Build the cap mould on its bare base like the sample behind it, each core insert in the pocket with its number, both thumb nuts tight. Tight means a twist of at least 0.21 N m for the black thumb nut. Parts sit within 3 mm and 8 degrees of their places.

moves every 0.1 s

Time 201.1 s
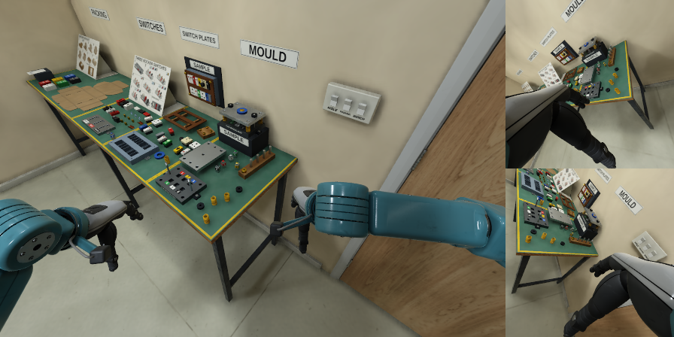C543 R528610322500600500502500600096t515488623i521606624m504606625e600570288 L432610312500600500498500400096t515512623i521394624m504394625e397602238

hold
B502502500
B506506501
B512511502
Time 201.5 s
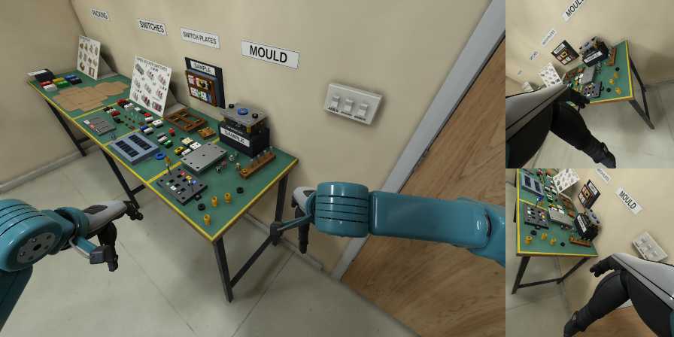C543 R528610322500600500502500600096t515488623i521606624m504606625e600570288 L432610313500600500498500400096t515512623i521394624m504394625e397602238

B518517504
B523523505
B528529505
B533533506
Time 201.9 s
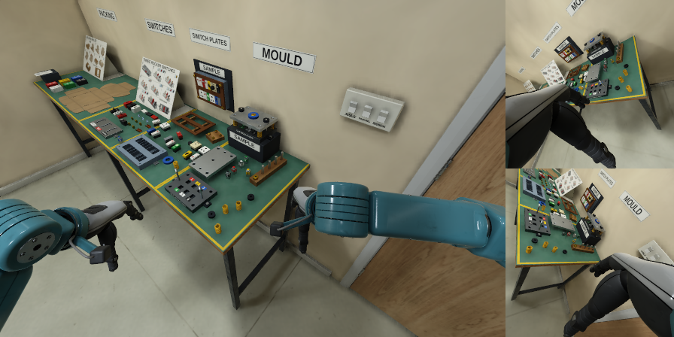C543 R528610322500600500502500600096t515488623i521606624m504606625e602570286 L432610312500600500498500400096t515512623i521394624m504394625e399602237

B538537507
B541541508
B544544508
B546546509
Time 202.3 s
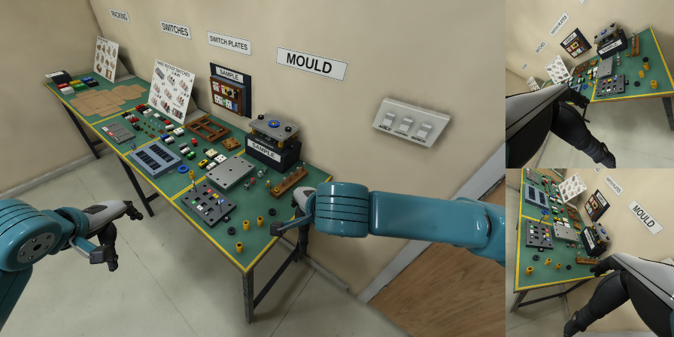C543 R528610322500600500502500600096t515488623i521606624m504606625e603570285 L432610312500600500498500400096t515512623i521394624m504394625e400602236

B548547509
B549549509
B549549509
B549549510
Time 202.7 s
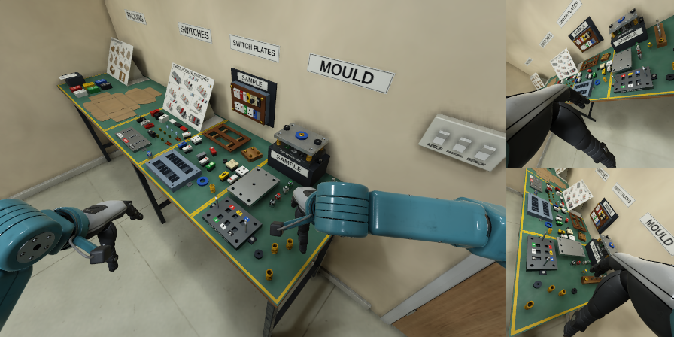C543 R528610322500600500502500600096t515488623i521606624m504606625e603570285 L432610312500600500498500400096t515512623i521394624m504394625e400602235

B548547510
B546545509
B543543508
B540540507
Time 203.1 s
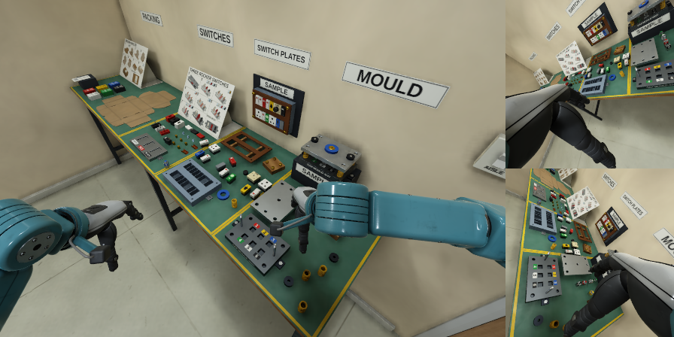C543 R528610322500600500502500600096t515488623i521606624m504606625e603570285 L432610312500600500498500400096t515512623i521394624m504394625e399602236

B536536507
B532532506
B528527505
B523522504
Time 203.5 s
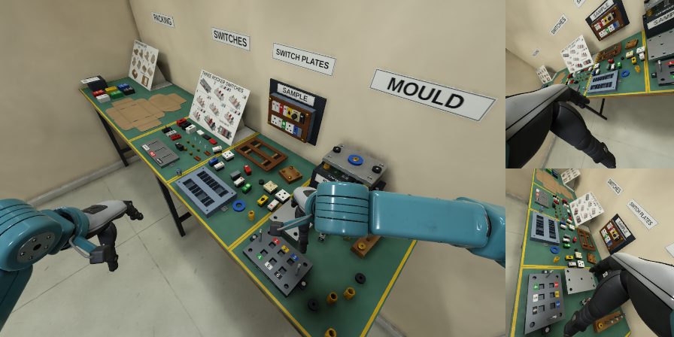C543 R528610322500600500502500600096t515488623i521606624m504606625e602570286 L432610312500600500498500400096t515512623i521394624m504394625e399602236

B517517503
B511511502
B505505501
hold
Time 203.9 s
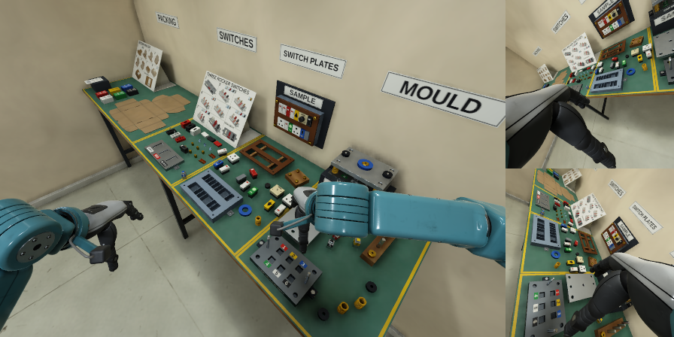C543 R528610322500600500502500600096t515488623i521606624m504606625e601570288 L432610312500600500498500400096t515512623i521394624m504394625e398602238

hold
hold
hold
hold
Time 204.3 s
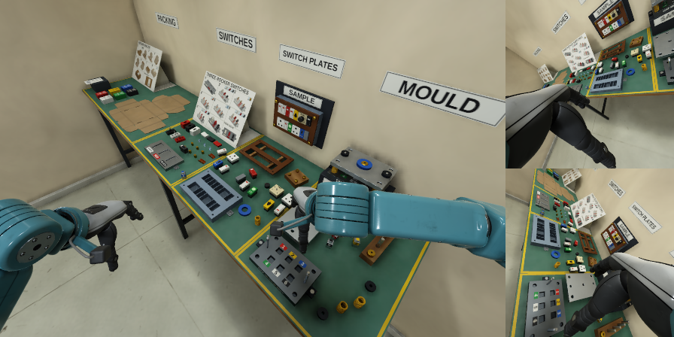C543 R528610322500600500502500600096t515488623i521606624m504606625e600570288 L432610312500600500498500400096t515512623i521394624m504394625e397602238

R500503500e499511497 L500503500
R500510500e496528493 L500509500e497507500
R500518500e494542491 L500518500e496514500
R500524500e493548490 L500525500e495518499
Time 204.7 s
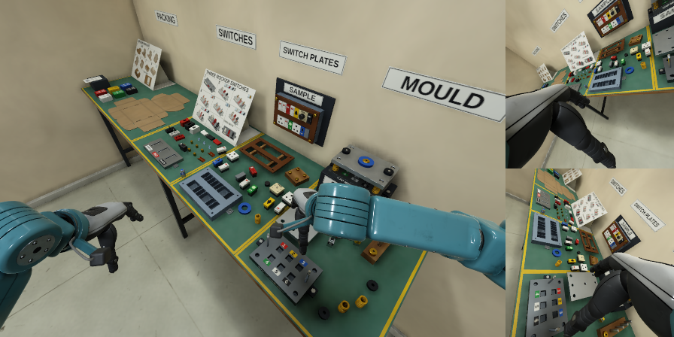C543 R528611321500600500502500600096t515488623i521606624m504606625e599575285 L432611312500600500498500400096t515512623i521394624m504394625e396600237

R500527500e493548490 L500528501e492517499
R500527500e493545491 L500528501499500500500e492517500
R500524500e493540493 L500526501e496519502
R500521500e492538494 L500525501499500500500e499521502
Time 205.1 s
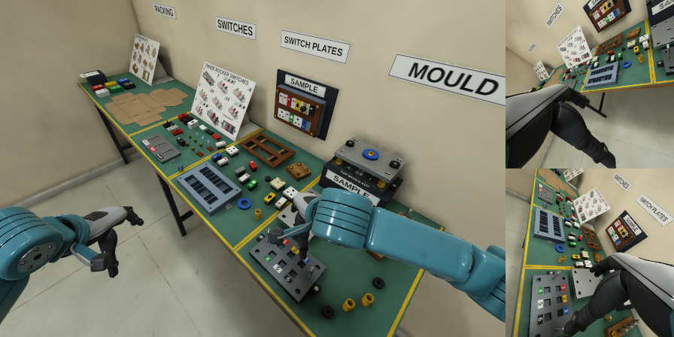C543 R528612320500600500502500600096t515488623i521606624m504606625e596585279 L432613310500600499498499400096t515512623i521394624m504394625e394598235

R500520500e491538494 L500524501499500500500e500522502
R499518500e489539494 L500521501499500500500e500521504
R500512500e487536495 L500514501499500500500e499518506
Re489524494
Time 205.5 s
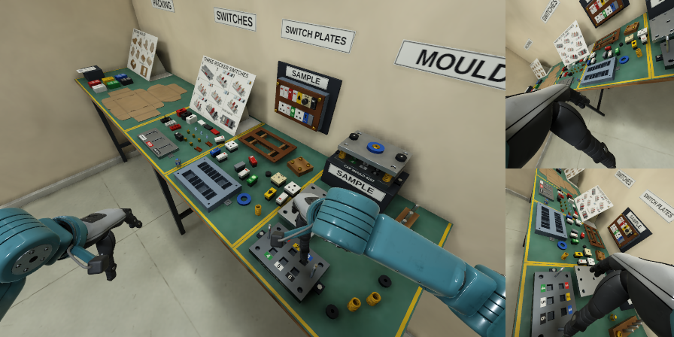C543 R528610318500600500502500600096t515488623i521606624m504606625e592592275 L432612308500600497498497400096t515512623i521394624m504394625e394599234

L500501500
R500500499
hold
hold
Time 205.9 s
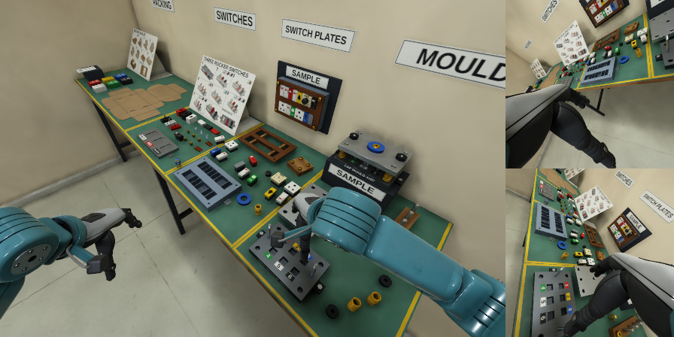C543 R528610318500600500502500600096t515488623i521606624m504606625e590595274 L432612309500600498498498400096t515512623i521394624m504394625e393599235

hold
Ri499500500m500490500
Ri497500500m500466493
Ri495500500m501445471
Ri495500500m502452457
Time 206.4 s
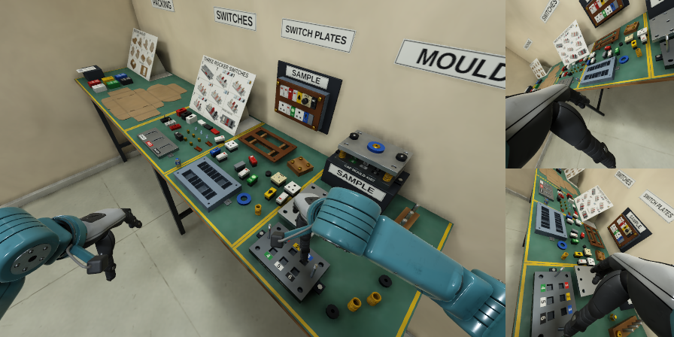C543 R528610318500600500502500600084t515488623i518605624m504569616e590595274 L432612309500600497498497400096t515512623i521394624m504394625e393599235

Rm502475462
hold
Rm500498493
Rm500499495
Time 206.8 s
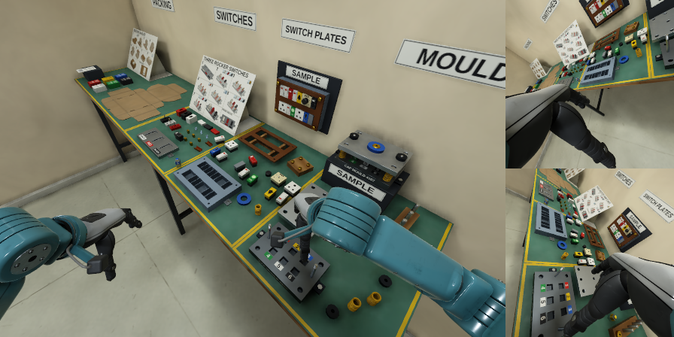C543 R528610318500600500502500600072t515488623i515605624m506544578e590595274 L432612309500600497498497400096t515512623i521394624m504394625e393599235

hold
hold
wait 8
R501501501i500498501
R508504503500501500500t500506502i500489502
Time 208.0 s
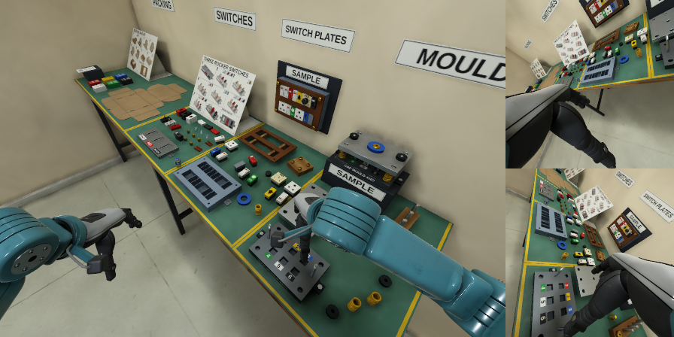C543 R528610318500600500502500600071t515488623i515605624m506543574e590595274 L432612309500600497498497400096t515512623i521394624m504394625e393599235

R516508506500502500500t500511501i500483501
R524512509500503500500t500511501
R530515511500504500500t500511500i500490500
R536518513500505500500t500511500i500489500
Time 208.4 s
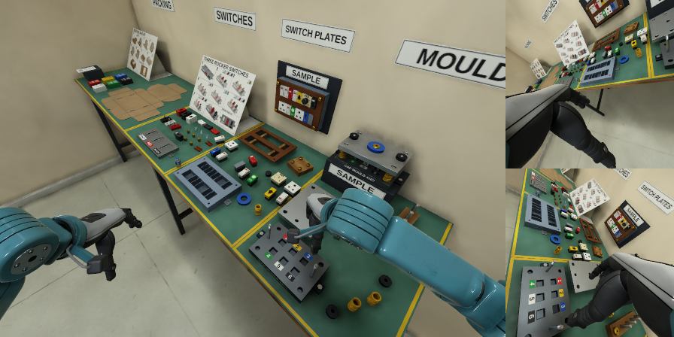C543 R537615321500600500506500600050t515500625i515587625m506543574e598594269 L432612309500600497498497400096t515512623i521394624m504394625e393599235

R540520514500506500500t500511500i500487500
R541521515500506500500t500511500i500488500
R542521516500506500500t500510500i500488500
R542521516500506500500t500510500i500495500
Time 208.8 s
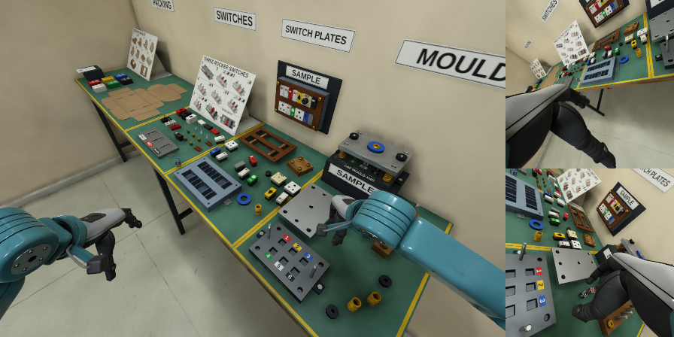C543 R554624328500600499515501599029t515514625i515572625m506543574e608591260 L432612309500600497498497400096t515512623i521394624m504394625e393599235

R542521515501506500500t500509500i500495500e519489486
R542520515501506500500t500510500i500497500
R542520515500506500500t500504499i500493499
R540520515500505500500t501518495i503479494m500500498
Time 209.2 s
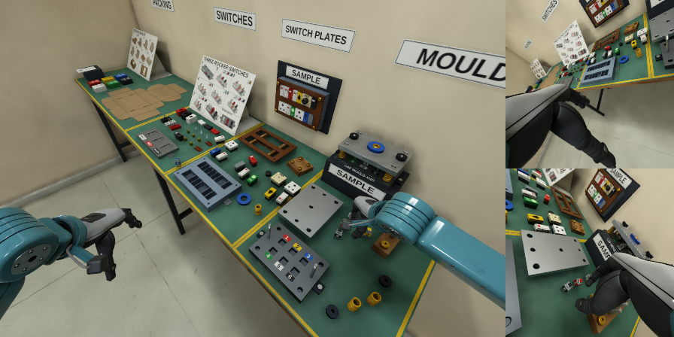C543 R572632334500600499523501597015t515524625i515566625m506543574e615587255 L432612309500600497498497400096t515512623i521394624m504394625e393599235

R539520515501505500500t500503500i499500500m500501500
R534517513501505500500t501511498i501493498m500500499
R529514511500504500500t499494502i498511503m500500501
R523512508500503499500
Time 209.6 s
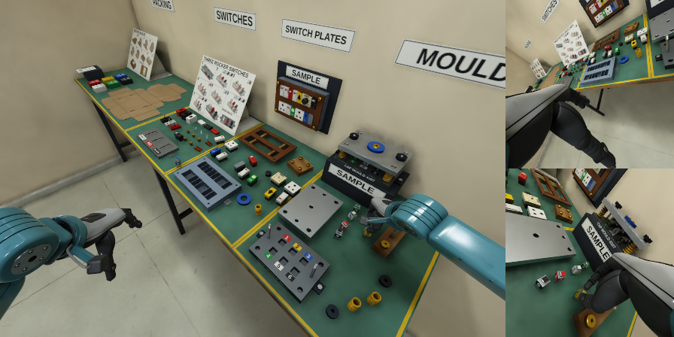C543 R587640340499600500530501596002t516534623i516558624m506543574e617586253 L432612309500600497498497400096t515512623i521394624m504394625e393599235

R518509506500503499500
R510505503
hold
hold
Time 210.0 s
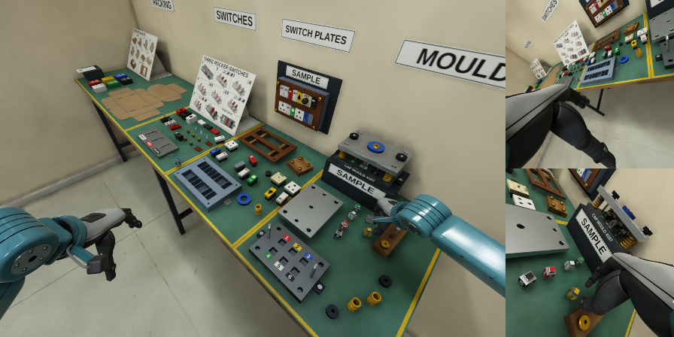C543 R592642341500600499532500595013t515527624i515566626m506543574e617586253 L432612309500600497498497400096t515512623i521394624m504394625e393599235

hold
R496505503
R494510506501499501500
R495513505
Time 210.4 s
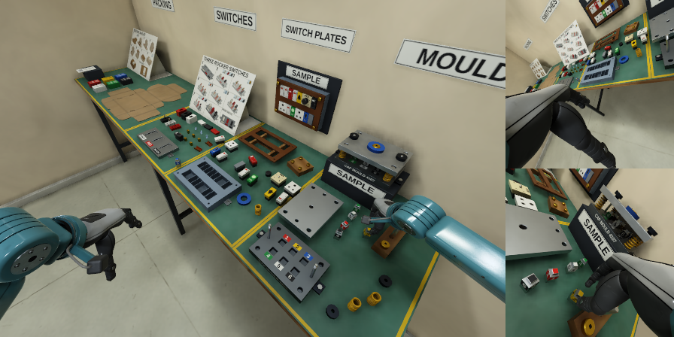C543 R591645343499600500531500595013t515527624i515566626m506543574e616587254 L432612309500600497498497400096t515512623i521394624m504394625e393599235

R498515501500500500500t500504500i500496500
R499515500t500506500i500494500
R500513500i500493500
R500508500t500505500i501493500
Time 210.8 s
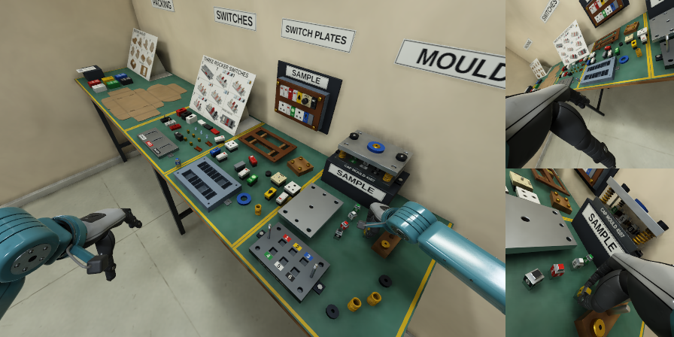C543 R590650343500600500532500595006t515531625i515561626m506543574e614590254 L432612309500600497498497400096t515512623i521394624m504394625e393599235

Rt501503499i501495498
Rt501510497i502489496m500500498
Rt502517494i503483493m500500497
R500499500t502519493i503482493m500500497
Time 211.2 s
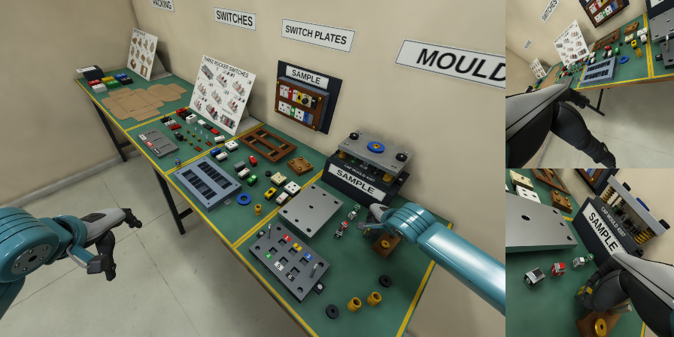C543 R590651343500600500532500595004t515532624i516560626m506544572e613590254 L432612309500600497498497400096t515512623i521394624m504394625e393599235

R500491500i503481493m500500497
R500480500t502518494m500500497
R500469501m500500497e510487502
R498464500500499500500m500500497e512485503
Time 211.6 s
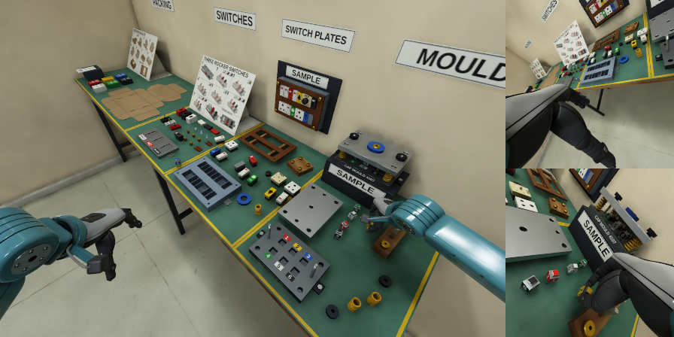C543 R590641343500600500532500595004t515532624i516559626m506544569e616587254 L432612309500600498498498400096t515512623i521394624m504394625e393599235

R488466497500494500500
R476473493500488500500i503482493m500500497
R465484491500482500500
R457495489500477500500m500500497
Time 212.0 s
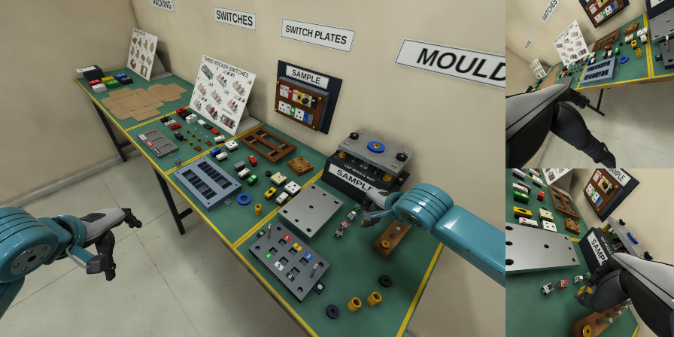C543 R579632340500600500512500599004t515532624i516559626m507544565e618583255 L432612309500600497498497400096t515512623i521394624m504394625e393599235

R452501488500475500500
R451501487500475500500
R450501487500474501500m500501498
R450501487500474501500
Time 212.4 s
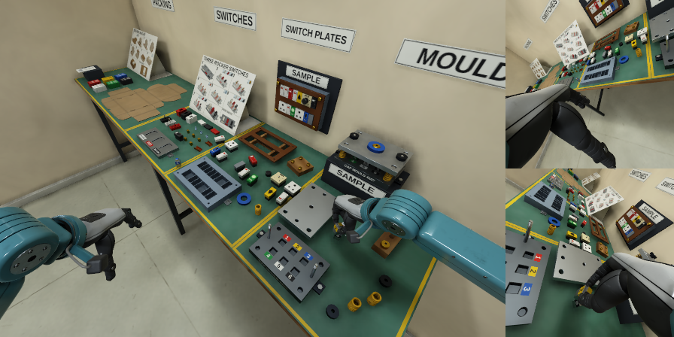C543 R558632335500600501474499597005t515532624i516559626m507545563e616586258 L432612309500600497498497400096t515512623i521394624m504394625e393599235

R451501487499475500500
R451501488499475500500
R453501488500476500500
R457504489500478501500
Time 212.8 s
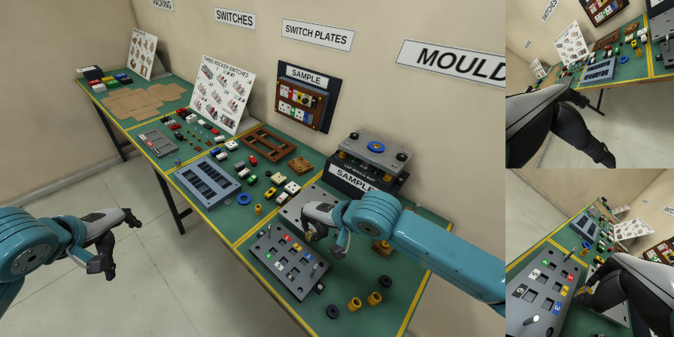C543 R538633329500600500442500582005t515532624i516559626m507545562e610588264 L432612309500600497498497400096t515512623i521394624m504394625e393599235

R468513491500483501500e487504511
R479521495500488500500
R490523497500494500500
R496520499
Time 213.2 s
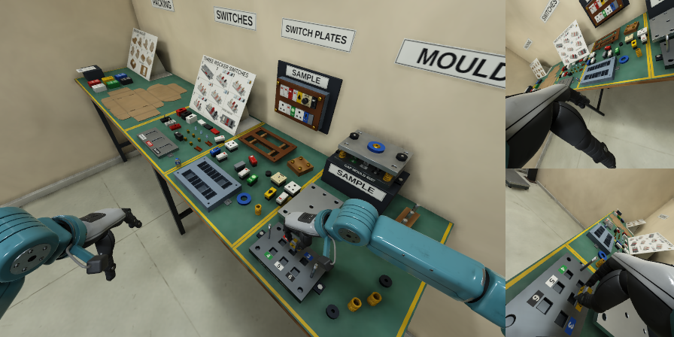C543 R530641327500600500431500572005t515532624i516559626m507545562e605591266 L432612309500600497498497400096t515512623i521394624m504394625e393599235

R500512500
R500504500
hold
hold
R500502499501500499500
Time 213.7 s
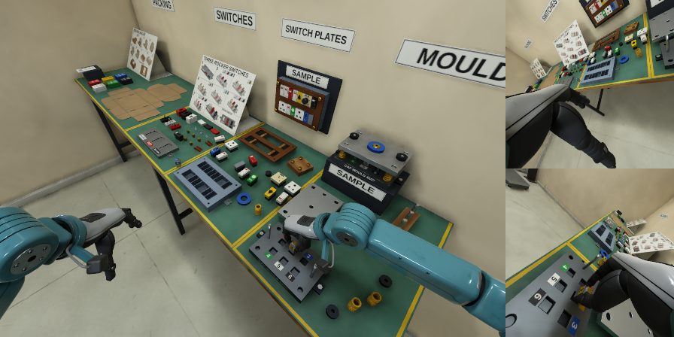C543 R530643327500600500431500572005t515532624i516559626m507545562e604592266 L432612309500600497498497400096t515512623i521394624m504394625e393599235

R500504498501501499500
R500505498
R500505499501500500500
R500504499
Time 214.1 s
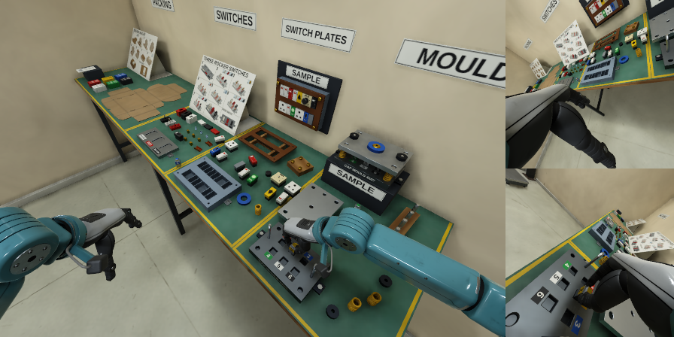C543 R530646327500600502431499573005t515532624i516559626m507545562e604593265 L432612309500600497498497400096t515512623i521394624m504394625e393599235

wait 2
R501501499t504529488i506471486m500500501
Rt506541478i509460475
R501503499t506542477i509459474
R502504498
R502507498
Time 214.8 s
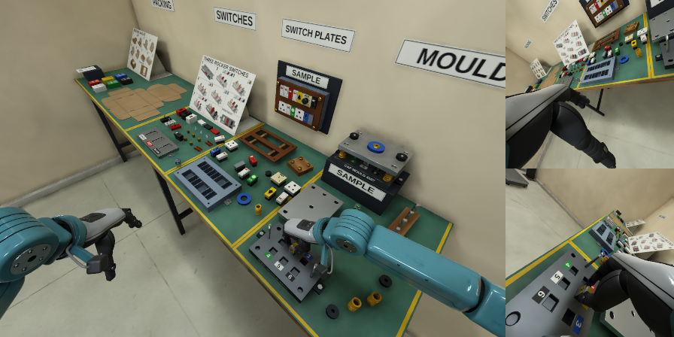C543 R530646326500600502431499572003t515534624i516560626m507545563e604593264 L432612309500600498498498400096t515512623i521394624m504394625e393599235

R502509498i509458473m500500499
R503511498
R503513498
R503515497
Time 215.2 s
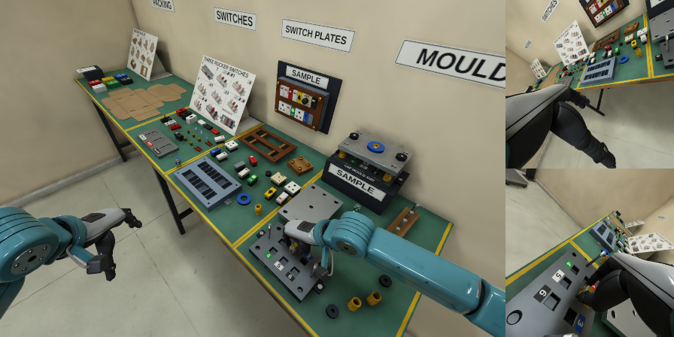C543 R530647326500600503431498572003t515535623i516560626m507545562e604593264 L432612309500600498498498400096t515512623i521394624m504394625e394599235

R503516497
R504518496
R505519496
R505518496
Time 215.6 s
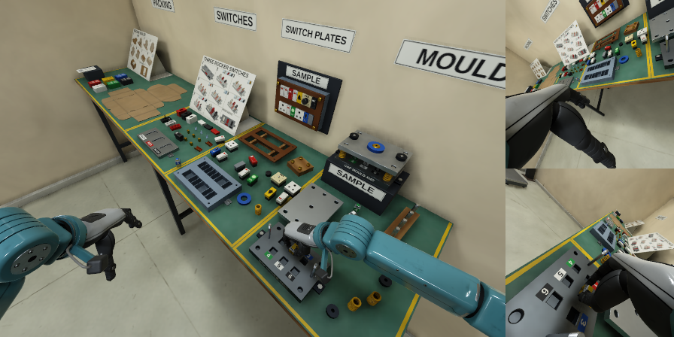C543 R530649326499600503431497572003t515535623i516561626m507545562e604594263 L432612309500600498498498400096t515512623i521394624m504394625e394599235

hold
hold
R503511498
R501508500t504531485i507465482
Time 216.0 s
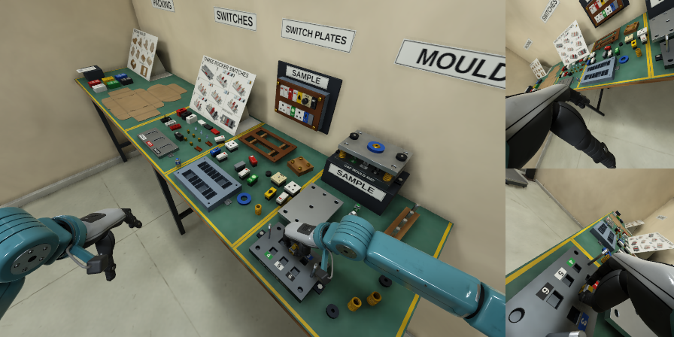C543 R530649326499600503431497572002t515535623i516561626m507545562e604594263 L432612309500600498498498400096t515512623i521394624m504394625e394599235

R500504501t501511496i502487496
R499501502t500500499i500501500 L500500501
R499501502t500499500i500502500
Ri500502500
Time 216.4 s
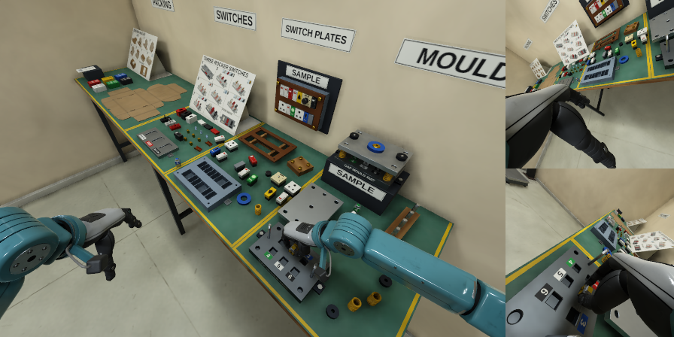C543 R530649326501600502431499573007t515532623i516563626m507545562e603594264 L432612309500600497498497400096t515512623i521394624m504394625e393599235

Rt500500499i500502500
R500498501t500500499i500503500
R500490501i500502500
R500479501t500498500i500503500m500499502
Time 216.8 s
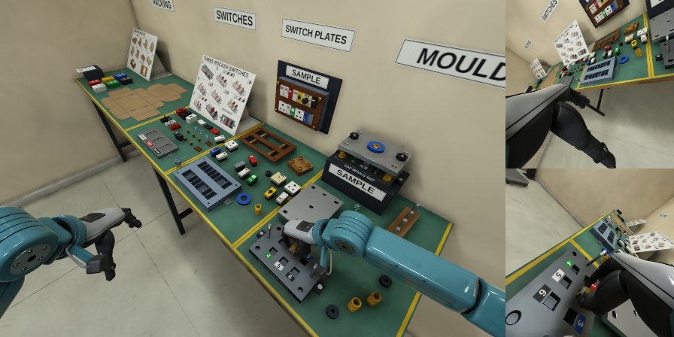C543 R530646326500600502431499573009t515531623i516565626m507545562e603593264 L432612309500600497498497400096t515512623i521394624m504394625e393599235

R503469503t500497501m500499506
R510465507500499499500i499501500m500500507
R524476515501497498500t500498501m500500506
R537492523503495497500i500499500m500500502
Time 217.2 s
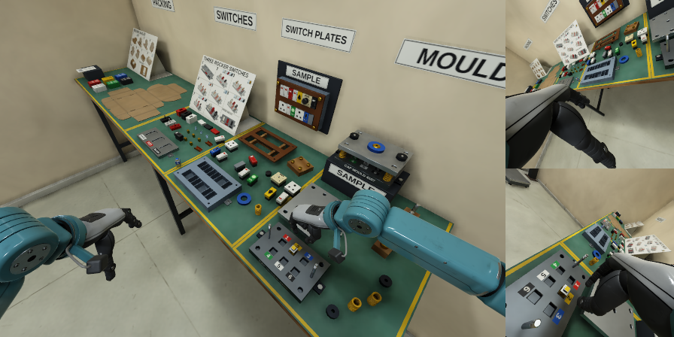C543 R537635331502600503429500570013t515528624i515567626m507544570e608588267 L432612309500600497498497400096t515512623i521394624m504394625e393599235

R545502528503495496500m500500502
R546505529503495496500m500500502
R545506529504495497500
R545506529504495497500m499500502
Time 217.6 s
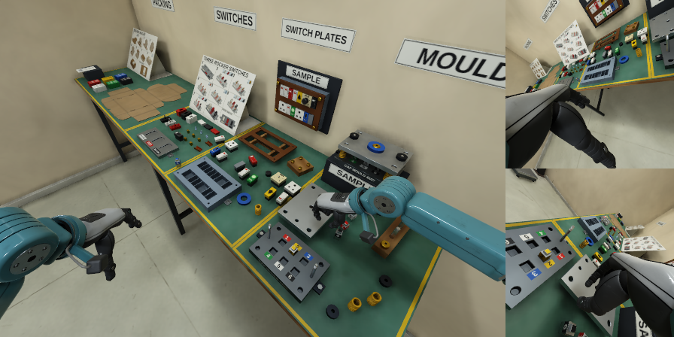C543 R556637343507599509424500565013t515527624i515566626m507544572e613581267 L432612309500600497498497400096t515512623i521394624m504394625e393599235

R546506529504494497500m499500502
R545506528504494497500
R545506528504495496500m500500502
R543506527504495496500
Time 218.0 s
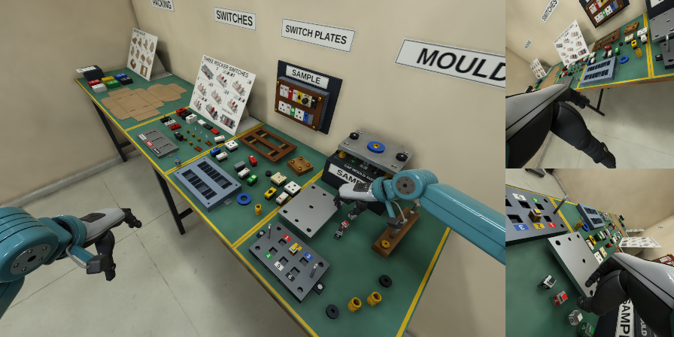C543 R575639356510598514419500559013t515527624i516566626m506544574e613578270 L432612309500600498498498400096t515512623i521394624m504394625e393599235

R538505524504495497500
R533505521503496497500
R527504517503497498500
R520503512502497498500
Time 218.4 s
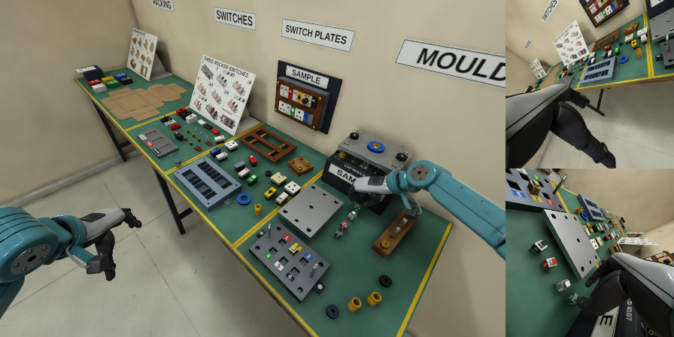C543 R588641364512597519416500554013t515527624i516566626m506544574e609578275 L432612309500600497498497400096t515512623i521394624m504394625e393599235

R511501506
R503501502
hold
R500500500
R500501500
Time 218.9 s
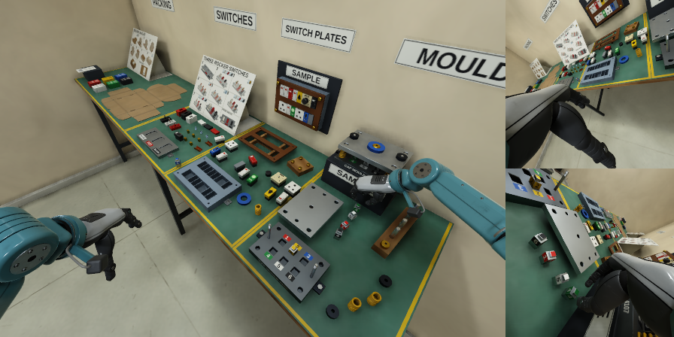C543 R590641365513597520415500553013t515527624i516566626m506544574e607578277 L432612309500600497498497400096t515512623i521394624m504394625e393599235

R499506500501500500500
R497512501
R498516500
R499516500t501502501i500496500
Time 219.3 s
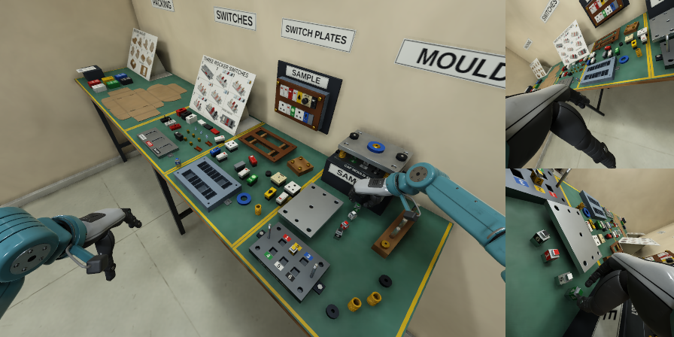C543 R589646365513597521415500553013t515527624i516566626m506544574e605579277 L432612309500600497498497400096t515512623i521394624m504394625e393599235

R500514500t500504501i500494500
R500512500t500505500i500494500
R500507500t500506500i500493500
Rt500502499i500497499
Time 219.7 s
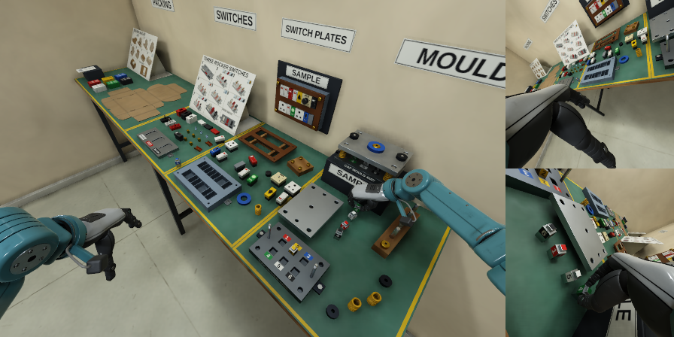C543 R590650365513597521415500553006t515531625i515561626m506544574e603581278 L432612309500600497498497400096t515512623i521394624m504394625e393599235

Rt501508498i502491497m500500499
R500501500t502516495i503485494m500500497
R500499500t502520493i503482493
R500490500m500500497
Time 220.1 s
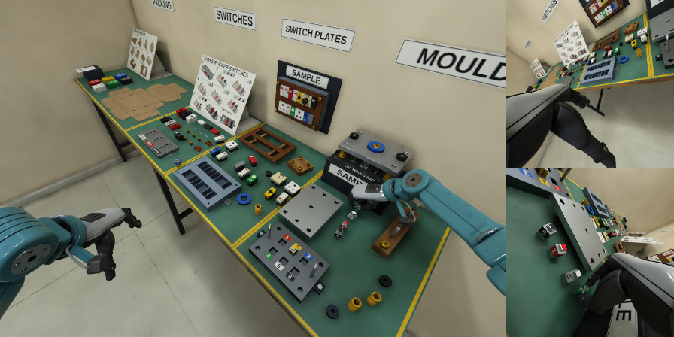C543 R589650365513597521415500553005t515532624i516559625m506544572e603581278 L432612309500600497498497400096t515512623i521394624m504394625e393599235

R500478500i503482493m500500497
R500466500m500500497e518484495
R497459499m500500497
R485462492500501500500
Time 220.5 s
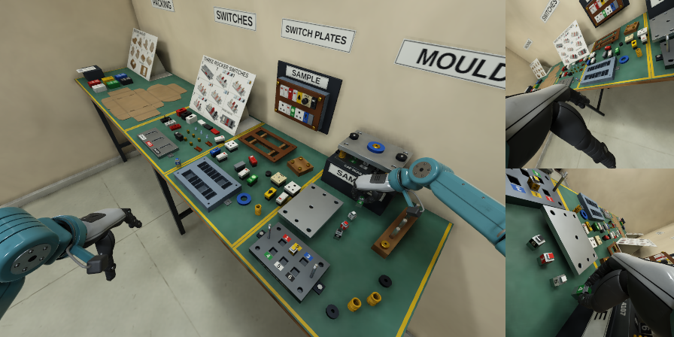C543 R589638365513597521415500553004t515532624i517559626m506544569e609576276 L432612309500600498498498400096t515512623i521394624m504394625e393599235

R470471484500503500500m500500497
R458485478500504500500
R452495476500505501500m500500497
R450500475500505501500
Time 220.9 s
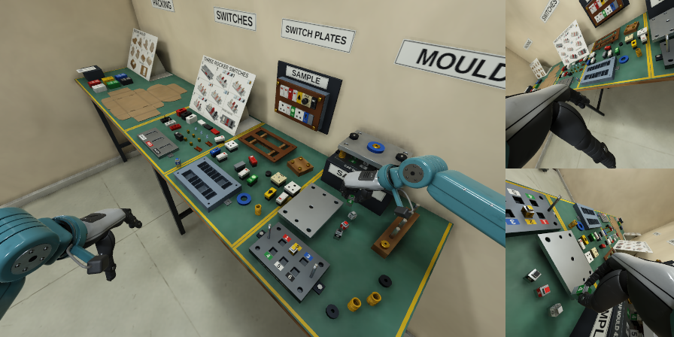C543 R573630357515597520418500558004t515532624i517559626m506544566e615575271 L432612309500600497498497400096t515512623i521394624m504394625e393599235

R450501475499505501500t503519494m500501497
R450501474499505501500
R450501474500504501500
R450501475500504500500
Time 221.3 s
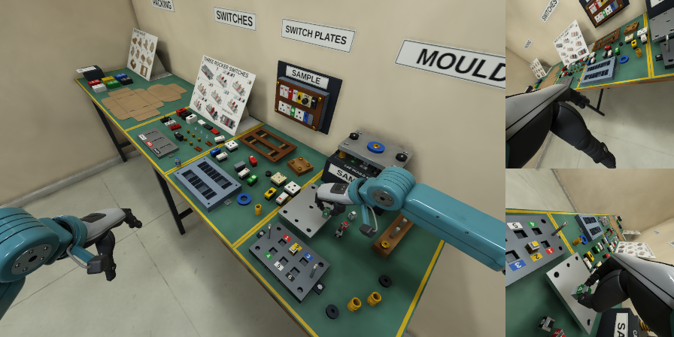C543 R552631346515597519422500563005t515532624i517559626m506545563e612580270 L432612309500600497498497400096t515512623i521394624m504394625e393599235

R450501475500505500500
R451501475500505500500
R451501475500505500500
R451502476500505500500
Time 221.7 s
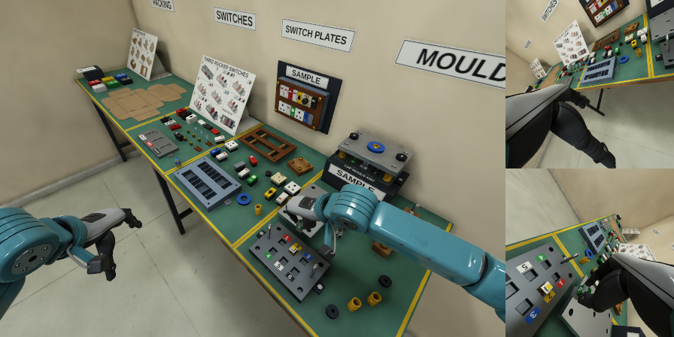C543 R532631336517597518427500568005t515532624i517559626m506545563e602588272 L432612309500600497498497400096t515512623i521394624m504394625e393599235

R454505477500505500500
R465515482e474516501
R477524488500502500500e482513497
R489527494
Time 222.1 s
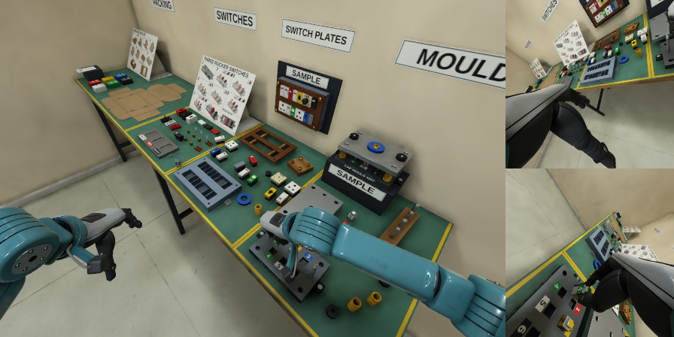C543 R517637328518597517431500572005t515532624i517559626m506545563e591596272 L432612309500600497498497400096t515512623i521394624m504394625e394599235

R497523498
R501513500
R500504500t504519494
hold
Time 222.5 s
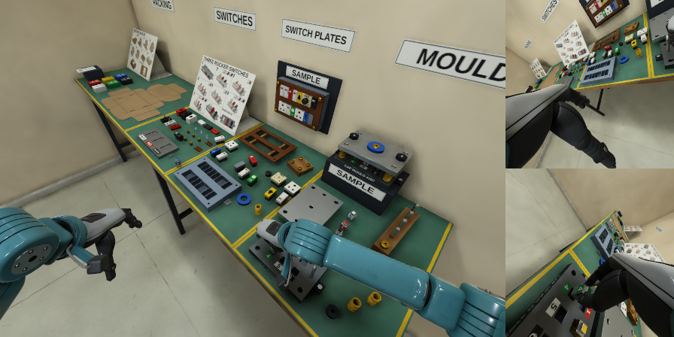C543 R516643327518597517431500572005t516532624i517559626m506545563e590598270 L432612309500600497498497400096t515512623i521394624m504394625e393599235

hold
R501503500501503500500
R502505500503505500500
R501506500503504499500
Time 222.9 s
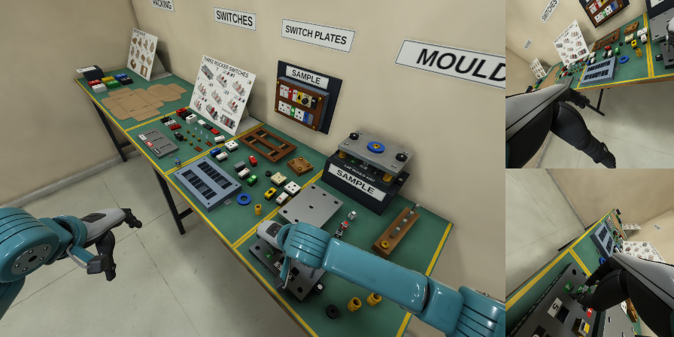C543 R516645327519597518434499575005t516532624i517559626m506545563e589599269 L432612309500600497498497400096t515512623i521394624m504394625e393599235

R500505500
hold
hold
R500504499
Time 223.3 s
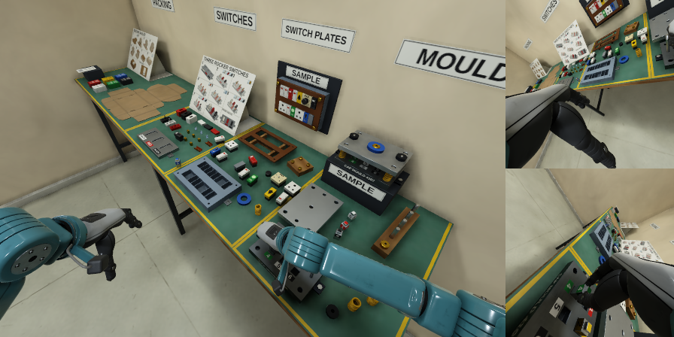C543 R516646327520596519435498576005t516532624i517559626m506545563e588600268 L432612309500600497498497400096t515512623i521394624m504394625e393599235

R500506499
R500504500
R500502500t503514496i501486495
Rt501505499i500495499
Rt500499500i500501500
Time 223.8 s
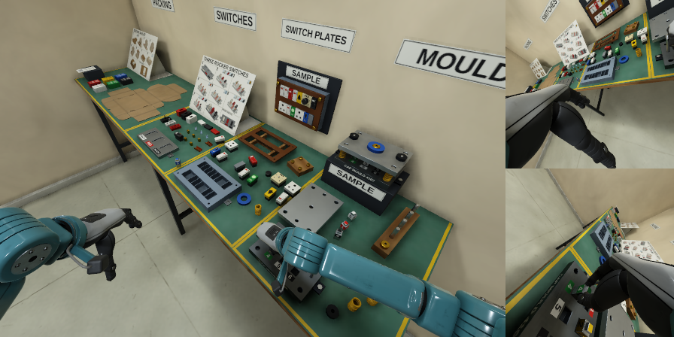C543 R516646327520596519435498576007t516531625i517560626m506545563e588600268 L432612309500600497498497400096t515512623i521394624m504394625e393599235

R501501500t500499500
Rt500498500i500502500
Rt500498500i500502500
Rt500496500i500503500
Rt500498500
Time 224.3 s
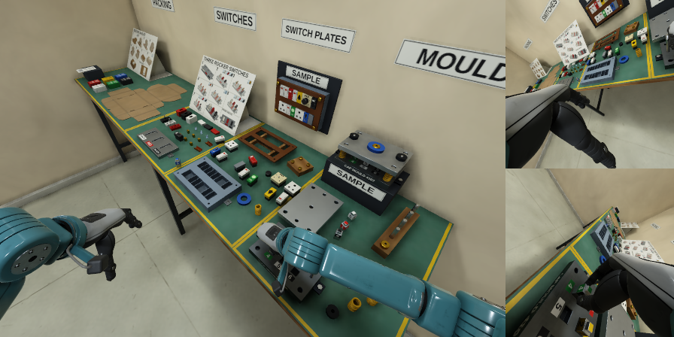C543 R516647327520596519435498576011t516528625i517563626m506545563e588600268 L432612309500600497498497400096t515512623i521394624m504394625e393599235

Rm500499503
Ri499501500m500499506
R500500500499500501500t500501500
R501500501494500506500m500500505
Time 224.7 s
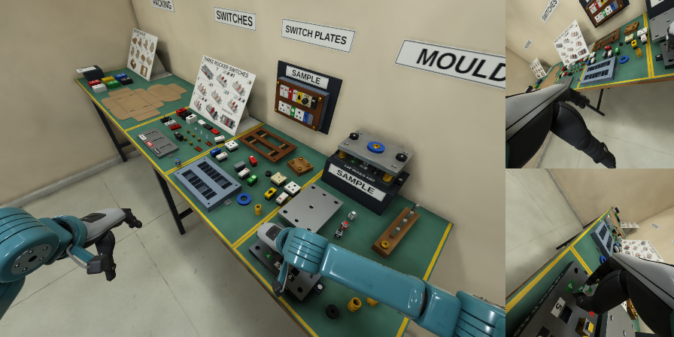C543 R516647327519596519435498576012t515528625i516565626m506544568e588600268 L432612309500600497498497400096t515512623i521394624m504394625e393599235

R502500502489500511500m500501504
R503500502487500513500
R502500501488500513500m500500502
R501499501492500509500m500500502
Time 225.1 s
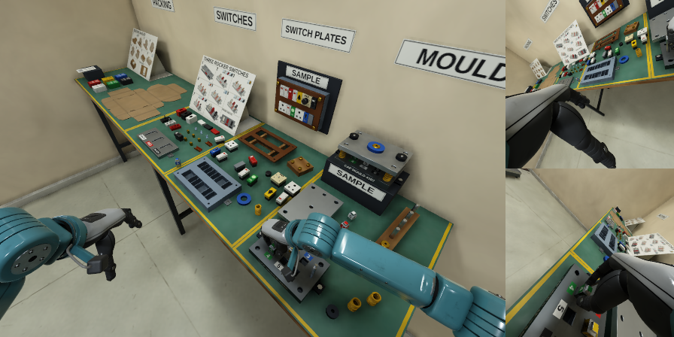C543 R516647327502600502435500576011t516528625i516565626m506544571e592597269 L432612309500600498498498400096t515512623i521394624m504394625e393599235

Rm500500503
Rm500500503
Rt500504500i500495500
Rt500506500i500493500
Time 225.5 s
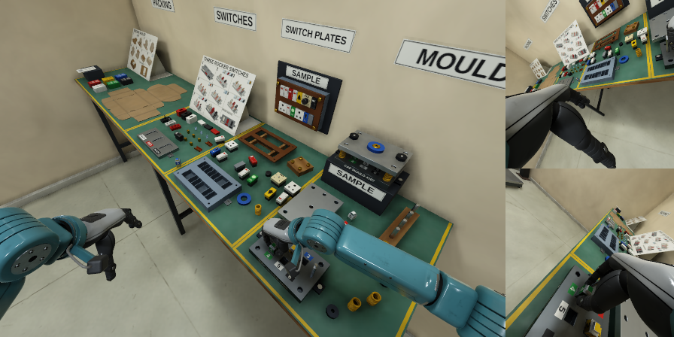C543 R516647327499600499434500576010t516529625i516564626m506543574e593597269 L432612309500600498498498400096t515512623i521394624m504394625e393599235

Rt499506500i500493500
Rt500506500i500498499
Rt500504498i501492497m500501500
Rt501511496i502485495m500501498
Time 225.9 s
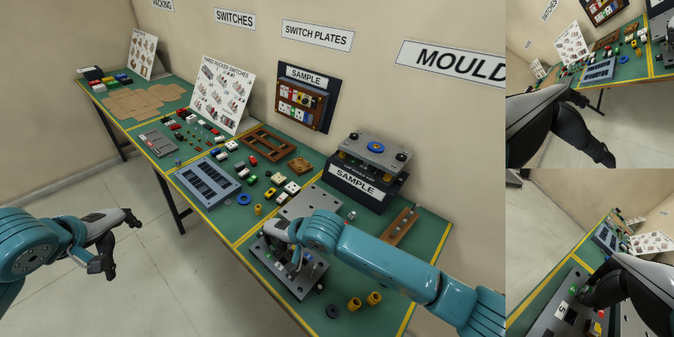C543 R516647327499600499435500576005t515533625i516562626m506543574e593597269 L432612309500600498498498400096t515512623i521394624m504394625e393599235

Rt501517493i503479492m500500497
Rt502519493i504479492m500500497
Rm500500497
Ri503480493m500500497
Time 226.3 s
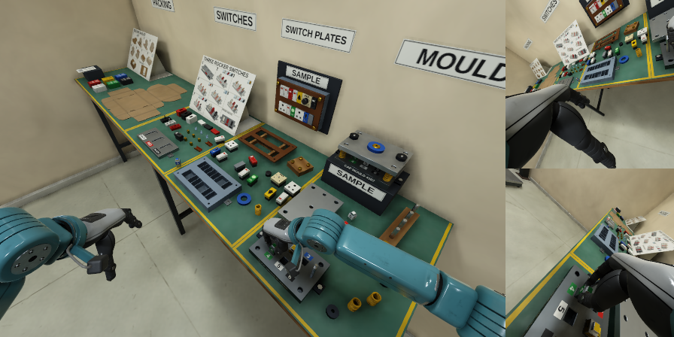C543 R516647327499600500435500576004t516533624i518560626m506543570e593597269 L432612309500600497498497400096t515512623i521394624m504394625e393599235

Rt500513496i500485495m500500497
Rm500500497
Rt501509498i501490497m500500497
R501500500t502512496i502488496m500500497
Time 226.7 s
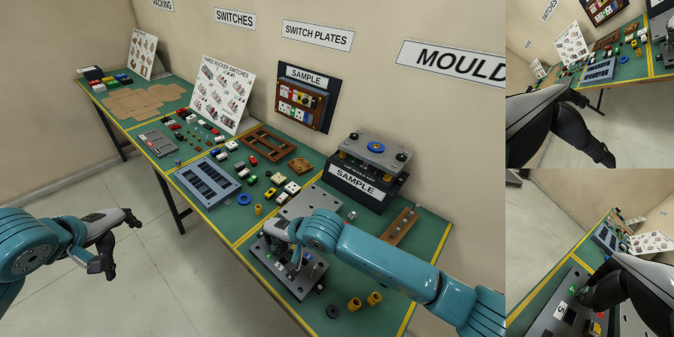C543 R516647327499600499435500576004t515532624i516560626m506543566e593597269 L432612309500600497498497400096t515512623i521394624m504394625e393599235

R501501499t502519494i503482493m500501498
R502502498t502522492i503478491
R502503498m500501499
R502504498t503524491i504475490
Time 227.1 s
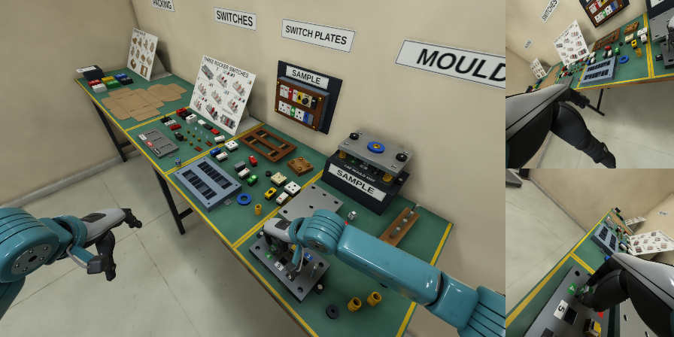C543 R516647327499600500435500576004t515533624i515560626m506544564e593597269 L432612309500600497498497400096t515512623i521394624m504394625e394599235

R502507498t504528488i506471487
R502509497t504532486i506467484
R502511497t504535483i505463479
R504513497t506538480i508460476
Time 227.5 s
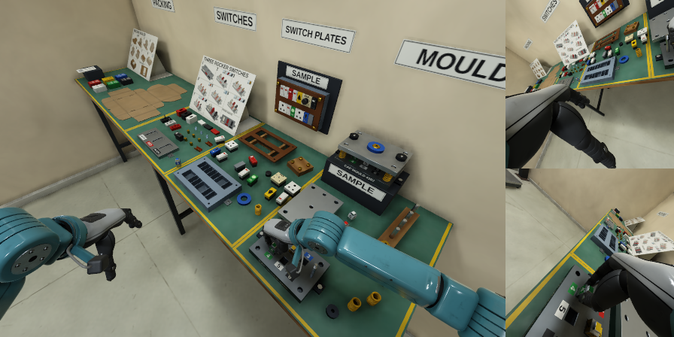C543 R516647327498600501435499576003t515534624i516560626m506545563e593597268 L432612309500600498498498400096t515512623i521394624m504394625e394599235

R504515497t507542476i509457473
R504516497t507541476
R505518496
R505519496t506540477
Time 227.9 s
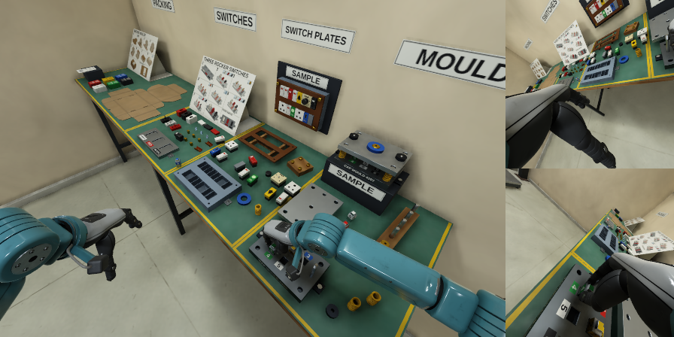C543 R516649327498600501435498576001t515537623i516562626m506545563e593598268 L432612309500600498498498400096t515512623i521394624m504394625e394599235

R505518496
hold
hold
R503511499t505535481i509455474
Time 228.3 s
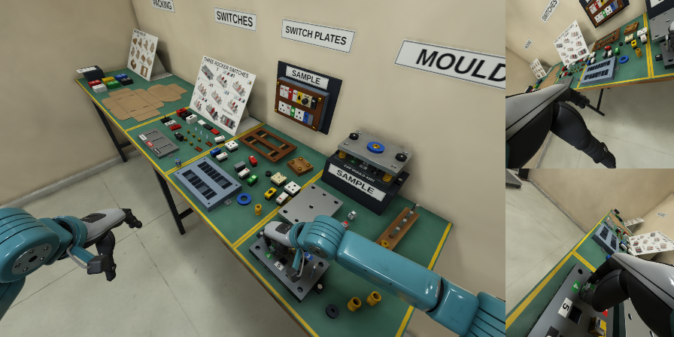C543 R516650327498600501435497576001t515538622i516564626m506545563e594598267 L432612309500600498498498400096t515512623i521394624m504394625e394599235

R502508500t504525488i506466484
R501505502t501509497i502488497
R500503502t500500499i500501500
R500502502t500500499i500502500
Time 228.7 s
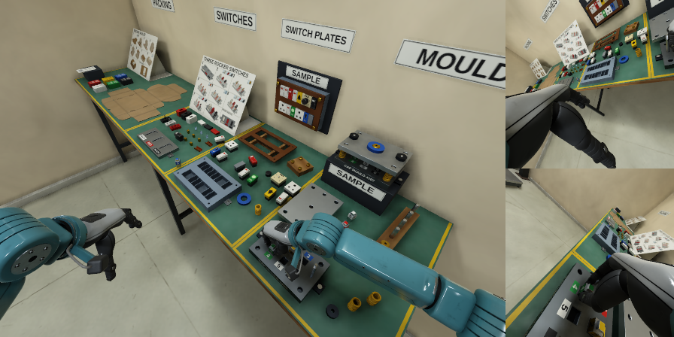C543 R516649327499600500435499576004t515535623i516564626m506545563e593598268 L432612309500600498498498400096t515512623i521394624m504394625e393599235

Rt499500500i499503500
Rt499500500i500503500
R500500501t500499500i500504500
R500494500t500500499i499504500
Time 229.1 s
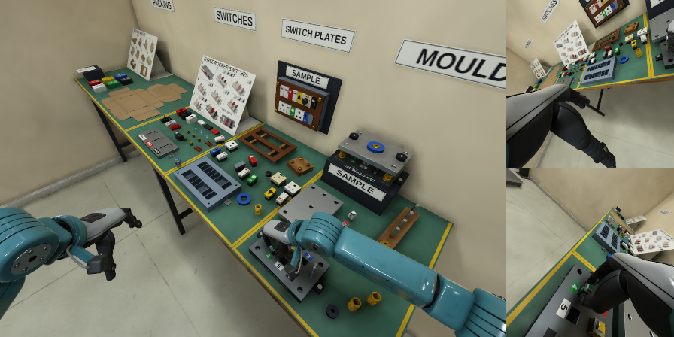C543 R516650327499600499435500576007t515533623i516566626m506545563e592598268 L432612309500600498498498400096t515512623i521394624m504394625e393599235

R500486500i499503500
R500483500i500501500
R500485500t500499500i500499500m500500501
R500491500t500498501i500497499m500499505
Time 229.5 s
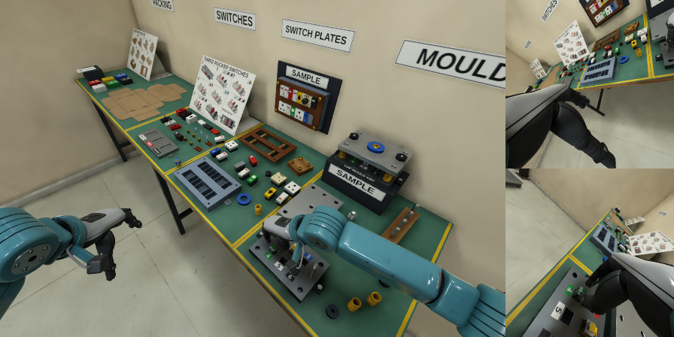C543 R516643327499600500435500576008t515533622i515569626m506545563e593596269 L432612309500600498498498400096t515512623i521394624m504394625e393599235

Rt500497502i500496500m500498507
Rt500497502i500497500m500499506
Ri500496499m500500507
Rt500503500i500492499
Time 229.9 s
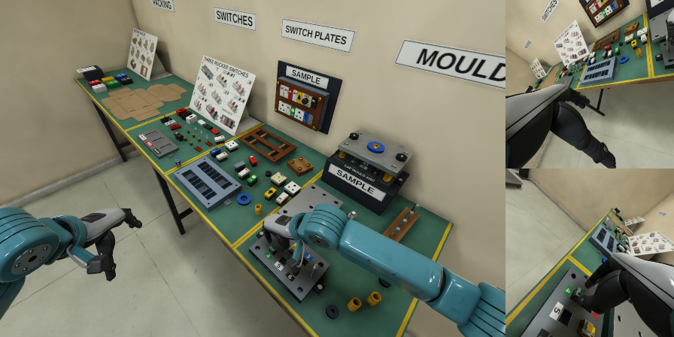C543 R516643327499600499435500576009t515530624i515565626m506543571e594596270 L432612309500600497498497400096t515512623i521394624m504394625e393599235

Rt500505500i500494500
Ri500496500
Rt500504500i500495500
Rt500504500i501494500
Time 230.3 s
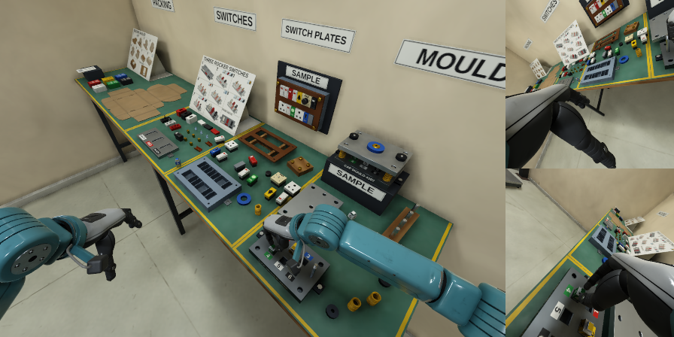C543 R516643327499600500435500576000t515535624i516558626m507542573e594596270 L432612309500600498498498400096t515512623i521394624m504394625e393599235

Rt500504500
Rt500504500i501494499
Rt500504500
Rt500504500
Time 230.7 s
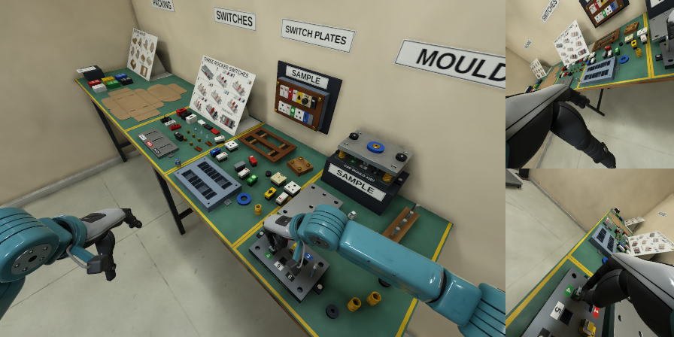C543 R516643327499600500435500576000t515539625i517552625m506542573e594596270 L432612309500600498498498400096t515512623i521394624m504394625e393599235

Rt500503499i500497499
Rt501504499i501495499m500501498
Ri501495499
R500500502m500500497
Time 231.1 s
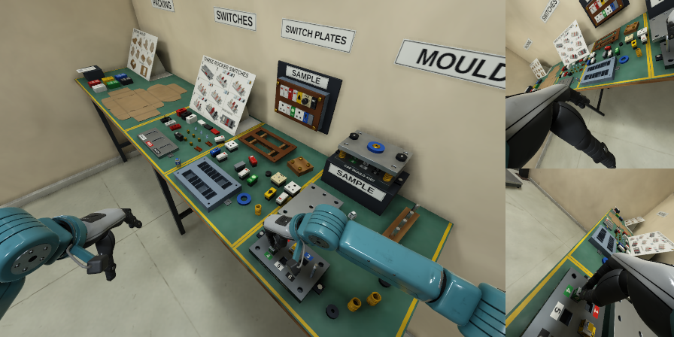C543 R516643327499600500435500576000t515540625i517551626m506543571e594596270 L432612309500600497498497400096t515512623i521394624m504394625e393599235

Rt500505498m500501498
R500502501i500496498m500501498
R500503500
R501506500
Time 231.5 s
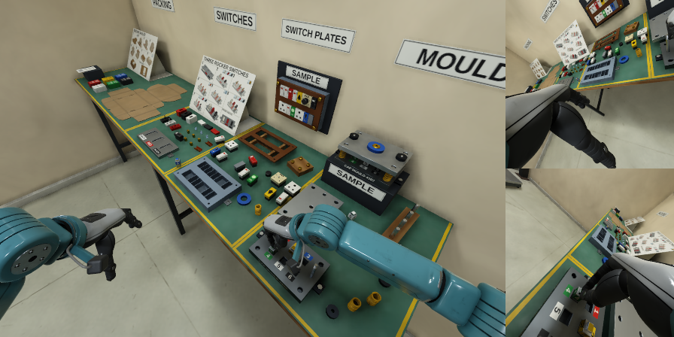C543 R516643327499600500435500576000t515540624i517551625m506544569e593596270 L432612309500600497498497400096t515512623i521394624m504394625e393599235

R501507499i501496499
R502510498
R502513498i501497499
R503515497t501505498
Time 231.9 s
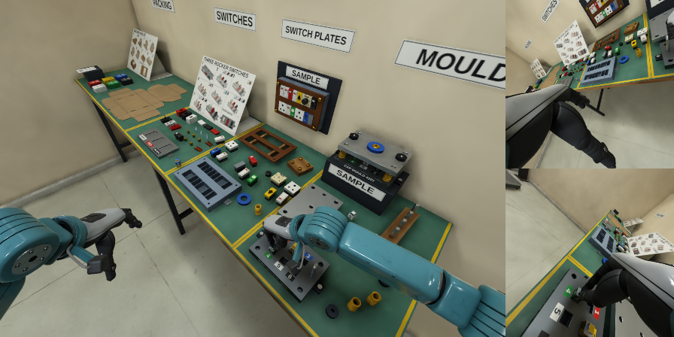C543 R516644328498600501435498576000t515539624i517549625m506543568e594597269 L432612309500600498498498400096t515512623i521394624m504394625e393599235

R504517497
Rt500505499i500499500
hold
Rt500505498
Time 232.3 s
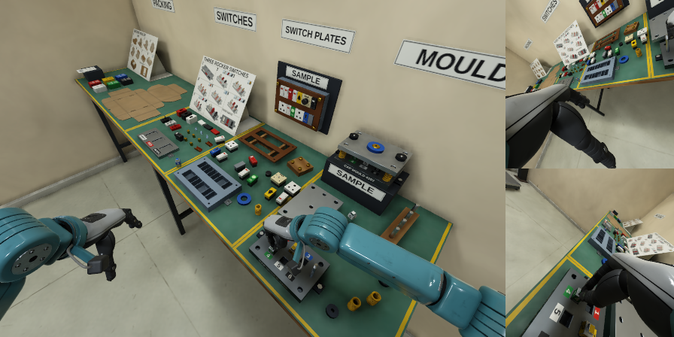C543 R516644328497600502435497576000t514538625i517548625m506543568e594597269 L432612309500600498498498400096t515512623i521394624m504394625e394599235

Ri500501500
R505517497t500505498i500502500
Ri500501500
R504514497
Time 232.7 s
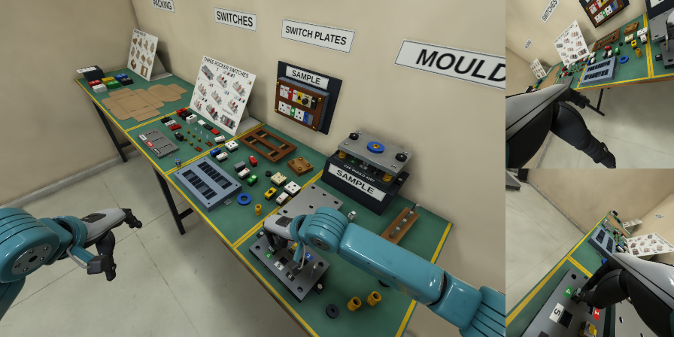C543 R516644328497600502435497576000t514538624i517549624m506543568e594597269 L432612309500600498498498400096t515512623i521394624m504394625e394599235

R503511498e500499502
R502506499
R501500499i501501500
R501491500t501499499i500505501m500500501
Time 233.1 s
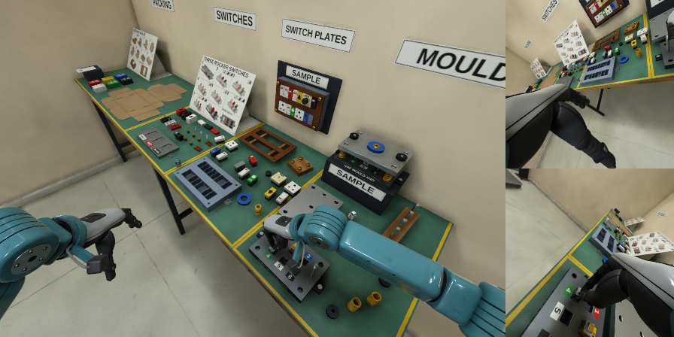C543 R516643327499600500435500576000t514539624i518551625m506544569e594596270 L432612309500600497498497400096t515512623i521394624m504394625e393599235

R501481500t500491500i498512501m500500504
R503470501t500486501i498517501m500500502
R508467502500499500500m500500504
R523478507500496500500t500494500
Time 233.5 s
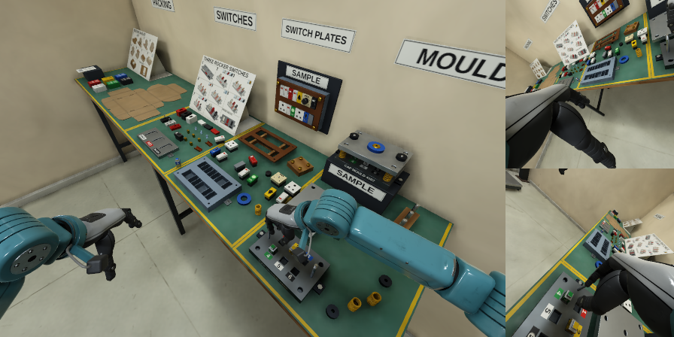C543 R519631328499600500434499575014t515527624i516568626m506543573e596592272 L432612309500600498498498400096t515512623i521394624m504394625e394599235

R539494511500492500500i499502500
R547506514500491500500
R548511515500491500500
R548513514499491500500t500501500
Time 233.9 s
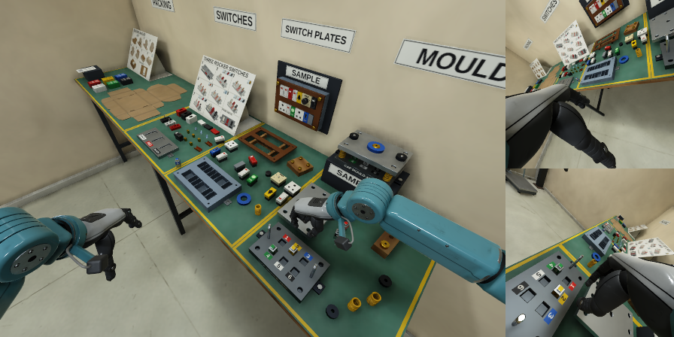C543 R538634334499600500425500566015t515526624i515569626m506543574e608585269 L432612309500600498498498400096t515512623i521394624m504394625e393599235

R548514514500491500500
R548513514500491500500
R546512514500492500500
R540511512500493500500
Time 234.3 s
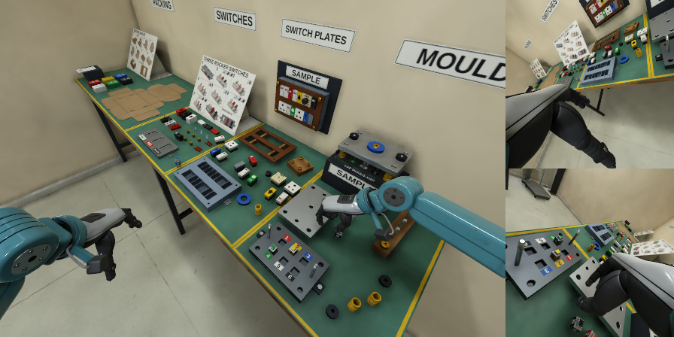C543 R558639340499600499417500556014t515527624i515569626m506543574e614580267 L432612309500600498498498400096t515512623i521394624m504394625e393599235

R534510510500493499500
R527508508500494499500
R520506506500496500500
R511504502500498500500
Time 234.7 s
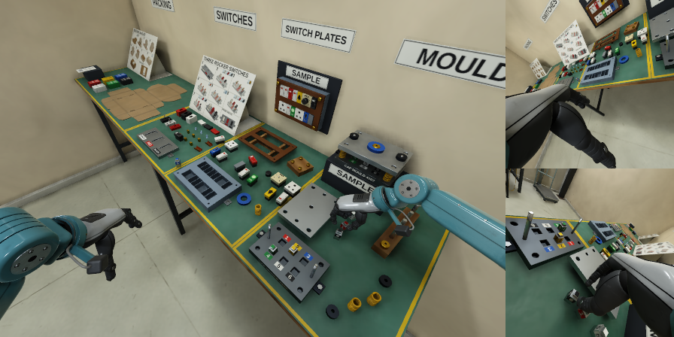C543 R568642343499600499414500550014t515527624i515569626m506543574e614580268 L432612309500600497498497400096t515512623i521394624m504394625e393599235

hold
hold
hold
R497505498
R494510496501500499500
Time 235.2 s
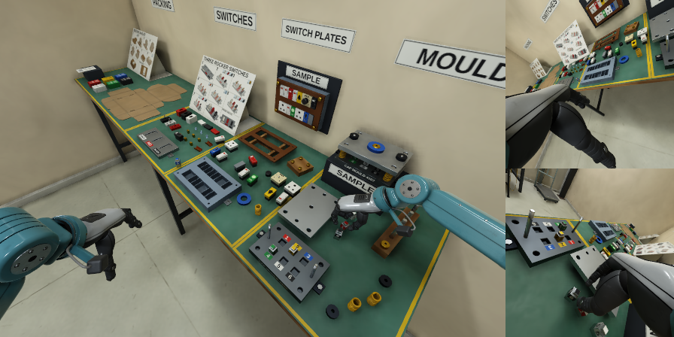C543 R568643342499600499413500550014t515527624i515569626m506543574e614580268 L432612309500600497498497400096t515512623i521394624m504394625e393599235

R494514497
R497515499t500501500i500496499
R500515500t500503501i500494500
R501513500
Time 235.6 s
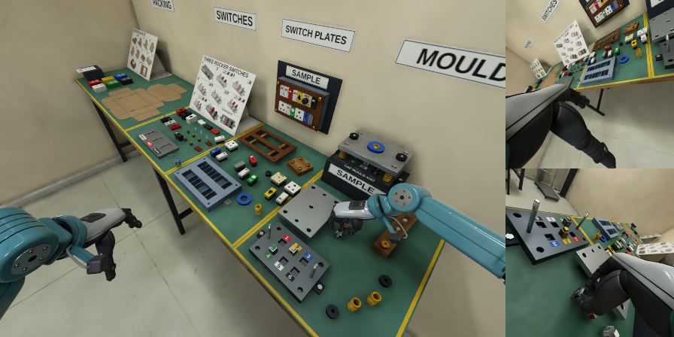C543 R567649342500600500413500550012t515528624i515566626m506543574e612583267 L432612309500600497498497400096t515512623i521394624m504394625e393599235

R500508500t500504500i500496500
Rt500506500i501494500
Rt500506500
Rt500501499i500498499
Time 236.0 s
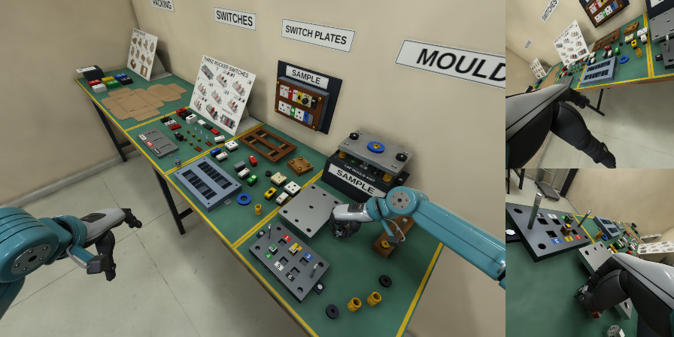C543 R567651342500600500413500550006t515531625i516561627m506543574e611584267 L432612309500600497498497400096t515512623i521394624m504394625e393599235

R500499500t501508497i501491496m500500499
R499491499500499500500t502515495i503485494m500500497
R498481498500497500500t502519494i503482493
R493477495500492500500m500500497
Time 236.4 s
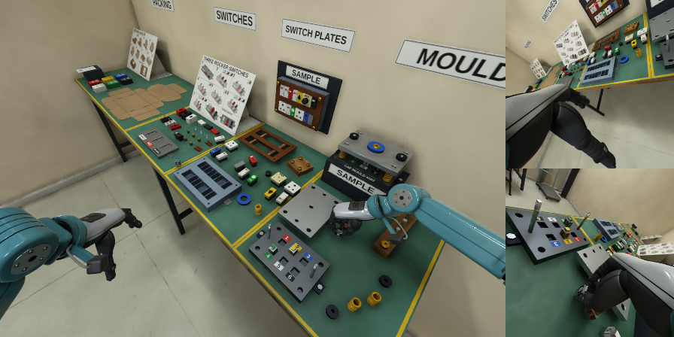C543 R567647341500600500412500548004t515532624i516560625m507544571e612582267 L432612309500600497498497400096t515512623i521394624m504394625e393599235

R486478490500487500500m500500497
R480483485500481500500m500500497
R475489481500476500500i503482493m500500497e496496509
R471493478499472500500
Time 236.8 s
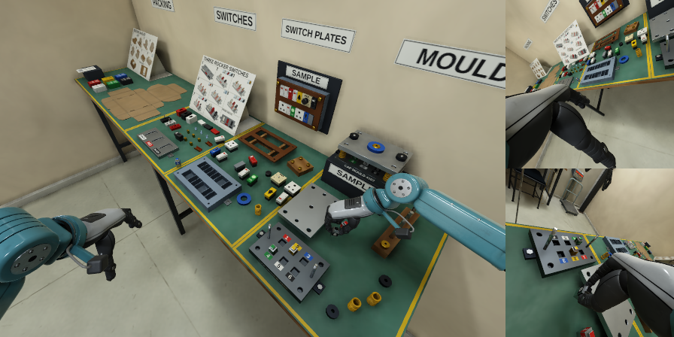C543 R559640335500600501403500524004t515532624i516559625m507544568e612580269 L432612309500600497498497400096t515512623i521394624m504394625e393599235

R469493476499470500500m500500497
R468493475500468500500
R468492476500468500500m500500497
R468493476499469500500
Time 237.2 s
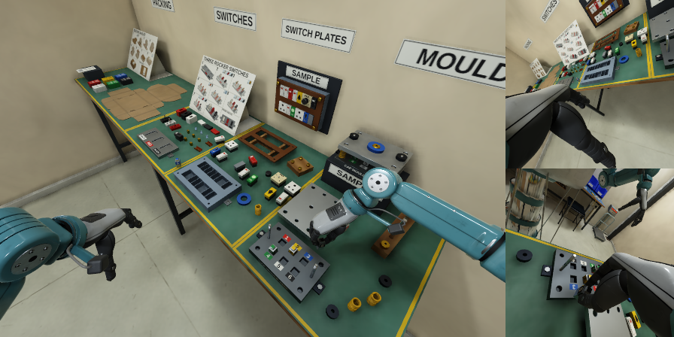C543 R546637325501600501402501479004t515532624i516559625m507544565e607581275 L432612309500600497498497400096t515512623i521394624m504394625e393599235

R469493477499470500500
R471495478500472500500m500501499
R475498480500475500500
R480507485500481500500
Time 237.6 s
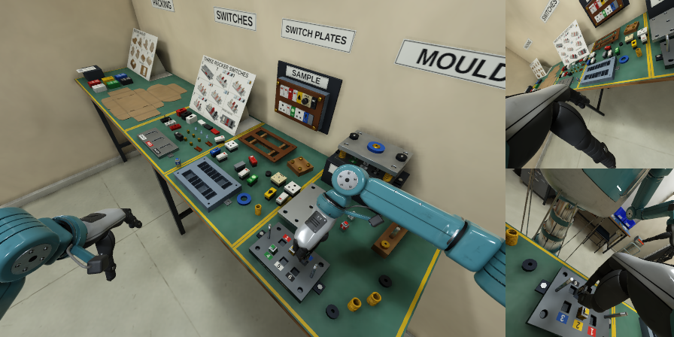C543 R534635316500600501419501441005t515532624i516559625m507545563e598582281 L432612309500600497498497400096t515512623i521394624m504394625e393599235

R486516490500486500500
R492521494499492500500
R497519497
R500511499
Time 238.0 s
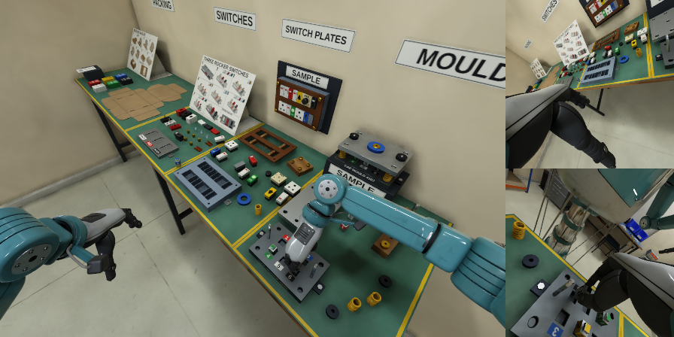C543 R530643313500600500428500431005t515532624i516559625m507545563e592585282 L432612309500600497498497400096t515512623i521394624m504394625e393599235

R500504500
hold
R500500500
hold
R501502500501501499500
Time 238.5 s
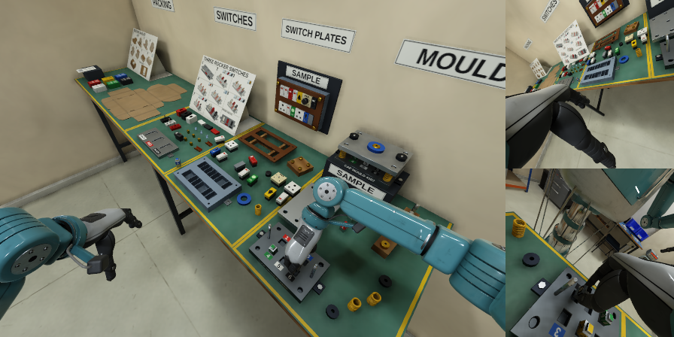C543 R530644313500600500428500431005t515532624i516559625m507545563e592585282 L432612309500600497498497400096t515512623i521394624m504394625e393599235

R501505500501503499500
R501507500
R500506500
R500503500
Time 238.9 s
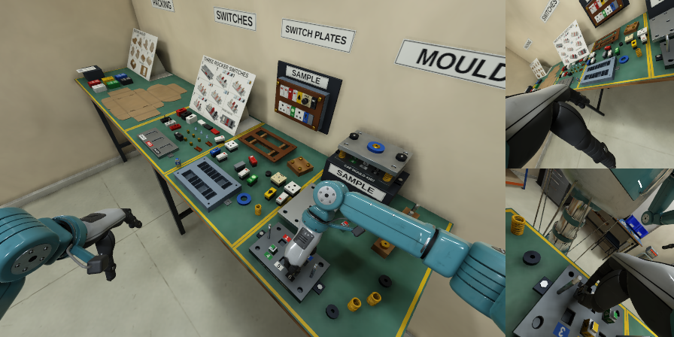C543 R530646313501600501426501433005t515532624i516559625m507545563e592586281 L432612309500600497498497400096t515512623i521394624m504394625e393599235

R500501500
hold
Rt503518494i503482494
Rt503523491i504478491
R501501501t505535483i507466482
Rt507542477i509460475
R501502501t507542476i510459474
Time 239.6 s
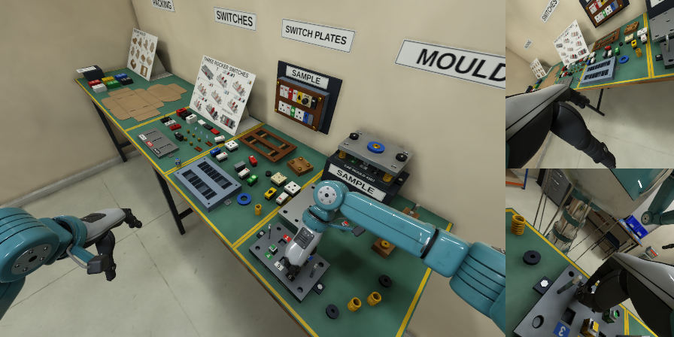C543 R530646313501600501426501433003t515534624i516560625m507545563e592586281 L432612309500600497498497400096t515512623i521394624m504394625e394599235

R502504501i509458474
R502507501
R502509501
R503511500t506539478
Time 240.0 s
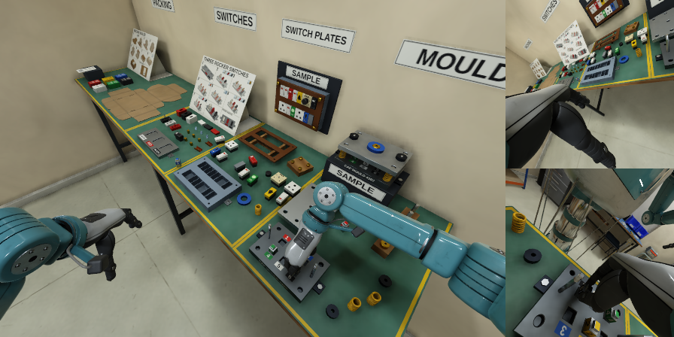C543 R530648313501600501426501433002t515535623i516561626m507545563e592587281 L432612309500600498498498400096t515512623i521394624m504394625e394599235

R503512500e500500500
R503513500
R503514500
R504515500
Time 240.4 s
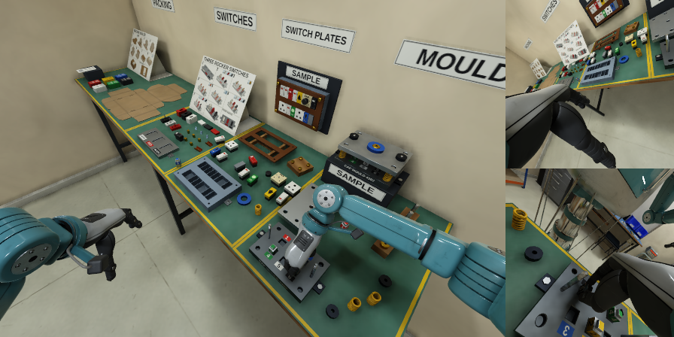C543 R530650313500600501426501433002t515535623i516561626m507545563e592586282 L432612309500600498498498400096t515512623i521394624m504394625e394599235

R504515499
R504515499
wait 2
R503511499
R502507499t504531485i507465482
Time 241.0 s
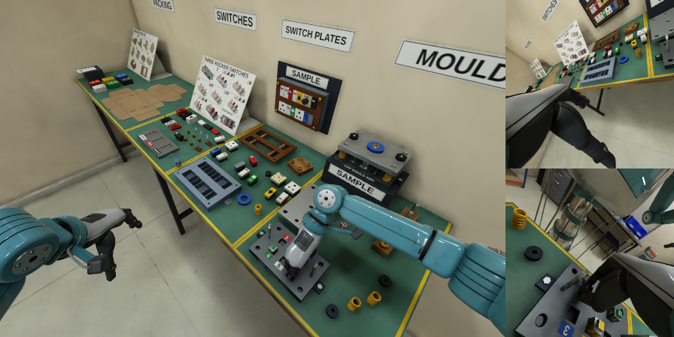C543 R530650313500600501426501433002t515535623i516561626m507545563e592587282 L432613309500600498498498400096t515512623i521394624m504394625e394599235

R500503499t501511496i502487496
R499499499t500499500i500501500
R499499500i500502500
Rt501500500i500502500
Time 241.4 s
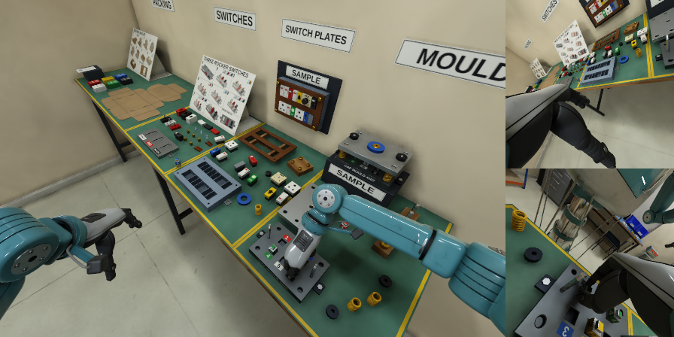C543 R530649313501600501426501433006t515532624i516563626m507545563e592586281 L432612309500600497498497400096t515512623i521394624m504394625e393599235

Rt501499500i500502500
R500498500t500498500i500503500
R500489500t500498499
R501479500t500497499m500500501
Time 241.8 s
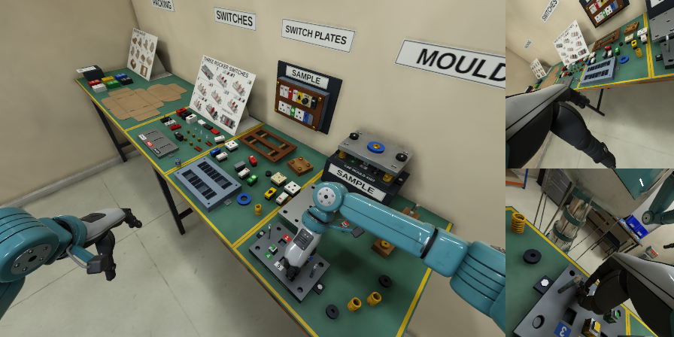C543 R530646313501600501426501433010t515530623i516566626m507545563e592586281 L432612309500600498498498400096t515512623i521394624m504394625e393599235

R504470503500503500500t500497500i500501499m500499505
R508468507500508500500t500498501m500498507
R515478513500515500500m500498505
R522491518500521500500m500499504
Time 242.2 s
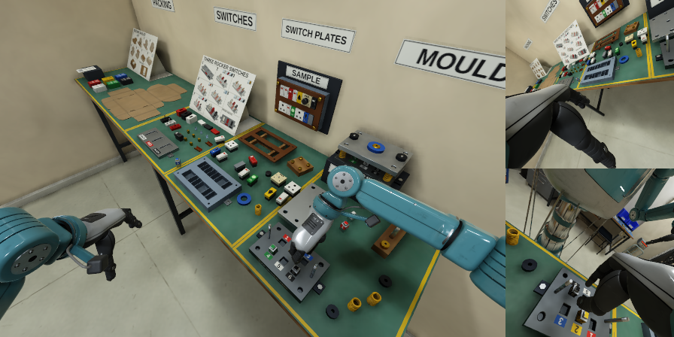C543 R535635317501600501416502445012t515528624i516567625m507543570e598582281 L432612309500600497498497400096t515512623i521394624m504394625e393599235

R529500524500527500500
R534504528500531500500m499500502
R536506529500533501500m499500502
R537506530500533501500
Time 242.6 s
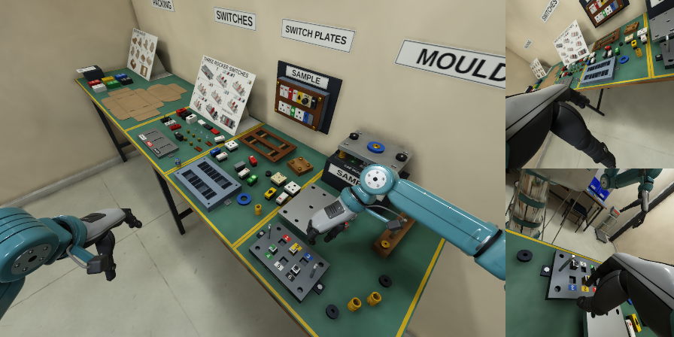C543 R549637328501600500401501488012t515528624i516567625m506542572e606581275 L432612309500600497498497400096t515512623i521394624m504394625e393599235

R537505530500534500500m500501502e516495488
R537505530500534500500e515494490
R537505530501534500500
R537506530501534500500
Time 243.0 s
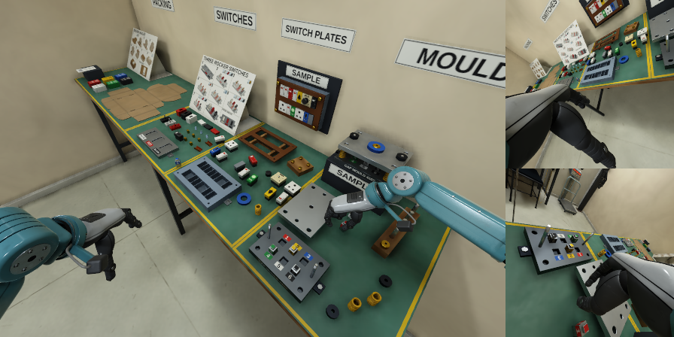C543 R564639341501600499407501537012t515528624i516567625m506543574e612579271 L432612309500600497498497400096t515512623i521394624m504394625e393599235

R537505530501534500500
R536505530501533500500
R533505527501531500500
R529505525500528500500
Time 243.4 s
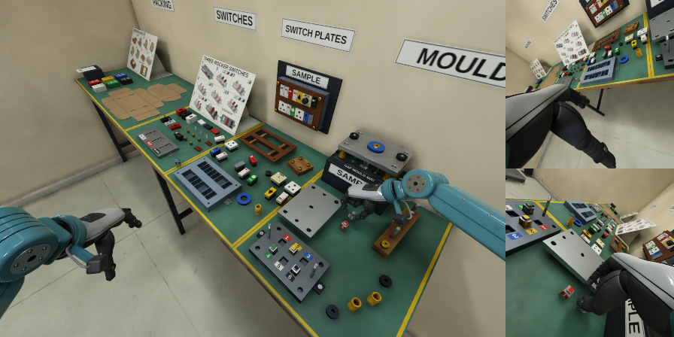C543 R579641353500600500434500575012t515528624i516567625m506543574e614578269 L432612309500600498498498400096t515512623i521394624m504394625e393599235

R524503520500523500500
R518502515501517500500
R510501508501509499500
R503501503
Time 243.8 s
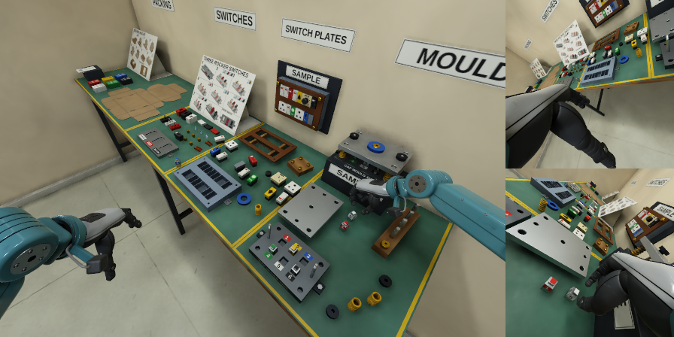C543 R585642359500600500451500587012t515528624i516567625m506543574e613578270 L432612309500600497498497400096t515512623i521394624m504394625e393599235

hold
R500500500500500500500
R499501500
R496505499
R492510498
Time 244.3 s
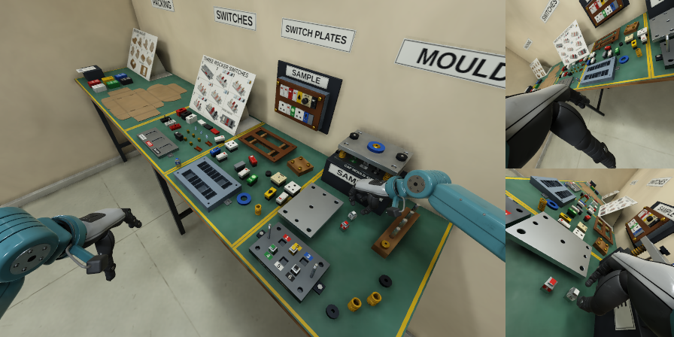C543 R585643359500600500451500587012t515528624i516567625m506543574e612579270 L432612309500600497498497400096t515512623i521394624m504394625e393599235

R494514499500501500500
R497516500t500502500i499499500
R499515500t500504500i499497500
R500513500
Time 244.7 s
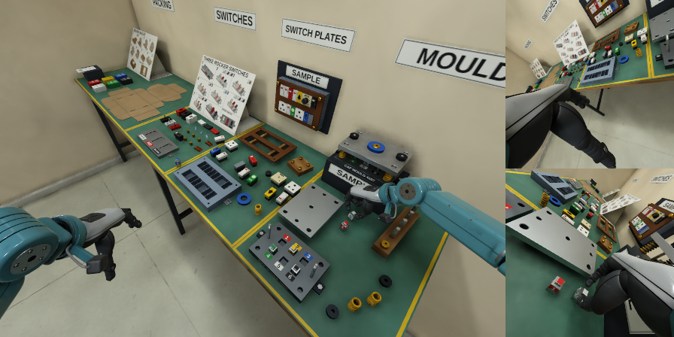C543 R583649358500600500452500588010t515529624i515566625m506543574e610581271 L432612309500600497498497400096t515512623i521394624m504394625e393599235

R500507500t500504500i500496500
Ri500496500
R500500500t500504500i501496500
Rt500500499i500499500
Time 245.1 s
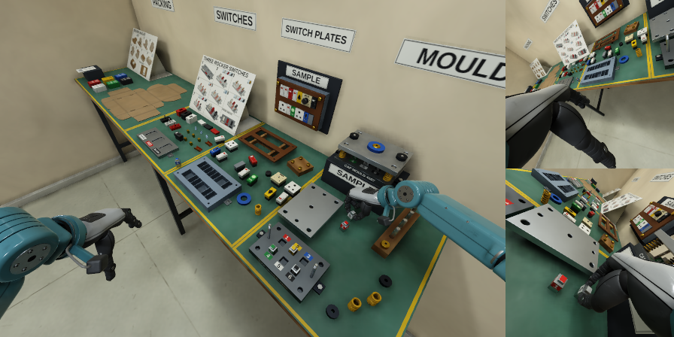C543 R583651358500600500452500588006t515532624i515563626m506543574e609582271 L432612309500600497498497400096t515512623i521394624m504394625e393599235

R500498500t501507498i501493498m500500499
R500489500t501513496i502487496m500500497
R499478499t502517495i503483494
R492469495500499500500m500500497
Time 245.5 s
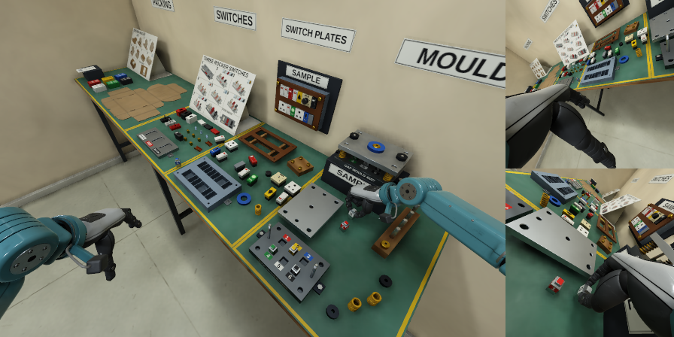C543 R583646358500600500452500588004t515534624i516561625m506543571e611581270 L432612309500600497498497400096t515512623i521394624m504394625e393599235

R482467488500497500500t502517494i503483494m500500497e515486494
R468476480500496501500i502483494m500500497
R458487474499495501500m500500497
R452494470499494500500m500500497
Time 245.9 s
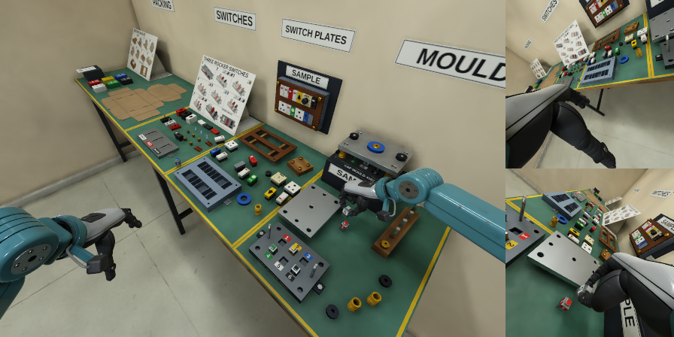C543 R571636351500600500447500585003t515534624i515561625m506543568e616578267 L432612309500600497498497400096t515512623i521394624m504394625e393599235

R452496470500494500500
R452498470500494500500m500500497
R452498469499494501500
R451497470500494501500
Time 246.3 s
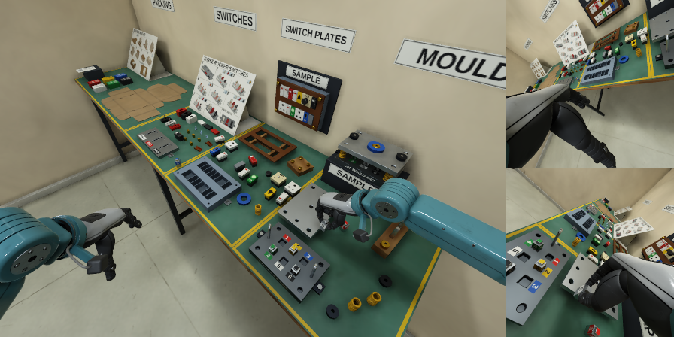C543 R551635338500600500440500580003t515534624i515561625m506543565e614581266 L432612309500600497498497400096t515512623i521394624m504394625e393599235

R452497470500494500500m500501498
R452498471500494500500
R454500472499494500500
R462508476499496501500
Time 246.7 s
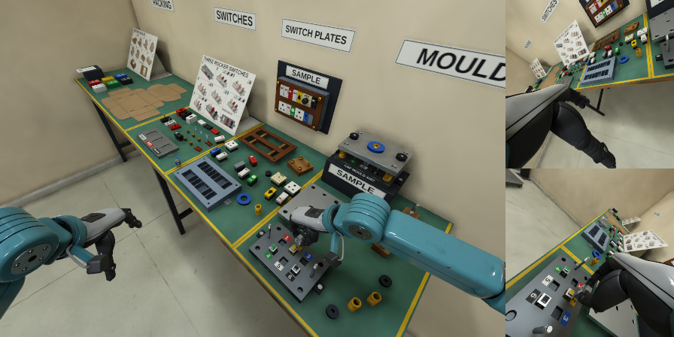C543 R531634325500600500433500574004t515534624i515561625m506544563e607588267 L432612309500600497498497400096t515512623i521394624m504394625e393599235

R472517482500497501500
R485522490500498500500
R494521496
R499513500
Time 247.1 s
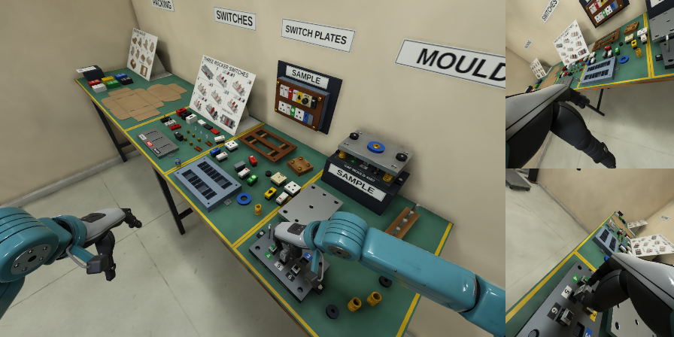C543 R523642320500600499431500573004t515534624i515561625m506544563e602593266 L432612309500600497498497400096t515512623i521394624m504394625e393599235

R500505500
hold
hold
R502502500502499501500
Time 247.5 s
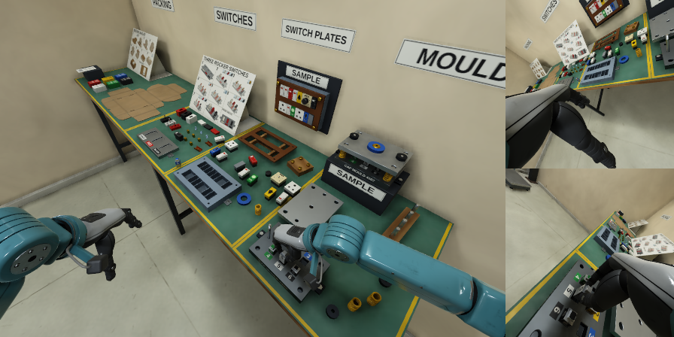C543 R523644320500600499431500573004t515534624i515561625m506544563e602593266 L432612309500600497498497400096t515512623i521394624m504394625e393599235

R502504499504499501500e506499495
R502506498
R501506499
hold
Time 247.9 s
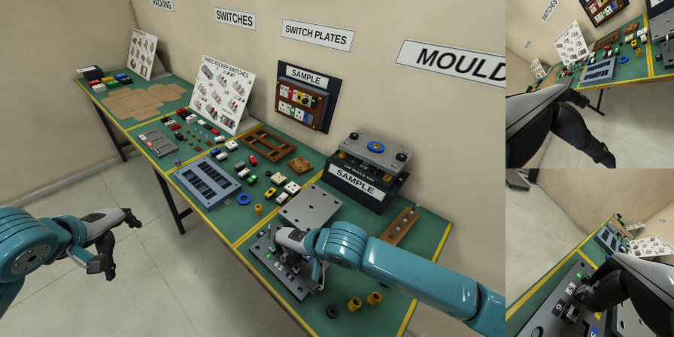C543 R523646320499600503430497572004t516534624i515561625m506544563e603593264 L432612309500600497498497400096t515512623i521394624m504394625e393599235

hold
hold
Rt503527489i505472488m500500501
R501502499t505539479i508461477
R501503499t506540478i509460476
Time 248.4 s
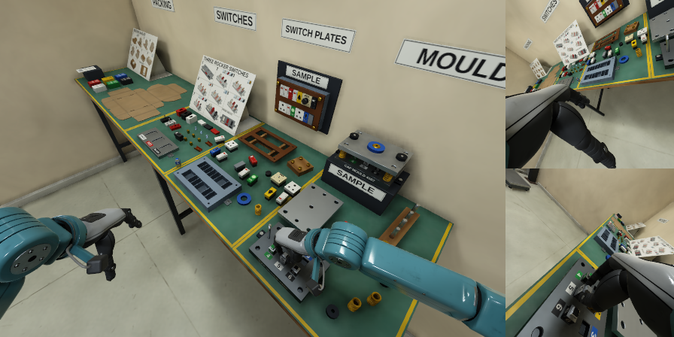C543 R523646320499600503431497572003t516535624i516561625m506544563e603593264 L432612309500600497498497400096t515512623i521394624m504394625e393599235

R502504498t505540478i508459475m500501500
R502507498
R502510498
R503511498
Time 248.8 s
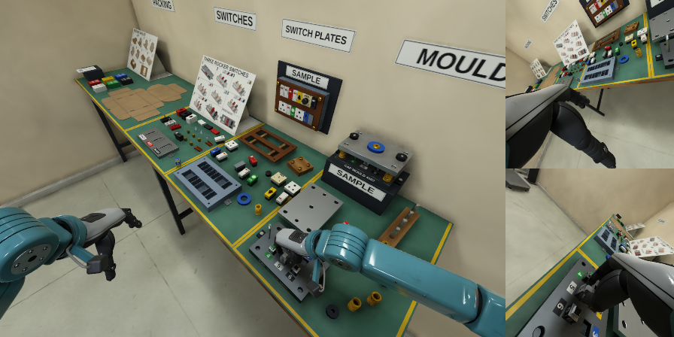C543 R524647320498600504431496572002t515536623i516561625m506545563e604594263 L432612309500600498498498400096t515512623i521394624m504394625e393599235

R503513497
R503515497
R503516497
R504518496t506540477
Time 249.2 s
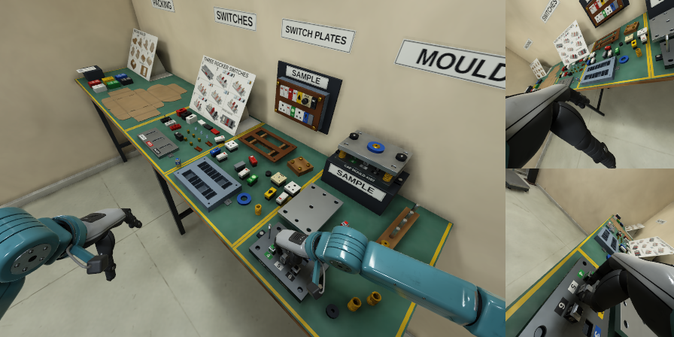C543 R524648320498600504431495572002t515536623i516561625m506545563e604594263 L432612309500600498498498400096t515512623i521394624m504394625e394599235

R505520496
R505518496498500499500
hold
hold
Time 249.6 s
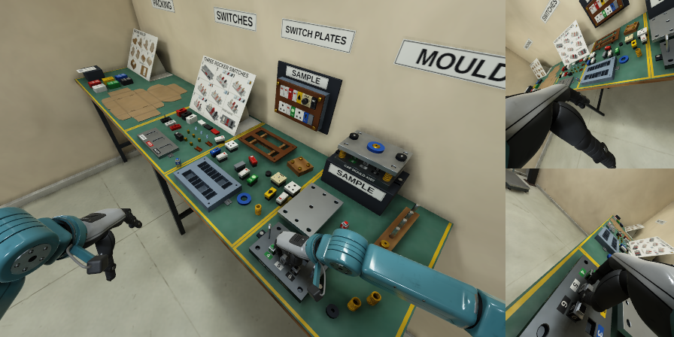C543 R524649320497600505430494572002t515537623i516563625m506545563e604595262 L432612309500600498498498400096t515512623i521394624m504394625e394599235

hold
R503511498
R501507500t504530485i506466483
R499504501t501511496i502487496
R498501502t500500499i500501500
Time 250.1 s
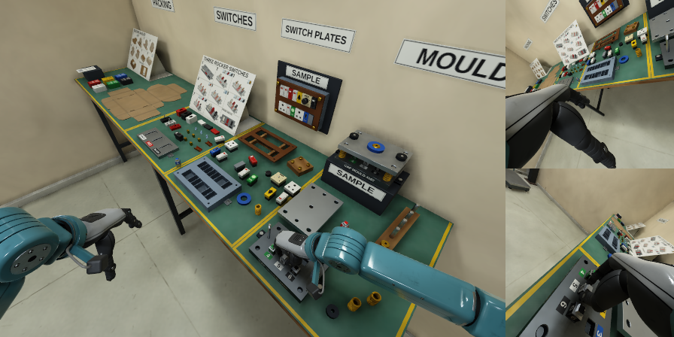C543 R524649320498600503431496572003t515535623i516563625m506545563e603594263 L432612309500600498498498400096t515512623i521394624m504394625e393599235

Rt500500499i500502500
R499501501t500500499i500502500
Ri500502500
R500498501t500501500
R500490501i499500500
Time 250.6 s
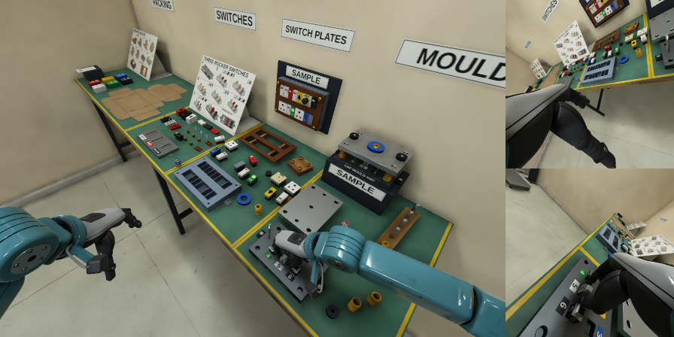C543 R523649320499600503430497572008t515533623i516566625m506545563e603594263 L432612309500600498498498400096t515512623i521394624m504394625e393599235

R500479501t500499500i499501500
R504469503i500501500
R511466506500501500500t500497500m500499503
R525478513499503500500t500496501
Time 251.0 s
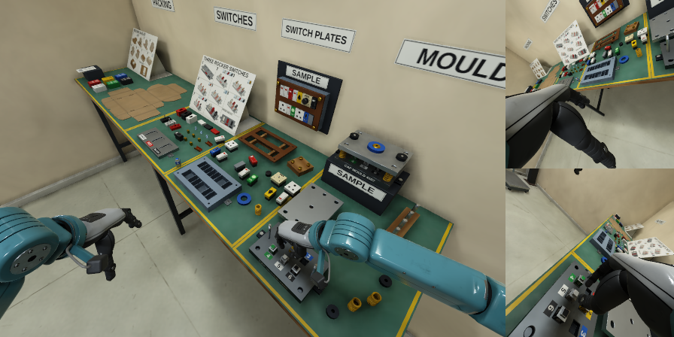C543 R526638321499600503431497572009t515532623i515567625m506545564e606590265 L432612309500600498498497400096t515512623i521394624m504394625e393599235

R539493522499504500500t500496501m500499507
R547503526499505500500t500497501m500500505
R548506527499505500500m500500504
R547507526499505499500m500500502
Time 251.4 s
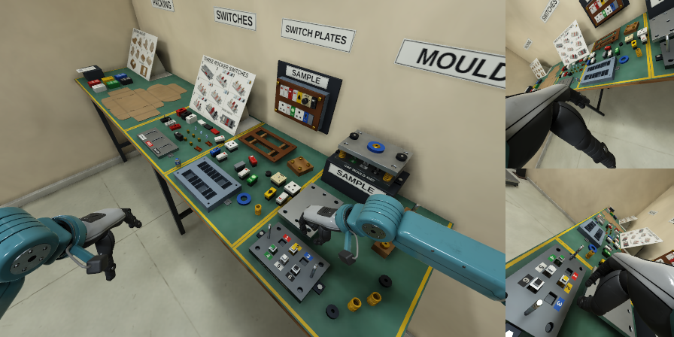C543 R543637331499600501436498577013t515528624i516567626m507544570e613584264 L432612309500600497498497400096t515512623i521394624m504394625e393599235

R547507526500505499500m500500502
R547507526500505500500m500500502
R545508525500505500500m500500502
R540507523500504499500m500500502
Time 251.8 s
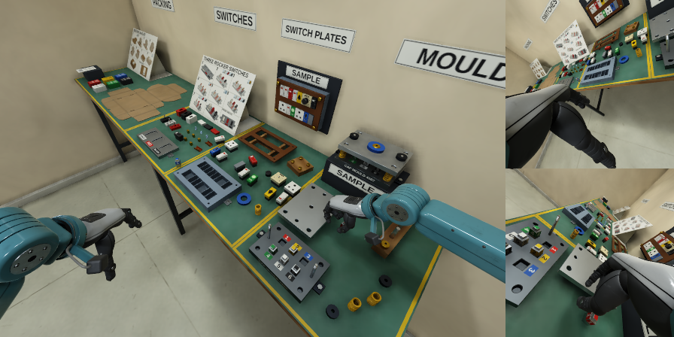C543 R563640342499600501442499581013t515527624i516567626m507544573e617579263 L432612309500600498498498400096t515512623i521394624m504394625e393599235

R535505520499504499500
R528504515499503500500
R521503511500502500500e500495504
R511502506
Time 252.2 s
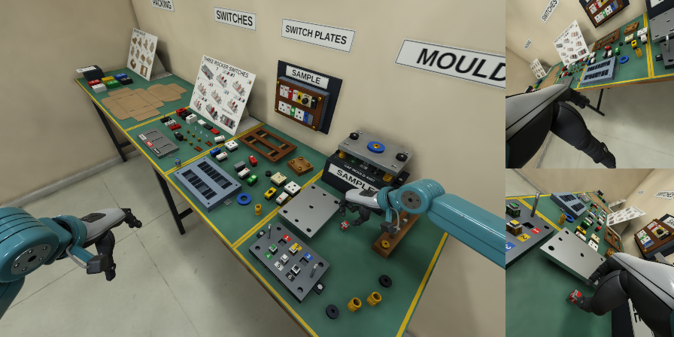C543 R575642349499600500445500584013t515527624i516567626m507544574e617578265 L432612309500600498498498400096t515512623i521394624m504394625e393599235

hold
hold
hold
R496505499500501500500
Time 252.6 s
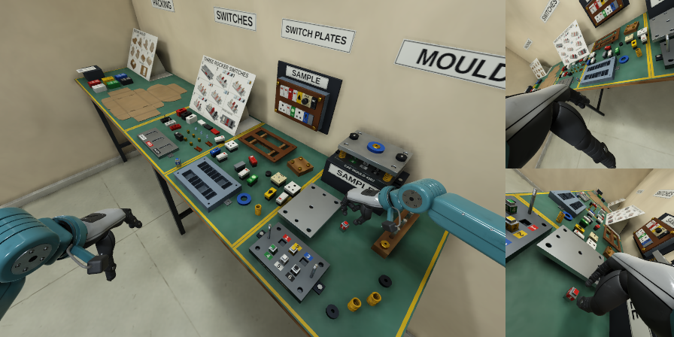C543 R576642349500600500445500584013t515527624i516567626m507544574e617577265 L432612309500600497498497400096t515512623i521394624m504394625e393599235

R492510498499502500500
R493514498
R497516500t500502500i499497500
R500516500t500504500i500495500
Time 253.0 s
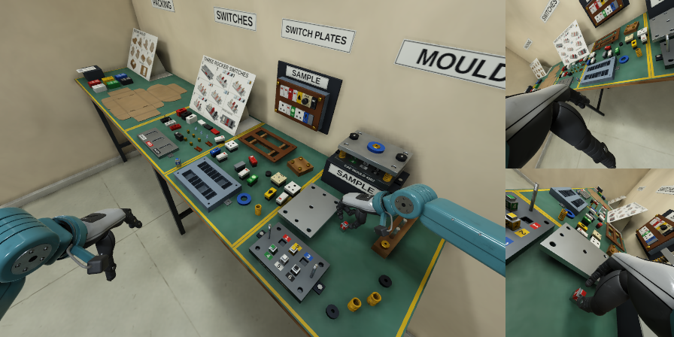C543 R574647349500600499447500585012t515528624i515566626m507544574e615580266 L432612309500600497498497400096t515512623i521394624m504394625e394599235

R500513500i500495500
R500507500t500504500i501494500
R500503500i501494500
Rt500499500i500498499
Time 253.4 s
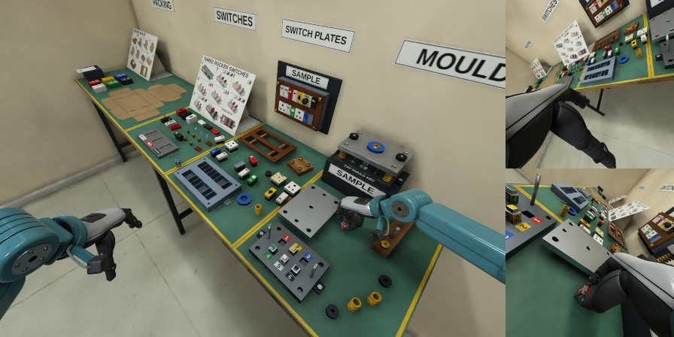C543 R574651349500600500447500585007t515531624i516561626m507544574e614581266 L432612309500600497498497400096t515512623i521394624m504394625e393599235

Rt501506498i501493497m500500499
R500499500t502514496i502487495m500500497
R500490499t502519494i503483494
R498480498500502499500m500500497
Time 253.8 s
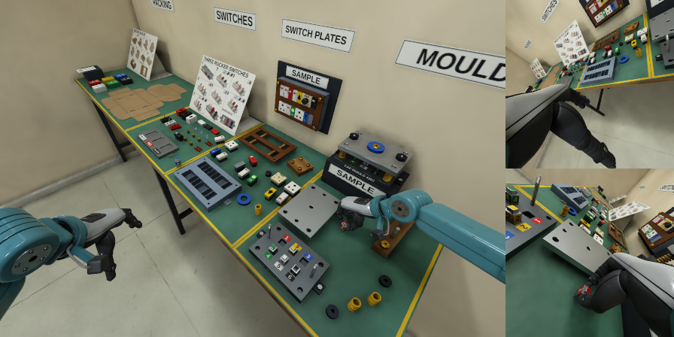C543 R574650348500600499447500585005t515532624i516559625m507544572e614581266 L432612309500600497498497400096t515512623i521394624m504394625e393599234

R493475491500507499500m500500497
R485476484500513500500m500500497
R478483477500520500500m500500497
R472490474500526500500
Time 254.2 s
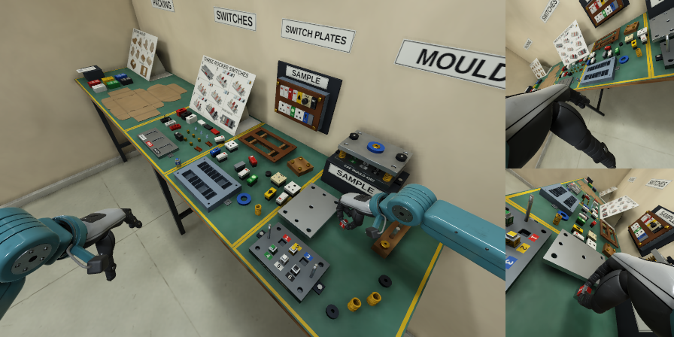C543 R568640342501600499462501593005t515532624i516559625m507544568e618580262 L432612309500600497498497400096t515512623i521394624m504394625e393599235

R466493474500530500500m500500497
R462493478500533501500
R459494483500534501500m500500497
R457494488500535500500
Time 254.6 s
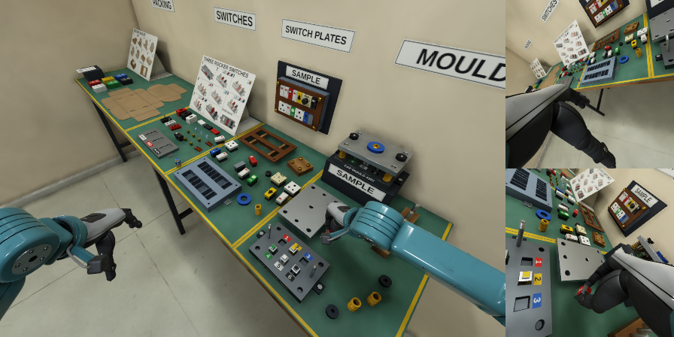C543 R553638333499600499507501600005t515532624i516559625m507544565e608592261 L432612309500600497498497400096t515512623i521394624m504394625e393599235

R455494494500535499500e440529524
R454494498500534499500m500501499e434522526
R456495504500531500500e433513525
R459497507500527500500
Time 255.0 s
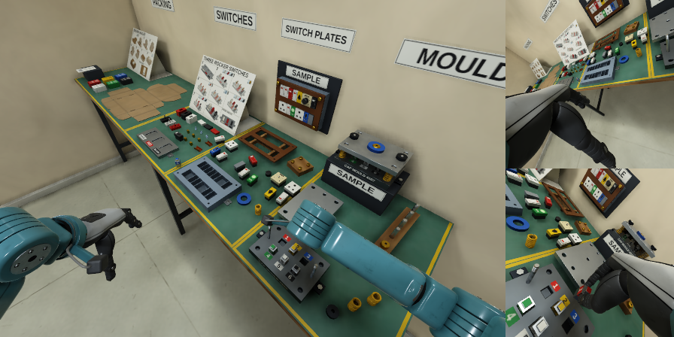C543 R535635332499600500554500584005t515532624i516559625m507545563e582601270 L432612309500600497498497400096t515512623i521394624m504394625e393599235

R467506507500521499500
R475515506500515499500
R487520505500509500500
R495520502
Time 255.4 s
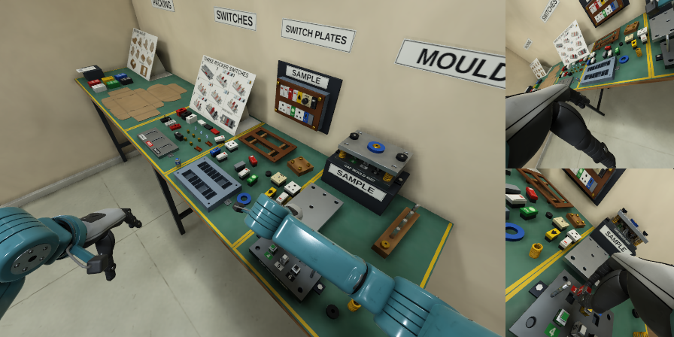C543 R524640334500600500572500569005t515532624i516559625m507545563e564602274 L432612309500600497498497400096t515512623i521394624m504394625e394599235

R500513500
R500505500
hold
hold
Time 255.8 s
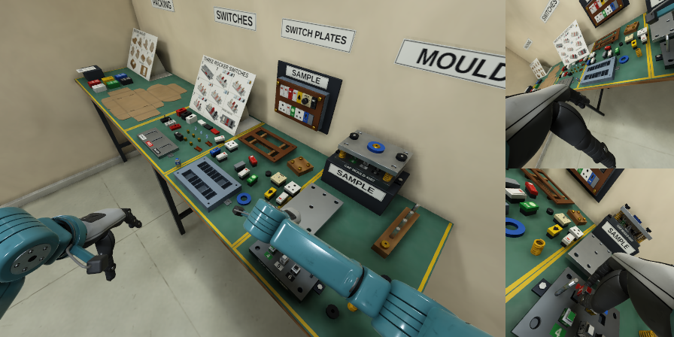C543 R524644334500600500573500569005t515532624i516559625m507545563e564602273 L432612309500600497498497400096t515512623i521394624m504394625e393599235

R500502499500501500500
R500505499500503500500
R500506500t503517494
R500506500
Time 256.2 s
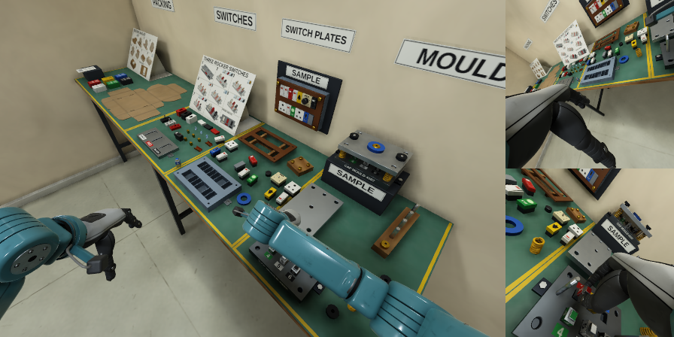C543 R524645334500600500574500567005t515532624i516559625m507545563e563603272 L432612309500600497498497400096t515512623i521394624m504394625e393599235

hold
hold
R500501499t503521492i503478491
R499502499t505534484i506466482m500500501
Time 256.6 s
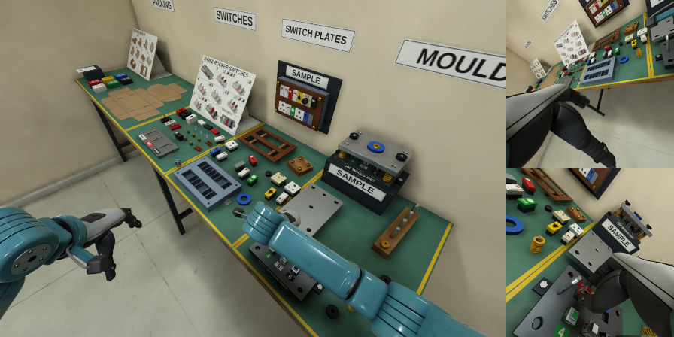C543 R524646334500600500574500567005t516533624i516560625m507545563e563603272 L432612309500600497498497400096t515512623i521394624m504394625e393599235

R499503499t506540478i509461475
R499504498t506541478i509460475m499500500
R499507498m500500499
R499510498i509459475
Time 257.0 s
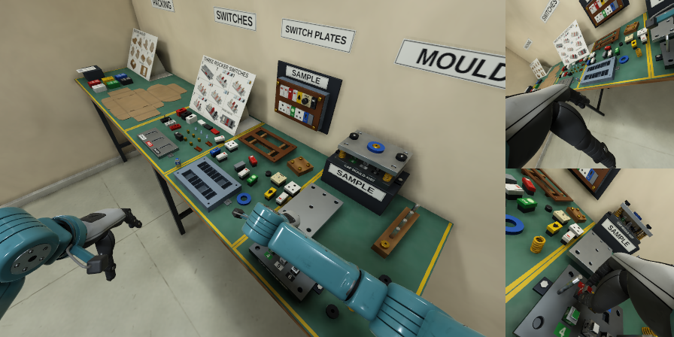C543 R523646334500600501574500567003t515534623i516559625m506545563e562603272 L432612309500600498498498400096t515512623i521394624m504394625e393599235

R500511497
R500513497
R501515497
R500516497
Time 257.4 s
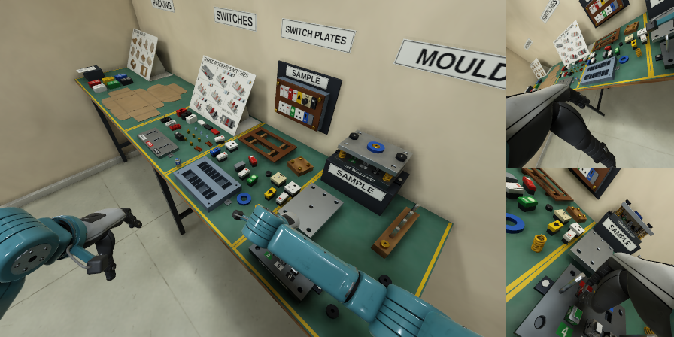C543 R523648334500600502574499567003t515534623i516560625m507545563e562604272 L432612309500600498498498400096t515512623i521394624m504394625e393599235

R501518496
R501518495
R501516495
hold
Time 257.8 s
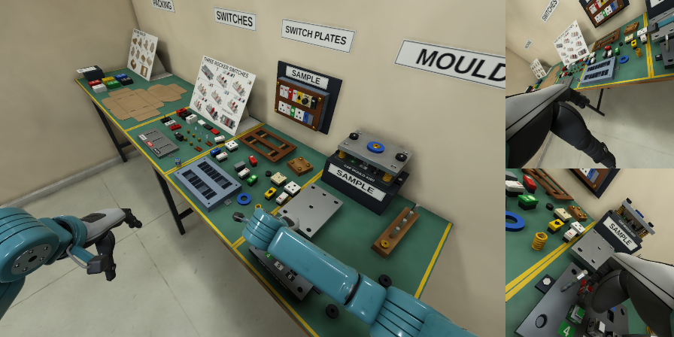C543 R523649334500600502574499567003t515535623i516560625m507545563e562604271 L432612309500600498498498400096t515512623i521394624m504394625e394599235

hold
R502511497
R502507499t504531486i507467483
R501504500t501511496i502488496
R501501501t500500499i500501500
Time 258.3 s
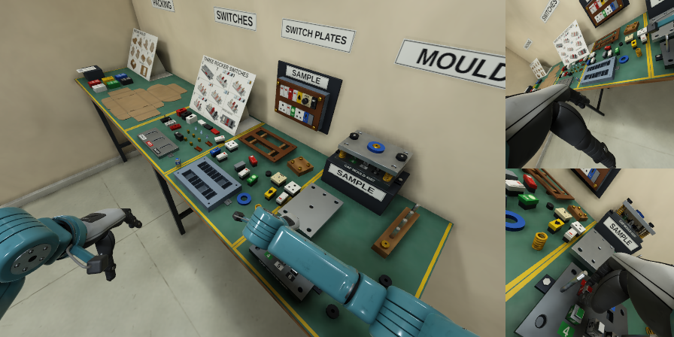C543 R523649334500600501574500567004t515534623i516560625m507545563e562604271 L432612309500600497498497400096t515512623i521394624m504394625e394599235

R501500501t500499500i500502500
Rt500499500i500502500
R501500500t500499500i500502500
R501499500
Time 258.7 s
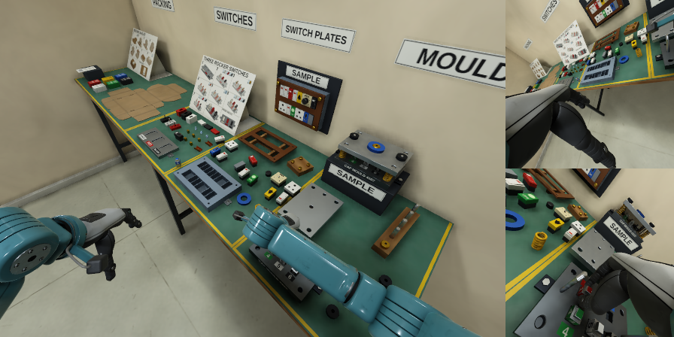C543 R524649334500600500574500567009t515530623i516563625m507545563e562604271 L432612309500600498498498400096t515512623i521394624m504394625e393599235

R501493500e503497504
R500484500
R500476501
R500473500m500500502
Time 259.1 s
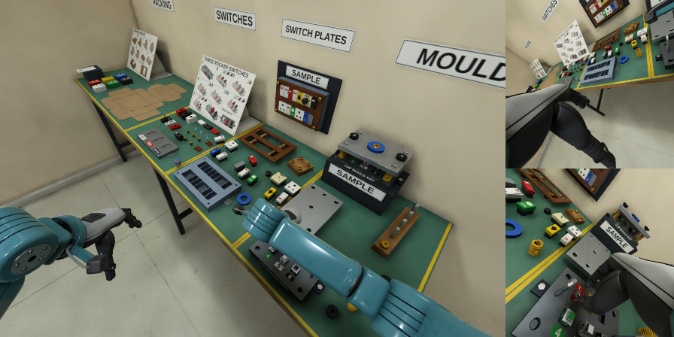C543 R524642334500600500574500567009t515530623i516564625m507545563e563602273 L432612309500600498498498400096t515512623i521394624m504394625e393599235

R500473500m500499505
R500476500t500499501m500497506
R499486500m499499506
hold
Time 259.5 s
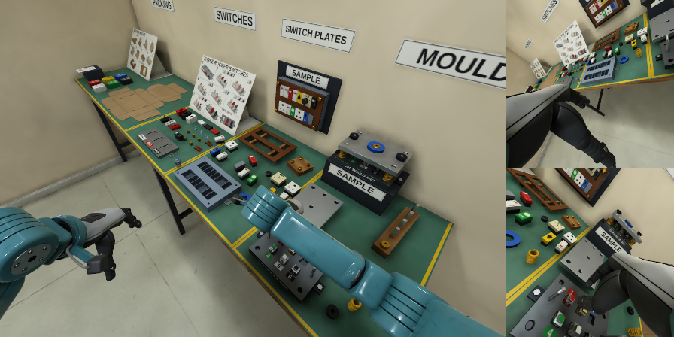C543 R524634334500600500574500567009t515529624i516564626m506543570e563601275 L432612309500600497498497400096t515512623i521394624m504394625e393599235

R500500500m500501504
Rm500500502
Rm500500502
Rm500500502
B503502496
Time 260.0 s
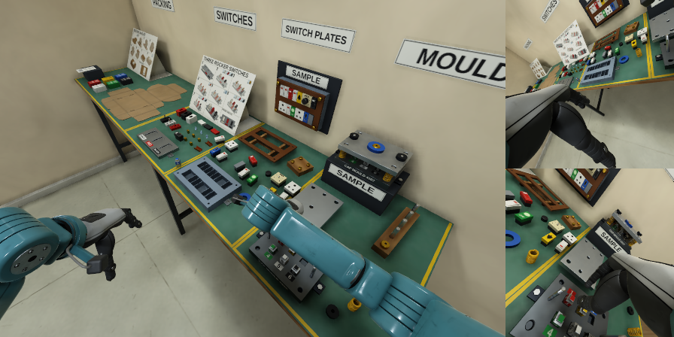C543 R524634334500600500574500567009t515529624i516564626m506543573e563601275 L432612309500600498498498400096t515512623i521394624m504394625e393599235

B512508486
B525515472
B537522460
B545527452
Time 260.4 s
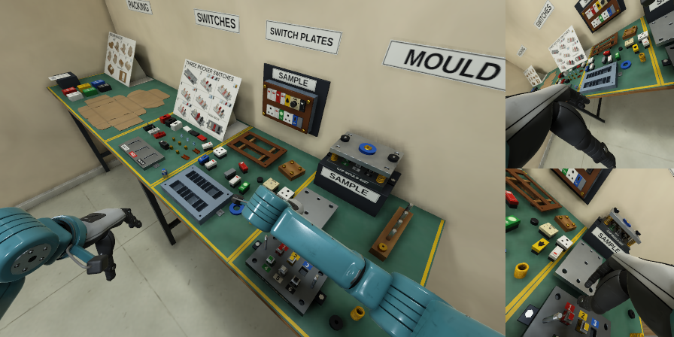C543 R524634334500600500574500567009t515529624i516564626m506543574e564601274 L432612309500600498498498400096t515512623i521394624m504394625e395599230

B549529448
B547527449
B541524455
B531519465
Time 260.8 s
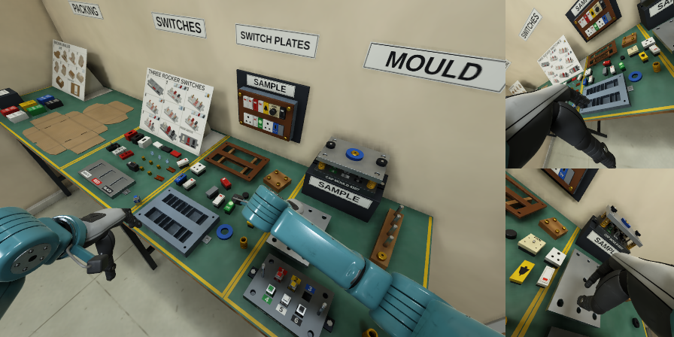C543 R524634334500600500574500567009t515529624i516564626m506543574e564601273 L432612308500600497498497400096t515512623i521394624m504394625e395599231

B519512479
R500499498500500500500
R501499498
hold
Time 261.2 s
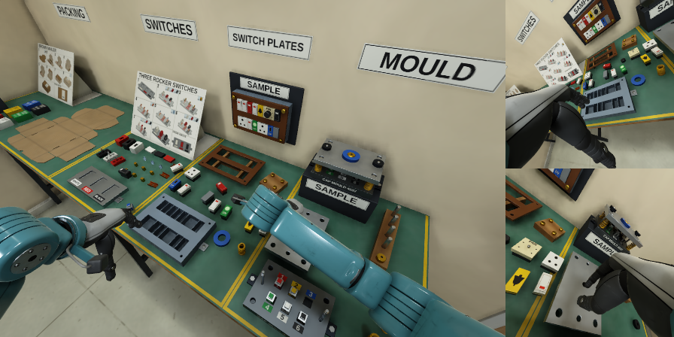C543 R524634334500600500574500567009t515529624i516564626m506543574e563601276 L432612309500600497498497400096t515512623i521394624m504394625e393599235

hold
hold
hold
hold
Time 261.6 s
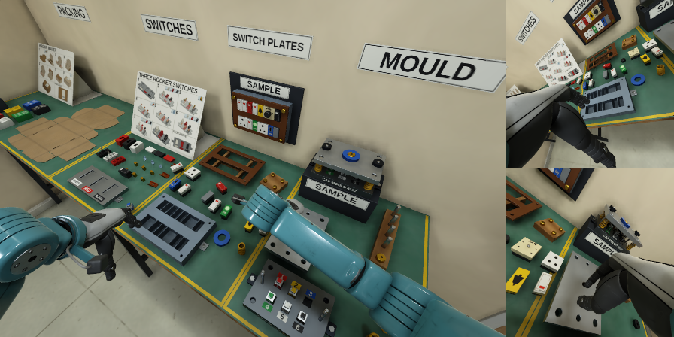C543 R524634334500600500574500567009t515529624i516564626m506543574e563601275 L432612309500600497498497400096t515512623i521394624m504394625e393599235

hold
Li499500500m500510500
Li497500500m500534493
Li495500500m501554471
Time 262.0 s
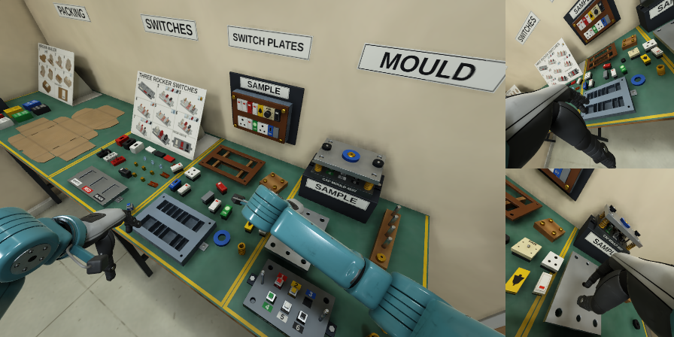C543 R524634334500600500574500567009t515529624i516564626m506543574e563601275 L432612309500600497498497400090t515512623i519394624m504419622e393599235

Li495500500m502548457
Lm502526462
Lm501508480
Lm500502493
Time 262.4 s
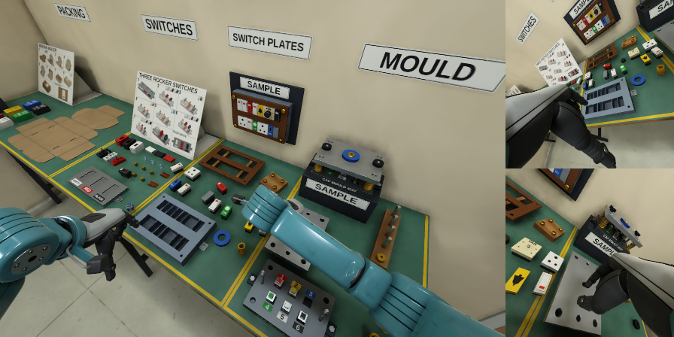C543 R524634334500600500574500567009t515529624i516564626m506543574e563601275 L432612309500600497498497400071t515512623i515395624m506457579e393599235

Lm500500495
hold
hold
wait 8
L499501501i500502501
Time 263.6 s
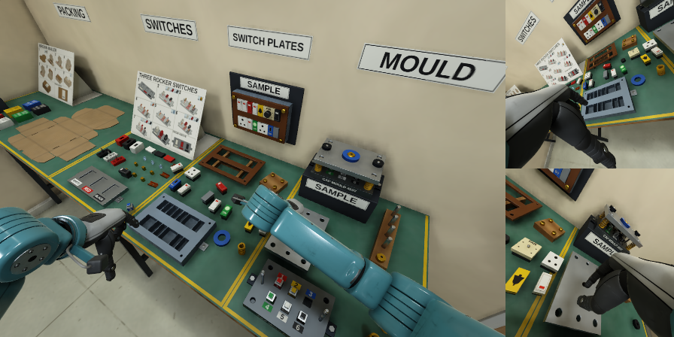C543 R524634334500600500574500567009t515529624i516564626m506543574e563601275 L432612309500600498498497400072t515512623i515395624m506456574e393599235

L495504507500499500500t500494502i500512502
L491507514500497500500t500489501i500517501
L487510521500495500500t500489501i500513500
L483514526501494500500t500489500i500510500
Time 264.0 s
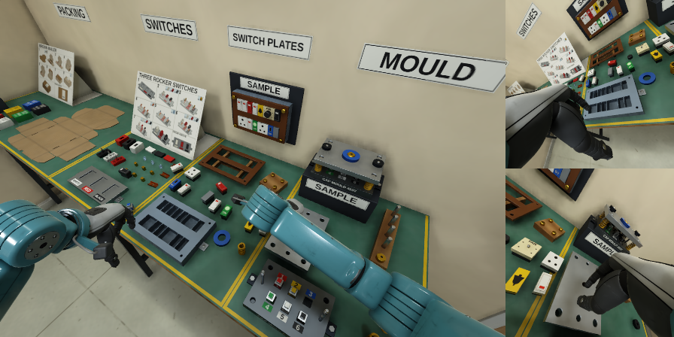C543 R524634334500600500574500567009t515529624i516564626m506543574e563601275 L427616315500600497503497400052t515501625i515412625m506456574e394600236

L480516531501493500500t500489500i500511500
L477518534501492500500t500489500i500513500
L476519536501492500500t500489500i500512500
L476520537501492501500t500490500i500512500
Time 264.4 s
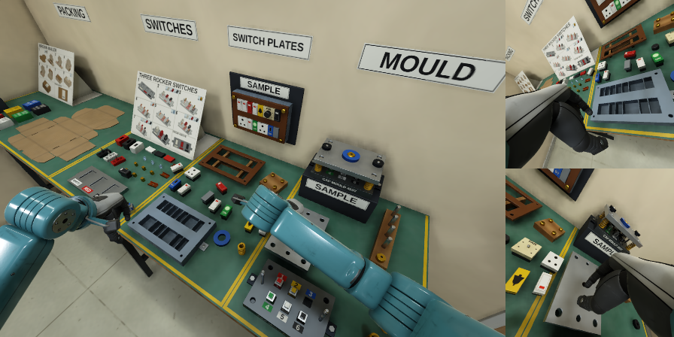C543 R524634334500600500574500567009t515529624i516564626m506543574e563601275 L418624330501600498514498401031t515488625i515426625m506456574e396600242

L476520537501492501500t500490500i500505500
L475519537501492500500t500491500i500506500
L476519537501492500500t500490500
L476519537501492501500t500496499i500507499
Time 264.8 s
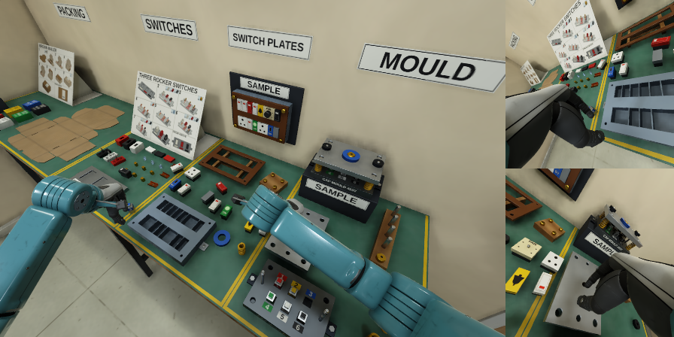C543 R524634334500600500574500567009t515529624i516564626m506543574e563601275 L407632345500600498526498403016t515476625i515433626m506457574e399600252

L477519536502492501500t501482495i502520494m500500497
L478518534502492500500t500497500i500499500m501500500
L480515530501493500500t500490498i501506498m500500499
L483513525501494501500t499506502i498490503m500500502
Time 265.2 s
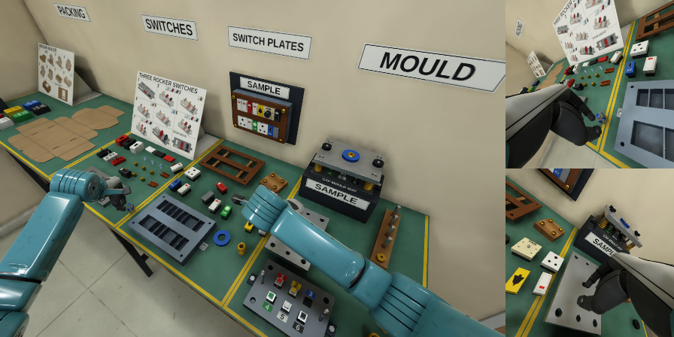C543 R524634334500600500574500567009t515529624i516564626m506543574e563601275 L398639359501600499536499407002t516467623i516442623m506456573e404598263

L487510520501495501500
L491508515i499493502m500500501
L494504509501498500500i500497500
hold
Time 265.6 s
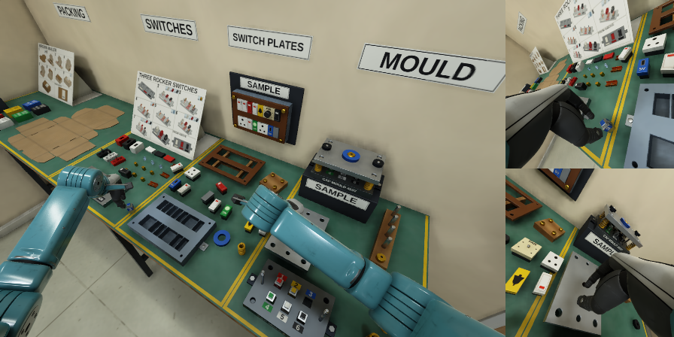C543 R524634334500600500574500567009t515529624i516564626m506543574e563601275 L395642364500600500540500408012t515473624i515435625m506456575e406596269

hold
hold
L503505503500499501500
L506510505
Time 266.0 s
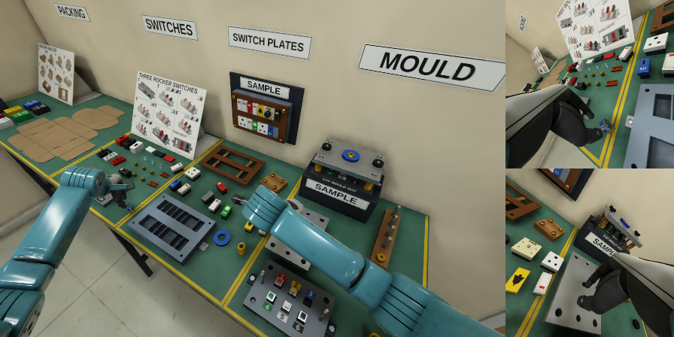C543 R524634334500600500574500567009t515529624i516564626m506543574e563601275 L395643365500600500541500409013t515473624i515434625m506456575e407596270

L505514505499499500500
L502515502t500496500i500502500
L501515500t500494500i500505500
L500513499
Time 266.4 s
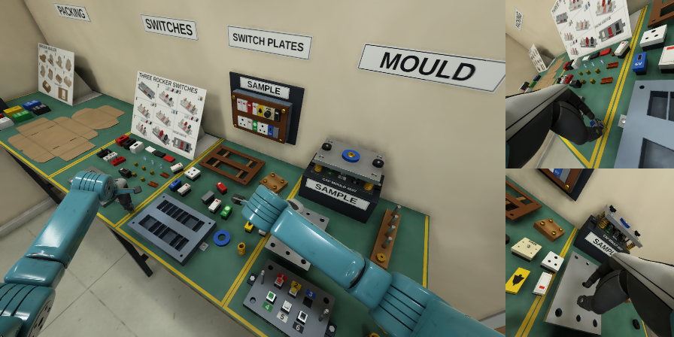C543 R524634334500600500574500567009t515529624i516564626m506543574e563601275 L396649366500600499541499409007t515469624i515437625m506457574e410597271

L500508499t500495500i500505500
L500503500t500498499i500503499
Lt501491497i501509497m500500498
Lt502484494i503515494m500500497
R501500499 L500498500t502482494i503517494m500500497
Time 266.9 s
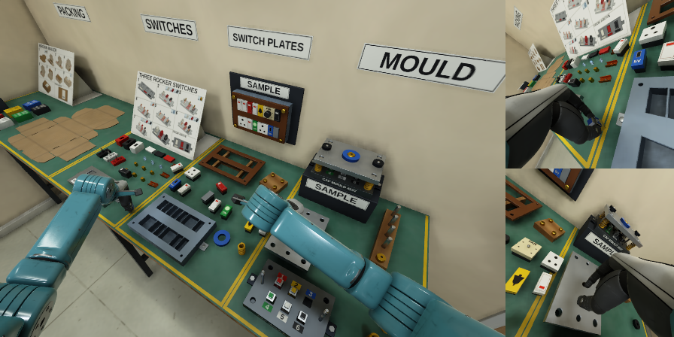C543 R524634334500600500574500567009t515529624i516564626m506543574e563601275 L396651366500600499541500409004t515467624i516439625m506456573e410597271

R509500496500498500500 L500489500m500500497
R519500493500495500500 L500478500m500500497
R529500489500492500500 L504467499m500500497
R536500485500490500500 L511463497500502500500m500500497
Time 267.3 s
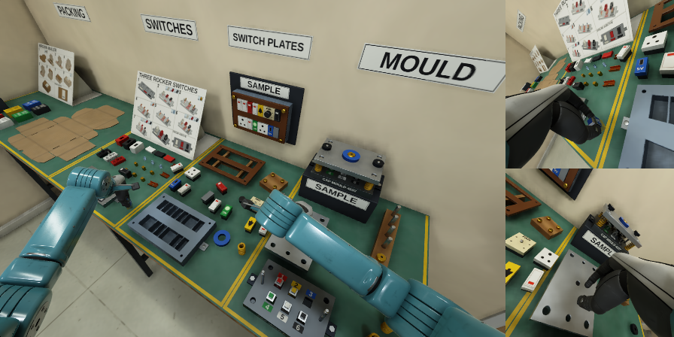C543 R531634331500600500570500572009t515529624i516564626m506543574e572602272 L397642366500600500541500409004t515467624i516440625m506456569e409596271

R543500482500489500500 L527471493500505500500
R547500481500488500500e558495475 L542484489500508500500m500500497
R549500481500487500500 L551493486500509500500
R550500481500487500500 L553497485500510500500m500500497
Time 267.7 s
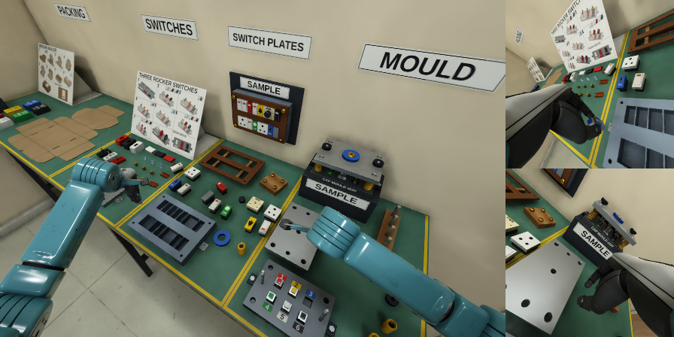C543 R550634324500600500556500583009t515529624i516564626m506543574e595601261 L412634362499600500532500405004t515467624i516440625m506456566e410599268

R550501481500487500500 L553499484500510500500
R549501480500487500500 L552500483499510499500
R549500480500487500500e554458464 L552500482499510499500m500499498
R549500481500487500500 L552499481500510500500
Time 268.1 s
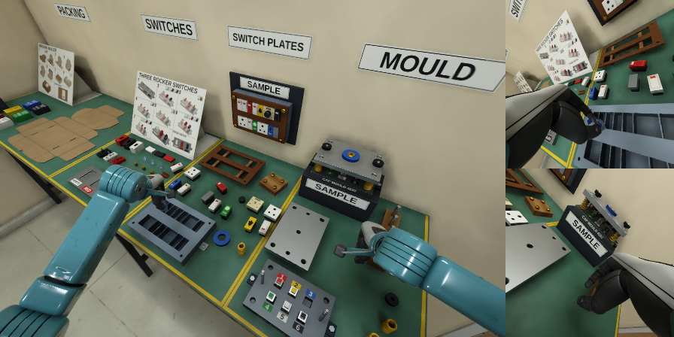C543 R571634316500600501539500592009t515529624i516564626m506543574e619588246 L435634355500600500518500402004t515467624i516440625m507456563e416604264

R547500482500488500500 L551499480500509500500e513507494
R543499483500489500500 L550500479500509500500
R536499486500490500500 L550500478500510500500
R529500489500492500500 L550500477499510500500
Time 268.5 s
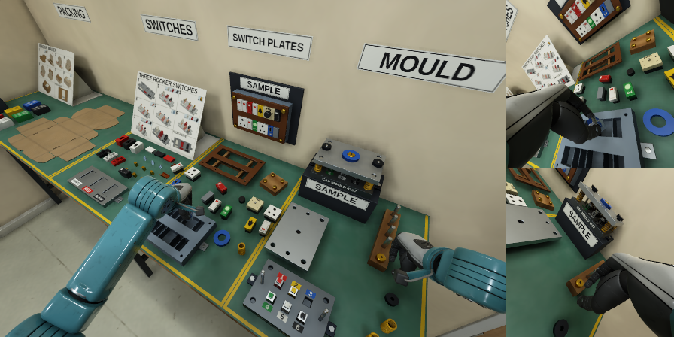C543 R589634309500600500523500597009t515529624i516564626m506543574e634564235 L456634346499600501504501400004t515467624i516440625m507455562e422608261

R517500494 L550499476499510499500
L549500476500510499500
L548500474500510500500e516505496
L547499474500510500500e509501503
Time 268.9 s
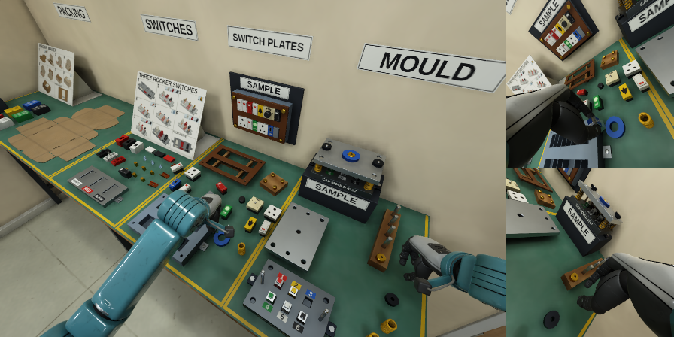C543 R593634307500600501520500598009t515529624i516564626m506543574e636557233 L477634335499600500490500401004t515467624i516440625m507455562e430610259

L547499473500510500500e504497508
R500500500 L547499472500510500500e502494514
L546500471499510499500e507495513
L545500470499510499500e516500506
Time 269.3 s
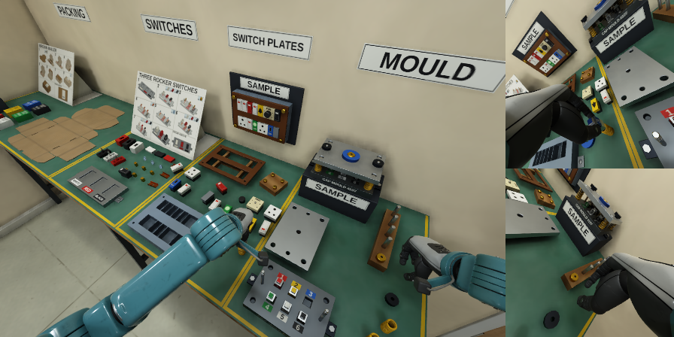C543 R593634307500600501520500598009t515529624i516564626m506543574e636557233 L497633324499600500475500403004t515467624i516440625m507455562e432609264

L545499469499510500500e523503499
L545499468500510500500e526503496
L544500467500509499500e526502495
L543500466499509499500
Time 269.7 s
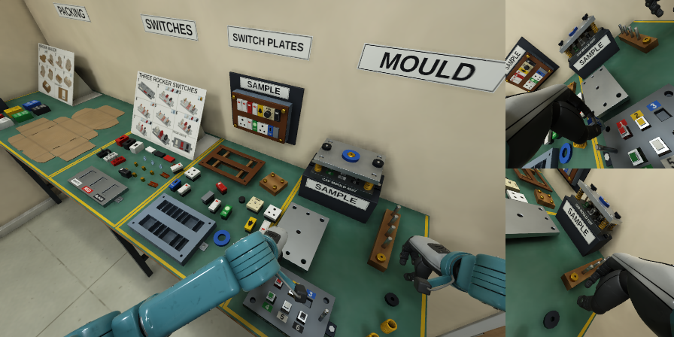C543 R593634307500600501520500598009t515529624i516564626m506543574e635557233 L516633310500600500462500408004t515467624i516440625m507455562e442610263

L542500466499510500500
L540501467500510500500e524498499
L532510473500507500500e513495508
L523519481500505499500e504494513
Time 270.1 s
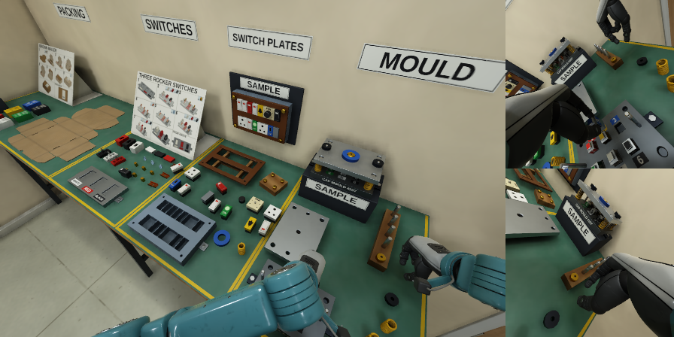C543 R593634307500600501520500598009t515529624i516564626m506543574e635557233 L532635297499600500450500413004t515467624i516440625m507455562e452609263

L511523490500503499500e497494513
L503521497e494495511
L500513500e496497506
hold
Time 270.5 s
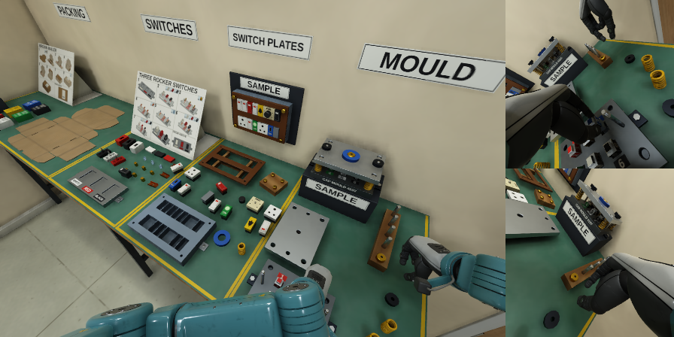C543 R593634307500600501520500598009t515529624i516564626m506543574e636557233 L536643294500600500448500415004t515467624i516440625m507455562e451607267

hold
hold
L499502499500498500500
L499505499500497500500
L499506499
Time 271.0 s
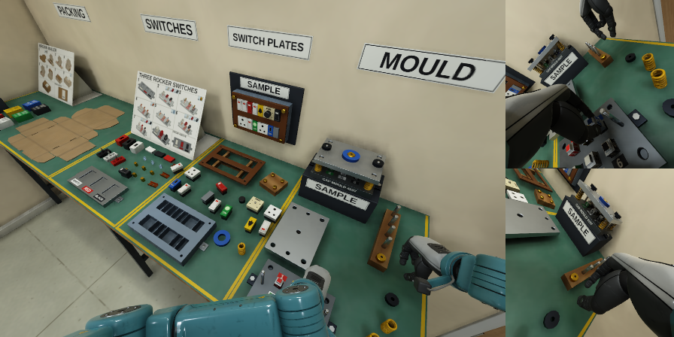C543 R593634307500600501520500598009t515529624i516564626m506543574e636557233 L535644294500600500450500413004t515467624i516440625m507455562e451607266

L500506500t503483494
L500504500
hold
hold
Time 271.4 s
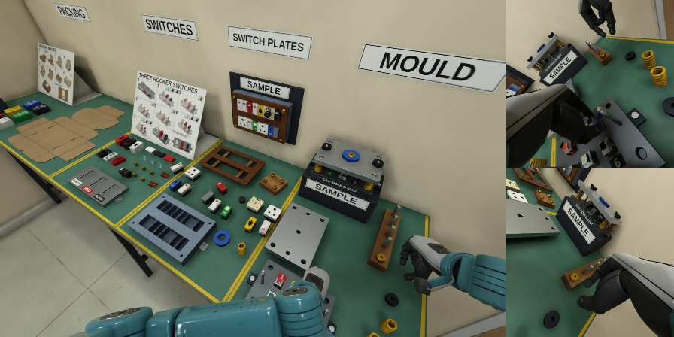C543 R593634307500600501520500598009t515529624i516564626m506543574e636557233 L535646294500600500450500413004t515466624i516439625m507455562e450608266

L499501499t504473489i505527488m500500501
Lt506460478i508538477
L499503499i509539476
L499504499t507460478i509540476
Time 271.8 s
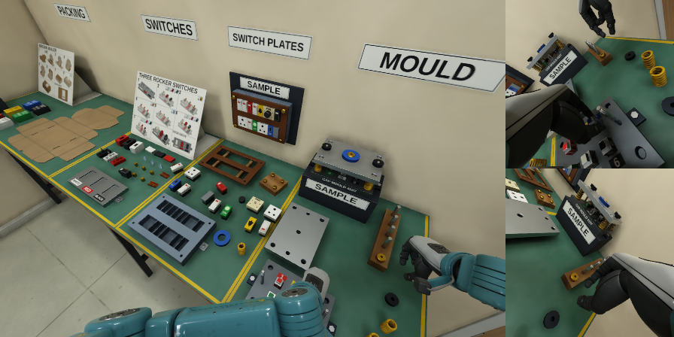C543 R593634307500600501520500598009t515529624i516564626m506543574e636557233 L535646294500600500450501413003t515465623i516439625m507455563e450608265

L498507499
L497509498i509540475
L497511498
L497513498
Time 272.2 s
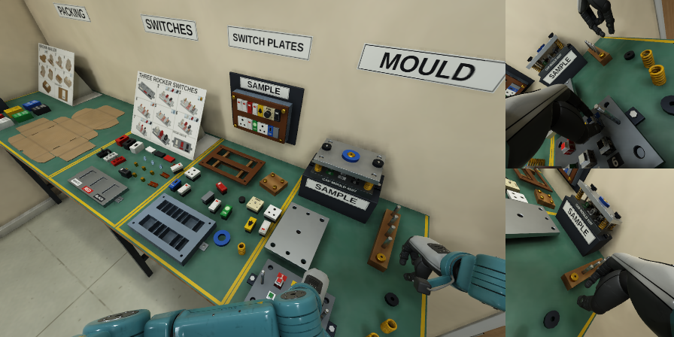C543 R593634307500600501520500598009t515529624i516564626m506543574e636557233 L535647294501600501450501413002t515465623i516439625m507455563e450608265

L496515499
L495516498t506460478i509540476m500500499
L494518498
L494518498
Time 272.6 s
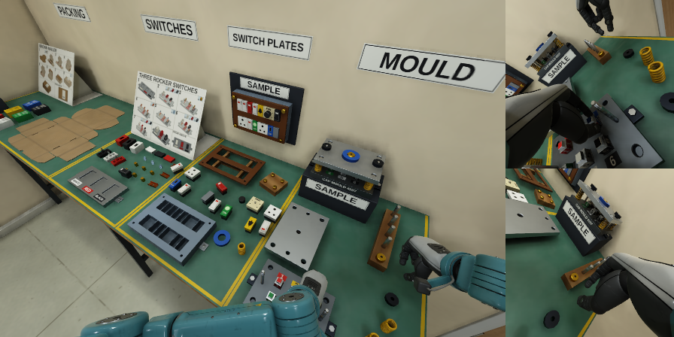C543 R593634307500600501520500598009t515529624i516564626m506543574e635557233 L535649294502600501450502413002t515464623i515439625m507455562e449609264

hold
L495515498
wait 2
R504499509500497500500 L496511499
R509499519500494500500 L498508500t504469485i506533484
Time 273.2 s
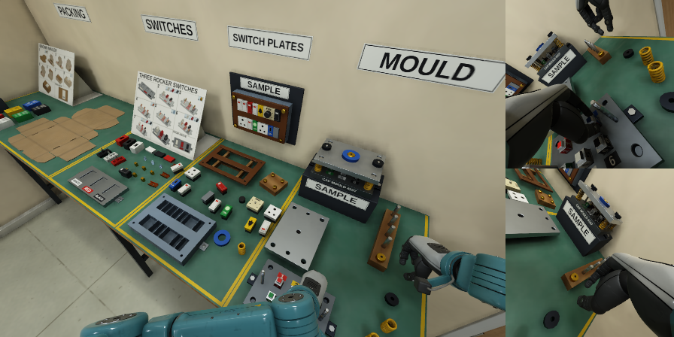C543 R594634308500600501518500598009t515529624i516564626m506543574e636558234 L535649294502600502450502413002t515464623i515438625m507455562e449609264

R513498528499492500500 L500504501t501489496i502512496
R516498534500490500500 L501501502t500501500i500499500
R519497541500488500500 Li499499500
R521497545500487500500 Lt500501500i499498500
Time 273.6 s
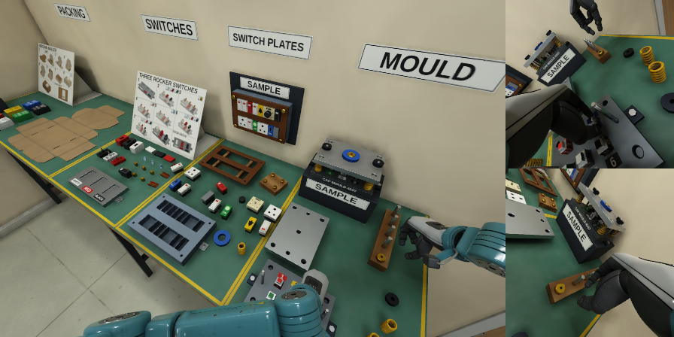C543 R600633322500600500504500600009t515529624i516564626m506543574e634561238 L535649294500600500450500413006t515467624i515437625m507455562e450608264

R521497546500486500500 Li500498500
R520498544501486500500 L500498501
R518500538501488499500 L500489500t500499499
R515502533501490499500 L501479500i500501500e503496508
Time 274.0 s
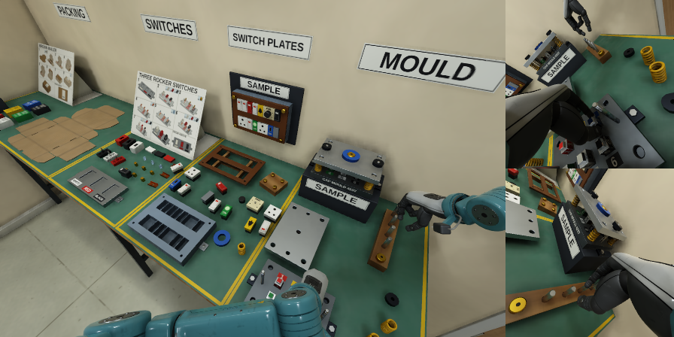C543 R608632340499600500485500599009t515529624i516564626m506543574e630568248 L535647294500600500450500413008t515468624i515435625m507455562e450608265

R512504525500492500500 L501472500e504494510
R509504519500494500500 L500471501t500502500m500501504e504492513
R505503510 L500481500499500500500t500503501m500501507e503493511
R502501503501499499500 L500493500m500501505
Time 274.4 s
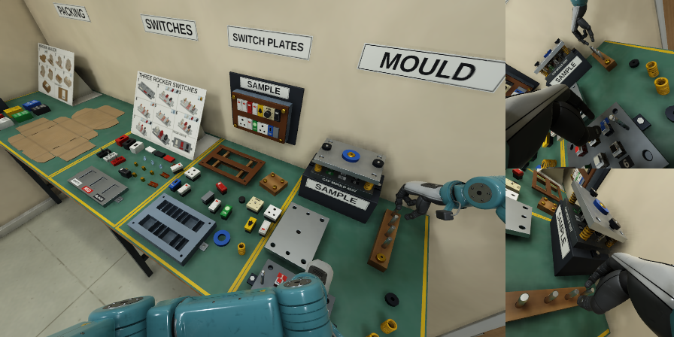C543 R612633348499600500477500597009t515529624i516564626m506543574e625572255 L535637294500600500450500413007t515469623i515436625m507456566e451605269

R500500500 Lt500502501m500502505
Lm500502504
R499501500
R497505502499499500500 Lm500500502
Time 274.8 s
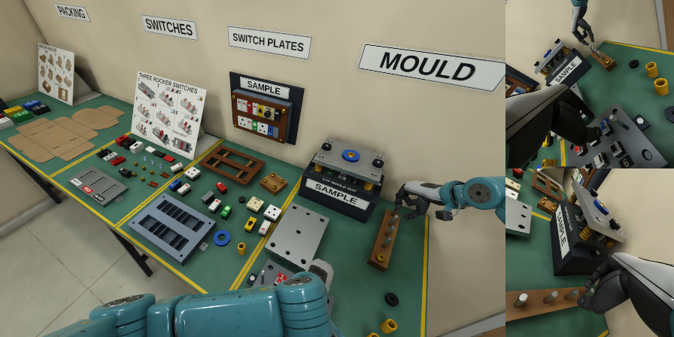C543 R612633349500600500477500597009t515529624i516564626m506543574e626572255 L535637294500600500450500413008t515471624i515436625m507459571e451605270

R494510503
R495514502 Lm500499501
R497516501t500503500i500497500
R500515500t500505500i500495500 Lm499499501
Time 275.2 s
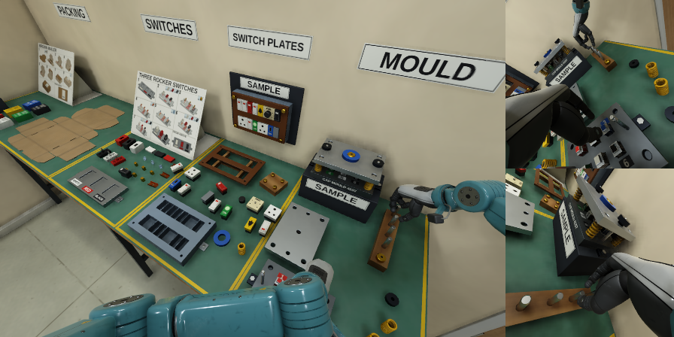C543 R610638349500600499476500597008t515530624i516563626m506543574e623575257 L535637294500600500450500413009t515471624i515436625m507458572e451605270

R500513500i500495500 Lm499499501
R500508499t500504500i500494500 Lm500499501
Rt500504500i500494500 Lm500499501
Rt500501500i500498500
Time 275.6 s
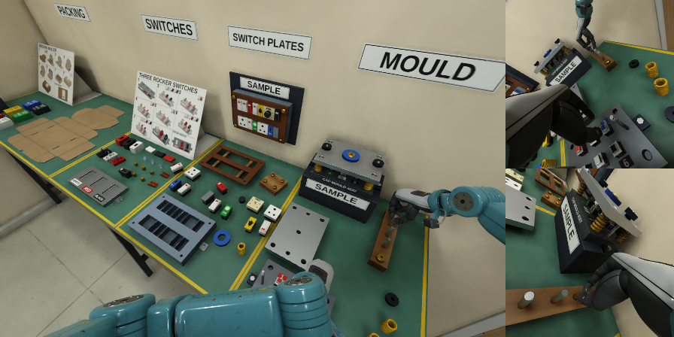C543 R610642349500600500476500597002t515534625i516558626m506543574e622576257 L535637294500600500450500413009t515471624i515436625m506457573e451605270

Rt501505498i501494497m500500499
R500499501t501511496i502490495m500500497 L499500500
R500491501t501513495i502488495 L491497503
R500480500m500500497 L482494506
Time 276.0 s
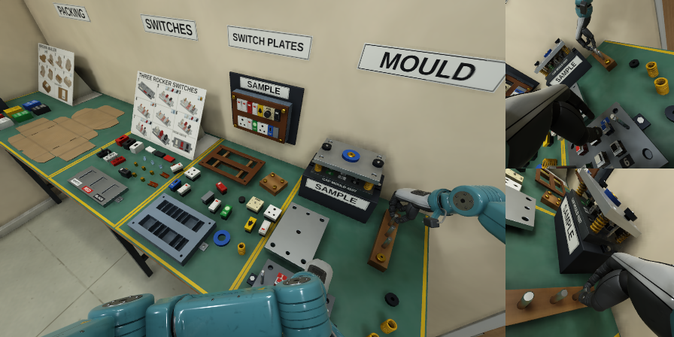C543 R610641349500600499476500597000t515535624i516557625m506543572e622576257 L534636295500600499450500413009t515471624i515436625m506457574e450605270

R498469499t501512496i502488496m500500497 L472491510
R493463498m500500497 L465489512
R482462494m500500497 L458488514
R469467490 L454487516e457492506
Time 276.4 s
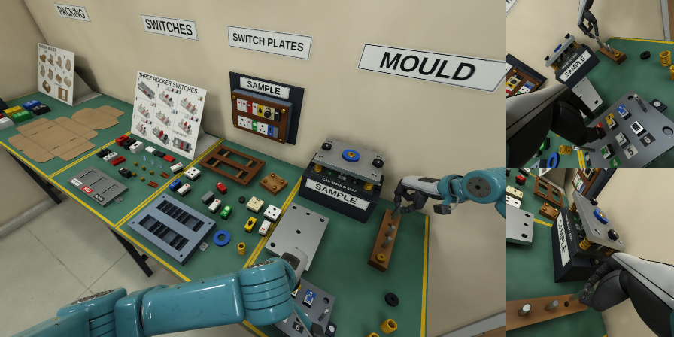C543 R607626348500600500476500597000t515535624i516557625m507544568e626570255 L520632299500600500450500413009t515471624i515436625m506457574e437605271

R458478486m500500497 L451490517e454490505
R453488484 L451495517e452489500
R451497483m500500497 L451502517e452488494
R451501483 L451507517e452486490
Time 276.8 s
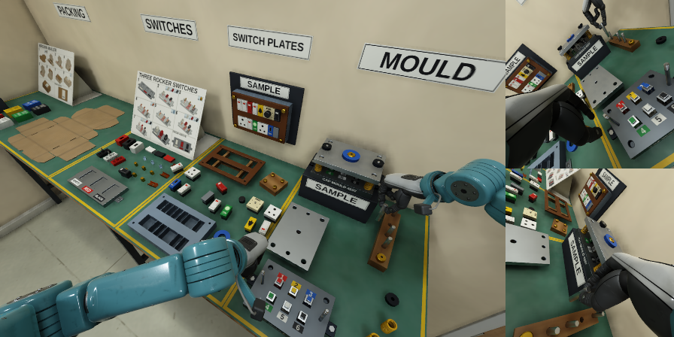C543 R588620342500600500476500597000t515535624i516557625m507544565e627570254 L499630306500600500450500413009t515471624i515436625m506457574e417600271

R450504483 L451511517e453485487
R451505483m500501498 L451512517e456482486
R451505483 L454511515
R451504483e483518513 L458509514
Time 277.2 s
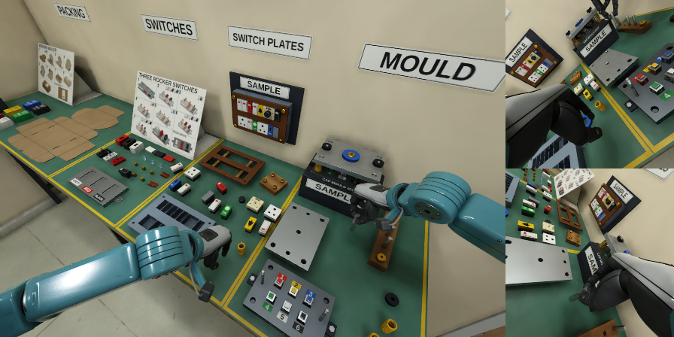C543 R567622334500600500476500597000t515535624i516557625m507545563e622577257 L479634313500600499450500413009t515471624i515436625m506457574e398593265

R450504483e480519515 L464508513
R450504484 L471507510
R451505484 L483504506
R451505483
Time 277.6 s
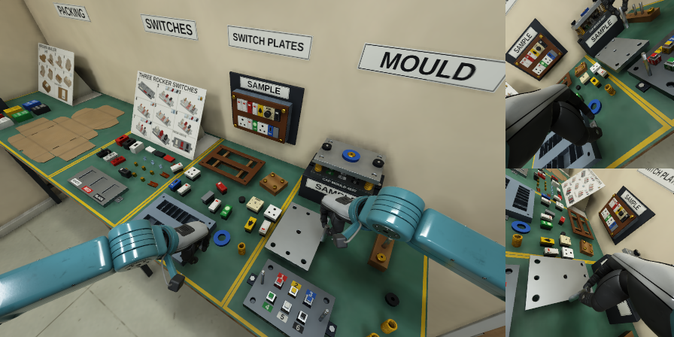C543 R546624327500600500476500597001t515535624i516557625m507545563e613586263 L467637317500600500450500413009t515471624i515436625m506457574e390587262

R451504483 L500500500
R451504483
R451505483
R454507484
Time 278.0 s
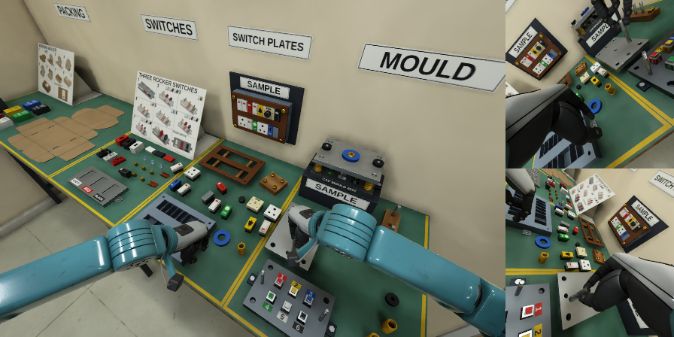C543 R525626320500600500476500597001t515535624i516557625m507545562e597595268 L466637317500600500450500413009t515471624i515436625m506457574e390587262

R463513488
R474520491e480510500
R486523495
R495520498
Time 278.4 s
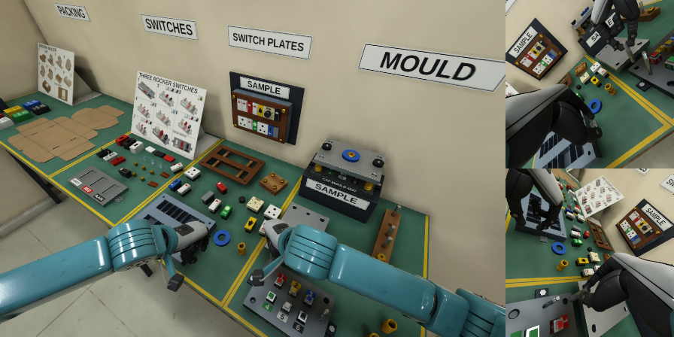C543 R513633316500600500476500597001t515535624i516557625m507545562e588600268 L467637317500600500450500413009t515471624i515436625m506457574e390587262

R500512499
R501504500
hold
R500500500
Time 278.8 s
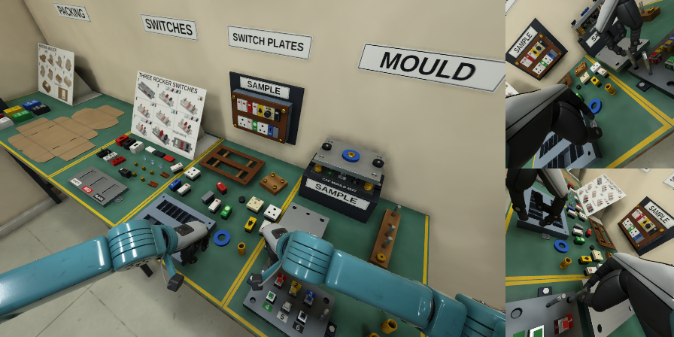C543 R513636316500600500476500597001t515535624i516557625m507545562e588601267 L467637317500600500450500413009t515471624i515436625m506457574e390587262

R500501500
R501504499502500501500
R501507498503500501500
R501509498502500501500
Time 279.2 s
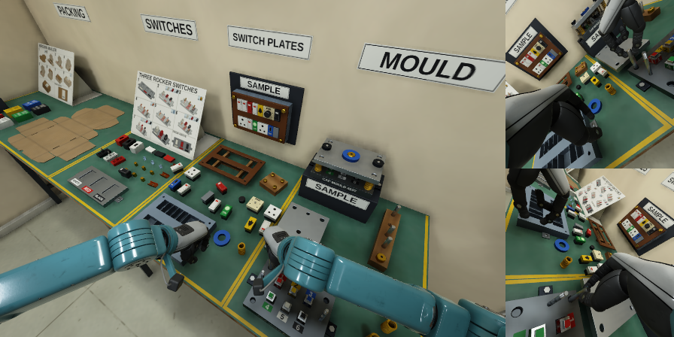C543 R514638315499600502476498597001t515535624i516557625m507545562e589601266 L467637317500600500450500413009t515471624i515436625m506457574e390587262

R500509500
R500509500
R500507500
R500504500
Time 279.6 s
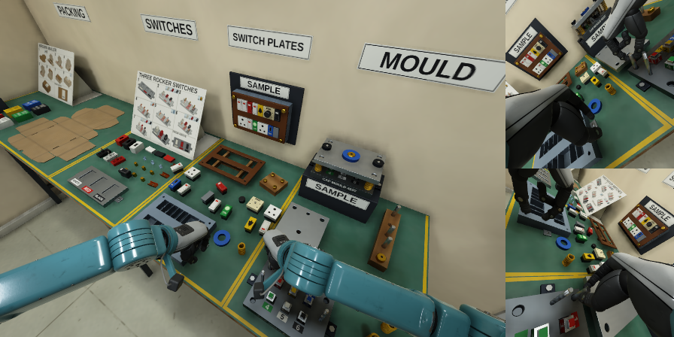C543 R514642315498600502476497597001t515535624i516557625m507545562e589602264 L467637317500600500450500413009t515471624i515436625m506457574e390587262

hold
R500501500
hold
Rt502509498i502491497
R500500500t501503499i501497499
R500499500t500499500i500501500
Ri499501500
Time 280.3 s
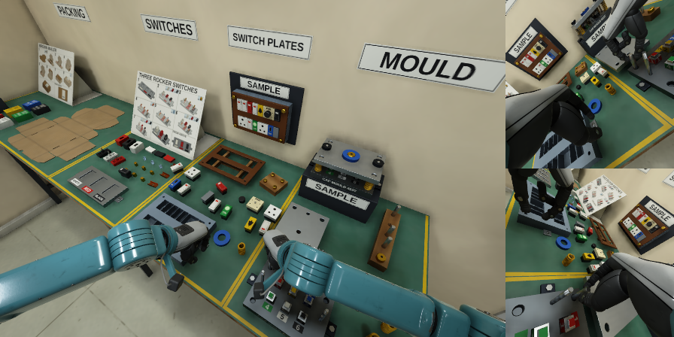C543 R514641315498600502476497597003t515534624i516558626m507545562e589602264 L467637317500600500450500413009t515471624i515436625m506457574e390587262

Rt500498500i499502500
hold
R500498500
R500490500t500498500i500504500m500500502
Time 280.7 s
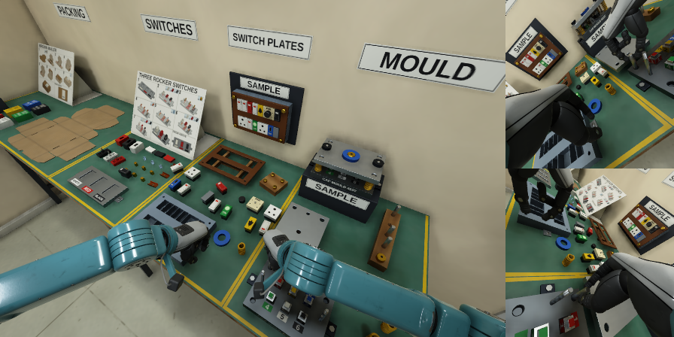C543 R514641315498600502476497597005t515532624i516560625m507545563e589602264 L467637317500600500450500413009t515471624i515436625m506457574e390587262

R501479500m500499505
R505469500m500499504
R513466501t500499500m500499507e511488510
R529474503m500500504e526484503
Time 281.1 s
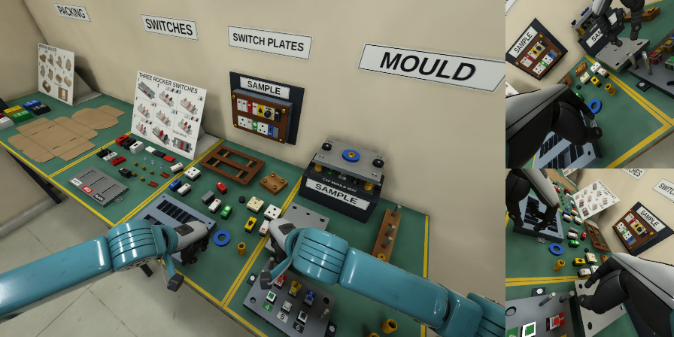C543 R518628316498600503476497597008t515531624i516564626m507543569e591599267 L467637317500600500450500413009t515471624i515436625m506457574e390587262

R544485504m499501504e539481492
R552493506m499500502
R553496507m500500502
R553497509499500499500m500500502
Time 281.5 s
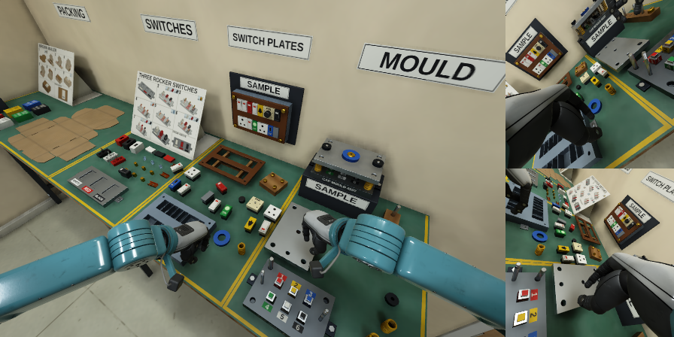C543 R539625318498600502476497597008t515530624i516564626m506544572e608591262 L466637317500600500450500413009t515471624i515436625m506457574e390587262

R553497511m500500502
R553497514
R552497515m500500501
R551497517
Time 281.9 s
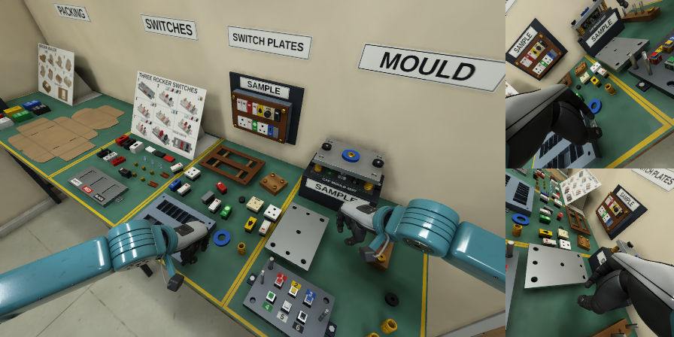C543 R561624324499600502475498597008t515530624i516564626m506543574e623578254 L466637317500600500450500413009t515471624i515436625m506457574e390587262

R551498519
R550498521
R550497522
R549496524499500499500
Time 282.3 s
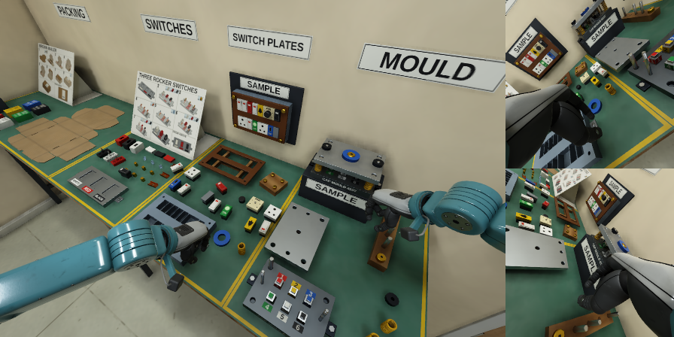C543 R583623333499600501476499597008t515530624i516564626m506544574e629569249 L467637317500600500450500413009t515471624i515436625m506457574e390587262

R547498525
R546502527
R545506528e497498511
R542512529
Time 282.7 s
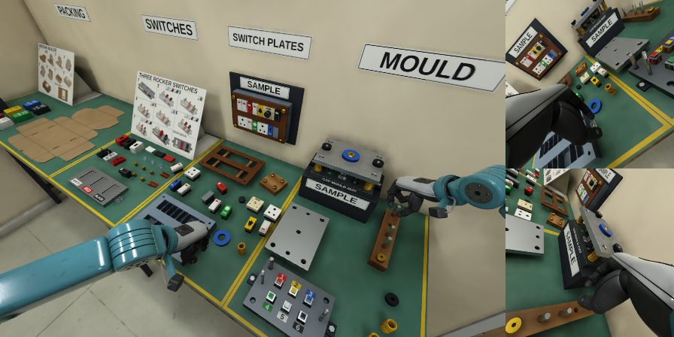C543 R602624345499600500476500597008t515530624i516564626m506544574e629566252 L467637317500600500450500413009t515471624i515436625m506457574e390587262

R539518528
R534520525
R529517522500501499500
R522514518
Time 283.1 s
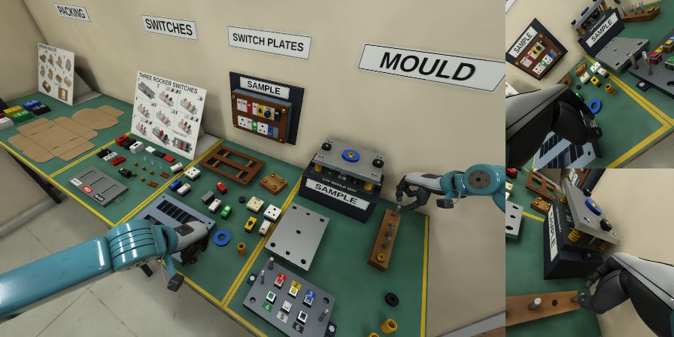C543 R615631355499600500476500597008t515530624i516564626m506544574e624571261 L467637317500600500450500413009t515471624i515436625m506457574e390587262

R516511514500500499500
R509506508
hold
hold
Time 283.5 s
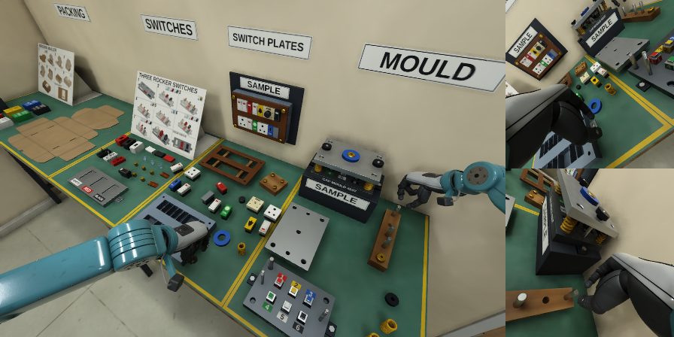C543 R619634358500600500476500597008t515530624i516564626m506544574e620572266 L467637317500600500450500413009t515471624i515436625m506457574e390587262

hold
R496505500
R493510501
R494513501
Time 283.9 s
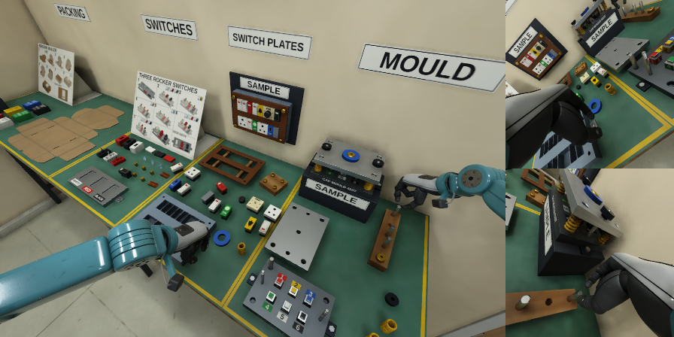C543 R617636358500600500476500597008t515530624i516564626m506544574e619573266 L467637317500600500450500413009t515471624i515436625m506457574e390587262

R498514501t500501501i500497500
R499515501t500504501i500495500
R500513500t500504500i500495500
R500508499t500506500i500494500
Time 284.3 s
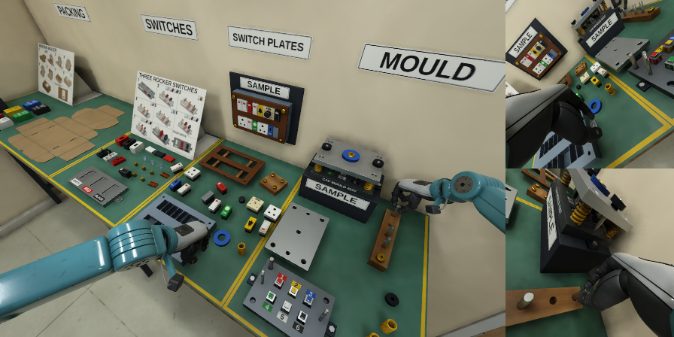C543 R617642358500600500476500597003t515533625i516559626m506544574e617576267 L467637317500600500450500413009t515471624i515436625m506457574e390587262

Rt500506500i501494500
R500500500t500502499i500497499
Rt501507497i501492497m500500498
R500499501t501512495i502488495m500500497 L500499500
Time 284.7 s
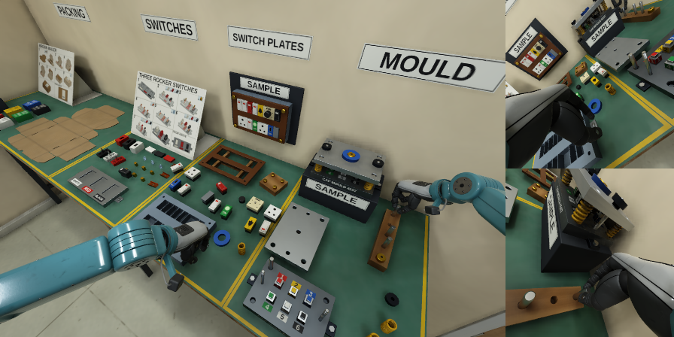C543 R616642358500600500476500597001t515535624i516557626m506544573e617576267 L467637317500600500450500413009t515471624i515436625m506457574e390587262

R500490501t501514495i502487495m500500497 L500494500
R500480500m500500497 L500488500
R501474500i502487495m500500497 L500484500
R500474499t502513496m500500497 L500483500
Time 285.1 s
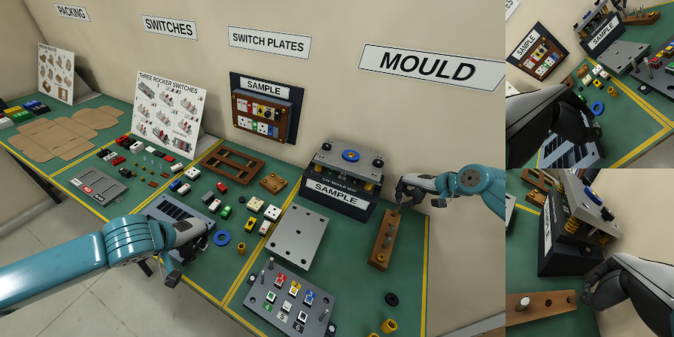C543 R617634359500600500476500597000t515535624i516557625m506544569e619573266 L467632317500600500450500413009t515471624i515436625m506457574e389586263

R500482500m500500497 L500489500
hold
Rm500500497 L500500500
hold
Rm500500497 B499499499
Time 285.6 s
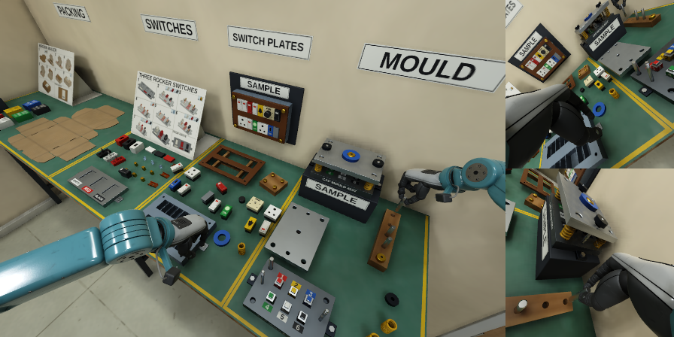C543 R617631358500600500476500597000t515535624i516556625m506544566e621572265 L467630317500600500450500413009t515471624i515436625m506457574e389585263

B495498490
B488495473
Rm500501499 B480492456
B474490444
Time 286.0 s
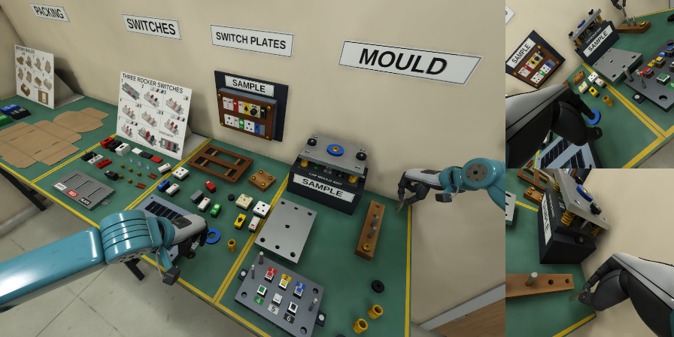C543 R617631358500600500476500597000t515535624i516556625m506544564e621572265 L467630317500600499450499413009t515471624i515436625m506457574e389585263

B472490440
B474491444
B479493454
B486495470
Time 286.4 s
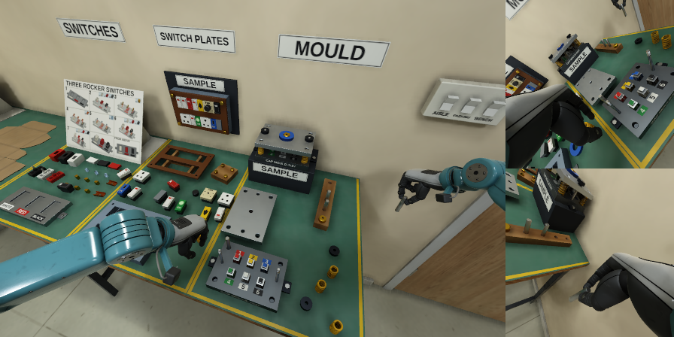C543 R617631359500600500476500597001t515535624i516556625m507545563e620572265 L466630317500600500450500413009t515471624i515436625m506457574e389585264

hold
hold
hold
hold
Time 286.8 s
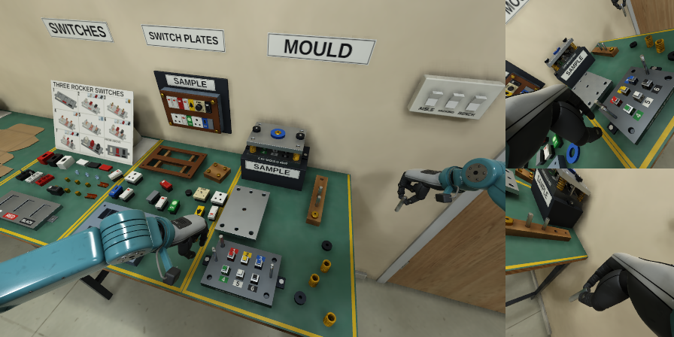C543 R617631358500600500476500597001t515535624i516556625m507545563e621572265 L467630317500600499450500413009t515471624i515436625m506457574e389585263

hold
hold
hold
hold
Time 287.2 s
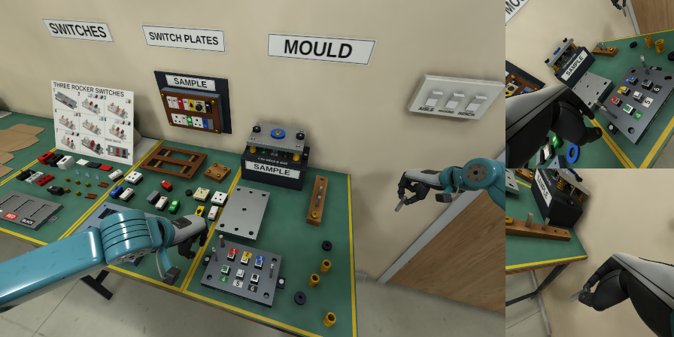C543 R617631358500600500476500597001t515535624i516556625m507545563e621572265 L467630317500600500450500413009t515471624i515436625m506457574e389585263

L500500500
hold
hold
R494500498
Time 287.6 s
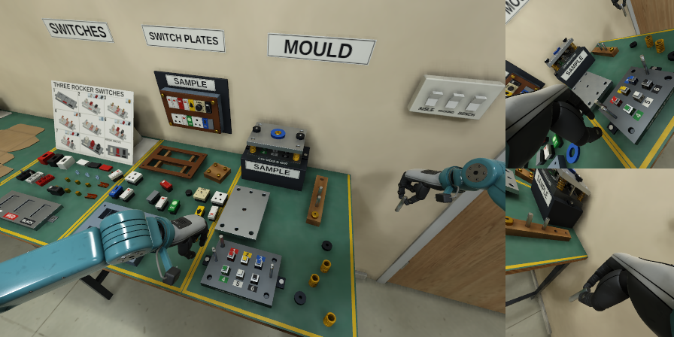C543 R616631358500600500476500597001t515535624i516556625m507545563e621572265 L466630317500600500450500413009t515471624i515436625m506457574e389585263

R485499494
R475499490
R468498488
R460498485
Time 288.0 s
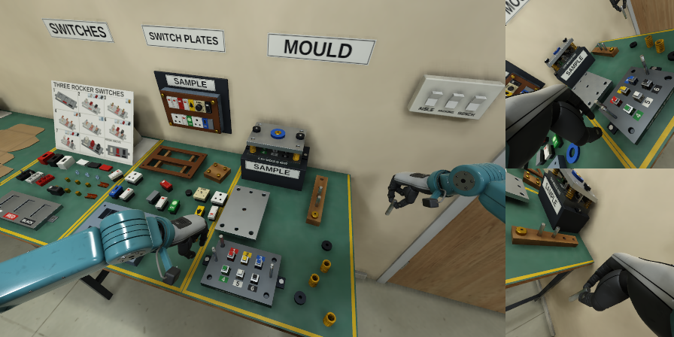C543 R605630354500600500476500597001t515535624i516556625m507545563e623572261 L466630317500600500450500413009t515471624i515436625m506457574e389585263

R455497483
R451498482
R451498482
R451498482
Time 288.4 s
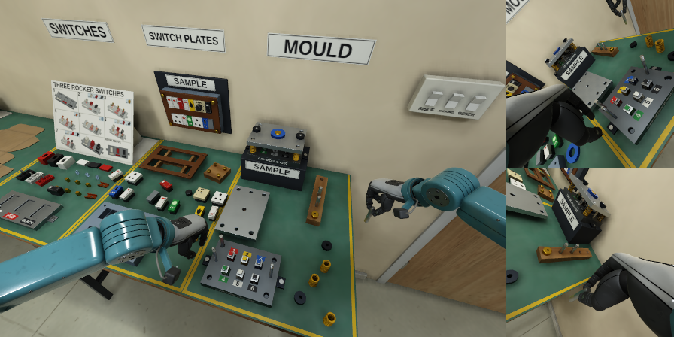C543 R585629346501600500476500597001t515535624i516556625m507545563e623574258 L467630317500600500450500413009t515471624i515436625m506457574e389585263

R451498482
R451498482
R451498482
R451498482
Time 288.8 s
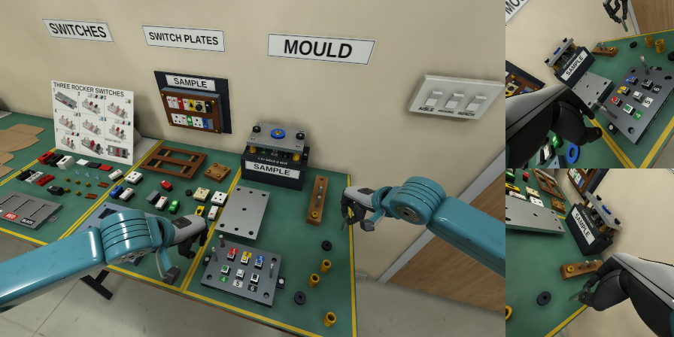C543 R564629339500600500476500597001t515535624i516556625m507545563e619579260 L467630317500600500450500413009t515471624i515436625m506457574e389585263

R451498482e483515511
R451498482e480515513
R451497482
R451497481
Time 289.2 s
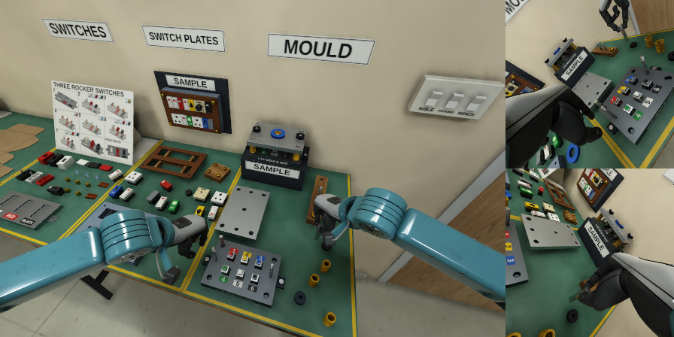C543 R543628331500600500476500597001t515535624i516556625m507545563e611586265 L467630317500600500450500413009t515471624i515436625m506457574e389585263

R451498481
R451499482
R453499483
R460504485
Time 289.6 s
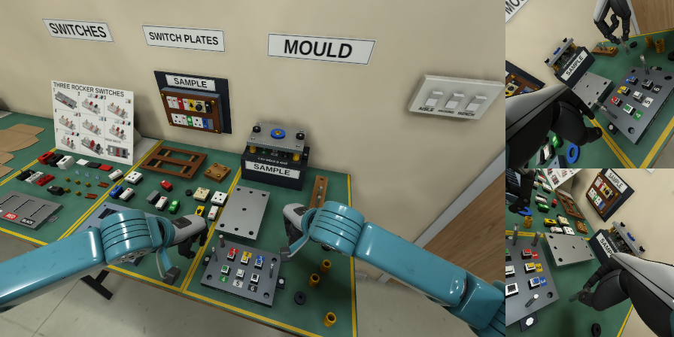C543 R523627323500600500476500597001t515535624i516556625m507545563e597594270 L467630317500600500450500413009t515471624i515436625m506457574e389585263

R469513488
R481520493e486509499
R491522497e495505496
R498516499
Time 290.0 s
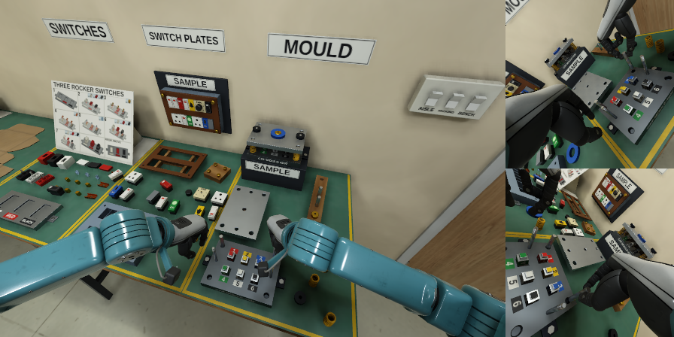C543 R516635321500600500476500597001t515535624i516556625m507545563e590598269 L467630317500600500450500413009t515471624i515436625m506457574e389585263

hold
R501502500
hold
hold
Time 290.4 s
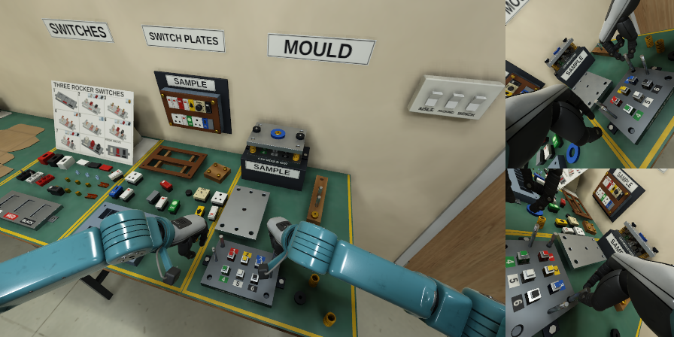C543 R516636321500600500476500597001t515535624i516556625m507545563e590599269 L466630317500600500450500413009t515471624i515436625m506457574e389585263

R500502500
R500505500502500501500
R500509500
R501510500
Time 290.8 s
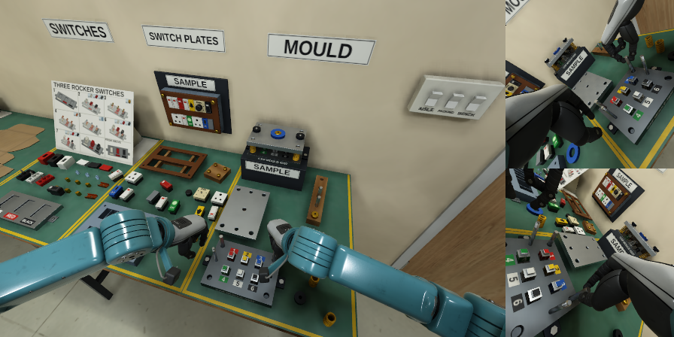C543 R516639321499600502476498597001t515535624i516556625m507545563e590600267 L467630317500600500450500413009t515471624i515436625m506457574e389585263

R501509500
R500509500
R500506500
hold
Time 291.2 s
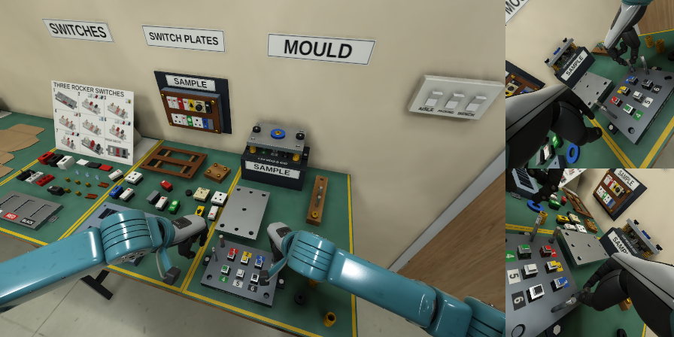C543 R517642321499600502476498597001t515535624i516556625m507545563e590600266 L467630317500600500450500413009t515471624i515436625m506457574e389585263

R500501500
hold
Rt502513496
Rt501506498i501494498
R500500500t500499500i500501500
R500499500
Rt500499500i500501500
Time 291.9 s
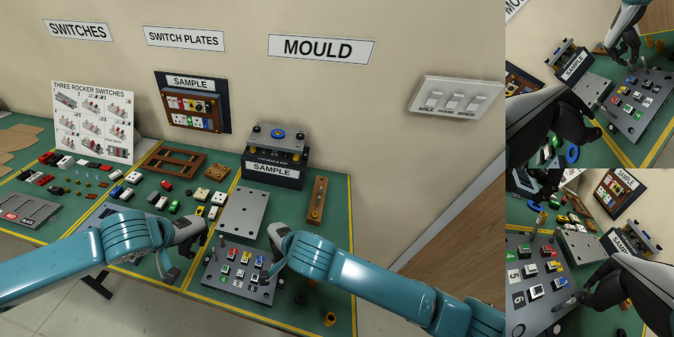C543 R517642321499600502476498597004t515533624i516558626m507545563e590600266 L467630317500600500450500413009t515471624i515436625m506457574e389585263

Rt500498500i500502500
Rt500500499i500501500
R500493500t500496500i499504500
R500483500t500498500i499504500m500498503
R502472503m500499504
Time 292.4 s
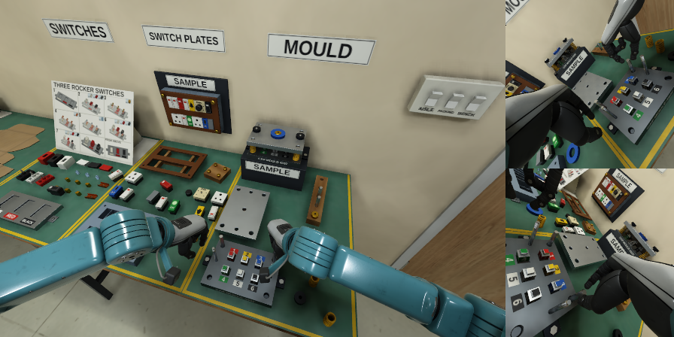C543 R517637321499600502476498597008t515530624i515562626m507544565e590600267 L467630317500600500450500413009t515471624i515436625m506457574e389585263

R506465507t500499500i500502500m500499508
R516470518
R527486530m500501504e517483510
R535499539m500500502e520482507
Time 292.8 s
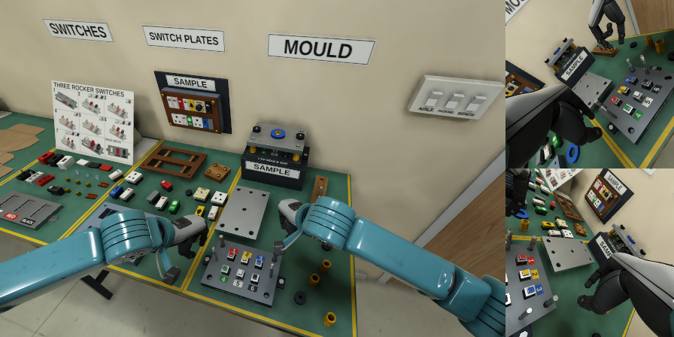C543 R525628330499600502476498597009t515530624i515564626m507544572e594594272 L467630317500600500450500413009t515471624i515436625m506457574e389585263

R537504542499500500500m500500502
R537504542
R537505541m500500502
R537506541
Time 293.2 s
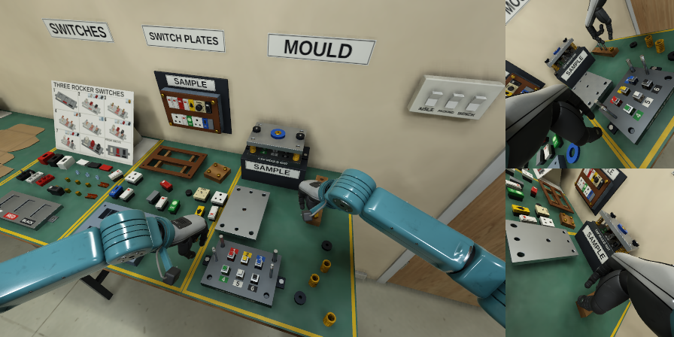C543 R540630348499600501476499597009t515530624i515564626m507543574e600588274 L467630317500600500450500413009t515471624i515436625m506457574e389585263

R536505541500500500500
R534506538
R529506533
R523506527500501500500
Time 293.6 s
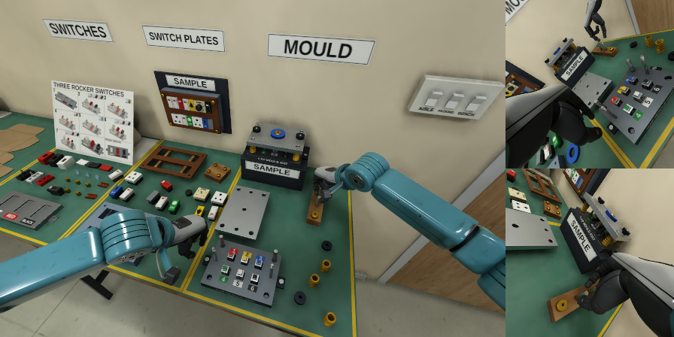C543 R554632363499600500476500597009t515530624i515564626m507543574e600584278 L466630317500600500450500413009t515471624i515436625m506457574e389585263

R518506521
R512504513500500499500
hold
hold
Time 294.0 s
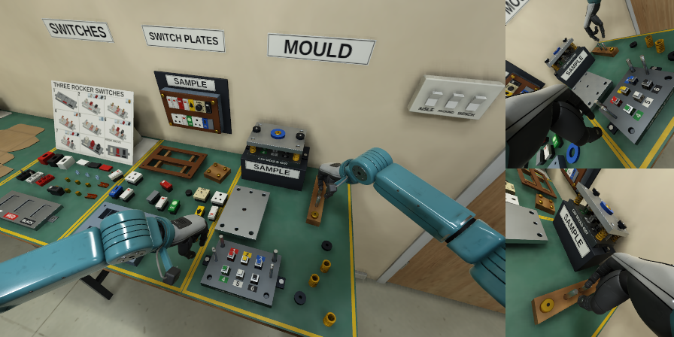C543 R558633368500600500476500597009t515530624i515564626m507543574e598582281 L467630317500600500450500413009t515471624i515436625m506457574e389585263

R499501499500500500500
R500501500
R499501500
R495504501
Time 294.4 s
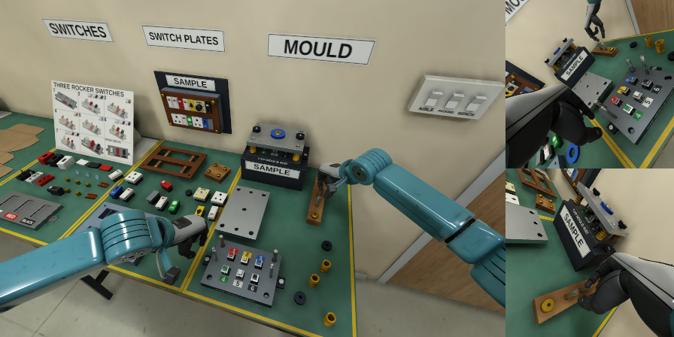C543 R558634368500600500476500597009t515530624i515564626m507543574e598582281 L467630317500600500450500413009t515471624i515436625m506457574e389585263

R492510501
R494514501
R498516501t500502500i500496500
R500515500t500504500i500494500
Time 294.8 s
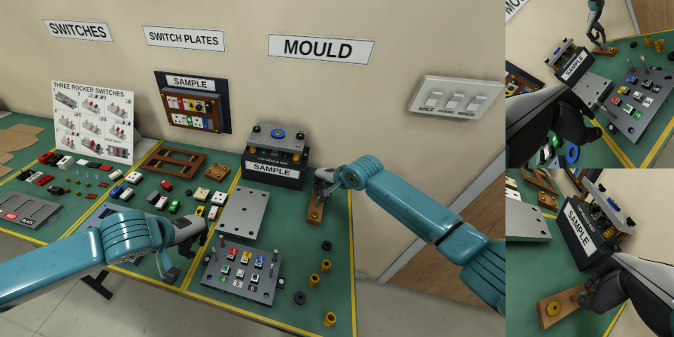C543 R555640368500600499476500597007t515531624i515562626m507543574e595584281 L467630317500600500450500413009t515471624i515436625m506457574e389585263

R500512500
R500507500t500504501i501494500
Rt500503500i501494500
Rt500501499i500497499
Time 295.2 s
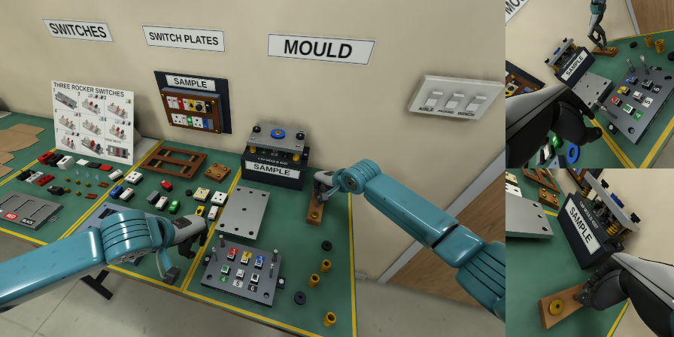C543 R556642368500600500476500597002t515533625i516557626m507543574e594585281 L467630317500600500450500413009t515471624i515436625m506457574e389585263

Rt501506498i501494497m500500499
R500498500t502511496i502490495m500500497 L498500500
R500488500t502513496i502488496 L489500498
R499476499t501513496m500500497 L479500497
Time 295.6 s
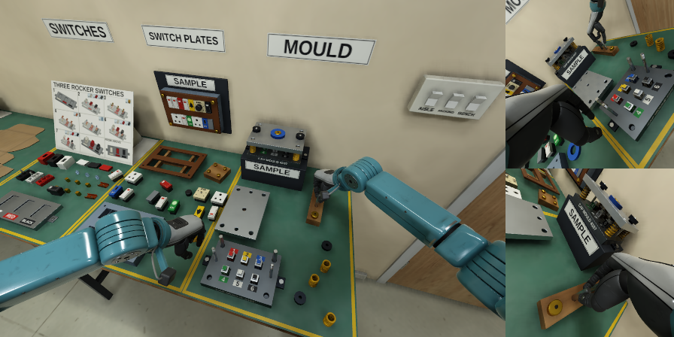C543 R555639368500600500476500597001t515534624i516556625m507543572e595585281 L463630317500600500450500413009t515471624i515436625m506457574e387584262

R496466497i502488496m500500497e511488503 L469500496
R490464493500499500500m500500497 L461500495
R476473484500497500500m500500497 L455500494
R462486474500496500500 L451500494
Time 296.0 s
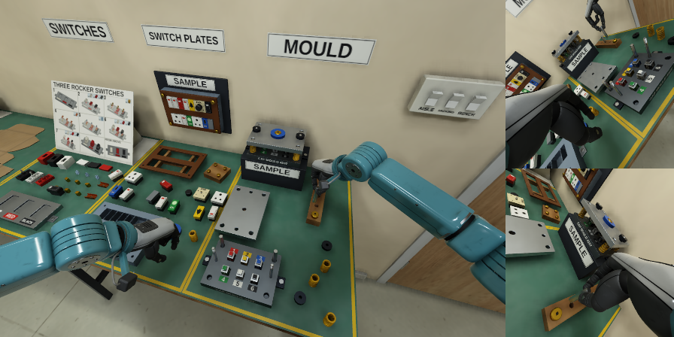C543 R548627363500600500473500596000t515534624i516556626m507544568e598581281 L447630315500600500450500413009t515471624i515436625m506457574e377573253

R455496469500496500500t502512496m500500497 L451500494
R454500468499496500500 L455500495
R455501468499496500500m500500497 L463499496
R455501468500496500500 L471500497
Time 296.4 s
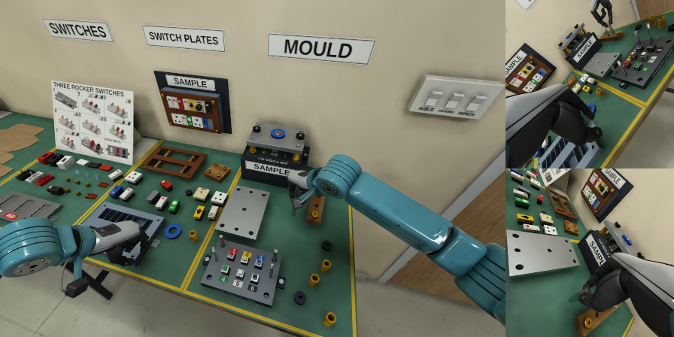C543 R529626349500600500468500595000t515534624i516556626m507544565e594586280 L429629312500600500450500413009t515471624i515436625m506457574e369558244

R455501468500496500500 L483500498
R454500468500496500500m500501498e479509503
R454500468499496500500
R455500469499496500500
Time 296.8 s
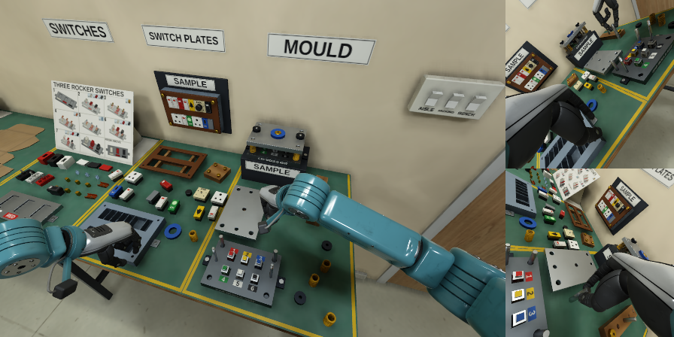C543 R510627336500600499463501593001t515534624i516556626m507545563e585591281 L426630312500600499450500413009t515471624i515436625m506457574e368554242

R455501468499495500500
R454501468500495501500
R454501468500496501500
R455500468500496500500
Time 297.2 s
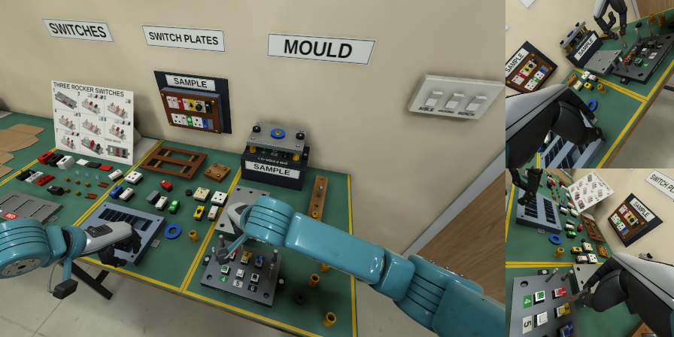C543 R491627322500600500457500590001t515534624i516556626m507545563e572595281 L426630312500600499450499413009t515471624i515436625m506457574e368554242

R455500469500496500500e465504500
R457503471500496500500
R465510476500497500500
R475518481500498500500
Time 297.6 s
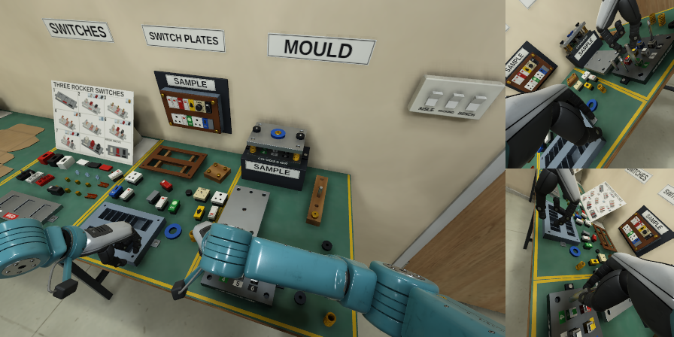C543 R475630311500600500453500588001t515534624i516556626m507545563e558597279 L426630312500600500450500413009t515471624i515436625m506457574e368554243

R487522490
R495520496
R499512500500499501500
R500504500
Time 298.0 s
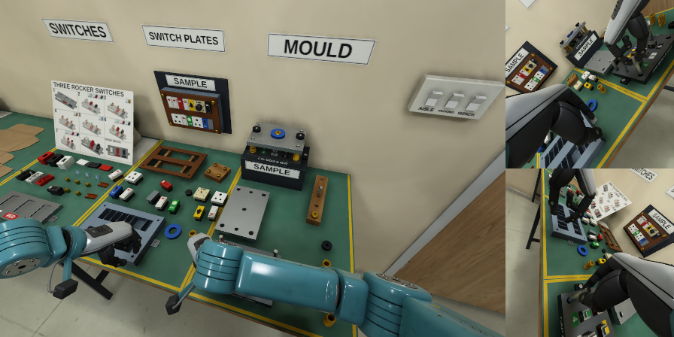C543 R472636309500600500451500587001t515534624i516556626m507545563e556600276 L426630312500600500450500413009t515471624i515436625m506457574e368554243

hold
hold
R501505500502500501500
R501510499504500502500
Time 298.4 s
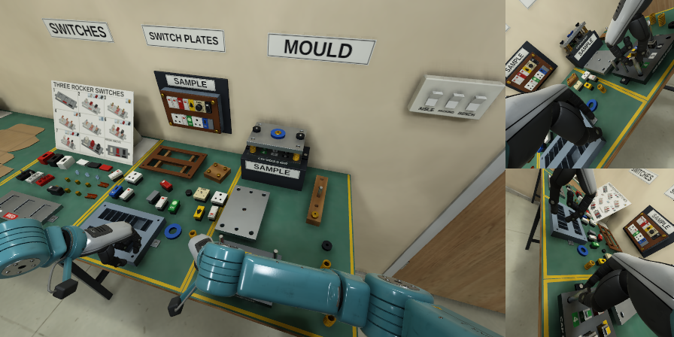C543 R472638309498600502451498587001t515534624i516556626m507545563e557600276 L426630312500600500450500413009t515471624i515436625m506457574e368554242

R501513498
R500512499502500500500
R500507500
R500502500
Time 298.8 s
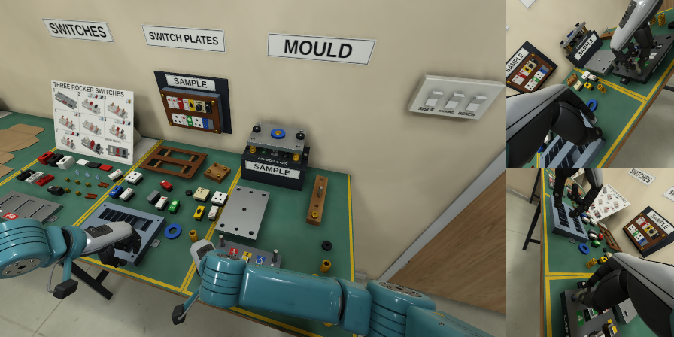C543 R472642309498600504451495587001t515534624i516556626m507545563e558602274 L426630312500600500450500413009t515471624i515436625m506457574e368554242

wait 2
Rt501506498i501494498
R500499500t500501500i500499500
Rt500499500i500501500
R500499500t500499500i500501500
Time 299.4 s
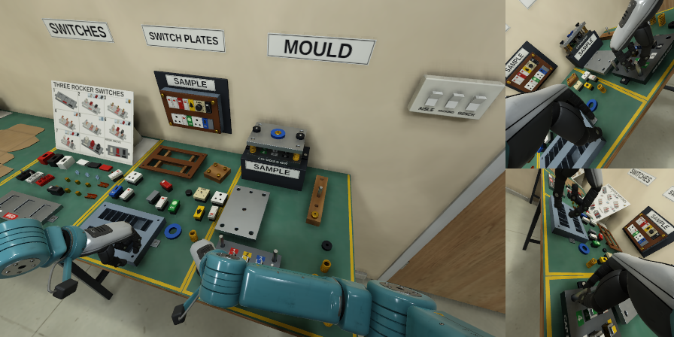C543 R472642309498600504451495587003t515533624i516557626m507545563e558602274 L426630312500600500450500413009t515471624i515436625m506457574e368554243

Rt500498500i500502500
R500498500t500498500i499502500
R500490500e500496505
R500480501i499504500m500499503e499493508
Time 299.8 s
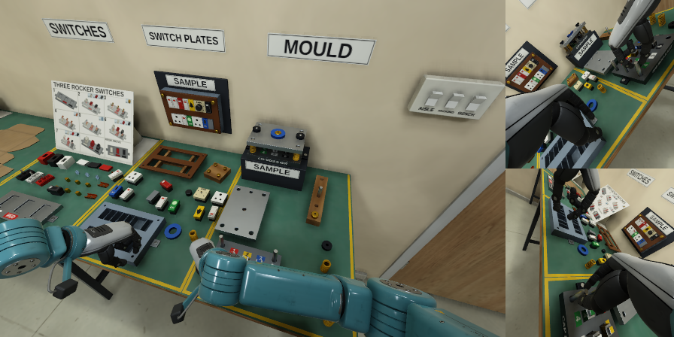C543 R472639309498600504451495587006t515531624i516559626m507545563e558601275 L426630312500600500450500413009t515471624i515436625m506457574e368554243

R503471503t501499500i500505499m500500504e500492510
R508466506500501500500m500497506e503491512
R521475516499502500500i500502500m499499507
R534488526499503500500m499500504
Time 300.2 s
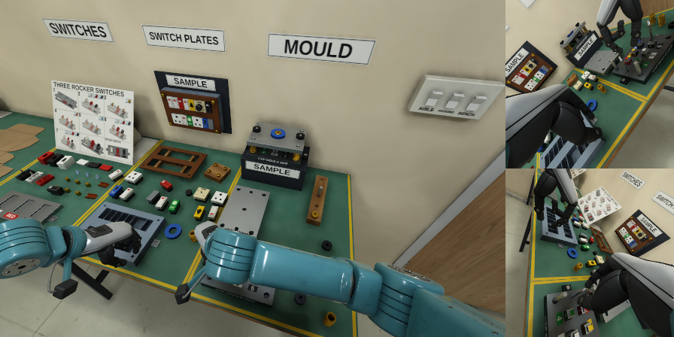C543 R479627314498600504453496588008t515530624i516564625m506542570e560598279 L426630312500600500450500413009t515471624i515436625m506457574e368554243

R541498531499504499500m500501504
R542501532500504499500
R541503532500503500500
R541503532499503500500m500500502
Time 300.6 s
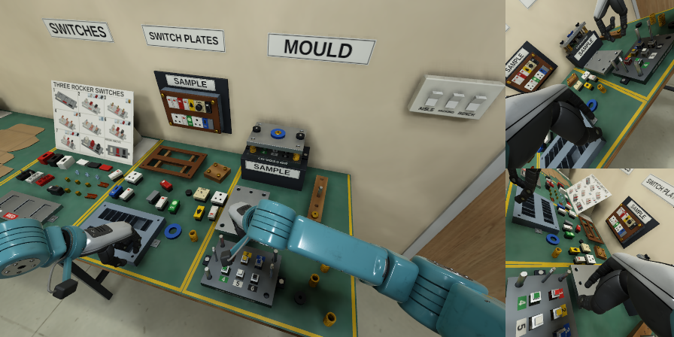C543 R496628327498600503458497590009t516530624i516564626m507543573e574595280 L426630312500600500450500413009t515471624i515436625m506457574e368554243

R542503532499504500500e529489502
R542503533500504499500
R541502533500504499500
R541503532499503500500
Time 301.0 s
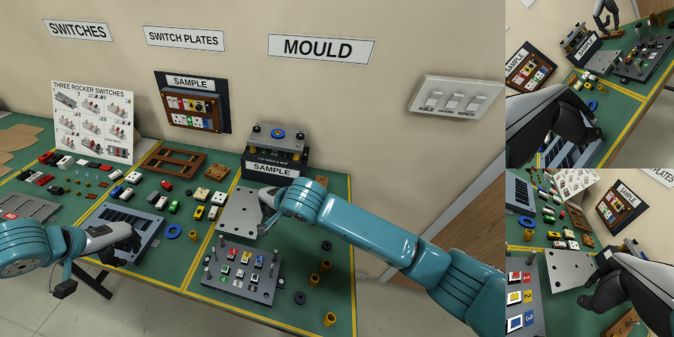C543 R513629341499600502463498593008t516530624i516564626m507543574e585591281 L426630312500600500450500413009t515471624i515436625m506457574e368554243

R541502532499503500500
R542502532500504500500
R541503532500504500500
R542503532500504500500
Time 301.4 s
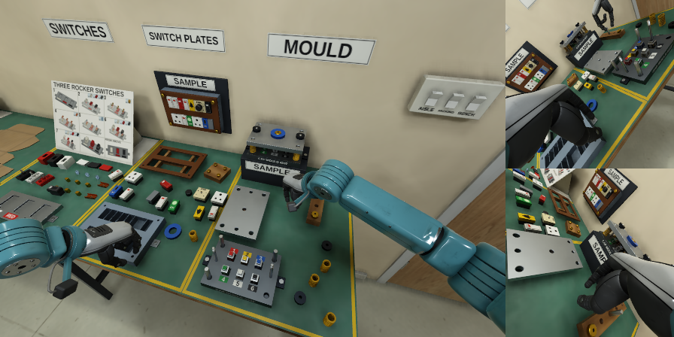C543 R531630355499600501468499595008t516530624i516564626m507543574e592587281 L426630312500600500450500413009t515471624i515436625m506457574e368554243

R541502532500503500500
R542503531499503499500
R541503531499504499500e504486508
R539503530500504500500
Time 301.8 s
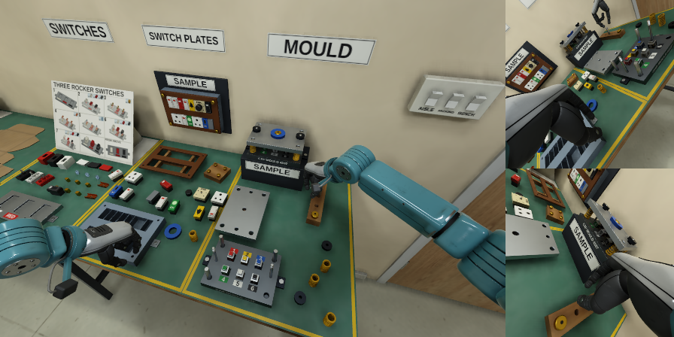C543 R549631368500600500473500596008t516530624i516564626m507543574e595582283 L426630312500600500450500413009t515471624i515436625m506457574e368555243

R535503527500503500500
R530504523500502500500
R523504518500502499500
R516504513
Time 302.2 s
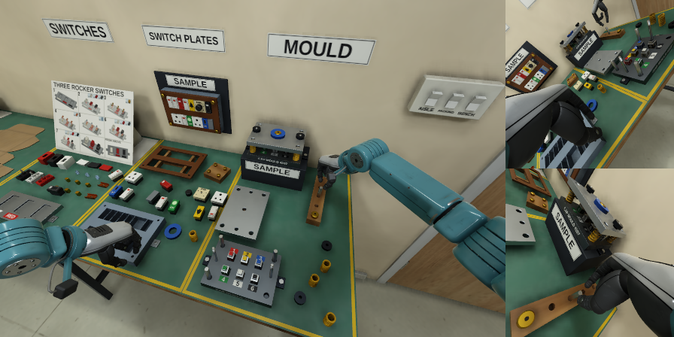C543 R560633377500600499475501597008t516530624i516564626m507543574e593578287 L426630312500600500450500413009t515471624i515436625m506457574e368555243

R509503507
R504501503500501500500
hold
hold
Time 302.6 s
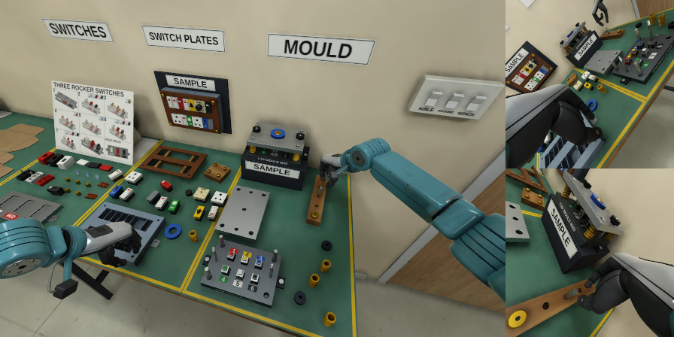C543 R562633378500600499476501597008t516530624i516564626m507543574e592577288 L426630312500600500450500413009t515471624i515436625m506457574e368555243

R495504500
R491509501501499500500
R492514501
R497515501t500502500i500497500
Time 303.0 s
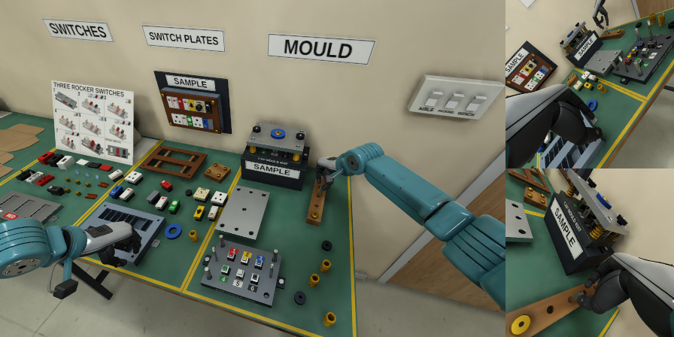C543 R559638379500600500475500597008t515530624i516564626m507543574e590579288 L426630312500600500450500413009t515471624i515436625m506457574e368555243

R500515500t499504500i500495500
R500513500i500494500
R500508500t500504500i501494500
R500503500t500504500i501494500
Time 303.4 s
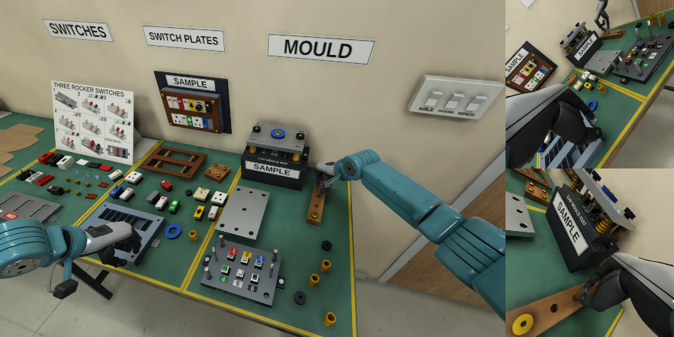C543 R559642379500600500475500597002t515534624i516558626m507543574e588580288 L426630312500600500450500413009t515471624i515436625m506457574e368555243

Rt500501500i500497499
Rt501506498i501493497m500500498
R500499500t501511496i502489495m500500497
R500490500t501513495i502488495m500500497
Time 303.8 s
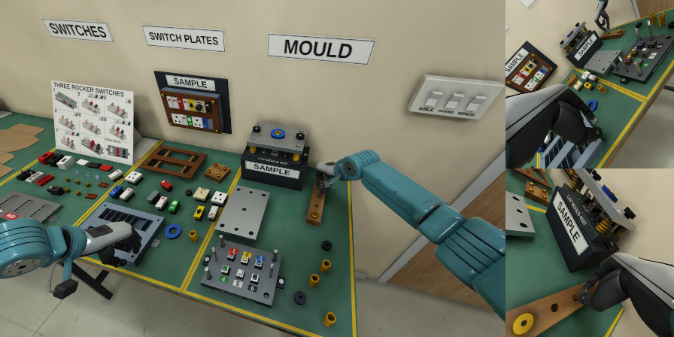C543 R559642379500600500475500597000t515534624i516556625m507543572e588580288 L426630312500600500450500413009t515471624i515436625m506457574e368554242

R500479500i502488496m500500497
R500468497m500500497
R498464491500498500500m500500497
R495471475500492500500i502487495m500500497
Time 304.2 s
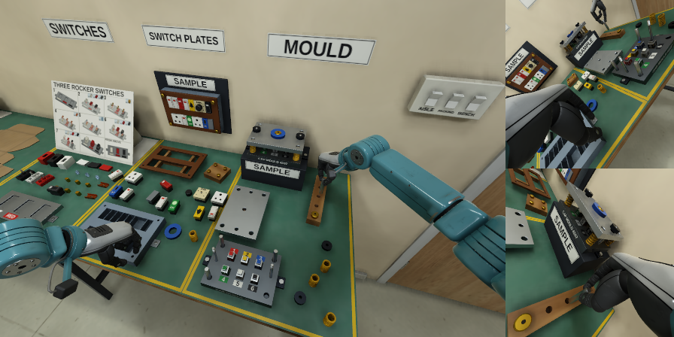C543 R559628376500600501473499596000t514535623i516556626m507543569e593578287 L426630312500600500450500413009t515471624i515436625m506457574e368555242

R491484459500487500500e534500478
R488495450499484500500t502512497m500500497e533502474
R485499448499483501500e528502475
R482501448499483501500m500500497e524502476
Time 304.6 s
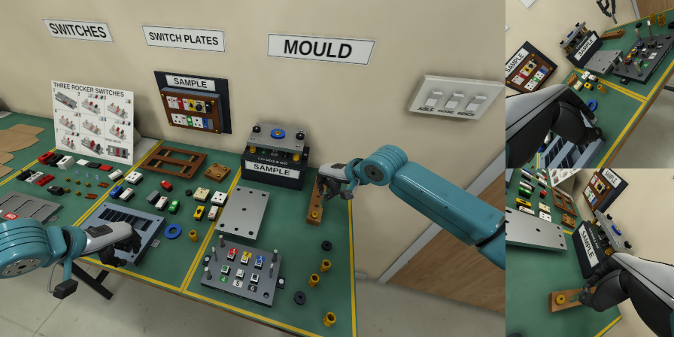C543 R553626356500600501452499588000t514534624i516556625m507544566e606578277 L426630312500600500450500413009t515471624i515436625m506457574e368554243

R479502449499483500500
R477502450499483500500
R475501452499483500500i502488496m500501498
R472501453499482501500
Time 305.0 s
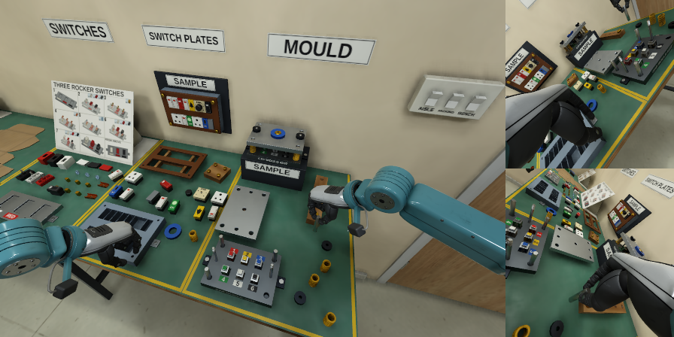C543 R544626335500600501432500574000t514535624i516556626m507544563e613579269 L426630312500600500450500413009t515471624i515436625m506457574e368554243

R470501455499482501500
R468501456499483500500
R466501458500483500500
R464501460499483500500
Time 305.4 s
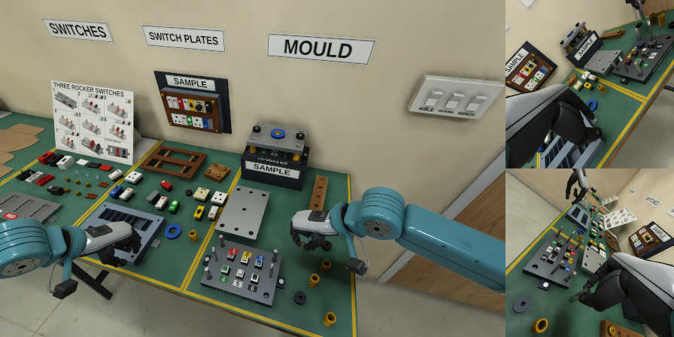C543 R530627316500600501416500554001t515535624i516556626m507545563e613581267 L426630312500600500450500413009t515471624i515436625m506457574e368554243

R463501462499483500500
R461500464500484500500
R462502467500485500500
R468509474500488500500
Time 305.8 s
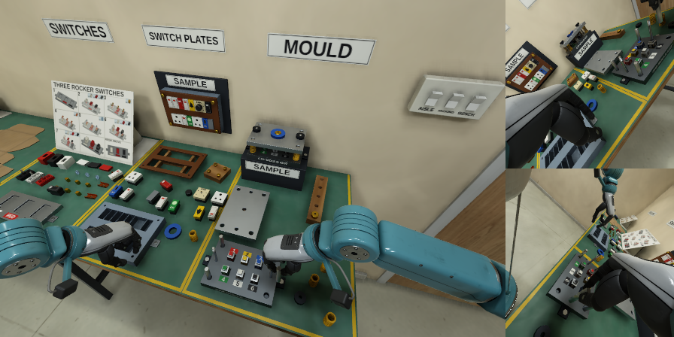C543 R514627302500600501406500534001t515535624i516556626m507545563e606586270 L426630312500600500450500413009t515471624i515436625m506457574e368554243

R476517482499491501500
R486522490499495501500
R495521496
R499512499
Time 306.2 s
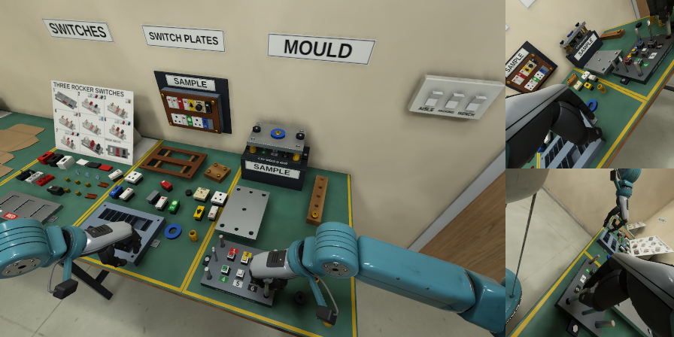C543 R509636298500600500404500528001t515535624i516556626m507545563e601591270 L426630312500600500450500413009t515471624i515436625m506457574e368554243

Rt503512496
hold
hold
R501506501500500502500
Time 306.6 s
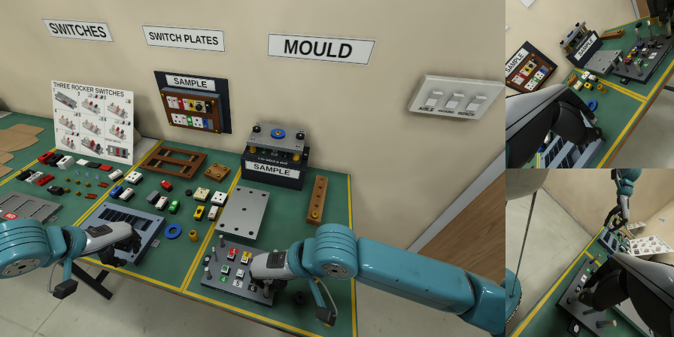C543 R509636298499600500404499528001t515535624i516556626m507545563e601591270 L426630312500600500450500413009t515471624i515436625m506457574e368554243

R502512501500500503500
R502514501
R501512500501500501500
R500507500
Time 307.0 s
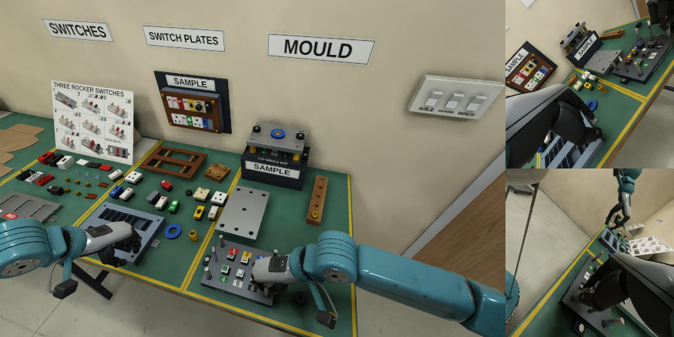C543 R509642298496600500404496528001t515535624i516556626m507545563e602593267 L426630312500600500450500413009t515471624i515436625m506457574e368554242

hold
hold
Rt501509497i501491496 L508504507t501503500i500496500
R500500500t500503499i500497499 L516507515t501505500i500495500
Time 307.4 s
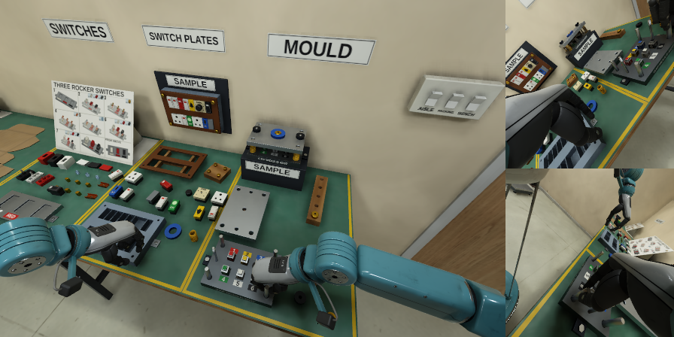C543 R510642298496600501404496528001t515534624i516556625m507545563e602593267 L429631314500600499450499413011t515472624i516434625m506457574e368556244

Rt500499500i500501500 L524510524t500504500
Rt500499500i500501500 L529512530500501500500
Rt500498500i500502500 L534515534
R500498501i500502500 L536515535501501500500
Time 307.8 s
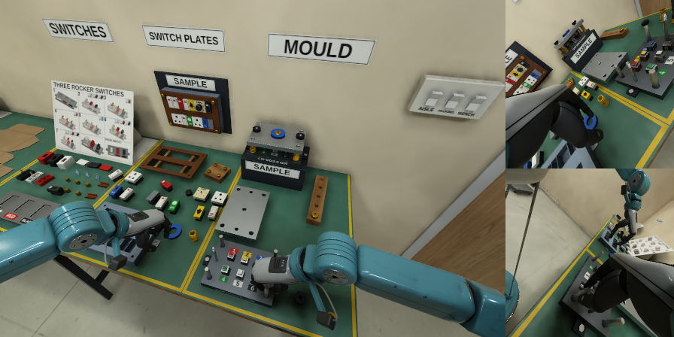C543 R510641298497600501404497528004t515532624i516559626m507545563e602593267 L441636327500600499449499414016t515475624i516431625m506456574e377572254

R500490500t500497500i499503500 L533514532e530528531
R500481500t500498500i499504500m500500502 L529512528
R500476500499500498500t501500500e501490512 L522509523
R500475500499500496500t500501500m500500505 L517507517500501500500
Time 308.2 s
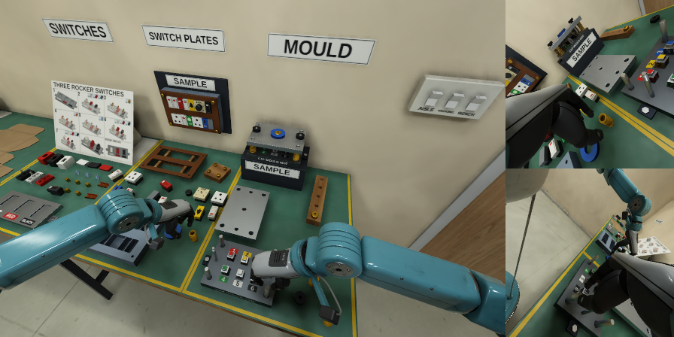C543 R510633298498600500404498528008t515531624i515562626m507545564e602590269 L452641338500600500449500414016t515475624i516431625m506456574e388582266

R500483500m500499504 L509504509
Rm499499507
hold
Rm500500505
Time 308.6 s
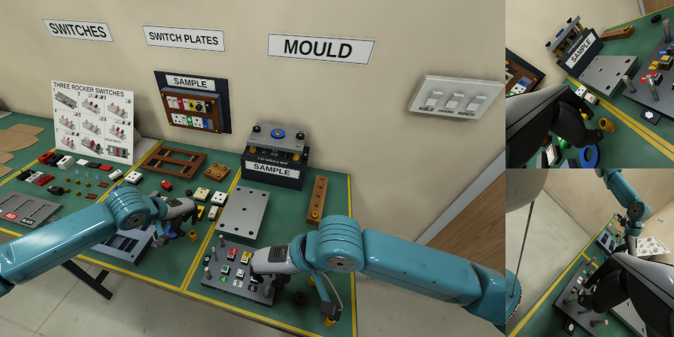C543 R510630298500600500404500528007t515531624i515563626m506543572e602589272 L454641340500600500448500414016t515475624i516431625m506456574e391584268

Rm500500502 L501501500
Rm500500502 L504504500
L507508500
L506511500
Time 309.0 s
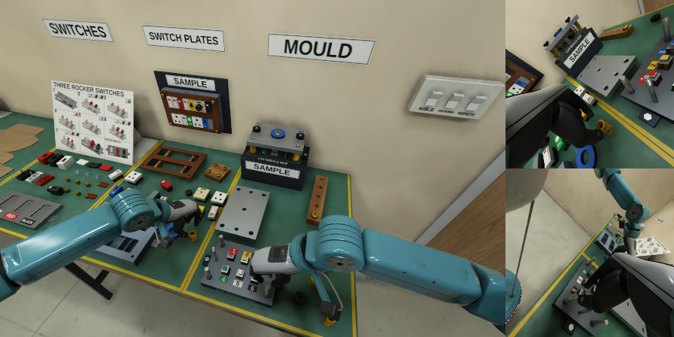C543 R510631298500600500404500528007t515531624i515563626m506543574e602589272 L456644340500600500448500414016t515475624i516431625m506456574e392585268

L503513499t500497500i500502500
L500513500t500495500i500504500
L500510500
L500506500t500496500i500504500
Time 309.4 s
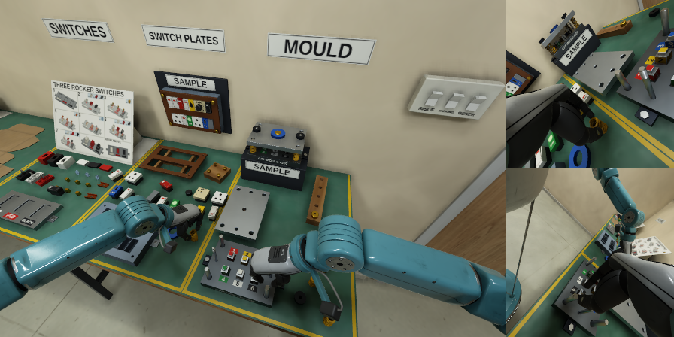C543 R510631298500600500404500528007t515531624i515563626m506543574e602589272 L456648339500600500448500414010t515471624i516435625m506457574e394587268

Lt500496500i500504500
Li500504500
Lt500499500i500502500
L500498500t501495498i501506498m500500499
L501491500t501490497i501511496m500500497
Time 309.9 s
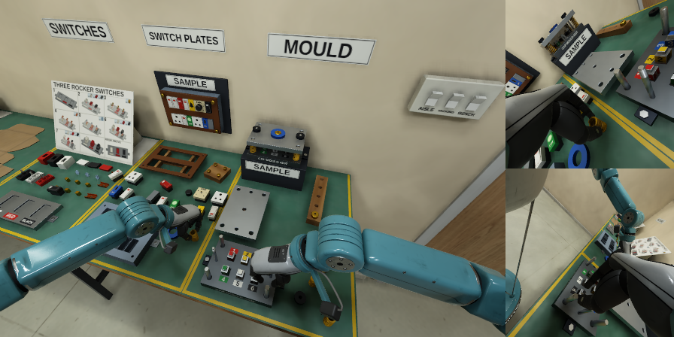C543 R510631298500600500404500528007t515531624i515563626m506543574e602589272 L456649339500600500448500414007t515469624i516437626m506456574e394587268

L502481500t501488496i501512496
L508472498501502500500t501487496m500500497
L515466495500505500500m500500497
L525464492500508500500t501488497m500500497
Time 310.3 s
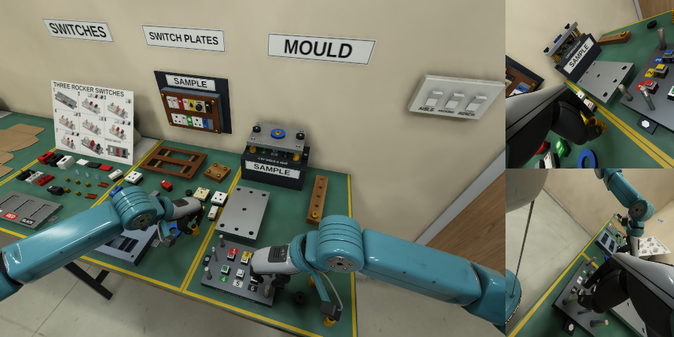C543 R510631298500600500404500528007t515531624i515563626m506543574e602589272 L459638338500600500445500416006t516468624i515438625m506456570e393584269

L532465489500510500500m500500497
L536467487500511500500
L534470488499511500500m500500497
L529485490499510500500
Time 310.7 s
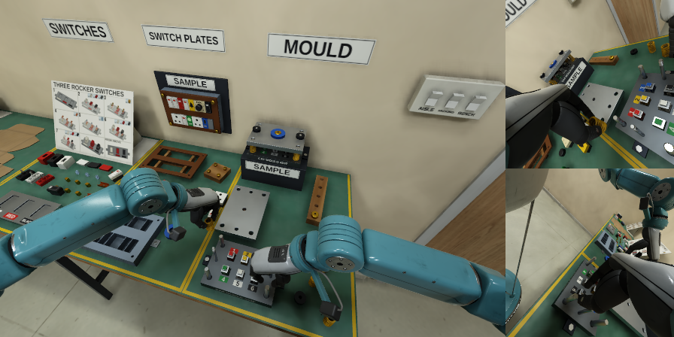C543 R510631298500600500404500528007t515531624i515563626m506543574e602589272 L473624334500600500433500425006t516468624i515438625m506456567e397582276

L523501493500508500500m500500497
L513513496
L505517498e502504498
L500513500t500488496i502512496m500499498
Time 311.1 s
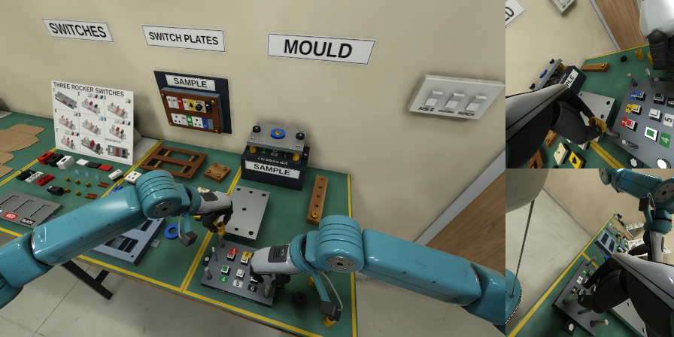C543 R510631298500600500404500528007t515531624i515563626m506543574e602589272 L480627331500600500428500430006t516468624i515438625m506456564e400584277

L499505500500500499500
hold
hold
L499505499500500501500
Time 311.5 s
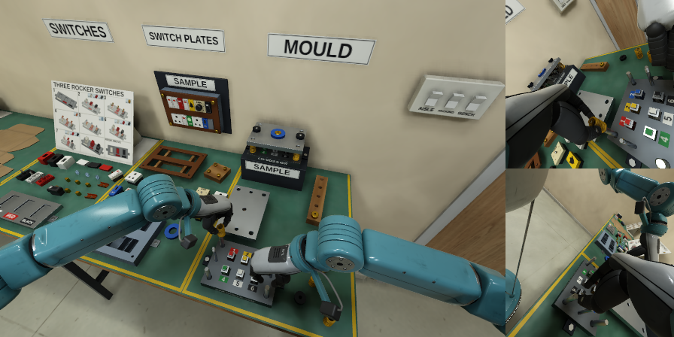C543 R510631298500600500404500528007t515531624i515563626m506543574e602589272 L479629331500600500428500430006t515468624i515438625m506455562e400584277

L498510498
L499513498
L499514500501500500500
L500515500
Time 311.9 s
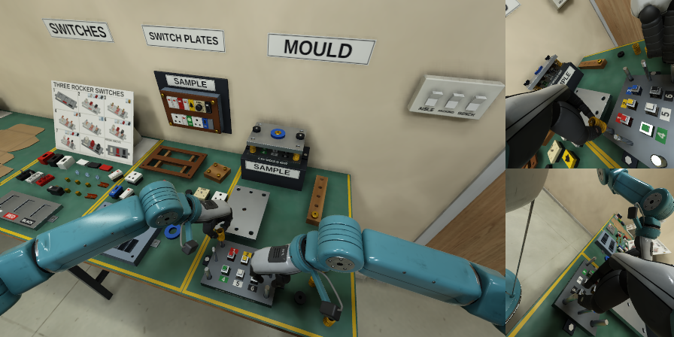C543 R510631298500600500404500528007t515531624i515563626m506543574e602589272 L479634331500600501428500430006t515468624i515438625m506455562e400586276

L500516500
L500515500
L500515500
L500514500
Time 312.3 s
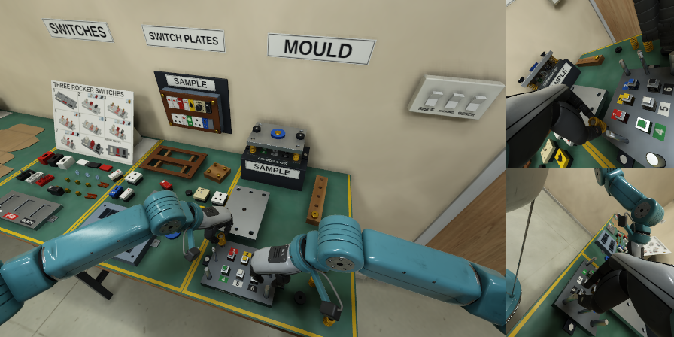C543 R510631298500600500404500528007t515531624i515563626m506543574e602589272 L479640331500600501428500430006t515468624i515438625m506455562e401588274

L500513500
hold
L500503500
hold
hold
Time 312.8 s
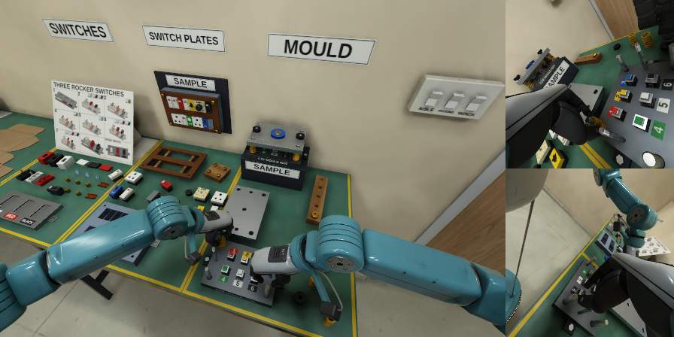C543 R510631298500600500404500528007t515531624i515563626m506543574e602589272 L479644331500600501428501430006t515468624i515438625m506455562e402590273

R509502497500496500500t500497500i500502499 L500500500t501491498i502509498
R521504494500491500500t500494500i500506499 L500499500t500497499i500503499
R533508491500487500500t500494500i500506500 L500499500t500501500i500499500
R540511488500484500500 Lt500501500
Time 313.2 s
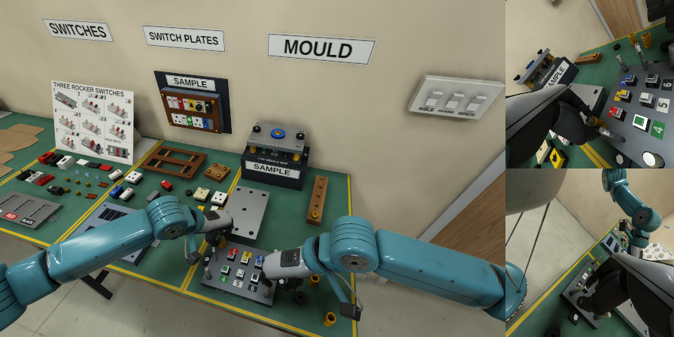C543 R518632296500600500401500517014t515526624i515567625m506543574e609585269 L479643331500600501428500430008t515469624i515437625m506455562e402589273

R545514486500481500500 Lt500502500i500499500
R547515486500480500500 L500498500t500502500i500498500
R544515488500482500500 L500493500
R538513489500484500500 L500486500m500500501
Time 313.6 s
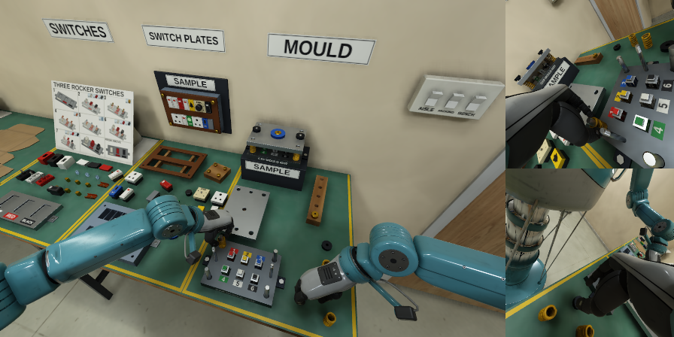C543 R536638290500600500400500490016t515525624i515569625m506543574e621576260 L479642331500600501428500430011t514471624i515435625m506455562e401589274

R530510491500487499500 L500480500t501501500m500501506
R522508493499490499500 L500476500t501502500i500499500m500500507
R513505497499494500500 L500476500499500500500m500501508
R504502499500498500500 L500479500
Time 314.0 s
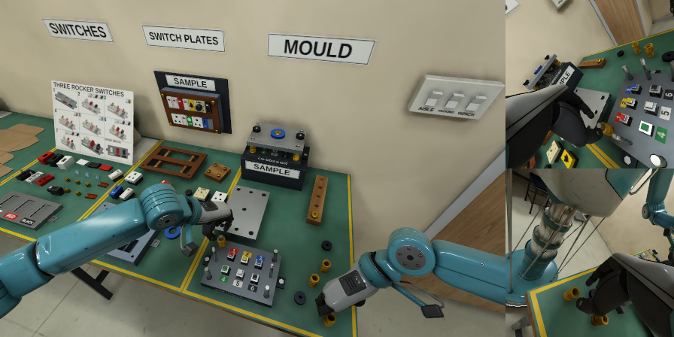C543 R546642287500600500403500476016t515525624i515569625m506543574e624573257 L479633331500600501428500430013t515473624i515433625m507456569e400586275

L500487501499500500500m500501504
Lm500500502
L500500500m500500502
hold
R500500499
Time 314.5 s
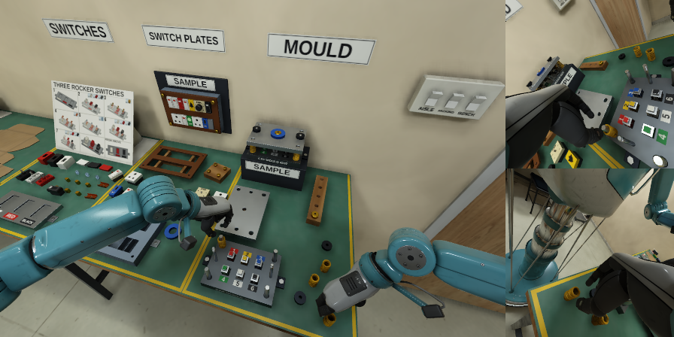C543 R546642287500600500403500476016t515525624i515569625m506543574e624573257 L479630331500600500428500430013t515473624i515433625m507457574e400585276

R500503496
R499507493
R499511494499500500500
R499513497t500502500i500498500
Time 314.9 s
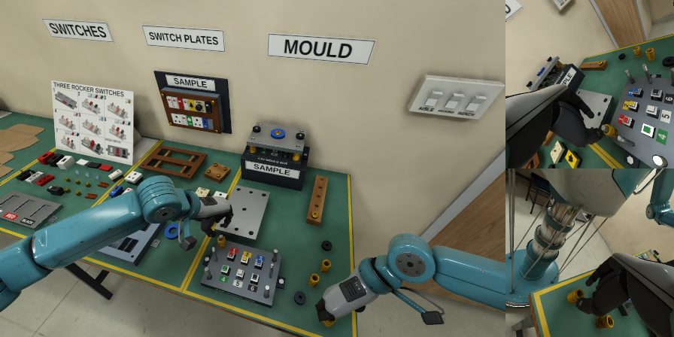C543 R546644285500600500403500476016t515525624i515569625m506543574e624574256 L479630331500600500428500430013t515473624i515433625m507457574e400585276

R500513499t500504500i500495500
R500510500t500504500
R500506500t500504500i500495500
Rt500504500i500495500
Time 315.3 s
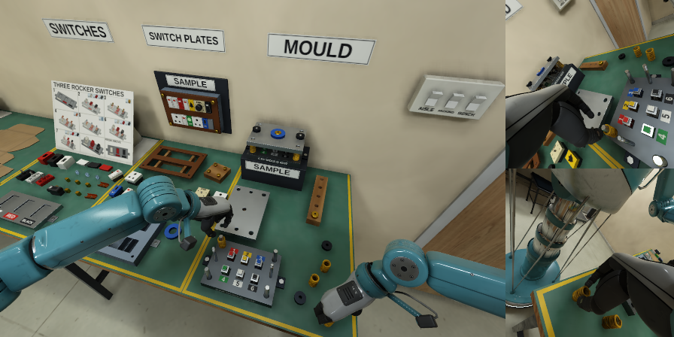C543 R546649285500600499403500476010t515529624i515564626m506543574e623576256 L479630331500600500428500430013t515473624i515433625m507457574e400585276

Rt500499500i500497500
Rt501503499i501496498
R500499500t501509498i501491497m500500497 L499500500
R500491501t501514496i501489496 L492500499
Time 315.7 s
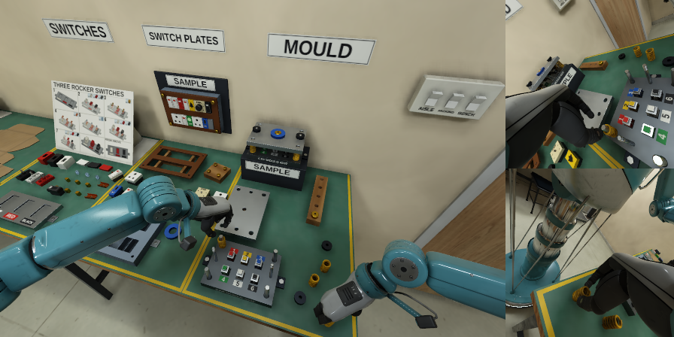C543 R546649285500600499403500476009t515529624i516562625m506543573e623576256 L479630331500600500428500430013t515473624i515433625m507457574e400585276

R498481502m500500497 L485500498
R494474508i502489497m500500497 L480500496
R488472514i502488497m500500497 L479500496
R480474523m500500497 L486500498
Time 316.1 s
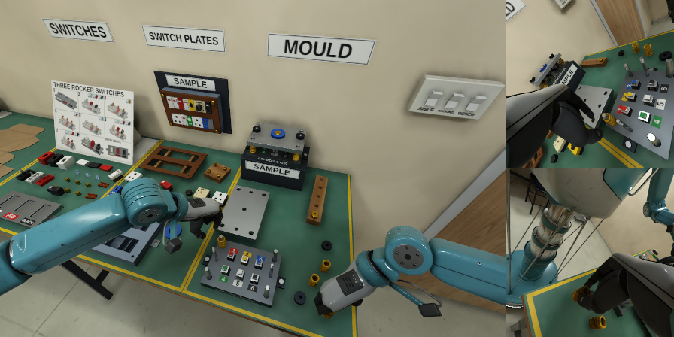C543 R544639288500600500403500476007t516531624i516562625m506544569e623574259 L471630330500600500428500430013t515473624i515433625m507457574e394583273

R474476530t500511497m500500497
R471478534
R471478535i502488496m500500497
R471478534e473498534
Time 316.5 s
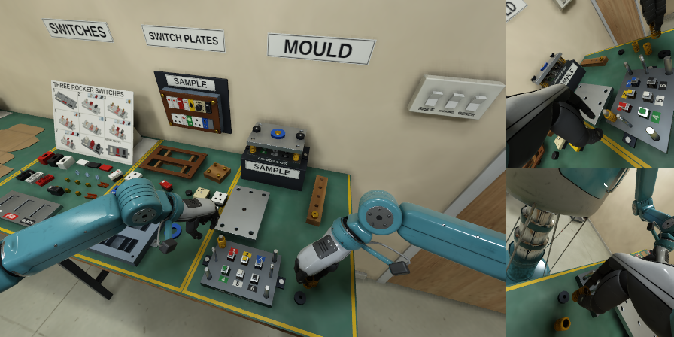C543 R532629302500600499403500476007t516531624i516562625m507544566e613576272 L470630329500600500428500430013t515473624i515433625m507457574e393582272

R471479534m500500497
R471480534
R473483532
R479498524501500500500m500501499
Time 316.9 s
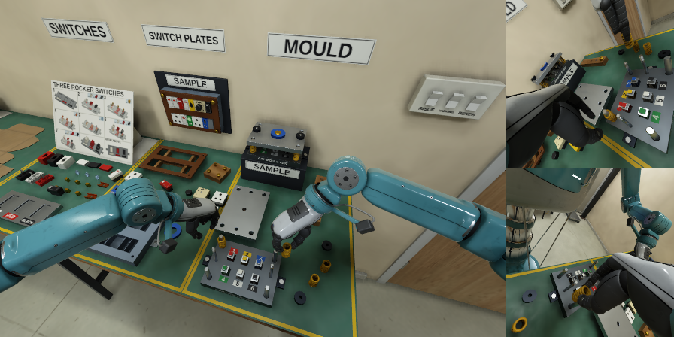C543 R520621316500600499403500475007t516531624i516562625m507544563e600574285 L470629329500600500428500430013t515473624i515433625m507457574e393582272

R485512517
R493520509
R498519503
R500512500
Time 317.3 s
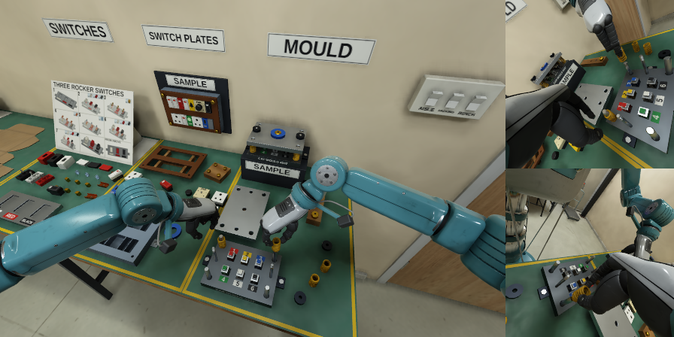C543 R516627320500600499403500475007t516531624i516562625m507545563e594577287 L470629329500600500428500430013t515473624i515433625m507457574e393582272

hold
hold
hold
R500506500499500500500
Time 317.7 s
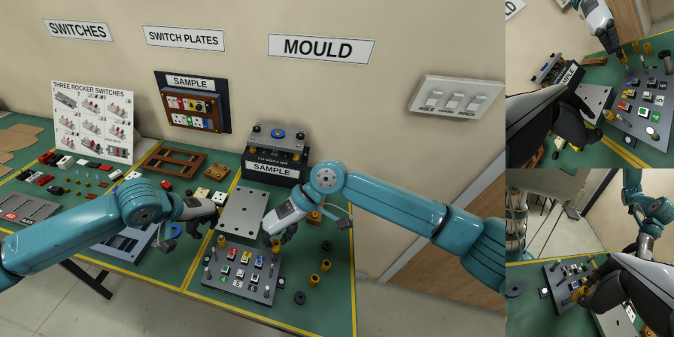C543 R516629320500600500403500475007t516531624i516562625m507545563e594577286 L470629330500600500428500430013t515473624i515433625m507457574e393582272

R500511500499500499500
R500514500
R500515500
R500515500
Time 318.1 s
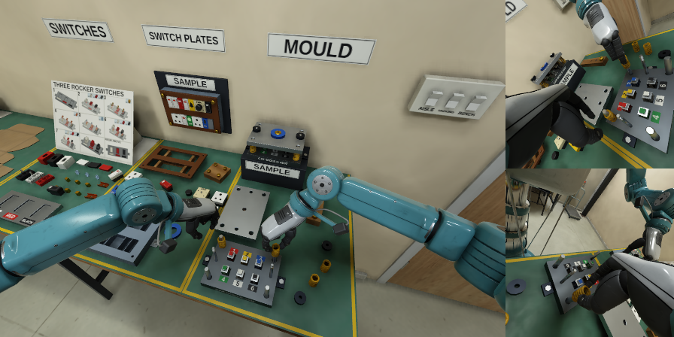C543 R516635320501600499403501475007t516531624i516562625m507545563e593580286 L470629329500600500428500430013t515473624i515433625m507457574e393582272

R500515500
R500515500
R500515500
R500513500
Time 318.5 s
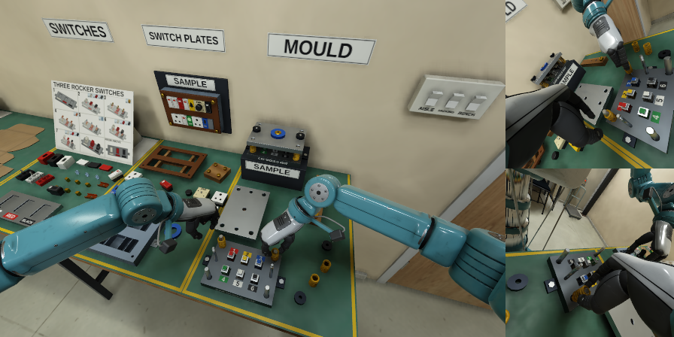C543 R516641320501600499403501475007t516531624i516562625m507545563e591582285 L470629329500600500428500430013t515473624i515433625m507457574e393582272

R500512500
R500507500
hold
R500501500
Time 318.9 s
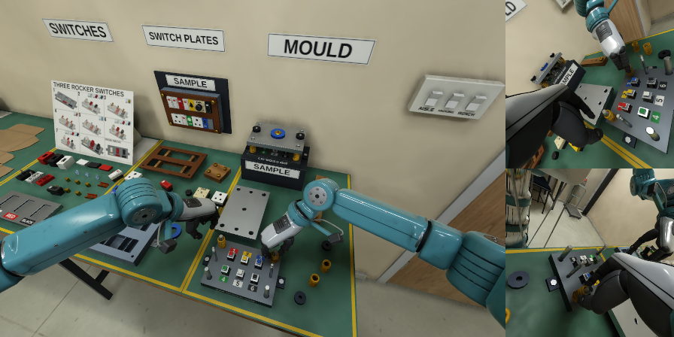C543 R516643320501600499403501475007t516531624i516561625m507545563e591583284 L470629330500600500428500430013t515473624i515433625m507457574e393582272

hold
Rt500509498i501491497
R500500500t500503499i500497499
R500499500t500499500i500501500
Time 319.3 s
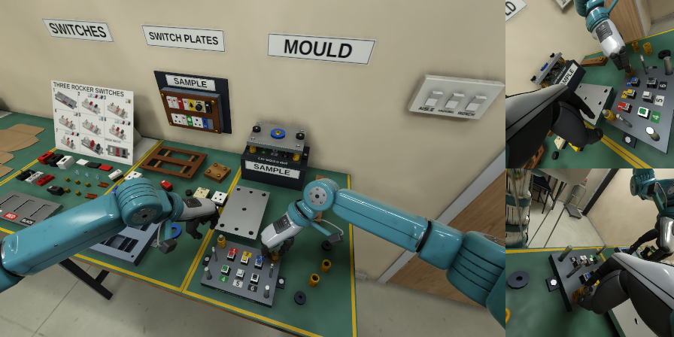C543 R516643320501600499403501475009t515529624i515562625m507545563e591583284 L470629330500600500428500430013t515473624i515433625m507457574e393582272

Rt500499500i500501500
Rt500499500i500502500
Rt500498500i500502500
R500498500
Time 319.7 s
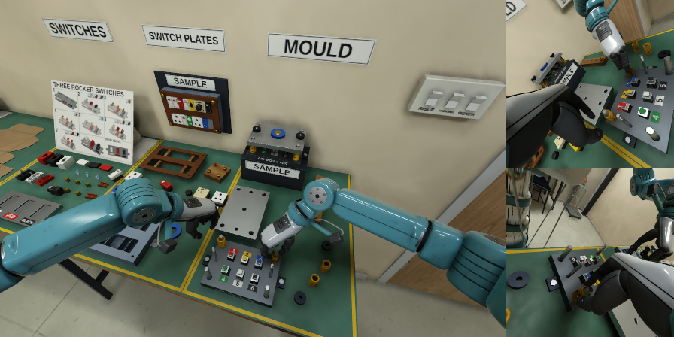C543 R516643320501600499403501475012t515527624i515565625m507545563e591583284 L470629329500600500428500430013t515473624i515433625m507457574e393582272

R500489500t500497500i500503500
R501479500t500498500i500504500m500499505e506489504
R504468500m500499506e510484505
R510466499m500500506e515484502
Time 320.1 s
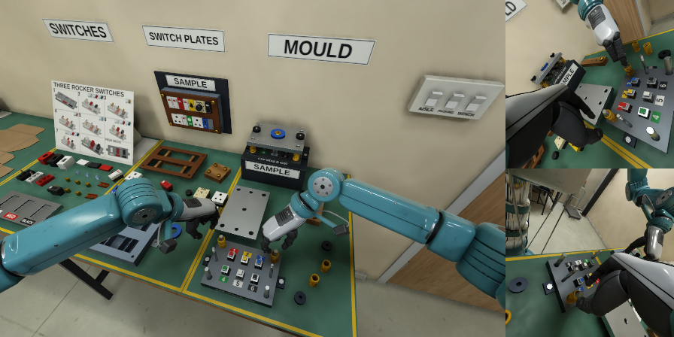C543 R517633321501600499403501475015t515526624i515568625m507544568e593580286 L470630330500600500428500430013t515473624i515433625m507457574e393582272

R526482498m500500506
R543503497m500500502
R551516497m500500502
R550520497500500501500m500500502
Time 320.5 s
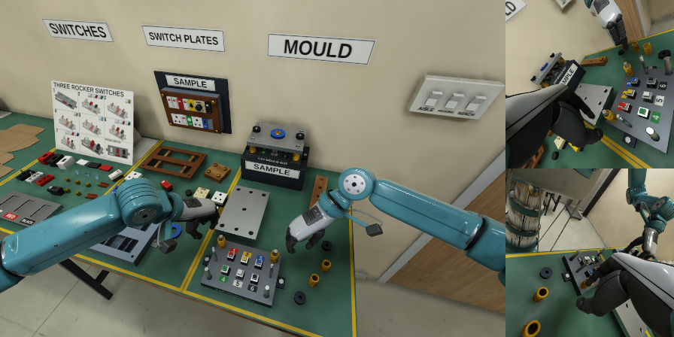C543 R535634319501600499403500475016t515525624i516569625m507544571e604577280 L470630330500600500428500430013t515473624i515433625m507457574e393582272

R544519497
R537517497m499500502
R530513498
R523510499m500500501
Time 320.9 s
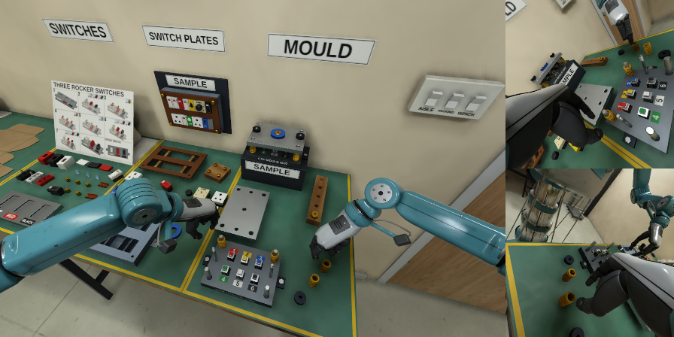C543 R549641318500600499403500476016t515525624i516569625m506543574e612577272 L470630330500600500428500430013t515473624i515433625m507457574e393582272

R512505499
R504502500
hold
hold
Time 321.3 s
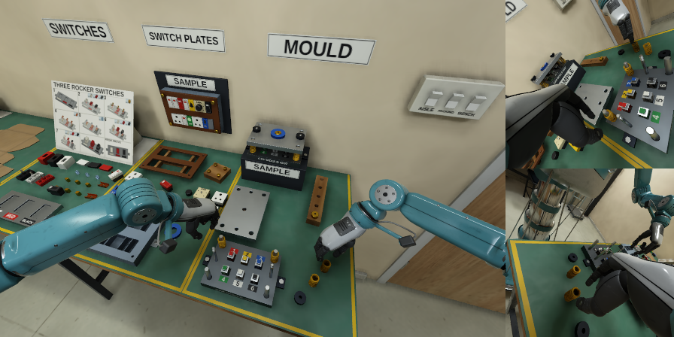C543 R552642318500600499403500476016t515525624i516569625m506543574e613577271 L470630330500600500428500430013t515473624i515433625m507457574e393582272

R499504496501501500500
R498508493
R498512494
R499513498t500502500i500497500e498502501
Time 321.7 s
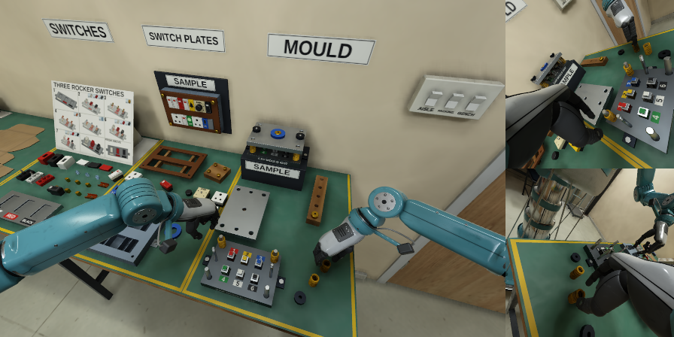C543 R551645316500600500403500476016t515525624i516569625m506543574e613579270 L470630330500600500428500430013t515473624i515433625m507457574e393582272

R500513500t500504500i500495500
R500510500
Rt500503500i500495500
R500502500t500503500i500495500
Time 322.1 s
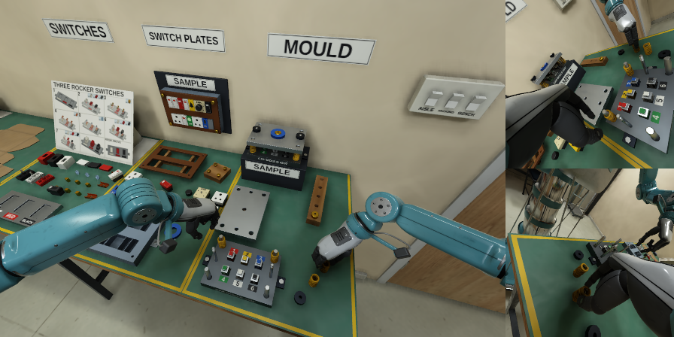C543 R551649316500600500403500476009t515529624i516563626m506543574e612579270 L470630330500600500428500430013t515473624i515433625m507457574e393582272

Rt500503500i500495500
Rt500501500i500498499
R500498500t501506498i501494497m500500499 L498500500
R499490500t501511497i502489496m500500497 L491500497
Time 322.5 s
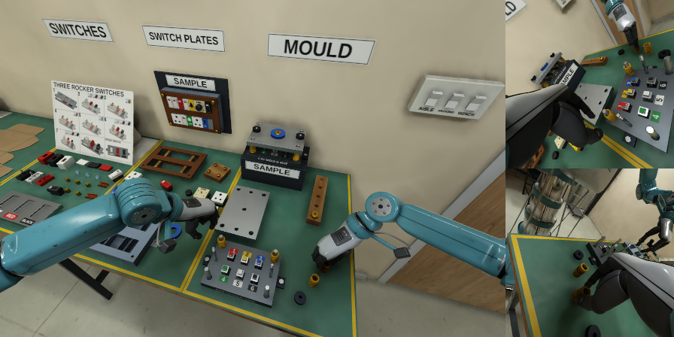C543 R551648316500600500403500476007t515530624i516561625m506543573e612579270 L469630329500600500428500430013t515473624i515433625m507457574e393582272

R496479500t501513496i502488496 L482500494
R486471499500501500500m500500497 L472500491
R475469497500502500500m500500497 L466500489
R463471496500504500500m500500497 L459500487
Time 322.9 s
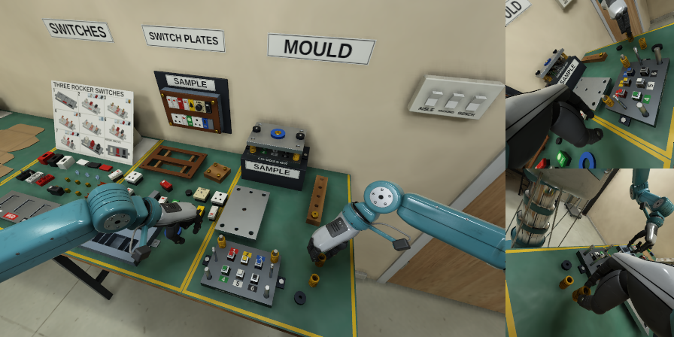C543 R544636316500600500402500479007t516531624i516561625m507544569e613576272 L457629325500600500428500430013t515473624i515433625m507457574e385578265

R454473496500505500500m500500497 L455500485
R450475495500505500500 L452500484
R450476495500504500500m500500497 L452500484
R450477495500504501500e475499523 L452501485
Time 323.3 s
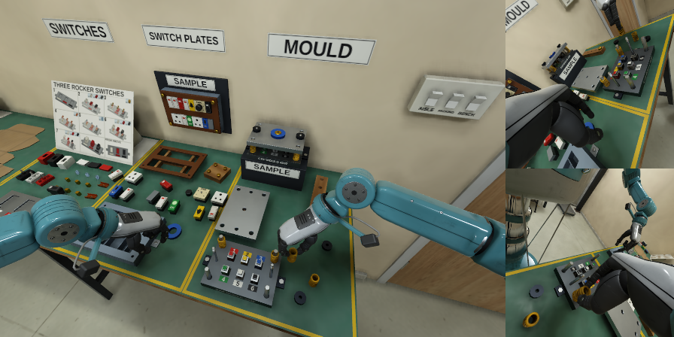C543 R523626314501600501401501485007t516531624i516561625m507544566e606577279 L437629319500600500428500430013t515473624i515433625m507457574e373566253

R449479496500505501500m500500497e471498523 L453501485
R447485495500506501500 L455500486
R445491495500506500500 L459500487
R445495494499505500500m500501499 L465500488
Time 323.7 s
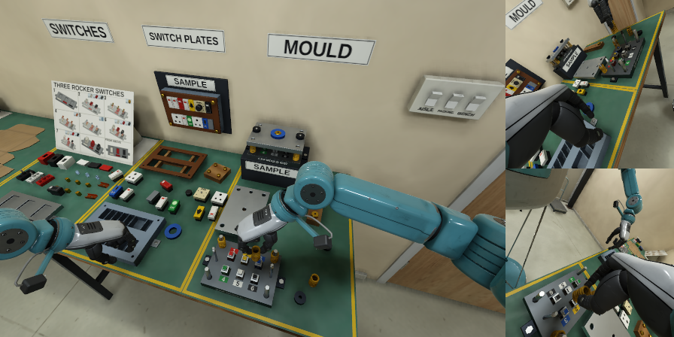C543 R500621311501600500400501493007t516531624i516561625m507544564e592577288 L419630313500600500428500430013t515473624i515433625m507457574e368552243

R445495495500505501500 L472500491
R446495495500505501500 L484500495
R448497495500505500500
R458508496501504500500
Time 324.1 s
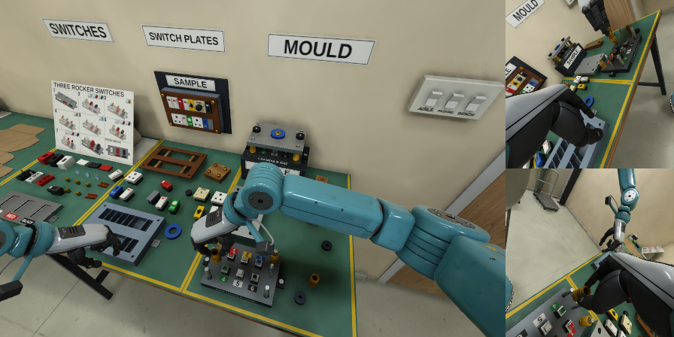C543 R477619309500600500400500500007t516531624i516561625m507545563e572579293 L413630311500600500428500430013t515473624i515433625m507457574e367547240

R470519497501503501500
R485523498
R496521500
R500514500500500500500
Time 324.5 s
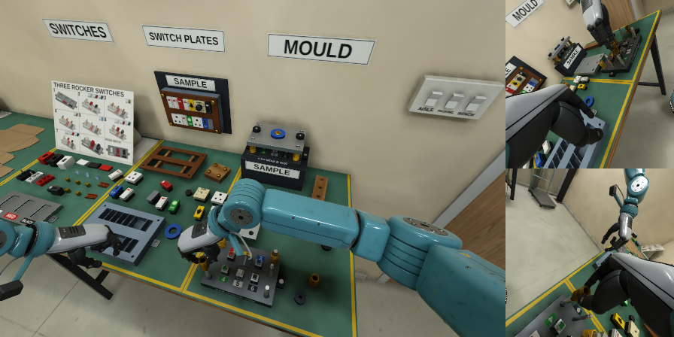C543 R472628309500600500400500502007t516531624i516561625m507545563e565583292 L413630311500600500428499430013t515473624i515433625m507457574e366547240

hold
hold
hold
R501505501501500499500
R501510502501500498500
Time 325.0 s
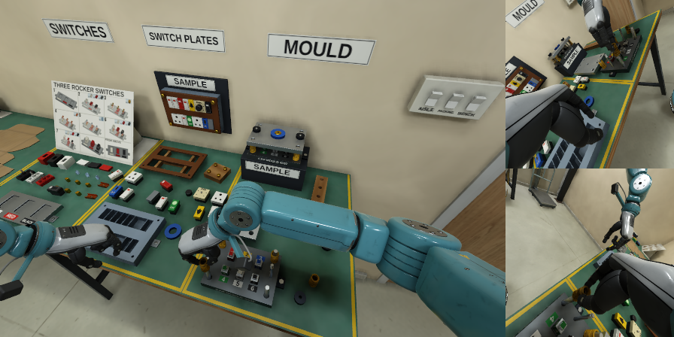C543 R472630309501600500400501502007t516531624i516561625m507545563e565584291 L413630311500600500428499430013t515473624i515433625m507457574e366547240

R501514501
R500515500
R500515500
R500515500
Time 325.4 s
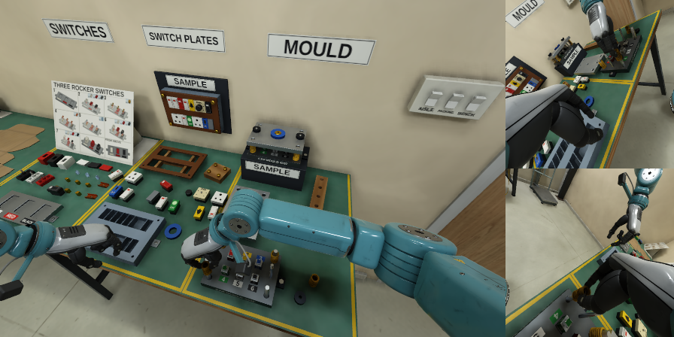C543 R472636309502600501400502502007t516531624i516561625m507545563e564586290 L413630311500600500428499430013t515473624i515433625m507457574e366547240

R500515500
R500515500
R500514500
R500512500
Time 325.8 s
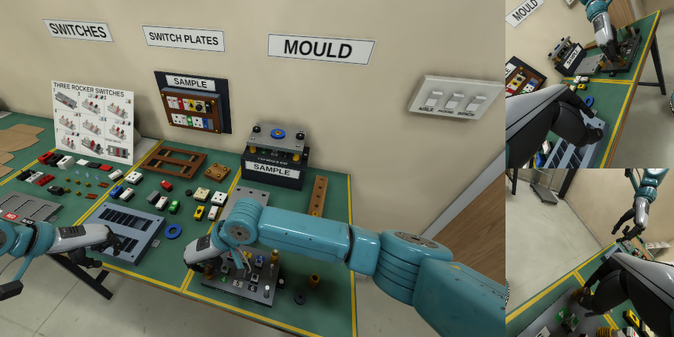C543 R472642309502600501400502502007t516531624i516561625m507545563e563588288 L413630311500600500428499430013t515473624i515433625m507457574e367547240

R500507500
Re500498502
hold
hold
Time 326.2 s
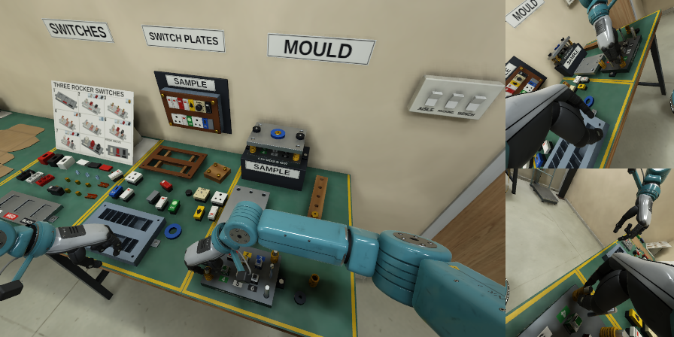C543 R472644309502600501400502502007t516531624i516561625m507545563e563588288 L413630311500600500428499430013t515473624i515433625m507457574e366547240

R500499500t501509498i501492498
Rt500503499i500497499
R500499500t500499500i500501500
Rt500499500
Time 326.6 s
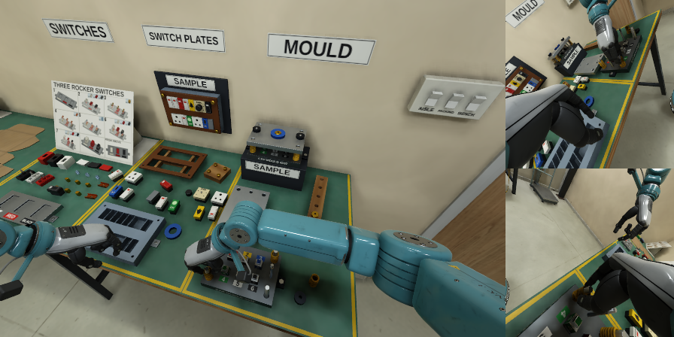C543 R472643309502600501400502502009t515530624i516562625m507545563e563588288 L413630311500600500428499430013t515473624i515433625m507457574e367547240

Rt500498500i500501500
R500498500t500501500i500499500
R500489500t500497500i500502500
R501478500i500503500
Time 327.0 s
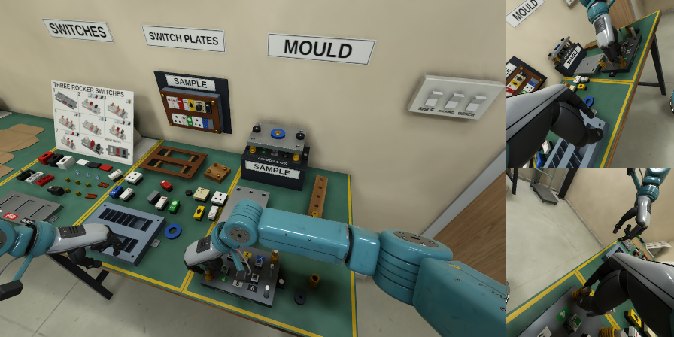C543 R472642309502600501400502502011t515528624i516563625m507545563e563587289 L413630311500600500428499430013t515473624i515433625m507457574e367547240

R504467500i500503500m500500501
R510463500i500503500m500499505
R527472500t500499500i500503500m500498507
R545486500m500499507
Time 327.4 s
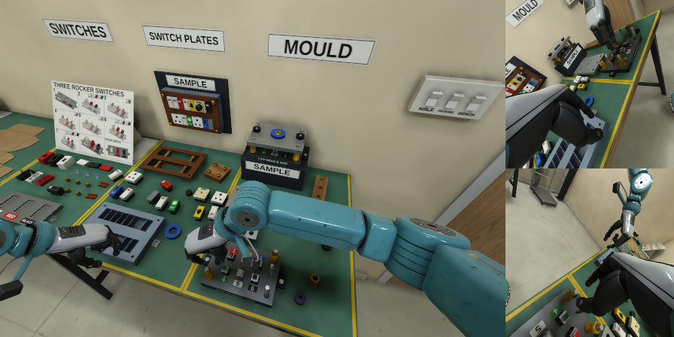C543 R478628309502600501400502502014t515526624i516567625m507543568e570582292 L413630311500600500428500430013t515473624i515433625m507457574e367547240

R555496500i499501500m499500506
R556500500i499501500
R555502500499500500500
R555503500
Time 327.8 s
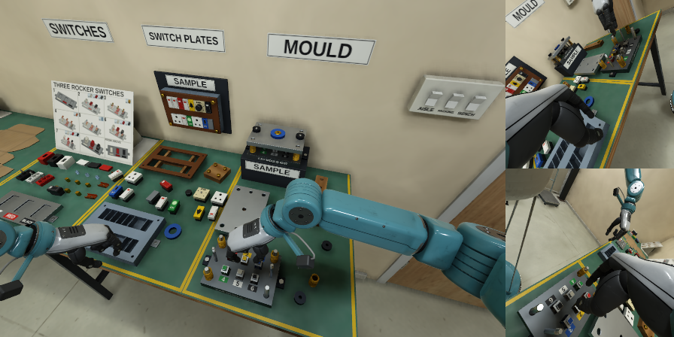C543 R501627309501600501400501502016t515525624i515569625m506543573e591581286 L413630311500600500428500430013t515473624i515433625m507457574e367547240

R556505500e546489478
R555507500500500501500m500500501e543488476
R552515500
R548522500499500500500
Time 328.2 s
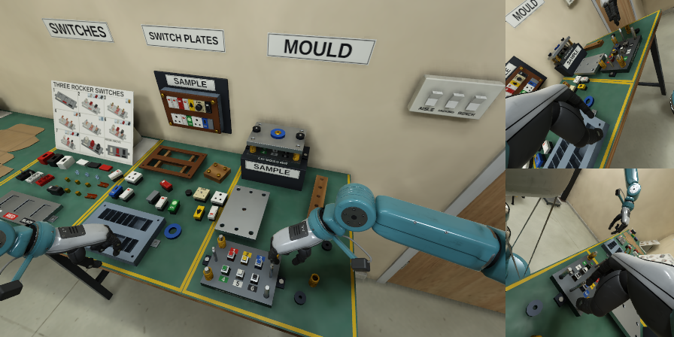C543 R524631309500600501400500502016t515525624i515569625m506543574e609577275 L413629311500600500428500430013t515473624i515433625m507457574e366547240

R542524500
R535522500
R528518500500500500500
R521513500
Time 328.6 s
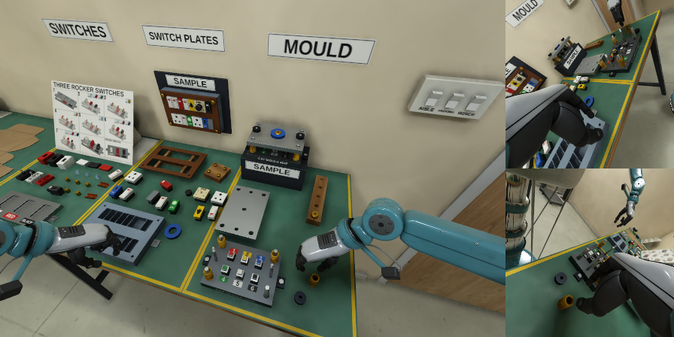C543 R539640309500600500400500502016t515525624i515569625m506543574e617576267 L413629311500600500428500430013t515473624i515433625m507457574e366547240

R511507500
R504502501
R500500500
hold
R499501499
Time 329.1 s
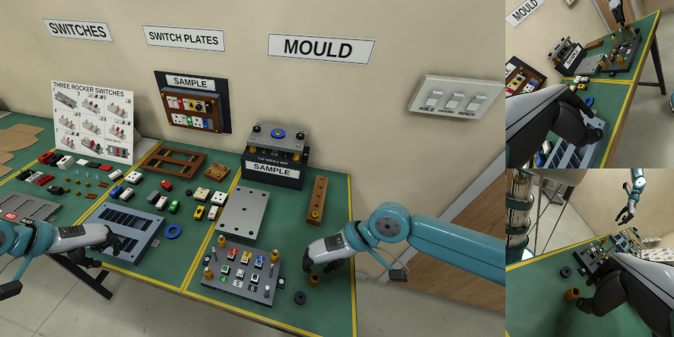C543 R542641309500600500400500502016t515525624i515569625m506543574e618576266 L413629311500600500428499430013t515473624i515433625m507457574e366547240

R498504496
R496507493499499500500
R497511494
R499513497t500502500i500498500
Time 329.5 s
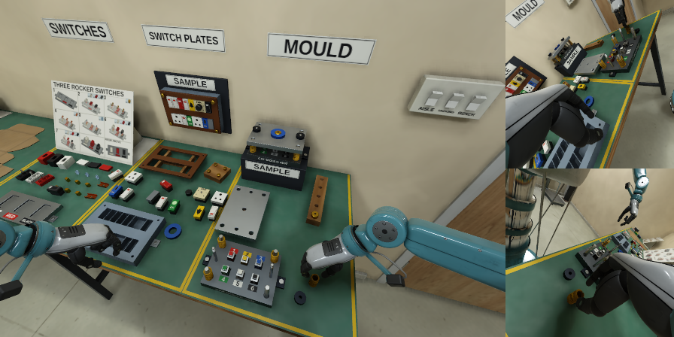C543 R541644307500600499400500501016t515525624i515569625m506543574e617577265 L413629311500600500428499430013t515473624i515433625m507457574e367547240

R500513499t500504500i500496500
R500511500i500495500
R500507500t500503500i500495500
Rt500503500i500495500
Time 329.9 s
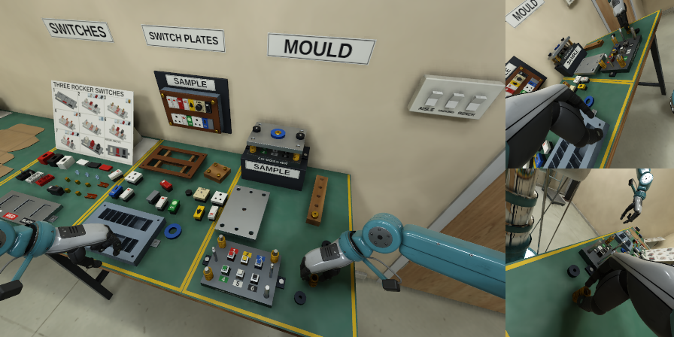C543 R541649307500600499400500501010t515529624i515565625m506543574e616579265 L413629311500600500428499430013t515473624i515433625m507457574e366547240

Rt500503500i500495500
Rt500499500i500499500
R500498500t500504499i501495498m500500499
R499491500t501509498i502491497m500500497
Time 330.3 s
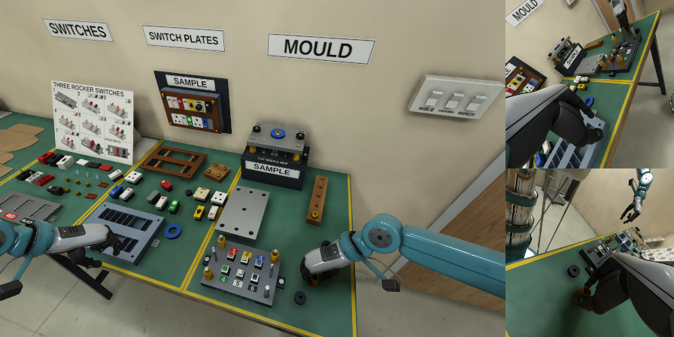C543 R541649307500600499400500501009t515529624i515562625m506543574e616579265 L413629311500600500428499430013t515473624i515433625m507457574e366547240

R498482500t501513496i502488496
R492474498i501490497m500500497
R485471496t501512497i501489497m500500497
R475470494m500500497
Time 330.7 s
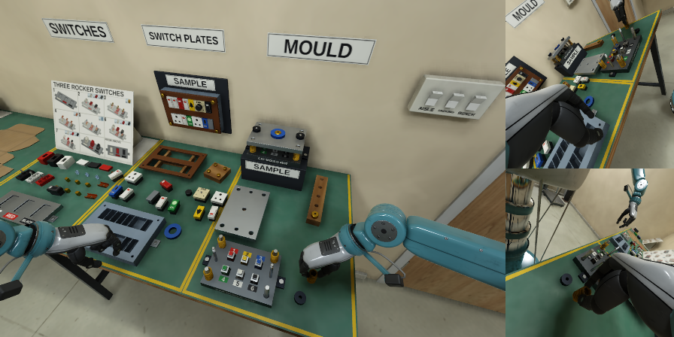C543 R538639306500600500400500501006t515531624i515561625m506543570e617576266 L413629311500600500428499430013t515473624i515433625m507457574e366547240

R467471490i502488496m500500497e490497516
R462472489m500500497
R461473489
R462474489m500500497
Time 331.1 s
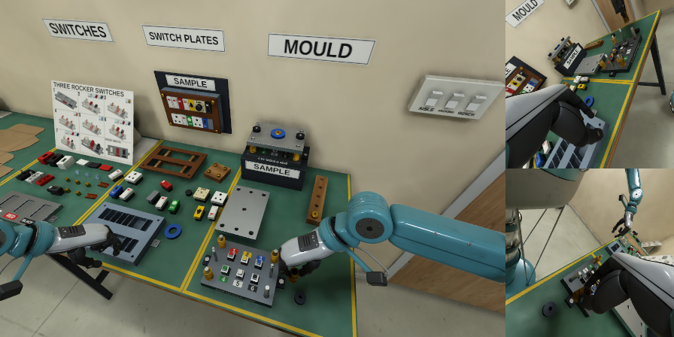C543 R523627302500600500400500501007t515530624i516561625m506543567e611576274 L413629311500600500428499430013t515473624i515433625m507457574e366547240

R464478490
R471493492
R479509493t502513496m500501498
R489518496
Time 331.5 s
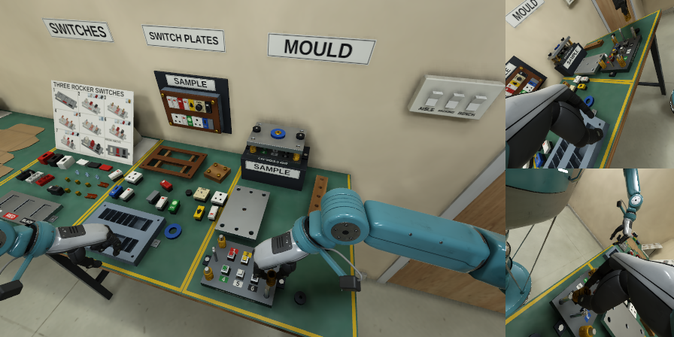C543 R510624298501600499400501502007t515530624i516561625m506544564e603579280 L413629311500600500428499430013t515473624i515433625m507457574e367547240

R496518499
R500512500
R500504500
hold
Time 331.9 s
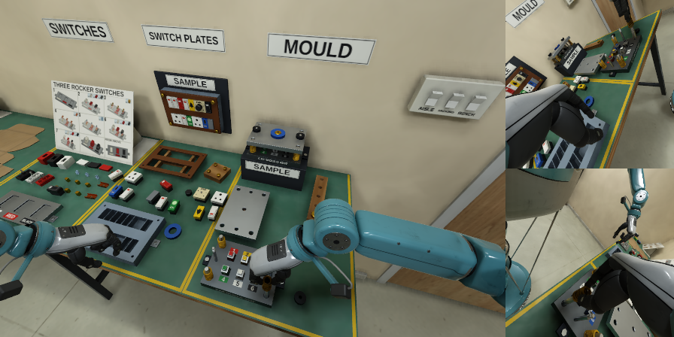C543 R509629298500600499400500501007t515531624i516561625m506545563e601582279 L413629311500600500428499430013t515473624i515433625m507457574e366547240

hold
hold
R501505500501500500500
R502511500502500499500
R501514500
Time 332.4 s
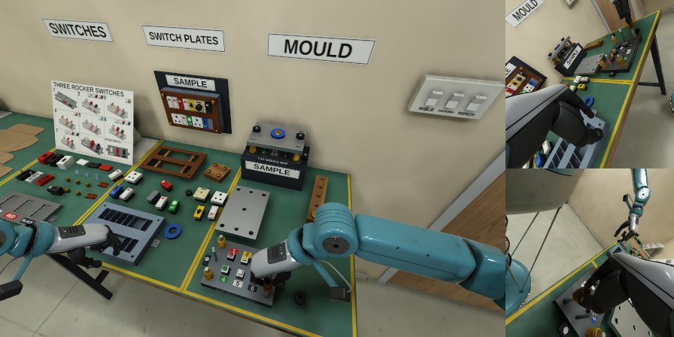C543 R510631298501600501400501501007t515531624i516561625m506545563e602582278 L413629311500600500428499430013t515473624i515433625m507457574e366547240

R500514500
R500515500
R500515499
R500515500
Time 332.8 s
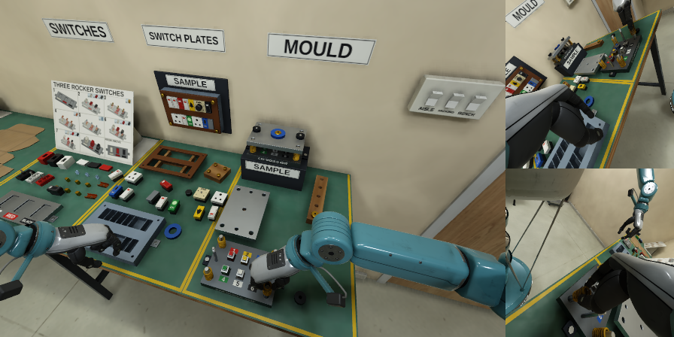C543 R510638298501600501400501501007t515531624i516561625m506545563e601585277 L413629311500600500428499430013t515473624i515433625m507457574e366547240

R500515500
R500514500
R500512500
hold
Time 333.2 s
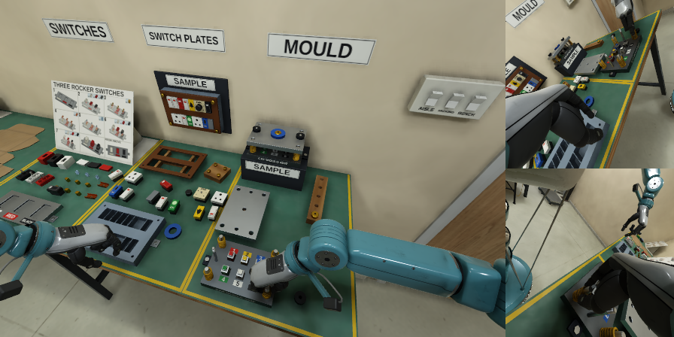C543 R510643298501600501400501501007t515531624i516561625m506545563e600587275 L413629311500600500428499430013t515473624i515433625m507457574e367547240

R500503500
hold
hold
R500499500t502509498i501492498 L507501507499498499500t500504500i500496500
Rt500503499i500497499 L515501514498496498500t500509500i500491500
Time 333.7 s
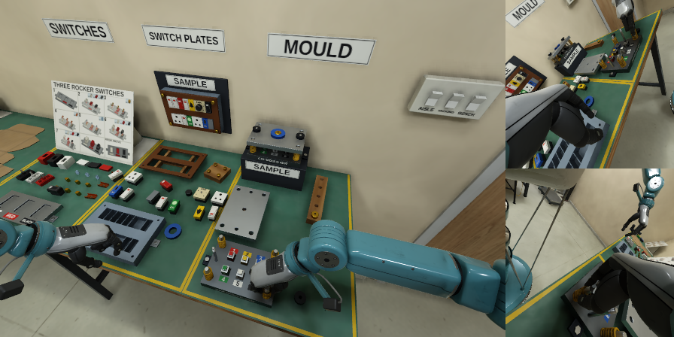C543 R510643298501600501400501501007t515531624i516561625m506545563e600587275 L414630312500600499429499430014t515474624i515432625m507457574e367548241

R500499500t500499500i500501500 L522501521497495497500t500512500i500488500
Rt500499500 L527501525497494496500
Rt500498500i500501500 L532502530496492495500e513530527
R500498500t500501500i500499500 L536502533496491494500
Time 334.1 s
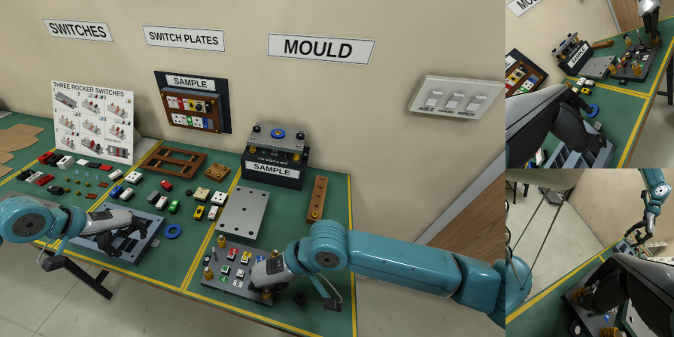C543 R510643298501600501400501501010t515529624i516563625m506545563e600587275 L426630322506600494436500424031t515485624i515421625m507457574e370560249

R500490500t500497500i500502500 L537502535496491494500
R500480501t500492500i500509500m500500503 L537503535496491494500
R501471502499502500500t500486500i500515500m500499504 L537502535496491494500
R501467505498505500500i500513500m500499508 L538502535496490494500
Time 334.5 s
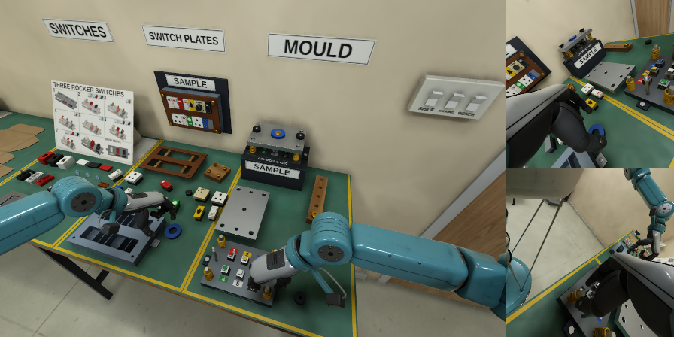C543 R510636298501600501400501503022t515521624i515571625m506544566e601584277 L442631337516598489446500416032t515486624i515421625m507457574e380572263

R501474512497511500500m500499507 L538502535497490494500
R502484520495517501500m500500506 L537503534497491494500
R504494526493522502500e501497501 L537503534498491494500
R504500530493526503500 L537503534498491493500
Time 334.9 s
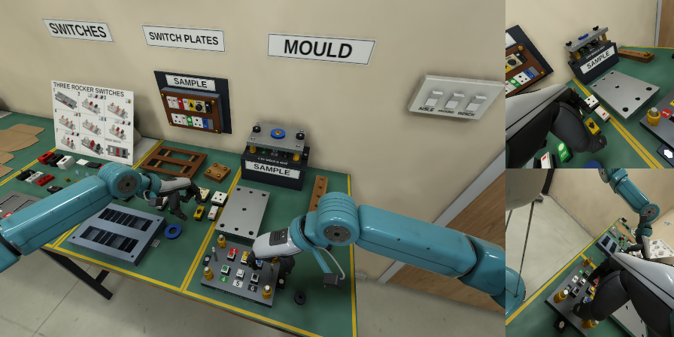C543 R511628305499600494403501525031t515515624i515579625m506543573e602582278 L458632351527595487458499409032t515486624i515421625m507457574e395580276

R505504533493529503500 L536502534498491493500
R505506533492531504500 L533504532498491494500
R506506534493531506500 L527511526499493495500
R506507534494531506500 L520518518500495496500
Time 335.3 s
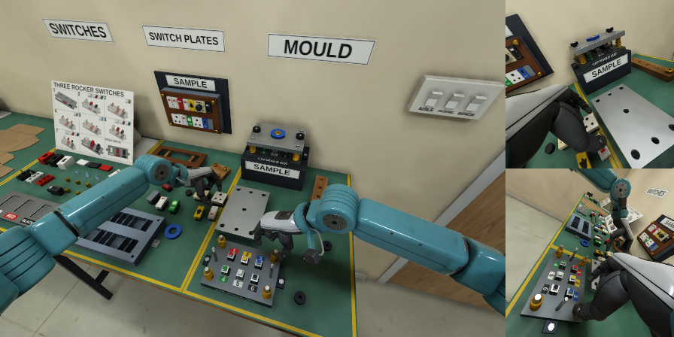C543 R512630319488598485423501564032t515514624i515579625m506543574e600585277 L472635364537592487469499405032t515486624i515421625m507457574e410583285

R506508533495531506500 L511521510500497498500
R506510533495532507500 L504520504
R506512533496532508500 L500512501
R506514532497531509500
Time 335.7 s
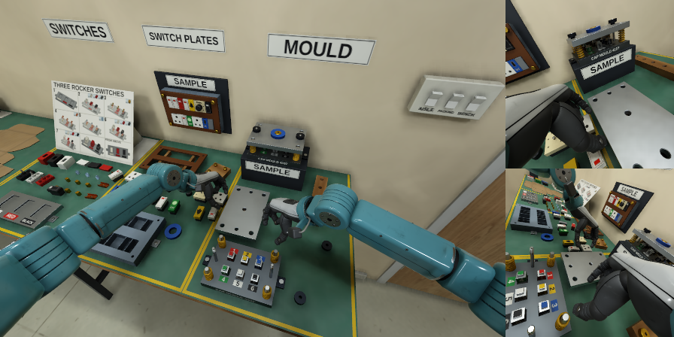C543 R514634333471595486459501591032t515514624i515579625m506543574e597591274 L475642367539591488472499404032t515486624i515421625m507457574e416586287

R506515532499531509500
R506517531500531508500
R505516529500529508500
R504514526501526507500e478516493
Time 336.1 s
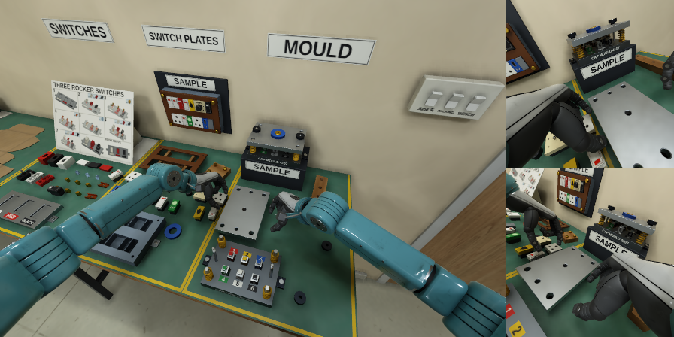C543 R516640347456590500502501600032t515514624i515579625m506543574e588599270 L475642367539591488472500404032t515486624i515421625m507457574e416586287

R503512521502522506500e479513495
R502510517502518505500 L500500500
R501506509501510503500
hold
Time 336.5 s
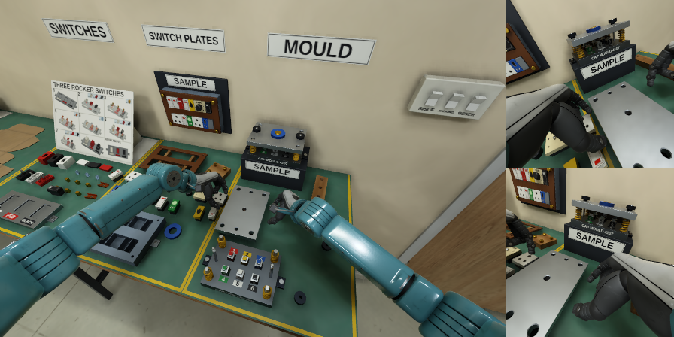C543 R517644355451586513527501596032t515514624i515579625m506543574e581603268 L475642367539591488472500404032t515486624i515421625m507457574e416586287

hold
hold
R493498494500500497500t500507500i500495500
R487496486499500494500t500512500i500489500
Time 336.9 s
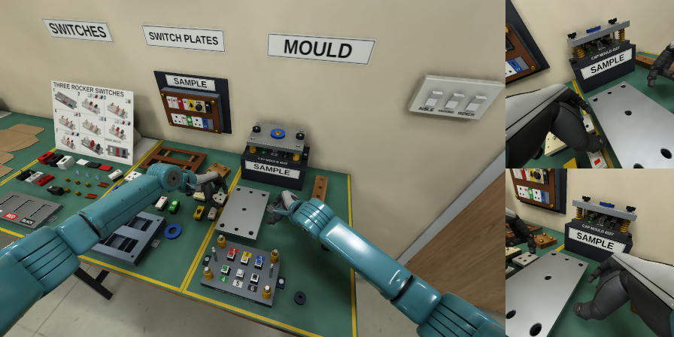C543 R515644353454588513527500596027t515518624i515576625m506543574e581603268 L475642367539591488472500404032t515486624i515421625m507457574e416586287

R480495478498500492500t500512500i500488500
R476495473497500491500t500503500i500497500
R472494468496500489500i500499500
R469494465496500487500t500499500i500499500e474504502
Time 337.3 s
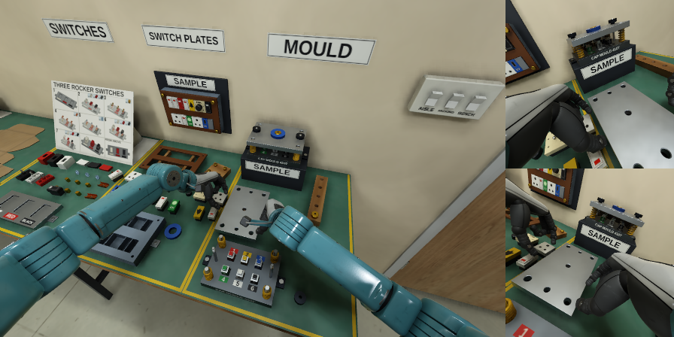C543 R506642341467594509528500596017t515524624i516569626m506543574e574605267 L475642367539591488472500404032t515486624i515421625m507457574e416586287

R467494463496500487500t500505499i500493499e470502502
R467495463496500487500t500501500i500498500e466501501
R468497463496500487500t500502500i500498500e464501500
R469498465496500487500t500506499i500494499m500500499e464499501
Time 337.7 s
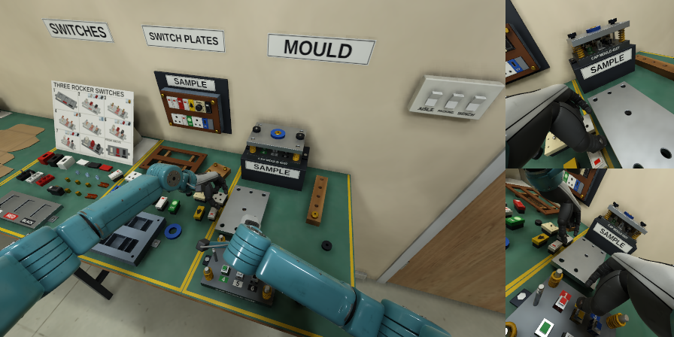C543 R493640325485599505528500596013t515527624i516565625m506543574e560606267 L475642367539591488472500404032t515486624i515421625m507457574e416586287

R472499469496500489500t500501500i500499500m500500501e469494506
R476500474497500491500i500502500m500500501e476490512 L500500500
R482503479498500492500e482489512
R487503485498500494500i499502500e486490510
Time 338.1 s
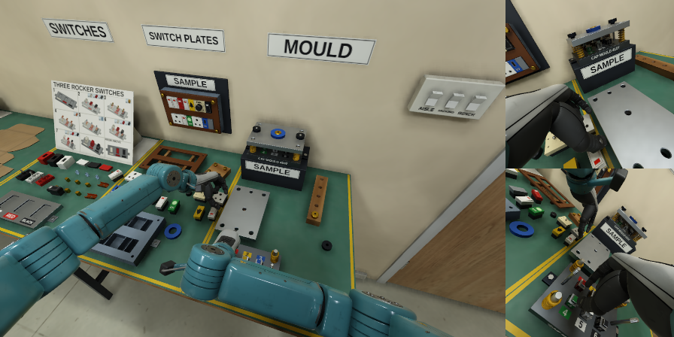C543 R484641314499600501528499596012t515528624i516565625m506543574e549603270 L475642367539591488472500404032t515486624i515421625m507457574e416586287

R493501492e492494505
R497500497e498498502
hold
hold
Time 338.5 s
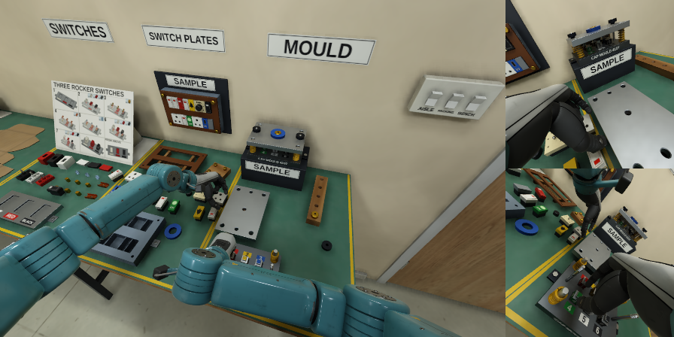C543 R483641313500600500528500596012t515527624i515566625m506543574e547601272 L475642367539591488472500404032t515486624i515421625m507457574e416586287

R501506500t500502500i500499500
R501511500499499500500t501506499i501494499m500500499e503499502
R501514500t500501500i500499500m499500500e503498505
R500513501t500507498i501493498m500500499e502498504
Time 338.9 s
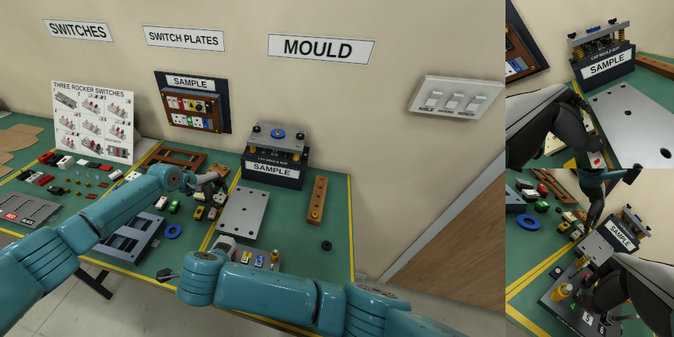C543 R483645313500600500527500596007t516531624i516563625m506543574e548601273 L475642367539591488472500404032t515486624i515421625m507457574e416586287

R500512500t499498501i499502501m500500501e501498503
R500510500t500505499i500495499m500500499e501498503
R501508500t500497501i499504501m500500501e501499502
hold
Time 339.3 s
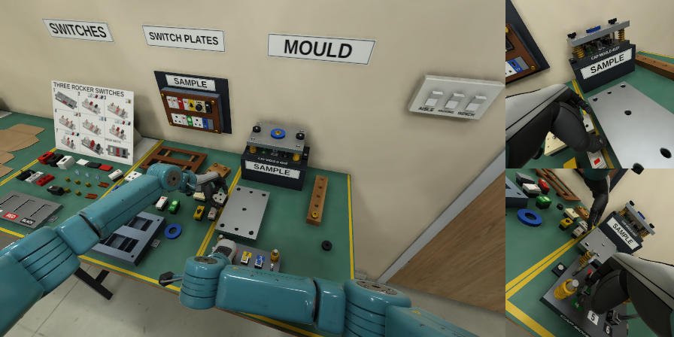C543 R483649313500600500527500596008t515530624i515562625m506543574e548600274 L475642367539591488472500404032t515486624i515421625m507457574e416586287

Rt500498501
Ri500498500
Ri500496500
Rt501501500i501495500
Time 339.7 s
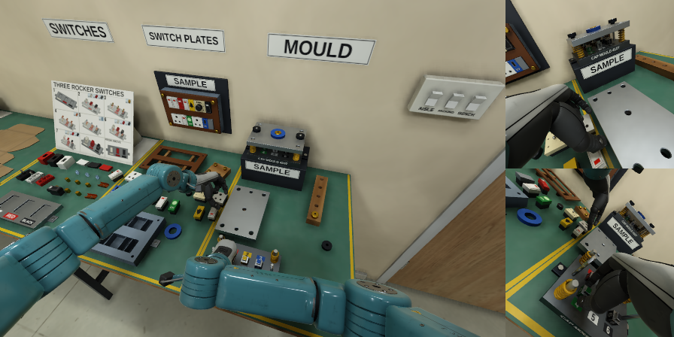C543 R483649313500600500527500596009t515528625i515561625m506543575e548600274 L475642367539591488472500404032t515486624i515421625m507457574e416586287

Ri501495500
R500500500t500503500i500499500
Rt502519494i503484494m500500498
Rt504534485i506469484m500500497
Rt506543476i509461474m500500497
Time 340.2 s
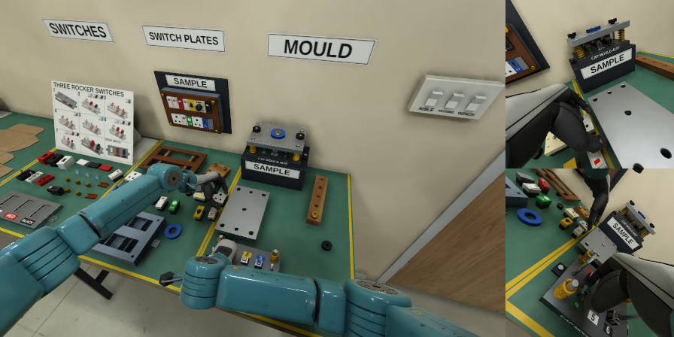C543 R483649313500600499527501596004t515532624i516559625m506544573e549600274 L475642367539591488472500404032t515486624i515421625m507457574e416586287

Rt505542477i508461475m500500497
Ri509460475m500500497
Rt506542477m500500497
R500501499m500500497
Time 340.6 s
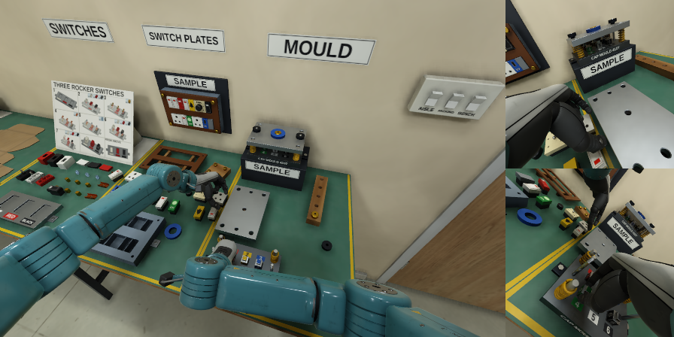C543 R483649313500600500527500596003t515533624i516559625m506544569e549600274 L475642367539591488472500404032t515486624i515421625m507457574e416586287

R501503498e501498503
R502504498i509460474m500500497e502496505
R503506498e503497505
R504508498i509460475m500500497
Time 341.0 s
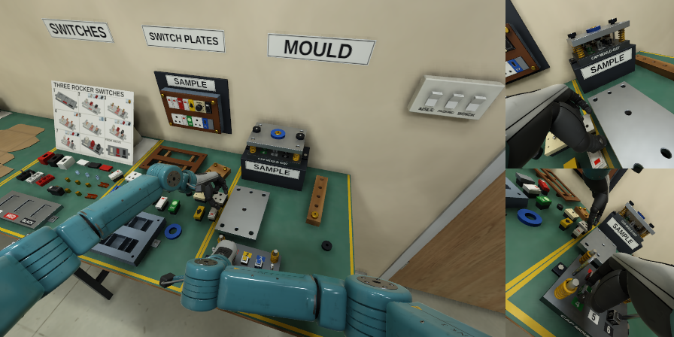C543 R483649313499600500527500596003t515533624i516559625m506544566e549599276 L475642367539591488472500404032t515486624i515421625m507457574e416586287

R505509498
R506511498m500501497
R506512497
hold
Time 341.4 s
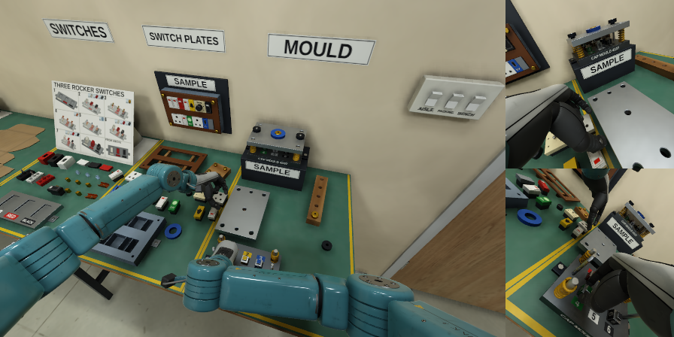C543 R484649313499600501527500596003t516534624i516559625m507545563e550599276 L475642367539591488472500404032t515486624i515421625m507457574e416586287

hold
hold
R503509499
R502506500t504532485i507468483
R501503501t501512496i502488496e498497503
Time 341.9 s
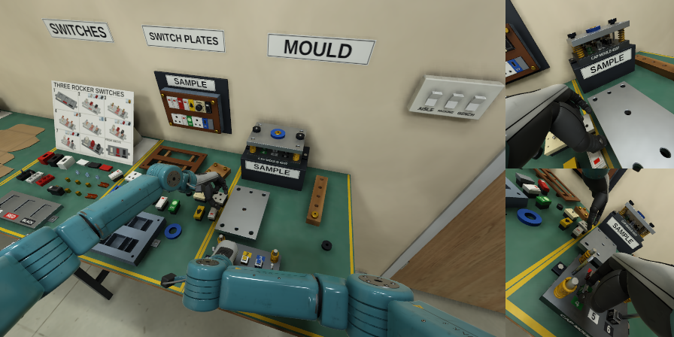C543 R483649313499600500527500596004t515533624i516559625m507545563e550599276 L475642367539591488472500404032t515486624i515421625m507457574e416586287

R500501501t500499500i500501500e498495505
R500501501e499496504
Rt501499500i500502500
Rt501499500i500502500
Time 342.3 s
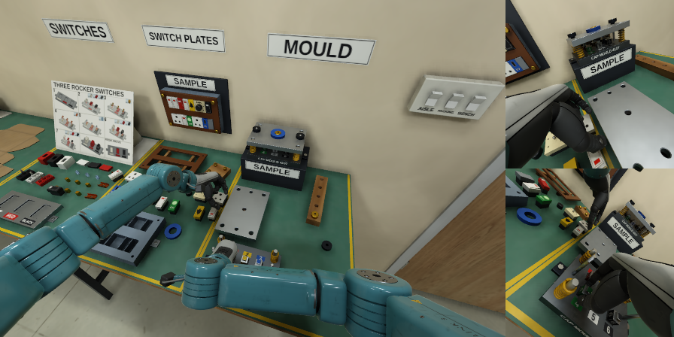C543 R483649313500600500527501596008t515530624i516561625m507545563e549598277 L475642367539591488472500404032t515486624i515421625m507457574e416586287

R501499501t501498500i500503500
R501491501t500499499i500502500e501495506
R501481501t500497499i500503500m500500501e501491511
R501471502t500491500i500508500m500499505e503485517
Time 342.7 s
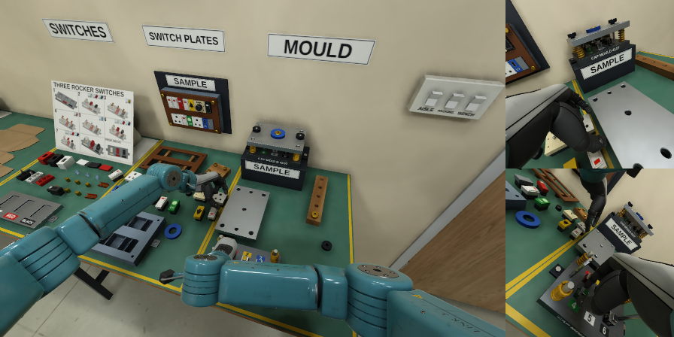C543 R484646313500600500527500596011t516528624i516564625m507545563e550596279 L475642367539591488472500404032t515486624i515421625m507457574e416586287

R504467504500500501500t499487500i499513500m500499504e507483518
R515476516502500506500t499488501i499513500m500498508e523488514
R526490530503500510500m500500506e540495508
R533502537503500513500t500497500m500500506e548499502
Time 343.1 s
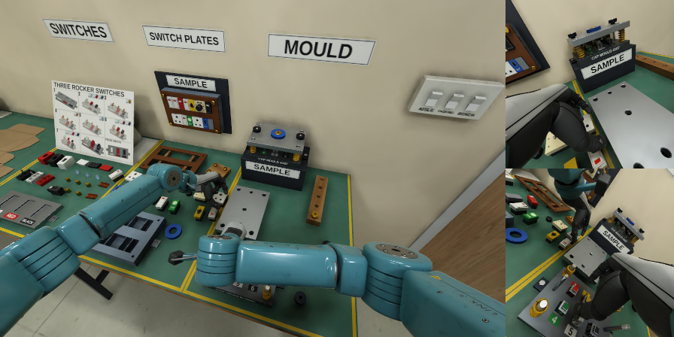C543 R489636320492600502527500596031t515515624i515578625m507543571e559591285 L475642367539591488472500404032t515486624i515421625m507457574e416586287

R533508538504500514500e547502496
R533510538504500514500e544504490
R533511538504500513500e539502489
R533511538504500513500e535499490
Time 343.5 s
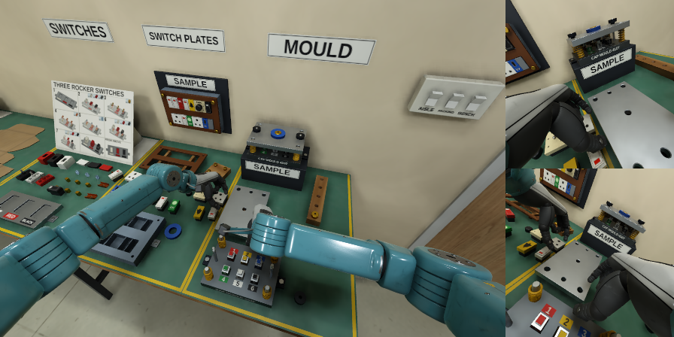C543 R502640336473596507527501596032t515514624i515579625m507543574e578592283 L475642367539591488472500404032t515486624i515421625m507457574e416586287

R532511536504501513500e530497491
R528509532504501512500
R523508527503500510500
R519506522503500508500
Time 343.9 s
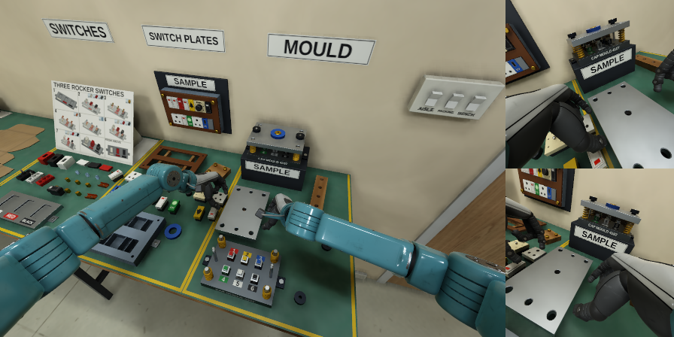C543 R513643350457589512527501596032t515514624i515579625m507543574e588591280 L475642367539591488472500404032t515486624i515421625m507457574e416586287

R514505517502500506500
R508503509
R503501503501500501500
hold
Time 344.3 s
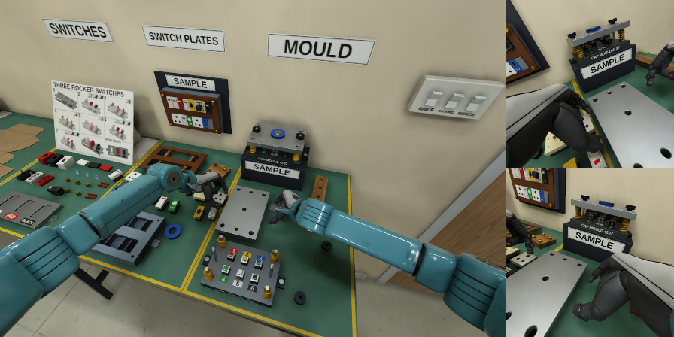C543 R517645355452587513527500596032t515514624i515579625m507543574e590590279 L475642367539591488472500404032t515486624i515421625m507457574e416586287

hold
R500503500 L501506500
R500506500 L502511500
R500508499 L502512499
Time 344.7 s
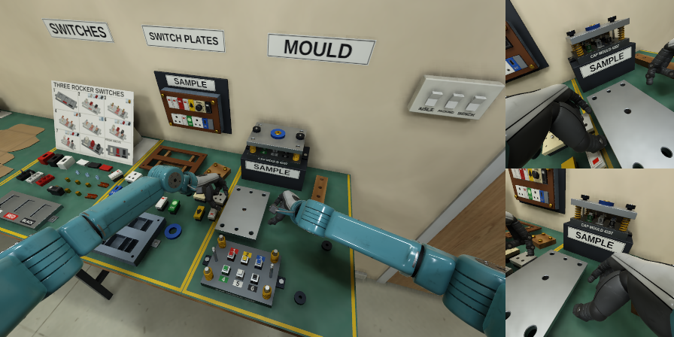C543 R517646355452587514527500596032t515514624i515579625m507543574e589591278 L475644367539591488472500404032t515486624i515421625m507457574e418587287

R500508499 L500510500
R500508500 L500507500
R500508500 L500505500
R500508500 L502502499
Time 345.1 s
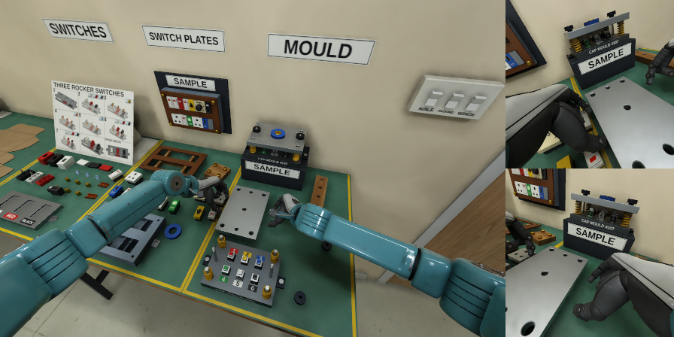C543 R518649355452587514527500596032t515514624i515579625m507543574e588592278 L476648367539591488472500404032t515486624i515421625m507457574e419587286

R499508500 L504501499
R499508500 L506500498
R500508500 L508500498
R501507500 L508500498e500499502
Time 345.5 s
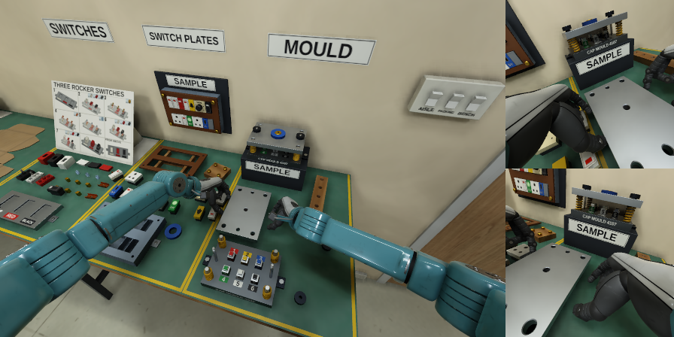C543 R517652355452587514527500596032t515514624i515579625m507543574e587594277 L478648366539591488472500404032t515486624i515420625m507457574e420588286

R501506500 L507500498e499498502
R500504500 L505500498
L503500499t501499501
hold
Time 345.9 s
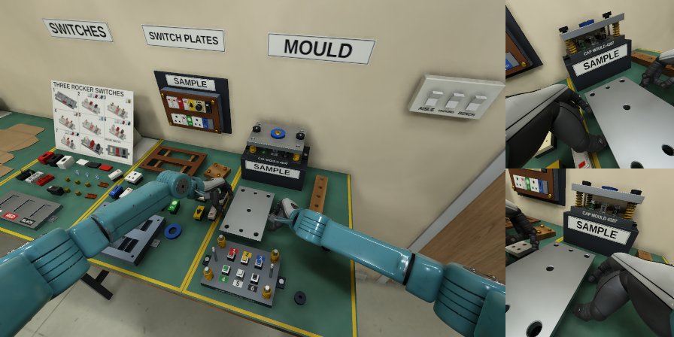C543 R517654355452587514527500596032t515514624i515579625m507543574e586594277 L480647366539591488472500404032t515486624i515420625m507457574e420587287

L501500500
hold
Lt500500499
L500500500
L499501500
L498503501
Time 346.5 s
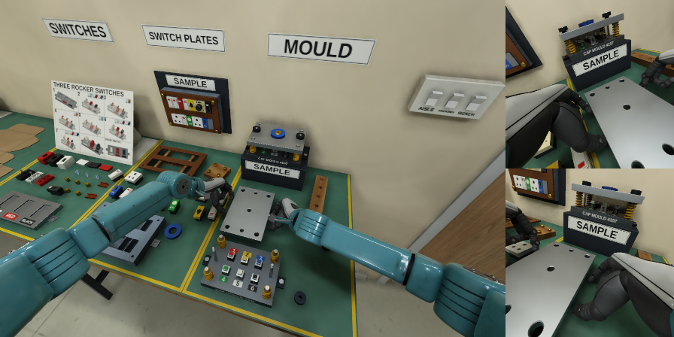C543 R517654355452587514527500596032t515514624i515579625m507543574e586594277 L480648366539591488472500404032t515485624i515420625m507457574e420587287

L498507501
L499511500
L501511499
L501510500
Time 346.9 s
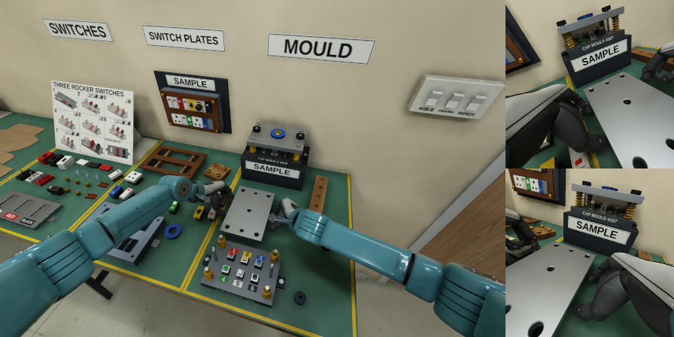C543 R517654355452587514527500596032t515514624i515579625m507543574e586594277 L480652366539591488471500404032t515485624i515420625m507457574e422588287

R499500500 L501507500
R497500501 L501504500
R495500501 L503502499500500499500
R495500502e495498504 L504501499499500498500
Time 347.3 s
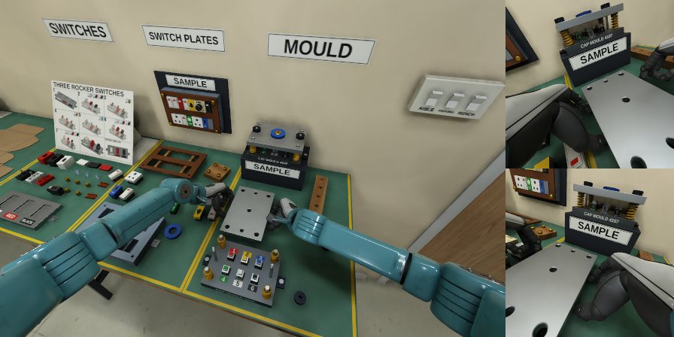C543 R516654355452587514527500596032t515514624i515579625m507543574e585594277 L481654366540591488472500404032t515485624i515420625m507457574e423589287

R493500503e494497505 L506501498499500495500
R491500503 L508500498498500493500
R490499502i501500500 L510500497498500494500t501500501
R490498502t502501501 L511500497499500496500
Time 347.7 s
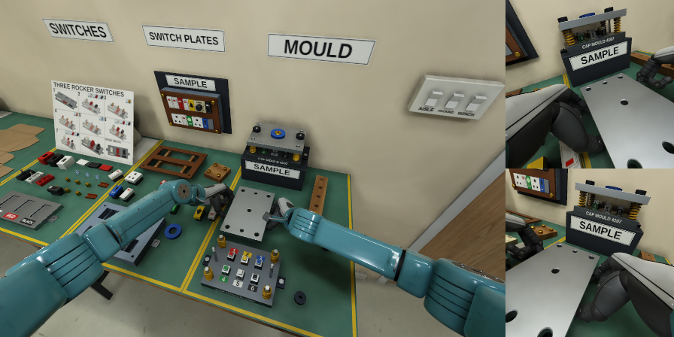C543 R515655356453587514528500596032t512514624i513579625m507543574e583594279 L482654365546588487473500404032t512486624i514421625m507457574e425590286

R491498501 L511500497499501497500t503500501
R491498501500499501500t505501501 Lt505500501
Ri503500501 Li503501501
Rt507501500 Lt506500500
Ri504500501 L510499497t507500500
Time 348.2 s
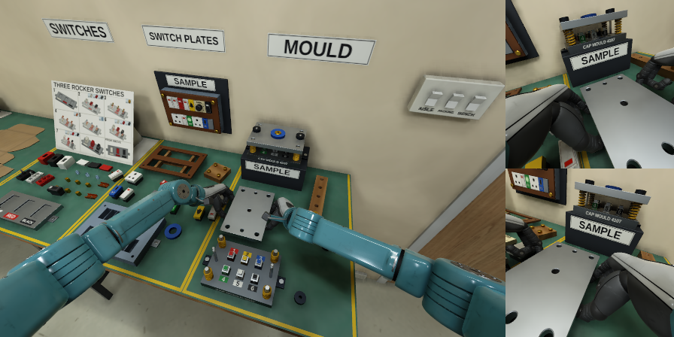C543 R514655356453587514529500596033t512514624i514579625m507543574e583594279 L482654365548587486473500404032t512486625i513420625m507457574e425590286

R491495500t508501500 L510497497t508499500i504501501
R491492500i504500500 L510493497
R491487500t509501500 L510489497t508499500
R491484501i504499500 L510486497t509500500i505502500
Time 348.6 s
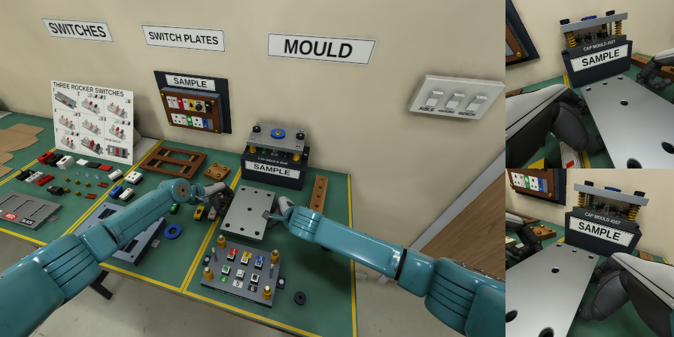C543 R515653356453587514529500596032t513515624i515580625m507543574e584593278 L482652365548587486473499404032t513485624i514420626m507457574e424590286

R490487500 L510490496
Rt509501501 Lt509500500
hold
hold
R489486501t509501500 L511489497
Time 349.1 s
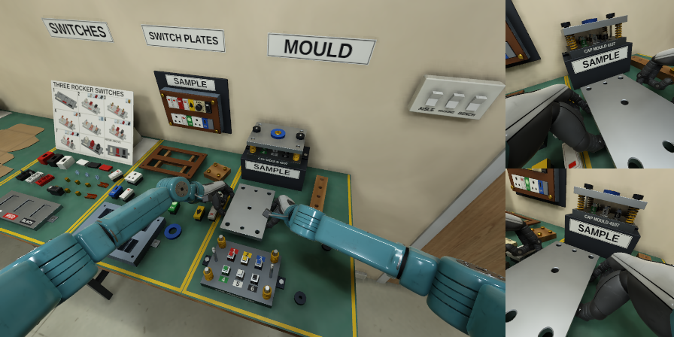C543 R515652356453587513529501596032t514514625i515580625m507543574e584593279 L482651365547587486473499404032t514485624i515420625m507457574e422589286

R490477501t510501500 L511480496i503502500
R493468501501496502500i503499501 L514471494500499499500
R499466499501493502500 L519468490500496499500t509501500
R508468499501488501500t510501500e524478507 L527471484500492499500i503503500
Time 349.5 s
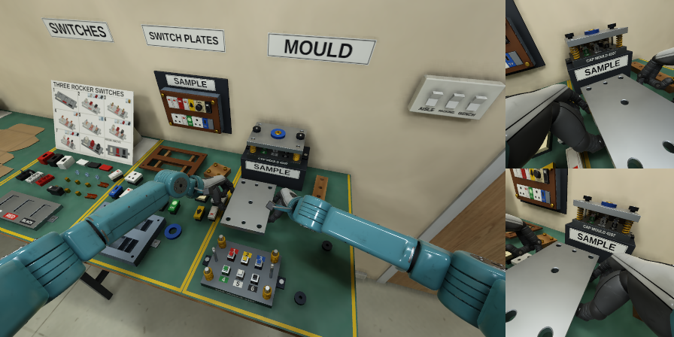C543 R517642356453587512525500597032t514514625i515580626m507543574e589589280 L483642364548587488477499403032t514486624i515420625m507457574e417588285

R515476499500483501500t510501500i503498500e529473506 L535478477500487499500
R519482498500480502500t510501500e529471504 L539484474500484499500
R520484497500479502500e526470503 L541485474501483498500
R519485497501479502500e522469505 L542485474501483498500
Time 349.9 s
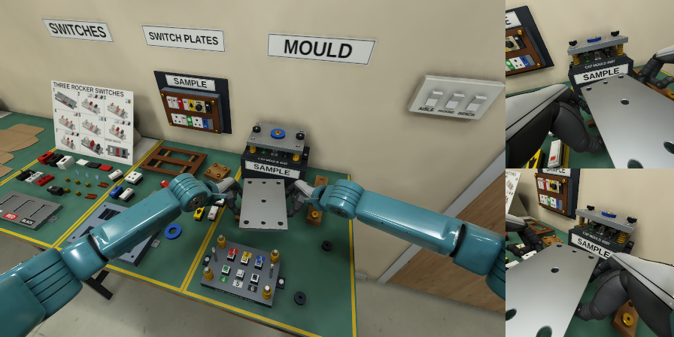C543 R528636355452587500501501600032t515514625i515580625m507543574e602578281 L494636356548588499500499400032t514487624i515422625m507457574e418594280

R518487497500479502500i503498500 L542486475501482498500t510499501i503501501
R517487497500480501500 L543485476501482498500
R517486497500480501500 L544485476502482498500
R515488496500480502500 L544485476502483498500t511497500i503500500
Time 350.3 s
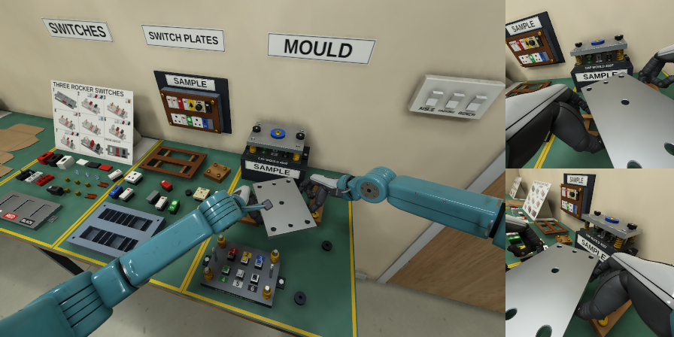C543 R541632354453588487475501597032t515514625i515580625m507543574e609567281 L507632346547587512527499404033t514487625i515422626m507457574e431602274

R513489495500480502500t509501499 L542485478501483498500
R508491494500483501500 L537486483501486498500t511497500i503500500
R503493494500486501500 L530488487502489499500e535499499
R496496494499491501500 L521490494502494499500
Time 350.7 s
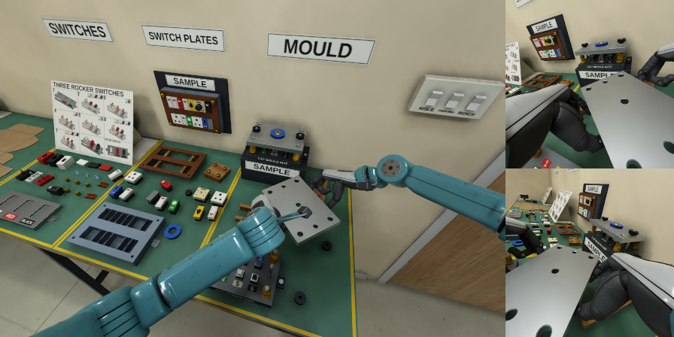C543 R549628354456587478455500589031t515515624i515580625m507543574e610568280 L518629339543587522547499412032t514486625i515421625m507457574e446605271

Rt509500501 L513491499
Lt512497499
Ri503497501
hold
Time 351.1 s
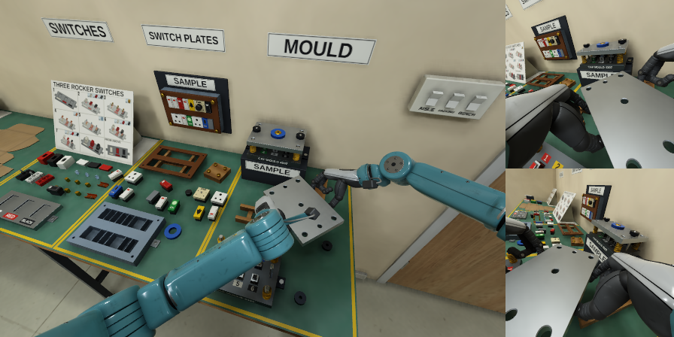C543 R550628354457587477453500588032t515514624i515580625m507543574e609568281 L519629338543587523549500413032t514485624i515421625m507457574e448605271

hold
Lt512498500
B500499502
B499499503
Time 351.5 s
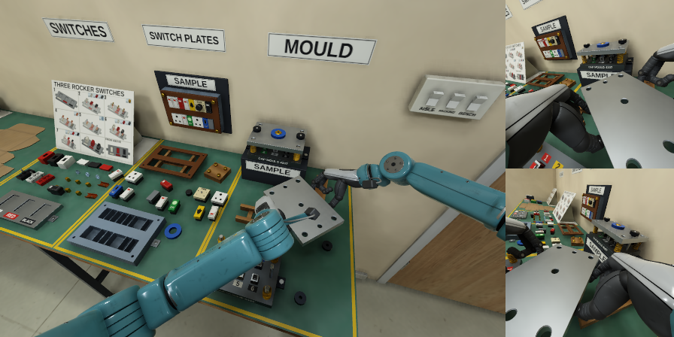C543 R550628354457587477453500588032t515514624i515580626m507543574e609568281 L519629338543587523549500413032t514485624i515421625m507457574e448605271

Ri504497500 Lt513498500 B498499504
Li502501501 B498498504
Lt513498501 B498497505
B498497507
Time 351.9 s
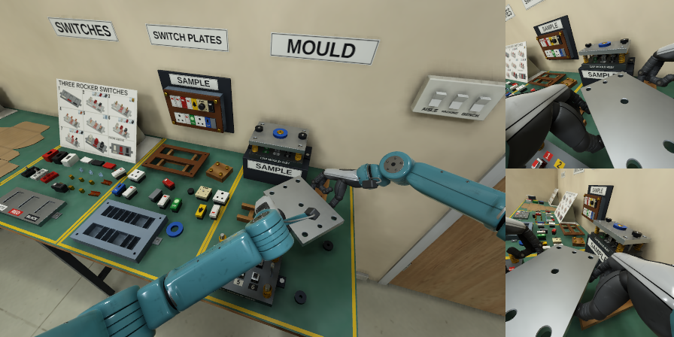C543 R550628354457587477453500588032t515514624i515579626m507543574e609568281 L519629338543587523549500413032t514486624i515421626m507457574e448605271

Li503501500 B498497508
R488499494 Lt514497500 B497496508
B497496509
Ri503497500 Li503501500 B497495510
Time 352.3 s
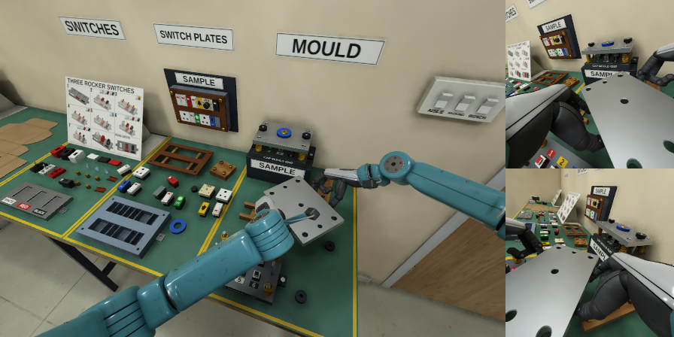C543 R550628354457587477453500588032t515514624i515579626m507543574e609568281 L519629338543587523548500413032t514486625i515421626m507457574e448605271

B496495511
Lt514497499 B496495512
Rt510501500i503497500 B496494513
B495494514
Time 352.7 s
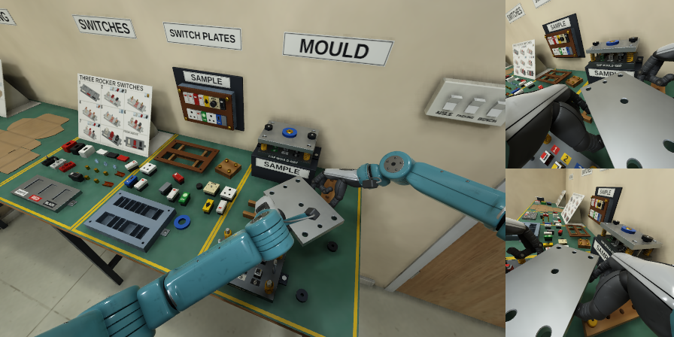C543 R550628354457587477453500588032t515514624i515579625m507543574e609568280 L520629338543587523548500412032t515486624i515421625m507457574e448605272

B495494514
Lt514497500 B495493514
B495493515
B495493516
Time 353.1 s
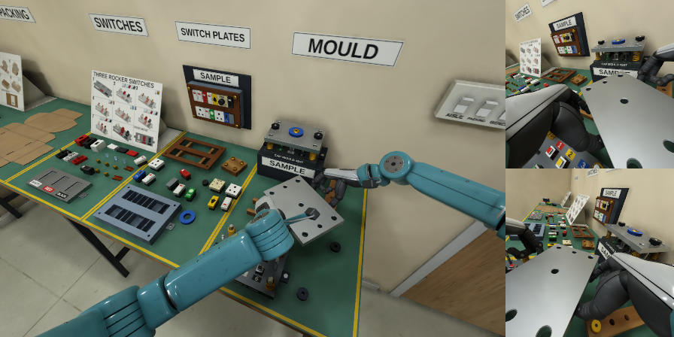C543 R550628354457587477453500588032t515514624i515579625m507543574e609568280 L519629338543587523548500412032t515486624i515421625m507457574e448605272

Lt515497499 B494493516
Ri503498500 B494492517
B494492517
Li503501500 B494492517
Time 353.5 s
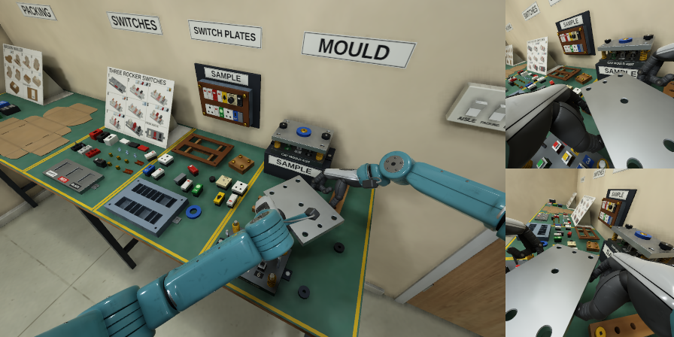C543 R550628354457587477453500588032t515514624i515579625m507543574e609568281 L519629338543587523548500412032t515486624i515421625m507457574e448605272

B494492517
B494492518
Lt514497500 B494492518
Ri503497501 Lt515497500 B494492518
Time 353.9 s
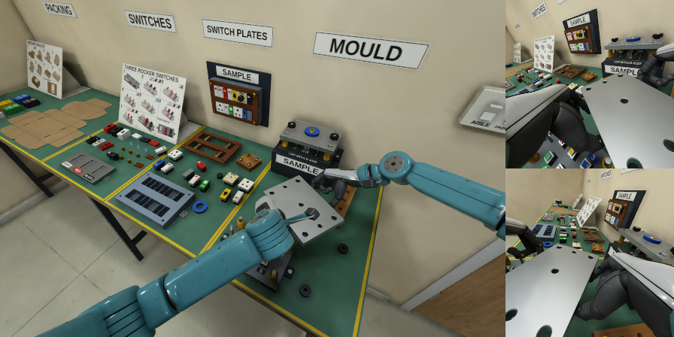C543 R550628354457587476453500588032t515515624i515579625m507543574e609568280 L519629338543587523548500412032t515486624i515421625m507457574e448605272

B494492517
B494492517
B495493518
Lt514497500 B495493518
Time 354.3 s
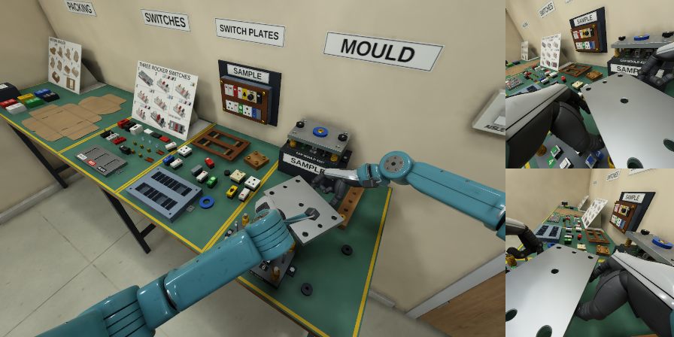C543 R550628354457587477453500588032t515515624i515580626m507543574e609568280 L519629338543587523548500412032t515486624i515421625m507457574e448605272

B494492517
B494492516
L509493502 B494493516
Li503500501 B495493516
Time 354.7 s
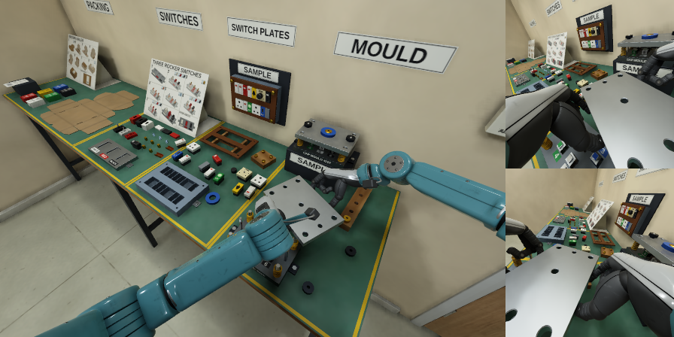C543 R550628354457587477453500588032t515514624i515580626m507543574e609568281 L519629338543587523548500412032t515486624i515421625m507457574e448605272

B495493516
Ri503496500 B495493515
B495493514
Li503501500 B495494513
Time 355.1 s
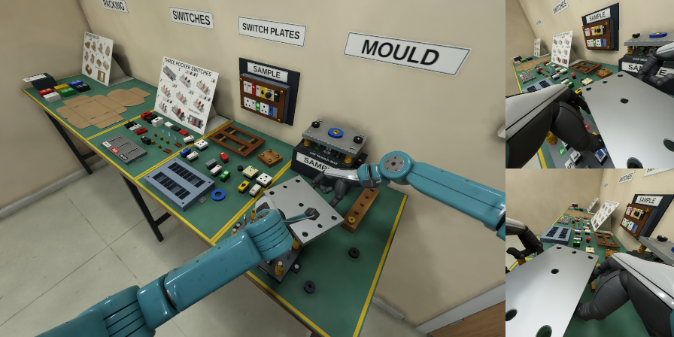C543 R550628354457587477453500588032t515514624i515579625m507543574e609568281 L519629338543587523548500412032t515486624i515420626m507457574e448605272

B496495513
B496495512
B496495511
B496495511
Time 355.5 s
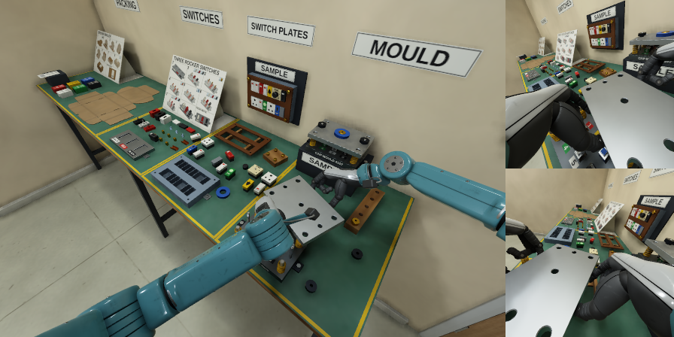C543 R550628354457587477453500588032t515514624i515579625m507543574e609568281 L519629338543587523548500412032t515486624i515421625m507457574e448605271

B497495510
B497496509
Rt510500500 B497497508
Li502501500 B498497507
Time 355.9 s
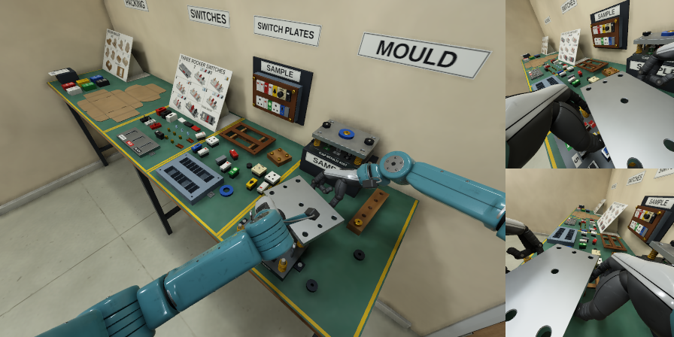C543 R550628354457587477453500588032t515514624i515579625m507543574e609568281 L519629338543587523548500412032t515486624i515421625m507457574e448605271

Ri503497500 B498497506
B498498505
B499498504
hold
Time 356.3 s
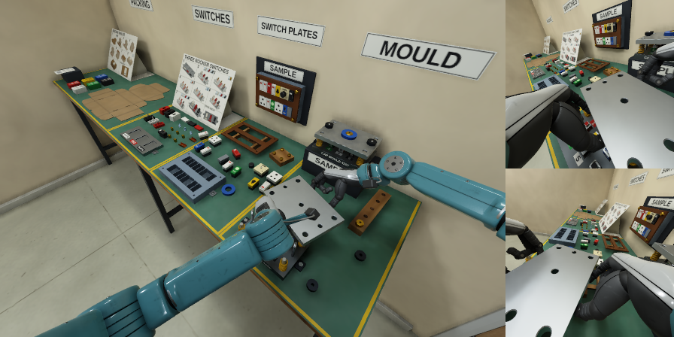C543 R550628354457587477453500588032t515514624i515579625m507543574e609568281 L520629338543587523548500412032t515486624i515421625m507457574e448605271

B499499501
B499499501
Lt513497500 B497497508
B493490522
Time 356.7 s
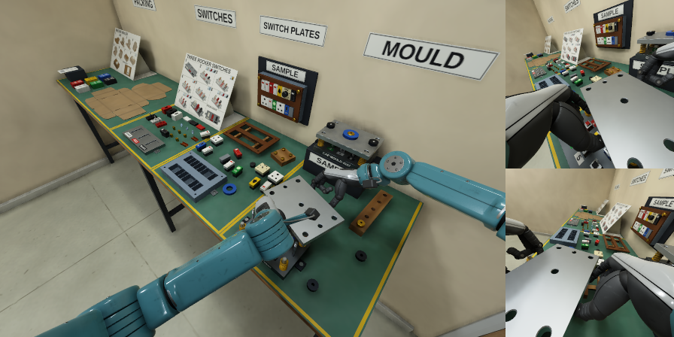C543 R550628354457587477453500588032t515514624i515579625m507543574e610568280 L520629338543587523548500412032t515486625i515421625m507457574e448605272

B487482539
Li502501501 B482475553
B480471562
Rt510501500 B480470564
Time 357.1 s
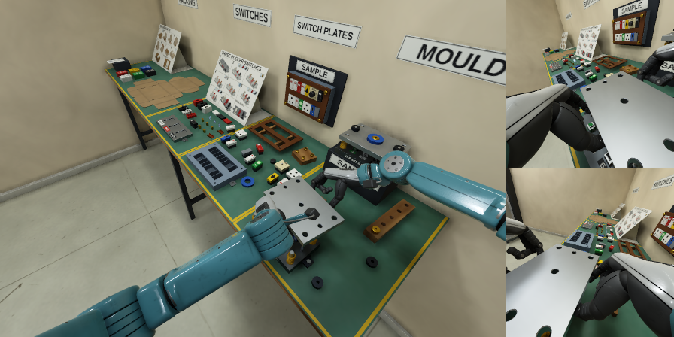C543 R550628354457587477453500588032t515514624i515579625m507543574e609568280 L520629338543587523548500412032t515486625i515421626m507457574e448605274

Ri503498500 Lt513496499 B481473559
Li503501500 B484478549
B489484535
B495492517
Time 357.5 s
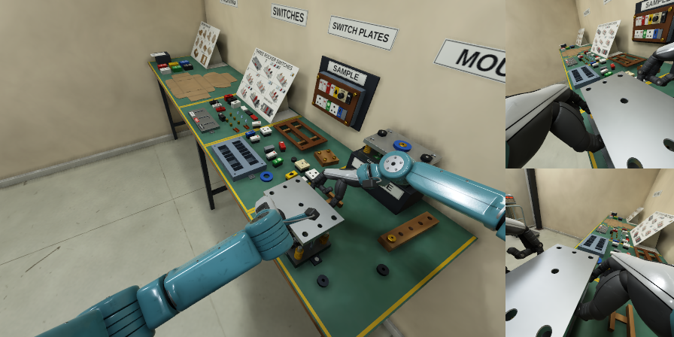C543 R550628354457587477453500588032t515514624i515579625m507543574e609568281 L519629338543587523548500412032t515486624i515421626m507457574e448605272

Li503501500
hold
hold
hold
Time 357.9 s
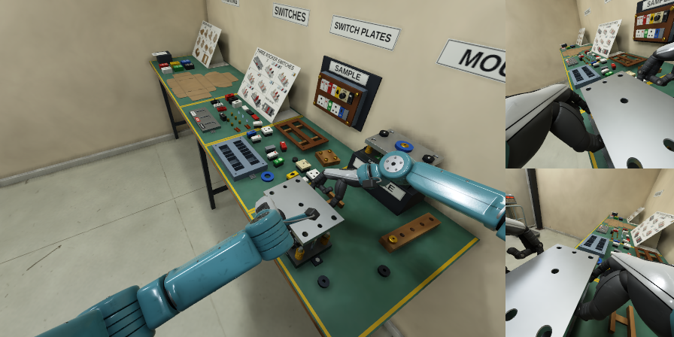C543 R550628354457587477453500588032t515514624i515579625m507543574e609568281 L520629338543587523548500412032t515485624i515421625m507457574e448605271

Lt512497500
hold
Ri502497501
hold
Ri503497501
hold
R488501493 L508493502501500499500
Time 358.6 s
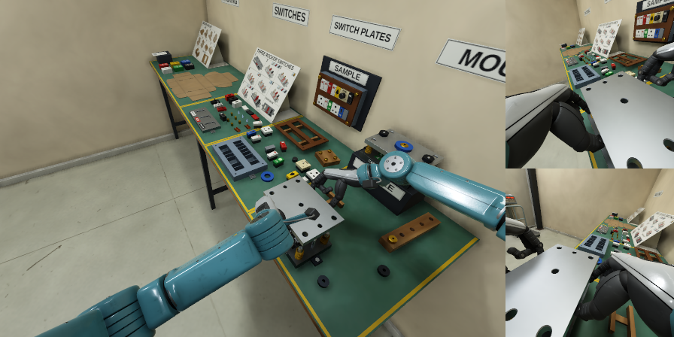C543 R550628354457587477453500588032t515514624i515580626m507543574e609568281 L519629338543587523548500412032t515486624i515421625m507457574e448605271

R488503493499498503500 L508494502501500501500
R488507493499497505500 L508496501501500502500t512497500
R487511493499497506500i504497500 L508499501501499503500e508495506
R487513493499497505500 L508502501501499503500e506494508
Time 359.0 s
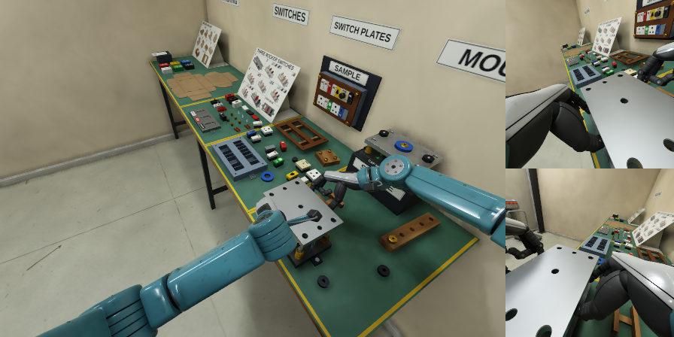C543 R549630354453585476452498588032t515514624i515580626m507543574e608571280 L519630337539589523549501413032t515486624i515421625m507457574e449604272

R487512494t510500501 L508503502t512497500e504494508
R487509494i504497500 L507503503e502496506
R487506494 L507500503e503497504
R488504494 L508498503
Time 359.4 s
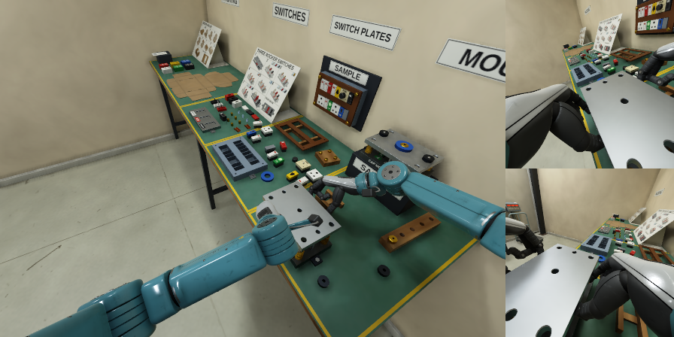C543 R549635354452584475451498587032t515514625i515579625m507543574e606574281 L519634337536590523550502413032t515486624i515421625m507457574e448603273

R488502494t510501500 L509496503
hold
Rt510501499
Lt512496500
L508494502
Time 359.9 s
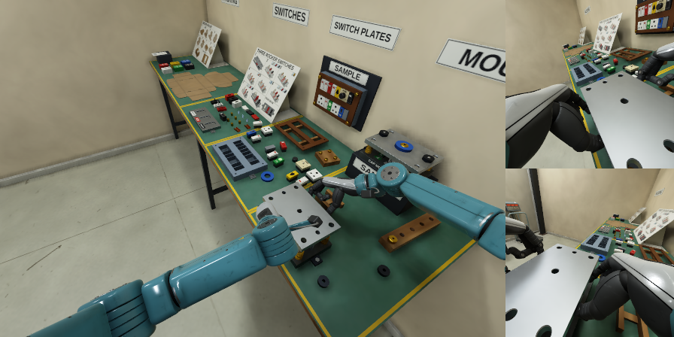C543 R549635354452584475452498587032t515514624i515579625m507543574e605574281 L519634337536590523550502413032t515486624i515421625m507457574e448603273

R488501494499498501500 L508495503500500498500
R487503494498498501500 L508497503
R487504494t509500500 L508498503
R488504494 L508499503
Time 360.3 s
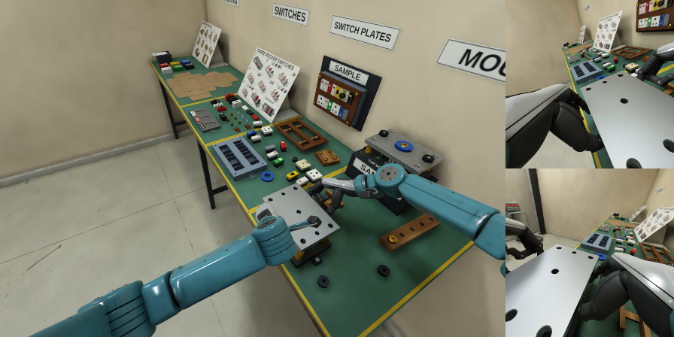C543 R549637354452584475452499588032t515514624i515579625m507543574e604575281 L519636337537590522550501413032t514486624i515421625m507457574e448604273

R488505494 L508500503
R488507494 L508500503
R488507494 L508501503
R488506494 L508500503
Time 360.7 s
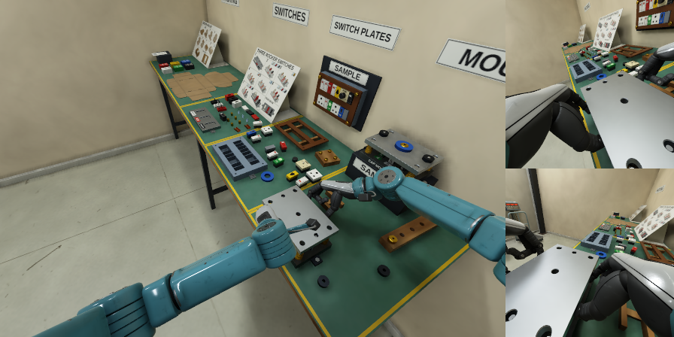C543 R549640354452584475452499588032t515514624i515579625m507543574e603576281 L519639337536590522550501413032t514486624i515421625m507457574e448604272

Rt509500501
hold
hold
R488503493 L509497502
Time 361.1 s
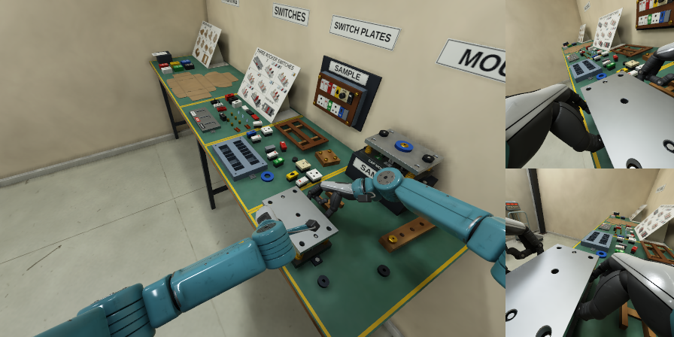C543 R549640354452584475452499588032t515514625i515579625m507543574e602577281 L519639337536590522550501413032t514486624i515421625m507457574e448604272

R489507493 L509501502
R489508494 L509502502
R488508494 L509501503
R488507494 L508501503i502501500
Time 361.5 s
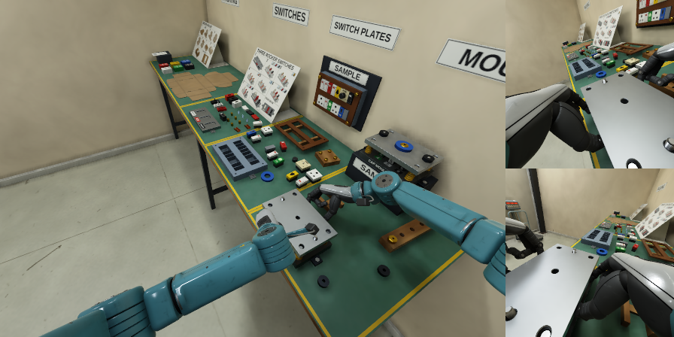C543 R549644354452584474452499588032t515514625i515579625m507543574e601578281 L519643337536590522550501413032t514486624i515421625m507457574e449605271

R488506494t509501500 L508500503
R488504495 L508499503
R489503495 L508498503
R492502496500498499500 L506498502501501497500
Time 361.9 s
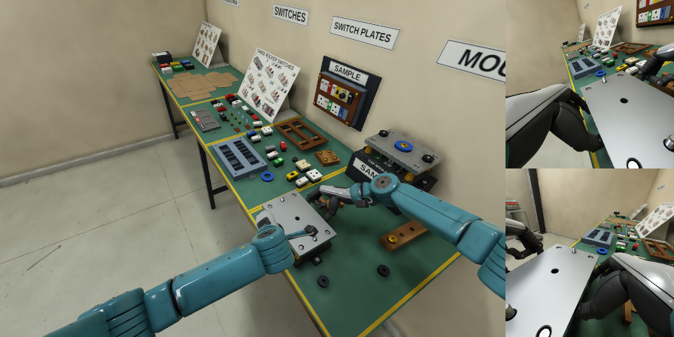C543 R549645354452584475452499588032t516514625i516579625m507543574e600579282 L519644337537590523550501413031t515485624i515421625m507457574e449605271

R495500498500498498500 L503497501502501496500
R498498500500499497500t507501499 L501497501502501495500t511497500
R500497501501499497500i502497500 L500498501502501495500
R502496502501499497500i501497500 L498497500501500496500t508497500
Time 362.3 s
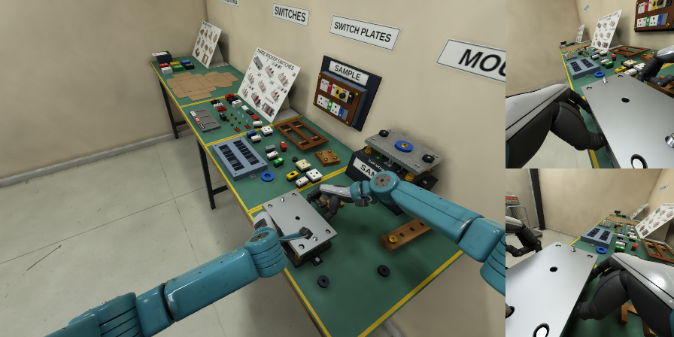C543 R550645355455586475451500587031t519515624i518578625m507543574e600578282 L518644337543587524548500412031t520485625i517421625m507457574e445606269

R505496503500500498500t504500500 L497497499t506498500
R507497504t502500500 L494497498t504498500i499500500
R508499504t501499500i498501500 L493497496t502499500e490500500
Rt498499501i498503500 L495499497500500499500t500500499i498499500
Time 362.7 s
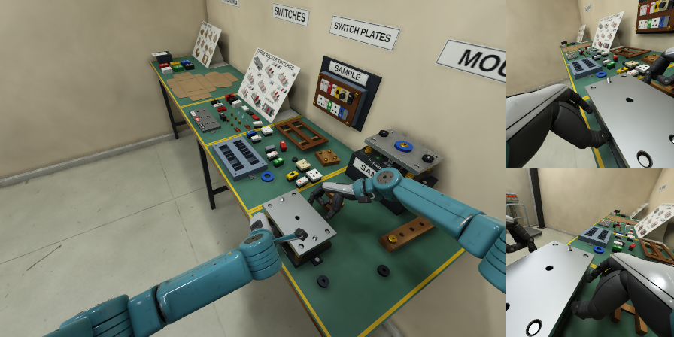C543 R553644356456586475451500587030t521515624i517577626m507543574e600577283 L516643336544587524548500412029t523483625i516421625m507457574e442607269

R502500501t495499501i497503500 Lt496501500
Rt495500500 Lt493502500
Lt494502500
hold
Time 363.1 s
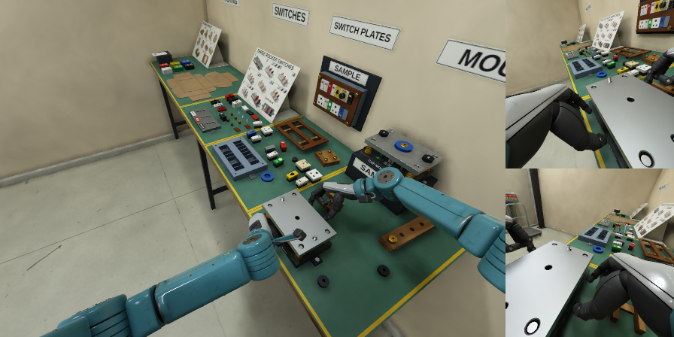C543 R553644356456586475451500587032t516514624i515579625m507543574e599577283 L516644336544586524548500412031t516485625i515421625m507457574e442607269

R496500499 L503500502
R492500497 L507500505
R492500496 L507499505
R495500496 L505499504
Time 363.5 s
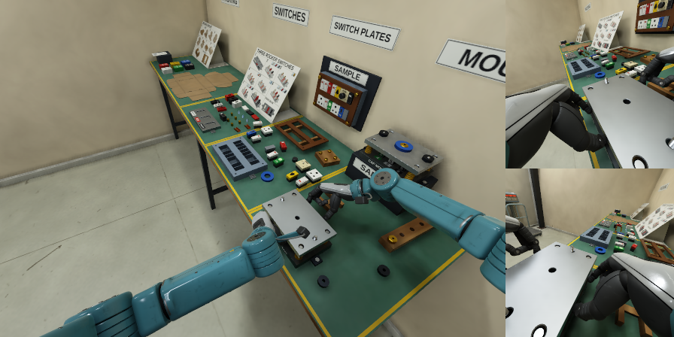C543 R550644355456586475451500587032t516514624i515579625m507543574e600578283 L518643337544586524548500412031t516485624i515421625m507457574e444606269

R496500497 L504499502
R496500498 L503500501
R497500498i501500500
R498500497 L502500500
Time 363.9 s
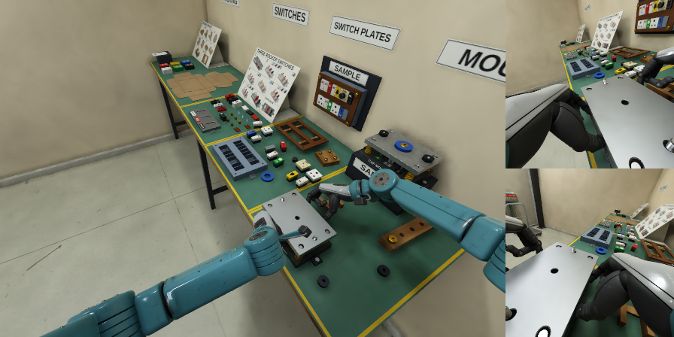C543 R550644355456587475451500587032t514514624i514580625m507543574e601577282 L519644338544587524548500413032t514485624i514420625m507457574e445606270

R498500497 L501499499t502501500
R497500497 L501499498
Rt502499501 Li501501500
hold
Rt503499501i501499500 Lt503500500
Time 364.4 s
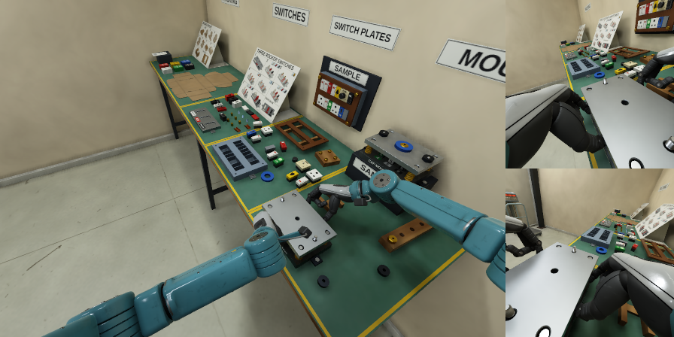C543 R550644354457587475451501587032t514514625i515580625m507543574e601577282 L519644337544587524549500413032t514486624i514421625m507457574e445606269

Rt503500500 Lt503500500
R498500499 Li502500500
R499500500t503500500 L500499500t504500500
R501500501t504500500i502499500 L499499499
R502500502 L498499499
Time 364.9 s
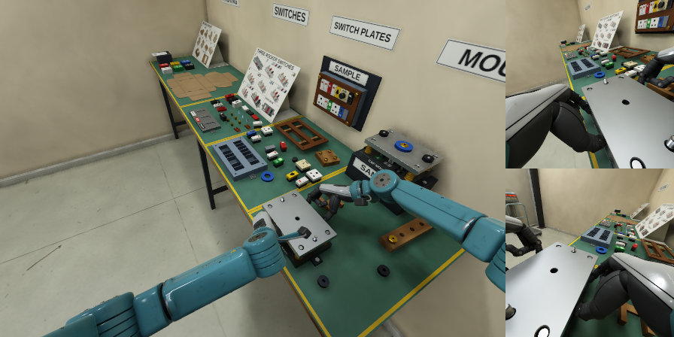C543 R550644354456587475451501587032t515514625i515579625m507543574e601578282 L518644337544587524549500413032t515486624i516421625m507457574e444606269

R504500503i501500500 L496499498t502500501
R506499504 L494499496
R508499505t500501499i499500500 L492500495i499500500
R506500503t498500500 Lt499500500
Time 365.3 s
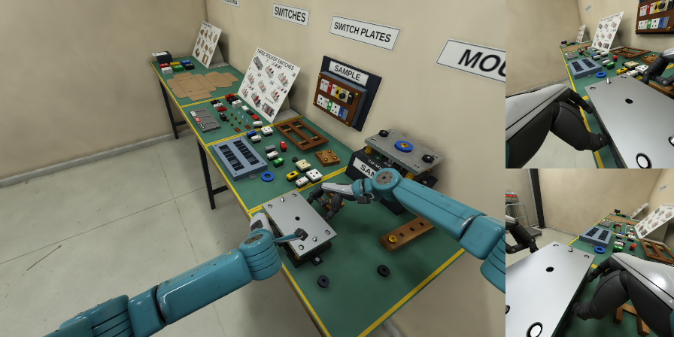C543 R552644356456586475451500587032t518514625i516579625m507543574e600578283 L516643336544586524548500412032t517486625i516421625m507457574e442607268

Lt498500499
Rt498500500
hold
R500498500 L499499500
R500490500e507492500 L499491500
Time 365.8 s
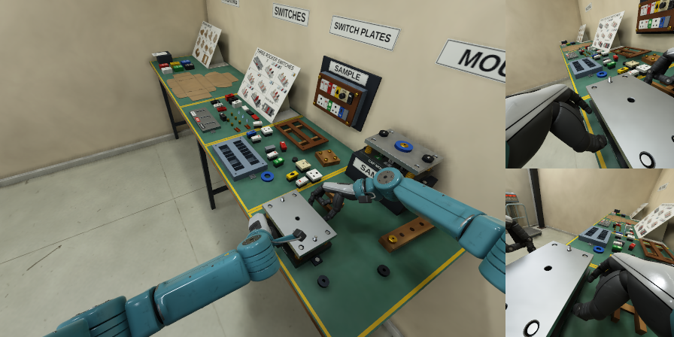C543 R553644356456586475451501587031t515515624i515579625m507543574e600578283 L516643335544586524548500412032t515486624i515421625m507457574e441607268

R501480500501500499500e513486499 L500481500500500501500
R502471498502500498500i500501500e520481497 L501475500499500503500
R503469495503500495500e523479494 L501475500497500506500
R507480490505500489500 L502481501494500511500
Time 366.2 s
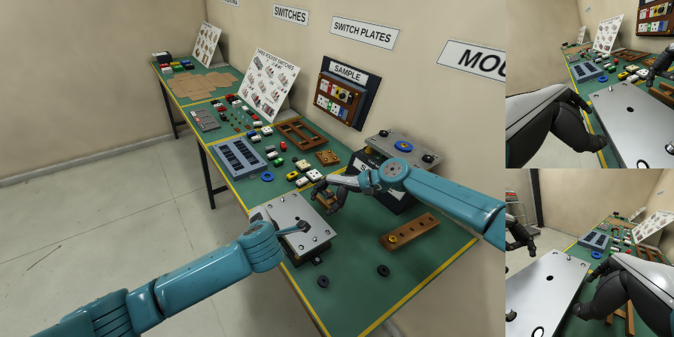C543 R554633355460589477451500587032t515515624i515579625m507543574e608570281 L516634335540589522548500413032t515486624i515421625m507457574e443605271

R510494484508500484500 L503488502491500516500e524483522
R512506479511500480500 L504493502488500520500e527475529
R513511478512500479500 L504494502488500522500e528469531
R511511479511499481500 L503494502489500520500e526469527
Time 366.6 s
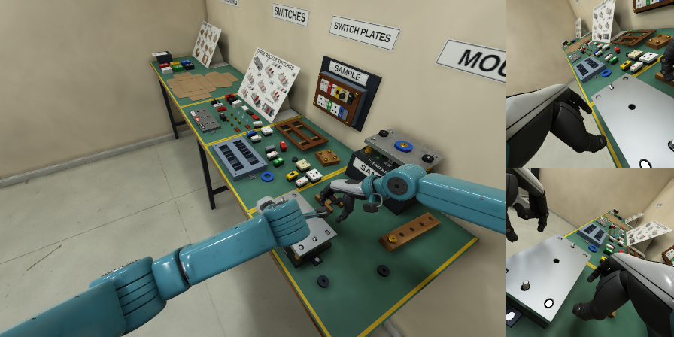C543 R560634348486599491451501587032t515515624i515580625m507543574e617562276 L516631336515599508548500413032t515486624i515421625m507457574e454595282

R509509483509500484500 L502495501491500516500e522473519
R506505491505500491500 L501497501495500509500e513484510
hold
R500501501500500499500 L499500500
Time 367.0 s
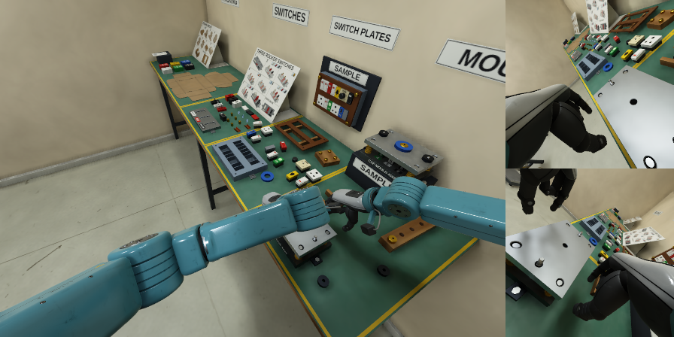C543 R563637344500600500451500587032t515515624i515580625m507543574e620562273 L516630336500600500549500413032t515486624i515421625m507457574e460588287

R500500501
hold
hold
hold
B501501497
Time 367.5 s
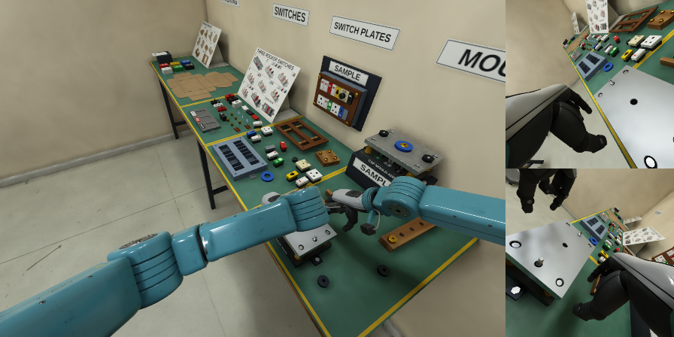C543 R563637344500600500451500587032t515515624i515580625m507543574e620562273 L516630336500600500548500413032t515486624i515421625m507457574e460588287

B505505486
B511511472
B517516458
B522520446
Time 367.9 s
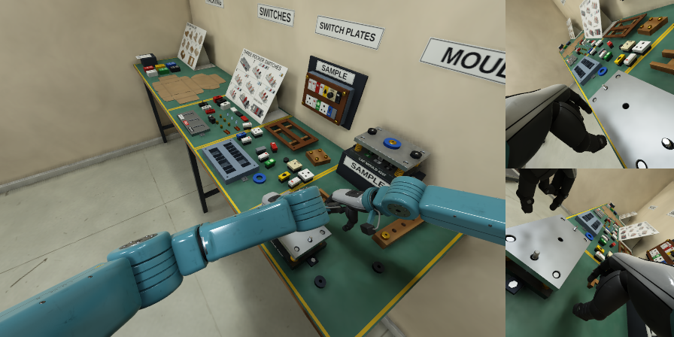C543 R563637344500600500451500587032t515515624i515580625m507543574e620562273 L516630336500600500548500413032t515486624i515421625m507457574e459588288

B526522437
B529524431
B530525429
B529525429
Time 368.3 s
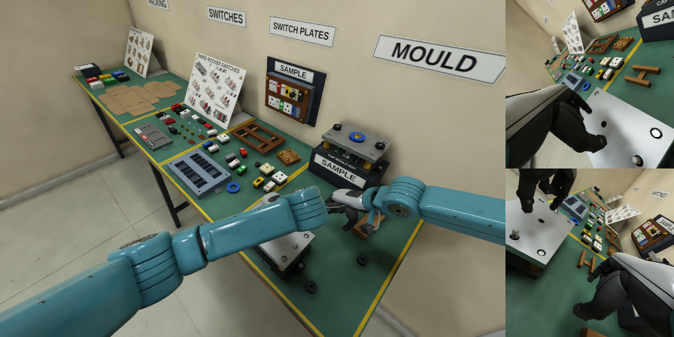C543 R563637344500600500451500587032t515515624i515580625m507543574e620562273 L516630336500600500549500413032t515486624i515421625m507457574e460588287

B527524433
B525522439
B521518449
B516514461
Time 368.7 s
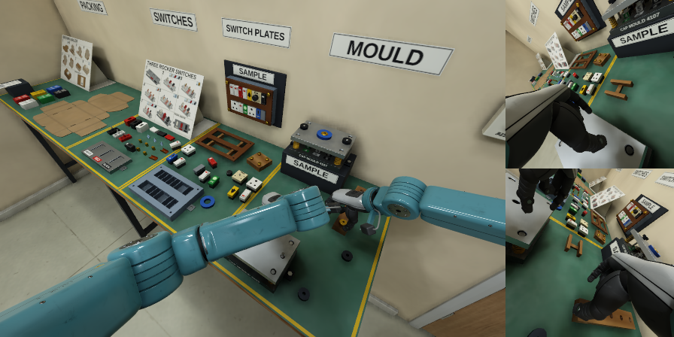C543 R563637344500600500451500587032t515515624i515580625m507543574e620562273 L516630335500600500549500413032t515486624i515421625m507457574e460588287

B510509475
B504504489
hold
hold
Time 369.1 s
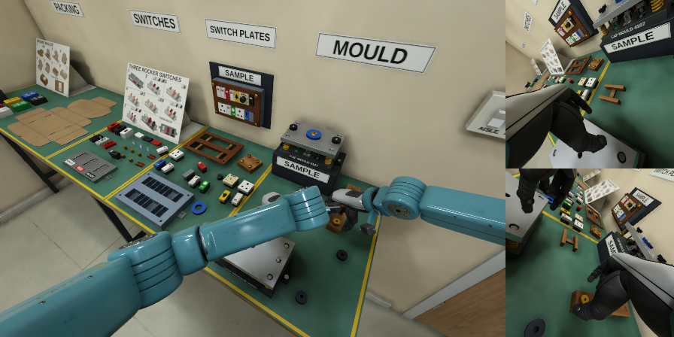C543 R563637344500600500451500587032t515515624i515580625m507543574e620562273 L516630336500600500548500413032t515486624i515421625m507457574e460588287

hold
hold
R504503504t500502500i500498500
R508506509t500505500i500492500
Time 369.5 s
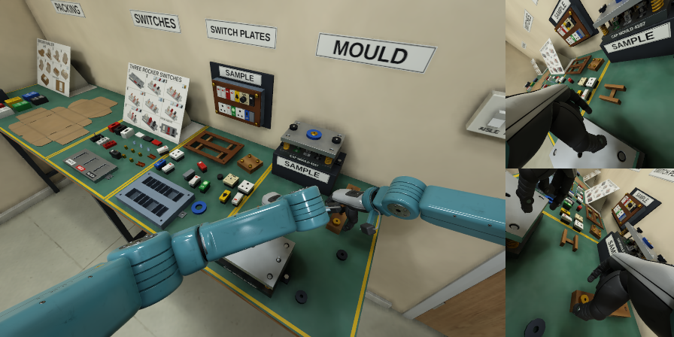C543 R563637344500600500451501587031t515515624i515579625m507543574e620562273 L516630336500600500548500413032t515486624i515421625m507457574e460588287

R511508512i500495500
R511509513t500504500i500495500
R510509512t500504500i500496500
R508507509501501500500t500504500
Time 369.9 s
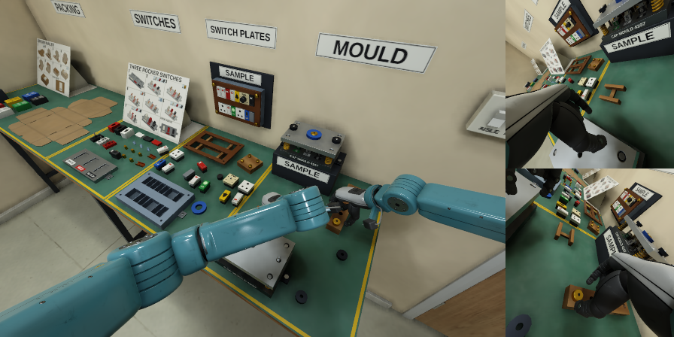C543 R568641350500600499451501587023t515520624i516572625m507543574e617563275 L516630336500600500548500413032t515486624i515421625m507457574e460588287

R505504505t500501500i499500500
Rt500504499i500496499
Rt500501500i500499500
Rt500503500i501497500
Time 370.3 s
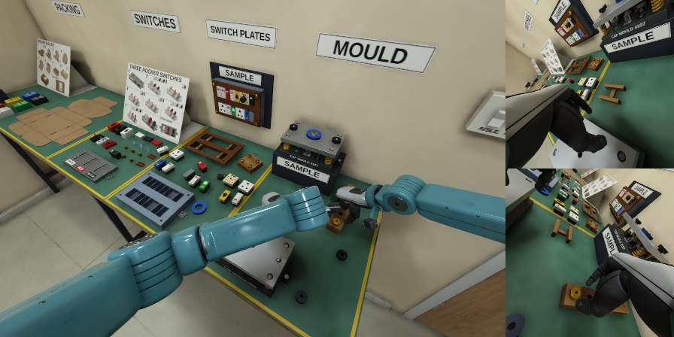C543 R569642351500600500452500588018t516523624i515569625m507543574e617563275 L516630336500600500548500413032t515486624i515421625m507457574e460588287

R500501500t500507499i501493499m500500498
R497504500t500501500i500499500m499500500
R494508499499499501500t499498500i499503500m500500501
R495511499
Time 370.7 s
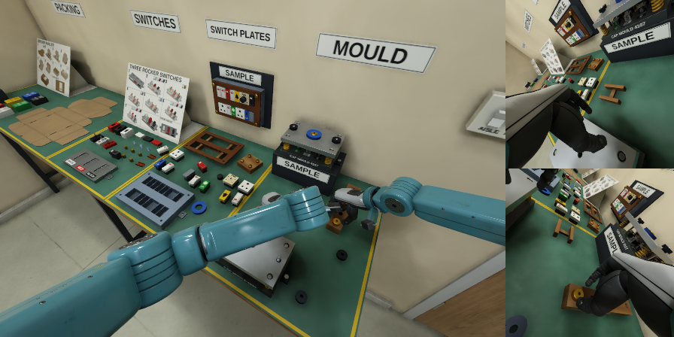C543 R568644351499600500451500587016t515525624i516568625m506543574e616564276 L516630336500600500548500413032t515486624i515421625m507457574e460588287

R497512499t500501500i500499500
R499511500t500504500i500497500
R500509500
R500505500t500504500i500497500
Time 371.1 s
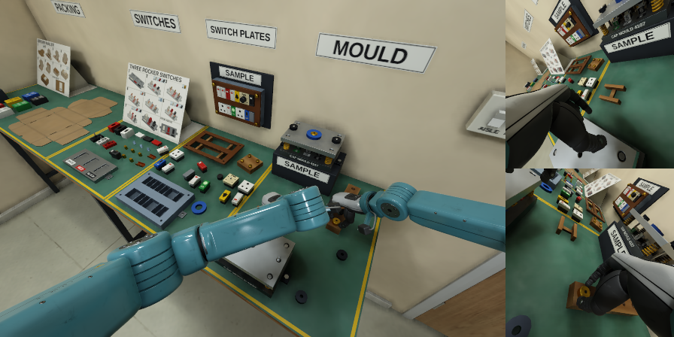C543 R567648351499600499451500587012t515528624i516566625m507543574e615566277 L516630336500600500548500413032t515486624i515421625m507457574e460588287

Rt500498500i500497500
Ri500497500
Ri500496500
Rt500504499i500497499
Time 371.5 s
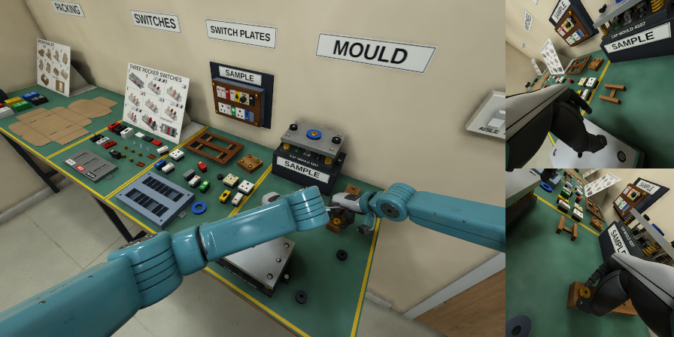C543 R567648351499600500451500587013t515526624i516563625m507543574e614567277 L516630336500600500548500413032t515486624i515421625m507457574e460588287

Rt501512498i501492498m500500497
Rt501518496i502487495
Ri502486495m500500497
Ri502485495m500500497
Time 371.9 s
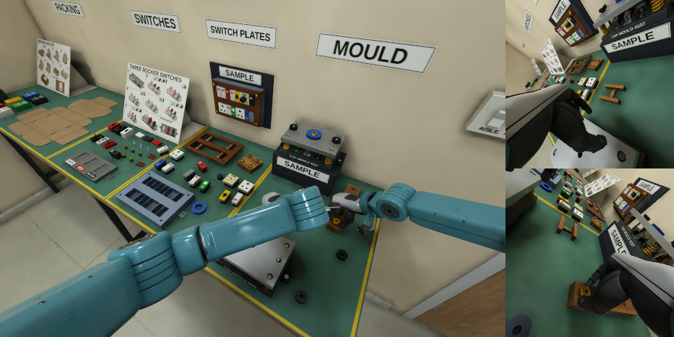C543 R567649351499600500451500587009t515529624i515563625m507543571e614567277 L516630336500600500548500413032t515486624i515421625m507457574e460588287

R500499500t502515496m500500497 L499500500
R500491500m500500497 L491500499500501500500e489500504
R500481500m500500497 L481500497500503500500e476499507
R498469500 L471499496500504500500e464502506
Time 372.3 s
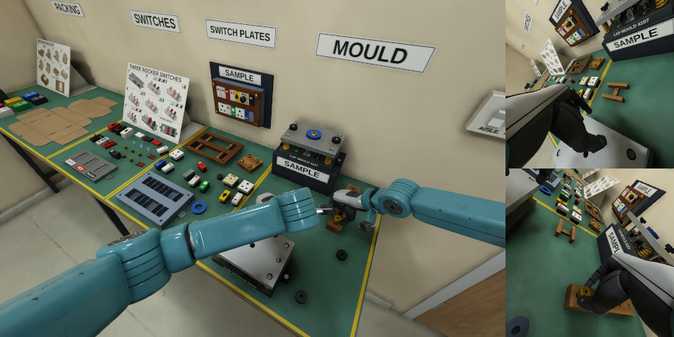C543 R567643350500600500451500587009t515529624i515562625m507544567e616565276 L510630335500600500546500411032t515486624i515421625m507457574e454588289

R493463498m500500497 L463499495500505500500e458505502
R479468492 L456500493500506500500e450506498
R465475486m500500497 L451500493500507500500
R455483482 L449500493499507500500
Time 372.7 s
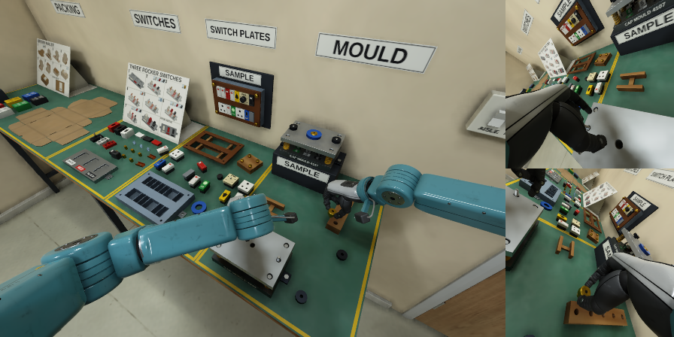C543 R557631346500600500451500587009t515529624i515562625m507544564e618560276 L492629332501600501538500407032t515486624i515421625m507457574e434590288

R451488481e489503511 L449499493499507500500
R451491481m500501499e485505514 L448500493500507501500
R451490482e482507516 L448501493500507501500
R451491481e478509517 L448501493499507500500
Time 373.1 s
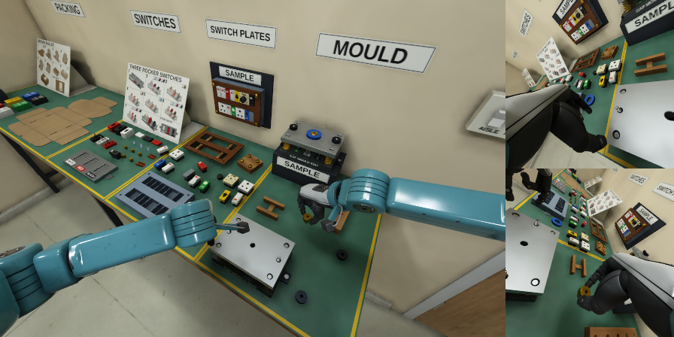C543 R536626338500600500451500587009t515529624i515562625m507544563e612562281 L470629329500600500528500404032t515486624i515421625m507457574e410588281

R451491481e475508518 L449501493499507500500
R451491481 L452500493500506500500
R451490481 L455501493500506500500
R452491481 L462500495500505500500
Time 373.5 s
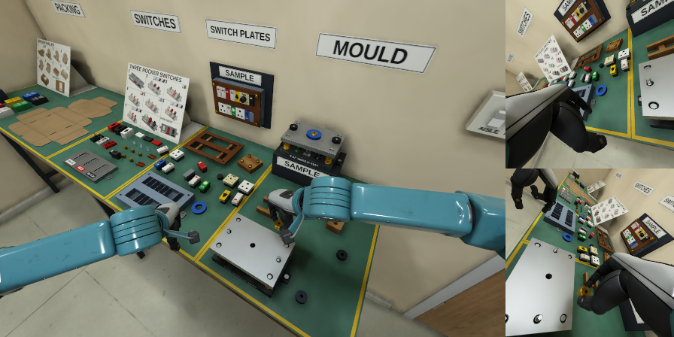C543 R515623330500600500451500587009t515529624i515562625m507545563e600566289 L450630326500600500518500402032t515486624i515421625m507457574e390581270

R454493482 L469500496500504500500
R463504485e469508512 L481500498
R474516489
R486521495 L500500500
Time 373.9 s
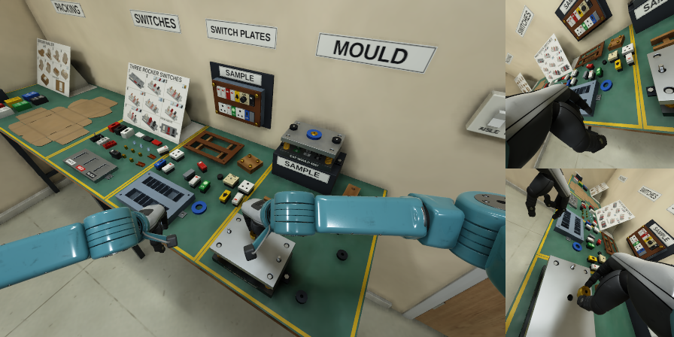C543 R501626324500600499451500587009t515529624i515562625m507545563e587570294 L443629325500600500516500401032t515486624i515421625m507457574e383576264

R495521498
R499513500
R500505500
hold
hold
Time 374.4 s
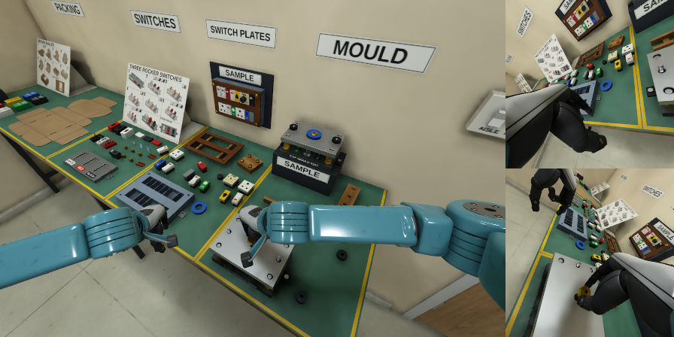C543 R501630324499600499451500587009t515529624i515562625m507545563e585574293 L443629325500600500516500401032t515486624i515421625m507457574e383576264

R501501500
R501503499
R502505499
R501505500501500499500
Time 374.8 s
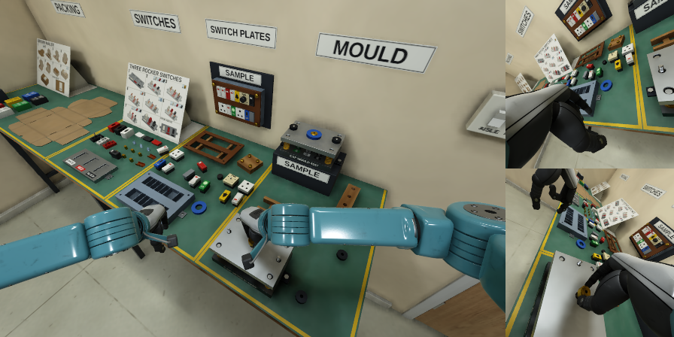C543 R501632324500600500451500587009t515529624i515562625m507545563e586574292 L443629325500600500516500401032t515486624i515421625m507457574e383576264

R500503500
R499502500500500500500 L500500500500501500500
R500502500
R500500500 L500500500500499500500
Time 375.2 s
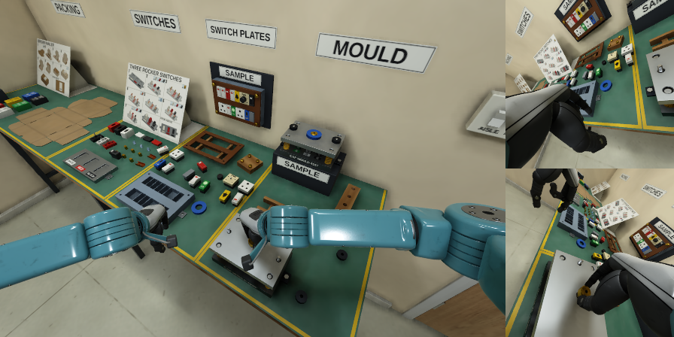C543 R501632324500600500451500587009t515529624i515562625m507545563e585575292 L443629325500600500515500401032t515486624i515421625m507457574e383576264

L500500500500499500500
hold
hold
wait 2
R500499500500497500500
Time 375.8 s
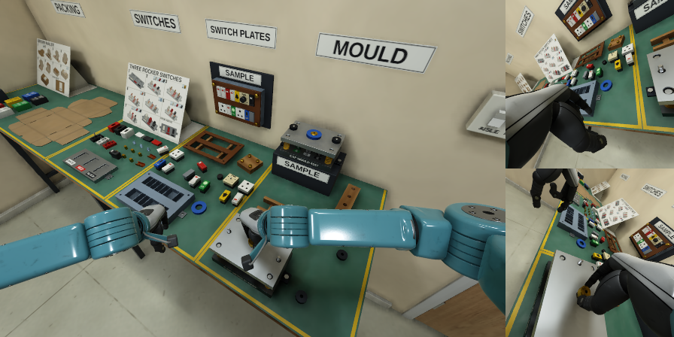C543 R501632324500600500451500587009t515529624i515562625m507545563e585575292 L443629325500600500516500401032t515486624i515421625m507457574e383576264

R500499499500490500500
R500499499500484500500
R500499499500481500500
R500499499500481500500
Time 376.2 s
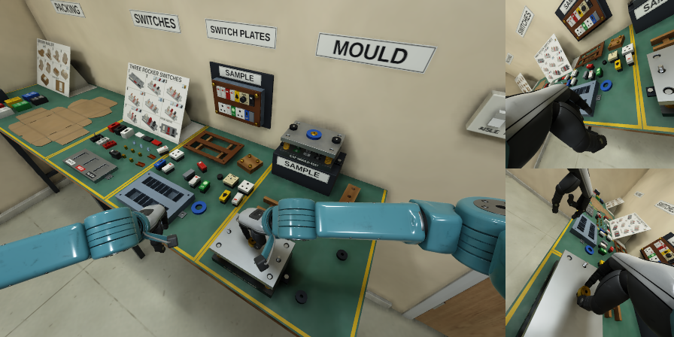C543 R501632324500600500432500573009t515529624i515563625m507545563e588572293 L443629325500600500516500401032t515486624i515421625m507457574e383576264

R500500500500481500500
R500500500500481500500t501516495
R500500500500481500500e502483506
R500500500500481500500
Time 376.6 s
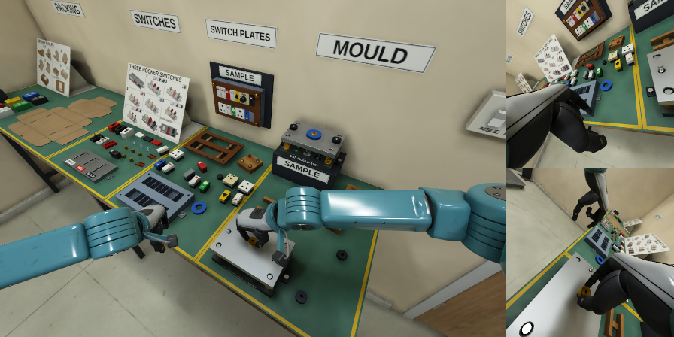C543 R501632324500600501414500552009t515530624i515563625m507545563e590566294 L443629325500600500516500401032t515486624i515421625m507457574e383576264

R500500500499481500500
R500500500499484500500
R500501501500491500500
R500502500
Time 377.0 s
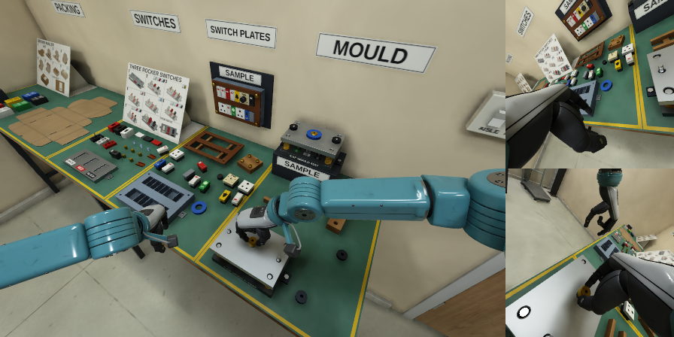C543 R501632324500600500406500535009t515530624i515563625m507545563e589561296 L443629325500600500516500401032t515486624i515421625m507457574e383576264

R500503499
hold
R500502500
R500503500
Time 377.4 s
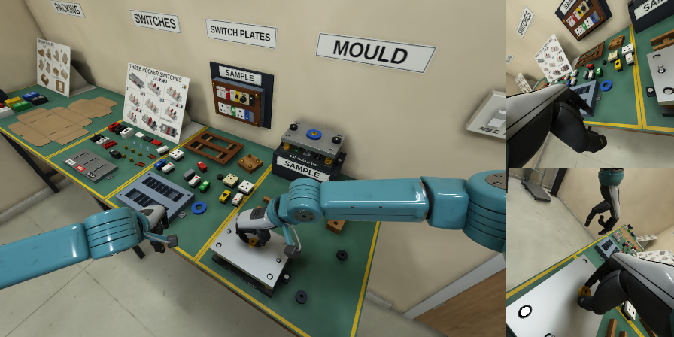C543 R501633324500600500406500535009t515530624i515563625m507545563e589562296 L443629325500600500516500401032t515486624i515421625m507457574e383576264

R500504500
R500504500
R500503500
R500503500
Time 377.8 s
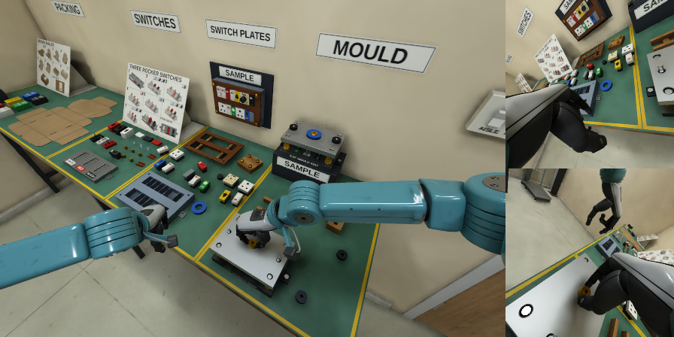C543 R501635324500600500406500535009t515530624i515563625m507545563e589563296 L443629325500600500516500401032t515486624i515421625m507457574e383576264

R500503500
R500502500
hold
hold
R500501500500508500500t502519494i503482494
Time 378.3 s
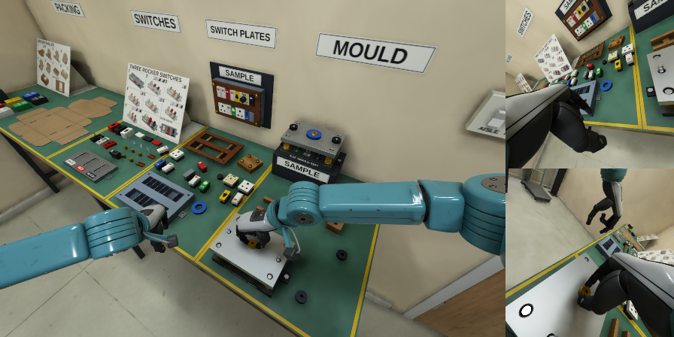C543 R501636324500600500406500535009t515530624i515563625m507545563e589563296 L443629325500600500516500401032t515486624i515421625m507457574e383576264

R500501500500516500500t503523492i504478492
R501501500500519500500t503524491i504477491
R501501500500520500500t504525491
R500501500500520500500i504477491
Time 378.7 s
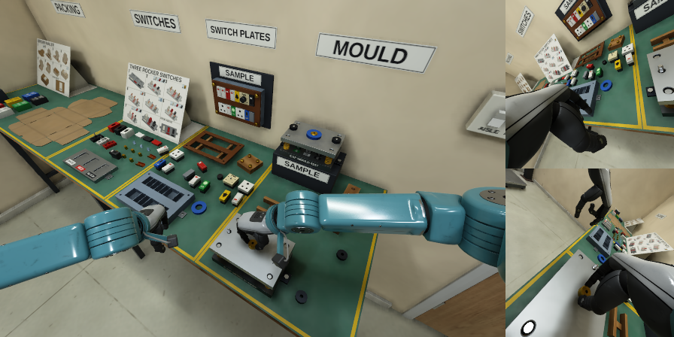C543 R501636324500600500418500557008t514530624i515562625m507545563e589569293 L443629325500600500516500401032t515486624i515421625m507457574e383576264

R500501501500520500500
R500501500500520500500
R500501500500520500500
R500501500500520500500e492511498
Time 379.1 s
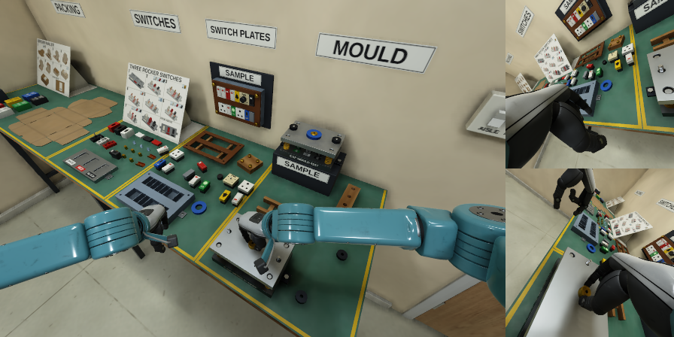C543 R501636324500600500438500578008t512530624i517562625m507545563e587575291 L443629325500600500516500401032t515486624i515421625m507457574e383576264

R500501500500519500500
R500501500500519500500
R501501500500519499500t507519494i501483494
R501501500500512499500t503507499i500494499
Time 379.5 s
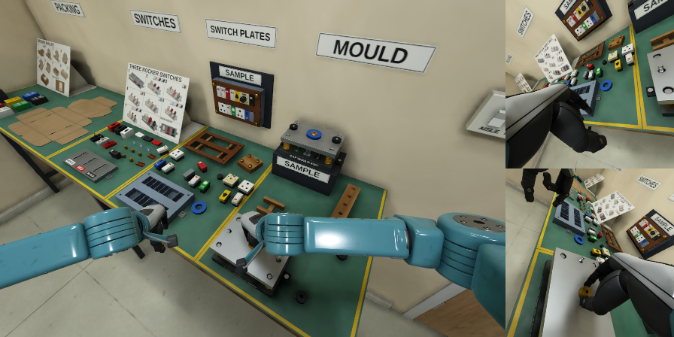C543 R501635324500600500462500592008t510530623i517562625m507545563e583579290 L443629325500600500516500401032t515486624i515421625m507457574e383576264

Rt500499500i500501500
Rt501499500i501501500
R501502500500500500500t501498500i501502500
R500501500i500502500
R500501500t500498500i500503500
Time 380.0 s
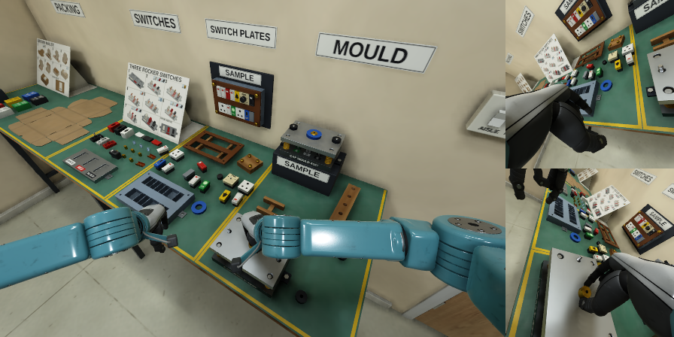C543 R501635324500600500465500594012t510527624i517565625m507545563e582580290 L443629325500600500516500401032t515486624i515421625m507457574e383576264

Rt500498500
Rt500498500i500502500
Rt500498500
Ri500502500
hold
R500500500t501498500
R500496500t505498501i497503501m499499511
R500491500t505504500i498499500
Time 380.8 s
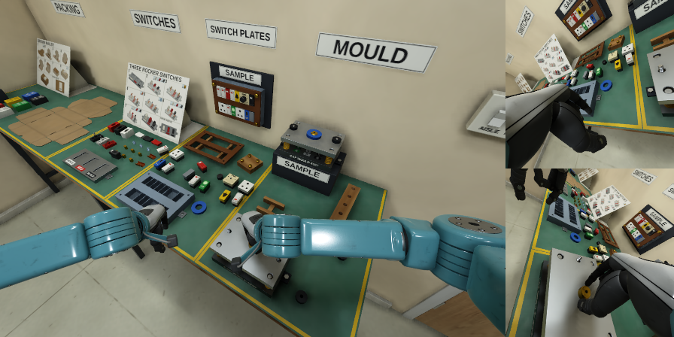C543 R501634324500600500465500594016t513525624i516568625m506543569e582580290 L443629325500600500516500401032t515486624i515421625m507457574e383576264

R500489500t504512498i500491498m500500506
R500491500t502516496i501486496m500500497
R500495500t500501501i499499501m500500502
Rt499497502i499503502
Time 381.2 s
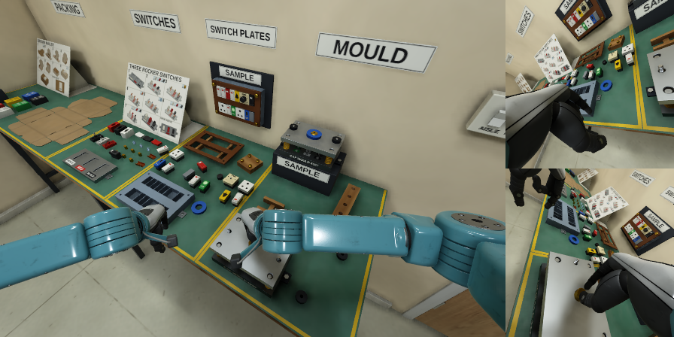C543 R501631324500600500465500594002t516535623i516561624m506543572e583578291 L443629325500600500516500401032t515486624i515421625m507457574e383576264

R501500499t499496502i499502502
Rt500502501i500497501
R501500499t500504500i500496500
Rt500504500i501494500
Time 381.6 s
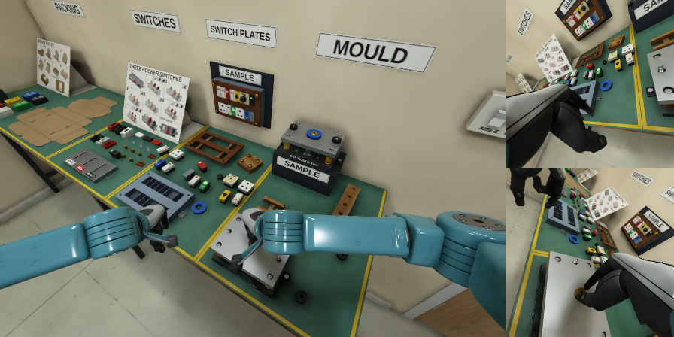C543 R501631323500600500465500594001t515535624i516559626m506543574e583578291 L443629325500600500516500401032t515486624i515421625m507457574e383576264

R501500499t500504500i501494500
Rt500504500i501495500
R500501499t500504500i501494499
R500503500t500504500
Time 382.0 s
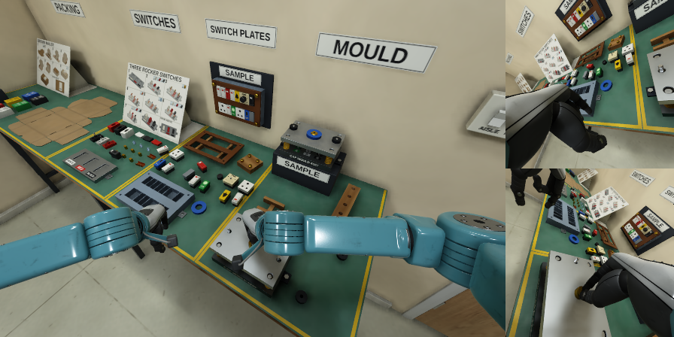C543 R502632323500600500465500594000t515539624i517552625m506543574e584579291 L443629325500600500516500401032t515486624i515421625m507457574e383576264

R500505500t500504500
R501506499t501509497i501491497m500500499
R502507499t500504499i500495499m500500497
R503510498e501500499
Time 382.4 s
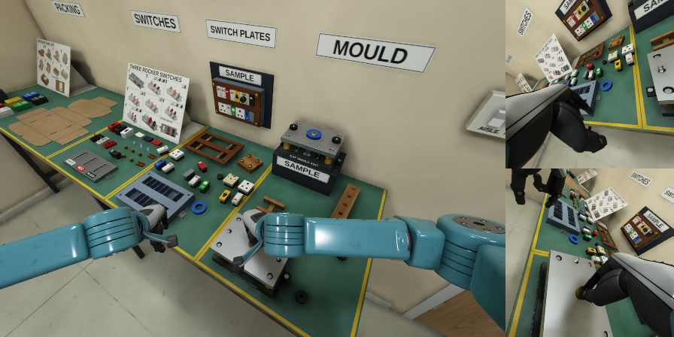C543 R502632324499600501465499594000t515540625i517551625m506543572e584579290 L443629325500600500516500401032t515486624i515421625m507457574e383576264

R503513498i501496499m500500497
R504515498t501510497i501492497m500500497
R504515497t501513496i501491497
Rt502519493i503485494
Rt503523491i504481491m500501498
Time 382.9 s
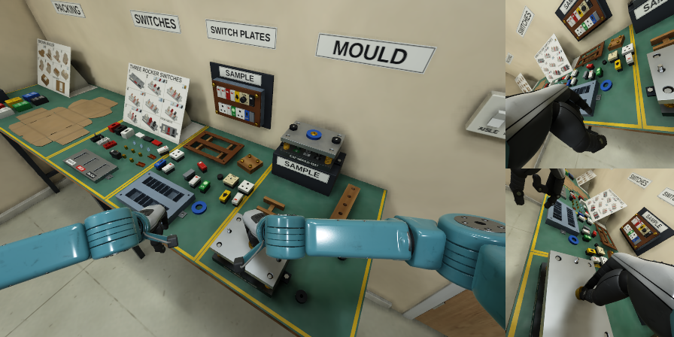C543 R502633324498600502465497594000t515540625i517549625m506543569e584579291 L443630325500600500516500401032t515486624i515421625m507457574e383576264

Rt501506498i501498499
R504515497t503530487i505474486m500501498
R505518496t503526489i504477488m500500497
R505521496t503523491i504479490
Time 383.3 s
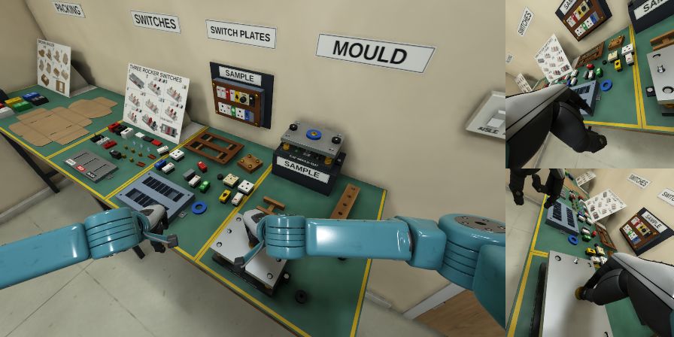C543 R502633324498600502465497594000t515541625i517549625m506544566e584579291 L443629325500600500516500401032t515486624i515421625m507457574e383576265

R505522496t502518494i502485494
Rt502513496i502490496m500500501
Rt501510497i500493497m500500503
Rt501511496i499492497
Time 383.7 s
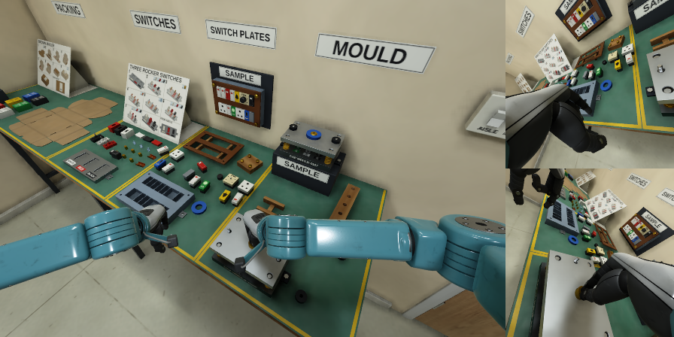C543 R502633324497600502465497594000t513540625i518548625m506544567e585579290 L443629325500600500516500401032t515486624i515421625m507457574e383576265

R504520496t501503499i498502501m500500503 L500501503t500503500i500497500
R505515497m500499504 L502504511500503500500t500505500i500495500
R503509497m500499504 L504508520500506500500
R502504499m500500504 L506513530500508500500
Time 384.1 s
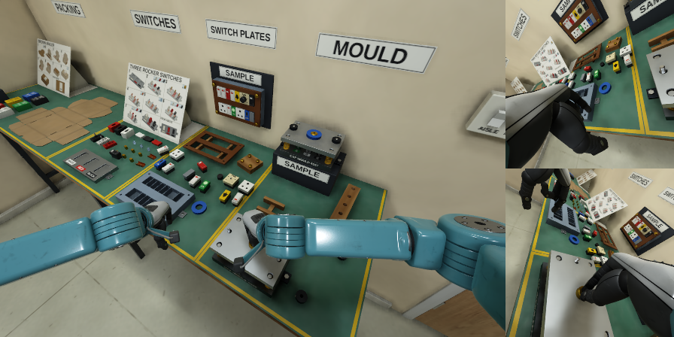C543 R502633323499600501465498594000t513539625i517550625m506543571e584579290 L444632330500600500511500401038t515490624i515416625m507457574e384576266

R501498500 L507516536500510500500
R500493500t502507498i500498499 L508519542500512500500
R499488500t502512497i501493498 L509520546500513500500
R499485500t502507498i500498499m500500499 L509521547500513500500
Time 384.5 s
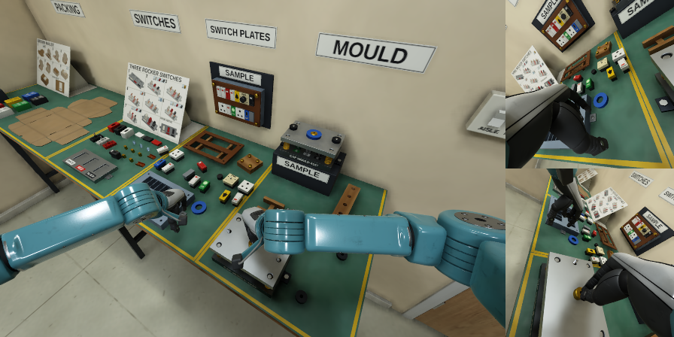C543 R502629323500600500465500594000t513540625i517550625m506544573e584578291 L448640348500600499493499400039t515491624i515416625m507457574e392579273

R500484500t502504499i500501500 L509520546501513499500e525501525
R501490500t504519493i503484493m500500498 L508518541501512499500e525499524
Rt504522491i504479491m500500497 L506516535501510500500
R500500500t504522491i504479491m500500497 L505513528501508500500
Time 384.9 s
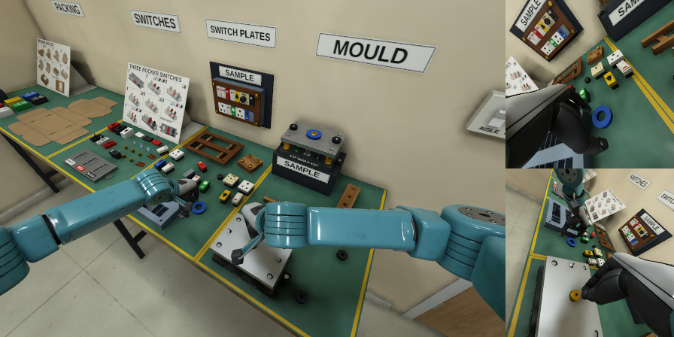C543 R502626323500600500465500594000t512543624i517551625m506544570e584576292 L451647364500600500477500403039t515491624i515416625m507457574e402579283

Rt504519492i503482492m500500497 L504509521501506500500
Rt504509497i502492497m500500497 L502505512
Rt503502499i501498500m500500497 L501502504500501500500
Rm500500497
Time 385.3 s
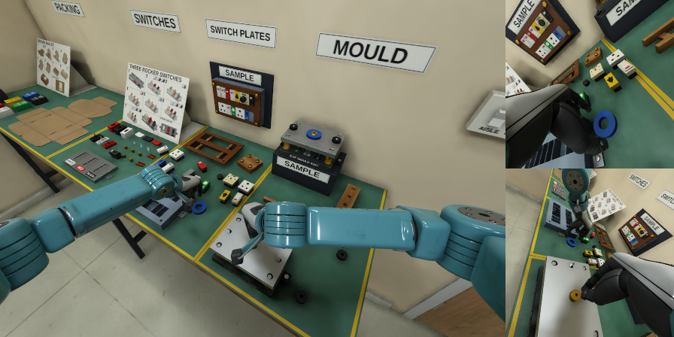C543 R502626323500600500465500594000t513541624i518551626m506544567e584576292 L452649369500600500473500404039t515491624i515416625m507457574e408579287

Rt502503498m500500499
Rm500500501 L501501499
L504504499501500500500
Rm500500502 L507507499502501500500
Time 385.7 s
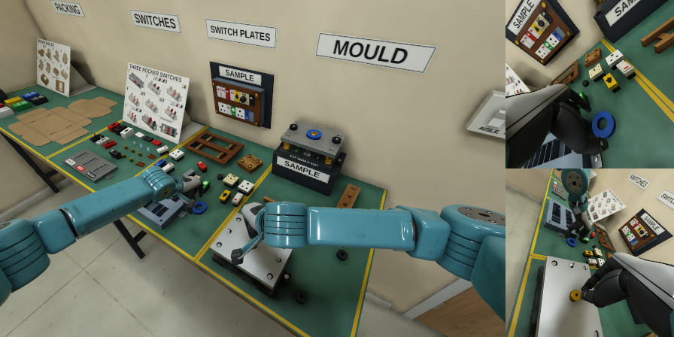C543 R502626323500600500465500594000t513541624i518551626m506544567e584576292 L453650369500600501473501404039t515491624i515416625m507457574e408580287

L507511499
Ri500498499 L503513499t500495500i500503500
L501512500t500493500i500505500
L500510500i500505500
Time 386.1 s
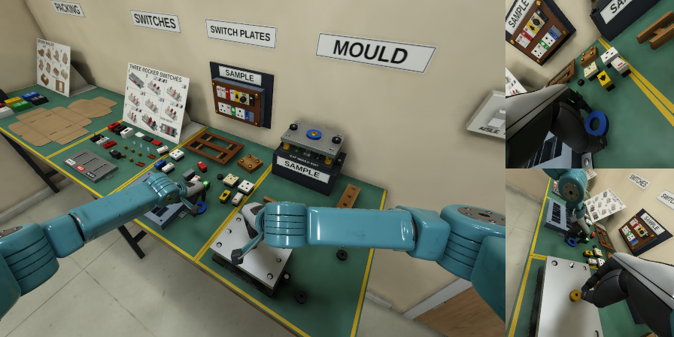C543 R502626323500600500465500594000t513541624i518552625m506544568e584576292 L454654369500600502472502404032t515486624i515420625m507457574e411582286

L500506500t500496500i500505500
Lt500497500i500505500
Lt500496500i500505500
Li500499500
Rt501503499 Li500504500
Lt501490499i501509499m500500497
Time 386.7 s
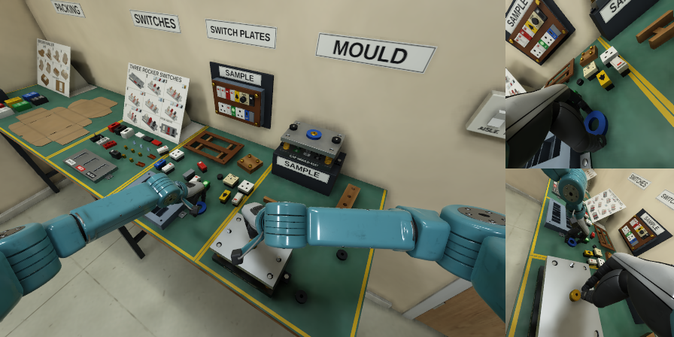C543 R502626323500600500465500594000t513541624i518552625m506544568e584576292 L454655369500600501472501404030t515485624i515423625m507457574e411582287

Lt501485498i501515497
Li501513498m500500497
R501500501 L499502500t501484498i501513498m500500497
R509500501 L500493500m500500497
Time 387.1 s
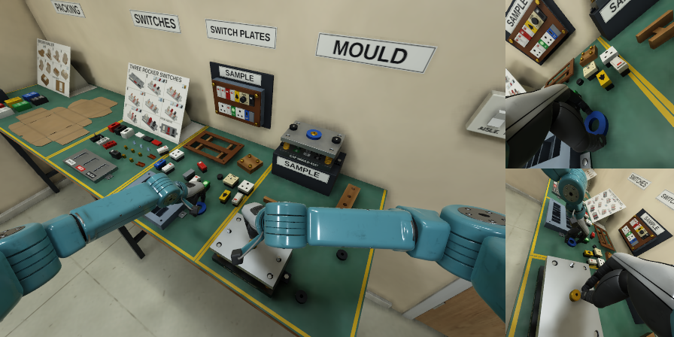C543 R502626323500600500465500594000t513541624i518552625m506544568e584576292 L454655369500600501472501404028t515485624i515426625m507457570e411582287

R518500500e517495496 L501482499m500500497
R527500499e525493493 L507470494i502514497m500500497
R534500499e531492488 L516466485
R541500499e537491483 L525470476m500500497
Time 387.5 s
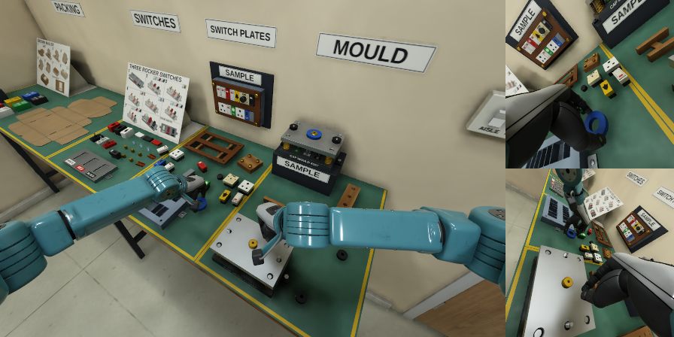C543 R512626323500600500465500594000t513541624i518552625m506544568e594574289 L457645365500600502472502404027t515484624i516426625m507457566e406580286

R545500499e540490479 L533475469
R547501499e540488477 L537479466499500500500
R548501499 L537479466m500499498
R545500499 L537479465e507501503
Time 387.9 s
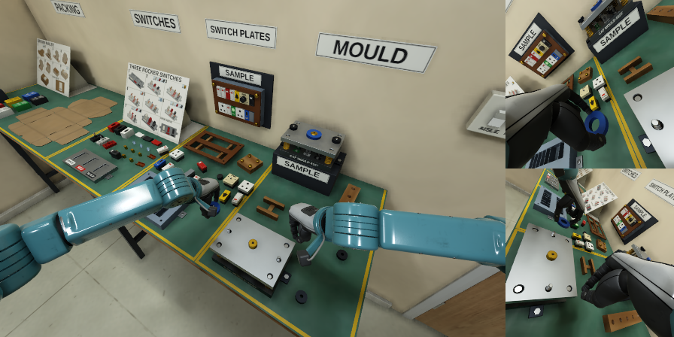C543 R532626323500600500465500594000t513541624i518552625m506544568e611569279 L472635352500600502472502404028t515484624i516426625m507456564e406581285

R540500499 L537479465e510501505
R534500499 L537481465499500500500e515503507
R527501499 L537483465
R516500500i501498500 L537484465
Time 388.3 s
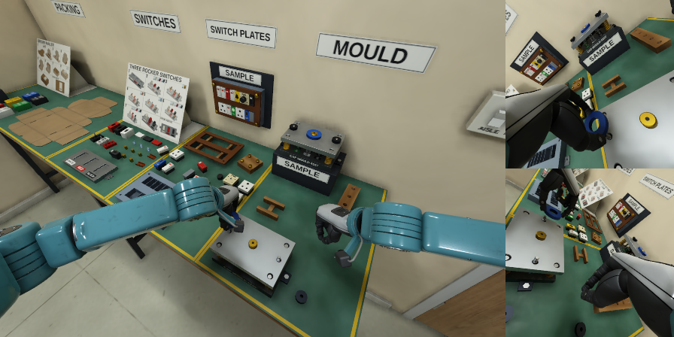C543 R547626322500600500465500594000t513541624i518552625m506544568e621564270 L488627337500600501473501404028t515484624i516426625m507456563e411582287

L536487466499501500500
L529499472
Ri500498499 L521512479499500500500
L512520489
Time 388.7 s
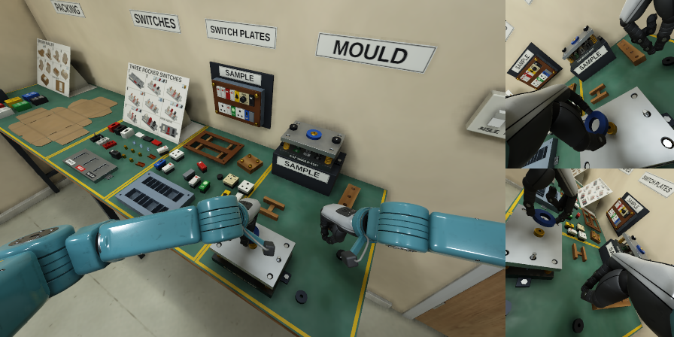C543 R548626322500600500465500594000t513541624i519551626m506544568e622563269 L500626325500600500472500404028t515484624i516426625m507456563e421586288

L504521496
Rt501502499i500501500 L500513500
Rm500500501 L500505500
Rm500500502
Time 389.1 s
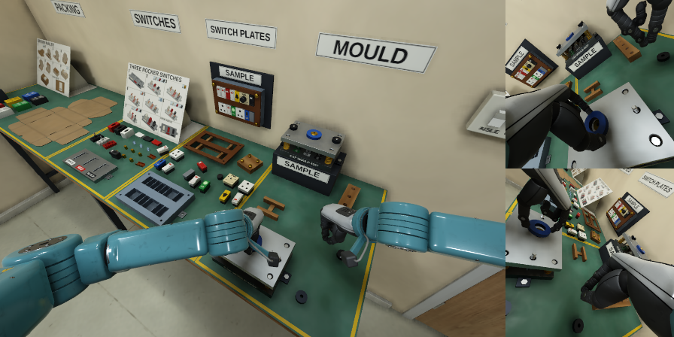C543 R548626322500600500465500594000t513539624i519549625m506544569e622563269 L501632324500600500472500404028t515484624i516426625m507456563e422589286

Rt501504499
Ri500501500
Rm500500499
Ri500502500m500500499
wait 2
Rt501503498
hold
Rt501504498
Rt501504499 L500501500
L500504501502500500500
L500508501503500500500
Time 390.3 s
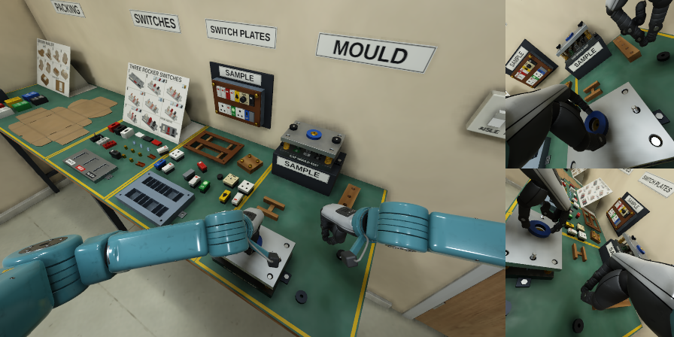C543 R548626322500600500465500594000t513539623i519549625m506544569e622563269 L501632324500600501472501404028t515484624i516426625m507456563e422589286

Rm500500499 L500510501e499501499
L499509501
L499505501
L499503500
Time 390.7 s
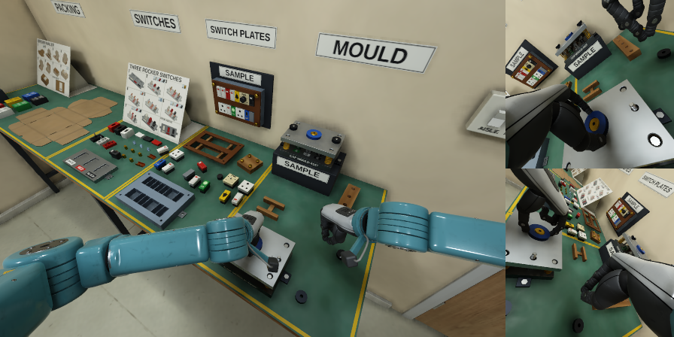C543 R548626322500600500465500594000t513539623i519549625m506544568e622563269 L501635325501600503472503404028t515484624i516426625m507456563e422590286

hold
hold
R508500498t501503499 Lt501489499i500509499m500499500
R516500495 L499502500t500497500i500503500m500499500
R524500492 Lt500501500i500499500m500501500
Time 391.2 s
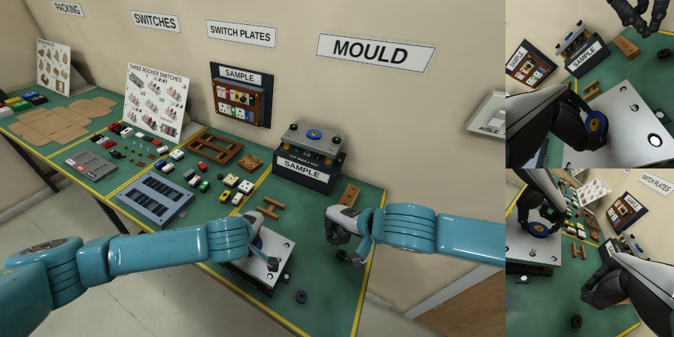C543 R551626321500600500465500594000t513539623i519549625m506544568e624562266 L502635325501600502472502404029t515484624i516425626m507455563e422590286

R528500490 Lt500502500i500499500m500501500
R532500489 Lt500502500i500498500
R533500489 L500500500t500497500i500502500m500501511
R529500489 L500492500t500491499i500508499m500501510
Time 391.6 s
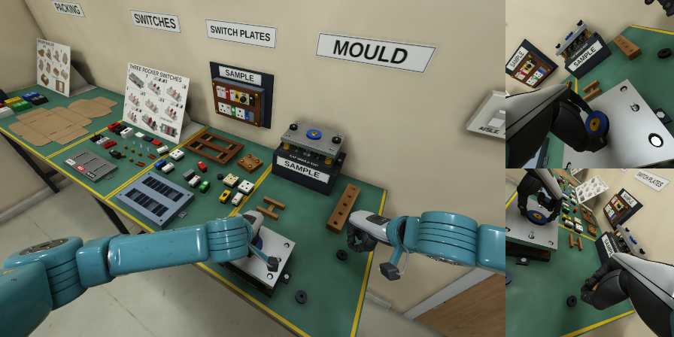C543 R564626317500600500465500594000t513539623i519549625m506544568e631557255 L501635325500600502472502404030t516486624i516424626m507457565e422590286

R524500491 L501481499t500485498i501514498m500499504
R514500495 L504471496500501500500t500485498i501513497m500500497
L510469491500503500500t500488498i501510498m500500497
L522484481500506500500t499506502i499491502m500501504
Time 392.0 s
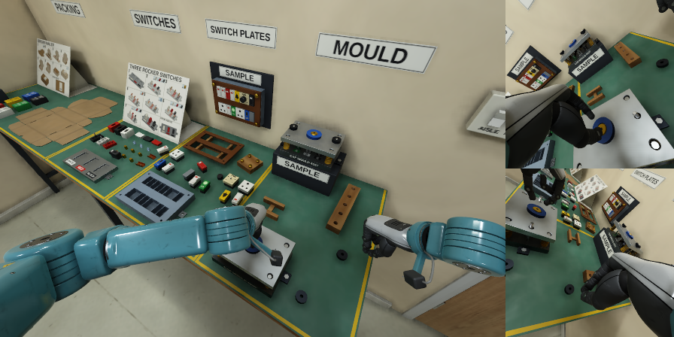C543 R571626315500600500465500594000t513539623i519549625m506544568e634554249 L503625323501600503471503404007t516470622i517438623m507457569e423587288

L525500477499507500500t499509502m499500506e519502503
L515505485
L504501497
Lm500499500
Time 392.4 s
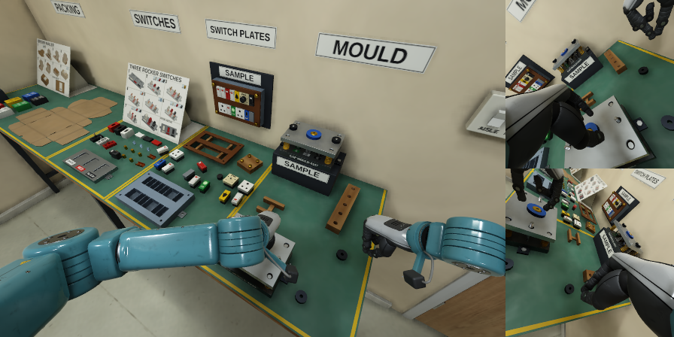C543 R571626315500600500465500594000t513539623i519549625m506544568e634554249 L510625317501600502465502406021t515479624i516427626m506457574e428588289

L500500500
L502501497500501500500
L505503494
R499500501i501503500 L515509485500504500500
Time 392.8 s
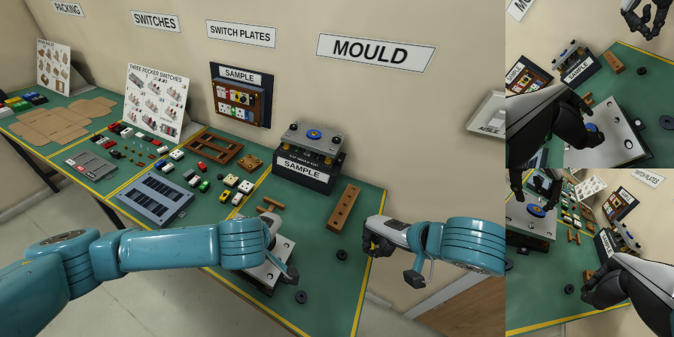C543 R571626315500600500465500594000t513539623i519549625m506544568e634554249 L511625316501600502464502407022t515479624i516427626m506456574e429588289

L527516475499507500500
L532524471499509500500
L530531473499508500500
L524534478499506500500e519511490
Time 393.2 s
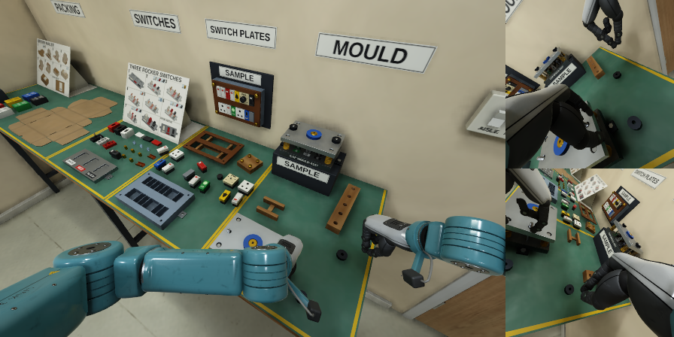C543 R570626315500600500465500594000t513539623i520549625m506544568e633554249 L523635305500600500454501411022t515479624i516427626m506456574e437594285

L519532483500505500500
L514526487500504500500
L511520490500503500500
L507513494
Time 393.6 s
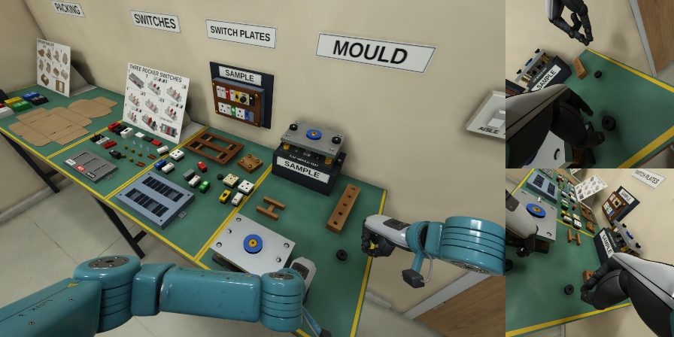C543 R570626315500600500465500594000t513539623i520549625m506544568e633554249 L529646299500600500449500414022t515479624i516427626m506456574e443597282

hold
hold
L499500500
hold
L502503499
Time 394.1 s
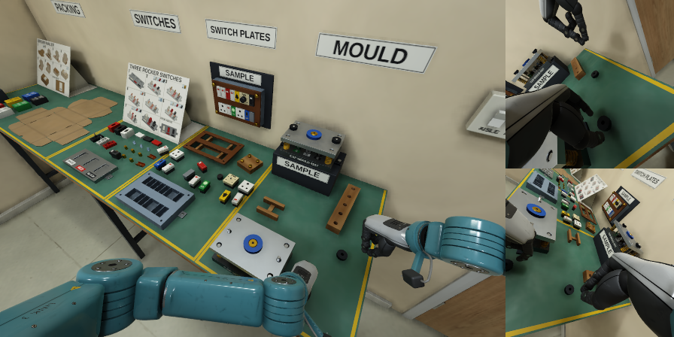C543 R570626315500600500465500594000t513539623i520549625m506544568e633554249 L530648298500600500448500414022t515479624i516427626m506456574e443598281

L506506498499500500500
L506509499
L504511499t500498500i499502500
L501512500t500495500i499506500
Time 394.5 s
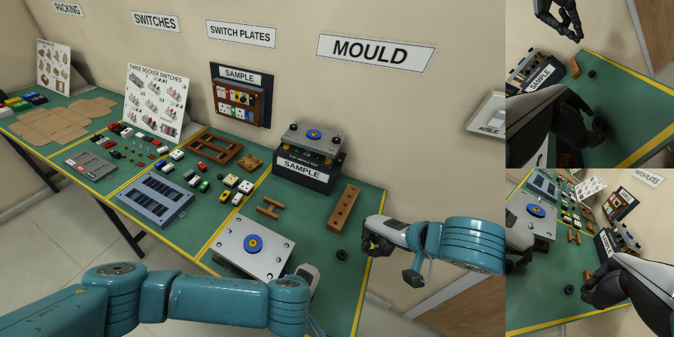C543 R570626315500600500465500594000t513539623i520549625m506544568e633554249 L532651298500600499448499414022t515479624i515427626m506456574e445599280

Ri499502500 L500511500t500495500i500506500
L500507500t500495500i500507500
Lt500496500i500507500
Ri500502500 Lt501500500i500502500
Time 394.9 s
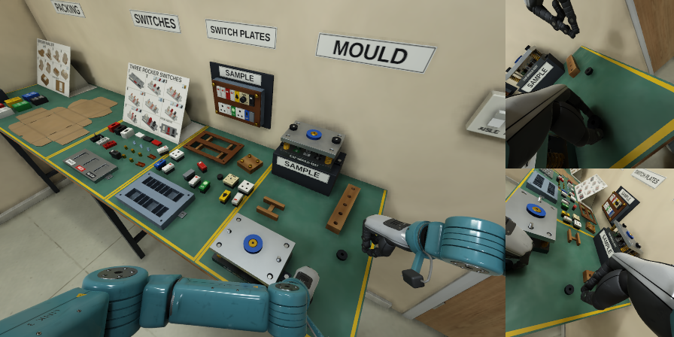C543 R570626315500600500465500594000t513539623i519549625m506544568e633554249 L532654298500600499448500414014t515474625i515434626m506456574e446600279

Lt501495499i501506498m500500499
Lt501489497i502510496m500500497
L500493501t501486496i502513496
L499483501m500500497e498494508
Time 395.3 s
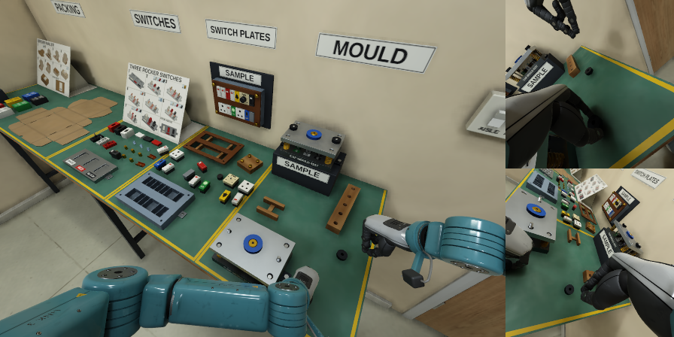C543 R570626315500600500465500594000t513539623i519549625m506544568e633554249 L532653298500600499448500414012t516473624i516435625m506456572e446600279

L495472504t500487497m500500497e495490512
L490465507m500500497e490488514
L484461513m500500497
L476460519
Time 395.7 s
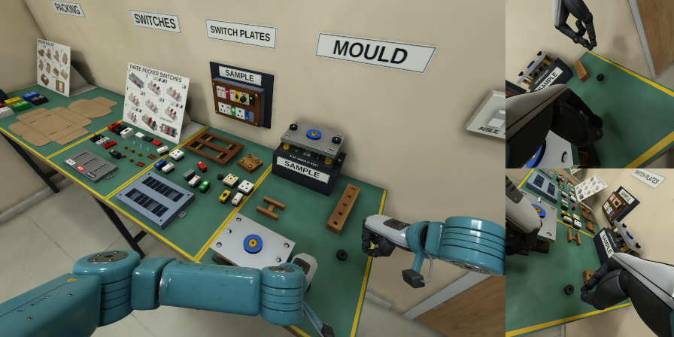C543 R570626315500600500465500594000t513539623i519549625m506544568e633554249 L528640301500600500448500414012t515473624i515435625m506456568e441595284

L470464524m500500497
L466470527
L462478529m500500497e463480510
L460484531
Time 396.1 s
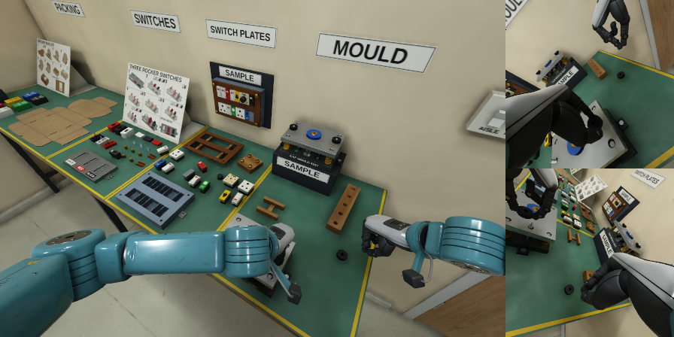C543 R570626315500600500465500594000t513539623i519549625m506544568e633554249 L514627312500600500448500414012t515473624i515435625m506456565e428587289

L459488532
L458489532m500499498
L458490532
L459491531
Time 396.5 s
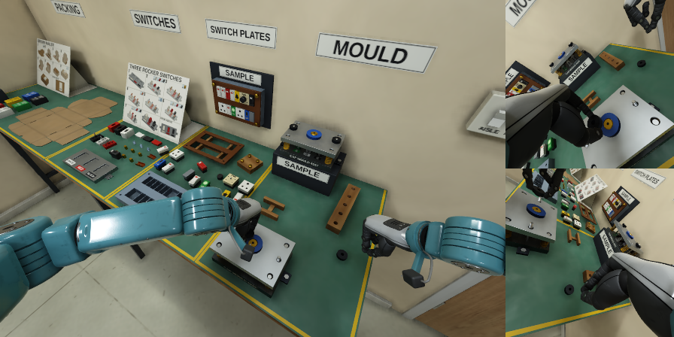C543 R570626315500600500465500594000t513539623i519549625m506544568e634554249 L496622325500600499448500414012t515473624i515435625m506455563e412580289

L466500526
Ri500503500 L474512520
L484520512
L493522505e497503496
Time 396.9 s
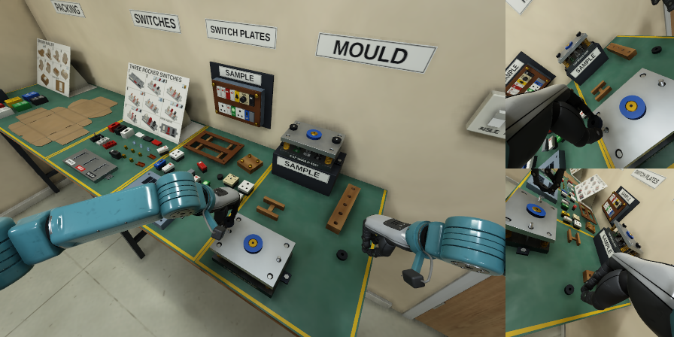C543 R570626315500600500465500594000t513539623i519549625m506544568e634554249 L485625334500600499448500414012t515473624i515435625m506455562e404578285

L499516501
L501506500
hold
hold
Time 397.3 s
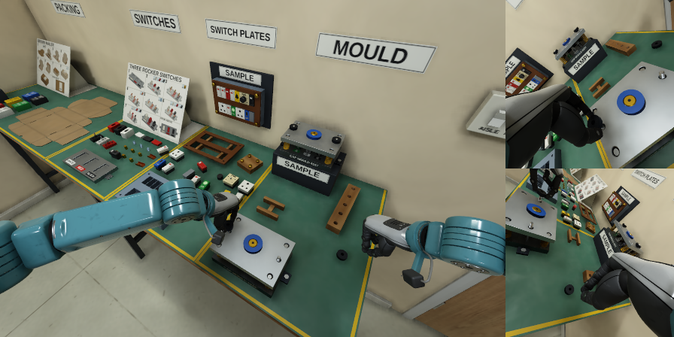C543 R570626315500600500465500594000t513539623i519549625m506544568e633554249 L484629334500600499448500414012t515473624i515435625m506455562e404578285

L501502500500500501500
L501505501500500502500
L501507501
L500508501
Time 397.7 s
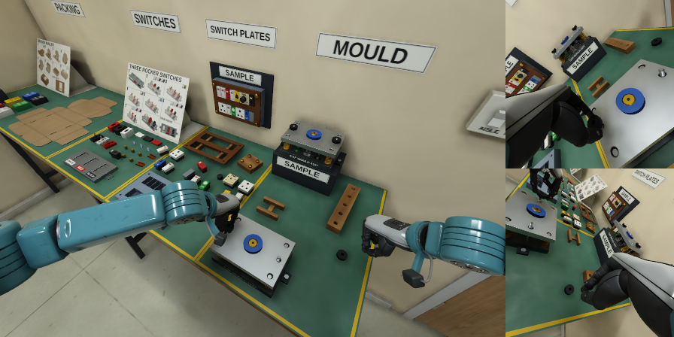C543 R570626315500600500465500594000t513539623i519549625m506544568e633554249 L485631334498600499448499414012t515473624i515435625m506455562e405579285

L500508500
L500509500500501500500
L500504500501506499500
L500501500501512499500
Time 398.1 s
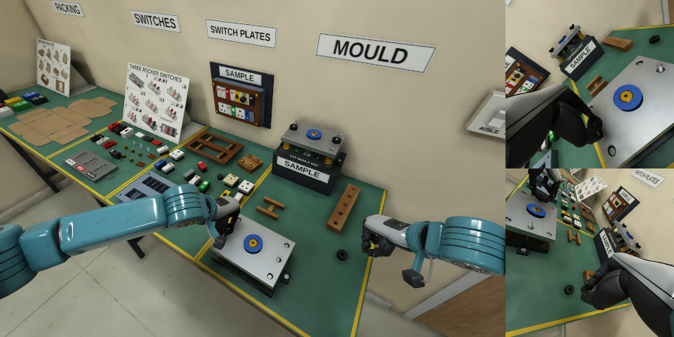C543 R570626315500600500465500594000t513539623i519549625m506544568e634554249 L485634334499600500445499416013t515473624i515436625m506455562e405580285

L501501500500515499500
L501500500499515500500
L501500500500515500500
L501500500500515499500
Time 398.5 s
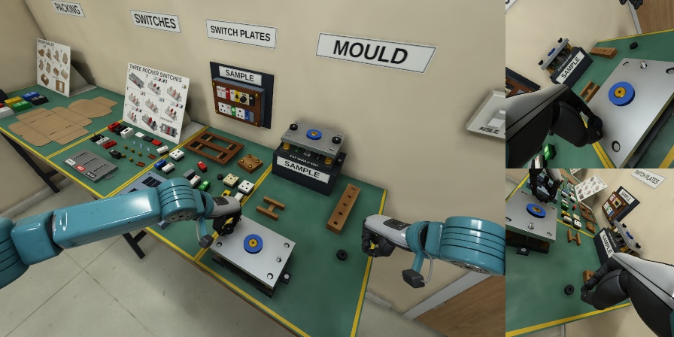C543 R570626315500600500465500594000t513539623i519549625m506544568e634554249 L485634334499600500429499430013t515474624i515436625m506455562e403577286

L501500500500515499500
L501500500499514499500t502487497
L501500500500509499500
hold
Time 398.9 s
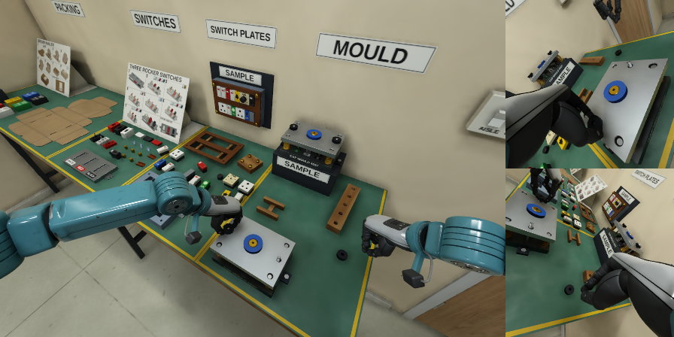C543 R570626315500600500465500594000t513539623i519549625m506544568e634554249 L485634334500600500417500444013t515474624i515436625m506455562e402574287

L501500500
Ri500502500
Lt501490498i501508498
Lt500496499i500503499
Lt500501500i500499500
Lt500501500i500499500
Lt500501500i500498500
Lt500502500i500497500
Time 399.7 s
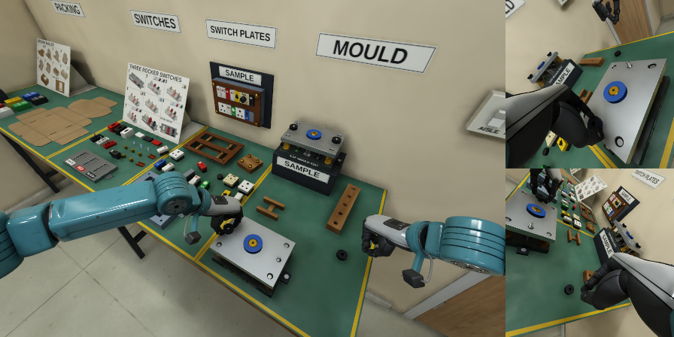C543 R570626315500600500465500594000t513539623i519549625m506544568e634554249 L485634334500600500417500445017t515476625i515434625m506455562e402574287

Lt500505500i500494500m500501502
Lt500509499i500491500m500501506
Lt500506500
Lt500502500m500500506
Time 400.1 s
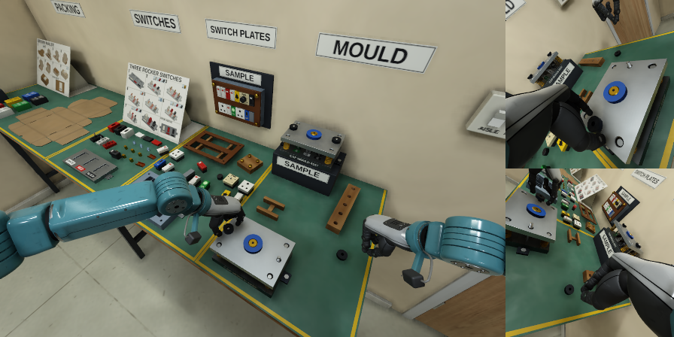C543 R570626315500600500465500594000t513539623i519549625m506544568e633554249 L485634334500600500417501445028t515484624i515425625m506456568e402574287

Li500498500m500500506
Lm500500505
L499500499
L494500496499500500500m500500502
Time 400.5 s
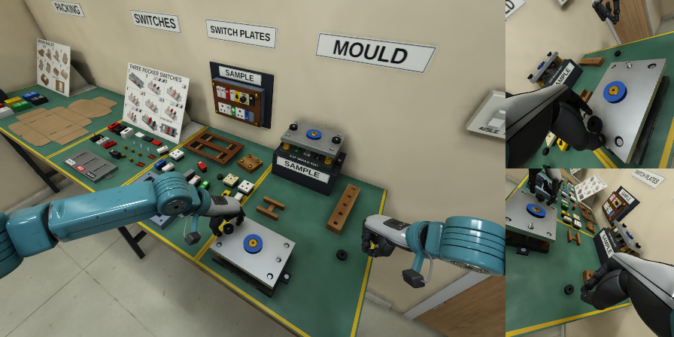C543 R570626315500600500465500594000t513539623i519549625m506544568e633554249 L484634334500600500417500445028t515483624i515424625m506456573e402574287

L489500492
L493499488
L499500486
L498500485
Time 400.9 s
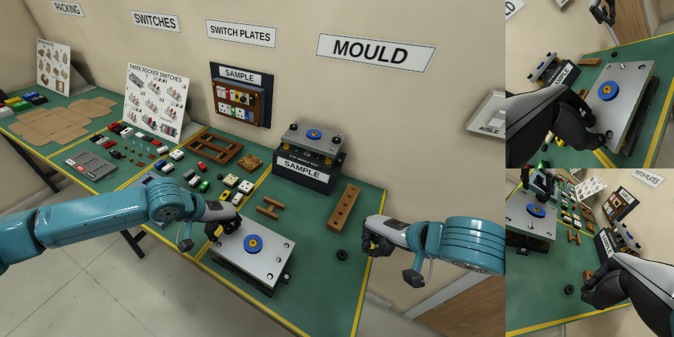C543 R570626315500600500465500594000t513539623i519549625m506544568e633554249 L482633329501600500417500445030t515483624i515420625m506456574e399574284

Ri500503500 L494500486i501505500
L489501491i501506500
L485501496i500507500
L484501503i500507500
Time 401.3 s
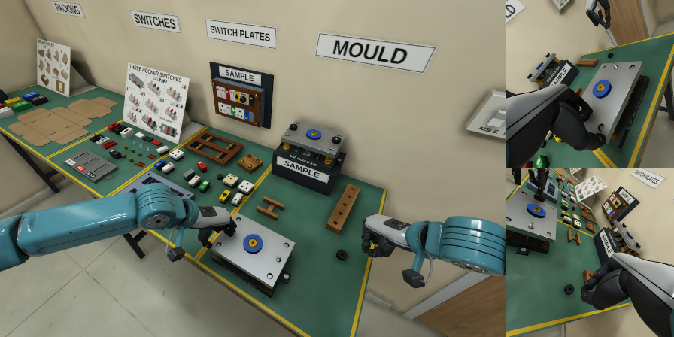C543 R570626315500600500465500594000t513539623i519549625m506544568e633554249 L479633326501600499416500445028t515483624i517422626m506456574e395573281

L484501509i499506499
L487501516
L492501519e502494506
L500501518i497494501
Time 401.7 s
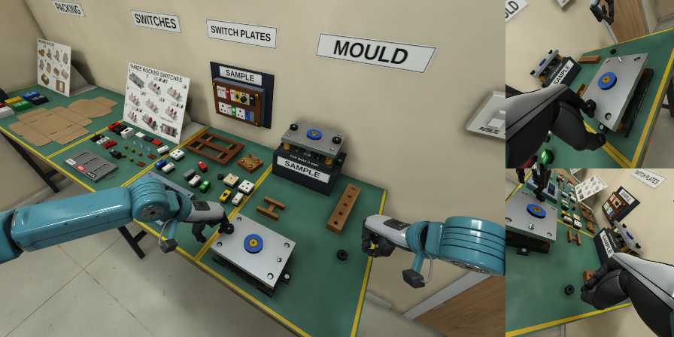C543 R570626315500600500465500594000t513539623i519549625m506544568e634554249 L475633331501600499417500445023t515483624i516433624m506456574e394571281

L507501515i497491501
L512501509i498489501
L516500504i499487501
L517500498i499488501
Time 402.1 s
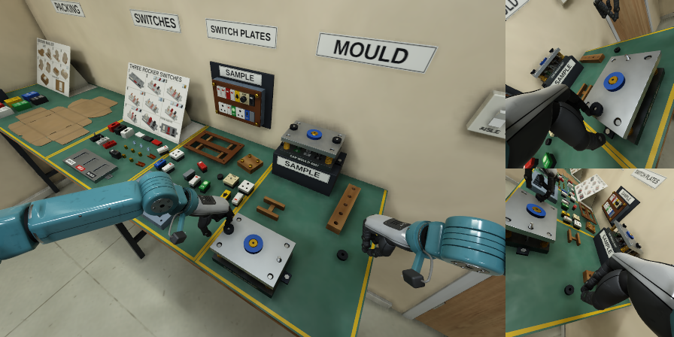C543 R570626315500600500465500594000t513539623i519549625m506544568e634554249 L478634334500600499417500444028t515483624i513423625m506456574e397572284

L516500492i500492501
L511500487
L505500486i501502500
L499500486i501505500
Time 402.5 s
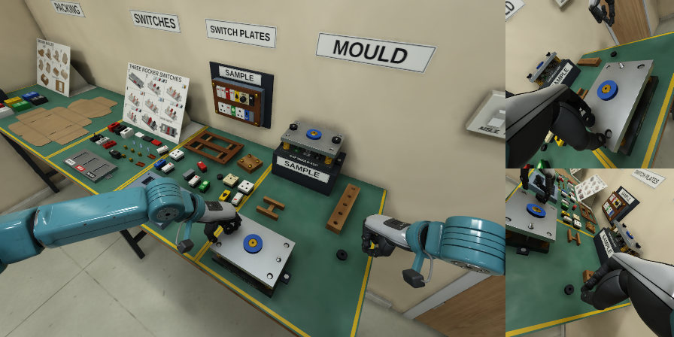C543 R570626315500600500465500594000t513539623i519549625m506544568e634554249 L482634329500600499417500445030t515483624i514418626m506456574e398573284

L495500488i501506500
L490500492i501507500
L486501496i501508499
L484501502i500509499
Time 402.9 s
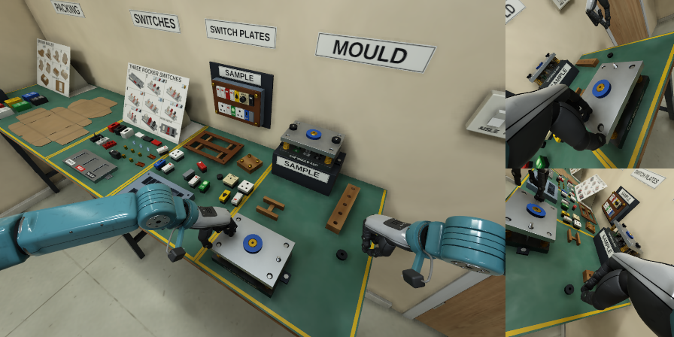C543 R570626315500600500465500594000t513539623i519549625m506544568e633554249 L479634326501600499416500445029t515483624i517422626m506456574e395573281

Ri500502500 L484501509
L486500516i498505499
L492500519i498499500
L500501518i498495501
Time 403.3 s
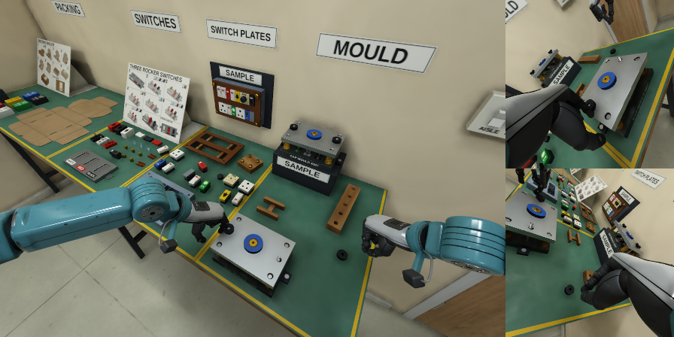C543 R570626315500600500465500594000t513539623i519549625m506544568e634554249 L475634330501600499417500445023t515483624i516434624m506456574e393571281

L507501515i498492502
L512501510i498489502
L516501505i498487502
L518500498i499487501
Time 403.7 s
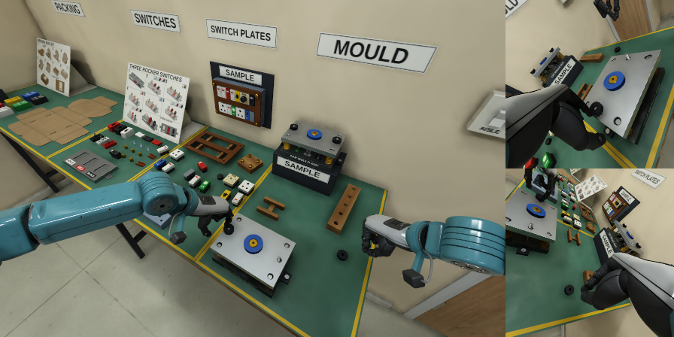C543 R570626315500600500465500594000t513539623i519549625m506544568e634554249 L478634334500600500417500444027t515483624i514424626m506456574e397572284

L517500491i500490500
L512500486
L505500486i501501500
L499500487i501505500
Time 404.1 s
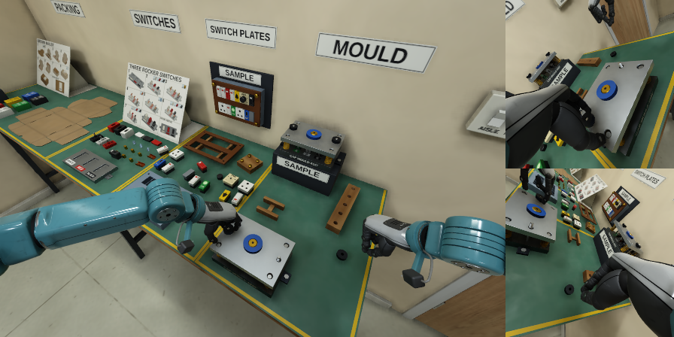C543 R570626315500600500465500594000t513539623i519549625m506544568e634554249 L482634329500600499417500444030t515483624i514418626m506456574e399574284

L494500488i501506500e491496495
L490500492i501506500
L486500496i501507500
L484501503i500508499
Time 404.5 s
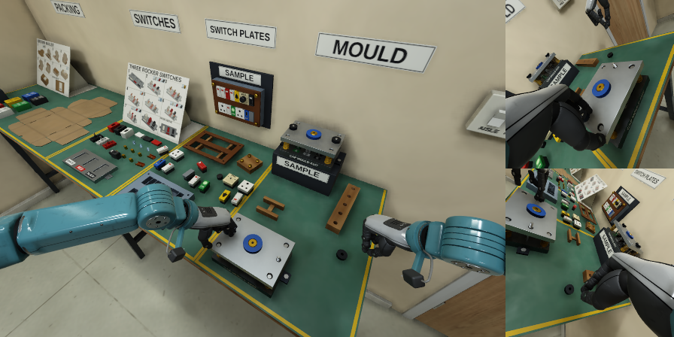C543 R570626315500600500465500594000t513539623i519549625m506544568e633554249 L479634326501600499416500445029t515483624i517421626m506456574e395572282

L484501509i499507499
L486501516i498506499
L491501520i498500500
R500501501 L500501519i497495500
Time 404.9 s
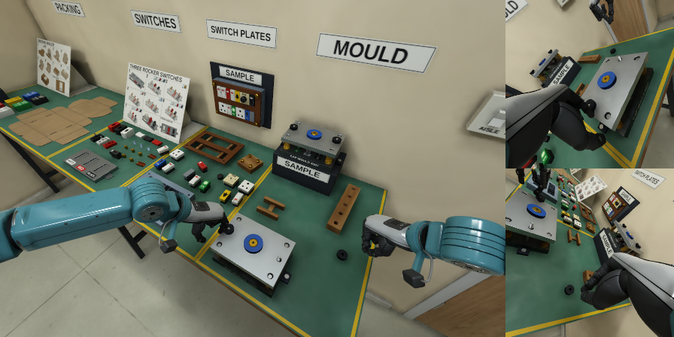C543 R570625315500600500465500594000t513539623i519549625m506544568e634554249 L475634331501600499417500445023t515483624i516433624m506456574e394571281

L507501515i497491501
L513500509i497489501
Ri500503500 L516500504i498487502
L517500498i499488501
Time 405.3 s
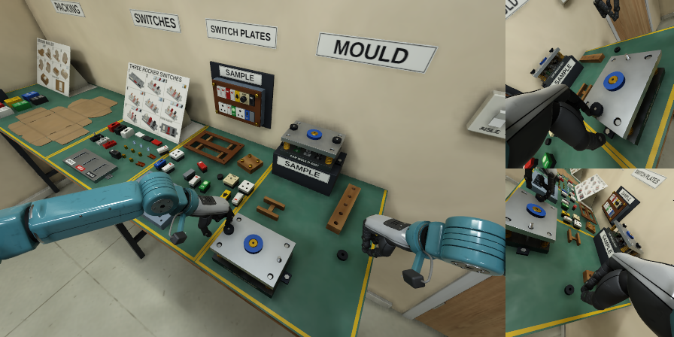C543 R570626315500600500465500594000t513539623i519549625m506544568e634554249 L479634334500600500417500444028t515483624i513423625m506456574e397571284

L517500493
L516500497i501497500
L514500505i501502500
L509500506i501504500
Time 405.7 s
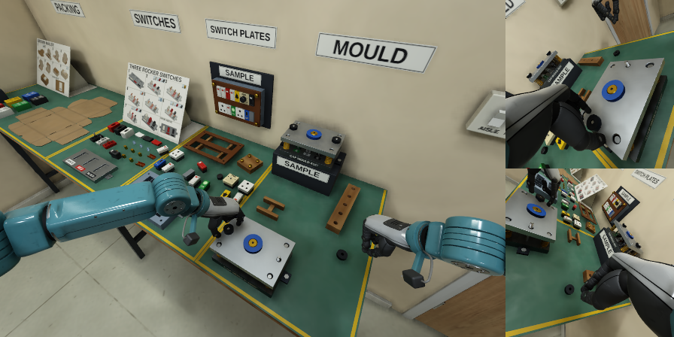C543 R570626315500600500465500594000t513539623i519549625m506544568e634554249 L485634334500600499417500445030t515483624i514420626m506456574e401573286

Li501505500
hold
hold
L494500496
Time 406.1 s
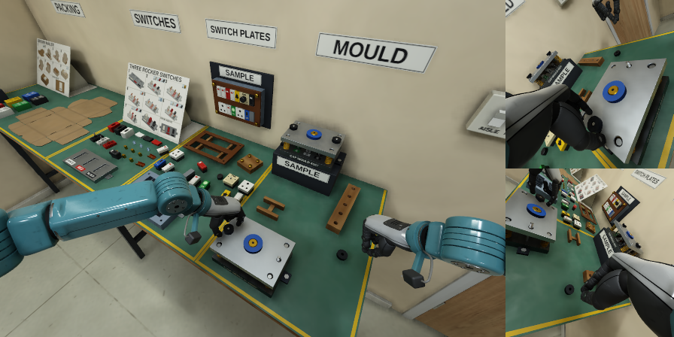C543 R570626315500600500465500594000t513539623i519549625m506544568e634554249 L485634334500600499417500445028t515483624i515423626m506456574e402573287

L489500492
L492500488
L499500486
L499501485
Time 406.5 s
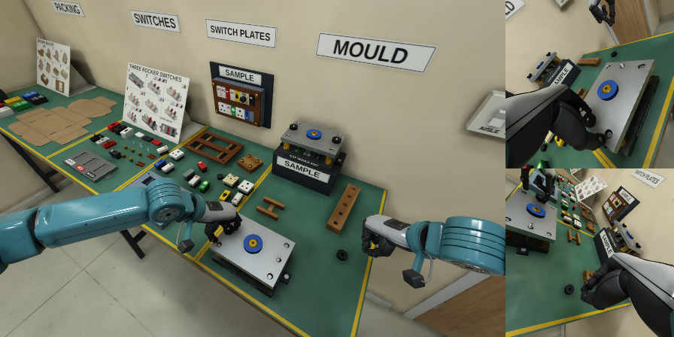C543 R570626315500600500465500594000t513539623i519549625m506544568e633554249 L482634329501600500417500444030t515483624i514420626m506456574e398573284

L494501487i501505500
L489501491i501506499
L486500496i500506499
L485501502i500506499
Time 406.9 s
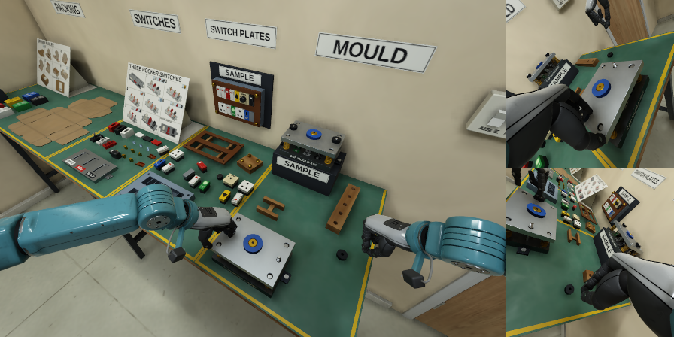C543 R570626315500600500465500594000t513539623i519549625m506544568e633554249 L479634326501600499416500445028t515483624i517423625m506456574e395573281

Ri500502500 L485501508i499505500
L487501514i498504500
L491500518i497499500
L498501518i497494500
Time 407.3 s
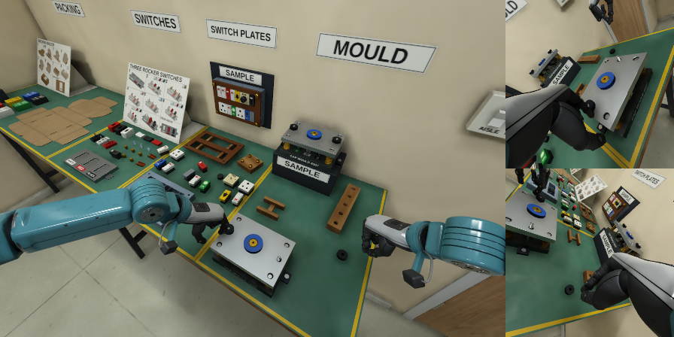C543 R570626315500600500465500594000t513539623i519549625m506544568e634554249 L475634330501600499417500445023t515483624i516433624m506456574e393571281

L505500516i497491501
L511501511i498489501
L515501506i499487501e512500510
L516500500i499488501
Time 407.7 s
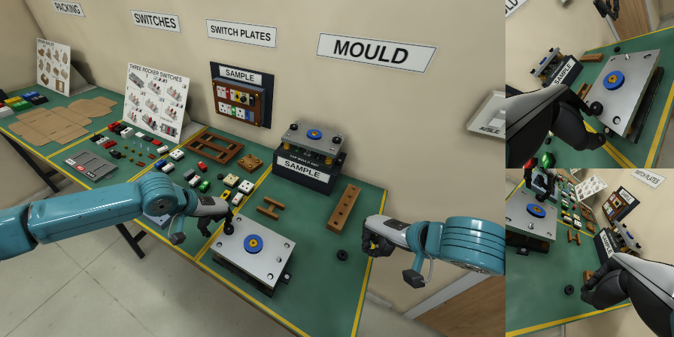C543 R570626315500600500465500594000t513539623i519549625m506544568e634554249 L478634334500600500417500444028t515483624i514424625m506456574e397572284

L516500494i500491501
L513500489
L508500487i501502500
L502500487i501505500
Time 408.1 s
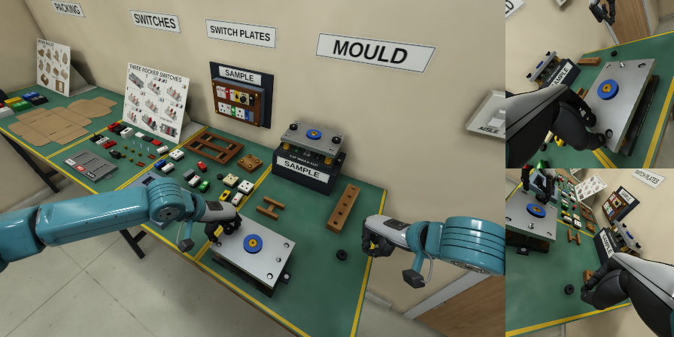C543 R570626315500600500465500594000t513539623i519549625m506544568e634554249 L482634330500600500417500445030t515483624i514419626m506456574e399573285

L497500487i501506500
L492500489
L488501493i501507499
L485501499i501508499
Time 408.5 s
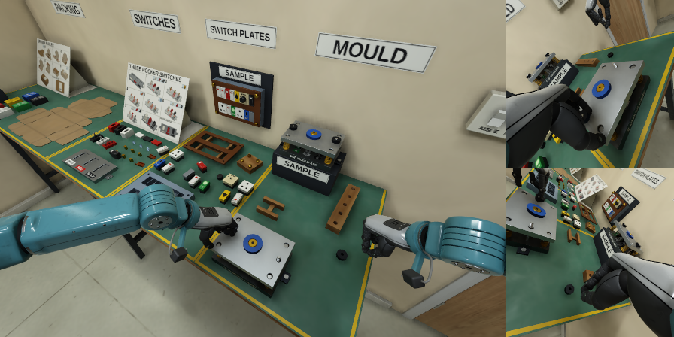C543 R570626315500600500465500594000t513539623i519549625m506544568e633554249 L479634326501600499417500445029t515483624i516421626m506456574e395573282

L484501505i500508499
L485501512
L488501517i498503500
L495501519i497497501
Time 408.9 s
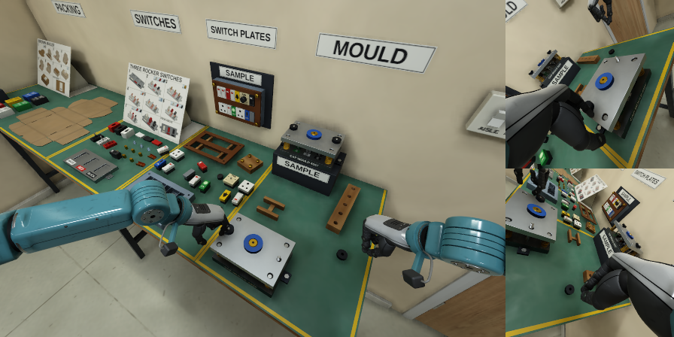C543 R570626315500600500465500594000t513539623i519549625m506544568e634554249 L475634329501600499416500445023t515483624i517433624m506456574e393571281

Ri500503500 L502501517i497493501
L508501513i497490501
L512500510i498487501
L514500510i499486501
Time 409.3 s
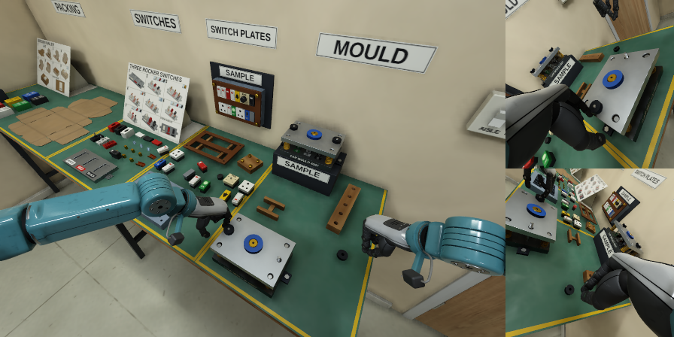C543 R570626315500600500465500594000t513539623i519549625m506544568e634554249 L477635334500600499417500444026t515483624i514427625m506456574e397571284

L515500509i499488501
L518500502i500494500
L519500495i501502500
L514500494i501505500
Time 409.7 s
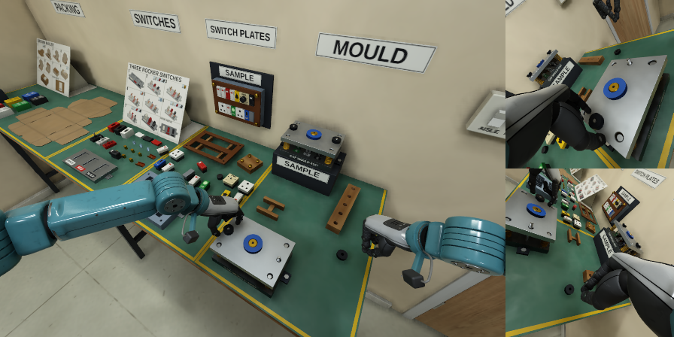C543 R570626315500600500465500594000t513539623i519549625m506544568e634554249 L484635335500600499417500445029t515483624i514420625m506456574e402573287

Li501505500
hold
hold
L500501499500480501500t500498500i500503500
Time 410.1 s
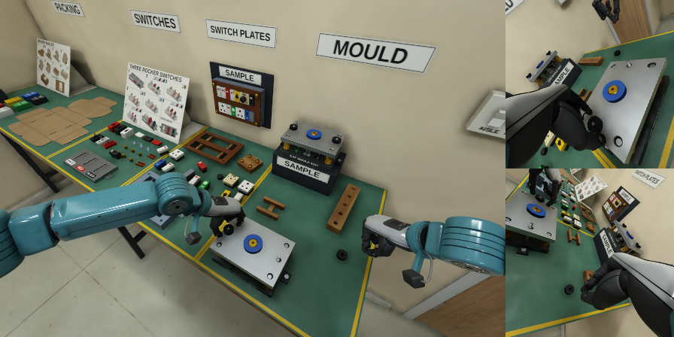C543 R570626315500600500465500594000t513539623i519549625m506544568e634554249 L485635334500600499418500442028t515483624i515424625m506456574e402574287

L500501499500460501500t500495500i500505500
L500499500501451500500t501481496i502518496m500500498
L500499501501450500500t503466489i505533489m500500497
L500500501501450500500t500503501i500497501m500500501
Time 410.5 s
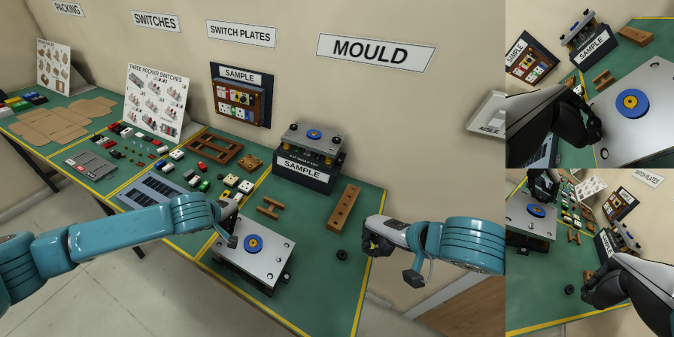C543 R570626315500600500465500594000t513539623i519549625m506544568e634554249 L485635334500600499474499403011t514472623i518435624m506456572e408584284

L501499501501450500500t501508502i498491502m500500502
L501499501500450501500t502508502i496490502
Ri500502500 L501500500500453501500i498495500
L500501499500470501500t500501500i499500500
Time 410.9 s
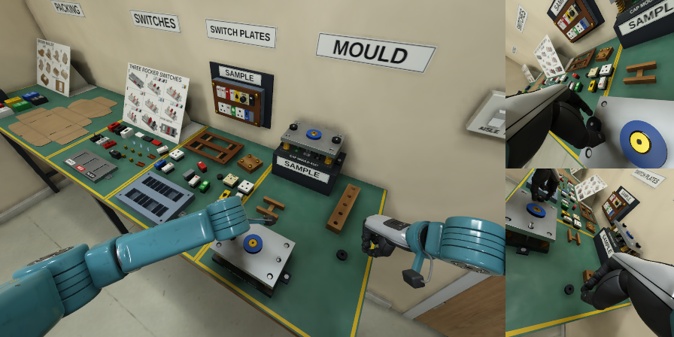C543 R570626315500600500465500594000t513539623i519549625m506544568e633554249 L485635334501600500540499408024t515480625i515426626m506456574e425593284

Lt500499499
L499500500500498501500
L500500500t500495500i501504500
Li501507500
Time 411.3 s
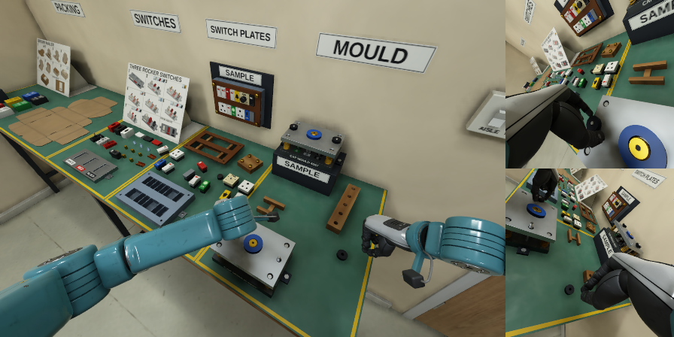C543 R570626315500600500465500594000t513539623i519549625m506544568e634554249 L485635334500600500545500410019t515477624i515429626m506456574e428594284

Lt500496500i500507500
Lt500495500i500506500
Lt500495500i500502500
Lt500495500i500501499
Lt501485495i503519494m500500498
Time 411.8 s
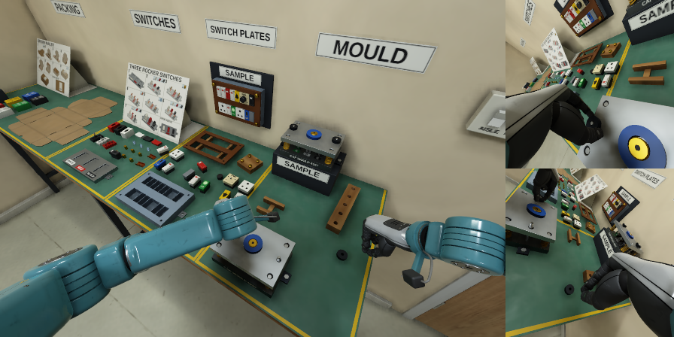C543 R570626315500600500465500594000t513539623i519549625m506544568e633554249 L485635334500600500544500410013t516472625i515432626m506456574e428594284

Lt503469487i506535485m500500497
Lt505458478i509545475m500500497
Lm500500497
Lm500500497
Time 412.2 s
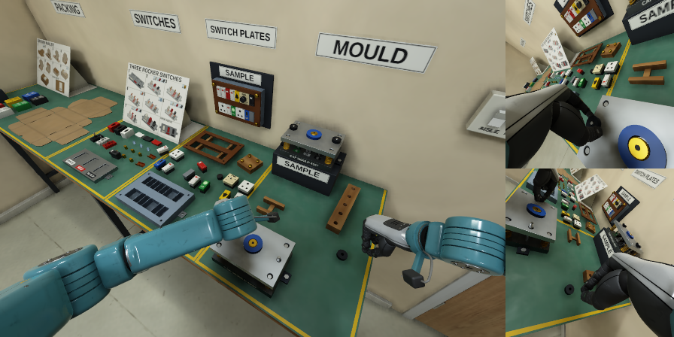C543 R570626315500600500465500594000t513539623i519549625m506544568e633554249 L485635334500600500544500410010t516471624i515435625m507456570e428594284

Lm500500497
Lm500500497
L500500500500501499500
L500500500500506499500m500500497e492496502
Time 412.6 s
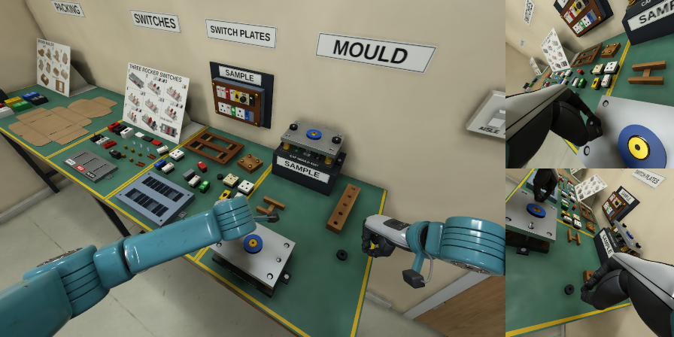C543 R570626315500600500465500594000t513539623i519549625m506544568e633554249 L485635334501600500543500410010t516470624i515435625m507456567e428594284

L500500500500512500500
L500500500500519500500m500500497
L500500500500523500500
Ri500503500 L500499500500525500500
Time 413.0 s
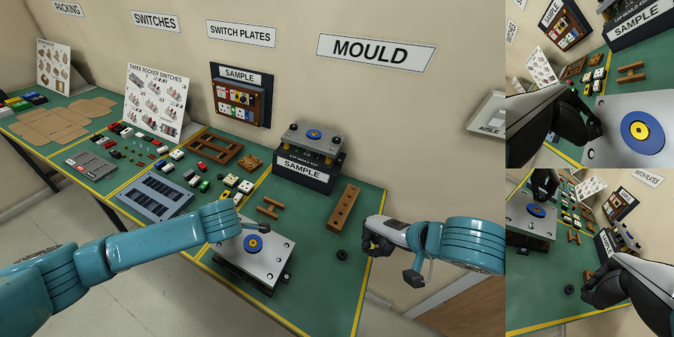C543 R570626315500600500465500594000t513539623i519549625m506544568e634554249 L485635334500600500516500401010t516470624i515435625m507456564e421591284

L500499501500526500500m500499498
L500500501500526499500
L500500501500526499500e477486500
L500499501500526500500
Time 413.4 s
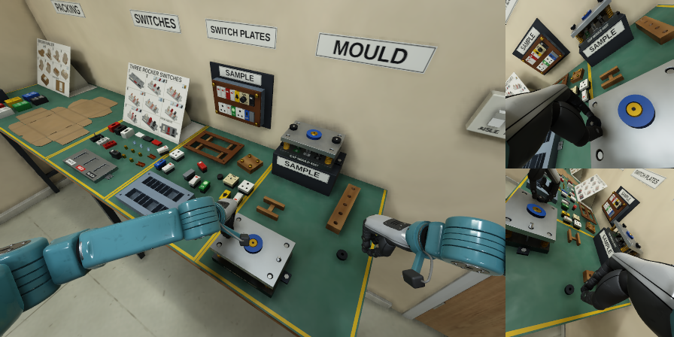C543 R570626315500600500465500594000t513539623i519549625m506544568e634554249 L485635334500600500478500402011t516471624i515435625m507455562e412587283

L500499501500526500500
L500499501500526500500
L500499502500526499500
L500500502499526499500
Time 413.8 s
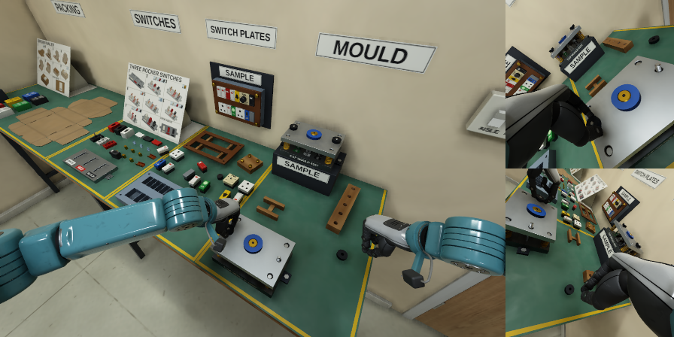C543 R570626315500600500465500594000t513539623i519549625m506544568e634554249 L485635334500600500443500418011t516471624i515435625m507455562e405581284

L500500502499526500500
L500500502500526500500
L500500502500526500500
L500499502500526500500
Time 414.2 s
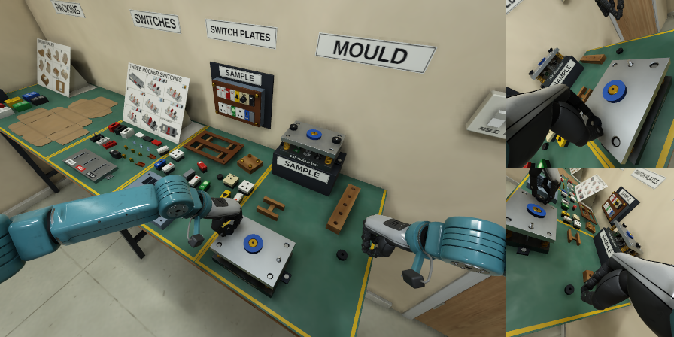C543 R570626315500600500465500594000t513539623i519549625m506544568e634554249 L485635334500600500417500444011t517471624i515435625m507455562e402575286

L501499502500526500500
L501500502500526500500
L501500502500526500500t501459479i509543476
L501499502500527500500
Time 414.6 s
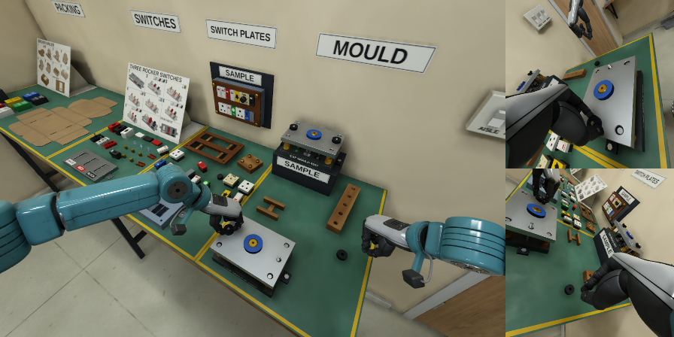C543 R570626315500600500465500594000t513539623i519549625m506544568e634554249 L485635334499600500402499479011t518471624i515435625m507455562e404572290

L501499502499527500500
Ri500502500 L501499502499527499500
L502499502500526499500e519498511
L502499501500526500500
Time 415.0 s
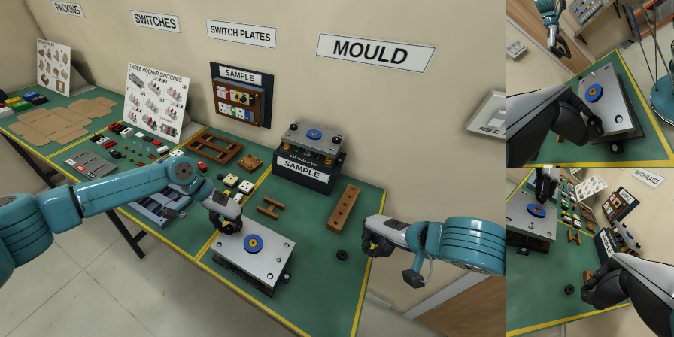C543 R570626315500600500465500594000t513539623i519549625m506544568e634554249 L485635334500600500401500517010t519471624i515435625m507455562e411572293

L502499501500527500500
L502499501500527500500
L502499501500526500500t498459478i509543475
L500500500500498500500
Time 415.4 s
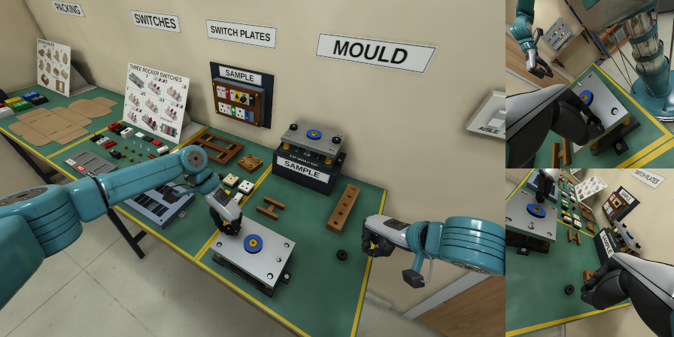C543 R570626315500600500465500594000t513539623i519549625m506544568e634554249 L484635334500600500413500548009t522470624i515436625m507455562e420571297

Lt495460479
hold
hold
hold
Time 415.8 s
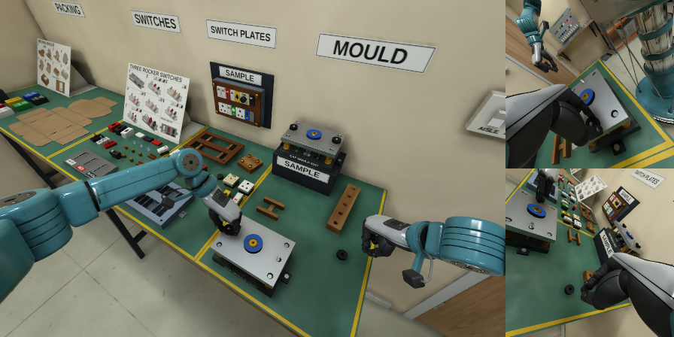C543 R570626315500600500465500594000t513539623i519549625m506544568e634554249 L484635334500600500408500538009t518470624i516436625m507455562e416572296

L502499504500505500500
L502499504501512500500
L503499504501518500500
L503499504500520500500
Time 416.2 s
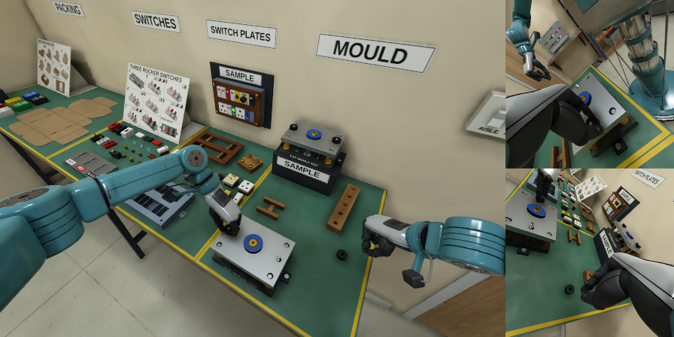C543 R570626315500600500465500594000t513539623i519549625m506544568e634554249 L484635334500600500416500555008t519469623i515436625m507455562e421572297

L503499504500516500500
L503499504501511500500
L500500501500497500500t494462480i508543475
hold
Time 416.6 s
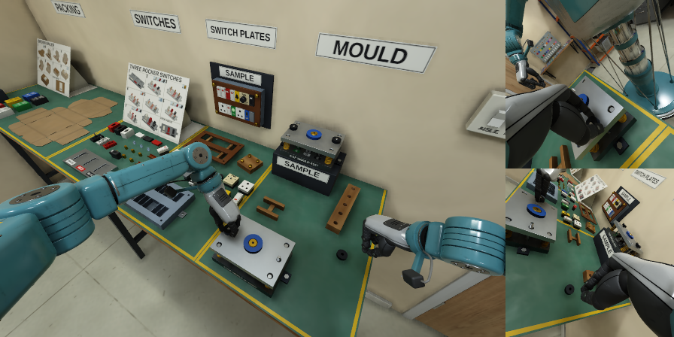C543 R570626315500600500465500594000t513539623i519549625m506544568e633554249 L483635333500600500420501560007t520468623i516436625m507455562e424572298

L501500501
hold
L502500502
L502500502500503500500
L502500502500510500500
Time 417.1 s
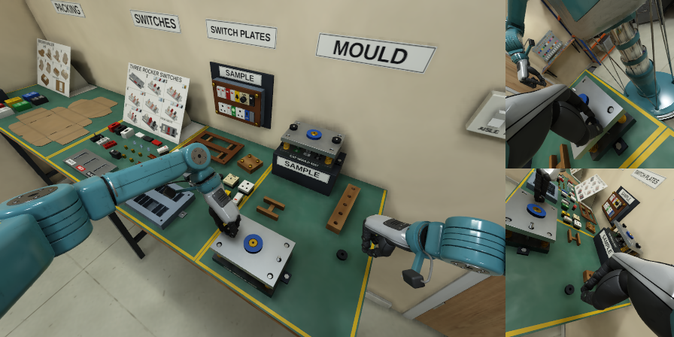C543 R570626315500600500465500594000t513539623i519549625m506544568e634554249 L483635333501600499421501562007t519468623i516436625m507455562e424572298

Ri500503500 L502500502500514500500
L502500502500510501500t495463481
hold
hold
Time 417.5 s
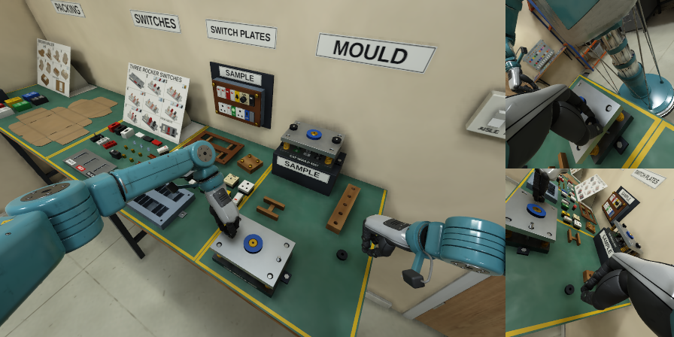C543 R570626315500600500465500594000t513539623i519549625m506544568e634554249 L483635333500600499428500570007t519468623i516436625m507455562e428571299

L503500502500509500500
L503500502500516500500
L503500502500512500500
hold
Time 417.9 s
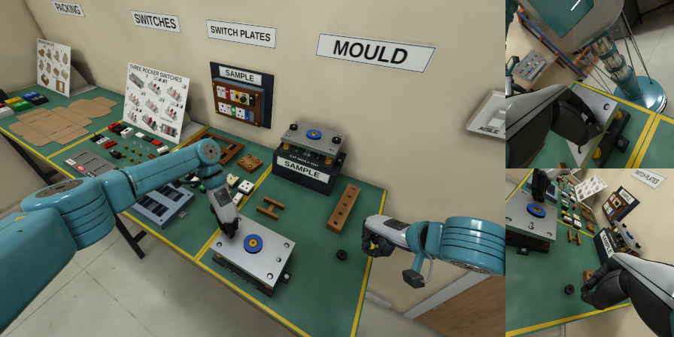C543 R570626315500600500465500594000t513539623i519549625m506544568e634554249 L483635333500600499439501579007t519467623i516436625m507455562e433570300

L503500501501502500500t493464481i507544474
hold
hold
L503500501500508500500
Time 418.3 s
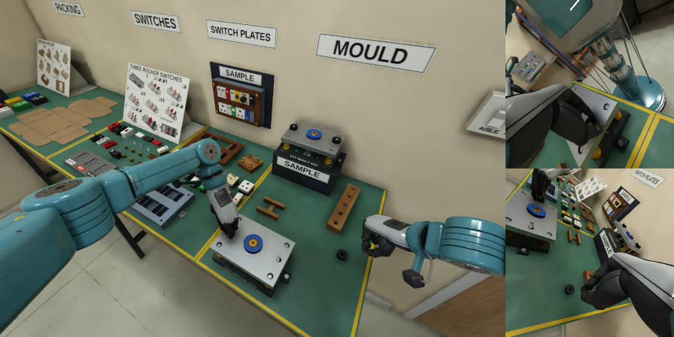C543 R570626315500600500465500594000t513539623i519549625m506544568e634554249 L483635333500600500440500580007t519468623i516436625m507455562e432570300

L503500501500515500500
L505499502500512500500t502463480i507541476
Lt505467482i505525483
Li504521486
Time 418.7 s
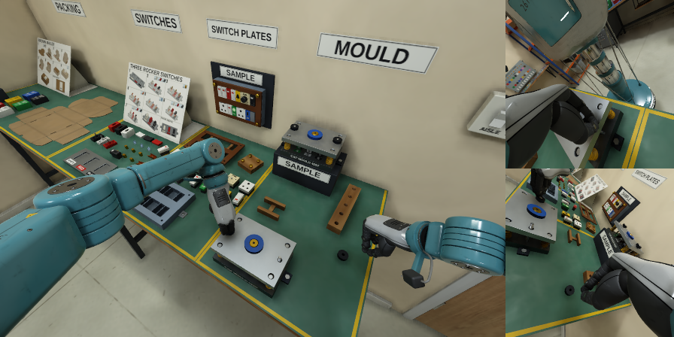C543 R571626315500600500465500594000t513539623i519549625m506544568e634554249 L481636333499600499451500587000t515460621i519457619m507455562e437570301

Lt505468482i504522485
R502502501 L512497501t500507504i497486507m499501512
R501510505500498500500t501496500i500508502m500500501 L508497500t500507503i497489506
R500518509500497500500t500485501i498520503m500500504 L504498499i497490506
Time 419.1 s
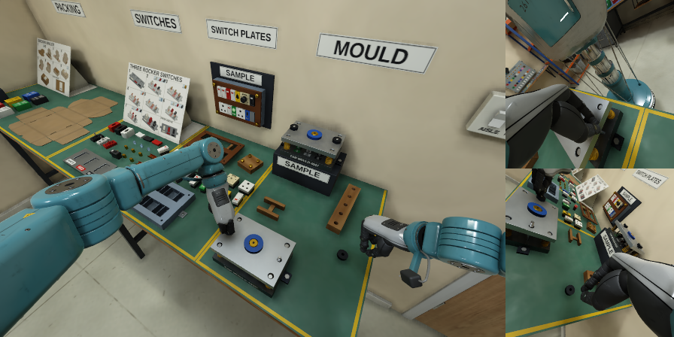C543 R570628316500600500463500593000t513537623i519552626m506544569e634555250 L481635334499600500451500587000t514466624i518455621m506456573e436570301

R499527514500495500500t500478500i498527502m500500506 L501499498i498493505m500500503
R498532516500494500500t500482500i497522500 L499499498t501494499i499496503
R497532516500494500500t501491500i499511498 L499497499t503476492i502511493m500500498
R498519510t501498500i499503498 L500496499t505460481i506529480m500500497
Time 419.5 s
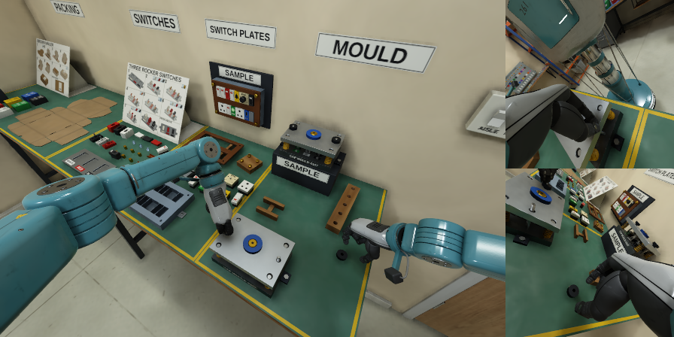C543 R569640322500600500456500590027t514518624i516576627m506544574e629561256 L480634333500600500451500587000t515461623i519453624m506456573e433570301

Lt507456475i508536472m500500497
R501500500t501501500i499499499 Lt507462479i506533477m500500497
Rt501501501 Lt509461477i507534475m500500497
Rt501502501i500499500 Lt512464477i506526479m500500497
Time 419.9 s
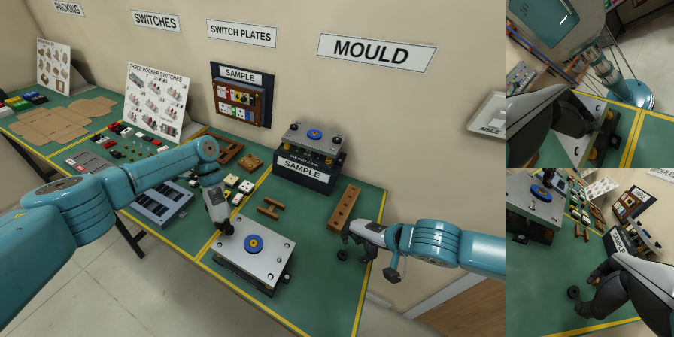C543 R569641322500600500456500590026t515519624i516575626m506544574e629562257 L479634333500600500451500587000t511451620i520469616m506456569e433569300

R501500500i500499500 Lt510469480i504517486m501500497
L501500499500500500500t510470481i504516487m501500497
Lm500500497
Rt500501500i499499500 Li505517485m500500497
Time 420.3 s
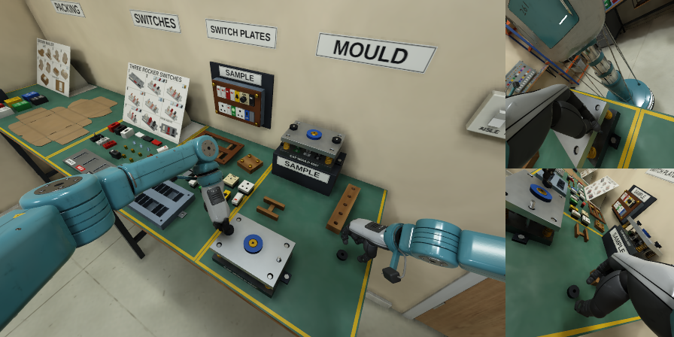C543 R569641323500600500456500590024t515520624i516574626m506544574e629562257 L478634334499600500450500587000t510449619i520468616m506456565e433569301

Lt510472483
Lt509472483i505516484m500499498
R500502500 L503499498t508476488i504512489m500499497
R500507502500498500500 L505497497499501499500t507483493i503505494
R500512505500497501500 L506494497t506486496i503502496
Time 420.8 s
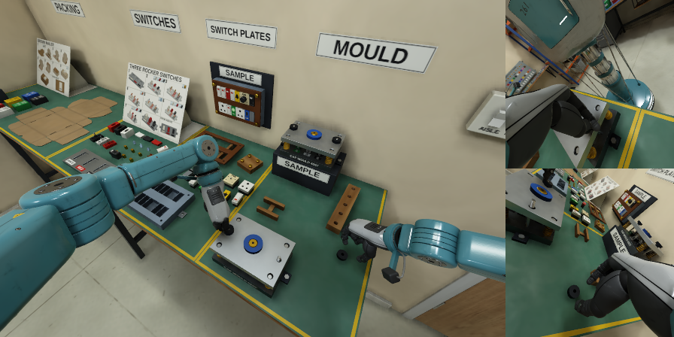C543 R569642323500600500455500590023t515521624i515573626m506544574e629562257 L478634334500600500451500587000t510450620i521467615m507455562e433569301

R499516508500497501500 L506489497t504496501i501493501m500501503
R499515508500497500500 L505486498500495499500t502508505i499482506m500502508
R500509504 L505489499500478499500t502521506i500470507m500500508
R500503501 L500497500500461501500t502524505i499469506m500501506
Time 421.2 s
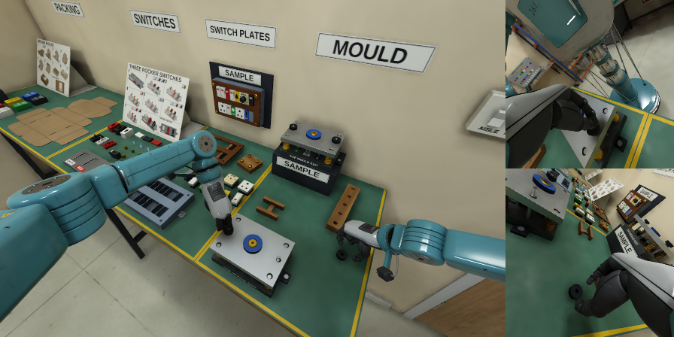C543 R568648326500600500452500588023t515521624i515573626m506544574e626565260 L479630333500600500440500580000t509456625i521452618m506456567e427569300

L498500499500453500500t502518503m500500503e451508482
L499500499500452499500t500510501i498491501m500501505
L500501500500452499500t501505499i499497501
L500501500500452500500t502502499i499499502
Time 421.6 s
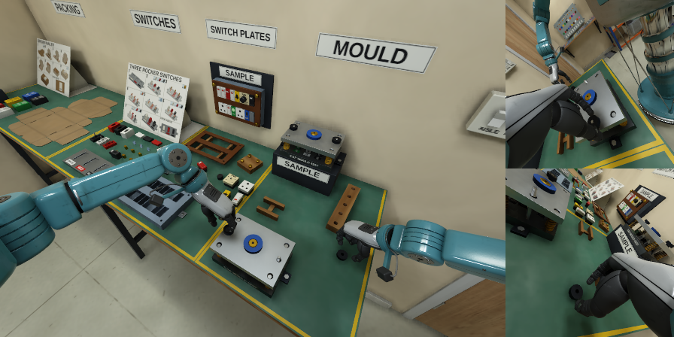C543 R568648326500600500452500588023t515521624i515573626m506544574e626565260 L480630333500600500403500524016t512475628i519430622m506457573e408572292

L499501500500452500500i498500502
L500498499500458499500t501501498
L501490499500475499500t501501499e488502490
L501486500499491499500t501500499i499501501
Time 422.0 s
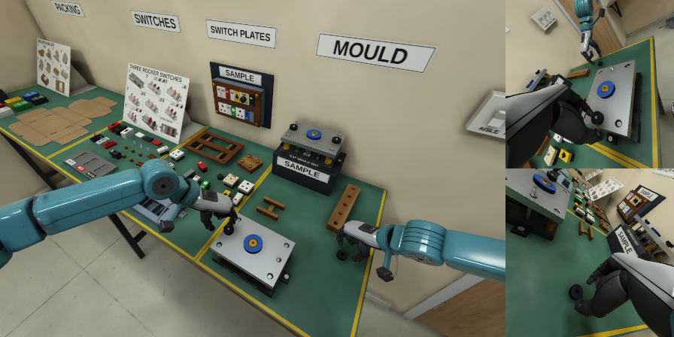C543 R568648326500600500452500588023t515521624i515573626m506544574e626565261 L480628333500600501405500469017t513476626i517430624m506457574e399572285

L500490501
Lt501500499
Lt501500499i499501501
hold
R499501500
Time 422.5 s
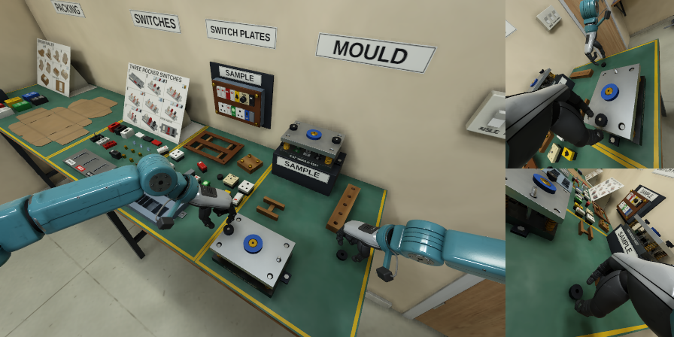C543 R568648326500600500452500588023t515521624i515573626m506544574e626565260 L479626333500600500405500467017t515475625i515431626m507457574e399572285

R496504500
R494508500
R495511500
R498512501t500504500i500495500
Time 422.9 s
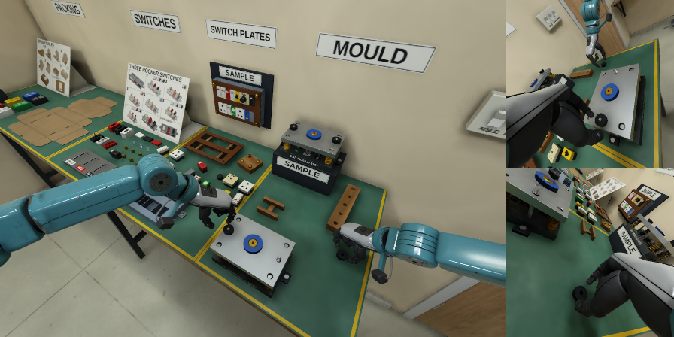C543 R566651326500600500452500588023t515521624i515573626m506544574e625567261 L479626333500600500405500468016t515476625i515431626m507457574e399572285

R499511501t500505500i500494500
R500509500t500505500i500493500
R500505500t500505500i500493500
Rt500505500i500493500
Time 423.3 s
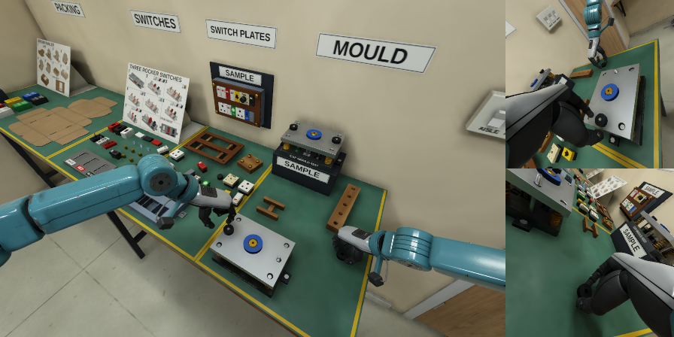C543 R566654326500600500452500588015t515525625i515567626m506544574e624569262 L479626333500600500405500468016t515476625i515431626m507457574e399572285

Rt500504499i501495499
Rt501509498i502491497m500500497
R500498500t501514496i502487495
R499489500500499500500t501513496m500500497
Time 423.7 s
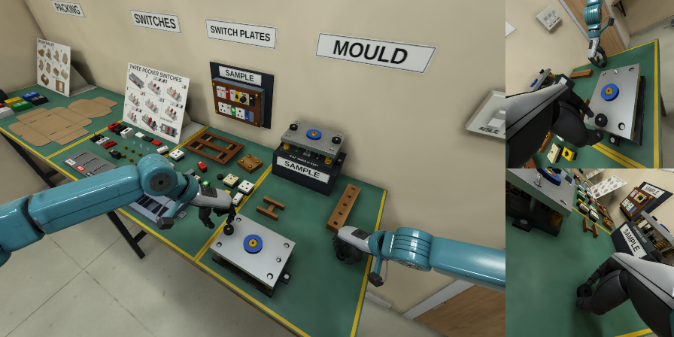C543 R566654326500600500452500588013t515526625i515565625m506544572e624569262 L479626333500600500405500468016t515476625i515431626m507457574e399572285

R496478499500498500500t501515496i502486496m500500497
R488471497500494500500m500500497
R477470494500489500500m500500497
R466472492500484500500
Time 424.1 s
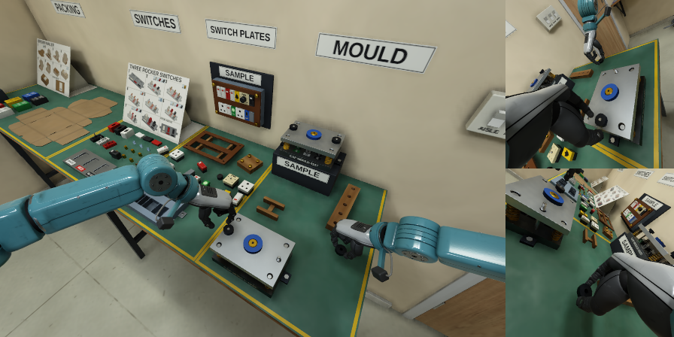C543 R561644325500600500444500583013t516527624i515565625m507544568e625564263 L479626333500600500405500468016t515476625i515431626m507457574e399572285

R458474490500481500500m500500497e493490519
R454475490500479500500
R454475489499479500500m500500497
R455475489499479500500
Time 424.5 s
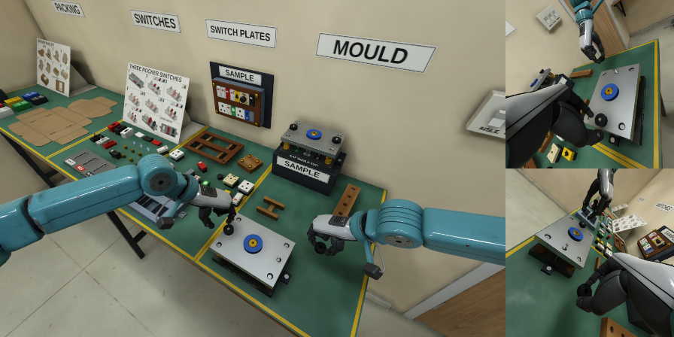C543 R543633320500600500423500564013t516527624i515565625m507544565e621561271 L479626333500600500405500468016t515476625i515431626m507457574e399572285

R455475489500479500500m500501498
R456476489500479500500
R459481490500481501500
R466496492499484501500e477497522
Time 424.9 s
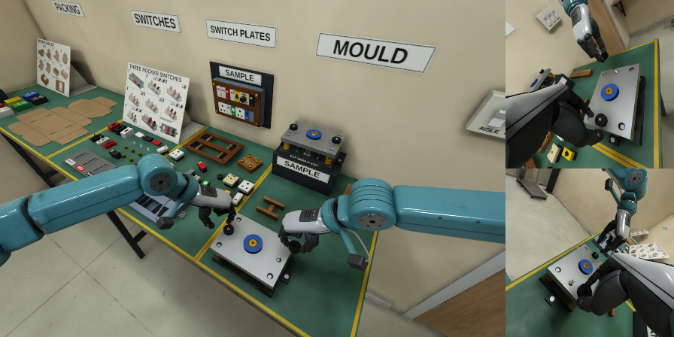C543 R524623316500600500407500538013t516527624i515565625m507545563e612558282 L480626333500600500405500468016t515476625i515431626m507457574e399572285

R475509495499489500500
R487517498500494500500
R497518499
R501511499
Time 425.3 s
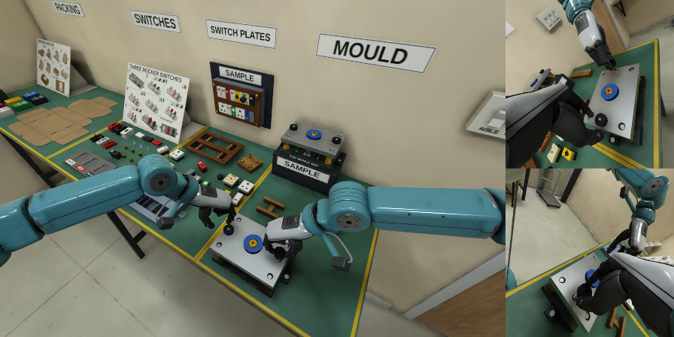C543 R518629314500600500404500527013t516527624i515565625m507545563e606561287 L480626333500600500405500468016t515476625i515431626m507457574e399572285

R501503500
hold
hold
R500503501
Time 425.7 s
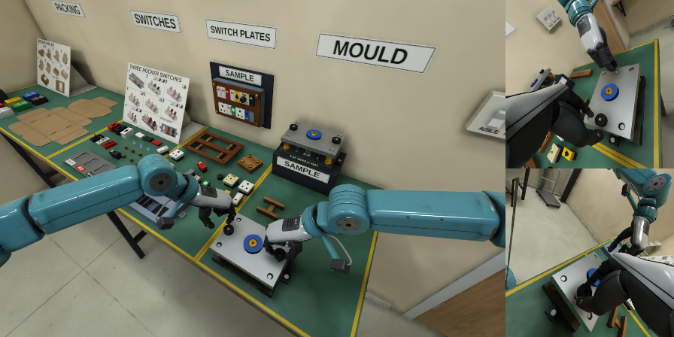C543 R518630314500600500404500528013t516527624i515565625m507545563e606561286 L480626333500600500405500468016t515476625i515431626m507457574e399572285

R499506501501500500500
R499507501
R499507501
R500507500
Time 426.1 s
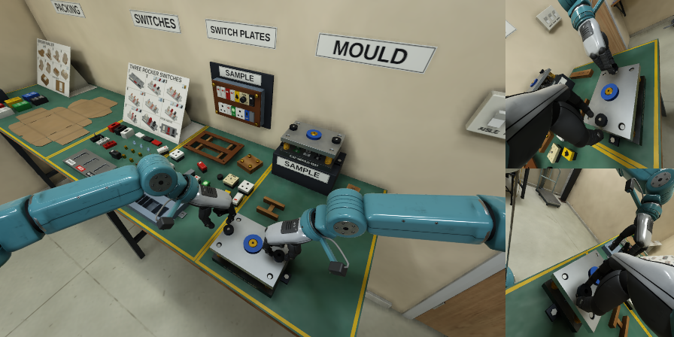C543 R517633315500600501404500528013t516527624i515565625m507545563e606563286 L479626333500600500405500468016t515476625i515431626m507457574e399572285

R500507500500501500500
R500504500500506500500
R500501500500512500500
R500501500500515500500
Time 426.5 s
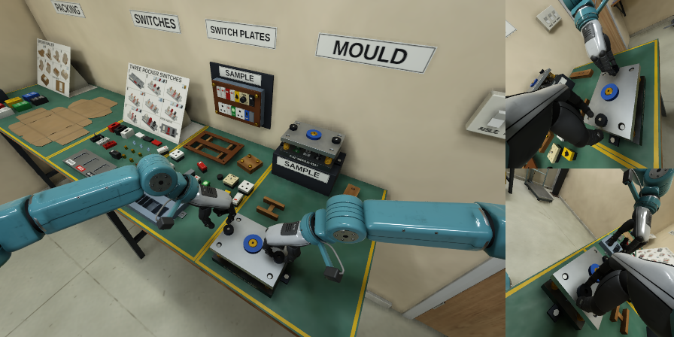C543 R517634314500600500408500538013t515527624i516565625m507545563e606565285 L479626333500600500405500468016t515476625i515431626m507457574e399572285

R500501500500515500500
R500501500500515500500
R500500500500515500500
R500500500500515500500
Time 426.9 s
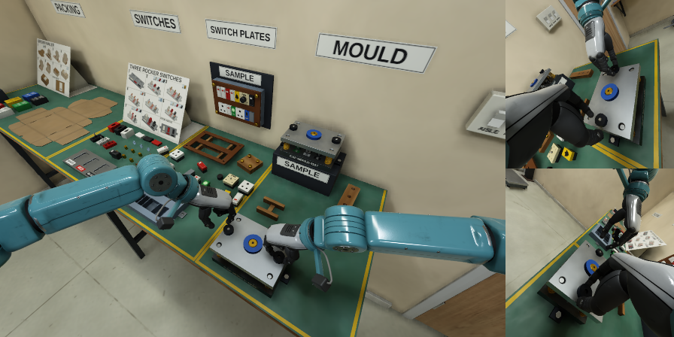C543 R518634314500600500418500557013t515527624i515565625m507545563e606570282 L479626333500600500405500468016t515476625i515431626m507457574e399572285

R500501500500514500500
R500500500500509501500
hold
R500500500500501500500
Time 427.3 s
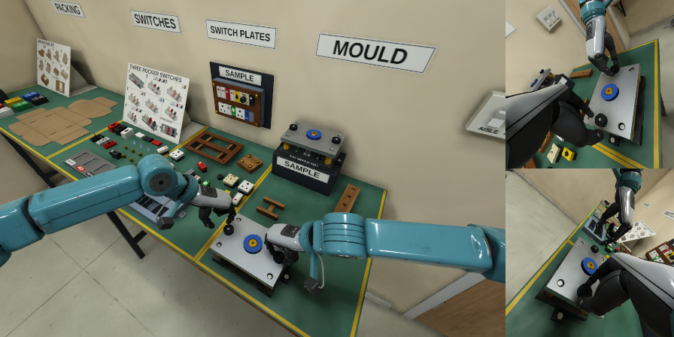C543 R517634314499600500425499566013t515527624i515565625m507545563e606573281 L479626333500600500405500468016t515476625i515431626m507457574e399572285

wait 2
R500501500t501510498i501489498
Rt500504499i500496499
Rt500499500i500501500
Rt500499500
Rt500498500i500502500
Rt500498500i500502500
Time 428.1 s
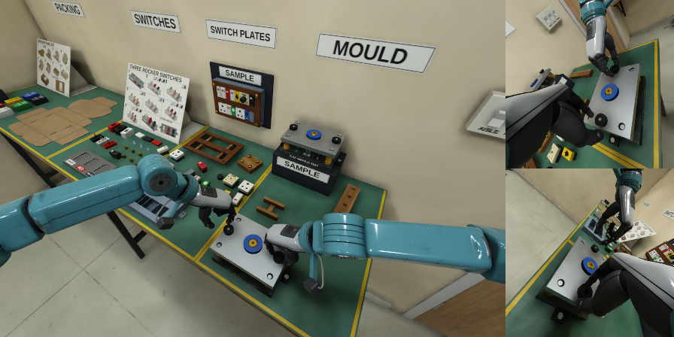C543 R518634314500600500425500566017t514524624i515567626m507545563e606573281 L479626333500600500405500468016t515476625i515431626m507457574e399572285

Rt500495500i500506500m500500502
Rt500493500i500509500m500499505
Rt501494500m500500506
Rm500500506
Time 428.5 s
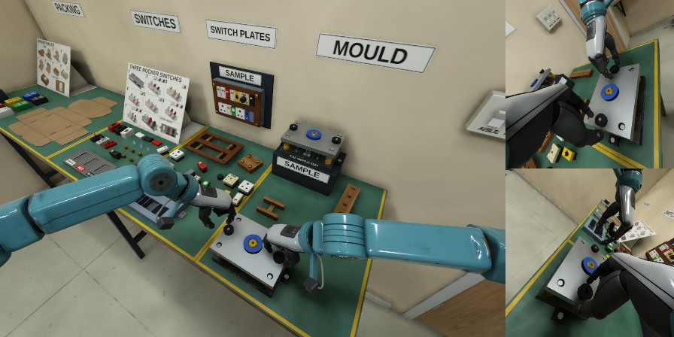C543 R518634314500600500425500566027t515518624i515576626m507545569e606573281 L479626333500600500405500468016t515476625i515431626m507457574e399572285

Rm500499505
Rm500499504
R501499500
R505499495
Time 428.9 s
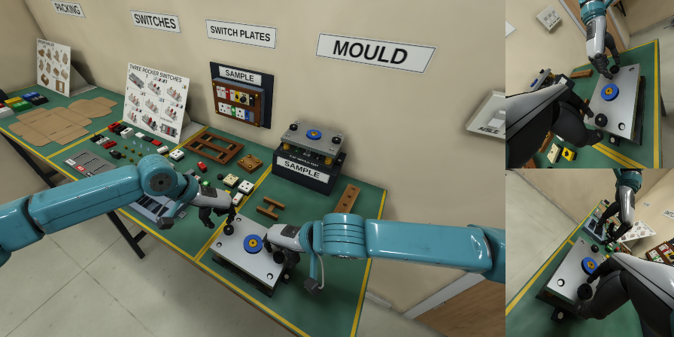C543 R518634314500600500425500566028t515517624i515577626m507544573e606573281 L480626333500600500405500468016t515476625i515431626m507457574e399572285

R510499492m500500501e510494495
R513500496e511492495
R514500503e510493495
R515500502i500496499 L500500500
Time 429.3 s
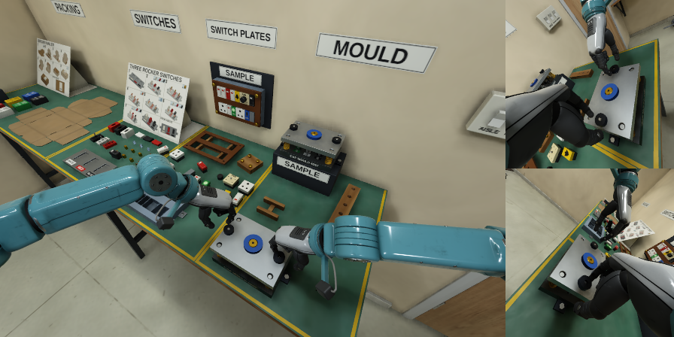C543 R523634313499600500425499566030t515517624i515581626m507544574e610571279 L480626333500600500405500468016t515476625i515431626m507457574e399572285

R515500497i500494499
R512500491i500493499
R507501487i501492499
R501501485
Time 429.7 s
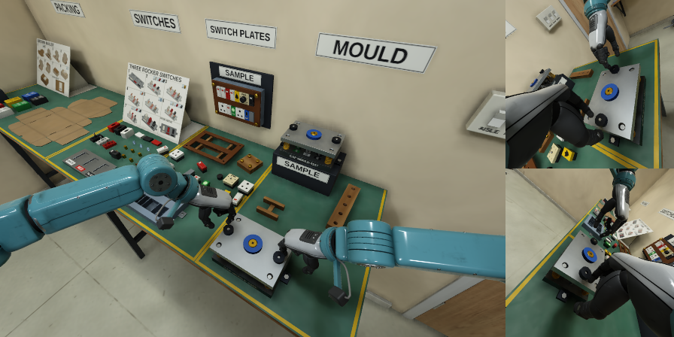C543 R528634310500600501425499567028t515517624i514577625m507544574e614570275 L479626333500600500405500468016t515476625i515431626m507457574e398572285

R495501483499499500500i502494500
R489501484
R485501489
R483501496i501504501
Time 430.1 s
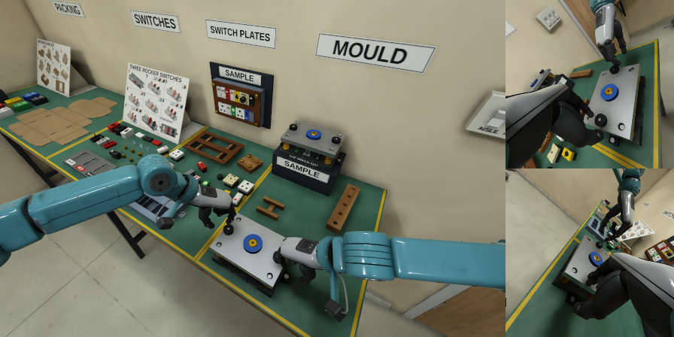C543 R524634305500600500425500566024t515517624i516568624m507544574e613572275 L479626333500600500405500468016t515476625i515431626m507457574e399572285

R484501502i501507501
R488501508i500509501
R492500513i499510501
R498500517i499510501
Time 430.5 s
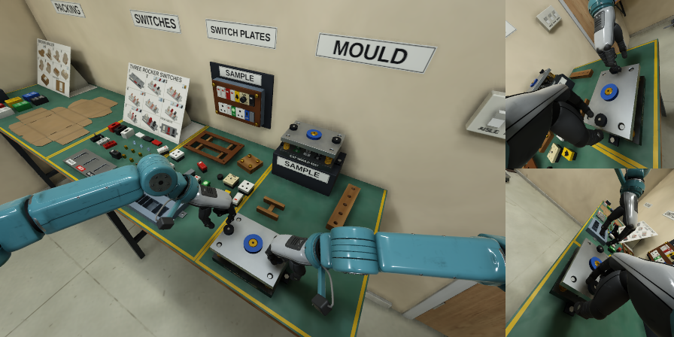C543 R519634308499600499424500565027t515517624i517574625m507544574e609574278 L480626333500600500405500468016t515476625i515431626m507457574e399572285

R504500518i498509501
R511501515
R514501510i498500500
R514500503i499498500
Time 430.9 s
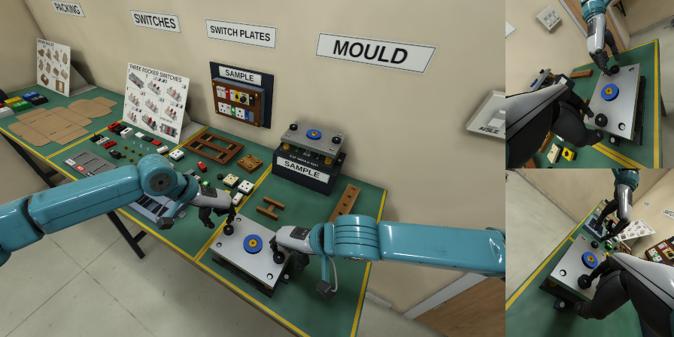C543 R523634313500600500425500566031t515517624i515583626m507544574e610572278 L479626333500600500405500468016t515476625i515431626m507457574e398572285

R513500497i499496500
R510500492i500495500
R507501488i500494499
R502501485i501492499
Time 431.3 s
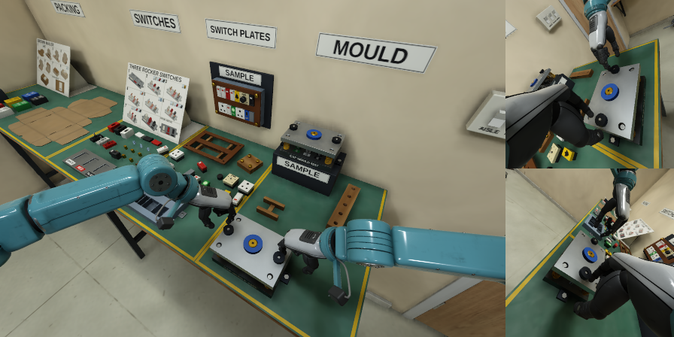C543 R528634310500600500425500566030t515517624i513581625m507544574e614570274 L479626333500600500405500468016t515476625i515431626m507457574e398572285

R495500483i502492499e500502499
R488500484i502494500
R483501488
R482501495i501503501
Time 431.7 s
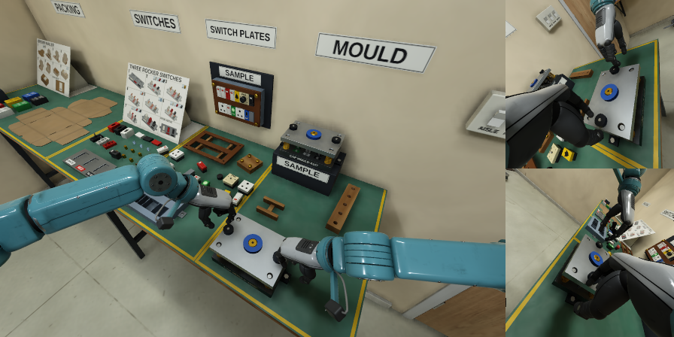C543 R524634305500600500425500566024t515517624i515568624m507544574e613572275 L479626333500600500405500468016t515476625i515431626m507457574e399572285

R484501502i501506501
R488501509i500508501
R492500513i500510501
R498500517i499511501
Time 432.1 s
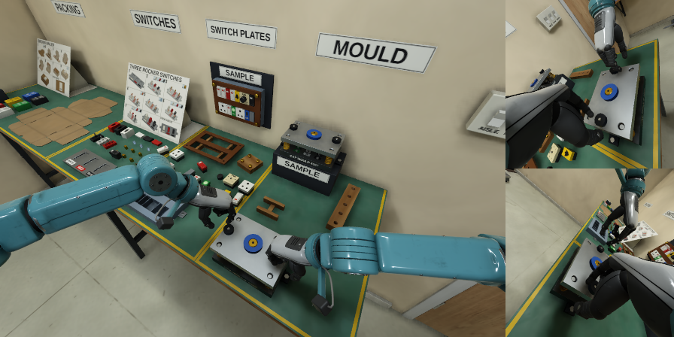C543 R519634308499600499424500565026t515517624i517573625m507544574e609574278 L480625333500600500405500468016t515476625i515431626m507457574e399572285

R504500518i498510501
R511501516
R514501510
R514500503i499498500
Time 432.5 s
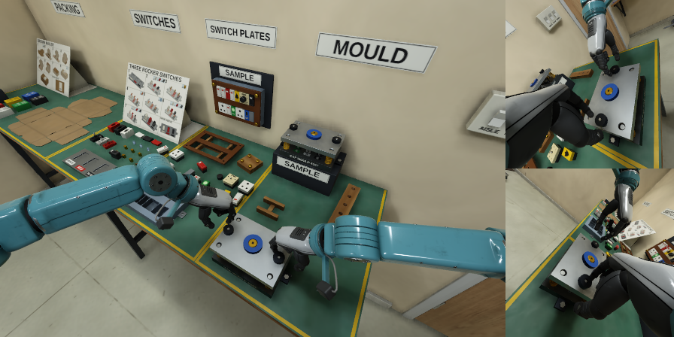C543 R523634313500600500425500566031t515517624i515583626m507544574e610572278 L479626333500600500405500468016t515476625i515431626m507457574e398572285

R513500498i499496500
R510500492i500494500
R507500488i500494500
R501500485i501492499
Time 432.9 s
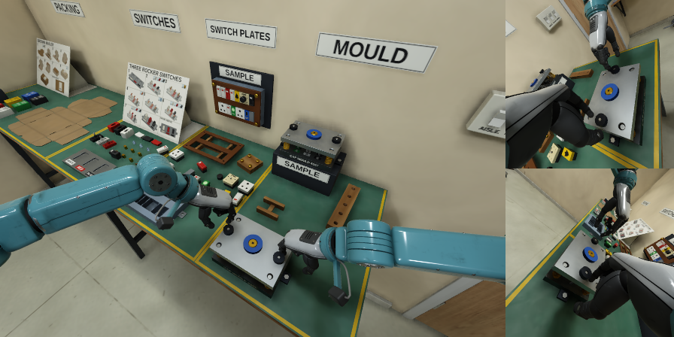C543 R528634310500600500425500566031t515517624i513581626m507544574e614570274 L479626333500600500405500468016t515476625i515431626m507457574e398572285

R495500483i502491499
R488501484
R483501488i502499500
R482501496e488504510
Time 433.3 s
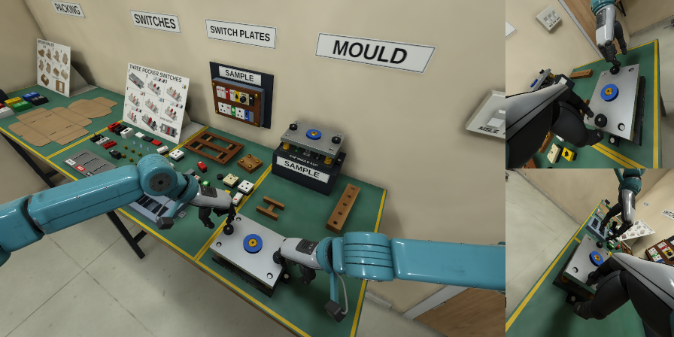C543 R524634305500600500425500566024t515517624i516569624m507544574e613573274 L479626333500600500405500468016t515476625i515431626m507457574e398572286

R484501503i501506501
R488500509i500508502
R492500513i500510502
R498500517i499510501
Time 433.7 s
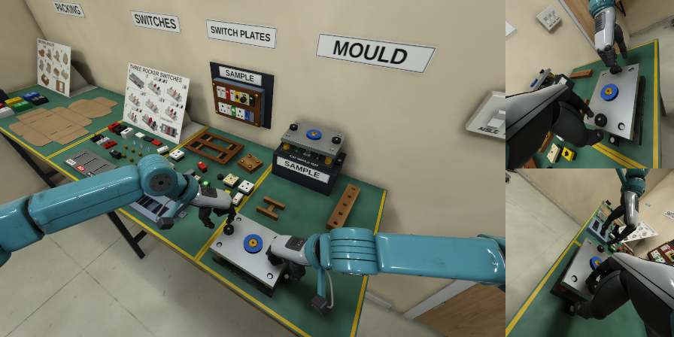C543 R519635308500600499424500565026t515517624i517573626m507544574e609574278 L480626333500600500405500468016t515476625i515431626m507457574e399572285

R502500518i498509500
R500500518i498506500
R494500514i498501500
R492500508i499497500
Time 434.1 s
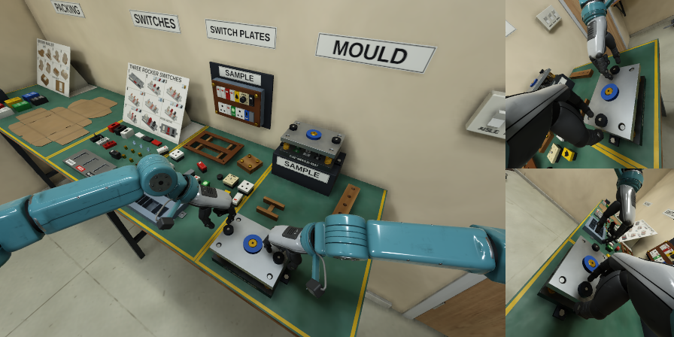C543 R518635314500600500425500566030t515517624i515581626m507544574e607573280 L479626333500600500405500468016t515476625i515431626m507457574e398572285

Ri500495500
hold
hold
R506500495
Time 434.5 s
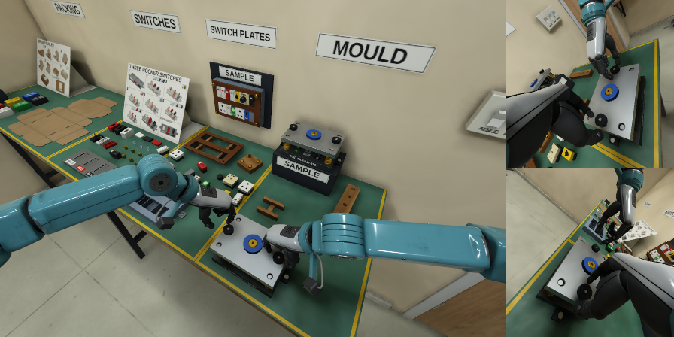C543 R518635314500600500425500566028t515517624i515577626m507544574e606573281 L479626333500600500405500468016t515476625i515431626m507457574e399572285

R511499492
R513500496
R513500502
R514501502i500496499
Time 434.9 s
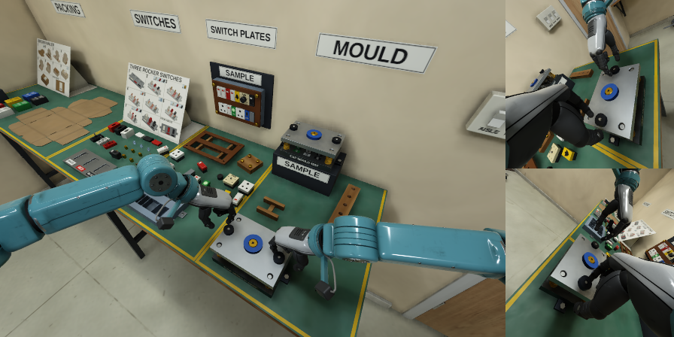C543 R523634313500600500425500566030t515517624i515581626m507544574e610572278 L480626333500600500405500468016t515476625i515431626m507457574e399572285

R515501498i500494499
R512501493i500493499
R508500488i501492499
R502500485
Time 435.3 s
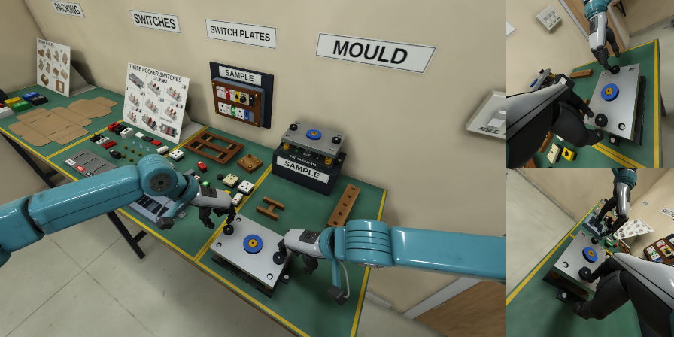C543 R528635311500600500425500566029t515517624i514577625m507544574e614571275 L479626333500600500405500468016t515476625i515431626m507457574e398572285

R497500484i502493500
R490500484
R486501488
R484501494i501503501
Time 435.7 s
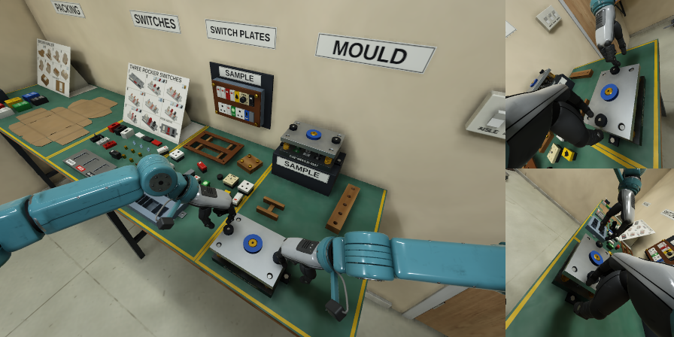C543 R524635306500600500425500566024t515517624i516568624m507544574e614573274 L479626333500600500405500468016t515476625i515431626m507457574e399572285

R485501500i500506501e488504511
R487501506i500508501
R490500511i500509501
R495500515i499511501
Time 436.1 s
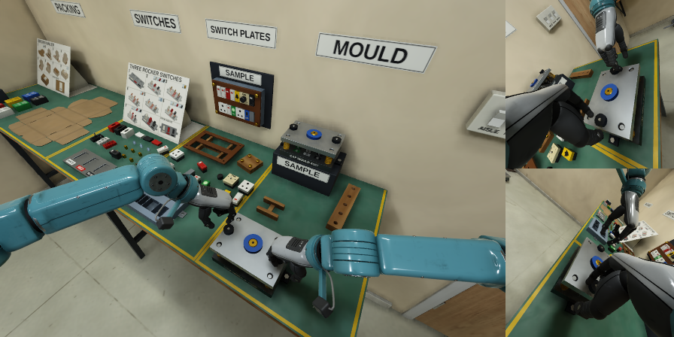C543 R519634307500600499424500565026t515517624i517572625m507544574e610574278 L480625333500600500405500468016t515476625i515431626m507457574e399572285

R500500517i498510501
R507500517i498509501
R512501513i498503500
R514501507i498499500
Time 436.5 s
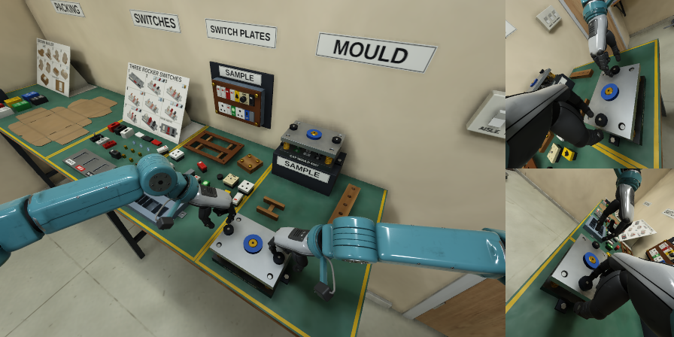C543 R522635313500600500425500566031t515517624i515583626m507544574e610572278 L479626333500600500405500468016t515476625i515431626m507457574e398572285

R513500501i499497499
R512500496i499495499
R510500492i500495499
R506500488i501493500
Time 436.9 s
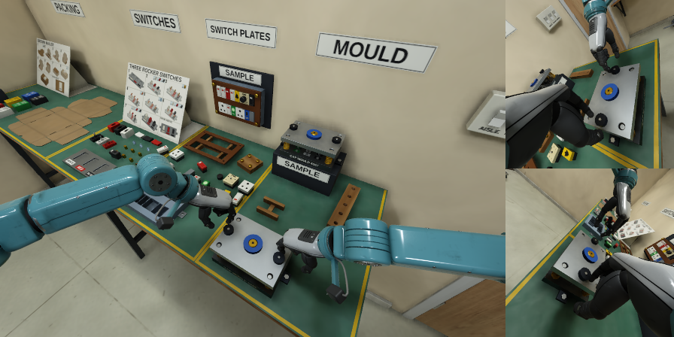C543 R527635311500600500425500566031t515517624i513582625m507544574e614571275 L479626333500600500405500468016t515476625i515431626m507457574e398572285

R501500485i502492500
R494500484i502492500
R488501484i502495500
R484501489
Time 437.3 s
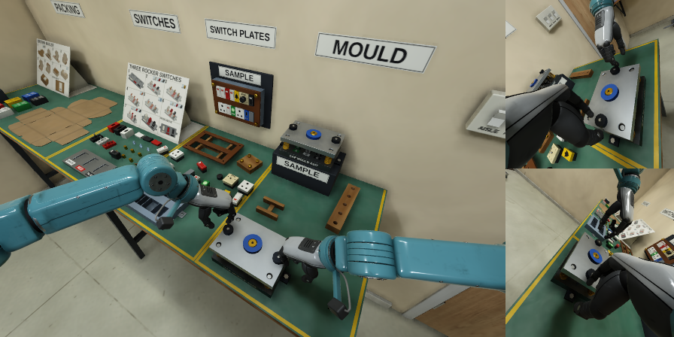C543 R525635306500600500425500566025t515517624i515570624m507544574e614572274 L479625333500600500405500468016t515476625i515431626m507457574e398572285

R483501495i502504501
R483501496i501506501
R484500496i500508501
R485500505e487501512
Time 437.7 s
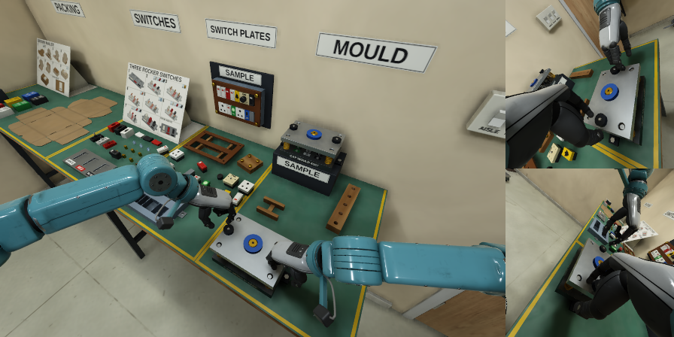C543 R519635304500600500425500566027t515517624i516575626m507544574e610575276 L479626333500600500405500468016t515476625i515431626m507457574e399572285

R488500517i499502500
R495500525
R501499525
R503499516
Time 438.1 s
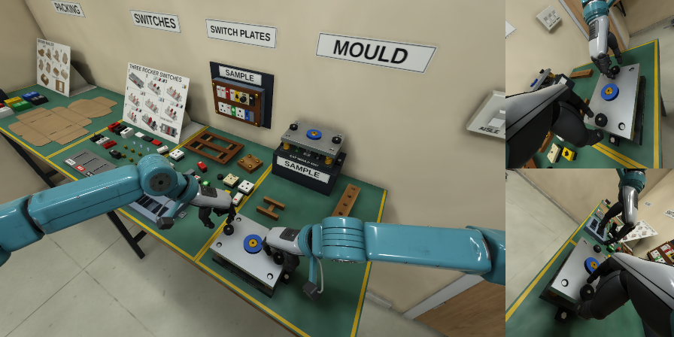C543 R517635314500600500425500566028t515517624i515576625m507544574e606574281 L479626333500600500405500468016t515476625i515431626m507457574e399572285

hold
R500500501
hold
R500501500500497500500t500503500i500497500
R500501499500481500500t500506499i500495499
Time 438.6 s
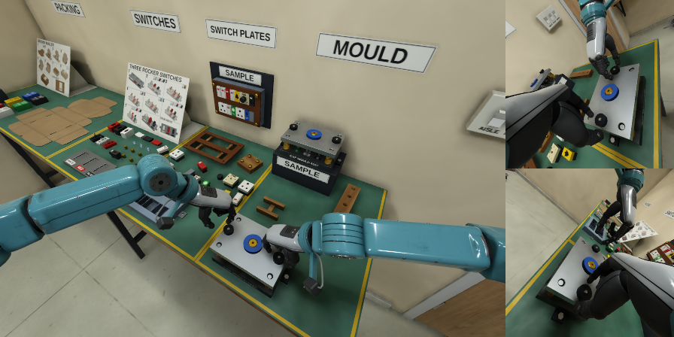C543 R517635314500600500424500565027t515517624i515576625m507544574e606573281 L479626333500600500405500468016t515476625i515431626m507457574e399572285

R500501499499463500500t500501500i500499500e500467517
R501500501500458500500t500506499i500494499
R501499502500462500500t501520495i502480495m500500497
R500499501500464500500t500500501i500500501m499500500
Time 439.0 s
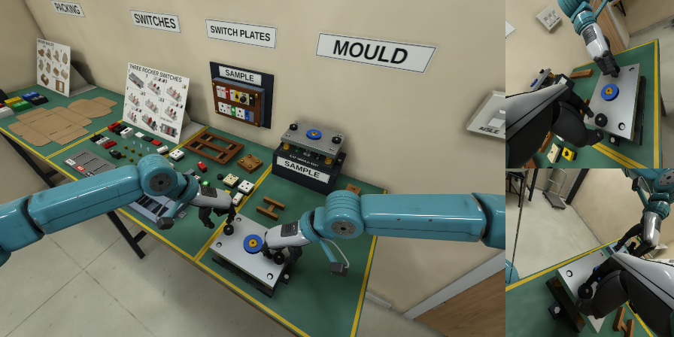C543 R518635314501600500401501516014t516526623i515567624m507544573e604561288 L479626333500600500405500468016t515476625i515431626m507457574e399572285

R500499501500462500500i500505501
R500499500500458501500t499493501i500506501m500500502
R499500499499454501500t500497500i500503500
R499500499500451500500i500501500
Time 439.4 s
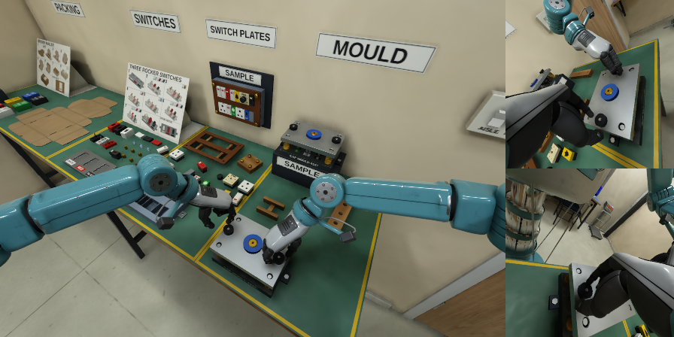C543 R518635314500600500409500458022t515521624i515573625m506544574e595563293 L479626333500600500405500468016t515476625i515431626m507457574e398572285

R499499499500449500500i500499500
R499500500500448500500
R499500500500448500500e451497515
R500500500501448500500t500501500
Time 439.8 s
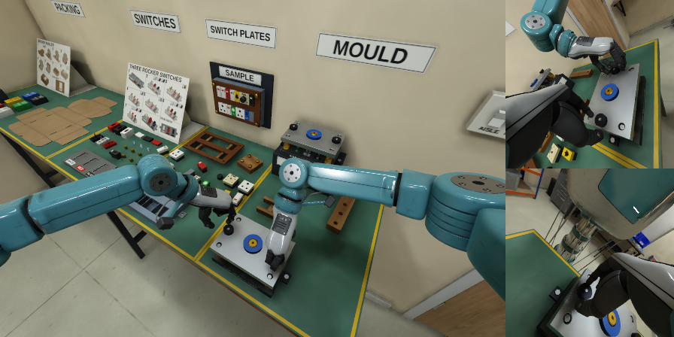C543 R517635314499600499461499408022t515521624i516572625m506544574e577565299 L479626333500600500405500468016t515476625i515431626m507457574e398572285

R501500500501459499500
R501500501500479499500
hold
hold
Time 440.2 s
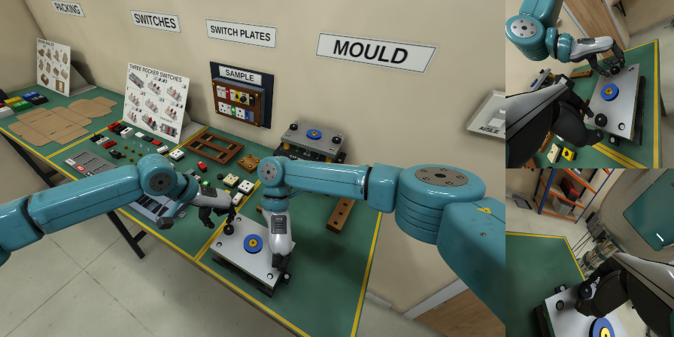C543 R518635314500600499498499400021t515522624i516572625m506544574e567564301 L480625333500600500405500468016t515476625i515431626m507457574e399572285

Rt500505500i500495500
hold
Ri500495500
R500500500t500504500
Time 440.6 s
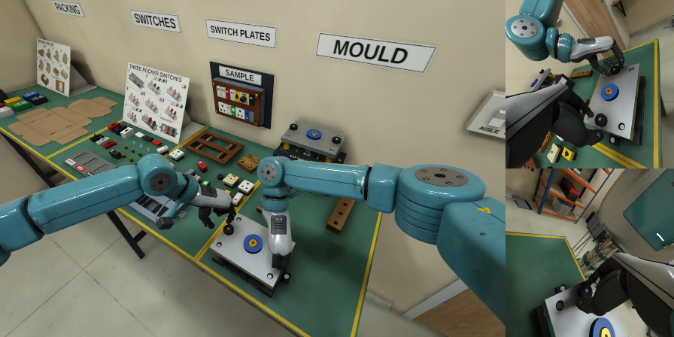C543 R518635314500600499498499400014t516526624i516568626m506544574e567564301 L479626333500600500405500468016t515476625i515431626m507457574e398572285

Ri499500500
Rt499500500i500498500
Rt501515496i502482495m500500498
Rt503531488i505466486m500500497
Rt505542479i508458477m500500497
Rm500500497
Rt506542479i507458477m500500497
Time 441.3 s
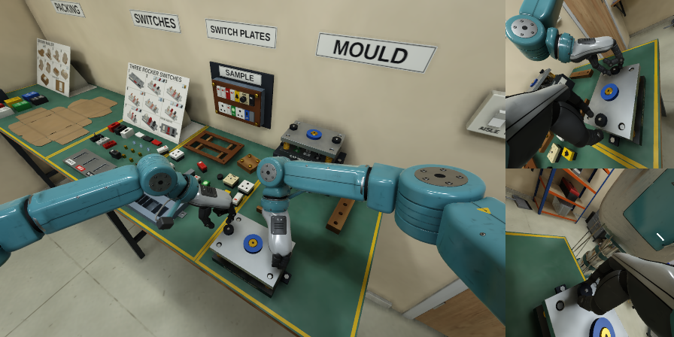C543 R518635314500600499498499400010t515530624i516565625m507544571e567564301 L479626333500600500405500468016t515476625i515431626m507457574e399572285

Rm500500497
Rm500500497
hold
Rm500500497
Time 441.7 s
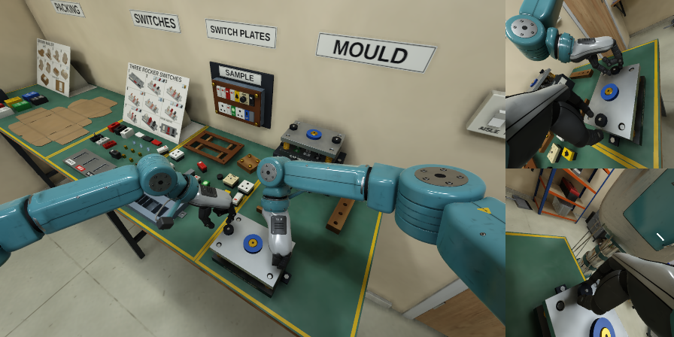C543 R518635314500600499498499400010t515530624i515565625m507544567e567564301 L479626333500600500405500468016t515476625i515431626m507457574e398572285

R500500500501503500500
R499500500501509500500m500500497
R499500500500515500500
R500500500500521500500e517499498
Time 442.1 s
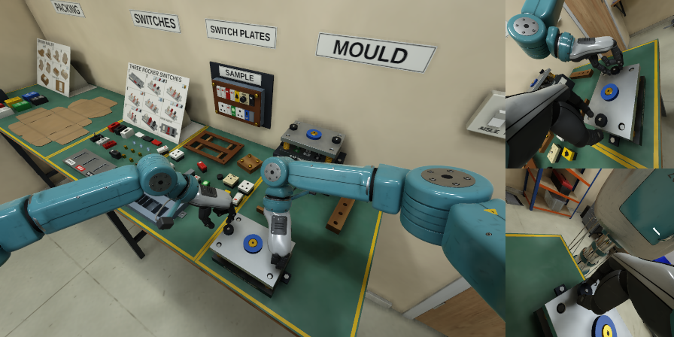C543 R518635314500600500486500401010t516530624i515565625m507544564e570564300 L479625333500600500405500468016t515476625i515431626m507457574e398572285

R500500500500524500500m500501499
R500500500500525500500
R500500500500526501500
R500500500500526501500
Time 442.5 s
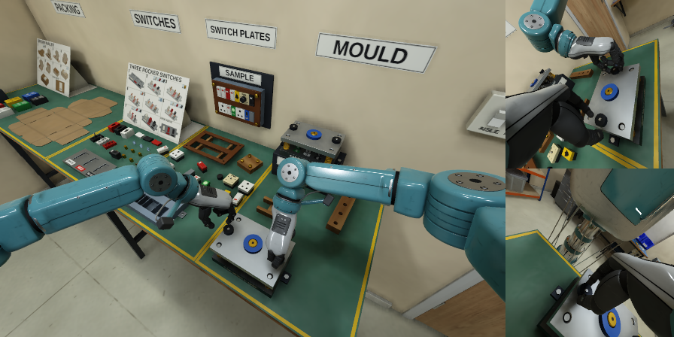C543 R518635314500600500452500412010t516530624i515565625m507545563e580565298 L479626333500600500405500468016t515476625i515431626m507457574e399572285

R500500500500525500500e523499493
R499500500500525500500
R499500500500525500500
R500500500500525501500
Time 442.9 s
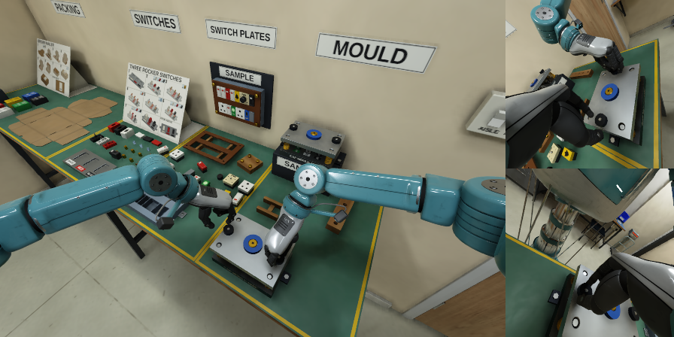C543 R518635314501600500423500436010t516529624i515565625m507545563e589565295 L479626333500600500405500468016t515476625i515431626m507457574e398572285

R500500500500525501500e521496492
R499500500500526500500
R499500500500525500500
R500500500500525500500
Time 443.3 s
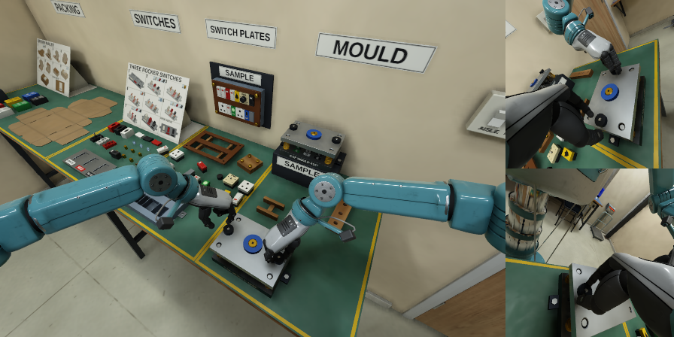C543 R518635314500600500405500468010t516529624i515565625m507545563e597563292 L479626333500600500405500468016t515476625i515431626m507457574e398572285

R500500500500526500500
R500500501500526500500
R500500500500525500500
R500500500499525500500t504542478
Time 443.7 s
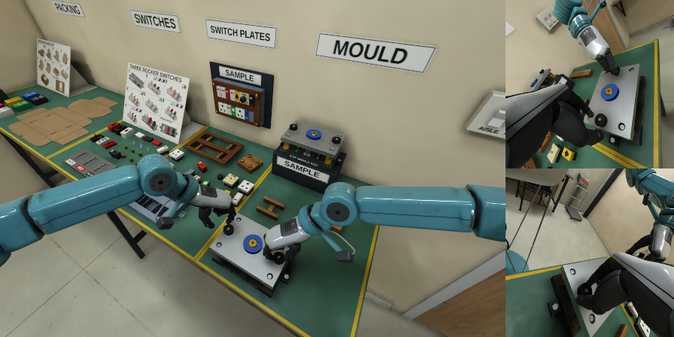C543 R518635314501600500400501504011t516529624i515565625m507545563e603560289 L479626333500600500405500468016t515476625i515431626m507457574e398572285

R499500500499526500500
R499500501500526500500
R499500501500523501500
R500500502500516501500
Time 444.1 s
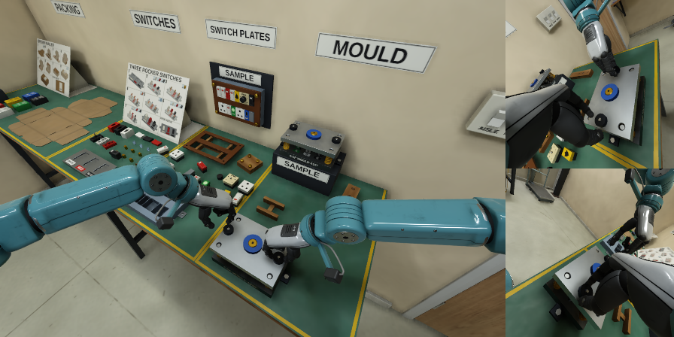C543 R517635314500600499408500538010t511529624i515565625m507545563e606564286 L479626333500600500405500468016t515476625i515431626m507457574e398572285

R500500502500511500500
R500500502501509499500
R500500502501509499500
R500500503500509500500t512542478i508459477e499504499
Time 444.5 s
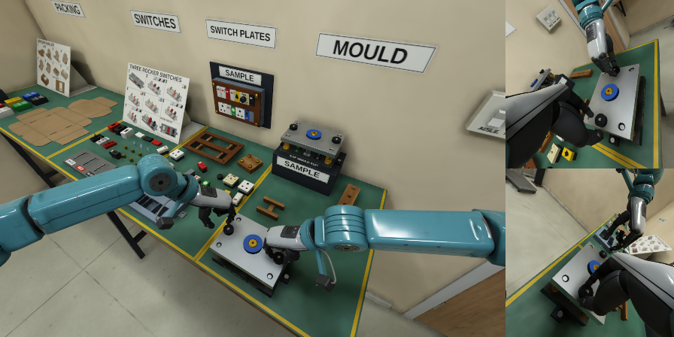C543 R517635314500600500414500551010t509530624i516565625m507545563e606567284 L479626333500600500405500468016t515476625i515431626m507457574e398572285

R500500503500509500500
R500499503500509499500
R500499502500510499500
R501500502500510500500t514542478
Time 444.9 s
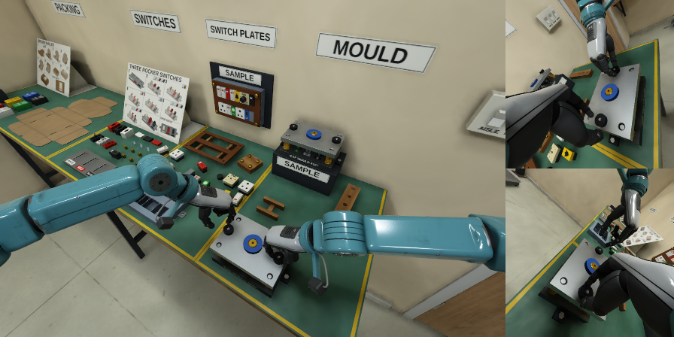C543 R517635314500600499421500561010t508529623i517564625m507545563e606569283 L479626333500600500405500468016t515476625i515431626m507457574e398572285

R500500500500497500500
Rt516543478i507460478
hold
hold
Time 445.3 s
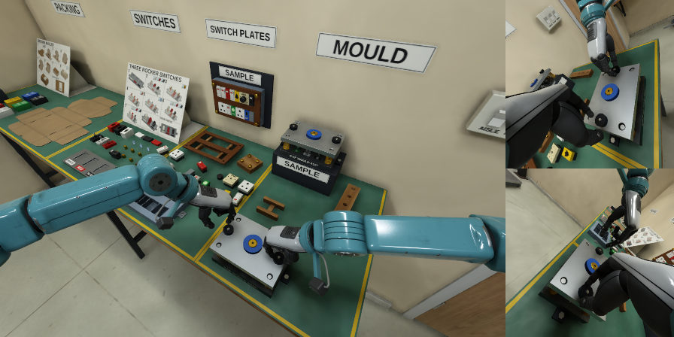C543 R517635314499600500419500559010t510529624i516564625m507545563e606569283 L479626333500600500405500468016t515476625i515431626m507457574e398572285

hold
R500500500500509500500t515543477
R500500500500516500500
R500500500500512500500
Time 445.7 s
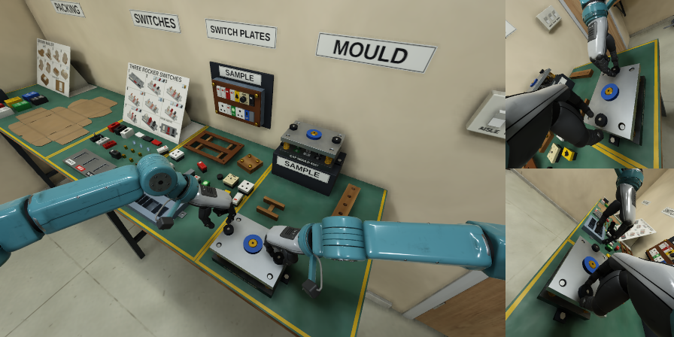C543 R517635314499600500427500569010t510529624i516565625m507545563e606571282 L479626333500600500405500468016t515476625i515431626m507457574e398572285

R500500500500505500500
Rt516543477
hold
R500500500500502500500
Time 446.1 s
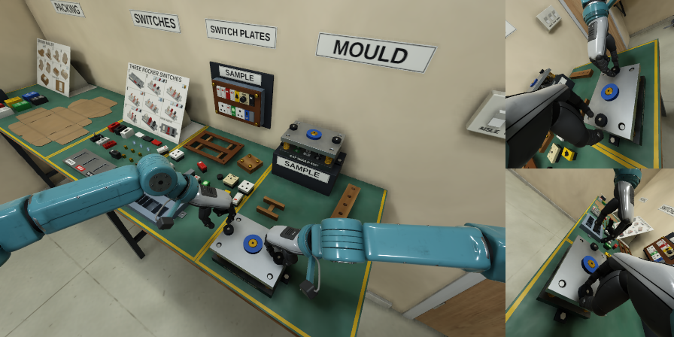C543 R517635314499600500429500570010t511529624i516565625m507545563e606572282 L479626333500600500405500468016t515476625i515431626m507457574e398572285

R500500500500509500500
R500500500500515500500t517543476i508460478
R500500500500512500500
hold
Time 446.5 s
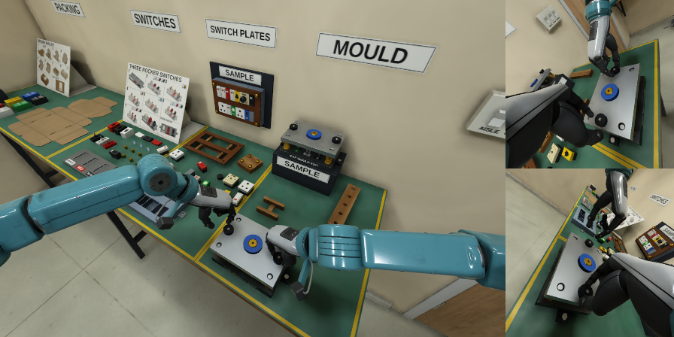C543 R517635314499600500439500579011t512529624i516565625m507545563e604575281 L479626333500600500405500468016t515476625i515431626m507457574e398572285

hold
R499500500500509500500i508461479e495503502
R499500499500515500500
R500500499500512500500
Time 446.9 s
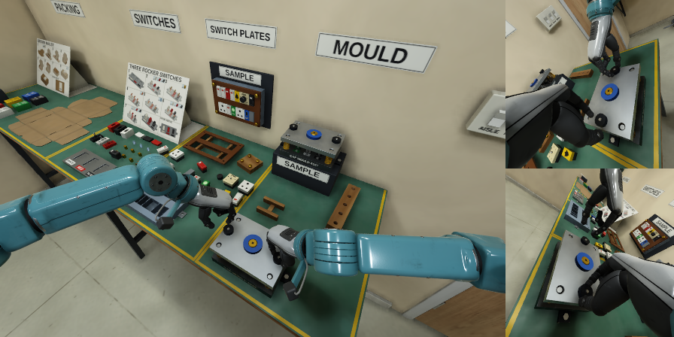C543 R517635314499600500449500586011t512529624i516565625m507545563e603577281 L479626333500600500405500468016t515476625i515431626m507457574e398572285

R500500499500506500500
Rt517544476
hold
Rt514534485i505469486 L498500499t500502500i500498500
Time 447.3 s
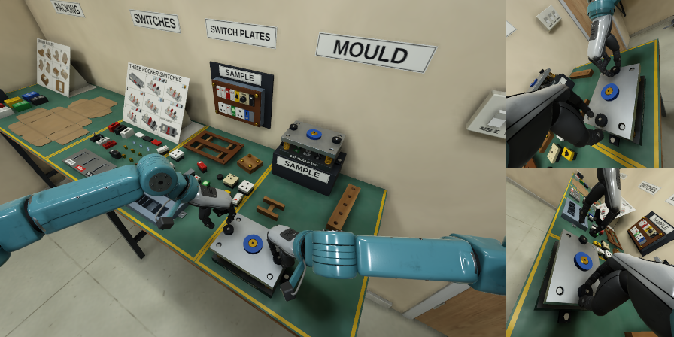C543 R517635314499600500451499587011t512529624i516565625m507545563e602578281 L479626333500600500405500468017t515476625i515431626m507457574e398572285

Rt505512497i501489497 L491498498500498500500t500507500i500493500
R499498499t500499500i500501500 L482496496500497500500t500513500i500488500
R499490499500501499500t500499500 L472494493500495500500t501513500i500487500
R500481500 L465493491500494500500
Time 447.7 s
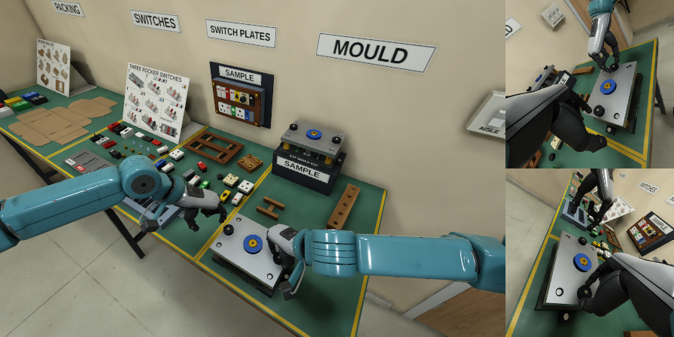C543 R517632313499600500452500587014t511527624i516567625m507545563e602577281 L471624331500600500407500462036t515488625i515418626m507457574e393570281

R502476501t501500500i500499500 L461493491500493500500t500504500
R505477501t502494500i500505500m500499504 L460493492500493500500
R516479503t502490500i499511500m500500506 L464493492499493500500
R529482506500500499500t502486500i499515500m500500506 L472494494499495500500
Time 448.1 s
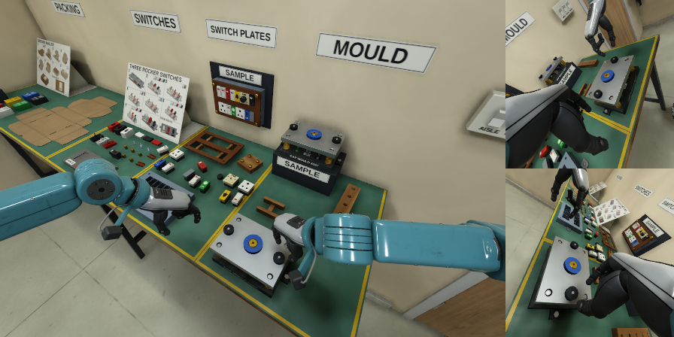C543 R522623314500600500452500588024t513520624i516574625m507544568e606572282 L455621327501600500412500453039t515491625i515416626m507457574e382565270

R542489508t502487500i500514500m499500506 L485497496500497500500
R548495509i500508500m499499505e536477474 L495499499
R548498510i500503500
R545499509m500500502
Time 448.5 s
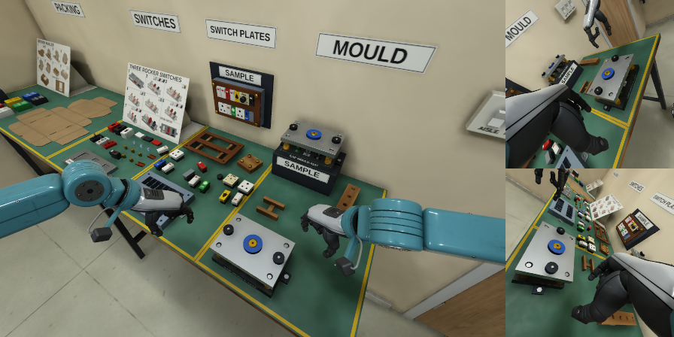C543 R541621318500600500452500588039t515510624i515584626m506543573e619564272 L452620327501600500412501452039t515491625i515416626m507457574e379564267

R538500507
R531499506
R518499504
hold
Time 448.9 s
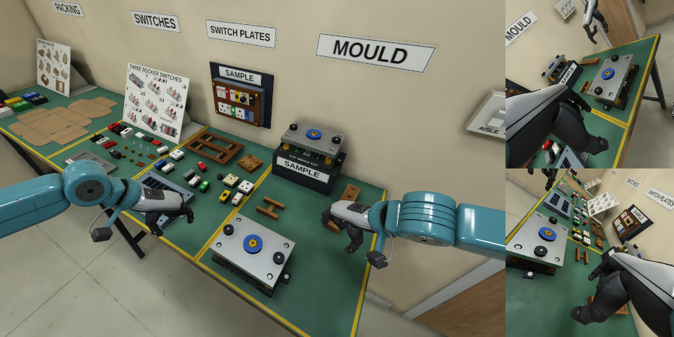C543 R552620320500600500452500588040t515509624i515584626m506544574e626559264 L452620327501600500412501452039t515491625i515416626m507457574e379564268

hold
hold
hold
hold
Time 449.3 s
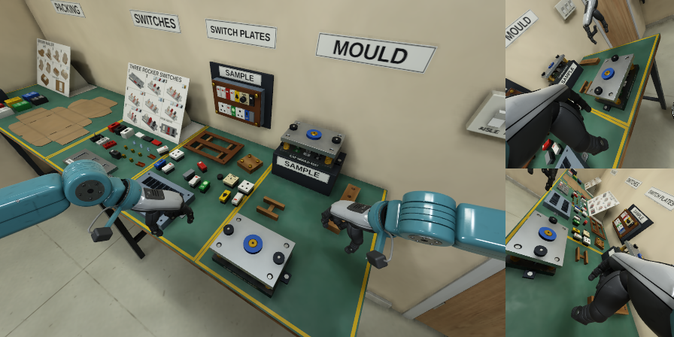C543 R552620320500600500452500588040t515509624i515584626m506544574e626559264 L452620327501600500412500452039t515491625i515416626m507457574e379564268

hold
hold
hold
hold
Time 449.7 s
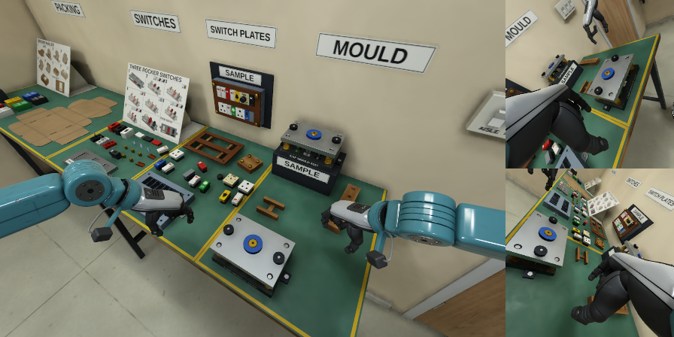C543 R552620320500600500452500588040t515509624i515584626m506544574e626559264 L452620327501600500412501452039t515491625i515416626m507457574e379564268

done
